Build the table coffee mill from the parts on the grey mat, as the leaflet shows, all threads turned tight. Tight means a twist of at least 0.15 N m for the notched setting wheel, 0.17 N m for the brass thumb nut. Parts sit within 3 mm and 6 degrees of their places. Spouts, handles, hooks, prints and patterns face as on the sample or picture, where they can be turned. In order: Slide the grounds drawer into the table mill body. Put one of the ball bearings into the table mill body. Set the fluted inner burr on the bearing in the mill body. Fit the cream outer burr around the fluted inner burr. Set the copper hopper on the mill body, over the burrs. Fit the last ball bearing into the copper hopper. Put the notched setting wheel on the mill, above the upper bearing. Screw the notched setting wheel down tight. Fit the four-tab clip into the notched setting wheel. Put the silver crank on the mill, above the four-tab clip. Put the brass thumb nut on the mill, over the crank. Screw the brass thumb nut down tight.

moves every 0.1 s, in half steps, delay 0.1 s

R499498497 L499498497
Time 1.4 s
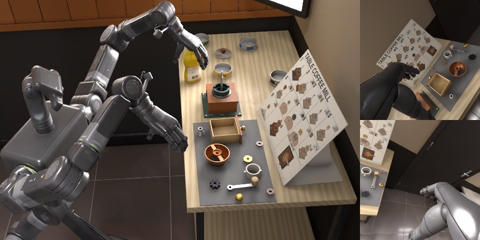C542 R479742491500600500593500464096t515488623i521606624m504606625r487607622l472604602e414721437 L498750604500600500407500536096t515512623i521394624m504394625r487393622l472396602e421746644

B503500505
B510501517
B521503534
B530505549
B537506560
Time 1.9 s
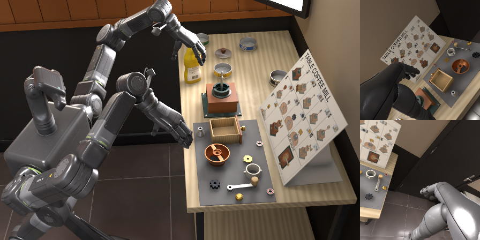C542 R484741497500600500596500471096t515488623i521606624m504606625r487607622l472604602e422721438 L496750611500600500404500529096t515512623i521394624m504394625r487393622l472396602e419746645

B541507567
B543507569
B541507567
B535506558
B528505546
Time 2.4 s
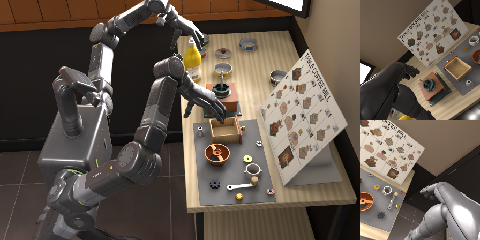C542 R511742521499600500600501494096t515488623i521606624m504606625r487607622l472604602e461721449 L495751635500600500400500505096t515512623i521394624m504394625r487393622l472396602e409746650

B518503530
B508501514
hold
hold
hold
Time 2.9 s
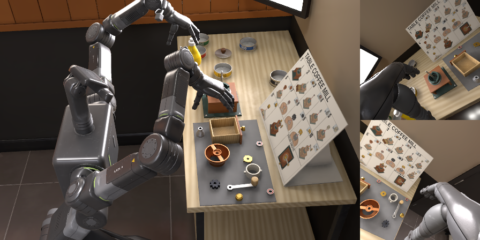C542 R516742530500600500600500502096t515488623i521606624m504606625r487607622l472604602e476721456 L491750642500600500400500498096t515512623i521394624m504394625r487393622l472396602e404746651

R504502499
hold
hold
hold
hold
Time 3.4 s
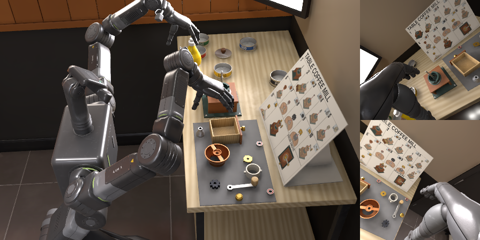C542 R516742530499600500600501502096t515488623i521606624m504606625r487607622l472604602e476721456 L492751642500600500400500498096t515512623i521394624m504394625r487393622l472396602e404746651

hold
R496498480e492492487
R495500463e483486466
R491498434e481490440
R485498414
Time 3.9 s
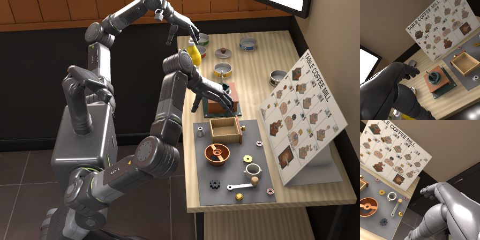C542 R515742526500600500600500502096t515488623i521606624m504606625r487607622l472604602e474720452 L492750642500600500400500498096t515512623i521394624m504394625r487393622l472396602e404746651

R484498397
R483498392
R483498392
R483500394
R483500394
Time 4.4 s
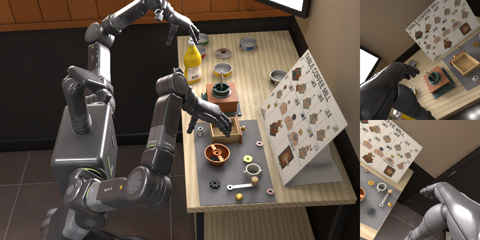C542 R511742499500600501600500502096t515488623i521606624m504606625r487607622l472604602e469723429 L492750642500600500400500498096t515512623i521394624m504394625r487393622l472396602e404746651

R483500394
R483498392e455530423
R484498390
R482498390
R483498394 L501498498
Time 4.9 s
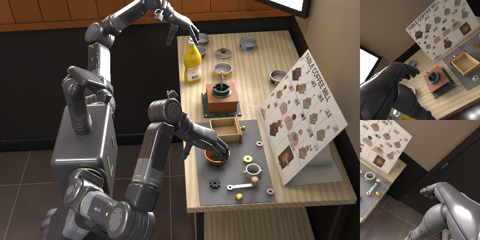C542 R506742472500600501600500502096t515488623i521606624m504606625r487607622l472604602e458731408 L491750642500600500400500498096t515512623i521394624m504394625r487393622l472396602e404746651

R485500401
R486500410
R490500430
R495500455
R498500479
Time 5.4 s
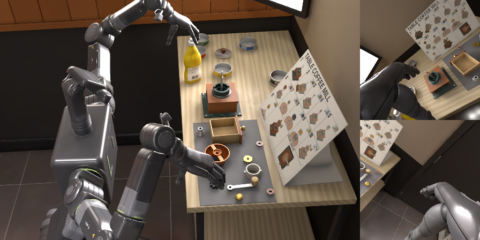C542 R502742450500600501600500502096t515488623i521606624m504606625r487607622l472604602e448741395 L491750642500600500400500498096t515512623i521394624m504394625r487393622l472396602e404746651

hold
R503498499
hold
hold
hold
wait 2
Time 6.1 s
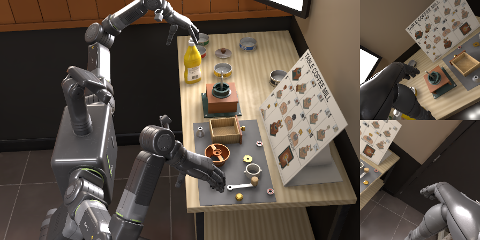C542 R502742448500600500600500502096t515488623i521606624m504606625r487607622l472604602e447742394 L491750642500600500400500498096t515512623i521394624m504394625r487393622l472396602e404746651

hold
R503500497 Lm500501500
Li498500500m500515500r500508501l500501501
Li496500500m500547485r500538496l502520507
R501498498 Li495500500m501555465r502563471l505552498
Lm502541453r502553450l507562471
Li498500500m502517465r502526452l505541452
Lr501504473l502513464
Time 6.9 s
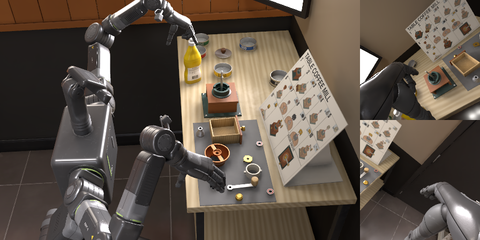C542 R503742448500600500600500502096t515488623i521606624m504606625r487607622l472604602e447742394 L491750642500600500400500498074t515512623i516396624m505452592r489456594l477449599e404746651

Lm501501495l500500483
hold
Lm500500499r500500499l500499497
L501504503500498500500
L503514511497496501500
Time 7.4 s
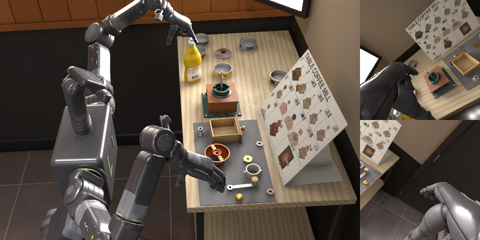C542 R503742448500600500600500502096t515488623i521606624m504606625r487607622l472604602e447742394 L491750642500600500400500498072t515512623i515394624m507456575r490460567l478462561e404746651

L505524518495494503500
L507536525492490504500e500526508
L509546530491488503500e503530509
L513558533490486505500e507538511
L517572533489484507500e511550512
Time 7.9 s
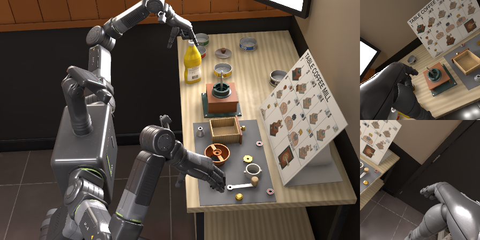C542 R503742448500600500600500502096t515488623i521606624m504606625r487607622l472604602e447742394 L492758647498600495400498491072t515512623i515394624m506456574r490460566l478461560e405752653

L520582529489484509500e517556512
L526592523489486509500e520560510
L536602513488488511500e531562508
L542606500490488512500e542562505
Re496496501 L548610486493490515500e550566501
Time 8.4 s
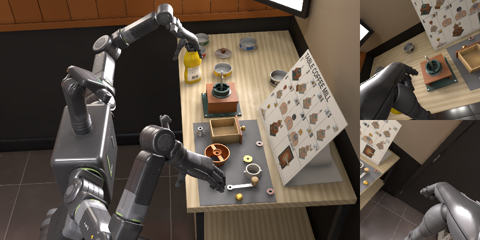C542 R503742448500600500600500502096t515488623i521606624m504606625r487607622l472604602e447742394 L498780654492598483403489479072t515512623i515394624m506456574r490460566l478461560e410766655

L555608471495494515500e560564496
L564600455500498515500e568554490
L568600442504500514500e572548485
L573588428508504513500e580540479
L572578416511508512500e584530474
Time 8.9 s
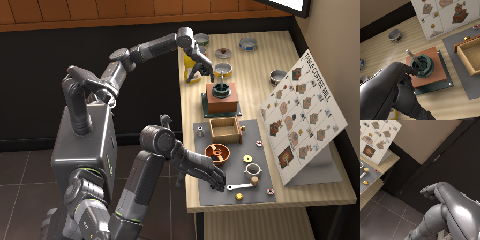C542 R503742448500600500600500502096t515488623i521606624m504606625r487607622l472604602e446742394 L512808646480596479406475475072t515512623i515394624m506456574r490460566l478461560e426782653

L572564411516510509500e585520468
L571554401521512507500e587512462
L503498497500500500500t500498501i506499501 B500500500
Li507501502
Li507501502
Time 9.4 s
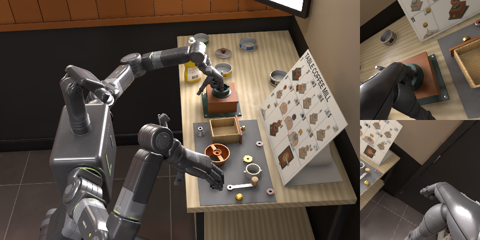C542 R502742449500600500600500502096t515488623i521606624m504606625r487607622l472604602e446742394 L522816638478597487408475471071t515512623i511395623m506456574r490460566l478461560e437785650

hold
Li507499500
Lt500498501i507501501
L498494493t500497501i504502501
L496484492t500486503i502513503m500500498r500500498l501500498
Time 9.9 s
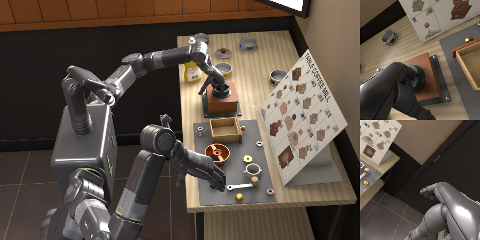C542 R503742449500600500600500502096t515488623i521606624m504606625r487607622l472604602e447742394 L523816639477597488408475471068t515510624i513397624m506456574r490460566l478461560e437785650

L494468494t501472503i503528504m500500497r500500497l501500497
R499498496 L491452495t501459500i504542502m500500497r500500497
L488438486i505535500m500500497r500500497l501500497
L481428473500504500500t501486498i504521499m500500497r500500497
L492434451511506499500t499517498i499481497m500500504r500500502l500500502
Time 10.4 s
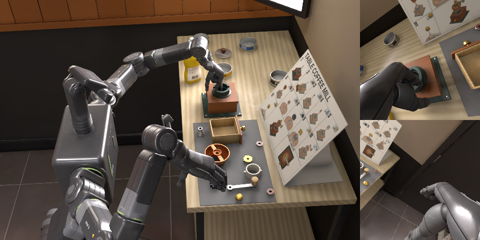C542 R504742448500600500600500502096t515488623i521606624m504606625r487607622l472604602e447742394 L522808637476596488408474472008t516470626i516438628m506456571r490460563l479461557e439783650

L511450424522510496500t499526499i498471498r500500502l500501502
L531470401529514494500t499527499i499471497m500500504l500500502
L541484395531516493500t500522499i500477498r500500502l500500502
L550500400533518494500t500516500i500485500e581498450
L559516412533516494500t500509500e575500446
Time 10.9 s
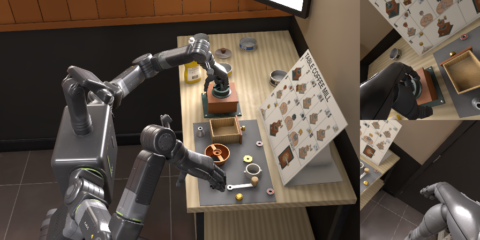C542 R503742448500600500600500502096t515488623i521606624m504606625r487607622l472604602e447741394 L526797619480598509404483477050t515497625i515409625m506456574r490460564l479461558e452782643

L565528420534516492500
L569536425534516492500
L568538429534516492500
L564536434531516493500
L553530445525514493500
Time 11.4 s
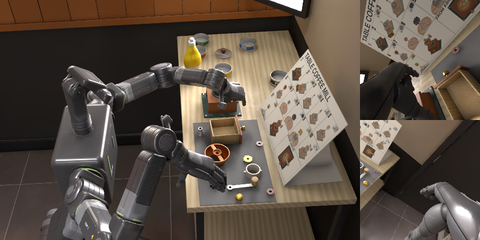C542 R503742448500600500600500502096t515488623i521606624m504606625r487607622l472604602e447741394 L544804599489591540401494487062t515506625i515400626m506456574r490460566l479461560e471784628

L537520463518508495500
L519510481509504497500
hold
L497500501
hold
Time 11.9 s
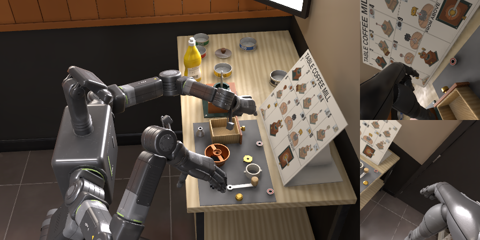C542 R503742448500600500600500502096t515488623i521606624m504606625r487607622l472604602e447741394 L553809591495584554400498494062t515506625i515400626m506456574r490460566l479461560e477785619

hold
hold
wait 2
L495496503
hold
hold
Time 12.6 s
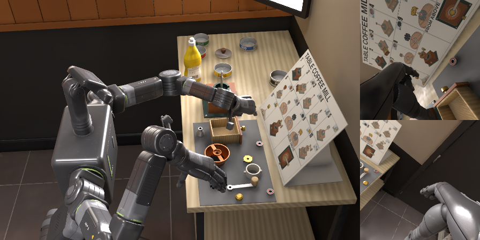C542 R503742448500600500600500502096t515488623i521606624m504606625r487607622l472604602e447741394 L553809591495584553400499494062t515506625i515400626m506456574r490460566l479461560e477785619

hold
L498504506490500499500t500498500i500502500
L498514512480500498500t500492500i500508500
L498522518471500497500t500489500i500511500
L498524520466500496500t500490499i500510499
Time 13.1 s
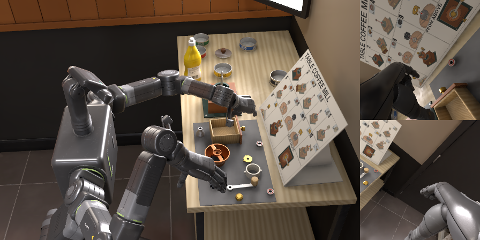C542 R503742448500600500600500502096t515488623i521606624m504606625r487607622l472604602e447741394 L553811592496589545400499494054t515500625i515407626m506456574r490460566l479461560e476786621

L498524520464498495500t500491499i500510499
L498526520463498497500t500497500i500503500e466516535
L500526521463500497500t500481499i501519499m500500498r500499498l500500498
L500524521466500496500t500496500i500502500m499500500r500500501l501500500
L498520518470498497500t501487498i501514498m500500499r500500499l500500499
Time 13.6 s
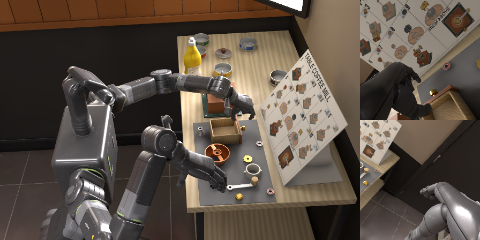C542 R503742448500600500600500502096t515488623i521606624m504606625r487607622l472604602e447742394 L553819596499599515400500493028t515483624i516425625m506456573r490460565l478461559e467791629

L498518514476498497500t500506500i500493500m500500501r500500501l500500501
L498510508486500498500i499494500
hold
hold
hold
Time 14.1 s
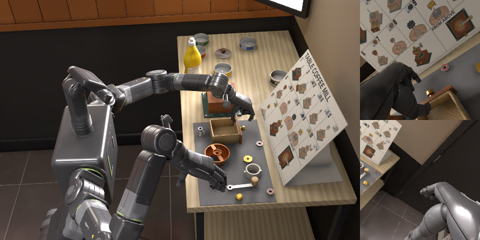C542 R503742448500600500600500502096t515488623i521606624m504606625r487607622l472604602e447742394 L553822598500600500400500493034t515487624i515419625m506456574r490460566l478461560e462795633

hold
hold
L499498497
hold
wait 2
L497514501
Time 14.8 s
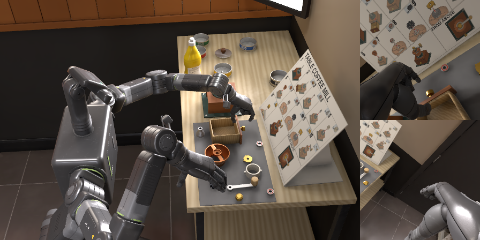C542 R503742448500600500600500502096t515488623i521606624m504606625r487607622l472604602e447742394 L553822597500600501400500493035t515487624i515419625m506456574r490460566l478461560e462795633

L497532501500498500500
L496546501
L498546499
L498536499
L498524499
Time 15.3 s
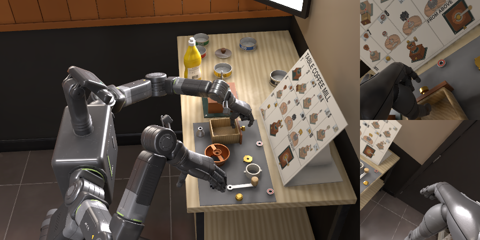C542 R503742448500600500600500502096t515488623i521606624m504606625r487607622l472604602e447742394 L553831597500600501400500492035t515487624i515419625m506456574r490460566l478461560e461798633

L498510499
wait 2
Lt500496500i501503500
Lt500494500i501505500
Li500505500
Lt500496500i500504500
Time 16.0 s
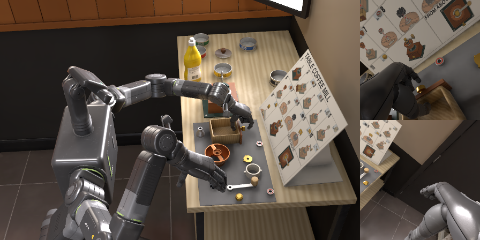C542 R503742448500600500600500502096t515488623i521606624m504606625r487607622l472604602e447742394 L553834597500600501400500492031t515484624i515422625m506456574r490460566l478461560e460799633

Lt500501500i500504500
Li500504500
hold
Li500504500
hold
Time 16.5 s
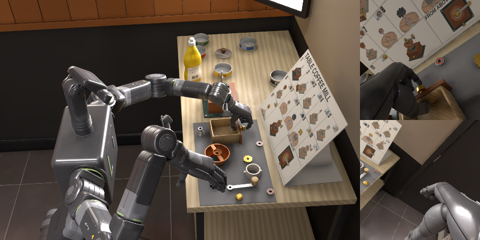C542 R503742448500600500600500502096t515488623i521606624m504606625r487607622l472604602e447742394 L553834597500600501400500492027t515484624i515428625m506456574r490460566l478461560e460799633

Li500503500
Li500503500
Li500503500
Li500503500
Li500501500
Lt501487499i501510498m500500499r500500499l501500499
Lt502472493i503524491m500500497r500500497l501500498
Lt504459486i506536483l501500497
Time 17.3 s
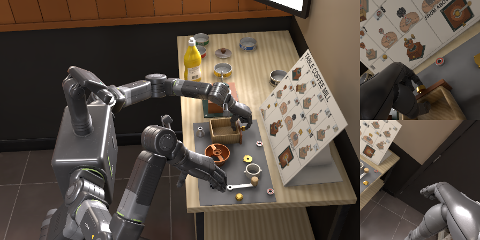C542 R503742448500600500600500502096t515488623i521606624m504606625r487607622l472604602e447742394 L553834597500600501400500492023t515482624i516433625m506456574r490460566l479461559e460799633

Lt504459485i507537482m500500497r500500497
Lt504458484i507538481m500500497r500500497l501500497
Lm500500497r500500497
Lt504459484m500500497r500500497l500500498
Lm500500497r500500497l500500498
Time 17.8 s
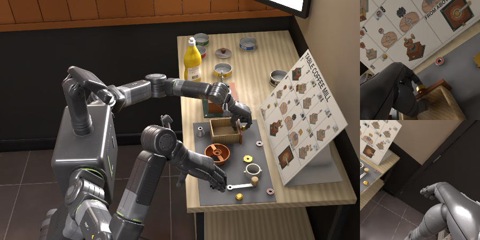C542 R503742448500600500600500502096t515488623i521606624m504606625r487607622l472604602e447742394 L553834597500600501400500492020t515479624i516434625m506456569r490460561l479461555e460799633

hold
Lm500500497r500499498l500499498
L498492499
L498480499
L498458499m500499498r499499499l500499499
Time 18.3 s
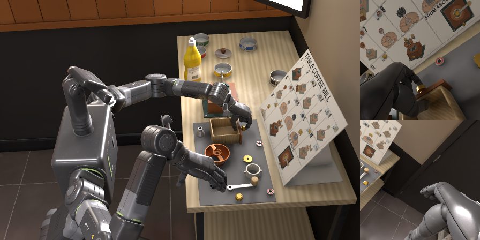C542 R503742448500600500600500502096t515488623i521606624m504606625r487607622l472604602e447742394 L553833597500600501400500492020t515479624i516434625m506456565r491459558l479460552e460799633

L497438501
L496430499499506502500
L495436496499514502500t505459484r500499499l500499499
L494454494500522500500
L490478493500530500500
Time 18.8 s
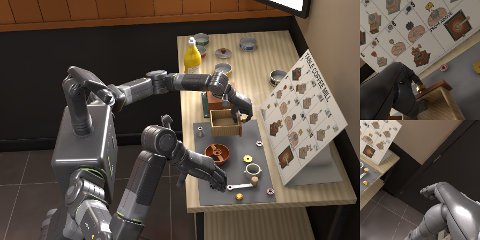C542 R503742448500600500600500502096t515488623i521606624m504606625r487607622l472604602e447742394 L553820597500600500400500496020t515479624i516434625m506455563r490458556l478459551e462794633

L488494492500536500500e488492511
L488498492500538500500
L488498492500536500500
L487500490499536502500
L488496490499536502500
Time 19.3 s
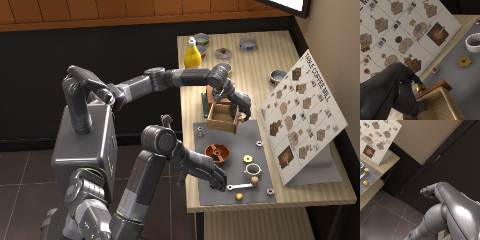C542 R503742448500600500600500502096t515488623i521606624m504606625r487607622l472604602e447741394 L550818595500600501404500526020t515479624i516434625m506455563r490458556l478458551e460793635

L488496490500536500500
L488496490500536500500
L486498491500538500500
L488496492499538502500
L488496490499536502500
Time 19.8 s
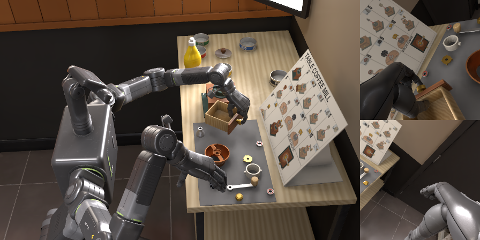C542 R503742448500600500600500502096t515488623i521606624m504606625r487607622l472604602e447741394 L548818592500600500417500556020t515479624i516434625m506455563r490458556l478458551e460793635

L488496490500536500500
L487498490500536500500
L488498490500538500500
L488496490500538500500t506459484r500499500
L488496492500536500500
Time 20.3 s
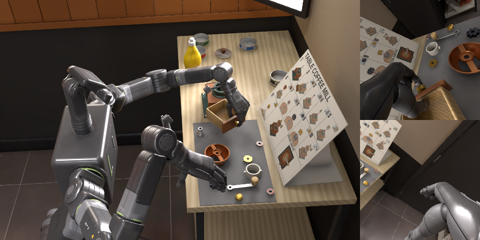C542 R503742448500600500600500502096t515488623i521606624m504606625r487607622l472604602e447741394 L545818590500600500440500580020t515479624i516434625m506455563r490458556l478458551e463793632

L487498490500536500500
L488498490502536501500
L488496490502538501500
L488496492500536500500
L486498491500536500500
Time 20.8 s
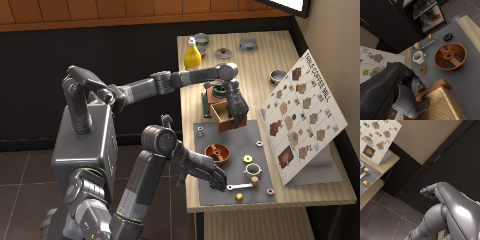C542 R503742448500600500600500502096t515488623i521606624m504606625r487607622l472604602e447741394 L542818587500600500470500595020t516479624i516434625m506455563r490457556l478458551e468793628

L486496491502536501500
L488496490502536501500
L488502490500536500500
L488514490499534502500e514494483
L491532495502524501500
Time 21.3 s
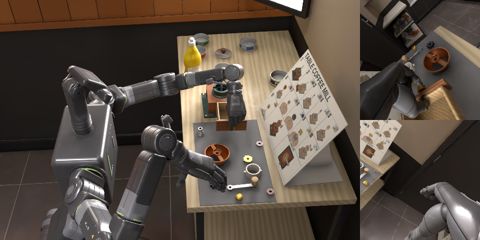C542 R503742448500600500600500502096t515488623i521606624m504606625r487607622l472604602e447741394 L540818585500600500502500600020t516479624i516434625m506455563r490457556l478458551e472791623

L494552498
L496560501
L497548501500500500500
L500528500
L498512499
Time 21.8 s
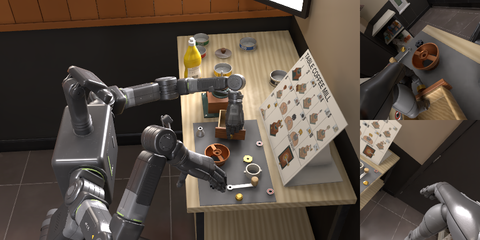C542 R503742448500600500600500502096t515488623i521606624m504606625r487607622l472604602e447741394 L539830584500600500513500599020t516479624i516434625m506455563r490457556l478458551e472795622

hold
L497496501
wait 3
L498498499
L498502499
L498504499
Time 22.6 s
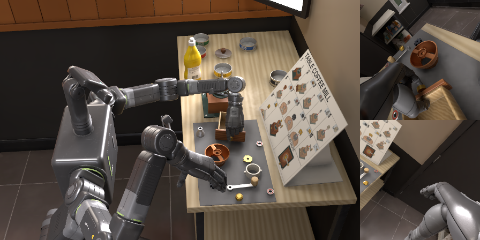C542 R503742448500600500600500502096t515488623i521606624m504606625r487607622l472604602e447741394 L539832584500600500513500599020t516479624i516434625m506455563r490457556l478458551e472796622

L497504501
L497504501
L497504501
L498504499
L498506499
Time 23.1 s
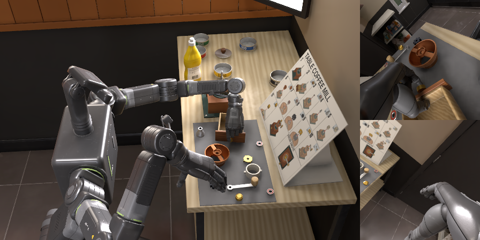C542 R503742448500600500600500502096t515488623i521606624m504606625r487607622l472604602e447741394 L539834584500600500513500599020t516479624i516434625m506455563r490457556l478458551e472797621

L498496499
hold
hold
L497498501
hold
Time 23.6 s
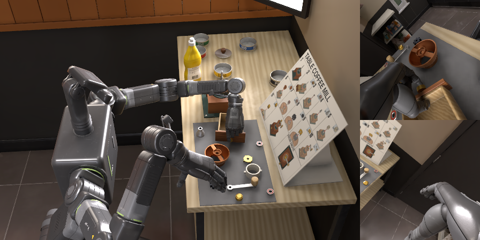C542 R503742448500600500600500502096t515488623i521606624m504606625r487607622l472604602e447741394 L539834584500600501513499599020t516479624i516434625m506455563r490457556l478458551e472797621

hold
Lt504470491i504528489
Lt501491499i501509498
Lt500501500i500499500
L498498499t500501500i501499500
Lt500501500i501498500
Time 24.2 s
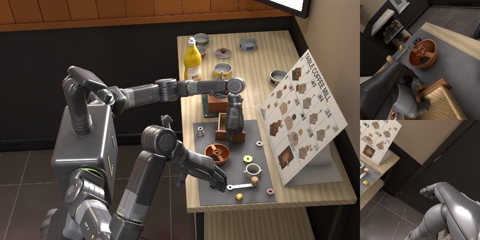C542 R503742448500600500600500502096t515488623i521606624m504606625r487607622l472604602e447741394 L539833584500600501513499599023t516482625i516432625m506455563r490457556l478458551e472797621

L498498499498500499500t500501500i501498500
Lt500504499i500494500m500501502r500501502l500501501
Lt499508499i499489500m500501506r500503503l500501504
L497498501t499506500m500500507r500502506l501502506
Lt499502500i499494500m500500506r500501504l500500504
Lm500500506r500500503l500500503
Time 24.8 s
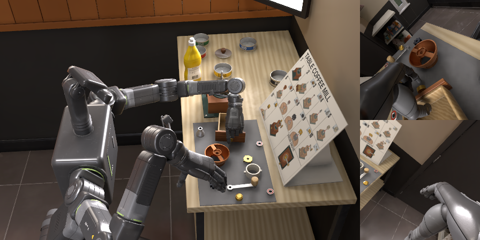C542 R503742448500600500600500502096t515488623i521606624m504606625r487607622l472604602e447741394 L539834584500600500513500599035t515489624i516421625m506456568r490460559l478460554e472797621

Lr500500502l500500502
L498496499r500500502
L498484499r500500502l501500501
L498470499r500500502l501500501
L497454501r500500502
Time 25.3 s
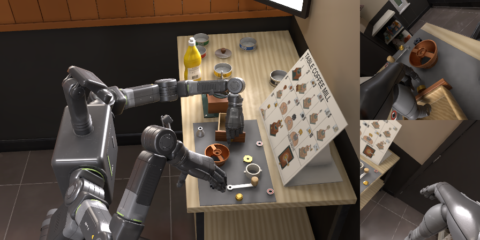C542 R503742448500600500600500502096t515488623i521606624m504606625r487607622l472604602e447741394 L539833584500600500513500599036t515488624i515419625m506456574r490460564l478460558e472797621

L497446501l500501501
L497454501
L498468499l500501501
L498484499
hold
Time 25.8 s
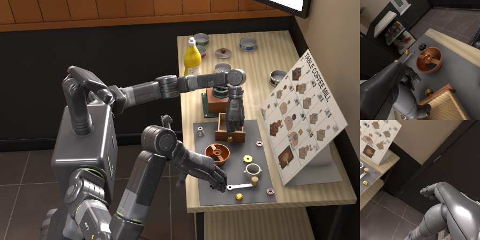C542 R503742448500600500600500502096t515488623i521606624m504606625r487607622l472604602e447741394 L539822584500600500513500599036t515488624i515419625m506456574r490460566l478461559e473793622

hold
L497496501500464500500
L497496501500428500500
L495498503500410500500
L496498501500408500500e441510555
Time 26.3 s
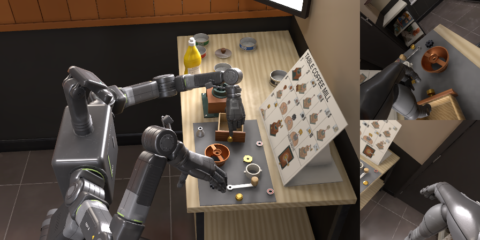C542 R504742448500600500600500502096t515488623i521606624m504606625r487607622l472604602e447741394 L539822584500600500489500599036t515488624i515419625m506456574r490460566l479461560e469794626

L498498499500410500500
L499498497498410499500
L499498497499408497500
L498498499500408500500
L498498499498410499500
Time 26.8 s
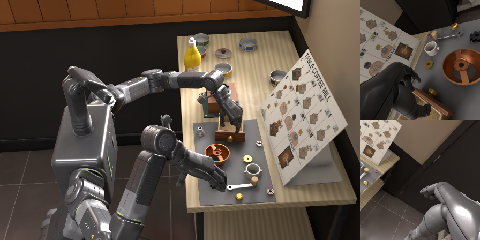C542 R503742448500600500600500502096t515488623i521606624m504606625r487607622l472604602e447742394 L539822584500600501420500560036t515488624i515419625m506456574r490460566l479461560e457796637

L500498500498410499500
L500498500500408500500
L501498498500408500500
L501498498500408500500
L500498500500408500500
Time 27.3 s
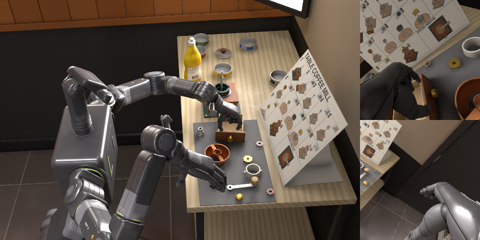C542 R503742448500600500600500502096t515488623i521606624m504606625r487607622l472604602e447742394 L539822584500600500401500484036t515488624i515419625m506456574r490460566l479461560e460798633

L499498502500408500500
L498500499501410503500e556486442
L499498497501420503500e551434465
L498498499501428503500e543396484
L497496503500440500500e534396485
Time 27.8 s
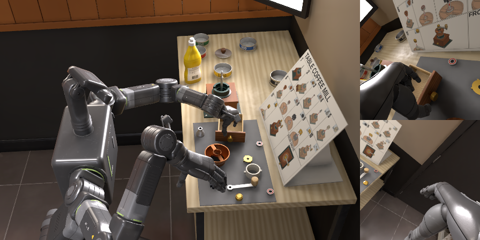C542 R503742448500600500600500502096t515488623i521606624m504606625r487607622l472604602e447741394 L539822583500600500441500419036t515488624i515419625m506456574r490460566l479461560e474794621

L497496503500464500500
L497496503500486500500
L497500503
hold
hold
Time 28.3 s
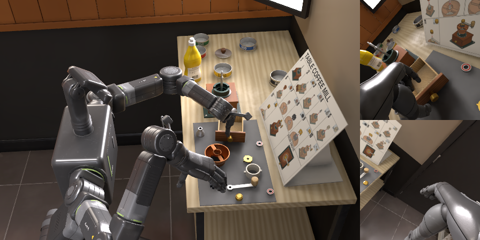C542 R503742448500600500600500502096t515488623i521606624m504606625r487607622l472604602e447741394 L539821584500600501467501406036t515488624i515419625m506456574r490460566l479461560e478781619

hold
Li500499500
Lt500503501i501495501m500500506
Lt500510501i503488501m499497523
Lt500518500i505483500m498475543
Lt500520498i506484499m499443543
Li506489499m501442526
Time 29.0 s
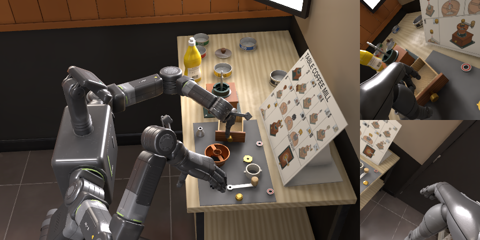C542 R503742448500600500600500502096t515488623i521606624m504606625r487607622l472604602e447741394 L539822584500600501466501406054t515498625i518407626m505452600r490460566l479461560e478781619

Li504493498m502465506
Lm501486499
hold
hold
L497498501500496500500t500490502i500502500m500507501e503486499
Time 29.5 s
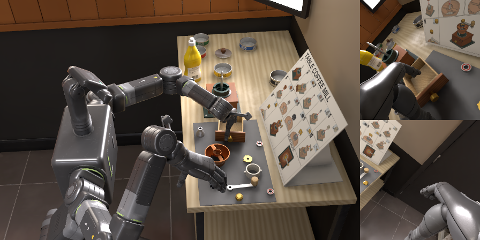C542 R503742448500600500600500502096t515488623i521606624m504606625r487607622l472604602e447741394 L539822584500600501466501406096t515512623i524398626m506394625r490460566l479461560e478781619

L497500501500490500500t500484502i500508500m500513501e503480499
L499500502498488499500t500484501i500508499m500512500e506482494
L500500500498488499500t500489500m500511500
L498498499500488500500t500490500i500507499m500511500e507486492
L497500501500488500500t500494500i500511500m500511500
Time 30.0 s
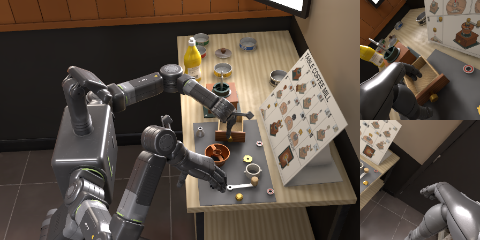C542 R503742448500600500600500502096t515488623i521606624m504606625r487607622l472604602e447741394 L539822584500600500474500404072t515495625i524408625m506408626r490460566l479461560e479778618

L497498501500488500500t500495500i500506500m500505500e504482495
L497500501500490500500i500505500m500503500
L499498502500490500500t500497500i500501500m500503499e504488493
L497502501500490500500t501487499i500507500m500508499r500500498l500499498e504492493
Lt500498500i500502500m500502500r500500501l501500500e504492495
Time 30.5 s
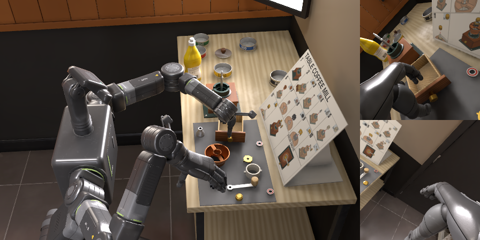C542 R503742448500600500600500502096t515488623i521606624m504606625r487607622l472604602e447741394 L539822584500600500483500401054t515487625i523418625m506418625r490460566l479461560e480775616

L497498501500498500500t500503500m501498500r500500501
Lt500507500i500498500l500500501
L497496501m500498500
hold
L499506504
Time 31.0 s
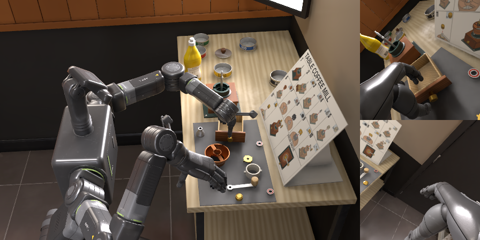C542 R503742448500600500600500502096t515488623i521606624m504606625r487607622l472604602e447741394 L539822584500600500486500401053t515487624i524419625m507419625r490460566l479461560e481774615

L501524509500498500500e500496500
L505540512500496500500e501492498
L503548509e504494495
L501546504e504502495
L499532502
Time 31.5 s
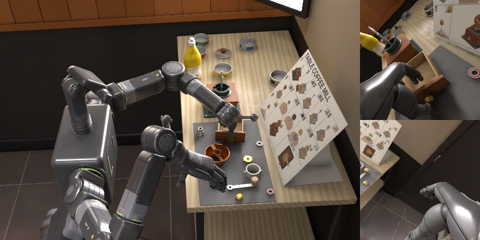C542 R503742448500600500600500502096t515488623i521606624m504606625r487607622l472604602e447741394 L540830586500600500488500401053t515487624i524419625m506419625r490460566l478461560e481773615

L497514501
hold
hold
hold
Lt500494500i500505500m500505500
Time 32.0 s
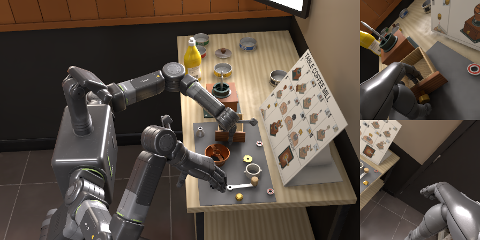C542 R503742448500600500600500502096t515488623i521606624m504606625r487607622l472604602e447741394 L540834586500600500488500401053t515487624i524419625m506419625r490460566l478461560e481774615

hold
Li500505500m500505500
Lt500496500i500505500m500505500
Lt500501500i500505500m500505500
Li500505500m500505500
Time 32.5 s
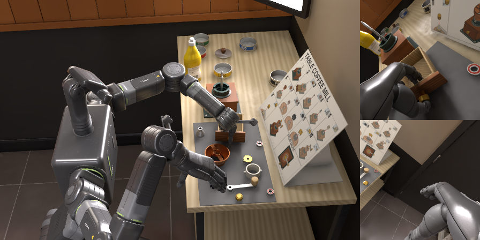C542 R503742448500600500600500502096t515488623i521606624m504606625r487607622l472604602e447741394 L540834586500600500488500401041t515482624i524426625m506426625r490460566l478461560e481774615

Li500505500m500505500
Li500505500m500505500
Li500505500m500505500
Lt500499500i500501500m501500500
Lt501483497i499507498m500506497r500500498l501500499
Lt503467491i498514495m499513494r500500497l501500497
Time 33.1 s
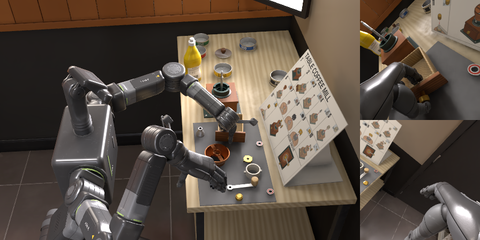C542 R503742448500600500600500502096t515488623i521606624m504606625r487607622l472604602e447741394 L540834586500600500488500401036t515484624i524433626m506433626r490460566l478461560e481774615

Lt504458484i497520492m499519491
Lt504460485r500500497l501500497
L497498501t504459485i498522493m499520492r500500497
Ll500500498
Li498522492r500500497l500500498
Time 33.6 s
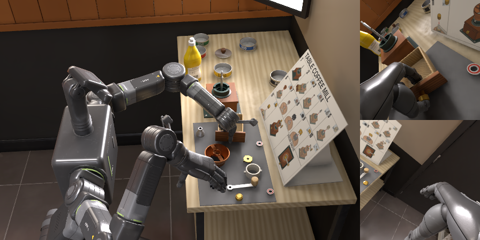C542 R503742448500600500600500502096t515488623i521606624m504606625r487607622l472604602e447741394 L540835586500600500488500401032t515480624i523433625m506433625r490460562l479461556e481774615

hold
Lr500500497l500499498
L497496501
L497486501e500484500
L497470501t505459484r499499499l500499498e501462498
L498446499e499442497
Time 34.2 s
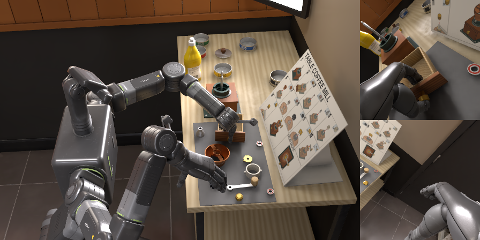C542 R503742448500600500600500502096t515488623i521606624m504606625r487607622l472604602e447741394 L540834586500600500488500401032t515480624i524434625m505434625r491460558l479460553e481773615

Re500500500 L494428500500502500500e494430500
L475434507500514500500r500499499l500499499e479434521
L455452515500526500500e463452545
L442476520500534500500e454478559
L439488521500538500500t504459484r500498499e449488562
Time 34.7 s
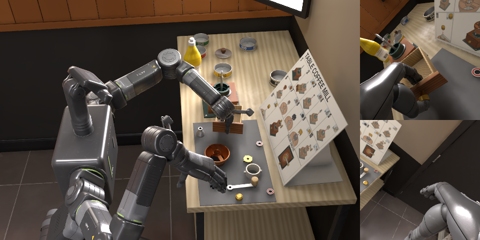C542 R503742448500600500600500502096t515488623i521606624m504606625r487607622l472604602e447741394 L536820587500600500479500402031t515480624i524434625m505434625r490459556l478458551e477759619

L439496521500538500500
L440496519500538500500
L438496516500538500500
L438496516502536501500
L438496518502538501500
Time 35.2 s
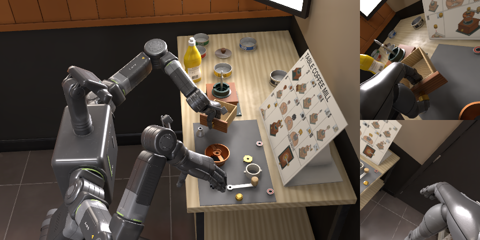C542 R503742448500600500600500502096t515488623i521606624m504606625r487607622l472604602e447741394 L520819592500600500447500415031t515480624i523434625m505434625r490457556l478458550e462758635

L438496518500538500500
L440496519500538500500
L440496519500536500500
L440496519500536500500
L440496517500538500500
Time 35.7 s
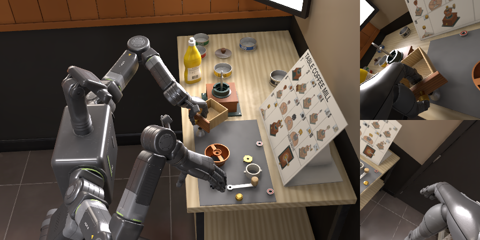C542 R503742448500600500600500502096t515488623i521606624m504606625r487607622l472604602e447741394 L504819597500600500422500438031t515480624i523434625m505434625r490457556l478458550e443762648

L439496521500538500500
L441496528500536500500
L443496549500536500500
L446496571500534500500
L454498593500526500500
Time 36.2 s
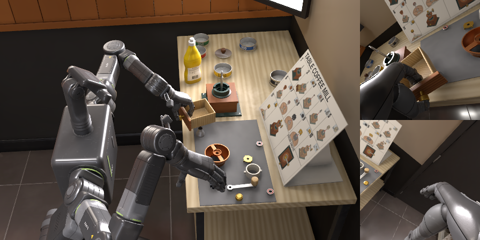C542 R503742448500600500600500502096t515488623i521606624m504606625r487607622l472604602e447741394 L489818604500600500406500467031t515480624i523434625m505434625r490457556l478458550e413773655

L467498605503516499500e376556474
L478498611502512501500e406548473
L483498610500512500500e431536472
L484502606500510500500e444526476
L485510594503508499500e462514482
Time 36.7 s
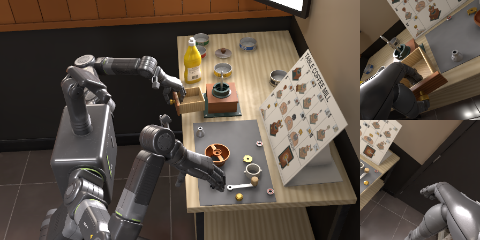C542 R503742448500600500600500502096t515488623i521606624m504606625r487607622l472604602e447741394 L480818630500600499402500483031t515480624i523434625m505434625r490457556l478458550e383786650

L496532560e480508490
L507554525502502501500e495504496
L511556505
L509542499
L505522497
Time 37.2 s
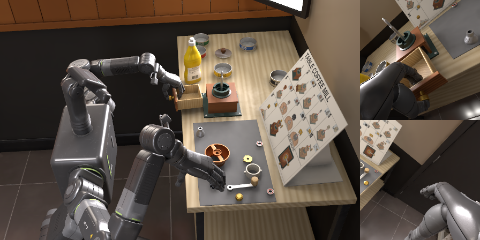C542 R503742449500600500600500502096t515488623i521606624m504606625r487607622l472604602e447741394 L479827644500600500401500486031t515480624i523434625m505434625r490457556l478458550e378788647

hold
L503498499
hold
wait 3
L505498497
hold
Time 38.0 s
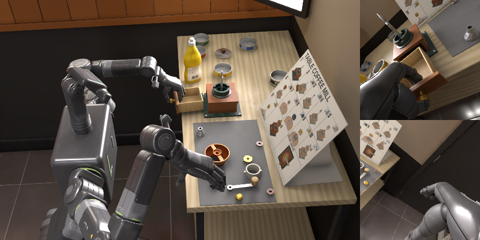C542 R503742448500600500600500502096t515488623i521606624m504606625r487607622l472604602e447741394 L480831644500600500401500486031t515480624i523434625m505434625r490457556l478458550e378788647

L505498497
hold
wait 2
L503498499
L507500498
L509502497
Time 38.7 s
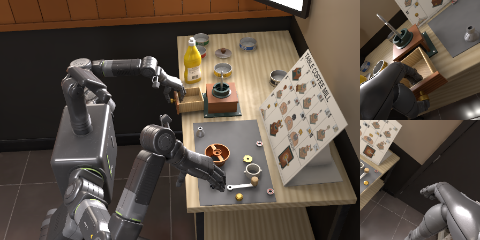C542 R503742448500600500600500502096t515488623i521606624m504606625r487607622l472604602e447741394 L480831644500600500401500486031t515480624i523434625m505434625r490457556l478458550e378787648

L512502495
L512502495
L511502497503500499500
L511500497
L513498498
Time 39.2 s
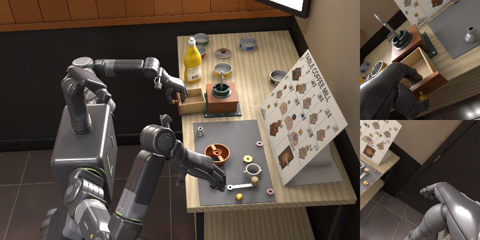C542 R503742448500600500600500502096t515488623i521606624m504606625r487607622l472604602e447741394 L483832644501600501401501486031t515480624i523434625m505434625r490457556l478458550e381786649

L513498498500498500500
L513500498
L511498497
L510496495
L513496493
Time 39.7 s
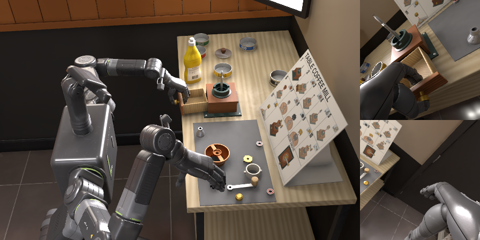C542 R503742449500600500600500502096t515488623i521606624m504606625r487607622l472604602e447741394 L485832644500600501401500486031t514481624i523435625m505434625r490457556l478458550e383785650

L517496493500502500500
L503498497500500500500
Lt506456483i498518493m500516492
hold
L503496499
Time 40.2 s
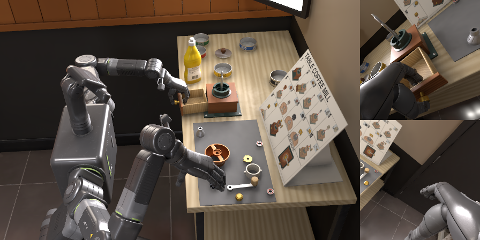C542 R503742449500600500600500502096t515488623i521606624m504606625r487607622l472604602e447741394 L485833643500600501401500485031t514482624i523436625m505436625r490457556l478458550e384785650

hold
hold
L503496499
L494494498
L482490498
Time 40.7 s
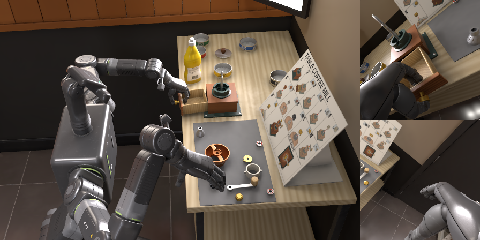C542 R503742449500600500600500502096t515488623i521606624m504606625r487607622l472604602e447741394 L485832643500600501401500485031t514482624i524435625m505435625r490457556l478458550e384785650

L475490501
L475490499
L485492500
hold
hold
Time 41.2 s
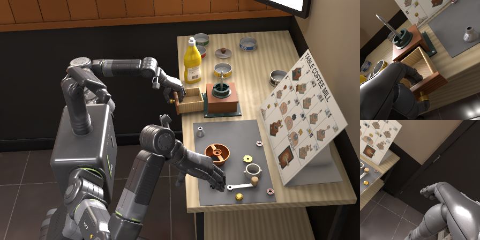C542 R503742448500600500600500502096t515488623i521606624m504606625r487607622l472604602e447741394 L480830643500600501401500485031t514481624i524435625m505435625r490457556l478458550e378786648

L503498499
hold
hold
L501498498
hold
L500498500
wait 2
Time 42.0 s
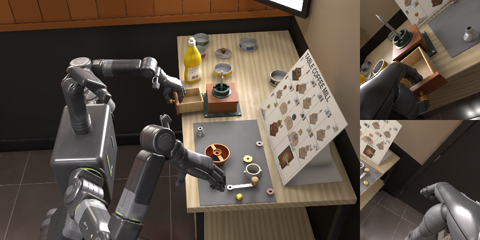C542 R503742448500600500600500502096t515488623i521606624m504606625r487607622l472604602e447741394 L480831643500600501401500485031t514481624i524435625m505435625r490457556l478458550e378786648

hold
L503500497
L507502498
L511502499
L513504500503500499500
L513504500
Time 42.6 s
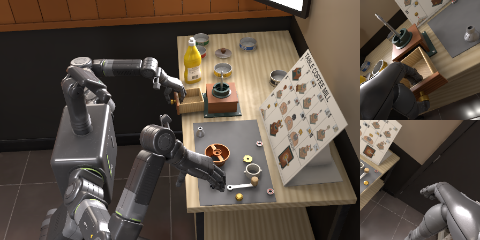C542 R503742448500600500600500502096t515488623i521606624m504606625r487607622l472604602e447741394 L481831643500600501401500485031t514481624i524435625m505435625r490457556l478458550e379786648

L511504497501498498500e506506502
L511502499
L513500500
L513500498
L513500498
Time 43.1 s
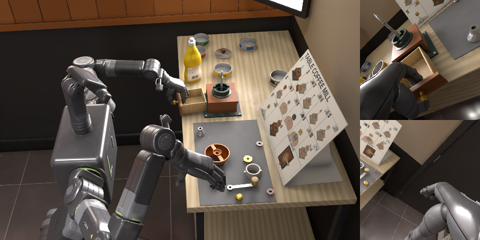C542 R503742448500600500600500502096t515488623i521606624m504606625r487607622l472604602e447741394 L484833644501600502401501485031t514481624i524435625m505435625r490457556l478458550e381786649

L511498497
L512496495
L511496493
L512498495
L511498497500502500500
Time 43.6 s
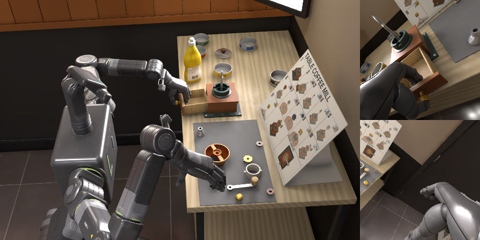C542 R503742448500600500600500502096t515488623i521606624m504606625r487607622l472604602e447741394 L486833643501600501401501484031t514481624i524435625m505435625r490457556l478458550e384785651

L512498502t506457484i497521493m500518492
L512498502500504500500
L512498502
L510498501501502498500
hold
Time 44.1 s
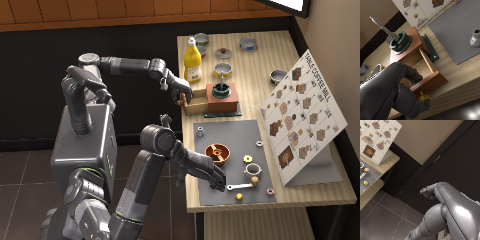C542 R503742448500600500600500502096t515488623i521606624m504606625r487607622l472604602e447741394 L489833643501600501401501487031t516480624i524434626m506434625r490457556l478458550e387784652

hold
hold
L511498505500504500500
L522498511500510500500
L532498512500510500500
L537500509502508501500
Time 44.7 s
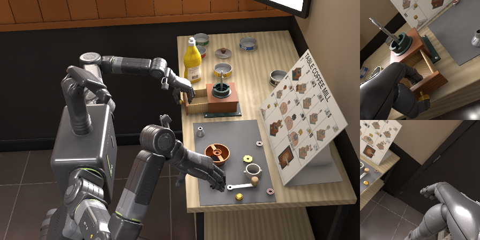C542 R503742448500600500600500502096t515488623i521606624m504606625r487607622l472604602e447741394 L491833645501600501400501490031t516480624i524434626m506434625r490457556l478458550e389783652

L540500506
L541498504500502500500
L537498503
L529498503501502498500
L516498501
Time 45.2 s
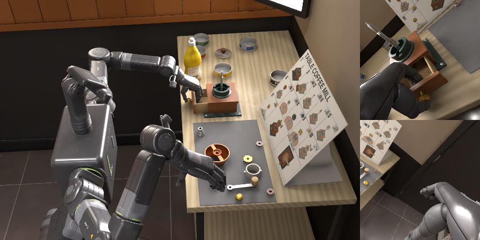C542 R503742448500600500600500502096t515488623i521606624m504606625r487607622l472604602e447741394 L501833647501600501400501494031t516481624i524434626m506434625r490457556l478458550e399779655

hold
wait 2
L501498498t502477494i498511496m500510496
Lt500501500i500501500m500501500
Li500499500m500499500
Lt500501500i500498500m500499500
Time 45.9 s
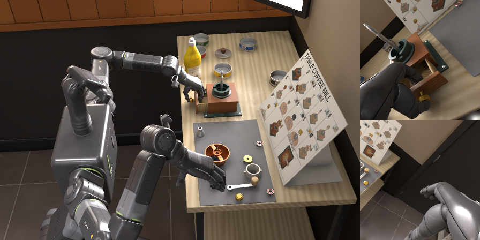C542 R503742448500600500600500502096t515488623i521606624m504606625r487607622l472604602e447741394 L503833647502600502400502495033t516482624i524434626m507433626r490457556l478458550e401778655

L501498498499500502500t500501500i500498500m500498500
Lt500501500i500497500m500497500
L501498498t500505500i500491500m500491500r500502504l500501503
Li500490500m500490500
Lt500501500r500502507l501502506
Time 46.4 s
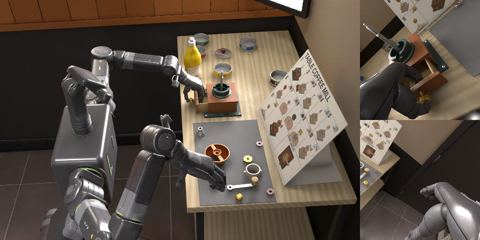C542 R503742448500600500600500502096t515488623i521606624m504606625r487607622l472604602e447741394 L503833647501600501400501495042t515485624i524428626m507429626r490457556l478458551e401778655

Lt500498500r500500504l500501503
Lm499496499r500500504l501502503
Ll501501503
Lr500500502
Lm500496500r500500502
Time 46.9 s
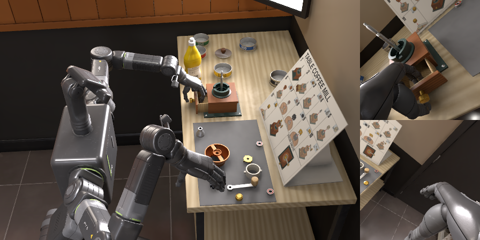C542 R503742448500600500600500502096t515488623i521606624m504606625r487607622l472604602e447741394 L502833647501600501400501495049t516486624i524421626m506423625r490459564l479461557e401778655

Ll500500501
Lm500496500r500501501
hold
L504496499m500495500
L504482499
L503464499501500498500t499497500i500504499m500500501
L486456498500500494500t499491500i500510499m500510500e475518494
L467458498500502487500t500488500i500513500m500512500e443534488
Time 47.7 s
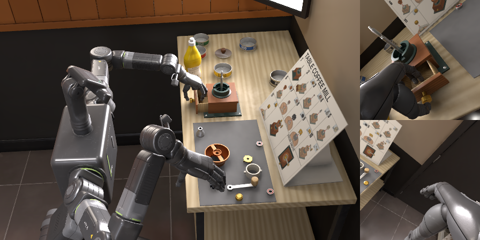C542 R503742448500600500600500502096t515488623i521606624m504606625r487607622l472604602e447741394 L503830647502600502400502495050t515485624i524422626m506419625r490460566l479461559e400778655

L446478500499502477500t500489500i500511500m500512500
L433506500499502470500t500491500i500505500m500510500
L446534500500502466500t500497500i500504500m500505500e400552456
L469552499501502469500t500497500m500504500e428544461
L492550498501500477500t500496499i499503499m500502499e462528475
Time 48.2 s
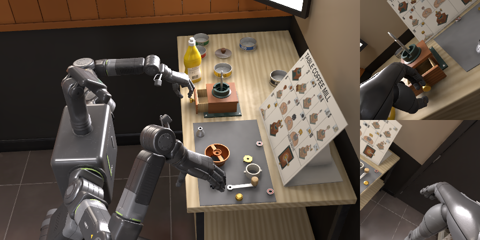C542 R503742448500600500600500502096t515488623i521606624m504606625r487607622l472604602e447741394 L491828647523597501403523497020t515471624i524436625m506436625r490460566l479461559e379789648

L509536497500500487500t501485496i498508498m500507497r500500498l500499498e490516491
L525518499500500494500t500498500i500502500m500501500r499500500l500499500
L535506501t501492498i500504499m500503499r500500499l500500499
L542504500t499507502i501496501m500493504r500500501l500500501
L544504499m500491504
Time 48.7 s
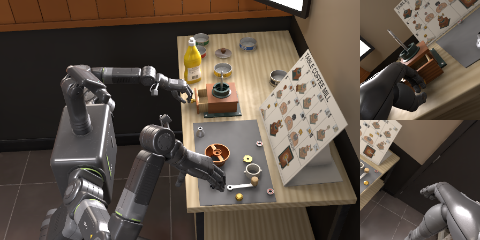C542 R502742448500600500600500502096t515488623i521606624m504606625r487607622l472604602e447741394 L494835647535594502406535497005t515463623i523442624m506445622r490460565l479461558e377793646

L542506499i501494502m501488506
L536506499m501490504
L524506497i500499500m501490504
Lm501491503
L506506495
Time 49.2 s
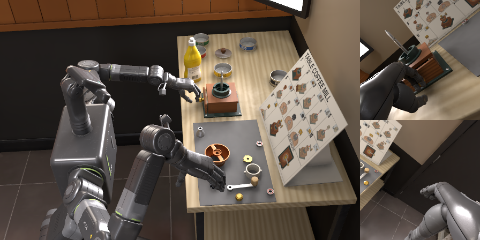C542 R503742449500600500600500502096t515488623i521606624m504606625r487607622l472604602e447741394 L502835648535593502407535496015t515468624i524437626m506439625r490460566l478461559e385791650

hold
hold
hold
L508506494m502494502
L512506495e512482508
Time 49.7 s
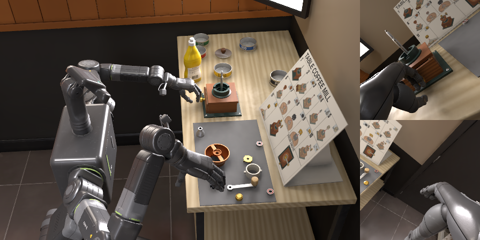C542 R502742448500600500600500502096t515488623i521606624m504606625r487607622l472604602e447741394 L502835648536593502407536496016t515468624i524438625m506437626r490460566l478461559e385791650

L514506494e518478510
L514506494e518476510
L515506492e514480509
L515506492e519482508
L517506493e519482508
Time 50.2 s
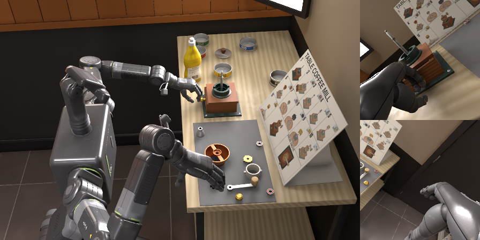C542 R502742449500600500600500502096t515488623i521606624m504606625r487607622l472604602e447741394 L504835648536593502407536496014t515468624i524439625m506441624r490460566l478461559e388787651

L519508493m501488504e519480508
L504500499500500500500m502486504e494502498
Li500495502m502484505e493512496
Lm502484505
Li500496501m501486504
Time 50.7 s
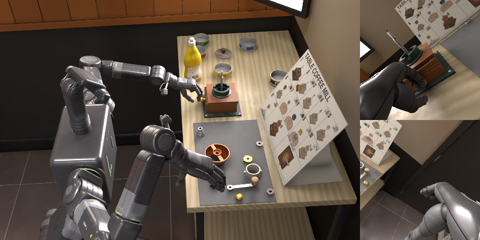C542 R503742448500600500600500502096t515488623i521606624m504606625r487607622l472604602e447741394 L504834649536593502407537496014t515468624i523440625m507440624r490460566l478461559e388786651

Lm501485504
hold
L506500494
L496498492500502506500m501487504
L488492492499504510500i501498500m501488504
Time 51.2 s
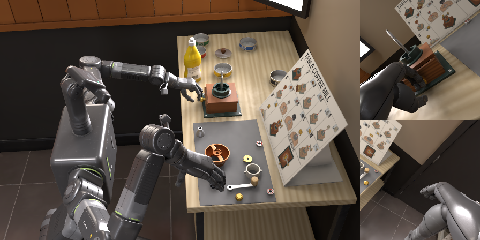C542 R503742449500600500600500502096t515488623i521606624m504606625r487607622l472604602e447741394 L503834649536593502407536496017t515468624i523437626m506436625r490460566l478461559e387787651

L485470493498504518500i500501500
L485448493499504525500m501495501
L487438494499502529500m500501500
L489442496499500529500m499509497
L492454498499500523500m499511497
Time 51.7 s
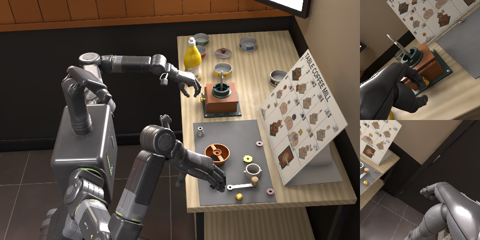C542 R503742448500600500600500502096t515488623i521606624m504606625r487607622l472604602e447741394 L499825648518598501402518497021t515469624i524437626m507428629r490460566l478461559e388783652

L496470499500500515500
L498484499m500504499
hold
hold
hold
Lt500501500i500498500m500501499
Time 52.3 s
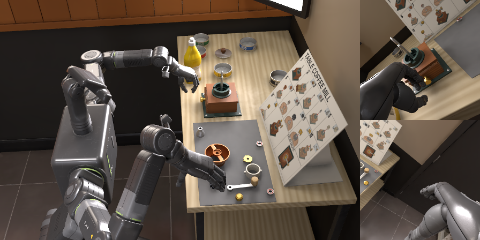C542 R503742448500600500600500502096t515488623i521606624m504606625r487607622l472604602e447741394 L497820648510600500401510497016t515469624i524437626m506438626r490460566l478461559e391781653

Lt500510502i499488502m499507494
Lt500526502i498472502m499518476
Lt501536500i495465499m499517461
Lt500533497i495470496m501509464
Li494484496m501500475
Lm501500488
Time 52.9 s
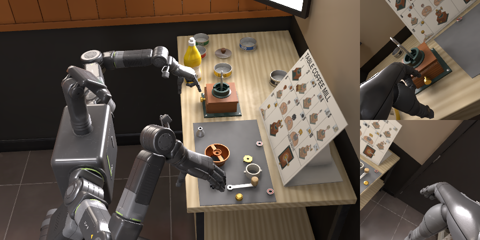C542 R503742448500600500600500502096t515488623i521606624m504606625r487607622l472604602e447741394 L497820648510600500401510497060t515503625i519401626m505457587r490460566l478461559e391781653

hold
Lm500500498
L509498492499498502500t500491501i499505501
L521498479499494502500t501485501i500511501
L541498462499488502500t501485498i500511501
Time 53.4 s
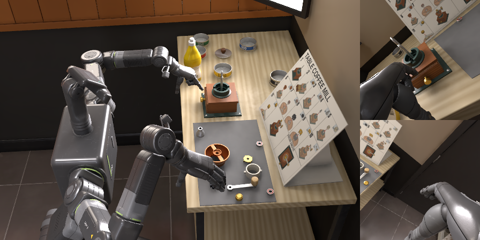C542 R503742448500600500600500502096t515488623i521606624m504606625r487607622l472604602e447741394 L497820648509600500400509496069t514510624i515396624m506456575r490460566l478461559e392781653

L561500444499482502500t500489493i500512495
L576500430499478502500t500489486i500513487
L583500421499476502500t501490485i501514483
L586500420499474504500t501490489i501511488
L588500420499472504500t500495495i500503495e632454480
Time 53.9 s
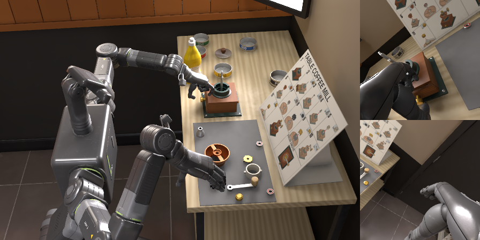C542 R503742448500600500600500502096t515488623i521606624m504606625r487607622l472604602e447741394 L513820633507600501402507481034t516487612i516420613m506456575r490460566l478461559e411773656

L586504420499472502500t500497498i500503499
L585506422499474502500t500498499i500502499m500500499
L584514419499474504500t500495499i501506498m500500498r500500498l501500499
L583518421499474502500t500499500i500502500m500501500r500500501l501500500
L581524421499474502500i500499500m500500501r500500501l500500501
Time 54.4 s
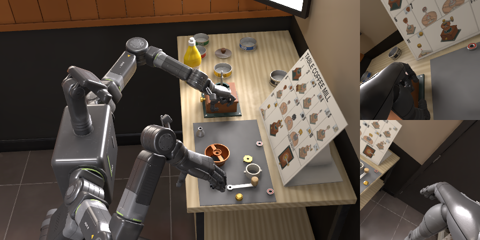C542 R503742448500600500600500502096t515488623i521606624m504606625r487607622l472604602e447741394 L535822613503600501409504458024t516480606i517427607m506456574r490460565l479461559e446764647

L581524422499474502500m500500501r500500501e613494412
L581526422499474502500i500498500e606500403
L581526422499474502500e597508396
L578526426497476501500
L574520431497478501500
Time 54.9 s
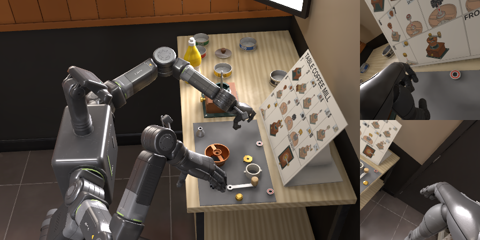C542 R503742448500600500600500502096t515488623i521606624m504606625r487607622l472604602e447742394 L557829593500600501422501438024t516480606i517425607m506456574r490460566l478461560e474764623

L560518443499480502500
L542512461500486500500
L521504479501492498500
L508500494
hold
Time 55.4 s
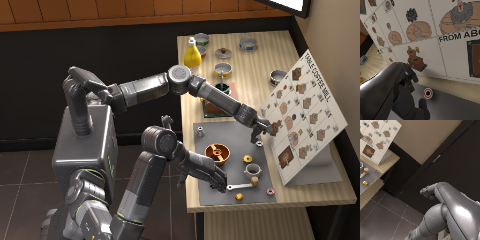C542 R504742448500600500600500502096t515488623i521606624m504606625r487607622l472604602e447742394 L571834580499600500432499427024t516480606i517425607m506456574r490460566l478461560e487769602

hold
hold
hold
hold
L497498503
L496496505
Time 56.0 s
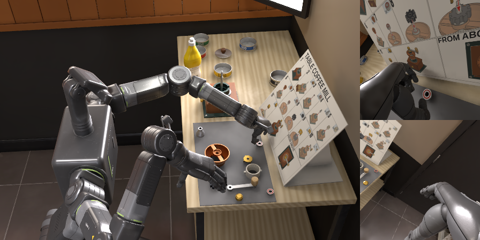C542 R503742448500600500600500502096t515488623i521606624m504606625r487607622l472604602e447742394 L571834580499600500432500427024t516480606i517425607m506456574r490460566l478461560e487769602

hold
hold
hold
L497510503
L497522503
L496534505
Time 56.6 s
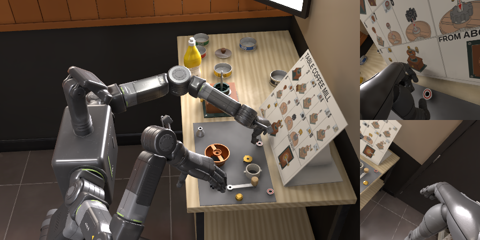C542 R503742448500600500600500502096t515488623i521606624m504606625r487607622l472604602e447742394 L571835580499600500432500427024t516480606i517425607m506456574r490460566l478461560e487769602

L499540504
L497536503
L497524501
L497510501e502500494
hold
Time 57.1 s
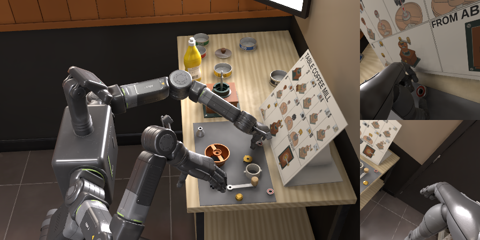C542 R503742448500600500600500502096t515488623i521606624m504606625r487607622l472604602e447742394 L571843581499600500432500427024t516480606i517425607m506456574r490460566l478461560e487774601

hold
hold
hold
L497500501
L497502501
L497504501
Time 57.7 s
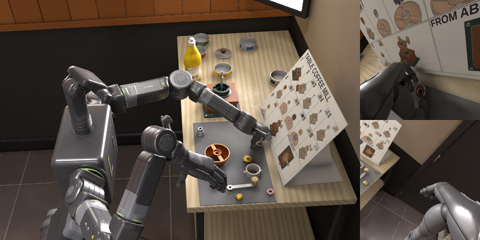C542 R503742448500600500600500502096t515488623i521606624m504606625r487607622l472604602e447741394 L571844581499600500432500427024t516480606i517425607m506456574r490460566l478461560e487774601

L499504502
L499504502
L497506501
L497506501
L497506501
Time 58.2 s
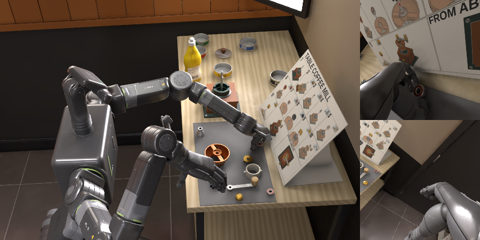C542 R503742448500600500600500502096t515488623i521606624m504606625r487607622l472604602e447741394 L571845581499600500432500427024t516480606i517425607m506456574r490460566l478461560e487775601

L497498501
hold
Li500501501
L497498503
hold
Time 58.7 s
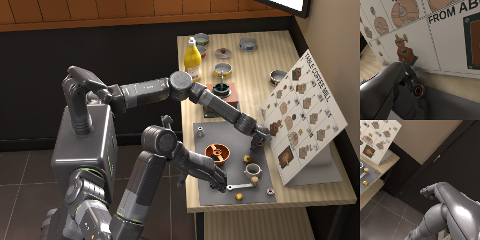C542 R503742448500600500600500502096t515488623i521606624m504606625r487607622l472604602e447741394 L571845581499600500432500427024t516480606i517426607m506456574r490460566l478461560e487775600

hold
Lt500497500i500504500
Lt500496500i500505500
Li500505500
Lt501496500i501505500
Li501505500
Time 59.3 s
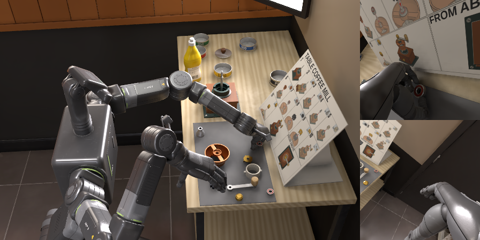C542 R503742448500600500600500502096t515488623i521606624m504606625r487607622l472604602e447741394 L571845581500600500432500427019t516477606i517430608m506456574r490460566l478461560e487775601

Li501505500
Lt500498500i500505500
Lt499500500i499500500
Lt500499499i500502499m500500499r500500499l501500499
Lt501496498i501505498m500500497r500500497l501500497
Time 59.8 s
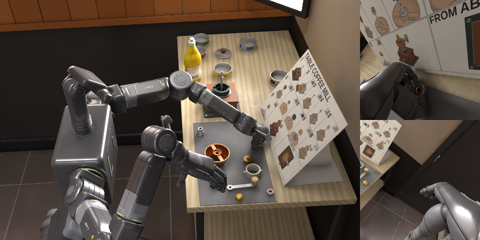C542 R503742448500600500600500502096t515488623i521606624m504606625r487607622l472604602e447741394 L571845581499600500432500427015t517475607i517434607m506456574r490460566l478461560e487775601

Lt501494497i501507497
Lt500494498m500500497r500500497l501500497
Lt500494499i501507498m500500497r500500497l500500498
Lt500496499i501505499m500500497r500500497l500500498
Lt500498499i501504499m500500497r500500497l500500498
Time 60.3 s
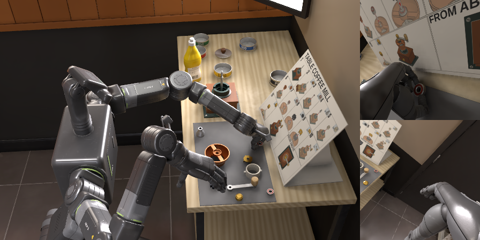C542 R503742448500600500600500502096t515488623i521606624m504606625r487607622l472604602e447741394 L571845581499600500432500427012t517473606i518435607m506456570r490460562l479460556e487775601

Lm500500497r500500497l500499498
Lm500500497r500499498l500499498
hold
Lt499498499m500499498r500499499l500499499
Lt499497499i500505499r499499499l500499499
Lt499496498i500506498m500499498l500499499
Lt500497498r500499499
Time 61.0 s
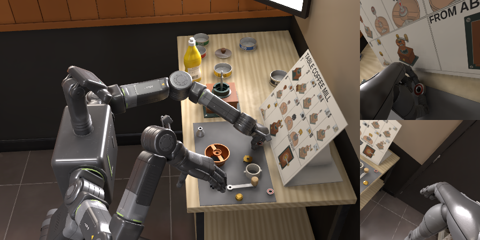C542 R503742448500600500600500502096t515488623i521606624m504606625r487607622l472604602e447741394 L571845581500600500432500427013t518473606i518434607m506455565r490459558l478459552e487775601

Lt500496498i501506498r500499499l500500499
Lt500495498i501507497r500499499
Li501508497r500499499
Lm500500499
Lt499496498i501506498r500499499
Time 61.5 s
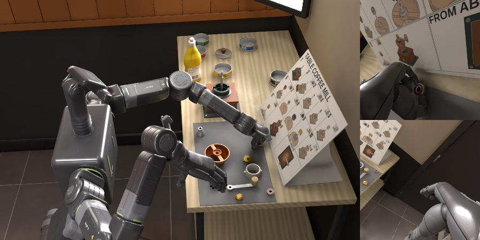C542 R503742448500600500600500502096t515488623i521606624m504606625r487607622l472604602e447741394 L571845581500600500432500427013t518472606i517435607m506455563r490458557l478458551e487775601

L497496501
L497486501
L496470505t500498499i501505498
L494450513t500499499m500500501
L485438527m500500502r500501501l501500501
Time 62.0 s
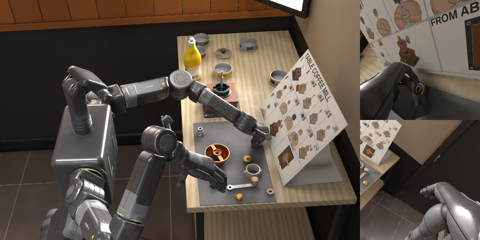C542 R503742448500600500600500502096t515488623i521606624m504606625r487607622l472604602e447741394 L571843581499600500432500427013t517472606i517434608m506455562r490457556l478458551e487774602

L472432550
L462432568i500504499e463458570
L459432579r500500501e458458575
L457434579e454462567
L457432577m500501501
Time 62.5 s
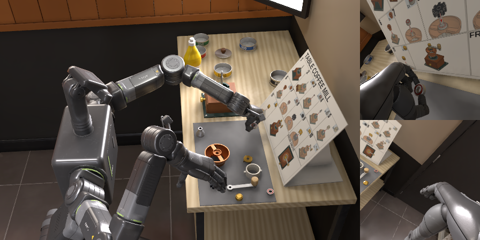C542 R503742448500600500600500502096t515488623i521606624m504606625r487607622l472604602e447741394 L564827594500600500432500427013t518472606i517434608m506455564r490458557l479459552e479764616

L457434577i501505498
L460432575t499499499
L460432575
L458432575500498500500
L457434577e445480542
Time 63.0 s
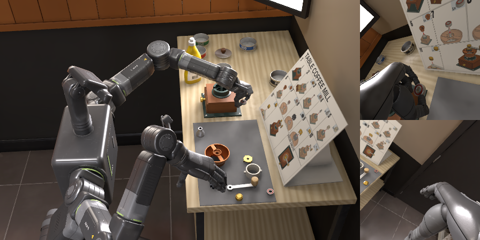C542 R503742448500600500600500502096t515488623i521606624m504606625r487607622l472604602e447741394 L553810614500600500432500427013t517473606i518435608m506456565r490458558l479458552e466757632

L457438579e444482539
L457446579
L457460577
L457472577
L458484573
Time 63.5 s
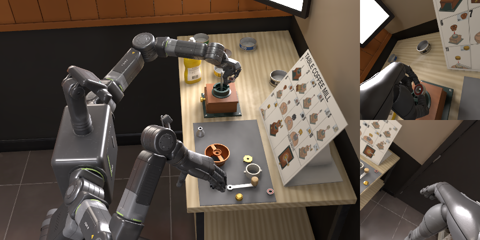C542 R503742448500600500600500502096t515488623i521606624m504606625r487607622l472604602e447741394 L543795634500600500433500426013t517473606i518435608m506456565r490458558l479458552e451755642

L462492568
L472496550
L481496534
hold
L497498501
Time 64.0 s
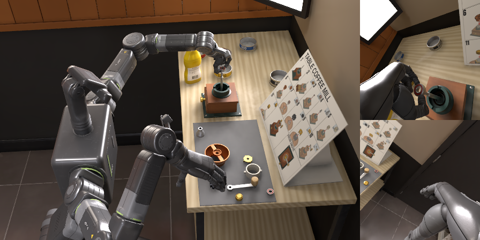C542 R503742449500600500600500502096t515488623i521606624m504606625r487607622l472604602e447741394 L534794649500600500433499426013t517473606i518435608m506456565r490458558l479458552e441758648

hold
hold
hold
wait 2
L499498496
hold
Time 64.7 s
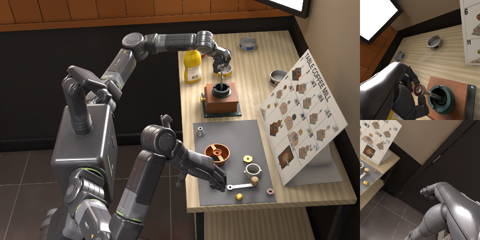C542 R503742448500600500600500502096t515488623i521606624m504606625r487607622l472604602e447741394 L534794649500600500433500426013t517473606i518435608m506456565r490458558l479458552e441758648

hold
hold
L498500499503500499500
L497502501
L496502501503500499500
hold
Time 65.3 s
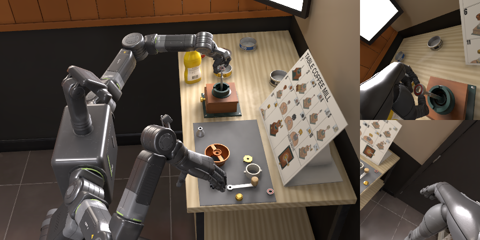C542 R503742448500600500600500502096t515488623i521606624m504606625r487607622l472604602e447741394 L534794649500600501433501426013t517473606i518435608m506456565r490458558l479458552e441759648

hold
hold
L501502498
L501506498
L501508498
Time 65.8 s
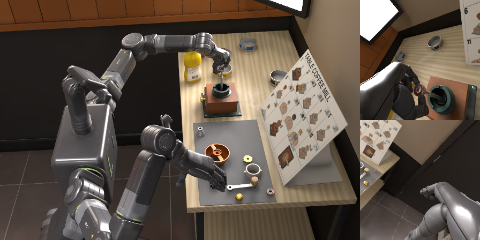C542 R503742448500600500600500502096t515488623i521606624m504606625r487607622l472604602e447741394 L534795649500600501433501426013t517473606i518435608m506456565r490458558l479458552e440759648

L498506499
L498504499e498492499
L498502499e498492499
Le500498500
L499500497
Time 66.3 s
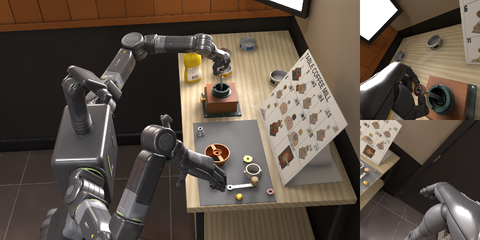C542 R503742448500600500600500502096t515488623i521606624m504606625r487607622l472604602e447741394 L534797649500600501433501426013t517473606i518435608m506456565r490458558l479458552e440758648

hold
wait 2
L498498499
L498502499
L500504500
L501506498
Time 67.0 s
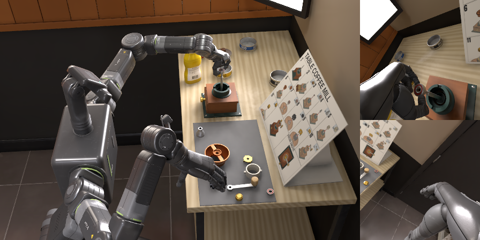C542 R503742448500600500600500502096t515488623i521606624m504606625r487607622l472604602e447741394 L534797649500600501433501426013t517473606i518435608m506456565r490458558l479458552e440759649

L499506497
L499506497
L499498497t500498500i501505498
L500496500i501506498m500499499r500500499
Lm500499498l500500499
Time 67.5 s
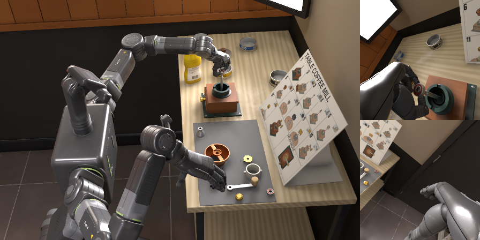C542 R503742448500600500600500502096t515488623i521606624m504606625r487607622l472604602e447741394 L534798649501600501433502426012t517473606i518435607m506456565r490458558l479458552e440759649

Lr499499499
L499498497t500497499r499499499
hold
Lt500498499i501505498r500500499
Lt500499499i500502499
Lt500501500i500499500r500500501
Lr500500501
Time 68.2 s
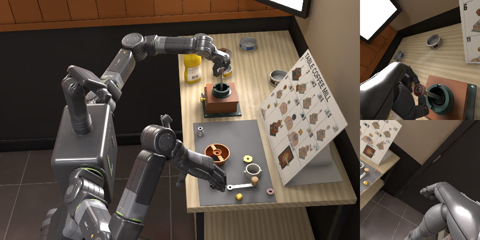C542 R503742448500600500600500502096t515488623i521606624m504606625r487607622l472604602e447741394 L534798649500600501433501426013t517473607i517434608m506455563r490457556l478458551e440759649

Lt500502500i500499500
Lt500503500i500498500
Li500498500
hold
L498498499i500499500m500501505r500500502l500501504
L498492499495500496500m500502507r500503504l500501503
L500484500490500491500t500499500m500502508r500501504l501502506
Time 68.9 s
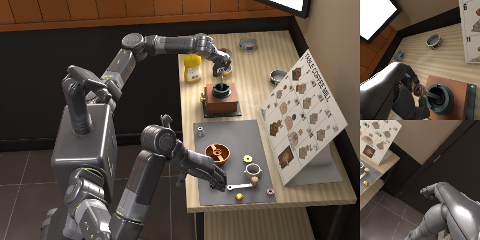C542 R503742448500600500600500502096t515488623i521606624m504606625r487607622l472604602e447741394 L534798649500600501433501426018t517477607i517431608m506455564r490457557l478459552e440759649

L500480500487500488500m500500506l501501504
L500482500487500488500r500500502l500500503
L500486500490500493500m500499502r500500502l500500502
Lr500500502
Lr500500502
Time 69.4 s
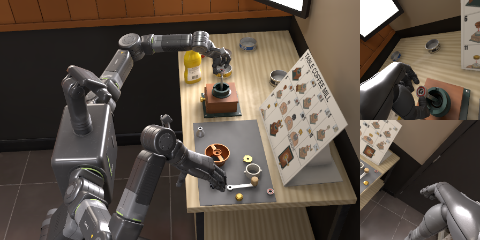C542 R503742448500600500600500502096t515488623i521606624m504606625r487607622l472604602e447741394 L534795649509599492433500426017t517476607i517431608m506456573r490459563l478460558e437760650

Lt500498500i500502500r500501503l501500501
Lt500495500i500505500
Li500505500
Li500505500
Lt500498500i500504500
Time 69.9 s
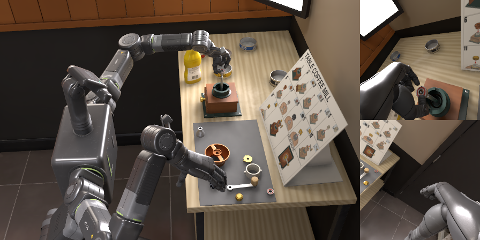C542 R503742448500600500600500502096t515488623i521606624m504606625r487607622l472604602e447741394 L535795649509599491433499426012t517472607i517435608m506456574r490460566l479461560e437760650

hold
Lt500498500i500502500
Lt500500499i500501499
Lt501495497i501506497m500500499r500500498l500500499
Lt500498500i500501500m500500501r500501500l500501500
Lt501496499i501504499m500500499r500500499l500500499
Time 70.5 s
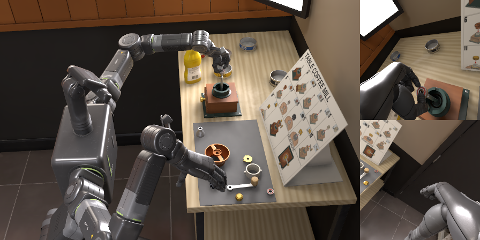C542 R503742448500600500600500502096t515488623i521606624m504606625r487607622l472604602e447741394 L535795649509599491433499426003t518467605i518441606m506456573r490460565l479461559e437760650

Lt500501501i500497501m500500501r500500501l500500501
hold
Li499497501
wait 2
L499504497
L499508497
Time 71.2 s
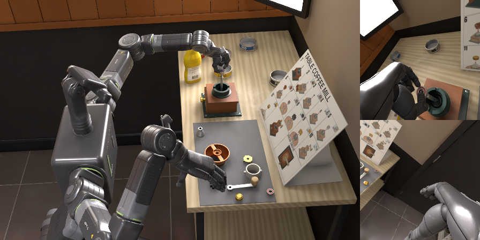C542 R503742448500600500600500502096t515488623i521606624m504606625r487607622l472604602e447741394 L535795649509599491433499426005t518467606i518439608m506456574r490460566l478461560e437760650

L498512499
L498510499
L498510499t500500501
hold
hold
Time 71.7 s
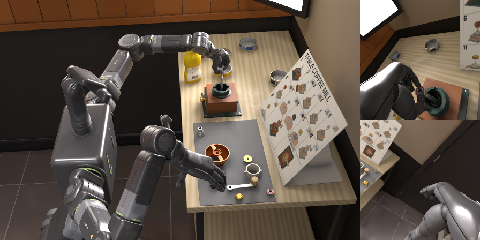C542 R503742448500600500600500502096t515488623i521606624m504606625r487607622l472604602e447741394 L535796649509599491432500426004t518467606i518439607m506456574r490460566l478461560e436761650

Li500500501
hold
L500506500
L499510502
L499516502t500501502
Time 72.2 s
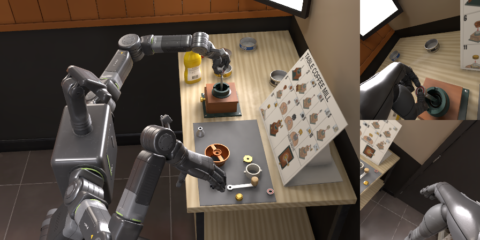C542 R503742448500600500600500502096t515488623i521606624m504606625r487607622l472604602e447741394 L535796649509599491432500426004t518467606i518439608m506456574r490460566l478461560e436761650

L499518502
L499518502
L500514500
Lt499502501
L500506500
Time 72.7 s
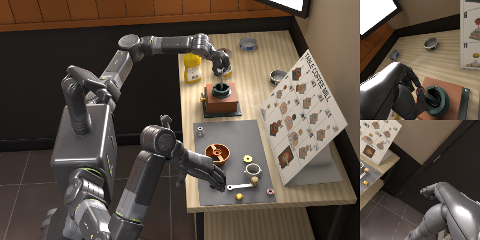C542 R503742448500600500600500502096t515488623i521606624m504606625r487607622l472604602e447741394 L535799649509599491433500426004t518467607i518439608m506456574r490460566l478461560e436762650

hold
Li499499501
hold
L498512499
L498520499
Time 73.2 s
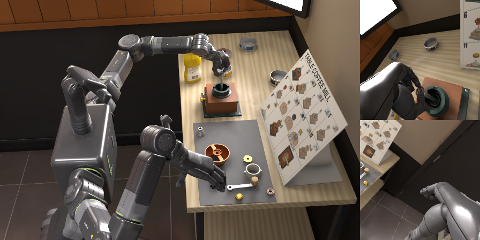C542 R503742448500600500600500502096t515488623i521606624m504606625r487607622l472604602e447741394 L535799649509599491432500426004t517467606i518440608m506456574r490460566l478461560e436762650

L497528501
L499530502
L500528500
L498524499i499498501
L498518499t500502502
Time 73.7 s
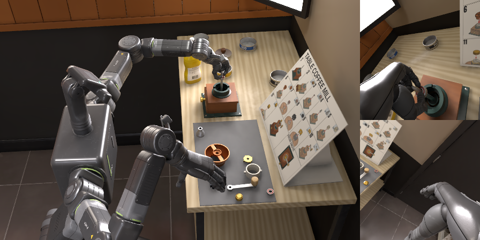C542 R503742448500600500600500502096t515488623i521606624m504606625r487607622l472604602e447741394 L535804649509599491432500426004t517467606i518439608m506456574r490460566l478461560e436763651

hold
hold
Lt500502501
hold
L500500500t500507501i499493500
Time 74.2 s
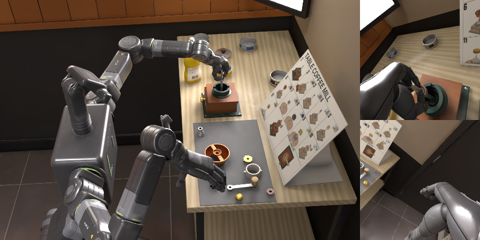C542 R503742448500600500600500502096t515488623i521606624m504606625r487607622l472604602e447741394 L534806649509599491433500426005t517467606i518439608m506456574r490460566l478461560e436764651

L498492499t500511503i498490500
L499484497t500512503i498490499
L499478497t500506500i500498500
L499482497t499499498i500502500
L501490498t499496498
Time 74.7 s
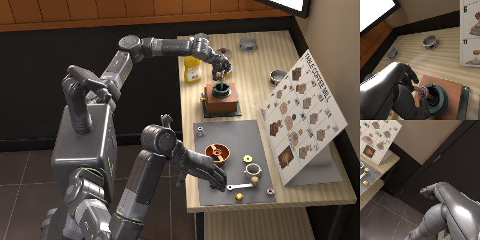C542 R503742448500600500600500502096t515488623i521606624m504606625r487607622l472604602e447741394 L534803649509599491433499426021t518479608i517429608m506456574r490460566l478461560e436763651

L501496498
Lt500498499
hold
L498496499
L498482499
L499464497
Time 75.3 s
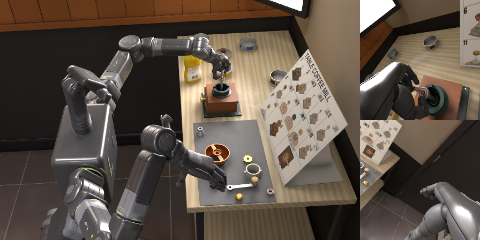C542 R503742448500600500600500502096t515488623i521606624m504606625r487607622l472604602e447741394 L534802649509599491433499426016t517475606i517431608m506456574r490460566l478461560e436763651

L499442496e506482495
L497430491e504476495
L492442485e501480496
L488466477
L491486482
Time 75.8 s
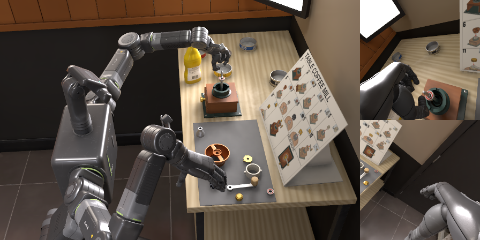C542 R503742448500600500600500502096t515488623i521606624m504606625r487607622l472604602e447741394 L533789647509599491433500426016t517475606i517431608m506456574r490460566l478461560e437759650

hold
L498498499
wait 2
Lt501500501i500500501
Lt501504507i500493509m499500509
Lt501517517i501479517m498492530
Lt500530516i502469514m499464546
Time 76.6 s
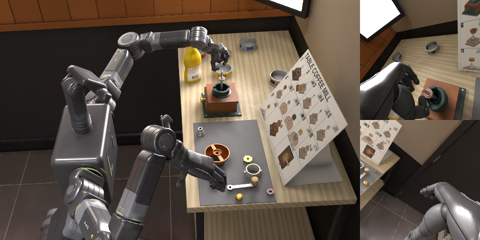C542 R503742448500600500600500502096t515488623i521606624m504606625r487607622l472604602e447741394 L533788646509599491433499426017t517475608i517429611m506457576r490460566l478461560e436758650

Lt500531508i504475506m500441539
Lt498520500i506488500m501454519
Lt498509499i505494499m502473503
Lt498504499m501488499
hold
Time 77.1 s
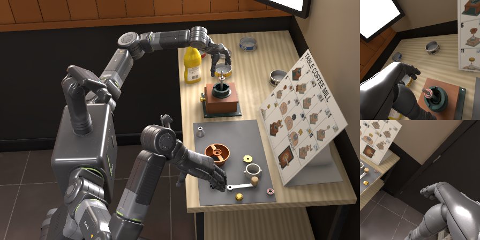C542 R503742448500600500600500502096t515488623i521606624m504606625r487607622l472604602e447741394 L533788646509599491433499426096t516511623i523396625m506401626r490460566l478461560e436758650

hold
L492498485502500501500t500490501i500505501m500508500
L486500471t500484501i500511501m500513500
L478504456502500501500t499484501i500512501m500513500
L472510447503500503500t499486500i500512500m500512500
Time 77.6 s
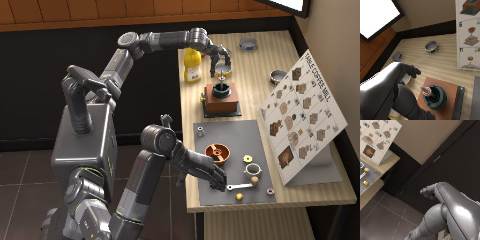C542 R503742448500600500600500502096t515488623i521606624m504606625r487607622l472604602e447741394 L531788643508599492433500426087t516503624i524400625m506402625r490460566l478461560e436758650

L467520439t500486500i500511500m500512500
L466528435503500503500t500486500i500511500m500512500
L466538433503500503500t500488500i500511500m500512500
L470544436503500505500t500491500i500511500m500512500e508496496
L470552436503500505500t500499500i500511500m500505500
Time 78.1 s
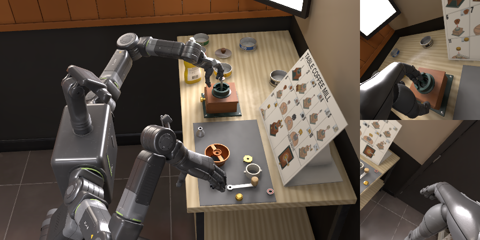C542 R503742448500600500600500502096t515488623i521606624m504606625r487607622l472604602e447741394 L523794628507600495433501426047t515482624i524419626m506421625r490460566l478461560e435760651

L469554438503500505500t500499500i500505500m500505500
L469556438t500502500i500501500m500501500
L470554440503500503500t501490498i500504499m500506499r500500499l501500499
L470554440t500499500i500502500m500501500r500499500
L471552445503502505500t500494499i500505499m500503499r500500499
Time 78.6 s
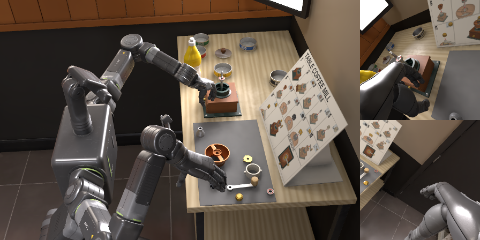C542 R503742448500600500600500502096t515488623i521606624m504606625r487607622l472604602e447741394 L515809612503600498433501426034t515477624i524428625m506429625r490460566l479461560e439760649

L474546450t501484496i499510498m500508497r500500497l500500498
L478540456501500503500t500502501i500499500m500499501r500500501l500500501
L483530466r500500501l500500501
L489520476501500503500r500500502
L493510489
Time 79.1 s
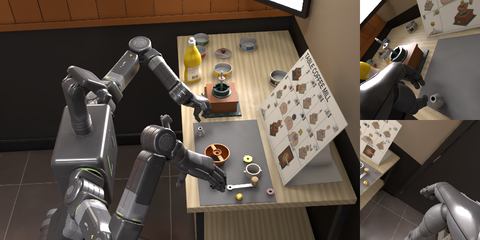C542 R503742448500600500600500502096t515488623i521606624m504606625r487607622l472604602e447741394 L509820600501600500432500426026t515472624i523432625m506432625r490460566l479461559e447762646

hold
hold
L500498500
hold
hold
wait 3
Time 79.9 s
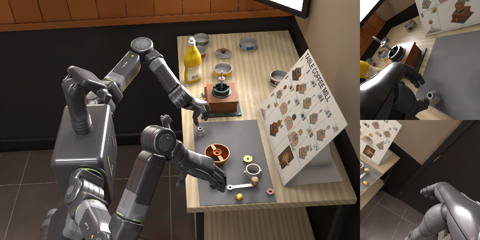C542 R503742448500600500600500502096t515488623i521606624m504606625r487607622l472604602e447741394 L508822598500600500432500426032t515477625i524430625m506430626r490460566l479461560e448762645

L500516500
L499534502e505504497
L499548502
L502546501
L500538500
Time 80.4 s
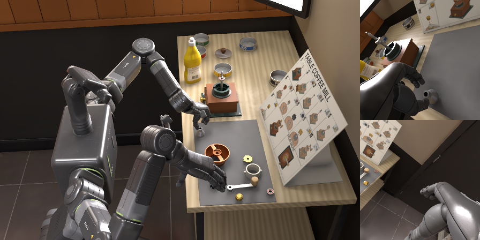C542 R503742448500600500600500502096t515488623i521606624m504606625r487607622l472604602e447741394 L508829598500600500432500426032t515477625i524430625m506430626r490460566l479461560e449763645

L499524502
L497510501
L498502499
hold
Lt500496500i500502500m500503500
Lt500490500i500508500m500509500
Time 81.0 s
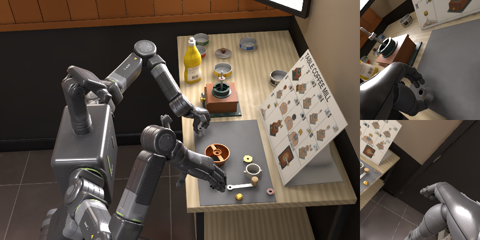C542 R503742448500600500600500502096t515488623i521606624m504606625r487607622l472604602e447741394 L508834598500600500432500426032t515477625i524430625m506430626r490460566l479461560e450766645

Lt500491500i500511500m500511500
Li500507500m500506499
Lt500500499i500505500m500504500
Lt500492497i500502499m500504498r500500499l500500499
Lt501483495i499505498m500508497r500500497l500500497
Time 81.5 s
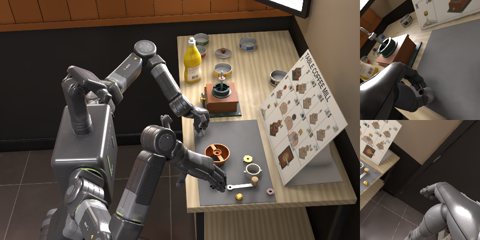C542 R503742448500600500600500502096t515488623i521606624m504606625r487607622l472604602e447741394 L508834598500600500432500426015t515469625i524440625m506439626r490460566l479461560e450766645

Lt502477492i498508497m500511495l501500497
Lm499512494r500500497
Lt501483494i499506498m499512495r500500497l501499498
Lt500487496i500504499m499510496l500500498
Lt499487496r500500497l500500498
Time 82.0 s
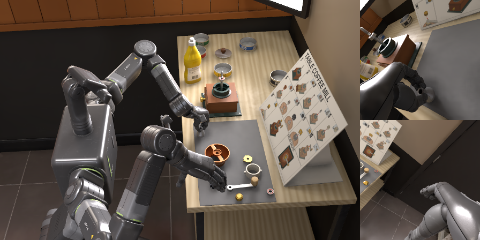C542 R503742448500600500600500502096t515488623i521606624m504606625r487607622l472604602e447741394 L508834598500600500432500426010t516465624i523442624m506439626r490460562l479461556e450766645

Lr500500497l500500498
Li499504498l500499498
L500492500r500499497l500499498
L500482500
L503462505
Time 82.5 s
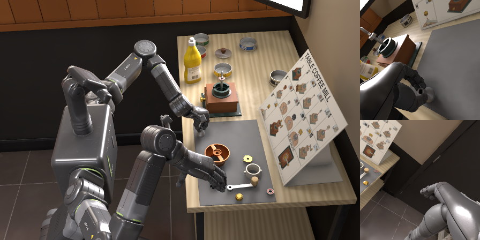C542 R503742448500600500600500502096t515488623i521606624m504606625r487607622l472604602e447741394 L508833598500600500432500426010t516466624i523442624m505439626r490460558l479460553e450766645

L506442514r499499499l500499499
L515426532t499485495m500511495
L526420552t499483494i499506498r500498499l500499499
L532416565t499481493m500513494e462478515
L535416570t500480493i499507498
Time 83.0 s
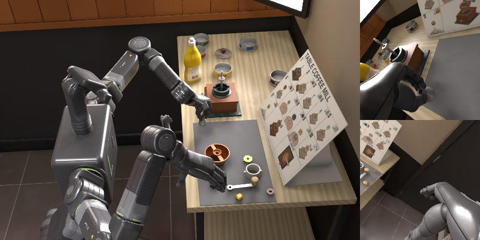C542 R503742448500600500600500502096t515488623i521606624m504606625r487607622l472604602e447741394 L512819605500600500432500426010t516466624i523442624m506439626r490458556l478458551e445762647

L536416568
L536418568
L534416565
L534416567
L535420570t500482494i498505498
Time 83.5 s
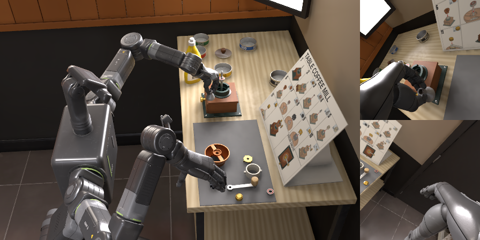C542 R503742448500600500600500502096t515488623i521606624m504606625r487607622l472604602e447741394 L521798622500600500432500426010t516465624i524443624m506439626r490457556l478458551e439758649

L538428573e507476492
L540446573t499483494i499505498
L539462575
L534480565t499484494m500512494
L524492549i499504498
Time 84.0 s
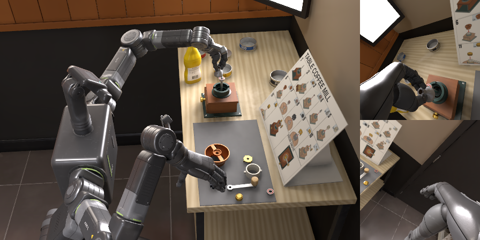C542 R503742448500600500600500502096t515488623i521606624m504606625r487607622l472604602e447741394 L531782641500600500432499426010t515466624i523443624m506439626r490457556l478458551e441754647

L514498528
L505498510t499483494
Lt500481493i499505499m499513494
Lt500480492i499506498
Lm499514493
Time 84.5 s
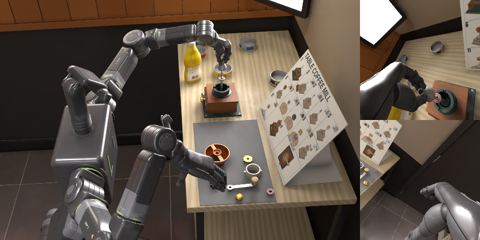C542 R503742448500600500600500502096t515488623i521606624m504606625r487607622l472604602e447741394 L535781649500600500432500426010t515466624i523443624m507439626r490457556l478458551e443754646

hold
hold
L499496497
L497496497
hold
hold
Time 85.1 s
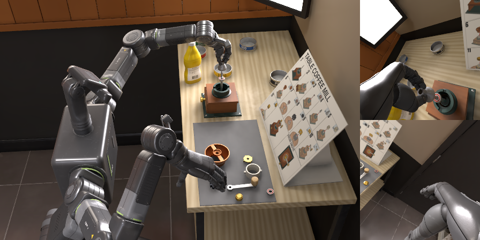C542 R503742448500600500600500502096t515488623i521606624m504606625r487607622l472604602e447741394 L535781649500600500432500426010t515466624i523443624m507439626r490457556l478458551e443754646

hold
L499500496506500502500
L500502494511500504500
hold
hold
hold
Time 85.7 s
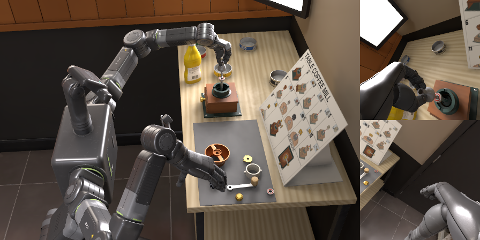C542 R503742448500600500600500502096t515488623i521606624m504606625r487607622l472604602e447741394 L535782648498600505432503426010t515466624i523443624m507439626r490457556l478458551e444753646

hold
hold
hold
L499502497
L499506497
L498508499
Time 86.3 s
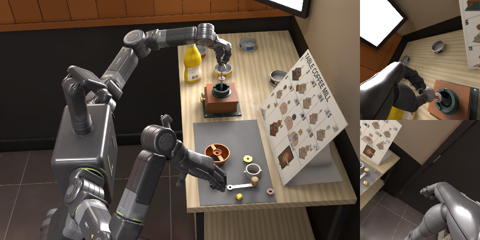C542 R503742448500600500600500502096t515488623i521606624m504606625r487607622l472604602e447741394 L535782648498600505432502426010t515466624i523443624m507439626r490457556l478458551e444754646

L500508500
L498508499
L499506497
L499506497
L499506497
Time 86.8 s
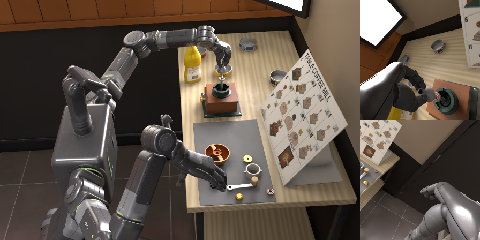C542 R503742448500600500600500502096t515488623i521606624m504606625r487607622l472604602e447741394 L535785648498600505432503426010t515466624i523443624m507439626r490457556l478458551e443755646

L498508499t500481493i499505498m498515492
L498508499
L498508499
L499506497
L499506497
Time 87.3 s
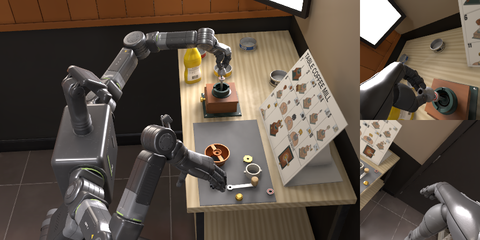C542 R503742448500600500600500502096t515488623i521606624m504606625r487607622l472604602e447741394 L535788648498600505432502426010t515466624i523443624m505440625r490457556l478458551e443756647

L498506499
L498508499
L498506499e500496500
L498504499
hold
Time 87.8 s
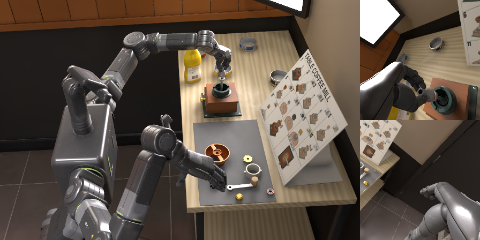C542 R503742448500600500600500502096t515488623i521606624m504606625r487607622l472604602e447741394 L534790648498600505432502426010t515466624i523443624m505440625r490457556l478458551e443756647

hold
hold
L501502498t500478492i499506498
L501510498t500476490i499508497m500516492
L498514499t500475490
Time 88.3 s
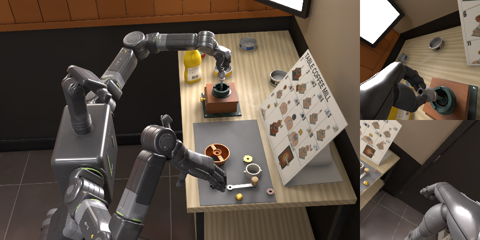C542 R503742448500600500600500502096t515488623i521606624m504606625r487607622l472604602e447741394 L535791648498600505432502426009t515465624i523443624m505440625r490457556l478458551e442756647

L498514499t500476490m501516492
L498514499
L498518499t500477491i498507497
L498520499
L498526499t500479492i498506498m499515493
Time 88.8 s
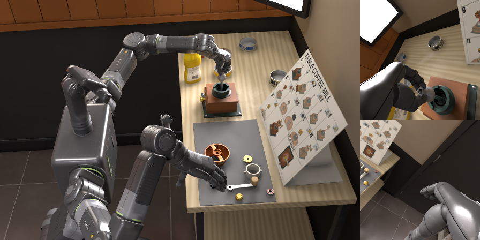C542 R503742448500600500600500502096t515488623i521606624m504606625r487607622l472604602e447741394 L535795648499600505432503426009t515465624i524444624m507439625r490457556l478458551e442758647

L500528500t500480492i499505498m499514493
L500530500501500503500
L498528499t501481493i499505498m499515493
L498524499t501480492m499516492
L498516499t502478492i498506498m499517492
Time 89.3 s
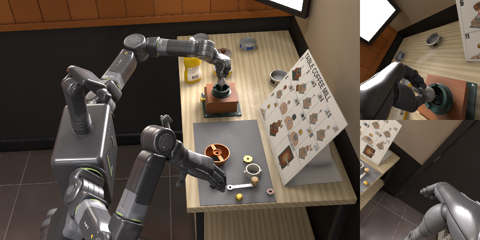C542 R503742448500600500600500502096t515488623i521606624m504606625r487607622l472604602e447741394 L535801648498600506432503426009t514465624i524444624m506439625r490457556l478458551e442759648

hold
Lt502477491
L500504500
hold
L500510500
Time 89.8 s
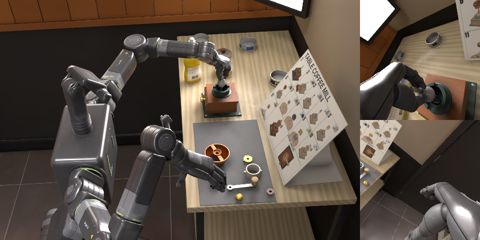C542 R503742448500600500600500502096t515488623i521606624m504606625r487607622l472604602e447741394 L535802648498600506432503426009t514465624i523443624m506439625r490457556l478458551e442760648

L498520499t502478492
L498528499
L498534499
L500536500
L500534500e500502500
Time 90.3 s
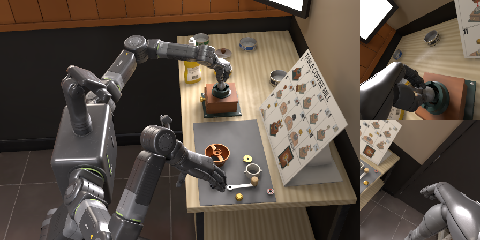C542 R503742448500600500600500502096t515488623i521606624m504606625r487607622l472604602e447741394 L535808648498600506432503426009t514465624i523443624m506439625r490457556l478458551e442761648

L497526501t502479492i499506498m499516492
hold
Lt502480492i499505498
hold
Lt502479492i499506498
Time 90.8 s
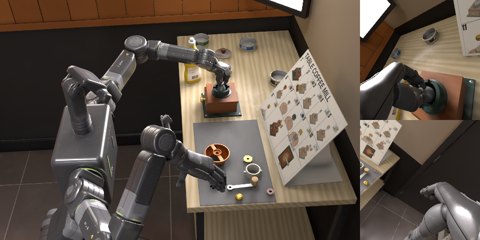C542 R503742448500600500600500502096t515488623i521606624m504606625r487607622l472604602e447741394 L535811648498600506432503426009t515465624i523443624m504440625r490457556l478458551e442762648

Lt501478491i498508497m501516492
L500504500t501476491i498509497m501517492
L500506500t500477491
L498510499
L497512501t500478491i499508497m502515492
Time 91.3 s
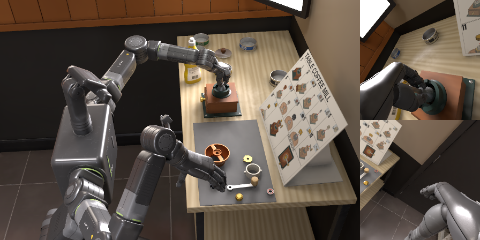C542 R503742448500600500600500502096t515488623i521606624m504606625r487607622l472604602e447741394 L535812648498600506432503426008t516465624i523443624m504440625r490457556l478458551e442762648

L497512501t499480492i499507497m502515493
L499512502m501514493
L500514500t499481493i499505498m499513494
L498516499
L500498500500500500500t500480492m500514493
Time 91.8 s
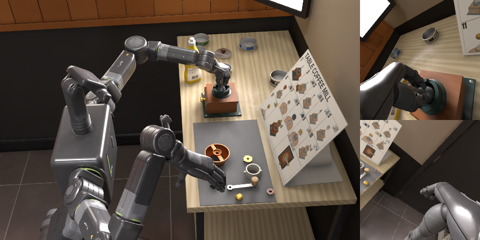C542 R503742448500600500600500502096t515488623i521606624m504606625r487607622l472604602e447741394 L535813648499600506433503426009t514466624i524444624m505440625r490457556l478458551e442762648

hold
hold
hold
hold
hold
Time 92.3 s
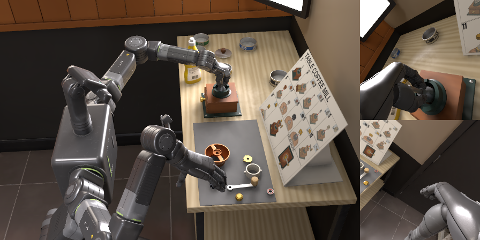C542 R503742448500600500600500502096t515488623i521606624m504606625r487607622l472604602e447741394 L535813648498600506433503426009t514466624i524444624m506439625r490457556l478458551e442762648

L498498499497500501500t502477491i498506498m499516492
L498496499497500503500t501482493i498505498m499512494
Lt500494498i500502499m500504498
Lt500501500i501500500m501500500
Lt500501500i500499500m501499500
Lt500501500i500498500m500498500
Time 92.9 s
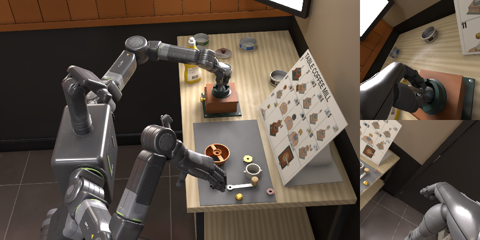C542 R503742448500600500600500502096t515488623i521606624m504606625r487607622l472604602e447741394 L535813648497600504432501426011t514467624i524444624m506438625r490457556l478458551e442762648

Lt500502500i500497500m500498500
Lt500506500i500493501m500495500r500501501l500501501
Lt500506500i500491501m500494500r500503503
Lm500496500r500502506l501502505
Lt501502500r500501504l501501503
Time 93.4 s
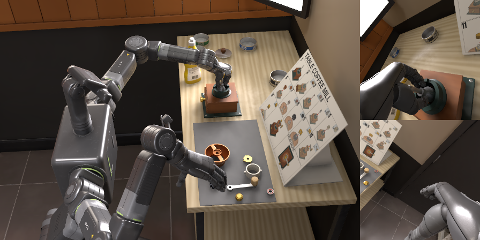C542 R503742448500600500600500502096t515488623i521606624m504606625r487607622l472604602e447741394 L535813648497600504432501426024t514473624i524436625m507433625r490459557l478459552e442762648

L499496497r500500503l501502504
L499488497i499499500r500500502l501502503
L501476498
L500462500r500500502l500500502
L500456500r500500502
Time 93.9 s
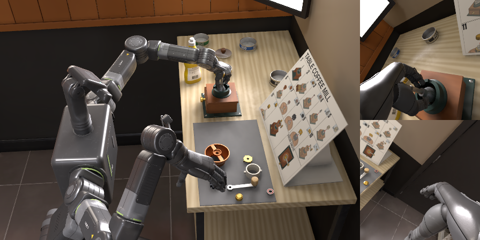C542 R503742448500600500600500502096t515488623i521606624m504606625r487607622l472604602e447741394 L535811648497600504433501426028t515475624i523432625m506431625r491460563l479462557e442762648

L498460499
L498472499r500500502l500499501
L498484499
hold
L501498498
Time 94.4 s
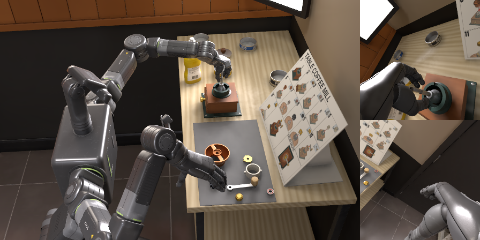C542 R503742448500600500600500502096t515488623i521606624m504606625r487607622l472604602e447741394 L534803648497600504432501426028t515475624i523432625m506431625r491460566l479461559e442760648

hold
hold
L498478499
L499458496t500504500i500496500m500496500
L503440484t500509500i500490500m500491500
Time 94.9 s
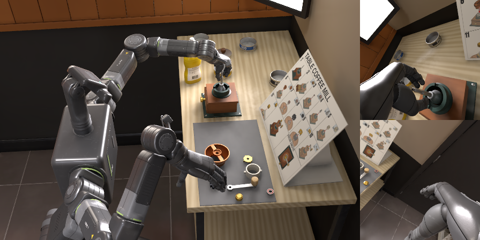C542 R503742448500600500600500502096t515488623i521606624m504606625r487607622l472604602e447741394 L535800648497600504433501426029t515475624i523432625m506431625r491460566l479461559e442760648

L506440466t500514500i500486500m500486500e517472486
L514468435t500517500i500483500m500484500e527474481
L519506405498500499500t500514500i500487500m500487500e539484476
L524532390e546496473
L524536390e552494466
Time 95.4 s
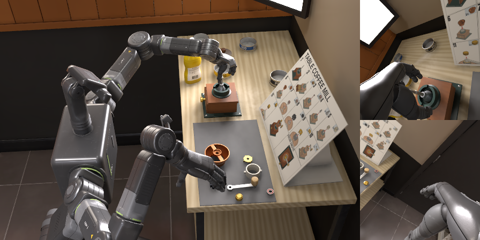C542 R503742448500600500600500502096t515488623i521606624m504606625r487607622l472604602e447741394 L538794633497600504432501426069t515495624i523411625m507411625r491460566l479461559e448754644

L524534390498500499500e554494462
L522532389e557496457
L522532389e559498451
L522532389498502499500e561502446
L522534389e560506441
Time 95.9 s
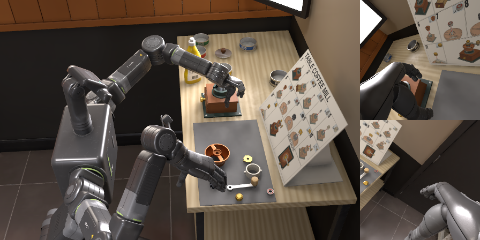C542 R503742448500600500600500502096t515488623i521606624m504606625r487607622l472604602e447741394 L544803605498600503432501426072t515497624i523410625m507410625r491460566l479461559e463753633

L523532392499500497500e558504436
L523532392e558506428
L521534391498500499500e555512425
L521532391496500499500e552516422
L523532394e547514416
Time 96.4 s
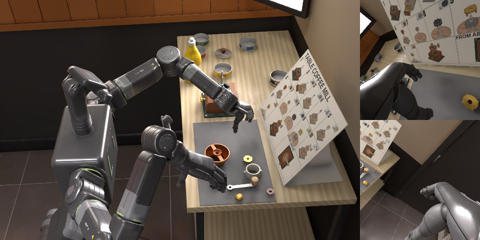C542 R503742448500600500600500502096t515488623i521606624m504606625r487607622l472604602e447741394 L551812576498600502432500426072t515497624i523410625m507410625r491460566l479461559e478755616

L523532392
L521532391498500499500
L519530397
L518528407
L513522431499500497500
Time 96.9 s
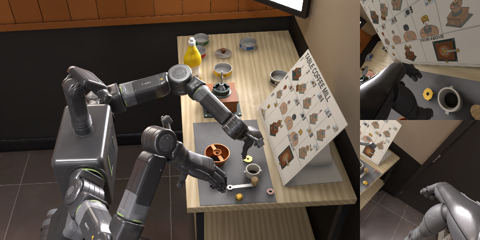C542 R503742448500600500600500502096t515488623i521606624m504606625r487607622l472604602e447741394 L557821548499600501432499426072t515497624i523410625m507410625r491460566l479461559e489761592

L508512454e506506454
L503504482
L499498496
hold
hold
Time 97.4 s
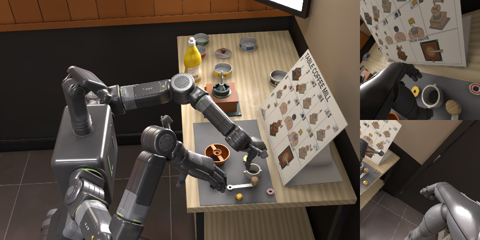C542 R503742448500600500600500502096t515488623i521606624m504606625r487607622l472604602e447741394 L559824540500600500432500426072t515497624i523410625m507410625r491460566l479461559e491763581

hold
hold
hold
L496498505
hold
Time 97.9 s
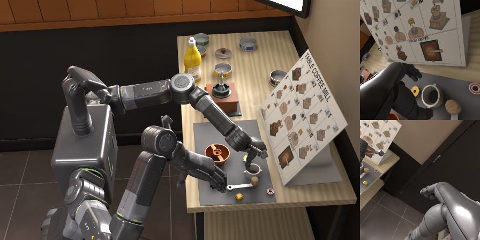C542 R503742448500600500600500502096t515488623i521606624m504606625r487607622l472604602e447741394 L559823539500600500432500426072t515497624i523410625m507410625r491460566l479461559e491763581

hold
L499496504
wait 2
L499516502500498500500
L499532504500494500500
L497546503500494500500
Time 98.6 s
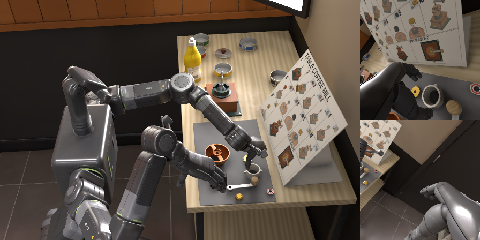C542 R503742448500600500600500502096t515488623i521606624m504606625r487607622l472604602e447741394 L559824540500600500433500426072t515497624i523410625m507410625r491460566l479461559e491764582

L499548502498496499500
L499538502
L497524501
hold
hold
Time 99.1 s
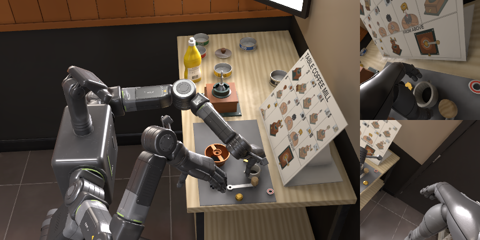C542 R503742448500600500600500502096t515488623i521606624m504606625r487607622l472604602e447741394 L559835540500600499435499424072t515497624i523410625m507410625r491460566l479461559e492770580

hold
Lt500492500i500507500m500506500
Lt500487500i500512500m500511500
Lt500497500i500502500m500501500
Lt500491500i500504501m500503500r500500499l500500499
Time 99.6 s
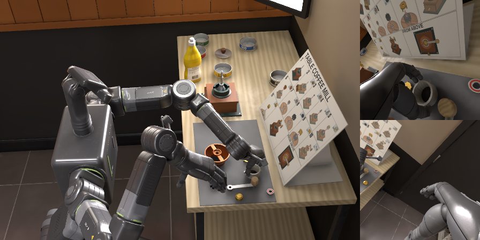C542 R503742448500600500600500502096t515488623i521606624m504606625r487607622l472604602e447741394 L559835540500600499435499424056t515488624i523418625m507417625r491460566l479461559e492770580

Lt501482498i500508500m500508499r500500497l500500498
Lt502472495i499515499m499515497l501500497
Lt502475495i499514498r500500497
Lt502473494i499516498m499515497r500500497l501499497
hold
Lt502474494i499515498m500513497r499500497l500500498
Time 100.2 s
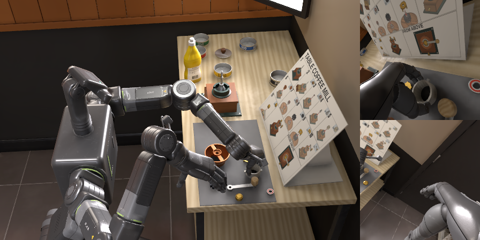C542 R503742448500600500600500502096t515488623i521606624m504606625r487607622l472604602e447741394 L559835540500600499435499424050t515484624i524420626m506418625r491460562l479461556e492770580

Lt501476495i499513498m500512497r499500497l500500498
Lt501479496i499511498m500510498l500500498
Lt501482497i499510499m500509498r500499498l500499498
Lt501485498i499508499m500507499r500499498
L497486501t501486498i499507499l500499499
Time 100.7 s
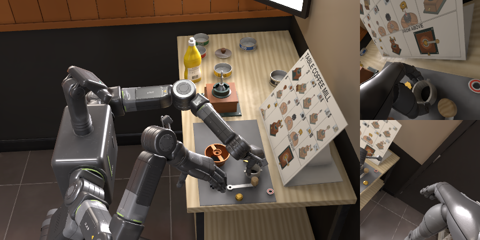C542 R503742448500600500600500502096t515488623i521606624m504606625r487607622l472604602e447741394 L559835540500600499435499424051t515485624i524420625m506419625r490460558l479460552e492770580

L498472506r500499499l500499499
L495452515t501485498
L492440533t501483497i499509499m500508498r500498499e495458530
L486430558t501482497e489454555
L481432582m500509498e481454574
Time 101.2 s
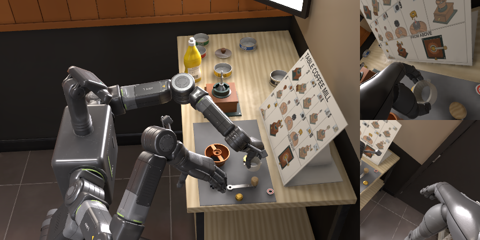C542 R503742448500600500600500502096t515488623i521606624m504606625r487607622l472604602e447741394 L558825544500600499435500424051t515485624i524420625m506419625r490458556l478458551e491765584

L478432592t501481497i499510499e474458582
L477434593t501480496m500510498
L478434592
L478434590
L478432590
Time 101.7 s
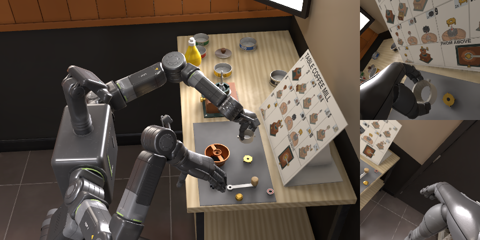C542 R503742448500600500600500502096t515488623i521606624m504606625r487607622l472604602e446741394 L553809567500600499435499424051t515485624i523420625m506419625r490457556l478458551e484755605

L478432592
L478434592e455472557
L480434592502498501500e452472552
L480434592t501481497m500509498
L478436590
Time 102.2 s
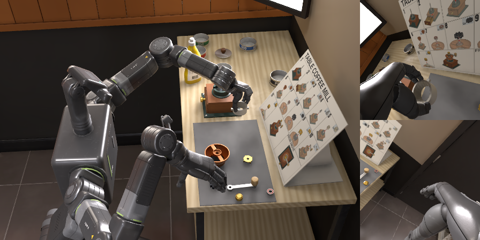C542 R503742448500600500600500502096t515488623i521606624m504606625r487607622l472604602e446741394 L548792591500600500436500424051t515485624i523420625m506419625r490457556l478458551e472748621

L478432592
L478434590
L477436593e453488536
L477446595e454490534
L475462601e455502536
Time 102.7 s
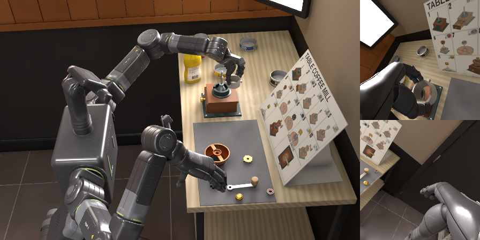C542 R503742448500600500600500502096t515488623i521606624m504606625r487607622l472604602e447741394 L543776615500600500436499424051t515485624i523420625m506419625r490457556l478458551e460745632

L474482605e455512538
L475504607e455522538
L476520604e455528536
L478530592e461530532
L481538574e469528526
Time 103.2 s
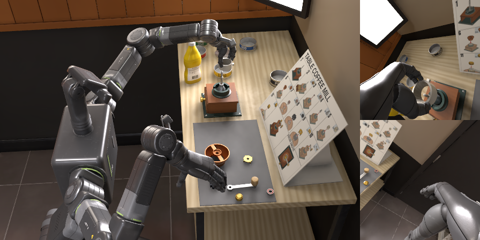C542 R503742448500600500600500502096t515488623i521606624m504606625r487607622l472604602e447741394 L537775642500600499436499423051t515485624i523420625m506419625r490457556l478458551e448749642

L489552541e475526519
L496564513
L499570497
L499572497
L499570497
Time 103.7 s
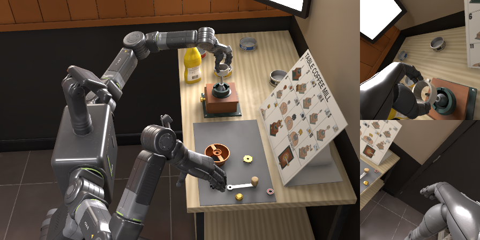C542 R503742448500600500600500502096t515488623i521606624m504606625r487607622l472604602e447741394 L535791649499600500436499423051t515485624i523420625m506419625r490457556l478458551e443756647

L499568497
L499556497
L498538499
L498518499
hold
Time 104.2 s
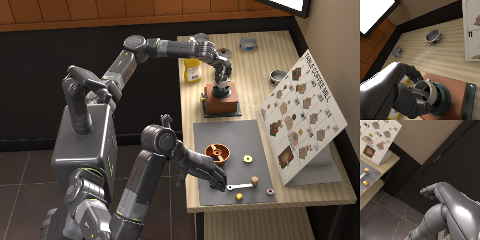C542 R503742448500600500600500502096t515488623i521606624m504606625r487607622l472604602e447741394 L535806649499600500436499423051t515485624i523420625m506419625r490457556l478458551e441762648

hold
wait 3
L501496496
hold
hold
L499498497
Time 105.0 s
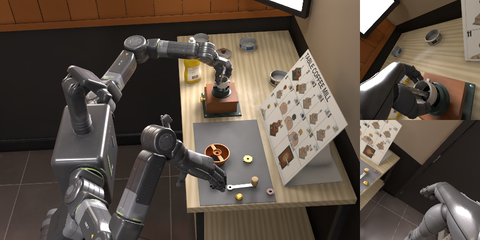C542 R503742448500600500600500502096t515488623i521606624m504606625r487607622l472604602e447741394 L535806649500600500436500423051t515485624i523420625m506419625r490457556l478458551e442762648

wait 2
L497500497500502500500
L497504497500504500500
L497506497499504502500
L497506497499504502500
hold
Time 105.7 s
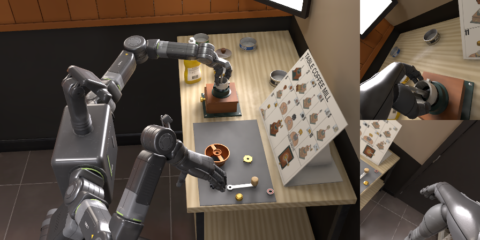C542 R503742448500600500600500502096t515488623i521606624m504606625r487607622l472604602e447741394 L535807648499600499434499425051t515485624i523420625m506419625r490457556l478458551e441762649

L499500497
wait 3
L498500499
L498504499
L498506499
L499508497
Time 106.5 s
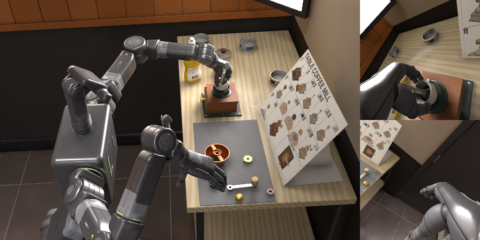C542 R503742448500600500600500502096t515488623i521606624m504606625r487607622l472604602e447741394 L534809648499600499433499425051t515485624i523420625m506419625r490457556l478458551e441763649

L499508497
L499508497
L498506499
L498508499e496496501
L498508499
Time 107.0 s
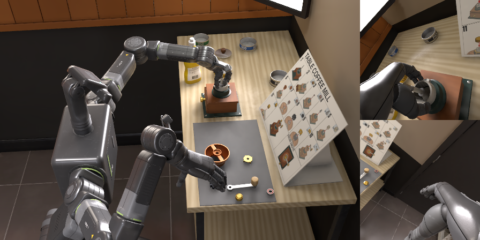C542 R503742448500600500600500502096t515488623i521606624m504606625r487607622l472604602e447741394 L534811648499600499433499425051t515485624i523420625m506419625r490457556l478458551e441763649

L501506498
L499508497
L499508497
L498506499
hold
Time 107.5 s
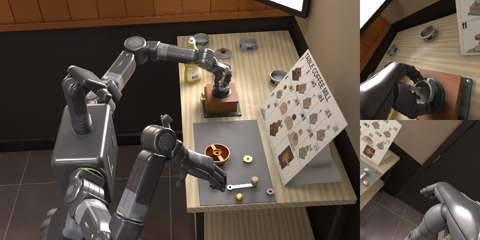C542 R503742448500600500600500502096t515488623i521606624m504606625r487607622l472604602e447741394 L534814648499600499433499425051t515485624i523420625m506419625r490457556l478458551e441763649

hold
L500498500
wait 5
Lt501489499i499506500m500505500
Lt500499500i500501500m500501500
Lt500501500i500499500m500499500
Lt500501500i500498500m500498500
Lt500501500i500498500m500498500
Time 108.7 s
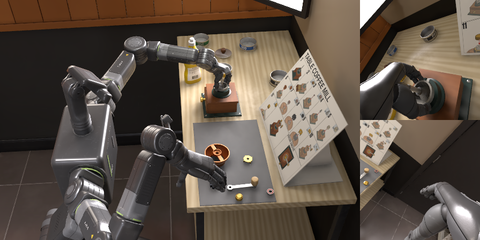C542 R503742448500600500600500502096t515488623i521606624m504606625r487607622l472604602e447741394 L535814648499600499433499425055t515487624i524418625m506417625r490457556l478458551e441763649

Lt500502500i500497500m500497500
Lt500508500i500493500m500493500r500502502l500501502
Li500495500m500493500r500502506l501503503
Lm500493500r500500505l501502505
Lm500499500r500501503l500501503
Lm500503500r500500502l500500502
Lr500500502l500500502
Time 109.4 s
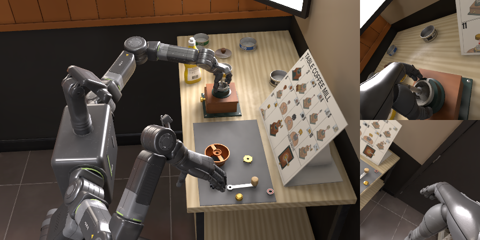C542 R503742448500600500600500502096t515488623i521606624m504606625r487607622l472604602e447741394 L535814648499600499433499425070t515495624i524412625m506408625r490459561l479461556e441763649

Lr500500502
Lr500500502
Lr500500502l500500502
L499496497
L499482497r500500502
L498462499r500501501l501500501
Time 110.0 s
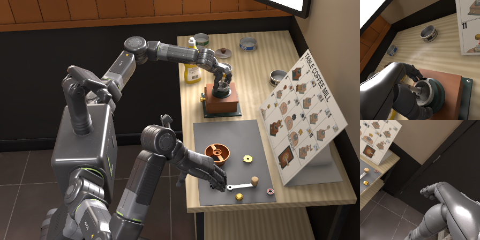C542 R503742448500600500600500502096t515488623i521606624m504606625r487607622l472604602e447741394 L534814648499600499433499425068t515495624i524412625m506412625r490459565l478461559e441763649

L498436499
L499416497t500498500i500502500m500502500
L500404494500502500500t500492500i500508500m500508500
L498404487t500493500i500507500
L493434454500506500500t501493500i500503500m500503500r500500499l500500499e504476493
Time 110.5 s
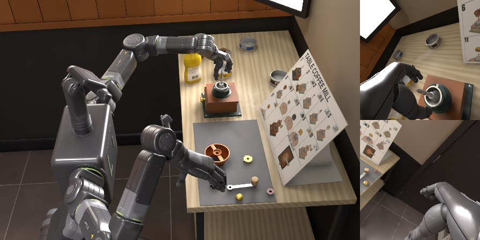C542 R503742448500600500600500502096t515488623i521606624m504606625r487607622l472604602e447741394 L534795648499600499433499426059t515491624i524417625m506417625r490460566l479461560e442759648

L489470415500512500500t501500500i500501500m500501500r499500500l500499500e506482494
L486498391500516500500t500497500i500505500m500504500l500500501e508490494
L486510389500516500500t500496500m500505500r500500501l500500501e511490493
L486520391500516500500t500499500i500501500m500501500
L487530393500516500500t500489499i500505500m500505499r500500499l500500498
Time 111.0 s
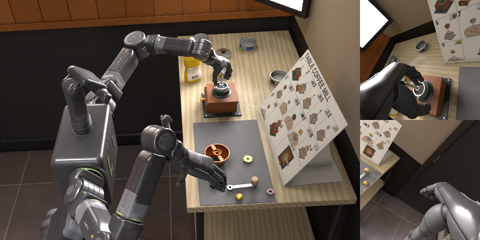C542 R503742448500600500600500502096t515488623i521606624m504606625r487607622l472604602e447741394 L532791625499600500425499434048t515485624i524423625m506422625r490460566l479461560e444755646

L486540397500516500500t500499500i500501500m500501500r500500499l500500499
L488542398498516499500t500495499i500504499m500504499
L487544400498514499500t500503500i500498500m500499500r500500501l500500501
L487544400500514500500e542496473
L487544400500514500500e546494468
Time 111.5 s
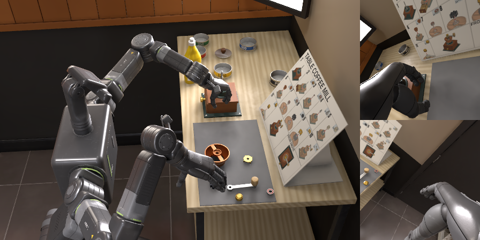C542 R503742448500600500600500502096t515488623i521606624m504606625r487607622l472604602e447741394 L529801598500600500417500445042t515481624i524424625m506425625r490460566l478461559e451756642

L488542398500516500500e549494463
L486544397498516499500l501500500
L485544399498516499500
L487540406500514500500
L489536413500512500500
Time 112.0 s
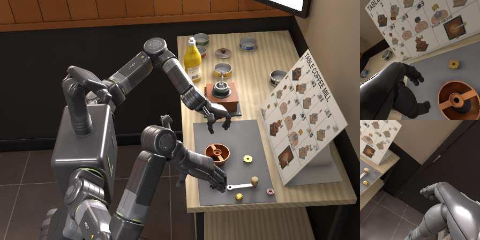C542 R503742448500600500600500502096t515488623i521606624m504606625r487607622l472604602e447741394 L525813572500600500410500457044t515483624i524423625m506424625r490460566l479461560e464756632

L491528434498510499500e538506457
L493520456e523500472
L496508480
L497502495500502500500
hold
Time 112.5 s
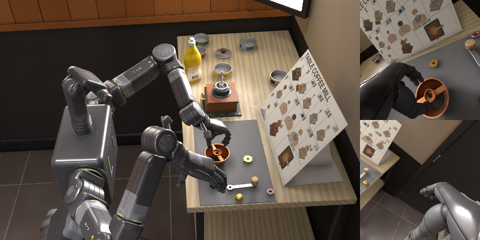C542 R503742448500600500600500502096t515488623i521606624m504606625r487607622l472604602e447741394 L524819559500600500408500462045t515483624i524423625m506424625r490460566l479461560e473757623

hold
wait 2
L497498501
L497500503
hold
hold
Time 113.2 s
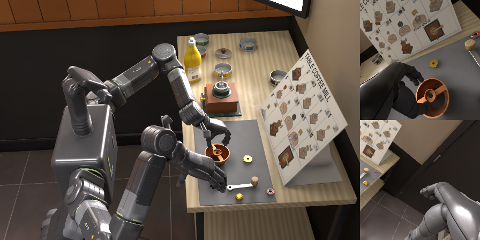C542 R503742448500600500600500502096t515488623i521606624m504606625r487607622l472604602e447741394 L524819559500600500407500463045t515483624i524423625m506424625r490460566l479461560e473757623

L499498502
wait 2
L497516501
L497534501500498500500
L497546501
L499546502
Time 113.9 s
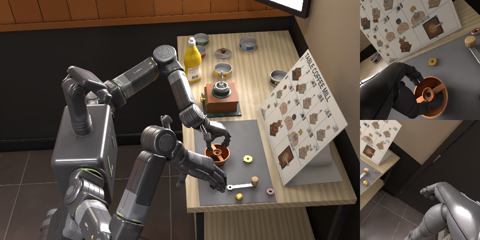C542 R503742448500600500600500502096t515488623i521606624m504606625r487607622l472604602e447741394 L524824559500600500408500462045t515483624i524423625m506424625r490460566l479461560e474759623

L497538501
L497524501
L497510501
L499502502
hold
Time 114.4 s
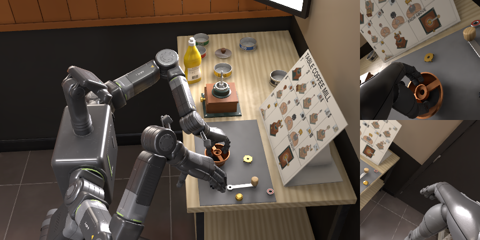C542 R503742448500600500600500502096t515488623i521606624m504606625r487607622l472604602e447741394 L524831559500600500408500462045t515483624i524423625m506424625r490460566l479461560e475764623

Lt500497500i500503500m500502500
Lt500492500i500509500m500508500
Lt500498500i500503500m500502500
Lt500492499i500504499m500503499r500500498l500500499
Lt501482496i499508498m500508498r500500497l500500497
Lt502472492i499514497m499513496r500500497
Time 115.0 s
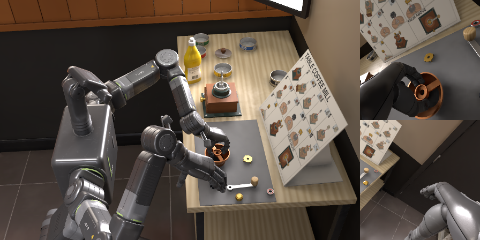C542 R503742448500600500600500502096t515488623i521606624m504606625r487607622l472604602e447741394 L524831559500600500408500462032t515476624i524430625m506429624r490460565l479461559e475764623

Lt502474491i499512497m499513496r500500497l501500497
Lt502474491i498513497m499514496r500500497
Lt502474491m500515495r500500497l501499498
Lr500500497l500500498
Ll500500498
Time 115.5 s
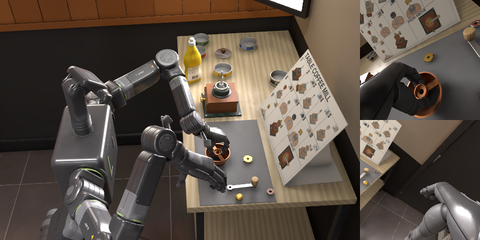C542 R503742448500600500600500502096t515488623i521606624m504606625r487607622l472604602e447741394 L524831559500600500408500462026t516472624i523433625m506431625r490460560l479460555e475764623

Lm500514495r500499497l500500498
hold
hold
L497486501r500499498l500499499
L497472503
L500452513500502500500e485472514
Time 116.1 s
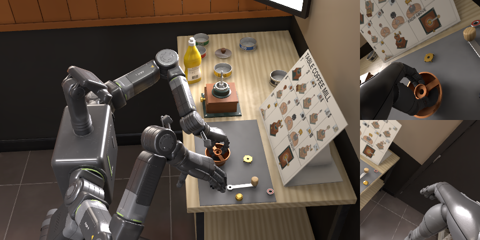C542 R503742448500600500600500502096t515488623i521606624m504606625r487607622l472604602e447741394 L524830559500600500408500462026t516473624i523433625m506431625r490459557l479460552e475763623

L502436528500504500500r499498499l500499499e474466523
L503426551500506500500e455466543
L505426571500508500500e440474557
L507424584500508500500
L509426586500510500500
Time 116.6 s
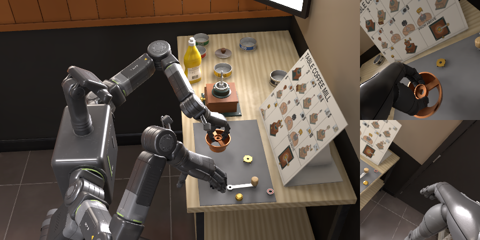C542 R503742448500600500600500502096t515488623i521606624m504606625r487607622l472604602e447741394 L525815569500600500406500466026t516473624i523433625m506431625r490457556l478458551e466756631

L509426585500510500500
L508424582500510500500
L508426582500508500500
L508426582501508498500
L510426583501510498500e456492522
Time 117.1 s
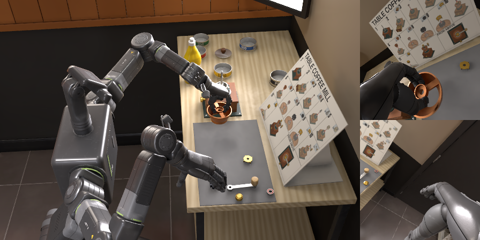C542 R503742448500600500600500502096t515488623i521606624m504606625r487607622l472604602e447741394 L528796590499600500404499474026t516473624i523433625m506431625r490457556l478458551e450755643

L508426582500510500500
L508426582500510500500t501474491
L508426582500510500500
L509426585502510501500
L509436586502510501500
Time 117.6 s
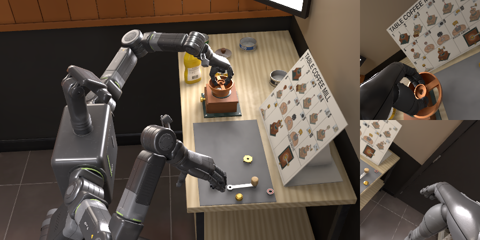C542 R503742448500600500600500502096t515488623i521606624m504606625r487607622l472604602e447741394 L530778612500600499402500482026t515473624i523433625m506431625r490457556l478458551e441754647

L511454593501510498500
L512476602501510498500e491498503
L512502604502512501500
L511520600502512501500
L508538576501510498500
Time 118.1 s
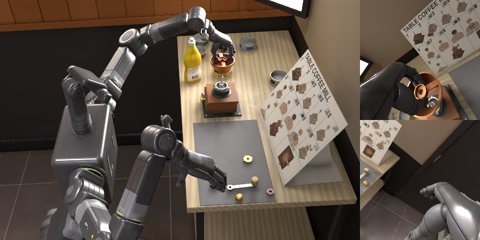C542 R503742448500600500600500502096t515488623i521606624m504606625r487607622l472604602e447741394 L533769637500600499400500492026t515473624i523433625m506431625r490457556l478458551e439753648

L505548550501506498500
L501558523
L498562506
L497554497
L499538496
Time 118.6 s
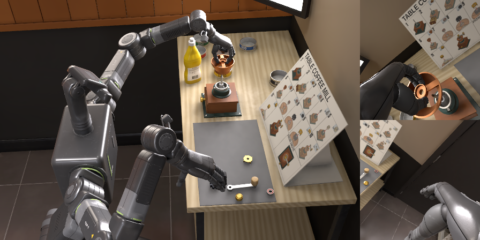C542 R503742449500600500600500502096t515488623i521606624m504606625r487607622l472604602e447741394 L534783650500600499400500497026t515473624i523433625m506431625r490457556l478458551e437760650

L499518496
hold
hold
L499496497
hold
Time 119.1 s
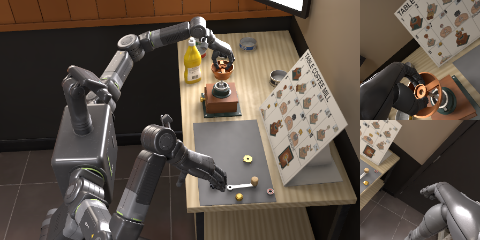C542 R503742449500600500600500502096t515488623i521606624m504606625r487607622l472604602e447741394 L534788649500600500400500496026t515473624i523433625m506431625r490457556l478458551e436762651

hold
hold
L499496496
hold
L499494496
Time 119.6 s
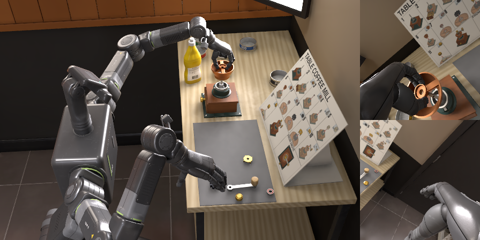C542 R503742449500600500600500502096t515488623i521606624m504606625r487607622l472604602e447741394 L534789649500600500400500496026t515473624i523433625m506431625r490457556l478458551e436762651

hold
hold
hold
L495500494
L494504492503500499500
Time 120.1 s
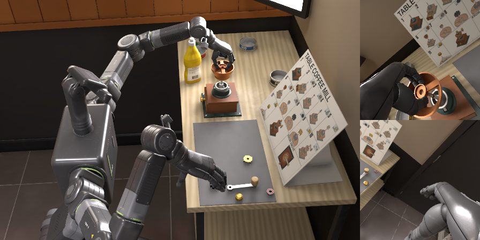C542 R503742448500600500600500502096t515488623i521606624m504606625r487607622l472604602e447741394 L534788649500600500400500496026t515473624i523433625m506431625r490457556l478458551e436762651

hold
L497500497
hold
hold
hold
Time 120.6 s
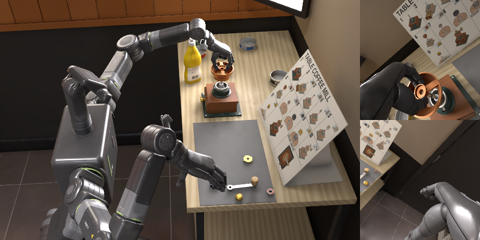C542 R503742448500600500600500502096t515488623i521606624m504606625r487607622l472604602e447741394 L534789648500600501400500496026t515473624i523433625m506431625r490457556l478458551e435762651

L499498497
L499502497
L498506499
L498506499
L499506497
L499506497m500515494
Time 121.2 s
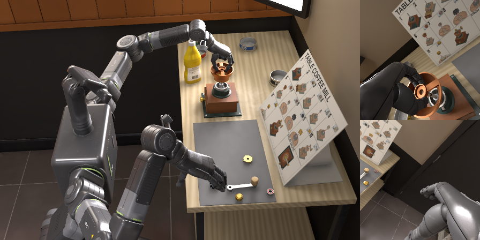C542 R503742448500600500600500502096t515488623i521606624m504606625r487607622l472604602e447741394 L534791648500600501400500496026t515473624i523433625m506431625r490457556l478458551e434763651

L499506497
L499506497500498500500
L499506497
L499508497
hold
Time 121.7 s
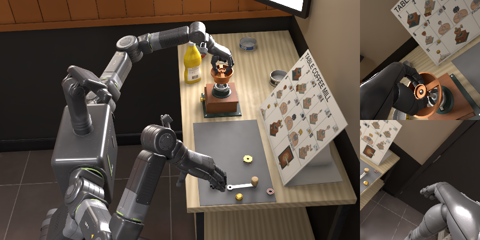C542 R503742448500600500600500502096t515488623i521606624m504606625r487607622l472604602e447741394 L534794648500600500400500495026t515473624i523433625m506431625r490457556l478458551e434764651

L499500497
hold
hold
L501508498
L501520498
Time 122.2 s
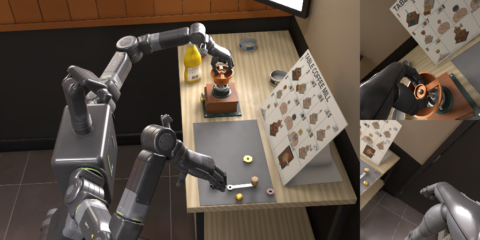C542 R503742449500600500600500502096t515488623i521606624m504606625r487607622l472604602e447741394 L534795648500600501400500496026t515473624i523433625m506431625r490457556l478458551e434764652

L499526497e491498501
L498524499e493500502
L498512499
hold
hold
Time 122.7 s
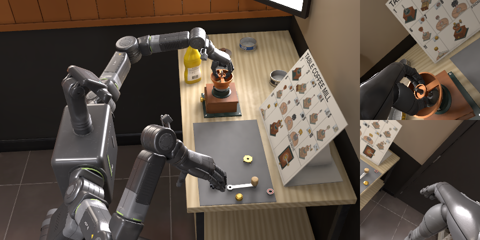C542 R503742449500600500600500502096t515488623i521606624m504606625r487607622l472604602e447741394 L534801648500600501400500496026t515473624i523433625m506431625r490457556l478458551e433765652

L499496497
L499500497
L499504497
L499508497
L499508497
L499508497
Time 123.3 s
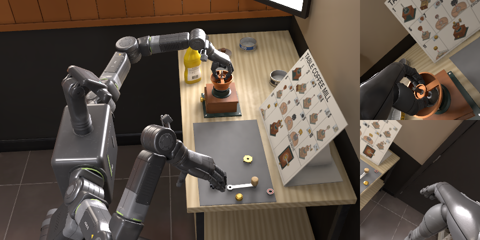C542 R503742448500600500600500502096t515488623i521606624m504606625r487607622l472604602e447741394 L534802648500600501400500496026t515473624i523433625m506431625r490457556l478458551e432765652

L499506497
L499506497
L499506497
hold
L499496497
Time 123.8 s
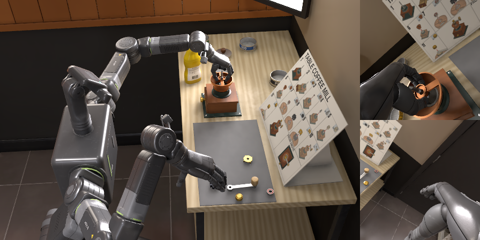C542 R503742448500600500600500502096t515488623i521606624m504606625r487607622l472604602e447741394 L534805648501600500400501496026t515473624i523433625m506431625r490457556l478458551e432766652

L500496500
hold
hold
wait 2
L499498497t503476492i499510497m499514494
Lt501489497i500505499m500506498
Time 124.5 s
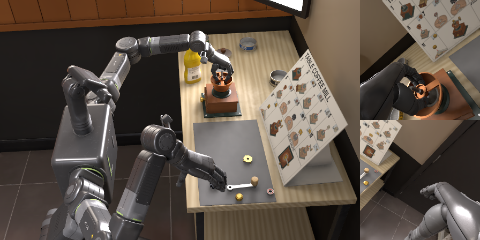C542 R503742448500600500600500502096t515488623i521606624m504606625r487607622l472604602e447741394 L534804648500600501400500496026t515473624i523433625m506431625r490457556l478458551e432766652

Lt500501500i500499500m501500500
Lm501499500
Lt500501500i499498500m500498500
Lt500501500i500498500m500498500
Lt500503500i500496500m500496500
Lt500507500i500494500m500495500r500502504l501502504
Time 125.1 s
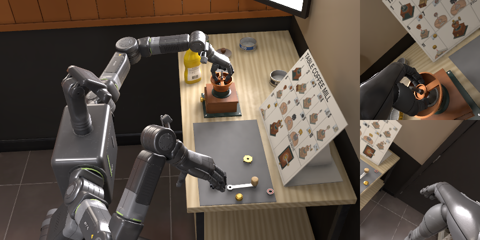C542 R503742448500600500600500502096t515488623i521606624m504606625r487607622l472604602e447741394 L534804648500600501400500496031t515476624i523430625m506428625r490457556l478458551e432766652

Lt500506500i500496500m500497500r500501504l500501503
Lr500502507l501502506
Lt500501500
Lr500500504l501501504
Lr500500502
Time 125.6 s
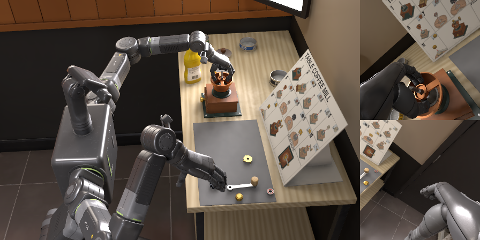C542 R503742448500600500600500502096t515488623i521606624m504606625r487607622l472604602e447741394 L534804648500600501400500496042t515482624i523425625m506424625r490460563l479461557e432766652

Lr500500502l500500502
hold
Lr500500501
L500492500
L498476499
L499452497
L501428496
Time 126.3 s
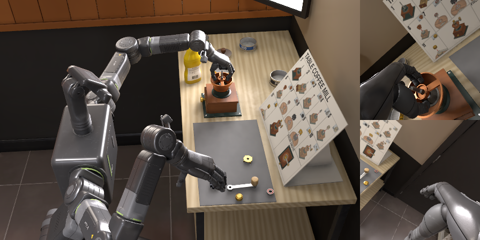C542 R503742448500600500600500502096t515488623i521606624m504606625r487607622l472604602e447741394 L534803648500600501400500496042t515482624i523425625m506424625r490459566l478461560e432765652

L503420490
L505442478
L506468473
hold
hold
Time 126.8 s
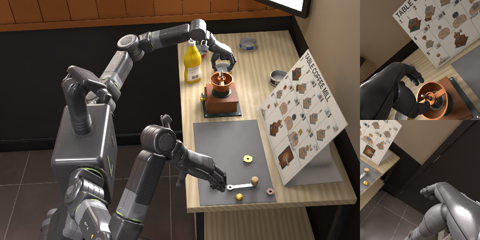C542 R503742448500600500600500502096t515488623i521606624m504606625r487607622l472604602e447741394 L535788645500600501400500495042t515482624i523425625m506424625r490459566l478461560e436761651

hold
L499498497
L499498497
Li500499500
Lt500504501i499493501m499507497
Lt500514502i497483502m499521485
Lt500524500i495476500m499531465
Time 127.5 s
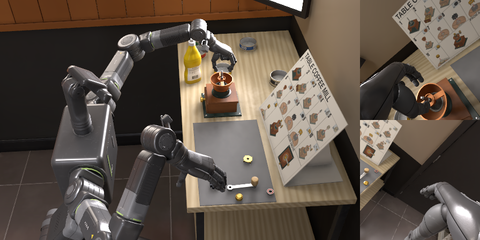C542 R503742448500600500600500502096t515488623i521606624m504606625r487607622l472604602e447741394 L535788644500600501400500496045t515484625i523421626m506429623r490459566l478461560e436761650

Lt500525498i494477497m500523458
Li495486496m501511471
Li497494498m501501485
Lm501500493
hold
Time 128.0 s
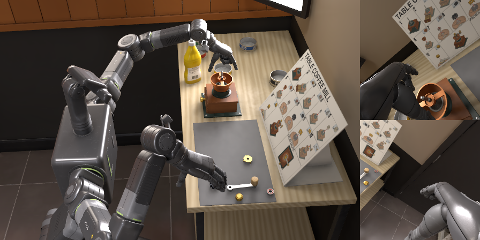C542 R503742448500600500600500502096t515488623i521606624m504606625r487607622l472604602e447741394 L535788644500600501400500496071t515512623i516394624m506457577r490459566l478461560e436761650

hold
L503498482t501492501i500504501
L510498461t501486502i500510502
L518498434t500486499i499511501
L524498415500498500500t500488494i500513497e532482485
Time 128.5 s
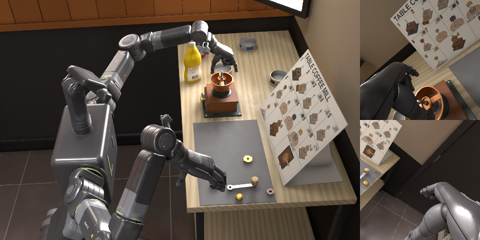C542 R503742449500600500600500502096t515488623i521606624m504606625r487607622l472604602e447741394 L536788640500600501400500495058t515502625i515402625m507457574r490459566l478461560e437761650

L529498400t500489487i500512491e538478480
L531500394500498500500t501489484i501513484e543478476
L529508394500498500500t501490488i501511486
L528514396i500504492
L528524398500498500500i500503497
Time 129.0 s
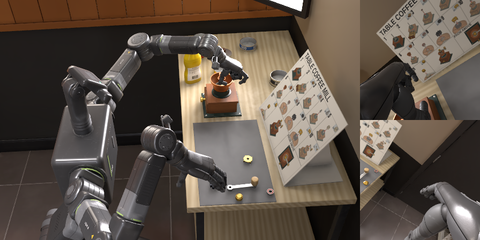C542 R503742448500600500600500502096t515488623i521606624m504606625r487607622l472604602e447741394 L544789614500600501400500494029t516483608i516423609m507457574r490459566l478461560e448756645

L529532400t500497499i500501499
L528536402498498499500t500492498i501506498m500500498r500500499l501500498e555492458
L528538402498498499500t500499500i500502500m499500500r500501500l501500500
L526538403t500495499i501506498m500500498r500500498l500499498
L526542403500498500500t500504501i500499501m500500501r500500501l500500501
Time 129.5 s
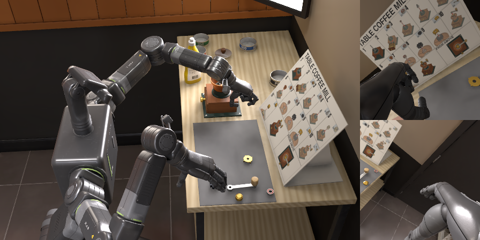C542 R503742448500600500600500502096t515488623i521606624m504606625r487607622l472604602e447741394 L552798588500600500400500492021t516478606i517427607m506457573r490460565l479461559e462755634

L526540403
L526540403500498500500e556504434
L528540404e554504429
L528540404501498498500
L526540403
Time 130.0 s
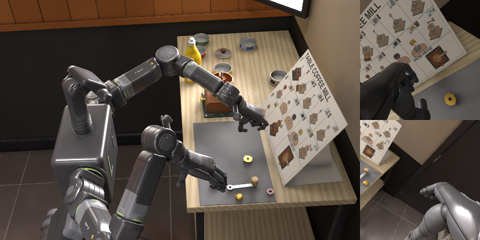C542 R503742448500600500600500502096t515488623i521606624m504606625r487607622l472604602e447741394 L560810563500600501400500491024t516481606i517426608m506457574r490460566l479461560e477756618

L525540405498498499500
L525540405498498499500
L525540405e535520408
L525540405501498498500
L525538407
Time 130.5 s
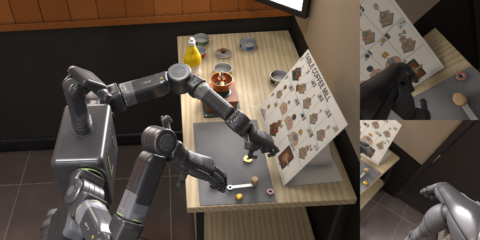C542 R503742448500600500600500502096t515488623i521606624m504606625r487607622l472604602e447741394 L567821537499600500401500489025t517481606i517426608m506457574r490460566l479461560e488762596

L524536411498498499500
L522534421498498499500
L517526440
L510514461
L503504484
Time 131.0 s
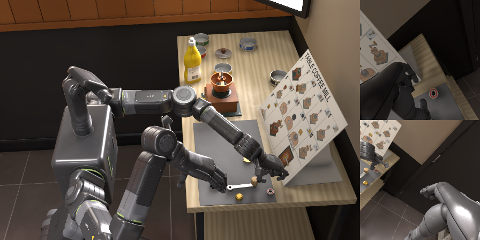C542 R503742448500600500600500502096t515488623i521606624m504606625r487607622l472604602e447741394 L573830517499600500401499488025t517481606i517426608m506457574r490460566l479461560e492771571

L499500497
hold
hold
hold
hold
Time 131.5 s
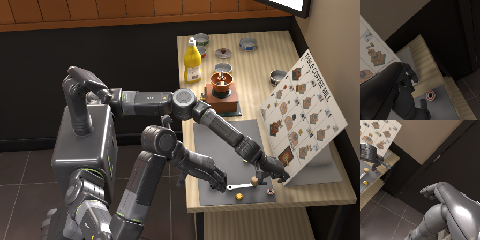C542 R503742448500600500600500502096t515488623i521606624m504606625r487607622l472604602e447741394 L573830516500600500401500488025t517481606i517426608m506457574r490460566l479461560e492772568

hold
L498498506
hold
hold
hold
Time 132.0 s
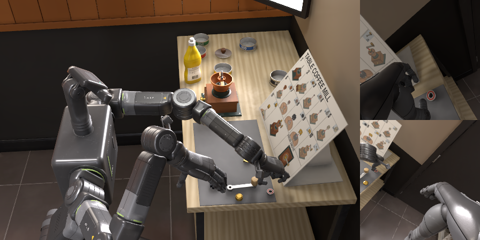C542 R503742448500600500600500502096t515488623i521606624m504606625r487607622l472604602e447741394 L573830516500600500401500488025t517481606i517426608m506457574r490460566l479461560e492772569

hold
L497512501
L497528501e500526494
L496544501e500546494
L497550501501498498500e496552492
L497550501e497544491
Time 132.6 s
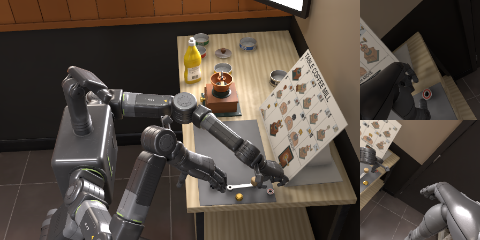C542 R503742448500600500600500502096t515488623i521606624m504606625r487607622l472604602e447741394 L573837516500600500401500488025t516481606i517426608m506457574r490460566l479461560e492776568

L497538501
L497524503
L497512503
L499506504
hold
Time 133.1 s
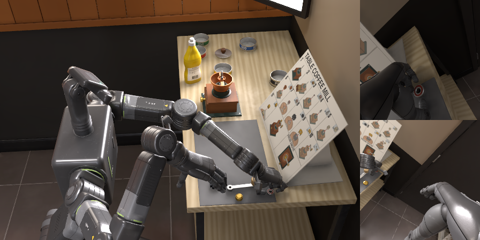C542 R503742448500600500600500502096t515488623i521606624m504606625r487607622l472604602e447741394 L573845516500600500401500487025t516481606i517426608m506457574r490460566l479461560e491784567

hold
hold
Lt500497500i500503500
Lt500495500i500505500
hold
Li501505500
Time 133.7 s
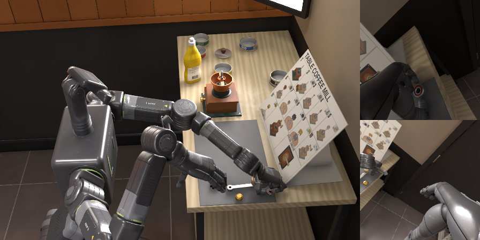C542 R503742448500600500600500502096t515488623i521606624m504606625r487607622l472604602e447741394 L573845516500600500401500487021t516479606i517430608m506457574r490460566l479461560e491784567

Li501505500
Lt501497500i501505500
Lt501497500i499500500
Lt501496500i500499500
Lt501496500
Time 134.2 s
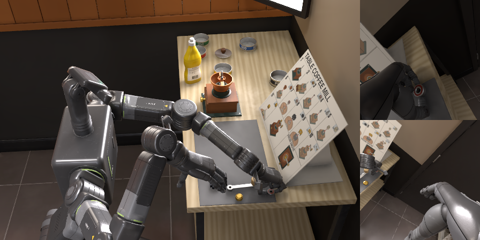C542 R503742448500600500600500502096t515488623i521606624m504606625r487607622l472604602e447741394 L573845516500600500401500487015t517475606i517434608m506457574r490460566l479461560e491784567

Lt501496500
hold
Lt500499499i500503499l500500499
Lt500496499i500506498m500500497r500500497l501500498
Lt500494498i501509497l501500497
Lm500500497r500500497
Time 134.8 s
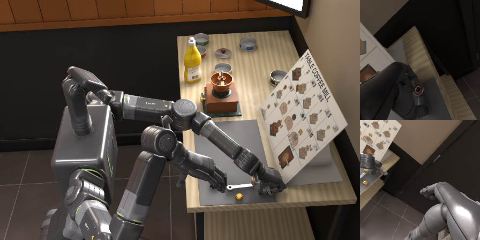C542 R503742448500600500600500502096t515488623i521606624m504606625r487607622l472604602e447741394 L573845516500600500401500487013t517473606i517433607m506457573r490460565l479461559e491784567

Lt501493498m500500497r500500497l501500497
L496500501m500500497r500500497
Lm500500497r500500497l501500498
Lm500500497r500500497l500500498
hold
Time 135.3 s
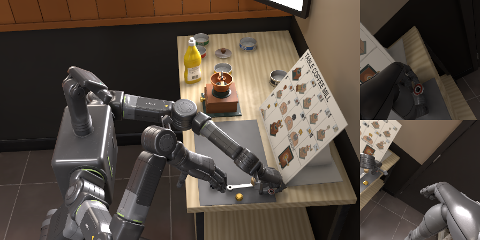C542 R503742448500600500600500502096t515488623i521606624m504606625r487607622l472604602e447741394 L573845516501600500401501487011t517471606i517434607m506457568r490460561l479461555e491784567

Lm500500497r500499497l500499498
hold
L496494501
L496482501m500499498r500499499l500499499
L497460501
L499436504
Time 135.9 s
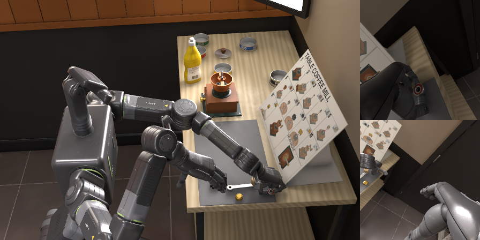C542 R503742448500600500600500502096t515488623i521606624m504606625r487607622l472604602e447741394 L573844516500600500401500487011t517472606i517434607m506456564r490459557l479460552e491783567

L494426519m500499500r499499499l500499499
L486426544
L479436573e498460587
L473448594e490464606
L470458604e484470606
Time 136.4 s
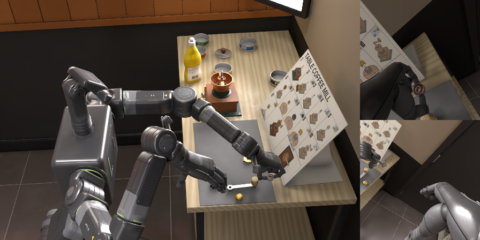C542 R503742448500600501600500502096t515488623i521606624m504606625r487607622l472604602e447741394 L571828524501600500401501487012t517472606i517434607m506455563r490458556l478458551e492774579

L467462605
L468460601
L468462603
L470460604
L470460604e455480582
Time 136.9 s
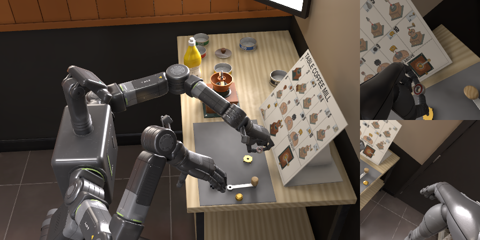C542 R503742448500600500600500502096t515488623i521606624m504606625r487607622l472604602e446741394 L563818550501600500401501487012t517472606i517434607m506455563r490458556l478458551e485769606

L469460606e450482581
L470458604e448484574
L470462604e445488569
L470458602
L468462603
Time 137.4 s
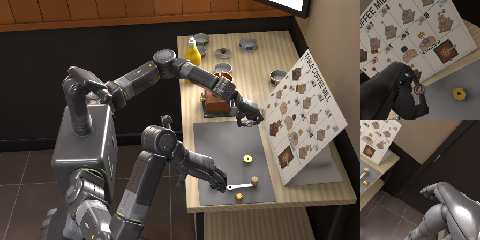C542 R503742448500600500600500502096t515488623i521606624m504606625r487607622l472604602e447741394 L556808577501600500401501487012t517472606i517434607m506455563r490458556l478458551e472765627

L468460603
L468460603
L470460604
L470464602e444494537
L471468600e446494533
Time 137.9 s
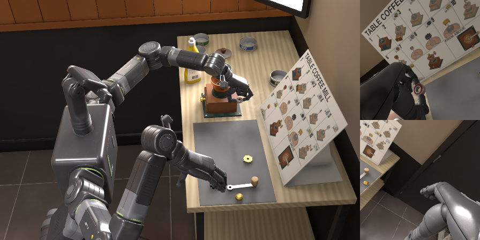C542 R503742448500600500600500502096t515488623i521606624m504606625r487607622l472604602e447741394 L548798604500600500401500487012t517472606i517434607m506455563r490458556l478458551e457764640

L470478595
L471484592
L475492588
L475496588
L473498586
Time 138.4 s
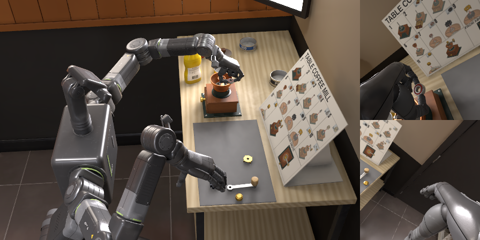C542 R503742448500600500600500502096t515488623i521606624m504606625r487607622l472604602e447741394 L541793628500600500401500487012t517472606i517434607m506455563r490458556l478458551e444765648

L474498584
L477498573
L483498553
L490498531
hold
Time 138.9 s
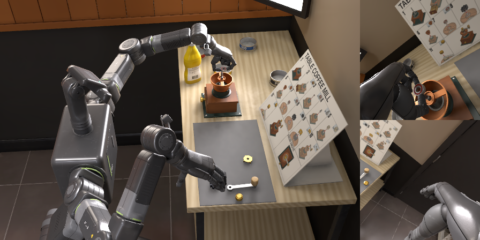C542 R503742449500600500600500502096t515488623i521606624m504606625r487607622l472604602e447741394 L535793648500600500401500487012t517472606i517434607m506455563r490458556l478458551e436767651

hold
hold
hold
Lt499493497r500499500
L499498496
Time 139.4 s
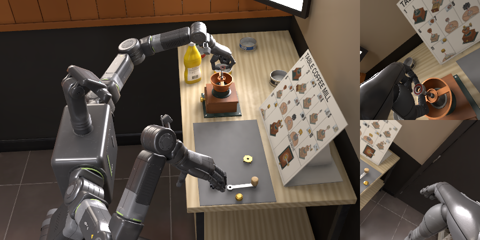C542 R503742448500600500600500502096t515488623i521606624m504606625r487607622l472604602e447741394 L535794650500600500401500487012t517472606i517434607m506455563r490458556l478458551e436767651

L499498496500502500500
hold
hold
L497500497494500498500
L495502496490500497500
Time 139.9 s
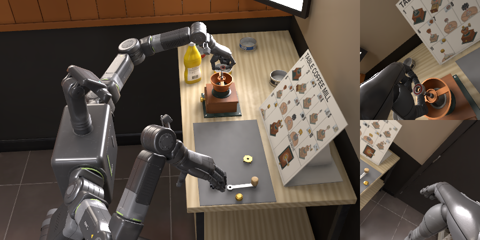C542 R503742448500600500600500502096t515488623i521606624m504606625r487607622l472604602e447741394 L535794649500600500401500488012t516471606i517434608m506455563r490457556l478458551e436767651

L494502498492500498500
L498498499496500499500
hold
hold
hold
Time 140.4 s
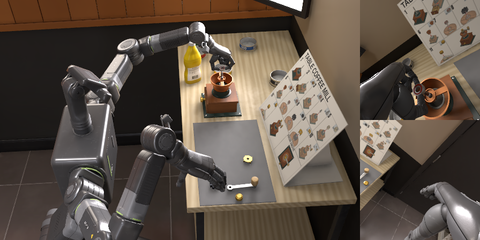C542 R503742448500600500600500502096t515488623i521606624m504606625r487607622l472604602e447741394 L534794649502600495401501488012t516471606i517434608m506455563r490457556l478458551e435767652

L499502497
L497508497
L497510497
L499508497
L500504500
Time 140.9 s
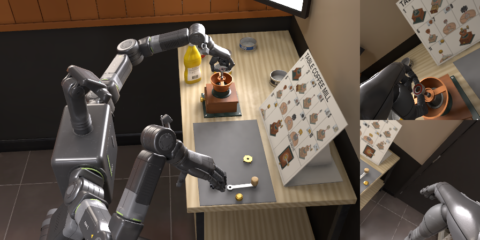C542 R503742448500600500600500502096t515488623i521606624m504606625r487607622l472604602e447741394 L534796649502600495401501488012t516471606i517434608m506455563r490457556l478458551e434768652

L500504500
Lt501494498
hold
hold
L499498497
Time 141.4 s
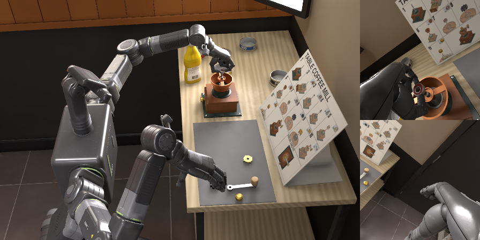C542 R503742448500600500600500502096t515488623i521606624m504606625r487607622l472604602e447741394 L534797649502600495401501488012t516471606i517434608m506455563r490457556l478458551e434768652

L499502497
L499506497
L498506499
L498506499
L501506498
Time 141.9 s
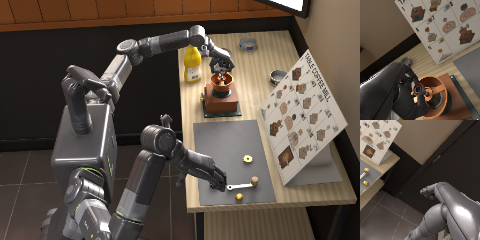C542 R503742448500600500600500502096t515488623i521606624m504606625r487607622l472604602e447741394 L534798649502600495401501488012t516471606i517434607m506455563r490457556l478458551e433769652

L501496498
hold
L501496498
hold
hold
hold
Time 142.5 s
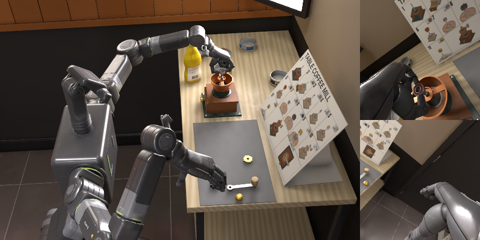C542 R503742448500600500600500502096t515488623i521606624m504606625r487607622l472604602e447741394 L534798649502600495401501488012t516471606i517434608m506455563r490457556l478458551e434769652

Lt501496498i501505498
Lt500499500i500501500
Lt500501500i500499500
Lt500502500i500499500
Lt500502500i500498500
Lt500503500i500498499
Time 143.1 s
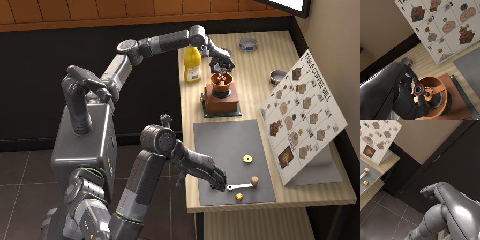C542 R503742448500600500600500502096t515488623i521606624m504606625r487607622l472604602e447741394 L534798649502600495401501488015t516473606i517433608m506455563r490457556l478458551e434769652

Lt499503500
Lt499502500
L498496499497500501500t500501500i500499500m500501505r500502503l500501504
L500490500496500501500t501500500m500500506r500502507l500501503
L501482498492500500500m500500506r500500505l501502505
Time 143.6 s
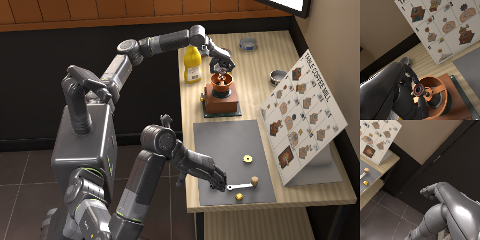C542 R503742448500600500600500502096t515488623i521606624m504606625r487607622l472604602e447741394 L534798649501600494401500488018t516476606i517431607m506456566r490458558l478459553e434769652

L501480498492500500500m500500506r500500502l500500503
L501482498492500500500m500501505r500500502l500500503
L501488498496500501500l500500503
L501494498r500500502l500500502
Lm500500501r500500502l501500501
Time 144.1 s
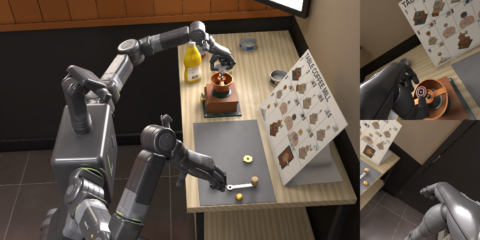C542 R503742448500600500600500502096t515488623i521606624m504606625r487607622l472604602e447741394 L535794649501599488401500488018t517476606i517430607m506456573r490459563l478460558e435768651

Lt501496500i500503500r500501503l501501501
Lt501495500i500504500r500501502
Li500504500
Li500504501
Lt500499500i501504501
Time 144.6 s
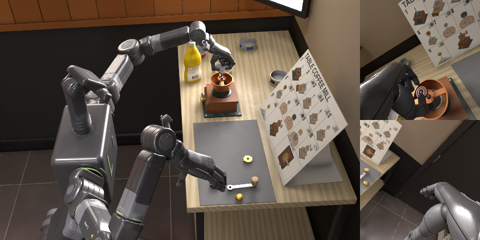C542 R503742448500600500600500502096t515488623i521606624m504606625r487607622l472604602e447741394 L535794649501599488401500488012t518472606i517434607m506456574r490460566l479461559e435768651

Lt500498500i501504500
Lt500497500
Lt500497500
Lt500498499i500504499
Lt500501500i500501500
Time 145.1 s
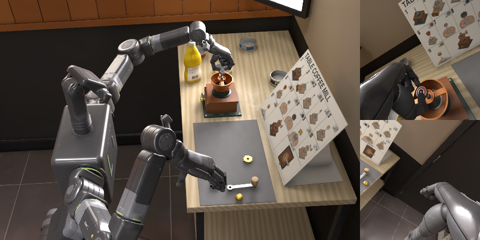C542 R503742448500600500600500502096t515488623i521606624m504606625r487607622l472604602e447741394 L535794649501599488401500488006t517468606i518438608m506456574r490460566l479461559e435768651

Lt500499499i500502499
Lt500499500i500499500
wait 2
L498502499
L498508499
L501512498
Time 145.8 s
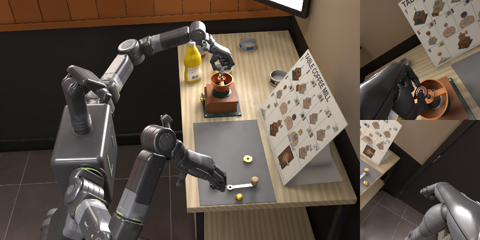C542 R503742448500600500600500502096t515488623i521606624m504606625r487607622l472604602e447741394 L535795649501599488401500488004t517467606i518440607m506456574r490460566l479461559e435768651

L501510498
Lt500501501i499499501
hold
hold
L500510500
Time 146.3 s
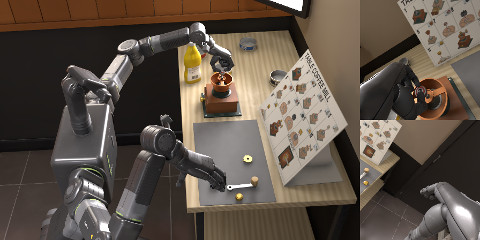C542 R503742448500600500600500502096t515488623i521606624m504606625r487607622l472604602e447741394 L535796649501599488401500488004t517466605i518440607m506456574r490460566l479461559e435768652

L498514499t500501502
L498518499
L499516502
L499512502i499499501
Lt500502501
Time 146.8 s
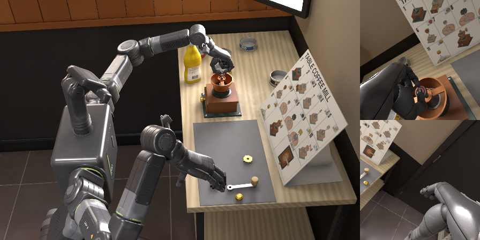C542 R503742448500600500600500502096t515488623i521606624m504606625r487607622l472604602e447741394 L535799649501599488401500488004t518466606i518439607m506456574r490460566l479461559e434769652

hold
hold
L498514499
L498524499
L498532499t500502501
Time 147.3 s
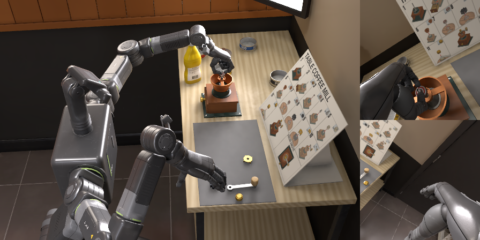C542 R503742448500600500600500502096t515488623i521606624m504606625r487607622l472604602e447741394 L535800649502599488401500488004t518467606i518439608m506456574r490460566l479461559e434769652

L498530499
L498520499
Lt499503502
hold
L500504500i499499501
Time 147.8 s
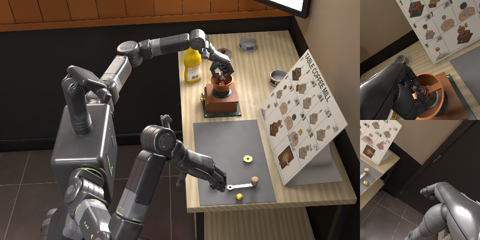C542 R503742448500600500600500502096t515488623i521606624m504606625r487607622l472604602e447741394 L535804649501599488401500488005t518467606i518439608m506456574r490460566l479461559e433770652

hold
hold
L500506500t500501501i500499501
L500510500
L500512500
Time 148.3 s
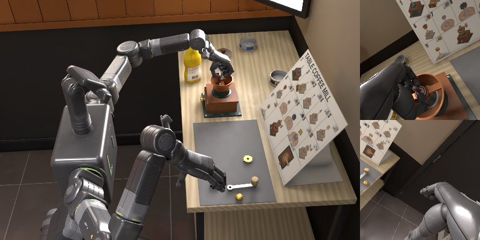C542 R503742448500600500600500502096t515488623i521606624m504606625r487607622l472604602e447741394 L535804649501599488401500487005t517468607i518439608m506456574r490460566l479461559e433770652

L500516500
L500518500
L499520502
L502500501i499500501
Lt500501502
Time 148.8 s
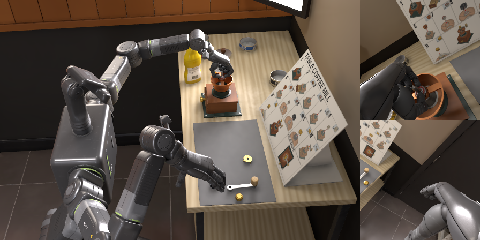C542 R503742448500600500600500502096t515488623i521606624m504606625r487607622l472604602e447741394 L535805649502599488401501487005t517468606i518439608m506456574r490460566l479461559e433771652

L502500501500500500500
Lt500500501
Li500500499
hold
Lt500502500i500499499
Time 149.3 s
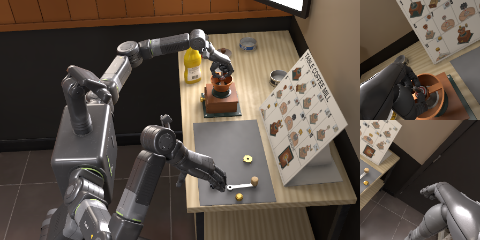C542 R503742448500600500600500502096t515488623i521606624m504606625r487607622l472604602e447741394 L535804649502599488401500487005t517467607i518439609m506456574r490460566l479461559e433771652

L501496498t500508501i499493500
L501486498t500510501
L501478498t500509501
L501476498t500502499
L499484497t500498499
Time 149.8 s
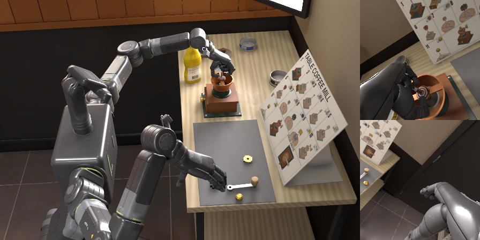C542 R503742449500600500600500502096t515488623i521606624m504606625r487607622l472604602e447741394 L535802649502599488401500487017t517476608i517432608m506456574r490460566l479461559e434770652

L499490497
hold
hold
hold
L501480498
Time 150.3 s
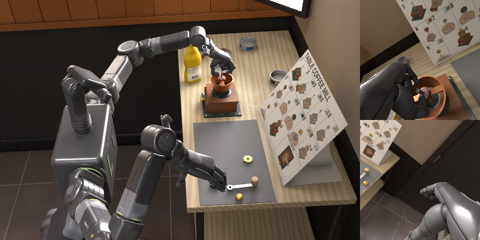C542 R503742448500600500600500502096t515488623i521606624m504606625r487607622l472604602e447741394 L535800649502599488401500487016t517475607i517432608m506456574r490460566l479461559e434770652

L499466491t499503500i499497500
L495470463502494501500t499508500i499492499
L490492430501490503500t498511502i498489502
L487512406504486501500i499492502
L487526395504484501500
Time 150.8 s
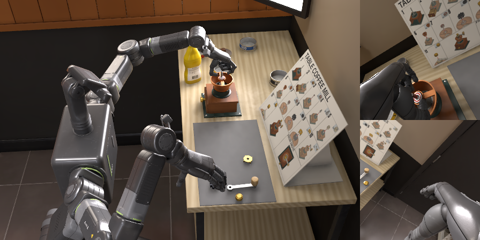C542 R503742449500600500600500502096t515488623i521606624m504606625r487607622l472604602e447741394 L534796640501599488402499483029t516483608i516423609m506456574r490460566l479461559e434769652

L486532391502484501500
L486534391501484503500e523498494
L485534393501484503500e533496487
L488532391501484503500e545498483
L488534391501482503500e555502477
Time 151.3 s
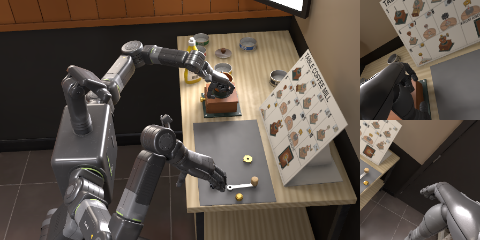C542 R503742448500600500600500502096t515488623i521606624m504606625r487607622l472604602e447741394 L530805612502600492405499469033t515486609i516421610m506456574r490460566l479461559e438769650

L486534391504482501500e566502468
L485534393504484501500e573504460
L486532391502484501500e577504453
L487534393501484503500e583508442
L485534393501484503500e583508434
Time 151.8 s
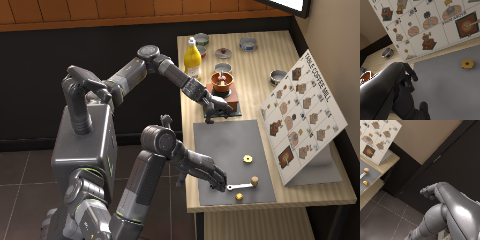C542 R503742448500600500600500502096t515488623i521606624m504606625r487607622l472604602e447741394 L527814584502600495411499455033t515486609i516421610m506456574r490460566l479461559e455770642

L485534393501484503500e582510425
L485532393504482501500e581512414
L485534393504482501500e577516407
L485534393501484503500e570518396
L485534393501484503500e563496392
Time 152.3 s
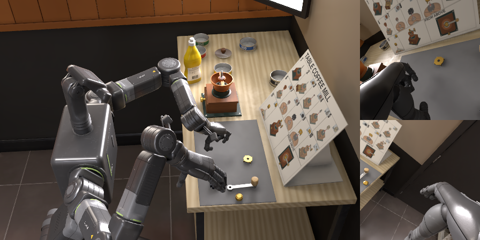C542 R503742448500600500600500502096t515488623i521606624m504606625r487607622l472604602e446741394 L523823556501600497419499442033t515486609i516421610m506456574r490460566l479461559e477773621

L485532395502484501500e555470383
L485532401504484501500e544454384
L488526410502486501500e531454386
L489518434502490501500e519474414
L492512458500494500500
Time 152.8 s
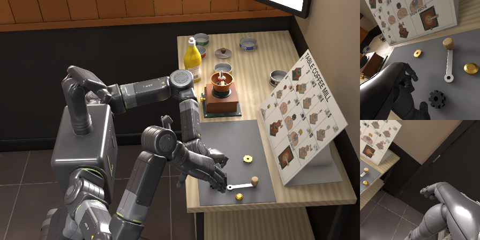C542 R503742448500600500600500502096t515488623i521606624m504606625r487607622l472604602e447741394 L521832531500600500427500431033t515486609i516421610m506456574r490460566l479461559e490767592

L495506484
L497500497
hold
hold
hold
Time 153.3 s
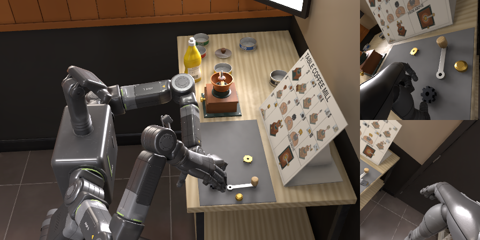C542 R503742448500600500600500502096t515488623i521606624m504606625r487607622l472604602e447741394 L520833527500600500429500430033t515486609i516421610m506456574r490460566l479461559e491766585

hold
hold
L498498506
hold
hold
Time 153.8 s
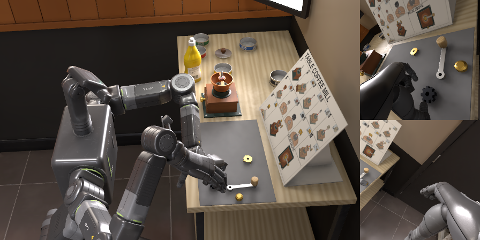C542 R503742448500600500600500502096t515488623i521606624m504606625r487607622l472604602e447741394 L520833527500600500429500430033t515486609i516421610m506456574r490460566l479461559e491767585

hold
hold
L497510503
L497524503
L497538503
L499540502500502500500
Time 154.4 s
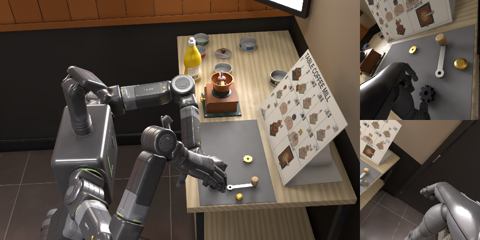C542 R503742448500600500600500502096t515488623i521606624m504606625r487607622l472604602e447741394 L520837527500600500429500430033t515486609i516421610m506456574r490460566l479461559e491768585

L499536502
L497528501
L497520503
L497512503
hold
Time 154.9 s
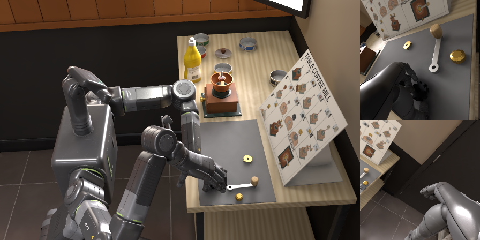C542 R503742448500600500600500502096t515488623i521606624m504606625r487607622l472604602e447741394 L520844527500600500428500431032t515486609i516421609m506456574r490460566l479461559e491773584

L497504501
hold
Li499499501
hold
Lt501495498i501505498
L499502502
L499500502
Lt501495499i501505500
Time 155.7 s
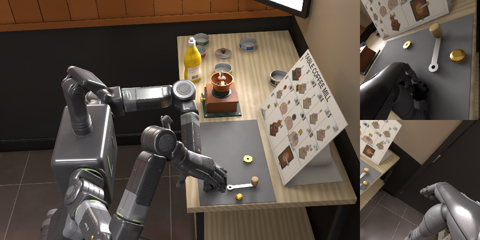C542 R503742448500600500600500502096t515488623i521606624m504606625r487607622l472604602e447741394 L520845527500600500428500431026t516482607i516425607m506456574r490460566l479461559e491774584

Li500505501
L497498501i500505500
Lt500501500i500501499
Lt500498499i501504498m500500498r500500498l500500499
L497500501t500494499i501506498m500500497r500500497l501500497
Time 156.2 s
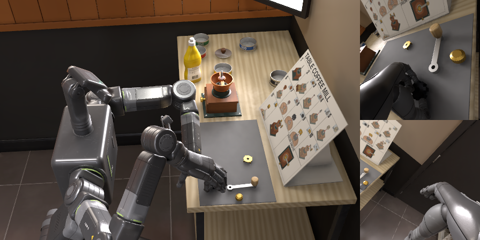C542 R503742448500600500600500502096t515488623i521606624m504606625r487607622l472604602e447741394 L520845527500600500428500431023t517480606i517428607m506456574r490460566l479461559e491774584

Lt500493499i501506498m500500497r500500497
L497500501t500492498i501508498m500500497r500500497l501499497
Lt500494499i501506499m500500497r500500497
Lt500497499i501504499m500500497r500500497l500500498
Lt500496499i501505499m500500497r500500497l500500498
L499502504t500495499i501506499m500500497l500500498
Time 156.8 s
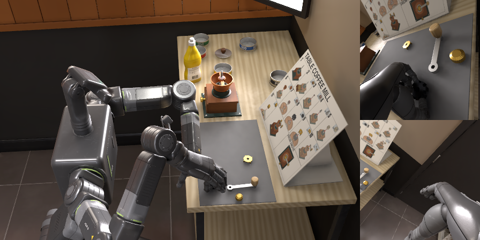C542 R503742448500600500600500502096t515488623i521606624m504606625r487607622l472604602e447741394 L520845527500600500428500431021t517479606i517429607m506456569r490460561l479460555e491774584

Li501507498m500500497r500499498l500499498
Lt500493498m500500497r500499498l500499498
Li501508498m500500497
Lt500492498i501509497m500499498r500499498l500499499
L499500502l500499499
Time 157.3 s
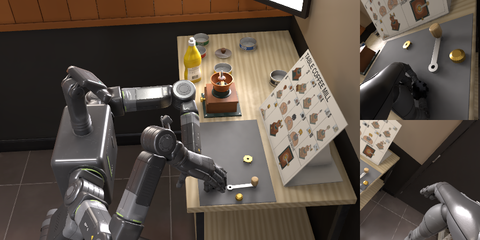C542 R503742448500600500600500502096t515488623i521606624m504606625r487607622l472604602e447741394 L520845527500600500428500431021t517479606i517429607m506456564r490459557l478459552e491774584

L499490504r499499499
L498474506r499498499
L500454519t500493498i501507498
L503442539t501496499i501505499
L506440569500498500500r500500501
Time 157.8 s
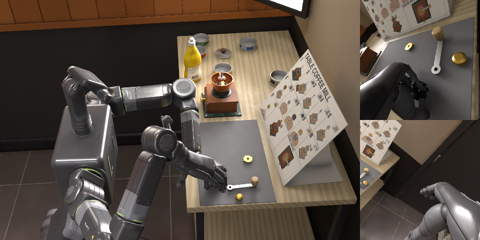C542 R503742448500600500600500502096t515488623i521606624m504606625r487607622l472604602e447741394 L520841529500600500428500431022t516479607i517429608m506455563r490457556l478458551e491772586

L509444591e476460585
L510448604t500495498i501506498e467458592
L510448604500498500500t500494498i501507498e461466591
L510448604t500493498i501508497r500500499e455468584
L510450602t500492498
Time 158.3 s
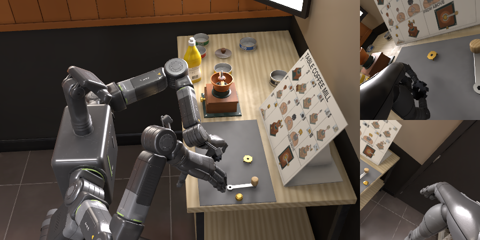C542 R503742448500600500600500502096t515488623i521606624m504606625r487607622l472604602e447741394 L522827551500600500429500430022t517479607i517429608m506455563r490457557l478458551e484762608

L510450604
L512444604500498500500
L511448606
L510450604e440486559
L510448602502498501500e439486554
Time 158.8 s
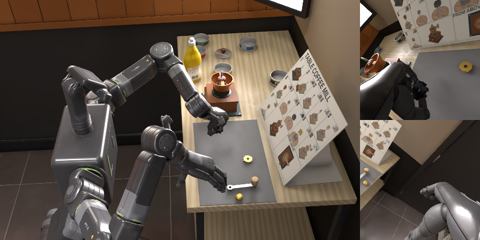C542 R503742448500600500600500502096t515488623i521606624m504606625r487607622l472604602e446741394 L526814577500600500430499429022t516479607i517429608m506455563r490457556l478458551e469757628

L510448602e441490549
L510448602e442498545
L512448604501498498500e444496539
L512452604
L512456604
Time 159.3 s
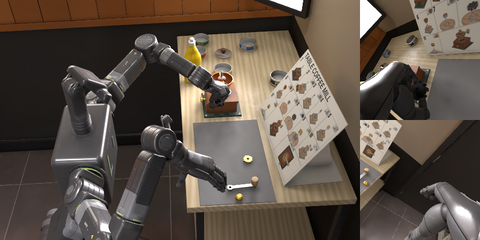C542 R503742448500600500600500502096t515488623i521606624m504606625r487607622l472604602e447741394 L529801604499600500430500428022t516479607i517429608m506455563r490457556l478458551e454755641

L509466599500498500500
L508476595
L511486593
L511494591
L510498589503498499500e478502510
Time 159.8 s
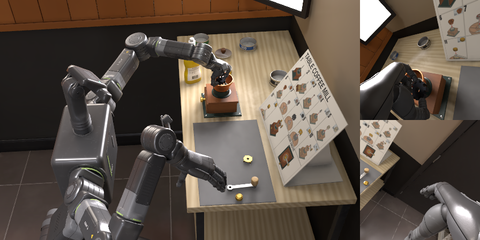C542 R503742448500600500600500502096t515488623i521606624m504606625r487607622l472604602e447741394 L531793630499600499431499427022t516479607i517429608m506455563r490457556l478458551e444757647

L507498584e483500507
L506496567
L505498545
L502498521
hold
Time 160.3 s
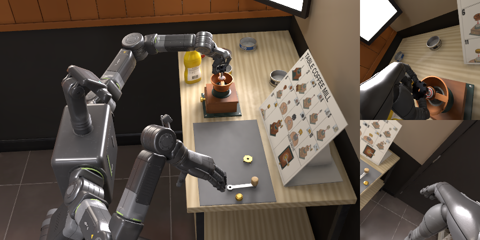C542 R503742448500600500600500502096t515488623i521606624m504606625r487607622l472604602e447741394 L534794649500600500432500427022t516479607i517429608m506455563r490457556l478458551e441759648

L499496497
hold
hold
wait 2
L499498496
hold
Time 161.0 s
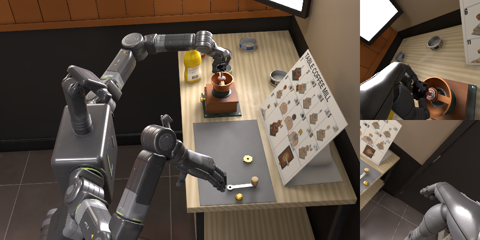C542 R503742448500600500600500502096t515488623i521606624m504606625r487607622l472604602e447741394 L534794650500600500432500427022t516479607i517429608m506455563r490457556l478458551e440759648

hold
hold
L501500498498500499500
L501502498
L501502498498500499500
hold
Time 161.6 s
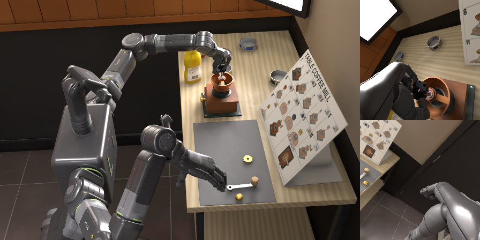C542 R503742448500600500600500502096t515488623i521606624m504606625r487607622l472604602e447741394 L534794649500600500432500427022t516479607i517429608m506455563r490457556l478458551e440759648

hold
L498496499
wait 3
L499502497
L499506497
L498508499
L498508499
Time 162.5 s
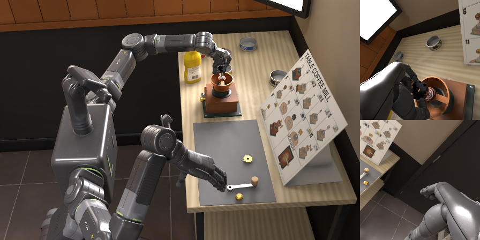C542 R503742448500600500600500502096t515488623i521606624m504606625r487607622l472604602e447741394 L534795649500600499432500427022t516479607i517429608m506455563r490457556l478458551e440759649

L499508497
L499508497
L499508497
L499508497
L501508498
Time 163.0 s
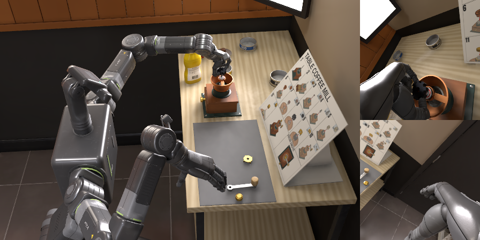C542 R503742448500600500600500502096t515488623i521606624m504606625r487607622l472604602e447741394 L534798649500600499432500427022t516479607i517429608m506455563r490457556l478458551e440760649

L500508500
L498508499
L498508499
L499508497
L498508499
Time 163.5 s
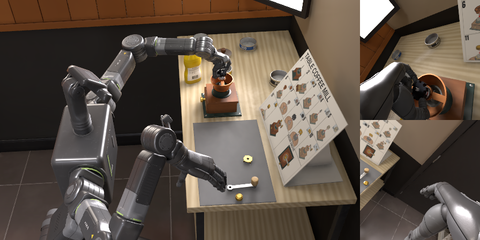C542 R503742448500600500600500502096t515488623i521606624m504606625r487607622l472604602e447741394 L534801649500600499432500427022t516479607i517429608m506455563r490457556l478458551e440761649

L498508499
L498508499
L499508497
L498506499
L498496499
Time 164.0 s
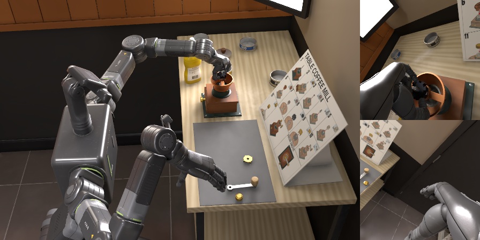C542 R503742448500600500600500502096t515488623i521606624m504606625r487607622l472604602e447741394 L534803649501600499432500427022t516478607i517429608m506455563r490457556l478458551e440762649

hold
hold
hold
hold
hold
L500498500501540498500
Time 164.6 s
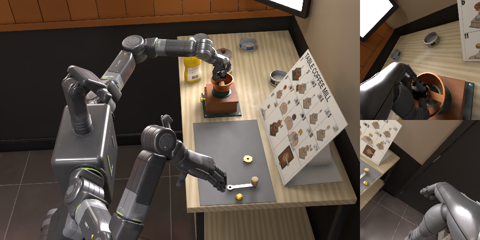C542 R503742448500600500600500502096t515488623i521606624m504606625r487607622l472604602e447741394 L534803649500600499432500427022t516478607i517429608m506455563r490457556l478458551e440762649

L500498500501578498500
L499498502501594498500
L499498502501596498500
L502498501501594498500
L502498501501594498500
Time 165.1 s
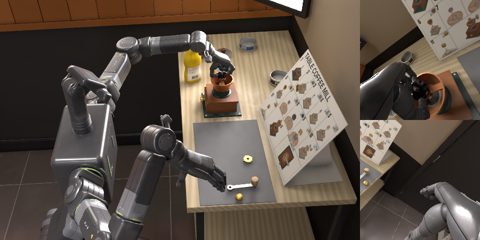C542 R503742448500600500600500502096t515488623i521606624m504606625r487607622l472604602e447741394 L534803649500600499401500486022t517478607i517429608m506455563r490457556l478458551e433765652

L502498501501594498500e531496489
L502498501501594498500
L502498501501594498500
L503498499501594498500
L503498499499572497500
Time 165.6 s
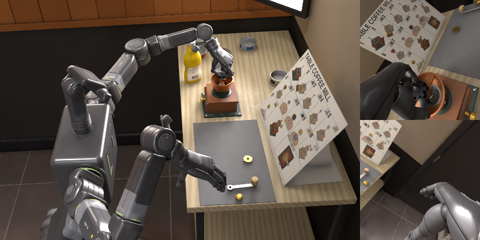C542 R503742448500600500600500502096t515488623i521606624m504606625r487607622l472604602e447741394 L535803649500600500423500564022t517478607i517429608m506455563r490457556l478458551e443765648

L503496499499536497500
hold
L500496500500502500500
hold
hold
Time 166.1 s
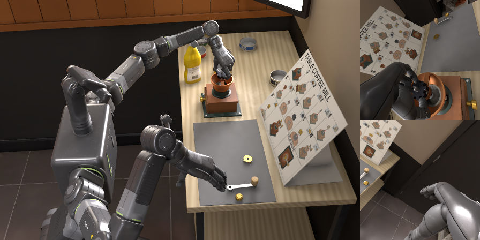C542 R503742448500600500600500502096t515488623i521606624m504606625r487607622l472604602e447741394 L535803649501600499441501581022t517478607i517429608m506455563r490457556l478458551e453765643

L500498500
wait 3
Lt499494498i501507498
L503498499501500503500t500498499i501503499
Lt500501500i500499500
hold
L504496501t499502500i499498500
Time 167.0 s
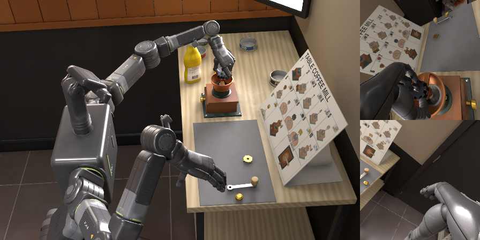C542 R503742448500600500600500502096t515488623i521606624m504606625r487607622l472604602e447741394 L535803649500600500441500581023t518479607i517428608m506455563r490457556l478458551e454765643

L505496504t499503500i500497500
L507492511t498505501i499494500m500500501r500500501l500500501
L507490517t497511508i498488508m500501505r500500503l500501504
L507486519t498512513i498486515m500500506r500501503l500501503
L501486517t499514515i499488515m500500506r500502506l501502505
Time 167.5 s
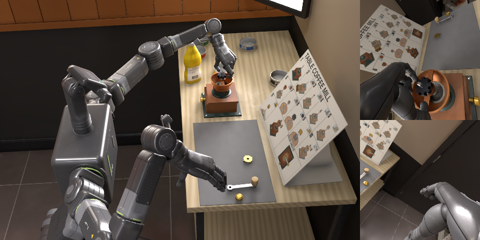C542 R503742448500600500600500502096t515488623i521606624m504606625r487607622l472604602e447741394 L537802652500600500441500581037t516488612i515417614m506456566r490458558l478459553e458764640

L494486513t501508509m500500506r500501504l500500503
L487488508502498501500t502504504i501497503m500501505r500500504l500500503
L476488497502492501500t501502501r500500502l500500502
L465488483500486500500t499502500r500500502
L456492480495482496500r500500502
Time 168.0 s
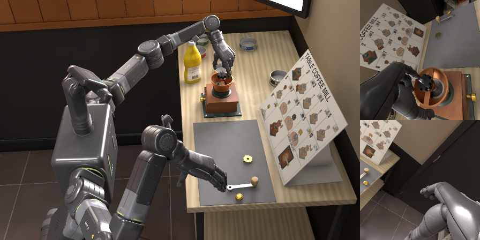C542 R504742448500600500600500502096t515488623i521606624m504606625r487607622l472604602e447741394 L534799654499600500438499578053t516499624i515406626m506456574r490459564l478460558e457763640

L450498485487480494500r500500502l501500501
L449504495482478490500r500501501
L453504504482478490500r500501501
L459506517482480490500l500501501
L467506525483480488500i499504500
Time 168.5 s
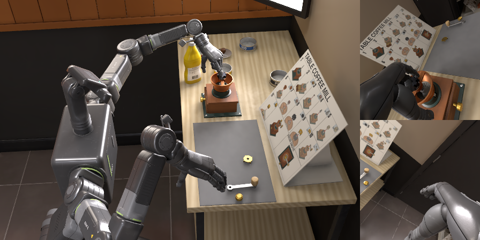C542 R503742448500600500600500502096t515488623i521606624m504606625r487607622l472604602e446741394 L523800652507599490425512565056t515500624i516403625m506456574r490460566l479460559e434768652

L481508534483478488500i498504500
L495508536483478486500i497504500
L513508533488478490500
L526506523495478496500i496497499
L534500506500478500500
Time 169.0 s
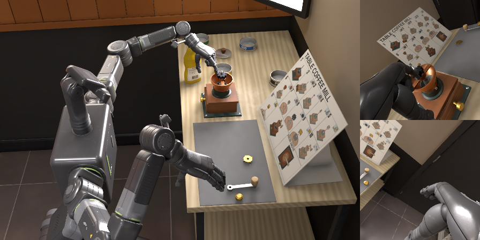C542 R503742449500600500600500502096t515488623i521606624m504606625r487607622l472604602e447741394 L520801659519596479417527549052t515501624i516411626m506456574r490460566l478461560e422771655

L536500492500478500500i499494499
L534498477502478501500
L528498469502478501500i501495500
L517498459500480500500i502496500
L507498452500480500500
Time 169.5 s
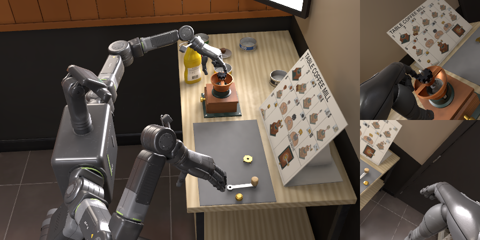C542 R503742449500600500600500502096t515488623i521606624m504606625r487607622l472604602e446741394 L528802656522596483409527531055t515501624i513405625m506456574r490460566l478461560e423771655

L494498452500480500500
L483498455501480498500i502502501
L472498462500478500500
L464498468500480500500i501504501
L460502479502480501500i500506501
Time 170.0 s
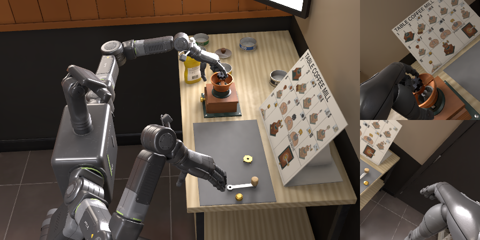C542 R503742449500600500600500502096t515488623i521606624m504606625r487607622l472604602e447741394 L525801646525596488405527513057t515500624i516401625m507456574r490460566l478461560e415771655

L461500496500480500500i500507501
L467500511499478502500i499506501
L476500524499478502500
L490500531499478502500i497502500
L504502533499478502500i497500500
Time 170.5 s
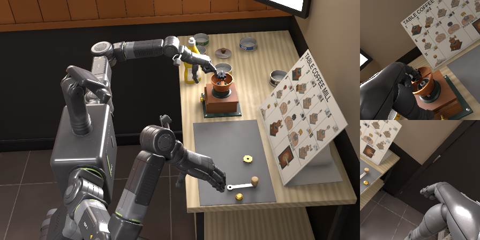C542 R503742448500600500600500502096t515488623i521606624m504606625r487607622l472604602e447741394 L517801647527596493404527496053t515500624i517409626m506456574r490460566l478461560e404772655

L519502527500478500500i498498499
L530500518500478500500i499496499
L536498505500478500500i499496499
L540498494502478501500i500494499
L540498479502480501500
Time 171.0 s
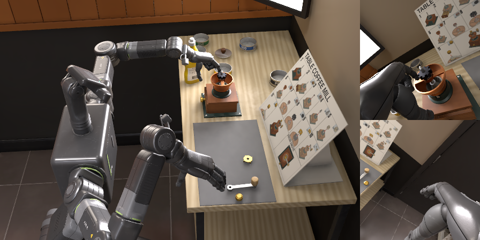C542 R503742449500600500600500502096t515488623i521606624m504606625r487607622l472604602e447741394 L522802652528596498407527477053t515500624i513409625m506456574r490460566l478461560e408772656

L538498466500480500500i502496500
L528498456500480500500
L515498452502480501500
L500498452502478501500
L490500451500480500500i501502500
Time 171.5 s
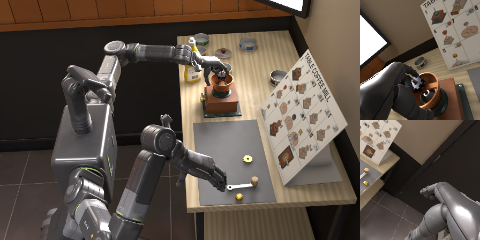C542 R503742449500600500600500502096t515488623i521606624m504606625r487607622l472604602e447741394 L529802645528596504413527460056t515500624i515403625m507456574r490460566l478461560e418772655

Re498500499 L481504454499480502500i501504501e513492498
L473500471499480502500i500506501
L469498486500478500500i499506501
L466500500499478502500i499505500
L470500516499478502500i497504500
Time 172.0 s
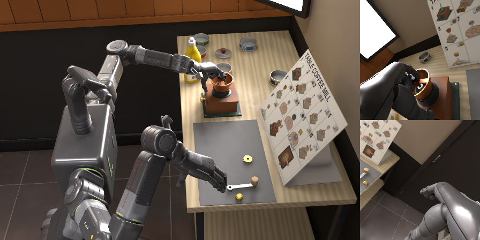C542 R503742448500600500600500502096t515488623i521606624m504606625r487607622l472604602e446741394 L524802636527596509422528445054t515500624i518406626m506456574r490460566l478461560e421771655

L481502528499478502500i497501500
L496504532499478502500i498498500
L509500532500478500500i498496499
L523502526500478500500i499493499
L535500521499478502500i500492499
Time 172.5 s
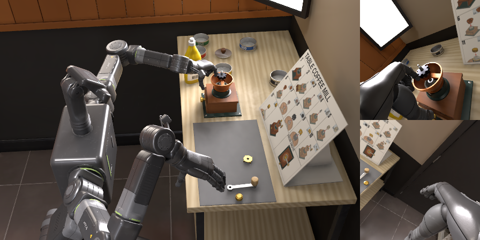C542 R503742448500600500600500502096t515488623i521606624m504606625r487607622l472604602e446741394 L521802643525596514434527430052t515500624i514411626m506456574r490460566l478461560e421771655

L545502512499478502500
L552502501500480500500i502489499
L556506488500482500500i503482499
L565508474497484501500i503476498
L567506460494486506500i503472497
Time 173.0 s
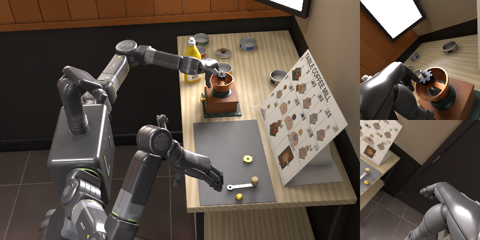C542 R501741448501600500600499503096t515488623i521606624m504606625r487607622l472604602e447741394 L525801645521596520452528417046t515500624i513423626m507457574r490460566l478461560e434769652

L516506501499502502500t500496500i504473496 B500500500
L515506507503510499500i506474496
R513502500 L516504509502508501500i507475495
Li501500500
Li498512502
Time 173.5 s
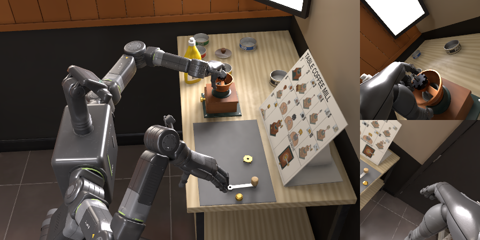C542 R505742448499600500600501502096t515488623i521606624m504606625r487607622l472604602e447741394 L531803644518596521456527414057t515497624i519394622m506456574r490460566l478461560e440769650

Lt500502500i497511503
L492492504t500504500
L502490507i499504501
L506478506
L506464502
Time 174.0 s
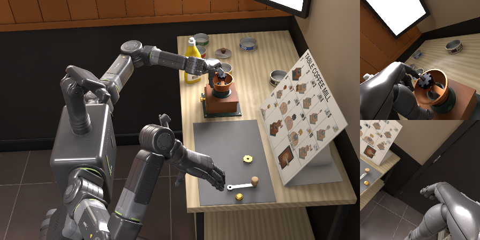C542 R502741449500600500600500503096t515488623i521606624m504606625r487607622l472604602e447741394 L528801646519596521456527415054t515500624i515406625m506456574r490460566l478461560e438769650

L502456501
L498452499
L496458499
L498464499
L500478500
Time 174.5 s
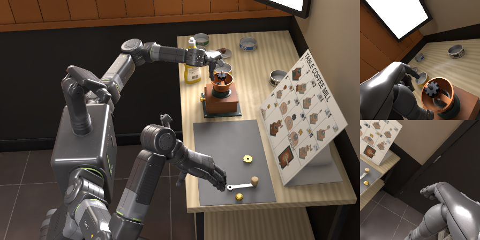C542 R503742449500600500600500503096t515488623i521606624m504606625r487607622l472604602e447741394 L528790646519596521456527415054t515500624i515406625m506456574r490460566l478461560e439767650

L501490498
hold
hold
L507500504492500506500
L514502509486498512500
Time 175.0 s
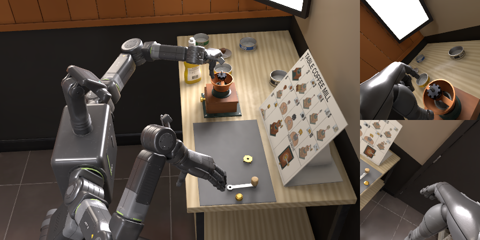C542 R503742449500600500600500503096t515488623i521606624m504606625r487607622l472604602e447741394 L528789646518596520455527415054t515500624i515406625m506456574r490460566l478461560e439766650

L523504513480496519500e528482486
L525504514477496520500e533482483
L523502513478496518500
L516502509483498514500
L507500504491498508500
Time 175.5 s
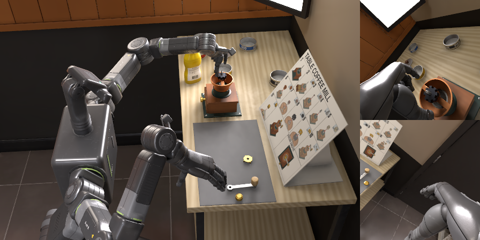C542 R503742449500600500600500503096t515488623i521606624m504606625r487607622l472604602e447741394 L534790649502600502456503410054t515500624i515406625m506456574r490460566l478461560e446763646

hold
hold
L498498499
hold
Lt500495499i500507495
Lt500490493i500512487
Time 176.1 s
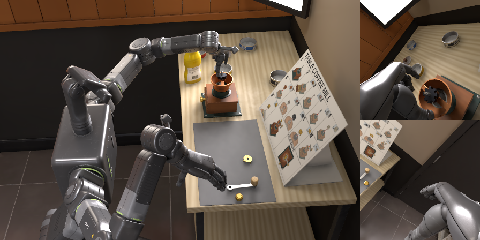C542 R503742449500600500600500503096t515488623i521606624m504606625r487607622l472604602e447741394 L534790649500600500456500410054t515500624i515406625m506456574r490460566l478461560e448762645

Lt500487485i500510487
Lt500492487i500503492
Lt500497493i500501496
Lt500499500i500503498
Lt500499498i500501498
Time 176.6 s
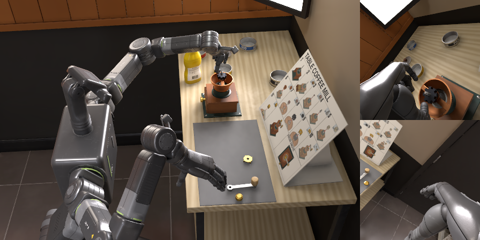C542 R503742449500600500600500503096t515488623i521606624m504606625r487607622l472604602e447741394 L534790649500600500456500410034t515487610i515419611m506456574r490460566l478461560e448762645

Lt500499498
hold
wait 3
L498510499
L496524501
L494534500
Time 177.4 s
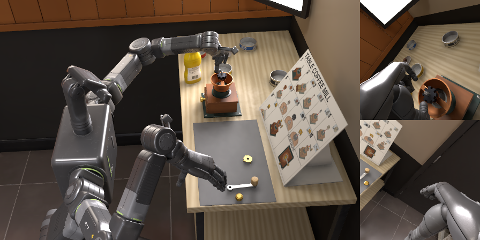C542 R503742449500600500600500503096t515488623i521606624m504606625r487607622l472604602e447741394 L534792649500600500456500410033t515486609i515420609m506456574r490460566l478461560e448763645

L496536501
L496534501
L496528501
L498524499
L499520497
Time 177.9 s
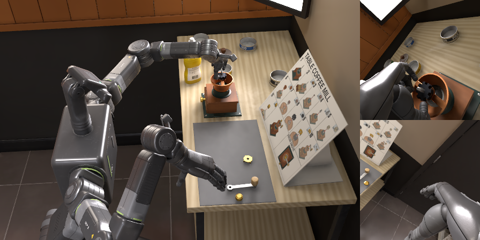C542 R503742449500600500600500503096t515488623i521606624m504606625r487607622l472604602e447741394 L533801650500600500456500410033t515486609i515420609m506456574r490460566l478461560e446766647

L503516497
L506508495
L506502495
hold
hold
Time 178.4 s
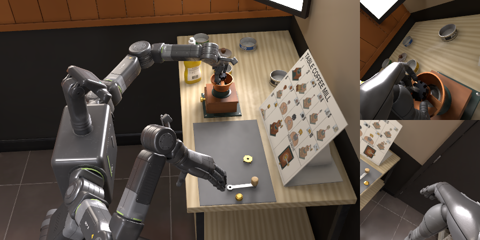C542 R503742449500600500600500503096t515488623i521606624m504606625r487607622l472604602e447741394 L534804649500600500456500410033t515486609i515420609m506456574r490460566l478461560e447767646

Lt501497498i501503498
Lt501495498i501505498
Li501505499
Lt501495499i501505500
Lt500500499i500505500
Lt500501500i500505500
Lt500500499i500501500
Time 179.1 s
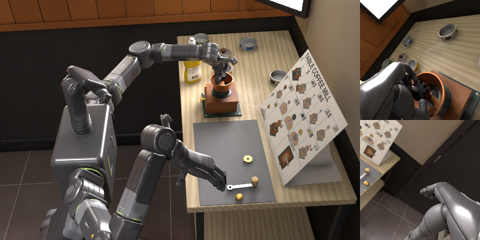C542 R503742449500600500600500503096t515488623i521606624m504606625r487607622l472604602e447741394 L534804649500600500456500410025t516482606i517428608m506456574r490460566l478461560e447767646

Lt501493499i501505498m500500499r500500498l501500499
Lt501487497i502510495m500500497r500500497l501500497
Lt501486497i502512495
Lt501489497i501510496m500500497r500500497l501500497
Lt501487497i502512496m500500497r500500497l501499497
Lt501486496i502513495m500500497r500500497
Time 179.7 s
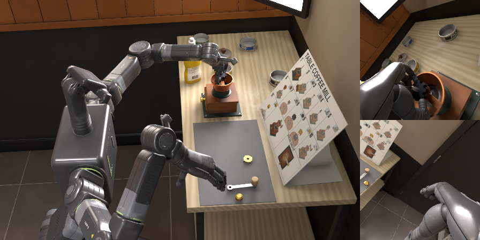C542 R503742449500600500600500503096t515488623i521606624m504606625r487607622l472604602e447741394 L534804649500600500456500410023t516480606i517429607m506456571r490460563l479461556e447767646

Lt502485496i503514494m500500497r500500497l500500498
Li502514494m500500497r500500497l500500498
Lm500500497l500500498
L501498498500508500500
L500498500500524500500m500500497r500499498l500499499
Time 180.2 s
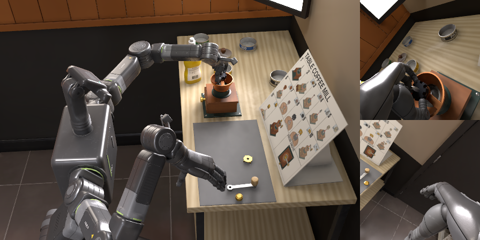C542 R503742449500600500600500503096t515488623i521606624m504606625r487607622l472604602e447741394 L534804649500600500456500410023t516480607i517429608m506456566r490460558l479460553e447767646

L500498500500538500500
L500498500500544500500
L503498499500544500500t499483494i503516493m500499498r499498499l500499499
L503498499500544500500
L501498498500500500500
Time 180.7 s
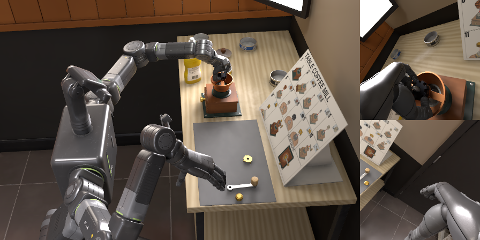C542 R503742449500600500600500503096t515488623i521606624m504606625r487607622l472604602e447741394 L534804650500600500429500430022t522479607i517429607m506455563r490459556l478459551e441769649

hold
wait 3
Lt498484494r500499499
Lt499492498i501508498r500499500
Lt500501500i500501500r500501500
Li500499500r500501500
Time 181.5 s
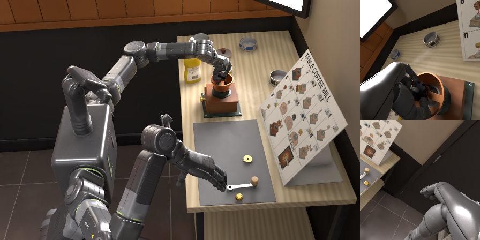C542 R503742449500600500600500503096t515488623i521606624m504606625r487607622l472604602e447741394 L534804649500600499432500427022t519479607i517429608m506455562r490457556l478458551e441769649

Lt499502500i500498500
Lt499502500i500498500
Lt498503500i499497500
Lt496506501i499494500m500501505r500501504l500501501
Lt495506501m500501506r500501503l501502505
Lt498502500m500500506r500501507l500501504
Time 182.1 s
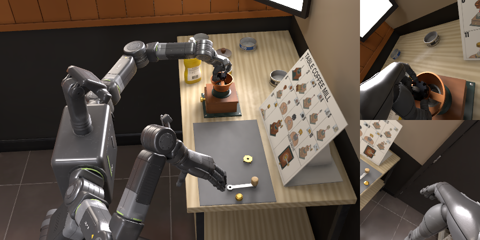C542 R503742449500600500600500503096t515488623i521606624m504606625r487607622l472604602e447741394 L534804650500600500432500427029t518484607i516424608m506455563r490459557l478459551e441769649

Lm500500506l500501503
Lt501498499m500500505r500501503l500500502
Lm500501504r500500502
Lt500499500r500500502l501500502
Lm500500501
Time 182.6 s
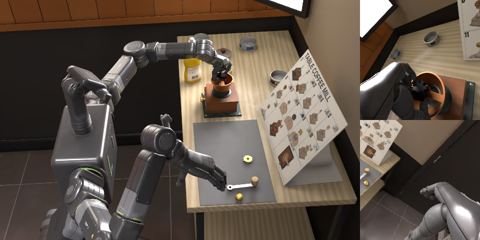C542 R503742449500600500600500503096t515488623i521606624m504606625r487607622l472604602e447741394 L534804650500600500432500427032t516485607i516421608m506456573r490460564l478460556e441769649

Lm500500501r500500502l500500502
L498494499l500500502
L498478499
L500460494500502500500t500499500i500501500
L506446475500508500500
L512446449500516500500
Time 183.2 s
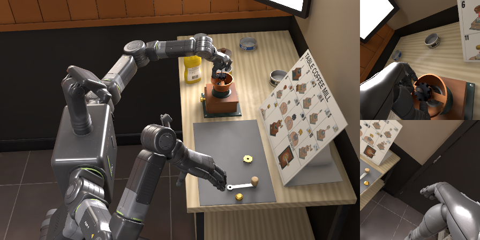C542 R503742449500600500600500503096t515488623i521606624m504606625r487607622l472604602e447741394 L534799649500600499431500428031t516485607i516421608m506456574r490460566l478461559e441768649

L519466420500526500500
L523492398500532500500e530490484
L526514389500534500500e530496484
L526526391500536500500e533502483
L524540396500534500500e533510483
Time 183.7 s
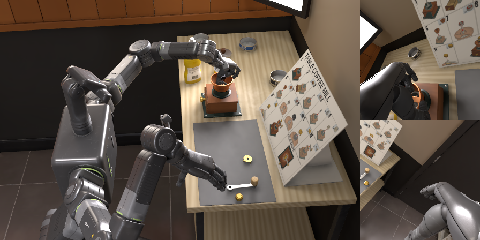C542 R503742449500600500600500503096t515488623i521606624m504606625r487607622l472604602e447741394 L540795626500600500415500447030t516484607i516422608m506456574r490460566l478461559e448765646

L523548400500532500500
L522552402500532500500
L521554404500532500500
L521554404498532499500
L521554404498532499500e539520470
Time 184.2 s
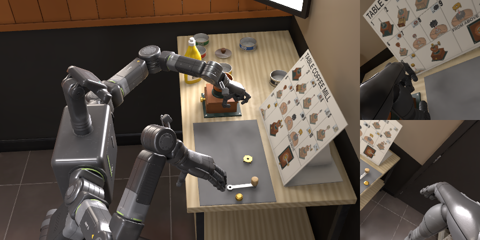C542 R503742449500600500600500503096t515488623i521606624m504606625r487607622l472604602e447741394 L546809600499600500403499474030t516484607i516422608m506456574r490460566l478461559e457769640

L521554404499532497500e542516465
L522554402501532498500
L520554403500530500500
L521554406500530500500
L519550412498530499500
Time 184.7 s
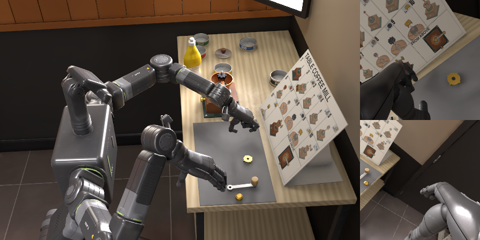C542 R503742449500600500600500503096t515488623i521606624m504606625r487607622l472604602e447741394 L552823575499600500400499502030t516484607i516422608m506456574r490460566l478461559e468775631

L518544422499526497500
L512532443499518497500e525512466
L506520462501512498500
L501504484
L499502497500502500500
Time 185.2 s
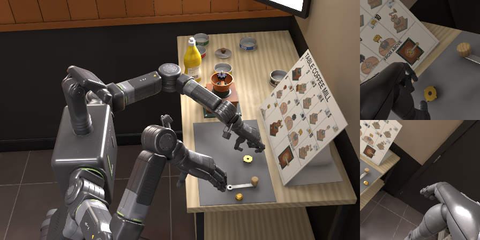C542 R503742448500600500600500503096t515488623i521606624m504606625r487607622l472604602e447741394 L556832559500600501402500521030t516484607i516422608m506456574r490460566l478461559e476779621

hold
hold
hold
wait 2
L497496503
hold
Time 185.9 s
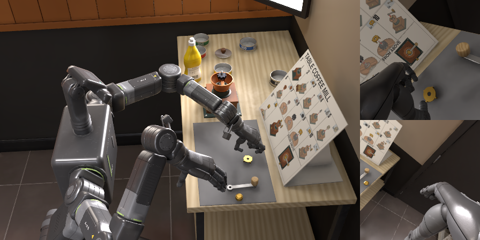C542 R503742448500600500600500503096t515488623i521606624m504606625r487607622l472604602e447741394 L556833559500600501402500521030t516484607i516422608m506456574r490460566l478461559e476780620

hold
hold
L497506501498506499500
L497518501498512499500
L497532501500518500500
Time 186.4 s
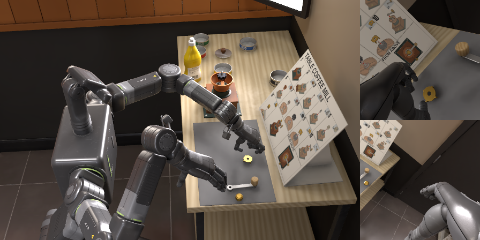C542 R503742448500600500600500503096t515488623i521606624m504606625r487607622l472604602e447741394 L556834559500600500403500523030t516484607i516422608m506456574r490460566l478461559e476780621

L500538500500518500500
L498540499500512500500
L498532499
L498524499
L497514501
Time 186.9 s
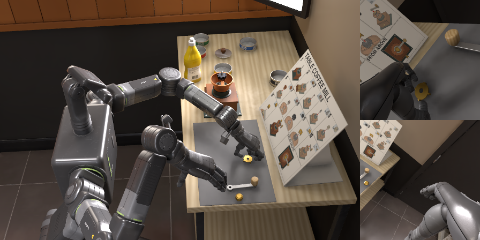C542 R503742449500600500600500503096t515488623i521606624m504606625r487607622l472604602e447741394 L556843559500600500406500533030t516484607i516422608m506456574r490460566l478461559e476785620

L497506501
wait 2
Lt500498499i500502500
Lt501496499i501504500
Lt501496499
Lt501495500i501505500
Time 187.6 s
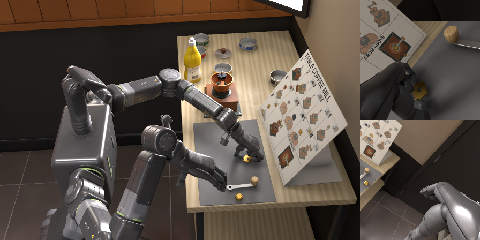C542 R503742448500600500600500503096t515488623i521606624m504606625r487607622l472604602e447741394 L556845559500600500406500533027t516482607i516424608m506456574r490460566l478461559e476786620

Li500505500
Li500505500
Li500505500
Lt499503499i500501499
Lt500500499i501502498m500500499r500500499l500500499
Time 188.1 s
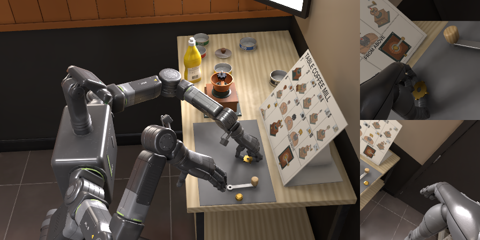C542 R503742448500600500600500503096t515488623i521606624m504606625r487607622l472604602e447741394 L556845559500600500406500533020t517478607i517430608m506456574r490460566l478461559e476786620

Lt500496499i501504498m500500497r500500497l500500497
Li501505498l501500497
Lt500496499m500500497r500500497
Lt501494498i501507498m500500497r500500497l501499498
Lm500500497r500500497l501499498
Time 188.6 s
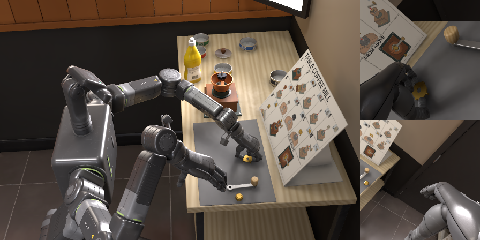C542 R503742449500600500600500503096t515488623i521606624m504606625r487607622l472604602e447741394 L556845559500600500406500533019t516478606i517432607m506456571r490460563l479460556e476786620

Lm500500497r500500497l500500498
Lm500500497r500500497l500500498
L497492501
L497480501t499496499i501507498m500500497r500499497l500499498
L496462507500502500500
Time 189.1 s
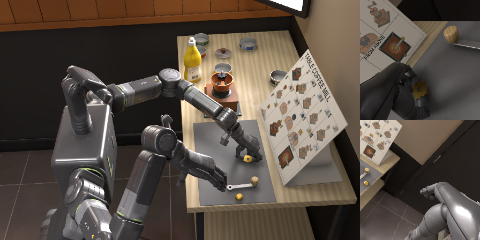C542 R503742449500600500600500503096t515488623i521606624m504606625r487607622l472604602e447741394 L556845559500600500406500533018t518476606i517431607m506456566r490460559l479460553e476786620

L494448519
L489438543500504500500m500499498r500499499l500499499
L483436568500506500500e464466549
L479438588500508500500e456466555
L475440593500508500500r499499499
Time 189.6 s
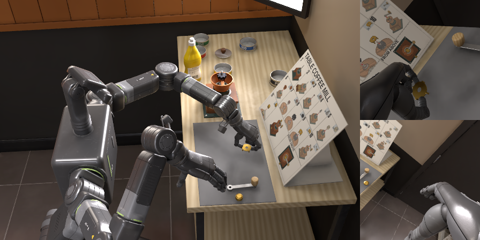C542 R503742448500600500600500503096t515488623i521606624m504606625r487607622l472604602e447741394 L554832567500600500407500536018t517476607i517431608m506455563r490459557l478458551e471780627

L476438591500508500500
L478438592500508500500
L478438590499508502500
L478438592499508502500
L476438589500508500500
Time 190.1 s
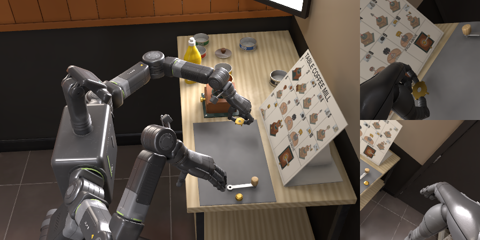C542 R503742449500600500600500503096t515488623i521606624m504606625r487607622l472604602e447741394 L549817591500600500409500542018t517476607i517431608m506455563r490458556l478458551e459774639

L476440591500508500500
L476438591500508500500e466480521
L478438590500508500500e474480515
L478444592500508500500e479482512
L478452592500508500500
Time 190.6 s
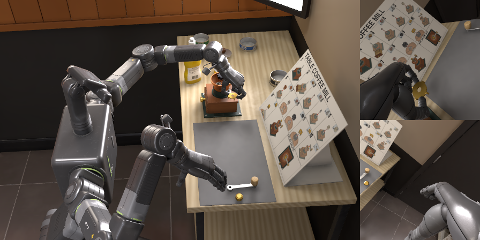C542 R503742449500600500600500503096t515488623i521606624m504606625r487607622l472604602e447741394 L543801614500600500413500549018t517476607i517431608m506455563r490458556l478458551e450770645

L476462591502508501500
L478474585502508501500
L478486585500508500500
L479494581500506500500
L482498570502506501500
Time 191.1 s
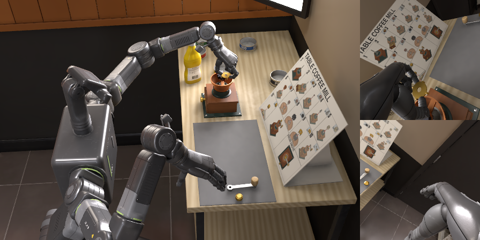C542 R503742449500600500600500503096t515488623i521606624m504606625r487607622l472604602e447741394 L538793638500600500417501555018t517476607i517431608m506455563r490458556l478458551e446768647

L488498553
L493496529500504500500
hold
L498498499
hold
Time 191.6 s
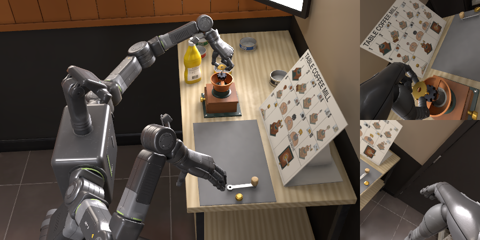C542 R503742449500600500600500503096t515488623i521606624m504606625r487607622l472604602e447741394 L535793650500600499419501558018t517476607i517431608m506455563r490458556l478458551e447768646

L498498499502498501500
hold
hold
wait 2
L499498496
hold
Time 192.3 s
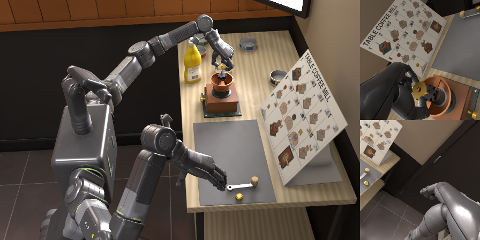C542 R503742449500600500600500503096t515488623i521606624m504606625r487607622l472604602e447741394 L535793650500600500418500558018t517476607i517431608m506455563r490458556l478458551e447768646

L499498496
hold
hold
hold
L498500499495500503500
L496502501490498505500
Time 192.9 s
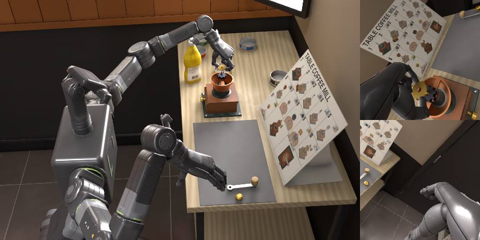C542 R503742449500600500600500503096t515488623i521606624m504606625r487607622l472604602e447741394 L535793649500600500418500558018t517476607i517431608m506455563r490458556l478458551e447768646

hold
hold
hold
L499500497
L499504497499500502500
L499508497
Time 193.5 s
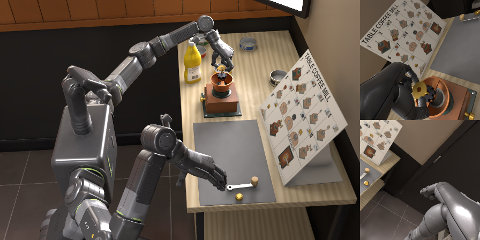C542 R503742449500600500600500503096t515488623i521606624m504606625r487607622l472604602e447741394 L534794649498600496418500557018t517476607i517431608m506455563r490458556l478458551e448768646

L501508498500500500500
L500508500
L498508499
L497508497
L499508497e495498503
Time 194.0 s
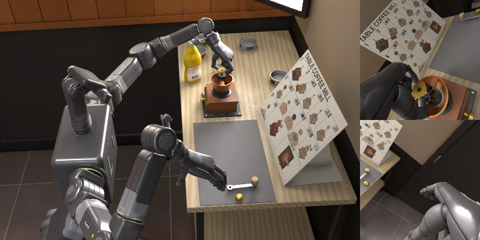C542 R503742449500600500600500503096t515488623i521606624m504606625r487607622l472604602e447741394 L535797649497600495418500557018t517476607i517431608m506455563r490458556l478458551e448769646

L499508497
L498508499
L499510497
L499508497
L499508497
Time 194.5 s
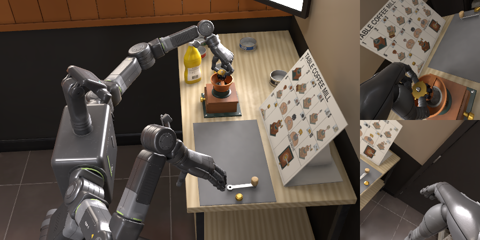C542 R503742449500600500600500503096t515488623i521606624m504606625r487607622l472604602e447741394 L535800649497600495418500557018t517476607i517431608m506455563r490458556l478458551e447770647

L498508499
L498508499
L498510499
L498496499
hold
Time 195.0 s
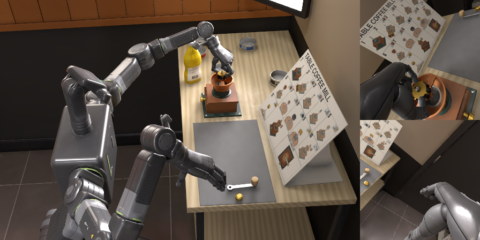C542 R503742449500600500600500503096t515488623i521606624m504606625r487607622l472604602e447741394 L534801649498600495418501557018t516476606i517431607m506455563r490458556l478458551e446770647

hold
hold
hold
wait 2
L498496499500498500500
hold
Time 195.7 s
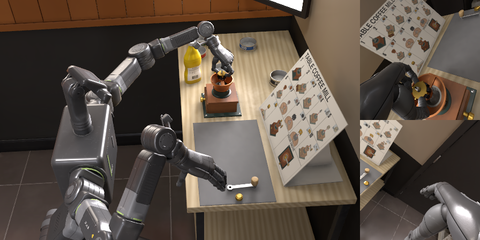C542 R503742449500600500600500503096t515488623i521606624m504606625r487607622l472604602e447741394 L535801649497600495418500557018t516476607i517431608m506455563r490458556l478458551e446770647

hold
L499496497
hold
hold
L498498499
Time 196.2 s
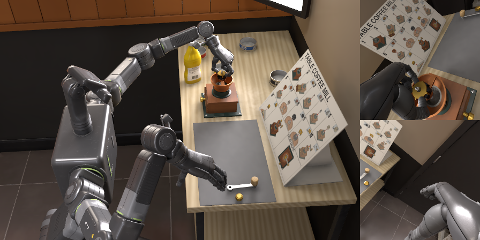C542 R503742449500600500600500503096t515488623i521606624m504606625r487607622l472604602e447741394 L535801649497600495417500556018t516476607i517431608m506455563r490458556l478458551e446770647

L498502499
L499508497
L499510497
L498496499
hold
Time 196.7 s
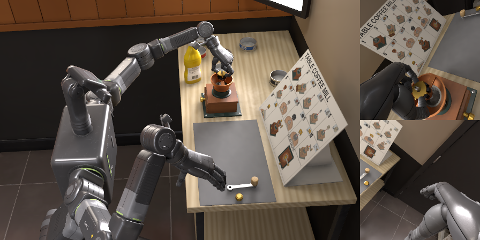C542 R503742449500600500600500503096t515488623i521606624m504606625r487607622l472604602e447741394 L534801649498600495417501556018t516476606i517431608m506455563r490458556l478458551e446771647

hold
hold
L499498497
hold
Lt500497499i501506499r500499500
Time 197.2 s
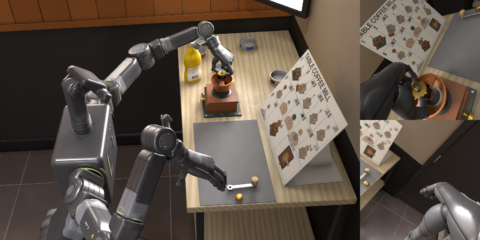C542 R503742449500600500600500503096t515488623i521606624m504606625r487607622l472604602e447741394 L535801649497600495417500556018t516476606i517431608m506455563r490458556l478458551e446770647

Lt500499500i500502500r500499500
Lt500501500i500499500r500501500
Lt500502500r500501500
Lt500502500i500498500
Lt500503500i500498500
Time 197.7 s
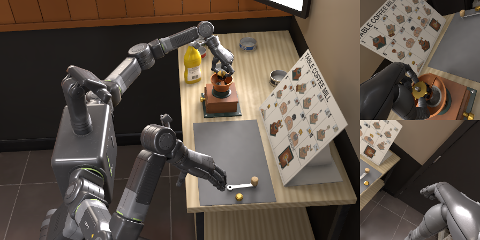C542 R503742449500600500600500503096t515488623i521606624m504606625r487607622l472604602e447741394 L535801649497600495417500556021t516478607i517430608m506455563r490459556l478458551e446770647

Lt498506500i499493499m500501502r500500502l500501501
Lt498507500i499492499m500501506r500501504l501502503
Lt500503500m500502507l501502506
Li500499500m500501507r500501506l500500504
Lm500500505l500501502
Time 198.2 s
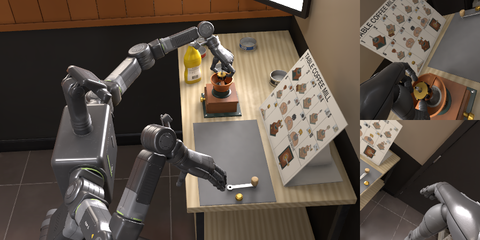C542 R503742449500600500600500503096t515488623i521606624m504606625r487607622l472604602e447741394 L535801649497600495417500556030t515484607i516421607m506457569r490460560l479460555e446770647

Lm500499504r500500504l500500502
Lr500500502
Lr500500502
Ll500500501
hold
L499488497
L499472497l501500501
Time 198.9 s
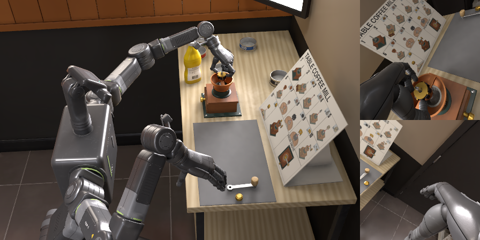C542 R503742449500600500600500503096t515488623i521606624m504606625r487607622l472604602e447741394 L535801649497600495417500556029t516484607i516423607m506456574r490460566l478460559e446770647

L499452496
L498436493l501501501
L500442485
L503462476
L503482478
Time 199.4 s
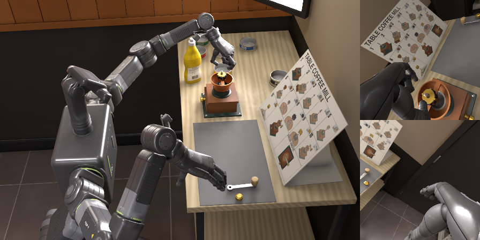C542 R503742449500600500600500503096t515488623i521606624m504606625r487607622l472604602e447741394 L535789648497600495417500556029t516484607i516423607m506456574r490460566l479461560e449767645

hold
L499496496
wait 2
L498498499i500500501
Lt501502505i500497507m500500506
Lt502509513i501487515m499497524
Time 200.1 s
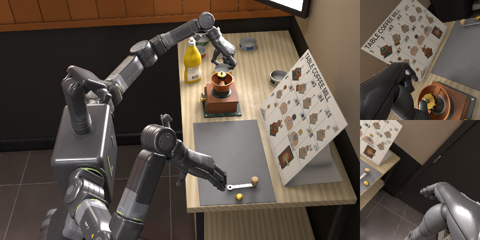C542 R503742449500600500600500503096t515488623i521606624m504606625r487607622l472604602e447741394 L535788645497600495417500556029t516484607i516422608m506456574r490460566l479461560e449766645

Lt499519516i502477515m498475543
Lt499524510i507478508m499443542
Lt501519504m500442525
Lt500509500i505495500m502466506
Lt499504499m502486499
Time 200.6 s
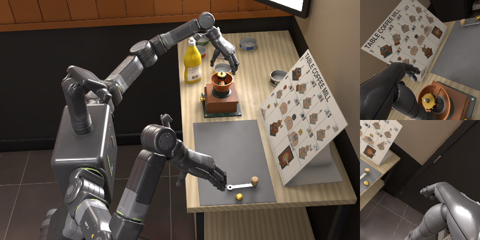C542 R503742449500600500600500503096t515488623i521606624m504606625r487607622l472604602e447741394 L535788645497600495417500556096t517511623i523395624m505401626r490460566l479461560e449766645

Lm501495500
hold
L500500492500498500500t499491501i500504501m500507500
L503502478500494500500t499485502i500510501m500512500
L506508460500490500500t500483501i500512501m500512500
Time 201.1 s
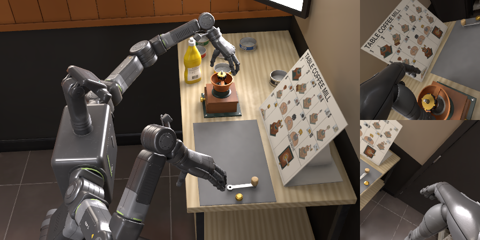C542 R503742449500600500600500503096t515488623i521606624m504606625r487607622l472604602e447741394 L536788645497600495417500555095t515507624i524397625m506398625r490460566l479461560e449766645

L510514434500482500500t500487500i500512500m500512500
L514520414502476501500t500488500i500511500m500512500e482506511
L516524402502472501500t500487500i500511500m500512500
L518524395501470498500t500493500i500512500m500512500
L519526393501470498500t500496500i500511500m500505500
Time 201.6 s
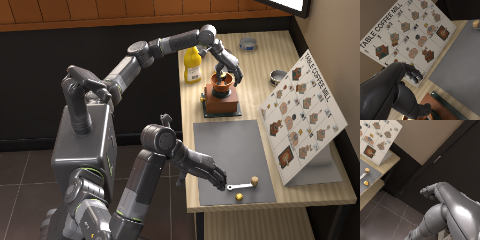C542 R503742449500600500600500503096t515488623i521606624m504606625r487607622l472604602e447741394 L539793626498600496408499538053t515485624i524416626m506418625r490460566l479461560e446768647

L518526395500470500500t500498500i500505500m500505500
L518526395500470500500t500497500i500503500m500503500
L518526395502470501500t500499500m500502500e544494474
L518526395502468501500t500495499i500505499m500504499r500499498l500500498e550488467
L518524395500468500500t500500499i500501500m500501500r500499500l500499500
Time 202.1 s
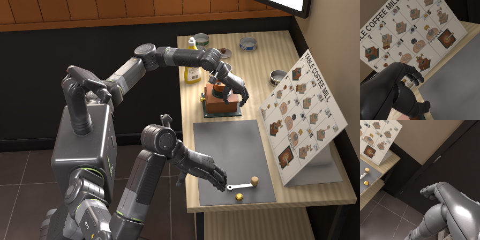C542 R503742449500600500600500503096t515488623i521606624m504606625r487607622l472604602e447741394 L544801598499600497401499513042t515482624i524425626m506424625r490460566l479461560e453769643

L518526397500470500500t500500501l500500501
L518526397500470500500t500501500r500500501l500500501
L518528397500468500500
L518526397502468501500
L518526397502470501500e567496414
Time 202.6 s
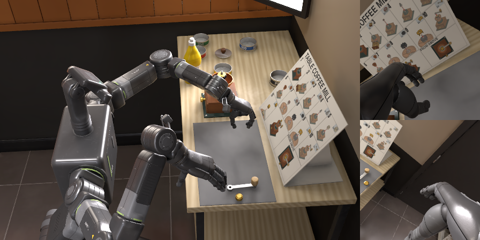C542 R503742449500600500600500503096t515488623i521606624m504606625r487607622l472604602e447741394 L549808571499600497401499485040t515481624i524426626m506426625r490459566l479461560e470768629

L518526395501470498500t500500501
L518526397501470498500
L515526398502470501500
L516526400502470501500
L516526400501470498500e536508377
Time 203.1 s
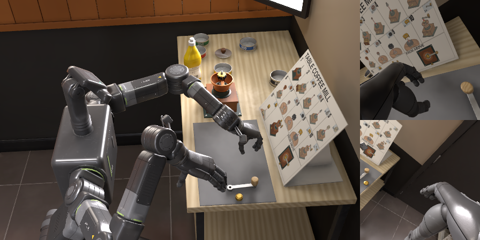C542 R503742448500600500600500503096t515488623i521606624m504606625r487607622l472604602e447741394 L555815544499600499409499459040t515481625i524426626m506426625r490459566l479461560e486769604

L514524408501472498500
L511516424501478498500
L508512446500484500500
L504508468500490500500
hold
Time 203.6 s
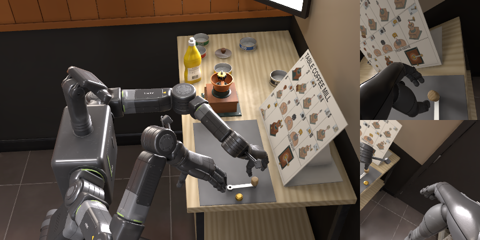C542 R503742448500600500600500503096t515488623i521606624m504606625r487607622l472604602e447741394 L558821524500600500419500441040t515481625i524426626m506426625r490459566l479461560e491771576

hold
L499496504
hold
L497498501
L497512501
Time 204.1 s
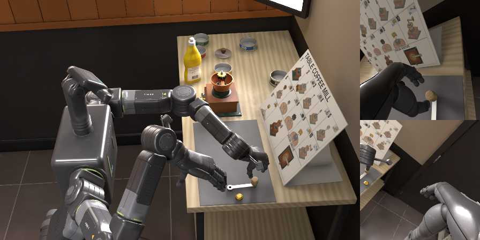C542 R503742448500600500600500503096t515488623i521606624m504606625r487607622l472604602e447741394 L559821523500600500419500441040t515481625i524426626m506426625r490459566l479461560e491772574

L499530504
L499544504
L499546504
L497538501
L497526501e499508496
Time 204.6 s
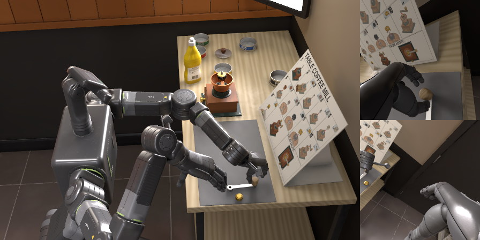C542 R503742448500600500600500503096t515488623i521606624m504606625r487607622l472604602e447741394 L559830524500600500419500441040t515481625i524426626m506426625r490459566l479461560e491776574

L497512501
hold
hold
Lt500497500i500502500m500502500
Lt500494500i500505500m500505500
Li500505500m500505500
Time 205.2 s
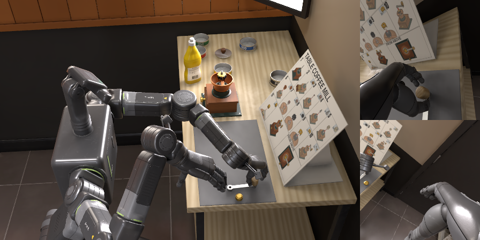C542 R503742448500600500600500503096t515488623i521606624m504606625r487607622l472604602e447741394 L559833524500600500419500441038t515479625i524427626m506427625r490459566l479461560e491778573

Lt500494500i500506500m500505500
Lt500495500i500506500m500505500
Lt500495500i500506500m500505500
Lt500500499i500506500m500505500
Li500506500m500501500
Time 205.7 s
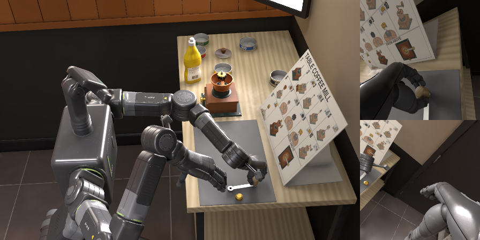C542 R503742448500600500600500503096t515488623i521606624m504606625r487607622l472604602e447741394 L559833524500600500419500441022t515472625i524436626m506434626r490459566l479461560e491778573

Lt500497499i500502499m500502499
Lt501486497i499503498m500504498r500500498l500500499
Lt502479495i499506498m500508497r500500497l501500497
Lt501482495i499507498
Lr500500497l501499497
Lr500500497
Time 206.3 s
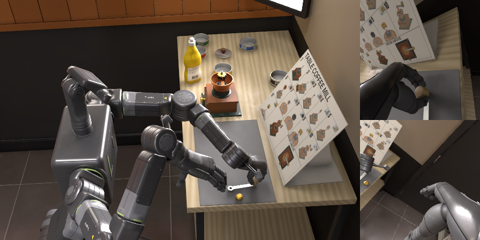C542 R503742448500600500600500503096t515488623i521606624m504606625r487607622l472604602e447741394 L559833524500600500419500441019t516470624i524438625m506435625r490460564l479461557e491778573

Ll500500498
Lm499509497r500500497l500500498
hold
Lm500509496r500499497l500499498
hold
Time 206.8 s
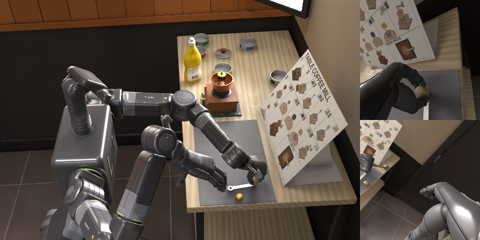C542 R503742448500600500600500503096t515488623i521606624m504606625r487607622l472604602e447741394 L559833524500600500419500441019t515470624i524438625m506435626r490460559l479460554e491778573

Lr500499498l500499498
L498498506
hold
Lr499499499l500499499
hold
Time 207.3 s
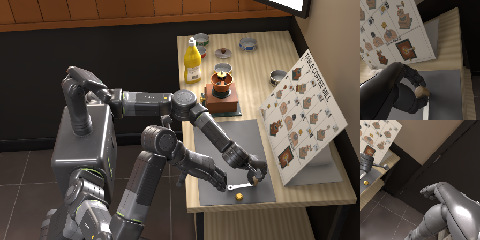C542 R503742448500600500600500503096t515488623i521606624m504606625r487607622l472604602e447741394 L559833524500600500419500441019t515470624i524438625m507435625r490459557l478459552e491778574

hold
L497484503
L496470505
L495452517500506500500
L491440535500516500500
L486438558500526500500t502482495i498508497m499510496r500499499
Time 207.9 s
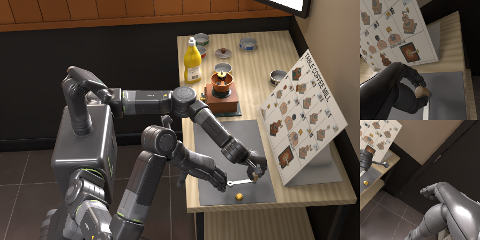C542 R503742448500600500600500503096t515488623i521606624m504606625r487607622l472604602e447741394 L558827526500600500418500443019t515470624i524438625m507435625r490458556l478458551e491775576

L481444576500534500500t502480494i498509497m499511496
L480448584500538500500t502478492i498510496m499512495e473472615
L480448586500540500500e466472611
L478450583500538500500e460476601
L478450583499538502500i498510497
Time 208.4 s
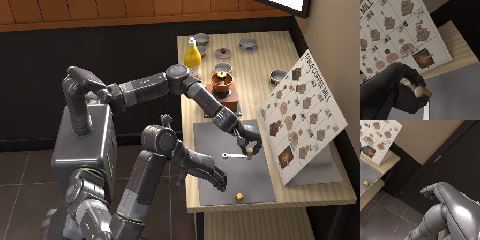C542 R503742449500600500600500503096t515488623i521606624m504606625r487607622l472604602e447741394 L554813546500600500404500472018t516470624i524439625m506435625r490457556l478458551e486768602

L481446582499538502500
L480448584500538500500
L480448584500538500500
L480450584500538500500
L480450584500538500500
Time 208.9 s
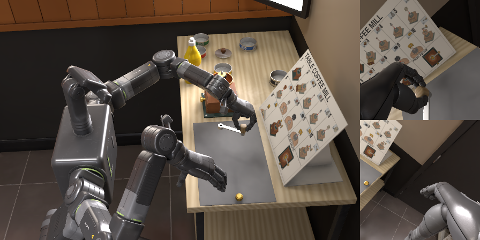C542 R503742449500600500600500503096t515488623i521606624m504606625r487607622l472604602e447741394 L549800567500600500400500505018t516470624i524438625m506435625r490457556l478458551e473765625

L478448583500540500500
L479448581500540500500e451492543
Re498498499 L479450581500538500500e458490535
L481452582500538500500
L481456582500538500500
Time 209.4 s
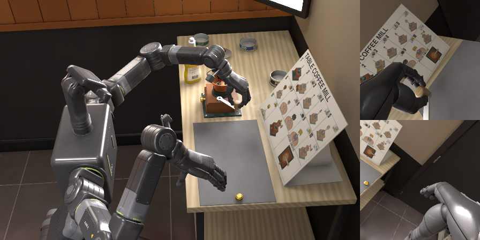C542 R503742449500600500600500503096t515488623i521606624m504606625r487607622l472604602e446741394 L544788588500600500408500539018t516470624i524438625m506435625r490457556l478458551e460764637

L481462582500540500500
L479472581502540501500
L479484581502538501500
L479492579502538501500
L481496580500538500500
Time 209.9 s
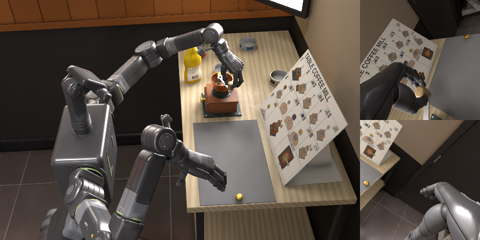C542 R503742449500600500600500503096t515488623i521606624m504606625r487607622l472604602e446741394 L539781609500600500426500568018t516470624i524438625m506435625r490457556l478458551e455764641

L483496574500536500500
L486498558502528501500t501479493
L488498538502520501500
L492498519503512499500
hold
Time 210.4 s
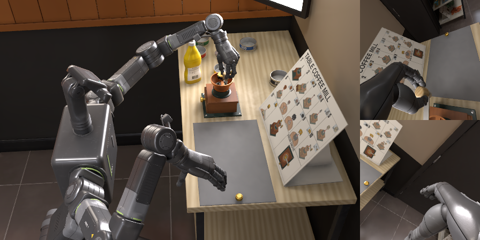C542 R503742449500600500600500503096t515488623i521606624m504606625r487607622l472604602e446741394 L536781625500600499446501584018t515470624i524439625m506435625r490457556l478458551e456764640

L498496499
hold
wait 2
L499498497
L499498496
hold
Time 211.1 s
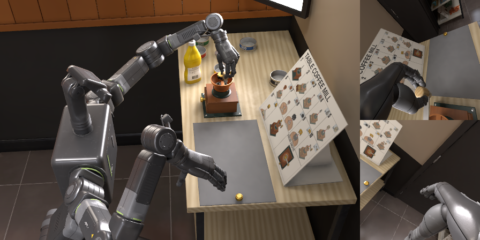C542 R503742449500600500600500503096t515488623i521606624m504606625r487607622l472604602e446741394 L536780625500600500447500585018t515470624i524439625m506435625r490457556l478458551e457764640

hold
hold
L499500497501498498500e494494505
L501504498501496496500
L501508498501494496500
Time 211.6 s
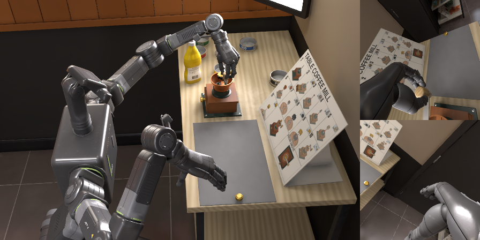C542 R503742449500600500600500503096t515488623i521606624m504606625r487607622l472604602e446741394 L536781625501600501446500584018t515470624i524439625m506435625r490457556l478458551e456763640

L500508500501494496500
L500504500
hold
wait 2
L496498499
L494498498500504500500
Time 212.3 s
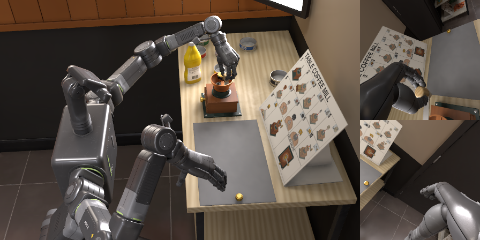C542 R503742449500600500600500503096t515488623i521606624m504606625r487607622l472604602e446741394 L537783625503600501443501582018t515470624i524439625m506435625r490457556l478458551e454764642

L494500498500506500500
L494502498500506500500
L494504498500504500500
L494504498
L496506499
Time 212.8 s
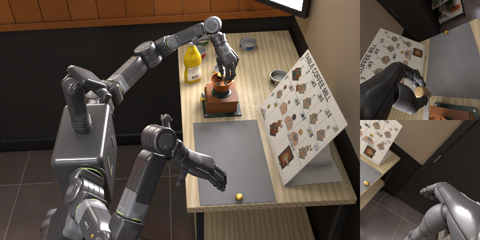C542 R503742449500600500600500503096t515488623i521606624m504606625r487607622l472604602e446741394 L536784625503600501447501585018t515470624i524439625m506435625r490457556l478458551e454765642

L498508499
L498508499
L499508497
L499508497
L498508499
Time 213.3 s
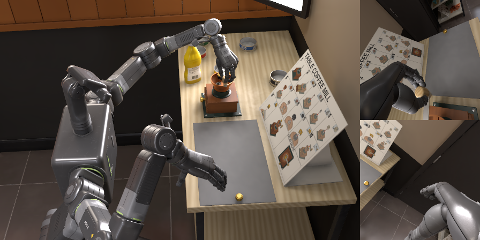C542 R503742449500600500600500503096t515488623i521606624m504606625r487607622l472604602e446741394 L535786625503600501447501585018t515470624i524439625m506435625r490457556l478458551e453766643

L498508499
L498508499
L499504497
Lt500483495i499509497
L498498499t499486496i499507498m500510496
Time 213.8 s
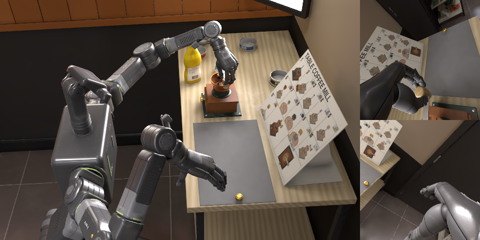C542 R503742449500600500600500503096t515488623i521606624m504606625r487607622l472604602e446741394 L535789624503600501447501585018t515470624i524439625m506435625r490457556l478458551e453767643

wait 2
Lt500493498i499504499m500505498
Lt501500500i501500500m500501500
Lt500501500i500499500m500499500
Lt500501500i500498500m500498500
Lt500502500i499498500m500498500
Lt500503500i500497500m500498500
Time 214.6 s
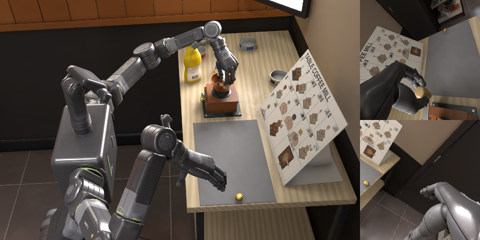C542 R503742449500600500600500503096t515488623i521606624m504606625r487607622l472604602e446741394 L535789624503600501447501585023t515472624i524437626m506433626r490457556l478458551e453767643

L498498499t500507500i500490500m500493500r500501504l501502502
Li500490500l500501503
Li500494500m500496500r500502507l501502506
Li500499500m501500500l500501504
Lr500500503
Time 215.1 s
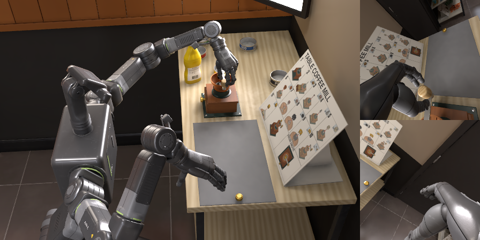C542 R503742449500600500600500503096t515488623i521606624m504606625r487607622l472604602e446741394 L535789625503600501447501585038t515479624i524426626m506426626r490459560l478460554e453767643

Lr500500502l500500502
Lr500500502
Lr500500502
Lr500500502l501500501
L499494497
L498480499
L500462494t500501500i500499500m500499500l500501501
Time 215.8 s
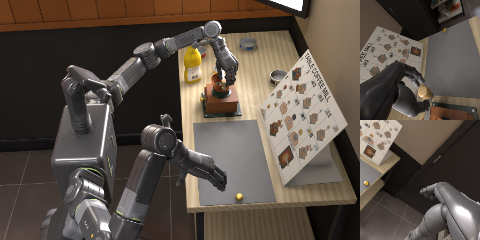C542 R503742449500600500600500503096t515488623i521606624m504606625r487607622l472604602e446741394 L535788624503600501447501585038t515480624i524427626m507427626r490459566l479460559e453767643

L500456466500498500500
L501460435500496500500
L504474407500494500500
L505488390500494500500e514492490
L505498382499492502500e514492488
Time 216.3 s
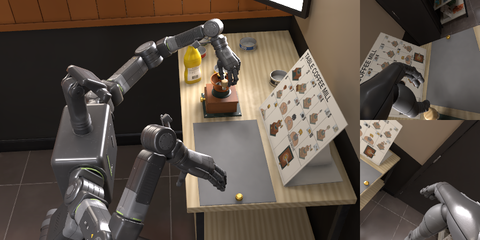C542 R503742449500600500600500503096t515488623i521606624m504606625r487607622l472604602e446741394 L536780610503600501444501583040t515480624i524426626m507426626r490459566l479461560e455765641

L505498384499492502500
L505500384498492499500
L505502384498492499500
L503514388497492501500
L505528390499494502500e532498470
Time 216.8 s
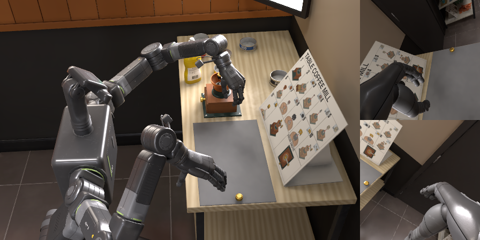C542 R503742449500600500600500503096t515488623i521606624m504606625r487607622l472604602e447741395 L538781580502600501438501579040t515480624i524426626m507426626r490459566l479461560e462763636

L505544397500494500500
L503552403500494500500
L502564406498494499500
L503564409498494499500
L505566409498494499500
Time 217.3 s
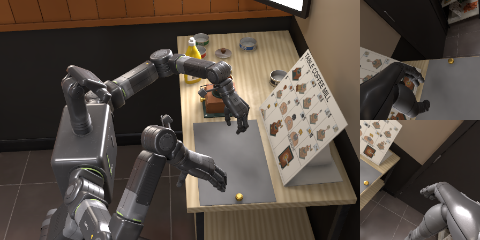C542 R503742448500600500600500503096t515488623i521606624m504606625r487607622l472604602e446741394 L540794554501600501434500575040t515480624i524426626m507426626r490459566l479461560e471765627

L503568409500494500500e535514454
L503568411500494500500
L503564411498494499500
L503566411498494499500
L503566411500494500500
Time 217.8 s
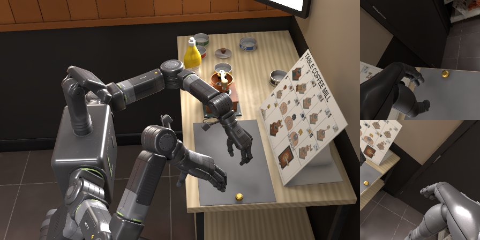C542 R503742448500600500600500503096t515488623i521606624m504606625r487607622l472604602e447741394 L541812530500600500430500571040t515480624i524426626m507426626r490459566l479461560e480771615

L503562415500494500500
L503558423498494499500
L501542444
L499528464e510508468
L498512485500498500500
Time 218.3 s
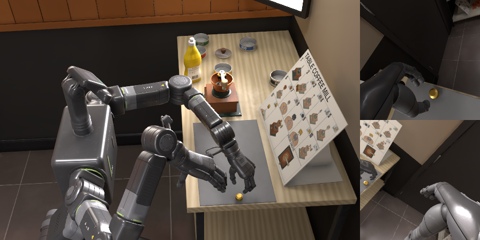C542 R503742448500600500600500503096t515488623i521606624m504606625r487607622l472604602e447741394 L542827511500600500427500568040t515480624i524426626m507426626r490459566l479461560e487778598

hold
hold
hold
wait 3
L496498505
hold
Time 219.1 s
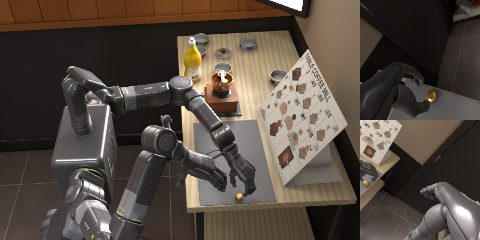C542 R503742448500600500600500503096t515488623i521606624m504606625r487607622l472604602e447741394 L542828509500600500426500568040t515480624i524426626m507426626r490459566l479461560e488778596

hold
hold
L497514501
L497532501
L497548501
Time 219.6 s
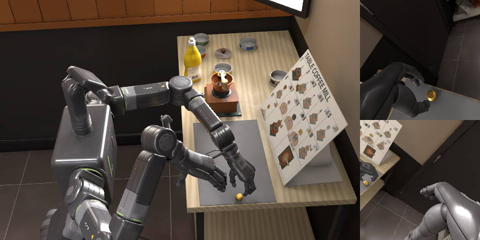C542 R503742448500600500600500503096t515488623i521606624m504606625r487607622l472604602e447741394 L542829510500600500426500568040t515480624i524426626m507426626r490459566l479461560e488778597

L499546502
L497536501
L497522501
L497510501
hold
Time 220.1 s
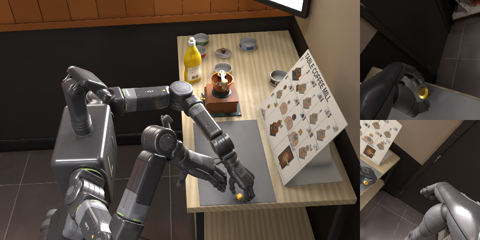C542 R503742448500600500600500503096t515488623i521606624m504606625r487607622l472604602e447741394 L542839510499600500426500568040t515480624i524426626m507426626r490459566l479461560e487784596

hold
Lt500497500i500504500m500504500
Lt500495500i500506500m500506500
Lt500495500i500506500
Lt500496500i500506500m500506500
Lt500496500i500506500m500506500
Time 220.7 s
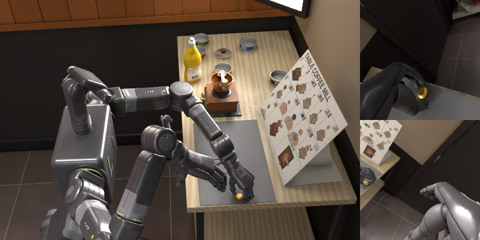C542 R503742448500600500600500503096t515488623i521606624m504606625r487607622l472604602e447741394 L542840510500600500426500568029t515476624i524432626m507432626r490459566l479461560e487785596

Lt500496500i500506500m500506500
Lt500501500i500506500m500506500
Lt500496499i499503499m499503499
Lt501488497i499504498m499504497r500500498l500499498
Lt502480495i499506498m499505497r500500497l501500497
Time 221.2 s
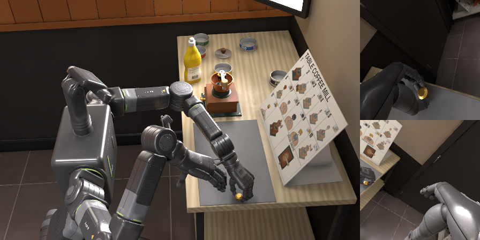C542 R503742448500600500600500503096t515488623i521606624m504606625r487607622l472604602e447741394 L542840510500600500426500568023t515475625i524438626m506438626r490459566l479461560e487785596

Li499507498m500507497l501499497
Li498509497m500508497r500500497l501499497
Li498510497m500509497r500500497
Ll500500498
Lt501483495r500500497l500500498
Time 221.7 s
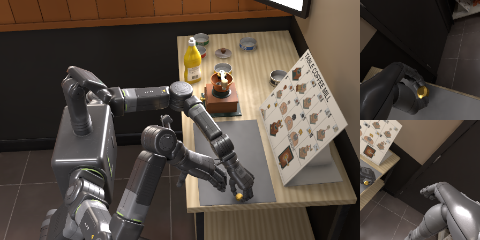C542 R503742448500600500600500503096t515488623i521606624m504606625r487607622l472604602e447741394 L542840510500600500426500568021t515472624i524437626m506437625r490459561l479460555e487785596

hold
L497490501r500499497l500499498
L497480501
L497462510501498498500
L497446522501492498500t500483495r500499498l500499498
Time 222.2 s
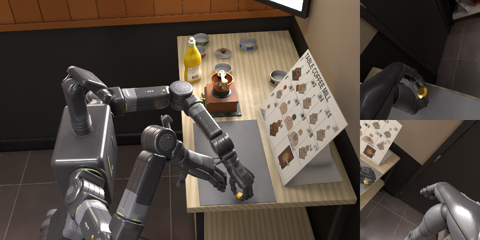C542 R503742448500600500600500503096t515488623i521606624m504606625r487607622l472604602e447741394 L542837510500600500426500568020t515472624i524437626m506437626r490459558l478459552e488784596

L496434547500484500500e493460536
L494432572498474499500e482460557
L493434590500466500500e475462566
L493434596500464500500e472464564
L493434596499464502500e468464561
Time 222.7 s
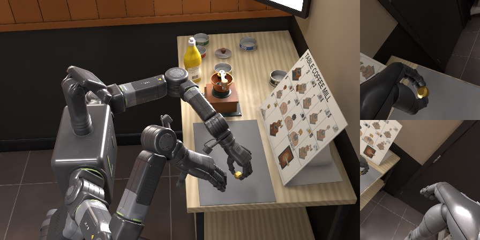C542 R503742449500600500600500503096t515488623i521606624m504606625r487607622l472604602e447741394 L541821525501600500414501551020t515472624i524437626m506437626r490458556l478458551e484775607

L494434594499464502500e468464555
L494434592500466500500e468464549
L494436594502466501500
L492432594502466501500
L491434596500464500500
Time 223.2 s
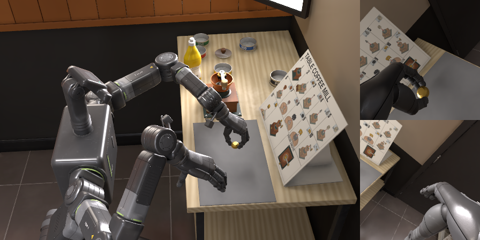C542 R503742448500600500600500503096t515488623i521606624m504606625r487607622l472604602e446741394 L540805550500600500402500522020t515472624i524437626m506437626r490458556l478458551e475766622

L493434596500464500500
L494436594499464502500
L494434594501464503500e466470529
L493436596502464501500e467470525
L493444596502464501500e467478525
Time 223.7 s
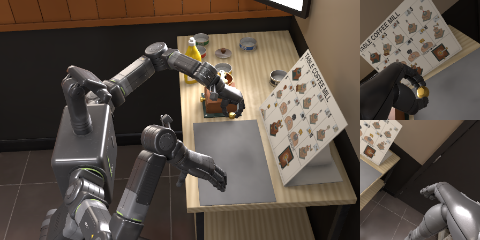C542 R503742449500600500600500503096t515488623i521606624m504606625r487607622l472604602e446741394 L539788574500600500401500489020t515472624i524437626m506437626r490458556l478458551e466760631

L493456596500464500500e467486525
L494468599500464500500e467492525
L494484601502462501500e469500524
L492492598502462501500e473502521
L493496596500464500500e473506521
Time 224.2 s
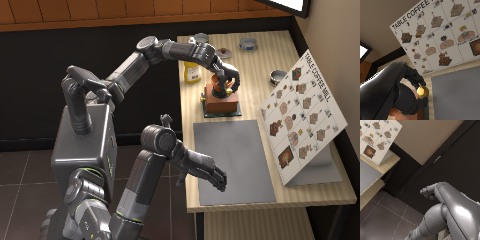C542 R503742449500600500600500503096t515488623i521606624m504606625r487607622l472604602e447741394 L537780600500600500409500457020t515472624i524437626m506437626r490458556l478458551e458756638

L493498596500464500500e476504518
L494498599500462500500e479502514
L494498599502462501500
L493498596502462501500
L493498596500464500500
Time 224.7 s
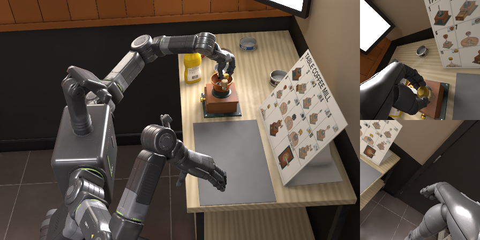C542 R503742449500600500600500503096t515488623i521606624m504606625r487607622l472604602e447741394 L536780625500600500429499430020t515472624i524437626m506437626r490458556l478458551e452758642

L492498598500464500500
L494504588503466499500
L494518572503470499500
L496528547502480501500t502483495r499499499e490504505
L497534522500492500500
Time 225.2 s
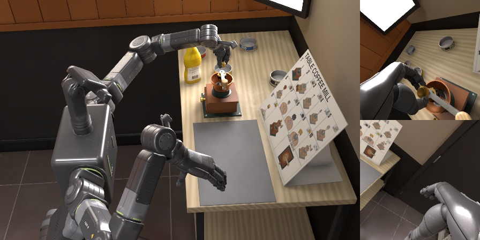C542 R503742449500600500600500503096t515488623i521606624m504606625r487607622l472604602e447741394 L534783648500600500452500412020t515472624i524437626m506437626r490458556l478458551e449759644

L499526504
hold
L499500497
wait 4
L499496496
hold
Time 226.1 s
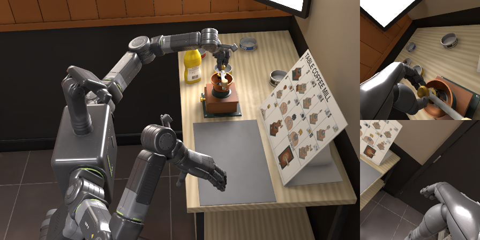C542 R503742449500600500600500503096t515488623i521606624m504606625r487607622l472604602e447741394 L534788649500600500454500411020t515472624i524437626m506437626r490457556l478458550e448761645

hold
hold
L498502499
L498506499
L497506501
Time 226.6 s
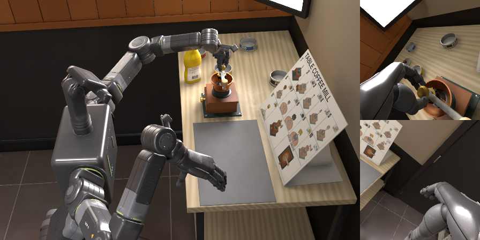C542 R503742449500600500600500503096t515488623i521606624m504606625r487607622l472604602e447741394 L534788649500600500454500411020t515472624i524437626m506437626r490457556l478458550e448761645

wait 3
L499498497
L499500497
L499504497
L498506499
L498504499
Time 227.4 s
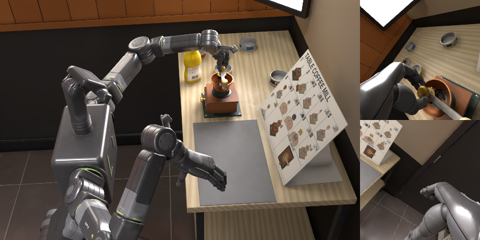C542 R503742449500600500600500503096t515488623i521606624m504606625r487607622l472604602e447741394 L534790649500600500453500411020t515472624i524437626m506437626r490457556l478458550e448761645

L498504499
L499504497
L499506497
L498496499
L498496499
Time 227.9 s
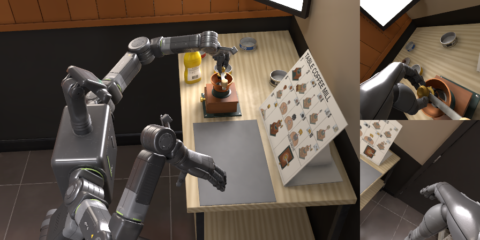C542 R503742449500600500600500503096t515488623i521606624m504606625r487607622l472604602e447741394 L534791649501600500454500411020t515472624i524437626m506437626r490457556l478458550e448762645

hold
hold
hold
hold
L499498497500538500500
L501498498500574500500
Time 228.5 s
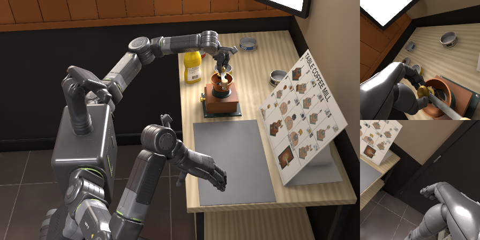C542 R503742449500600500600500503096t515488623i521606624m504606625r487607622l472604602e447741394 L534790649500600500453500411020t515472624i524437626m506437626r490457556l478458550e448762645

L498498499500594500500
L498498499500594500500
L500498500501596498500
L500498500499594497500
L500498500498594499500e496500499
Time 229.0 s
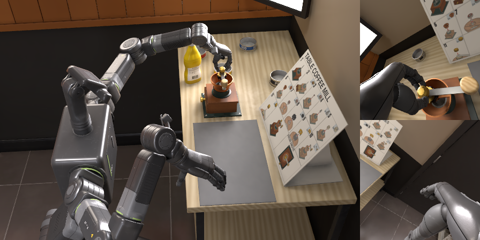C542 R503742449500600500600500503096t515488623i521606624m504606625r487607622l472604602e447741394 L534791649500600500405500468020t516472624i524437626m506437626r490457556l478458550e437766650

L500498500500594500500
L501498498501594498500t499483495
L501498498501594498500
L501498498500590500500
L500498500502586501500
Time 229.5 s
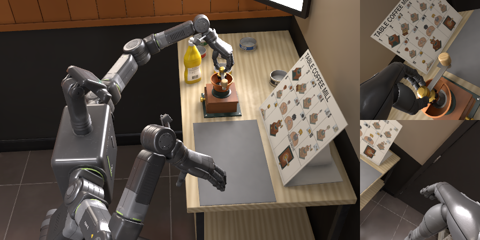C542 R503742449500600500600500503096t515488623i521606624m504606625r487607622l472604602e447741394 L535790649500600499412501548020t516472624i524437626m506438626r490457556l478458550e444766648

L501498498500560500500
L501498498500528500500
hold
hold
hold
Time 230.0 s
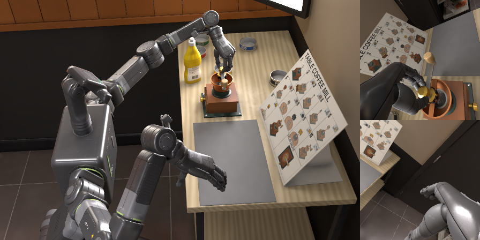C542 R503742449500600500600500503096t515488623i521606624m504606625r487607622l472604602e447741394 L535790649501600499441501580020t516472624i524437626m506438625r490457556l478458550e457763640

L500494500t498483495i498511496
L500492500
hold
hold
L498498499500500500500
hold
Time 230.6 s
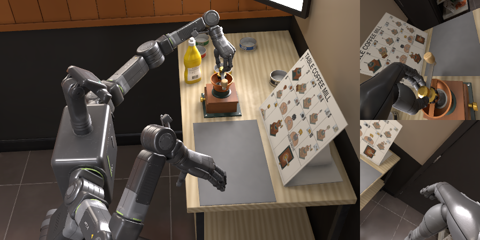C542 R503742449500600500600500503096t515488623i521606624m504606625r487607622l472604602e447741394 L535790649500600499441501580020t516473624i524437625m506438626r490457556l478458550e457763639

Lt497483495i498510497m500507497
hold
L500498500500500500500
hold
hold
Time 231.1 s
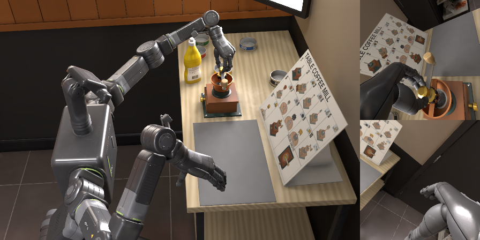C542 R503742449500600500600500503096t515488623i521606624m504606625r487607622l472604602e447741394 L535790649501600498441502581020t515472624i524437626m506438626r490457556l478458550e457763640

hold
Lt498484496
L500496500t499492499i499505499m500504499
L501492498504498501500t500500499i500499500m500499500
L501496498t500501500
L500500500t500501500i500498500m500498500
L505502504501500503500t500501500i500498500m500498500
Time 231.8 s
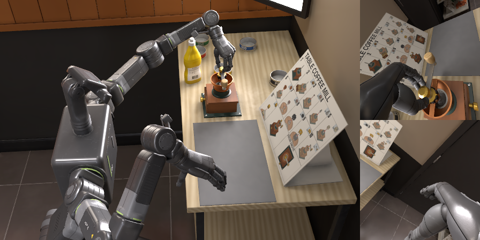C542 R503742449500600500600500503096t515488623i521606624m504606625r487607622l472604602e447741394 L535790649501600499440501580024t516475624i524435626m507436626r490457556l478458550e457763640

L508504507t500503500i500497500m500497500
L503502509t500508499i499490499m500490499r500501502l500501501
L493500510t500510500i500488500m500487500r500502506l501502505
L481496507500496500500t500507500i500491500m500490500r500501504l500502504
L472498502501490498500r500501507l501501506
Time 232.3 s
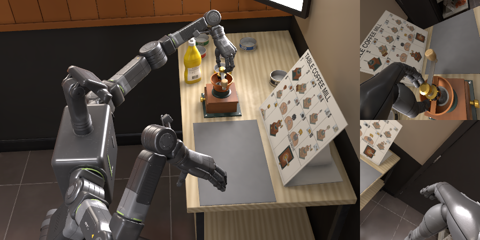C542 R503742449500600500600500503096t515488623i521606624m504606625r487607622l472604602e447741394 L536791651500600500441500580041t515481624i524425625m507427625r490459558l478459552e460762638

L466500494495488494500
L464500489490488491500r500501505l501500504
L463502491488488490500r500500502
L461502498487488490500
L464502510487486490500m500505499
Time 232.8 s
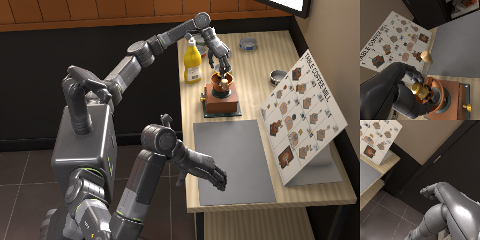C542 R503742449500600500600500503096t515488623i521606624m504606625r487607622l472604602e447741394 L529792650505600495433507574050t515485624i524422626m506418626r490460566l479461559e444768648

L472500523488486490500m500507498
L487500529494488494500m499509498
L501500536497486497500m498511498
L516500536499484497500m497510498
L526500537501482498500m494511498
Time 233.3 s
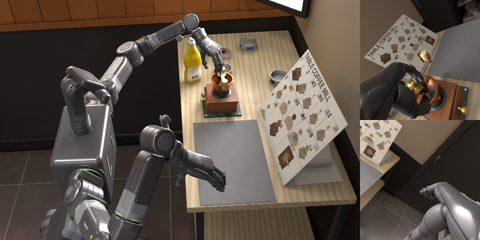C542 R502742448500600500600500503096t515488623i521606624m504606625r487607622l472604602e447741394 L523792652512599488428517567051t515485624i524422626m511417626r490460566l479461559e434771652

L534500538501480498500
L538504525500484500500m496501500
L536504507500484500500m499496501
L534502485500486500500i499492500m501494501
L524500470502486501500i500491500m501495501
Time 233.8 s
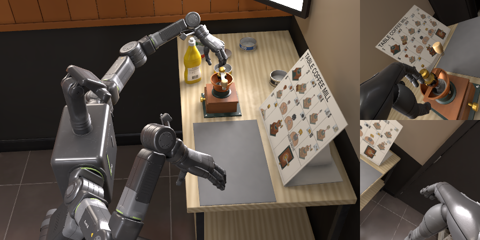C542 R503742450500600500600500503096t515488623i521606624m504606625r487607622l472604602e447741395 L529792660515598489420518557043t515485624i523428625m505427624r490460566l479460559e438770651

L513498458502488501500i501489501
L499498456502488501500i502491501
L488496458500488500500i502495500
L479498466500488500500i501501500
L478498470500488500500i500504500
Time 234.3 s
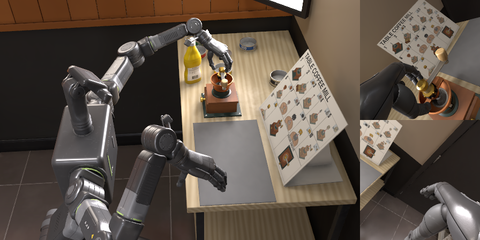C542 R503742448500600500600500503096t515488623i521606624m504606625r487607622l472604602e446741394 L532793651515598492414517547050t515485624i524417626m506422625r490460566l479460559e433771652

L474500475500488500500i500505500
L470498482500488500500
L468498496500488500500m501505499
L469498511500488500500m501507499
L478498524500488500500m500508499
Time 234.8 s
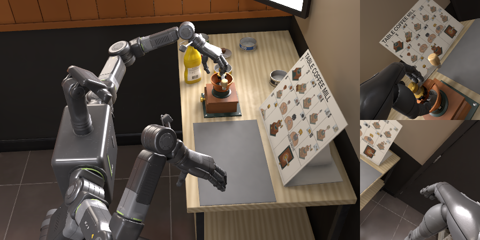C542 R503742449500600500600500503096t515488623i521606624m504606625r487607622l472604602e447741394 L526793646516598494409518538051t515485624i524422625m507416626r490460566l479460559e423772654

L487498534500486500500m498509499
L500500540500486500500m498508499
L511502545500484500500
L520506536499486502500m498499500
L523504526499486502500m498497500
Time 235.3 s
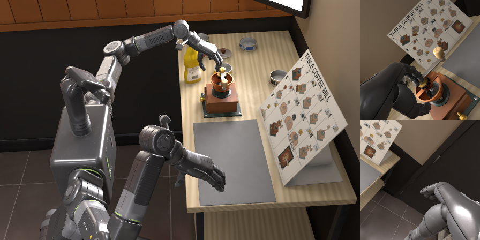C542 R502742449500600500600500503096t515488623i521606624m504606625r487607622l472604602e447741394 L522792652517598495406518528045t515485624i524423625m507428624r490460566l479460559e419771655

L530502511502486501500i499495501m499496501
L534502498502486501500i499492501m500496501
L534500483500488500500i500490501
L528500469499488502500i501488501e517494499
L519500458501488503500i502489500m500499500e506494500
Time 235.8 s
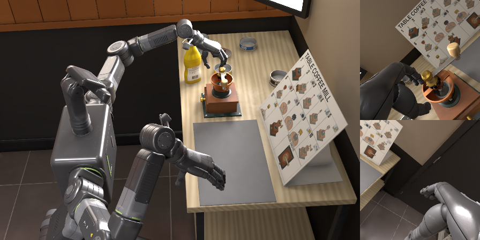C542 R503741449500600500600500503096t515488623i521606624m504606625r487607622l472604602e447741394 L528793656518598497403518516045t515485624i522427625m506423625r490460566l479460559e423772654

L507498450502490501500i502493500
L497498455502490501500i502499500
L492496464500488500500i501504500
L484498470500488500500i500506500
L477498474500488500500
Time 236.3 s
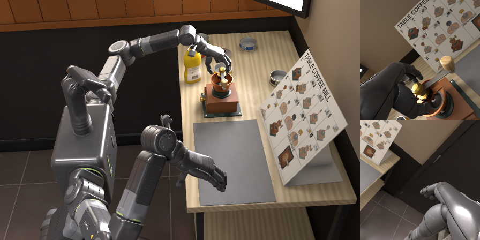C542 R503742448500600500600500503096t515488623i521606624m504606625r487607622l472604602e446741394 L530793646517599499402517506052t515485624i524417626m506419626r490460566l479460559e424771654

L471498487500488500500m500504499
L469498499500488500500m500507499
L471498512500486500500m500509499
L477498526500486500500m498510499
L484498537500486500500m498509498
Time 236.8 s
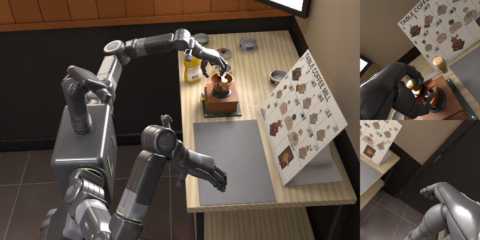C542 R503742448500600500600500503096t515488623i521606624m504606625r487607622l472604602e446741394 L525793642518598501402518496051t515485624i524422625m509418626r490460566l479460559e418771655

L492500546500484500500
L501504542499484502500m498499500
L510504535499486502500m498497501
L521502526500486500500i500495500m499496501
L531502514500486500500i500492501m500496501
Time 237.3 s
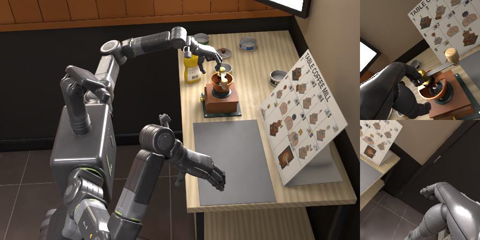C542 R502741449500600500600500503096t515488623i521606624m504606625r487607622l472604602e447741394 L522792651518598502403518485043t515485624i524428625m506426624r490460566l479460559e416771655

L538502499501488503500i500490501m501497501
L539502483501488503500i501488501
L533500468500488500500i502489500
L522498457500490500500i502493500
L513496458502488501500i501499500
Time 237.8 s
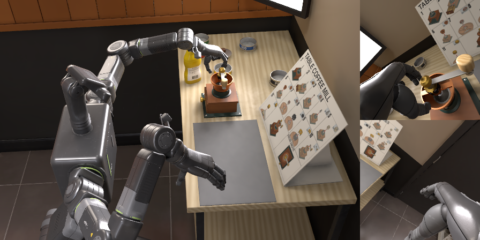C542 R503742449500600500600500503096t515488623i521606624m504606625r487607622l472604602e446741394 L529793651517598504405517473050t515485624i523418625m506422625r490460566l479460559e423771654

L508496461502488501500i500504500
L499498464500488500500i500505500
L489498467500488500500i500504500m500503499
L478498476500488500500i500502500m500504499
L471498485500488500500m500506499
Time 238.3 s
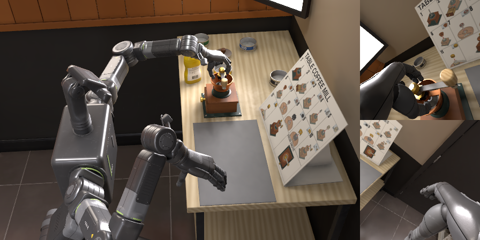C542 R503742449500600500600500503096t515488623i521606624m504606625r487607622l472604602e446741394 L531793642516598507409518463051t515485624i524420625m507417626r490460566l479460559e428771653

L468498501500488500500m499508498
L471498514500488500500m498509498
L480498519499490502500
Lm498503500
Lm498499501
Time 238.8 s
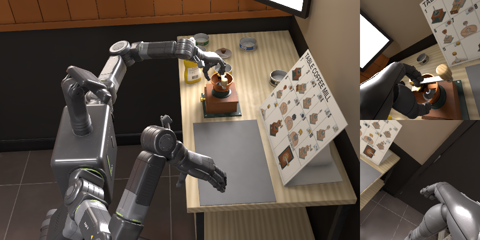C542 R503742448500600500600500503096t515488623i521606624m504606625r487607622l472604602e446741394 L525792640516598508412518455046t515485624i524421625m507427623r490460566l479460559e425771654

Lm498497501
Lm499495502
Lm499493502
L496506513499496502500m500491503
L490506524499490502500m500490503
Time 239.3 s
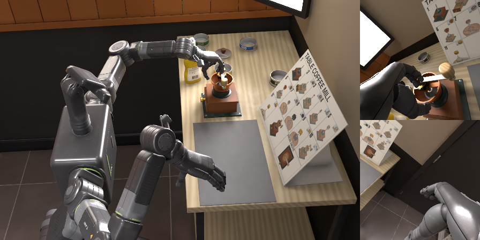C542 R503742448500600500600500503096t515488623i521606624m504606625r487607622l472604602e446741394 L525792641516598508413518454045t515485624i524421625m506429624r490460566l479460559e425771654

L492506533499486502500m500489502
L495506536499486502500m500490502
L508504536499488502500
L519504533499486502500i499493501m500502500
Re500502500 L531502520496486507500i500489502m501504499e540490492
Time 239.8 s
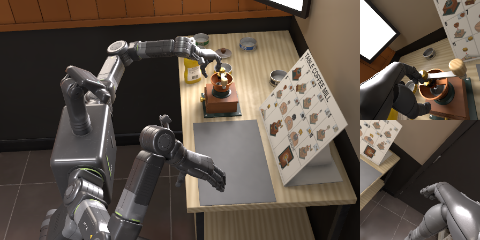C542 R502742448500600500600500503096t515488623i521606624m504606625r487607622l472604602e446741394 L523792647515598509417518447046t515485624i524430624m506417627r490460566l479460559e423771654

L542500507489488515500i501485502m501504499
L545496489486490519500i502485501
L541494475486490519500i503488500
L529486480491484514500
L516478495496480507500i500503500
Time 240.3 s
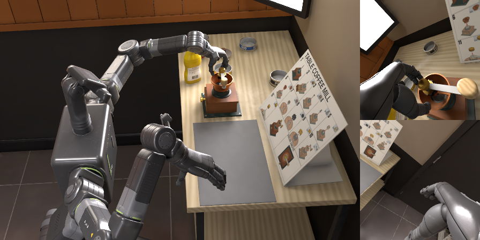C542 R503742449500600500600500503096t515488623i521606624m504606625r487607622l472604602e447741394 L531792648503600502423503436052t515485624i524416626m507421626r490460566l479460559e437768651

L507472504499482502500i500507500
L501470504500490500500
L499474504501486498500
L501484504501478498500
L503492505500472500500
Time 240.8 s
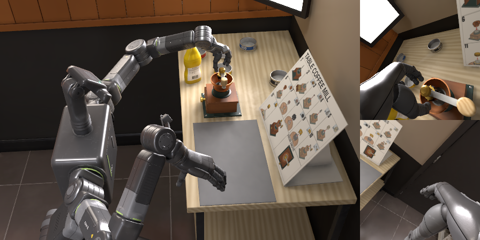C542 R503742449500600500600500503096t515488623i521606624m504606625r487607622l472604602e447741394 L533786648500600500433500426049t515485624i524421625m507421626r490460566l479460559e444766647

L503494505500472500500
L503496503502474501500
L501496503502478501500
L499496502500486500500
hold
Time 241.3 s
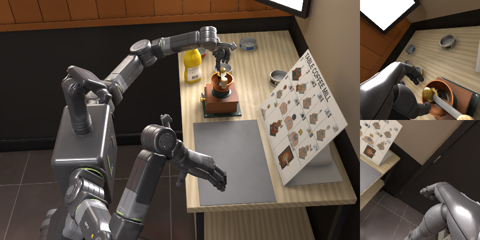C542 R503742449500600500600500503096t515488623i521606624m504606625r487607622l472604602e447741394 L534785649500600500452500412049t515485624i524421625m507421626r490460566l479460559e450765645

L498498499
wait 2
Li499500500m500501500
Lt499505501i498494501m499509496
Lt500514501i496484501m498526482
Lt500522500i495479500m499533462
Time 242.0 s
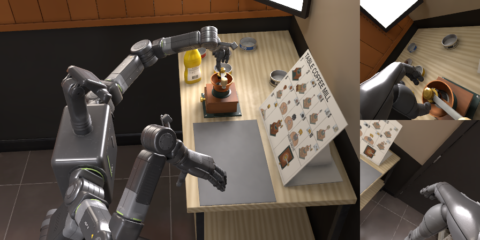C542 R503742449500600500600500503096t515488623i521606624m504606625r487607622l472604602e447741394 L534785649500600500454500411049t515486625i523420626m506424625r490460566l479460559e450765644

Lt500521498i494480497m501524457
Lt500514497i495489497m501507473
Lm501502489
Lm500500495
hold
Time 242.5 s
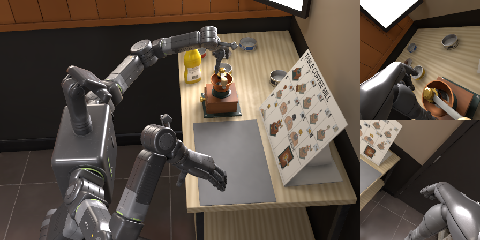C542 R503742449500600500600500503096t515488623i521606624m504606625r487607622l472604602e447741394 L534785649500600500454500411071t515512623i516395624m506456579r490460566l479460559e450765644

Lt500495501i500501500m500500497
L500502500500498500500t500488502i499506502
L500508500500494500500t500485501i499511502
L499512497500490500500t500486496i500515498
L499512497500490500500t500489491e501494498
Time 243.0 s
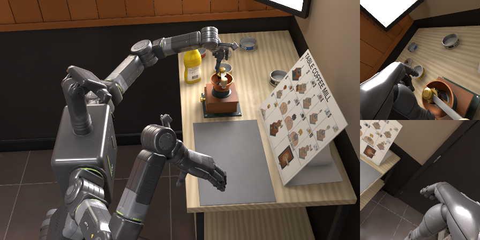C542 R503742449500600500600500503096t515488623i521606624m504606625r487607622l472604602e447741394 L534786649500600500455500410058t515502625i515401626m506457574r490460566l479460559e450765644

L499512497500490500500t501488483i500509490e503498499
L498510499500490500500t501491486i501510484e505502497
L498510499500490500500t500493491i501511486
L498510499500490500500i501505492
L498510499500492500500t500497499i500503498
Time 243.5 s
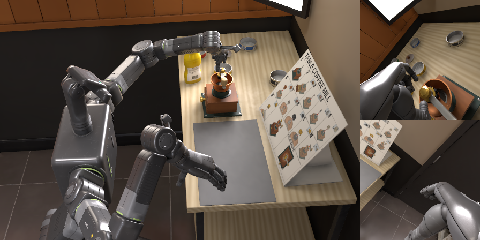C542 R503742449500600500600500503096t515488623i521606624m504606625r487607622l472604602e447741394 L534790649500600500464500407030t516484607i516422609m506457574r490460566l479460559e451765644

L498512499500490500500i500503499
L498510499500490500500t500501500i500501500
L498510499500490500500t500498500i500503500
L499510497500492500500t501492498i501507498m500500497r500500498l500500498
L499510497500492500500t500499500i500500501m500499500r501500500l500501500
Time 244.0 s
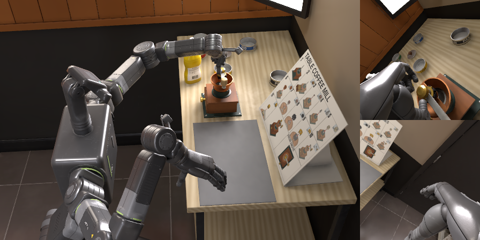C542 R503742449500600500600500503096t515488623i521606624m504606625r487607622l472604602e447741394 L534793649500600500472500404026t516482606i516426607m506457574r490460566l479460559e453766643

L498512499500492500500m500500501r500500501
L498512499i499496501l500500501
L498508499
L498502499
hold
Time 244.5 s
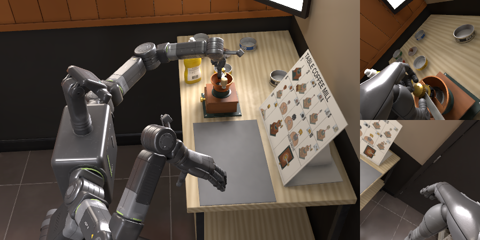C542 R503742449500600500600500503096t515488623i521606624m504606625r487607622l472604602e447741394 L534796649500600500477500403024t516480606i516426608m506457575r490460566l478461559e453767643

Li500501500
Lt501496500i501505500
hold
Li501505500
Lt500497500i500505500
Li500505500
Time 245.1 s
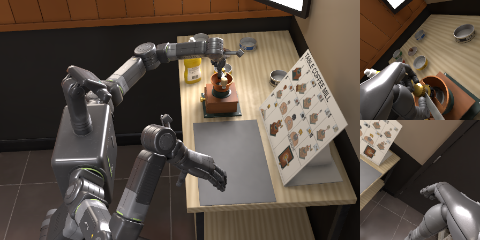C542 R503742449500600500600500503096t515488623i521606624m504606625r487607622l472604602e447741394 L534796649500600500477500403018t517477606i517431607m506457575r490460566l478461559e453767643

Lt500497500i500505500
Lt501497500i500499500
Lt500500499i500502499
Lt501491496i502510495m500500498r500500498l501500499
Lt501483493i503518491m500500497r500500497l501500497
Lt502479491i504521488m500500497
Lm500500497r500500497l501500497
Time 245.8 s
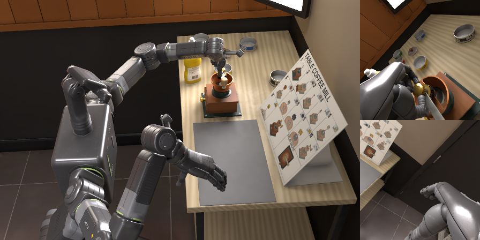C542 R503742449500600500600500503096t515488623i521606624m504606625r487607622l472604602e447741394 L534796649500600500477500403012t517473606i517435607m506457573r490460565l479461558e453767643

Lt503478490i505522487m500500497r500500497
Lm500500497l501500498
Lm500500497r500500497l500500498
hold
Li505523486m500500497r500499497l500500498
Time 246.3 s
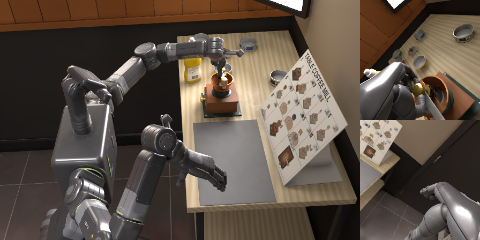C542 R503742449500600500600500503096t515488623i521606624m504606625r487607622l472604602e446741394 L534796649500600499477499403011t517472606i517435608m506457568r490460561l479461554e453767643

hold
Lm500500497r500499498l500499498
hold
L497498501
Lm500499499r500499499l500499499
hold
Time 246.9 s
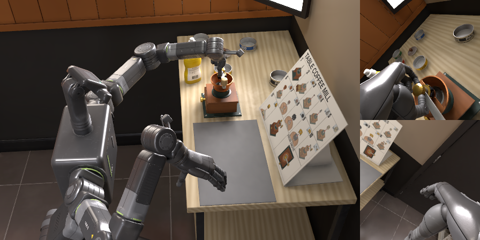C542 R503742449500600500600500503096t515488623i521606624m504606625r487607622l472604602e446741394 L534796649500600499477499403012t517472606i518436609m506456563r490458557l478459551e453767643

hold
L497498501502522501500i505523485m500499499r499499499l500499500
L499498502502544501500
L499498502501556498500
L499498502501556498500
L499498502503556499500
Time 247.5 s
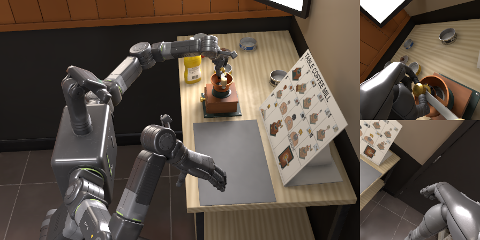C542 R503742449500600500600500503096t515488623i521606624m504606625r487607622l472604602e447741394 L534796649500600499449499414012t520472606i517436609m506455562r489457556l478458551e448768646

L500498500503556499500
L502498501501556498500
L502498501501556498500e466500515
L502498501501556498500t498478490
L502498501501556498500
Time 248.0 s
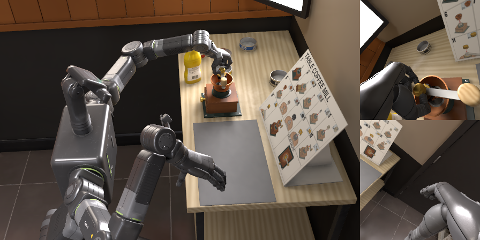C542 R503742449500600500600500503096t515488623i521606624m504606625r487607622l472604602e446741394 L534796650499600500415499448012t521472606i517436609m506455562r489457556l478458551e439769650

L502498501501558498500
L502498501501556498500
L502498501501556498500
L500498500501556496500
L501498498501556496500
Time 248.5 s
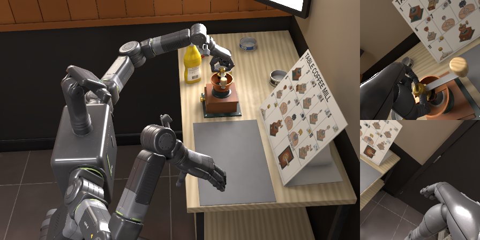C542 R503742449500600500600500503096t515488623i521606624m504606625r487607622l472604602e446741394 L534796650499600500400499494012t521472606i517436609m506455562r489457556l478458551e436770651

L503498499501556498500
L503498499501542498500
L501498498499530497500
L501498498499522497500t496479489i505523484
L501498498501520498500
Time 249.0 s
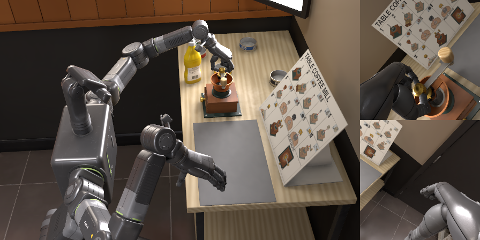C542 R503742449500600500600500503096t515488623i521606624m504606625r487607622l472604602e446741394 L535796649500600500405500531012t521472606i517436609m506455562r489457556l478458551e440771650

L500498500501518498500
L500498500501520498500e511492497
L501498498501520498500
L501498498498520499500
L501498498498520499500
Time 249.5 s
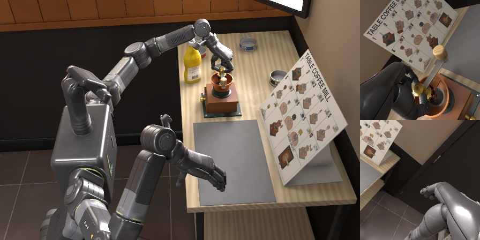C542 R503742449500600500600500503096t515488623i521606624m504606625r487607622l472604602e446741394 L535797649500600501411500546011t521472606i518436608m506455562r489457556l478458551e442770649

L498496499501520498500t496479490
L499496497501520498500
L500496500500520500500
L500496500500520500500
L499496497500520500500
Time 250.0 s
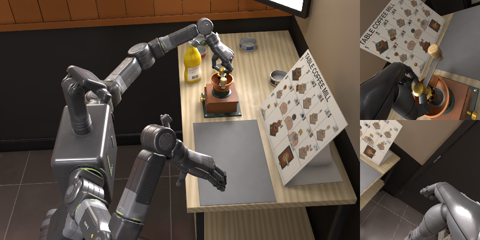C542 R503742449500600500600500503096t515488623i521606624m504606625r487607622l472604602e446741394 L535797649500600500420500560011t521471606i518436608m506455562r489457556l478458551e446770647

L498496499500520500500
L500496500500520500500t495480490i505523484
L498496499500520500500
L498496499498520499500
L500496500498520499500
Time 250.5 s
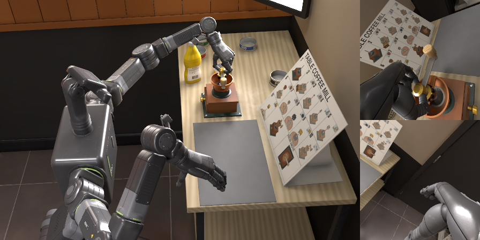C542 R503742449500600500600500503096t515488623i521606624m504606625r487607622l472604602e446741394 L535797649500600500431500572011t521471606i518436608m506455562r489457556l478458551e451769644

L500496500500520500500
L498496499502520501500
L498496499500520500500
L498496499500520500500
L498496499500520500500
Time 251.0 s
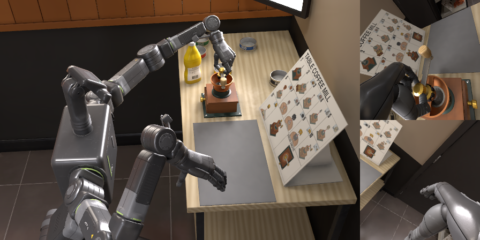C542 R503742449500600500600500503096t515488623i521606624m504606625r487607622l472604602e446741394 L535797649500600500443500582011t521471606i518436608m506455562r489457556l478458551e457767640

Lt494480490
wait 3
Lt498485494i504518489
Lt499495498i502507497
Lt500501500i500501500
Li500499500
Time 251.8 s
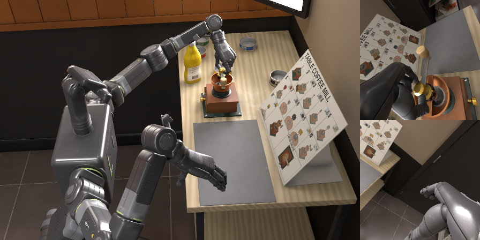C542 R503742449500600500600500503096t515488623i521606624m504606625r487607622l472604602e446741394 L535797649500600500448500586012t519472607i518436608m506455562r489457556l478458551e461766637

Lt499502499i500499499
L497498497500502500500t499502500i500499499
Lt498506499i499495499m500501502r500501501l500501501
Lt498508501i499492499m500501506r501503503
Lt498505500r500502506l501502505
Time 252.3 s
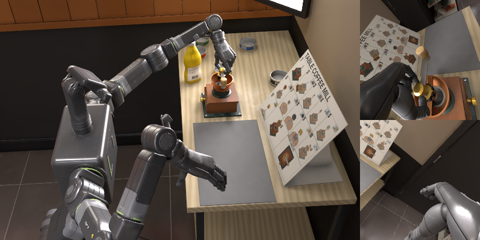C542 R503742449500600500600500503096t515488623i521606624m504606625r487607622l472604602e447741394 L535796649500600500449500586019t517477607i517431608m506455563r490458557l478459551e461766637

Lt500501500i500498500m500500506r500501504l501501503
L498494499t500499499m500500506r500500503l501501506
L498480499r500500502
L499462497m500500503r500500502l501501504
L497440497m500500502r500500502l500500502
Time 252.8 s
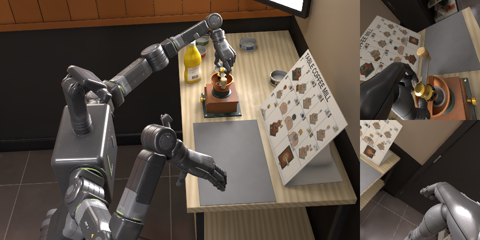C542 R503742449500600500600500503096t515488623i521606624m504606625r487607622l472604602e447741394 L535794649500600500449500586024t517480606i517427608m506456573r490460563l479461558e461765636

L494424498500496500500t500502500i500497500r500500502
L485420502500486500500t498508505i498492505r500500502
L472432504500476500500t498512512i498487513r500500502
L462452507500468500500t499513515i499486516e425508558
L458466508500466500500t502509512e422512555
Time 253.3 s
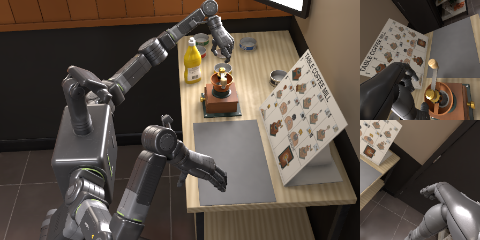C542 R503742449500600500600500503096t515488623i521606624m504606625r487607622l472604602e447741394 L532777650500600500440500580039t515489615i515415618m506456574r490460566l478461560e460758636

L458474506500464500500t502504506e429516547
L461474505500464500500t501501502
L461476503500464500500t499501501
L461476503498466499500
L461476505498466499500t499501500
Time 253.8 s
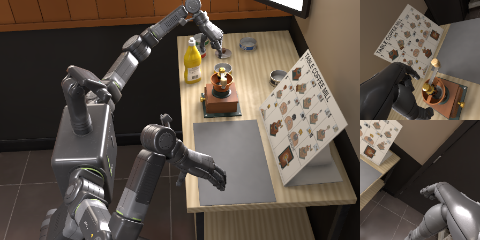C542 R503742449500600500600500503096t515488623i521606624m504606625r487607622l472604602e447741394 L521771652500600500417500556049t516496624i515409625m506456574r490460566l478461560e442761648

L461474505500464500500
L461474505500464500500
L463474505500464500500
L463476505500466500500
L463474505500466500500
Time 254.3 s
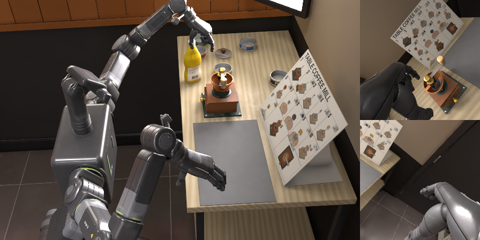C542 R503742449500600500600500503096t515488623i521606624m504606625r487607622l472604602e447741394 L511765654500600500404500527049t515497624i515409625m506456574r490460566l478461560e430763652

L463476505500464500500
L463476505500466500500
L468480503500472500500
L477484501499478502500
L489490501
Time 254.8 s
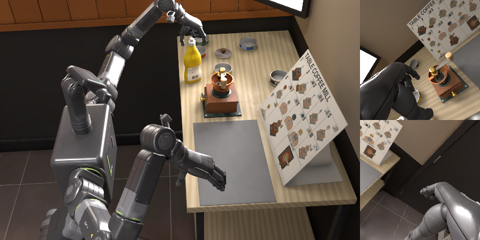C542 R503742449500600500600500503096t515488623i521606624m504606625r487607622l472604602e447741394 L502760655501600500400501499049t515497624i515409625m506456574r490460566l478461560e423764654

L498496499500496500500
hold
hold
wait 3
L502498494
hold
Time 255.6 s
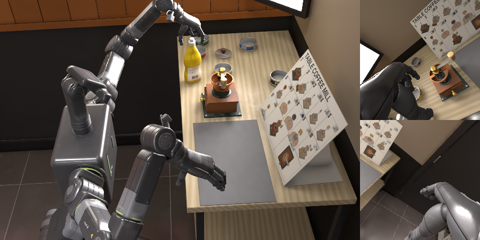C542 R503742449500600500600500503096t515488623i521606624m504606625r487607622l472604602e447741394 L502759655501600500400501496049t515497624i515409625m506456574r490460566l478461560e422764654

hold
hold
hold
hold
hold
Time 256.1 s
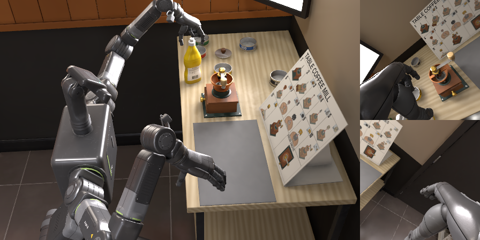C542 R503742449500600500600500503096t515488623i521606624m504606625r487607622l472604602e447741394 L502759655501600500400501496049t515497624i515409625m506456574r490460566l478461560e422764654

hold
hold
hold
hold
hold
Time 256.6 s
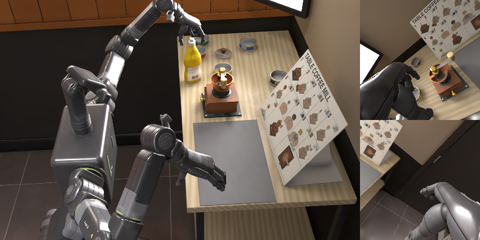C542 R503742449500600500600500503096t515488623i521606624m504606625r487607622l472604602e447741394 L502759655501600500400501496049t515497624i515409625m506456574r490460566l478461560e422764654

done
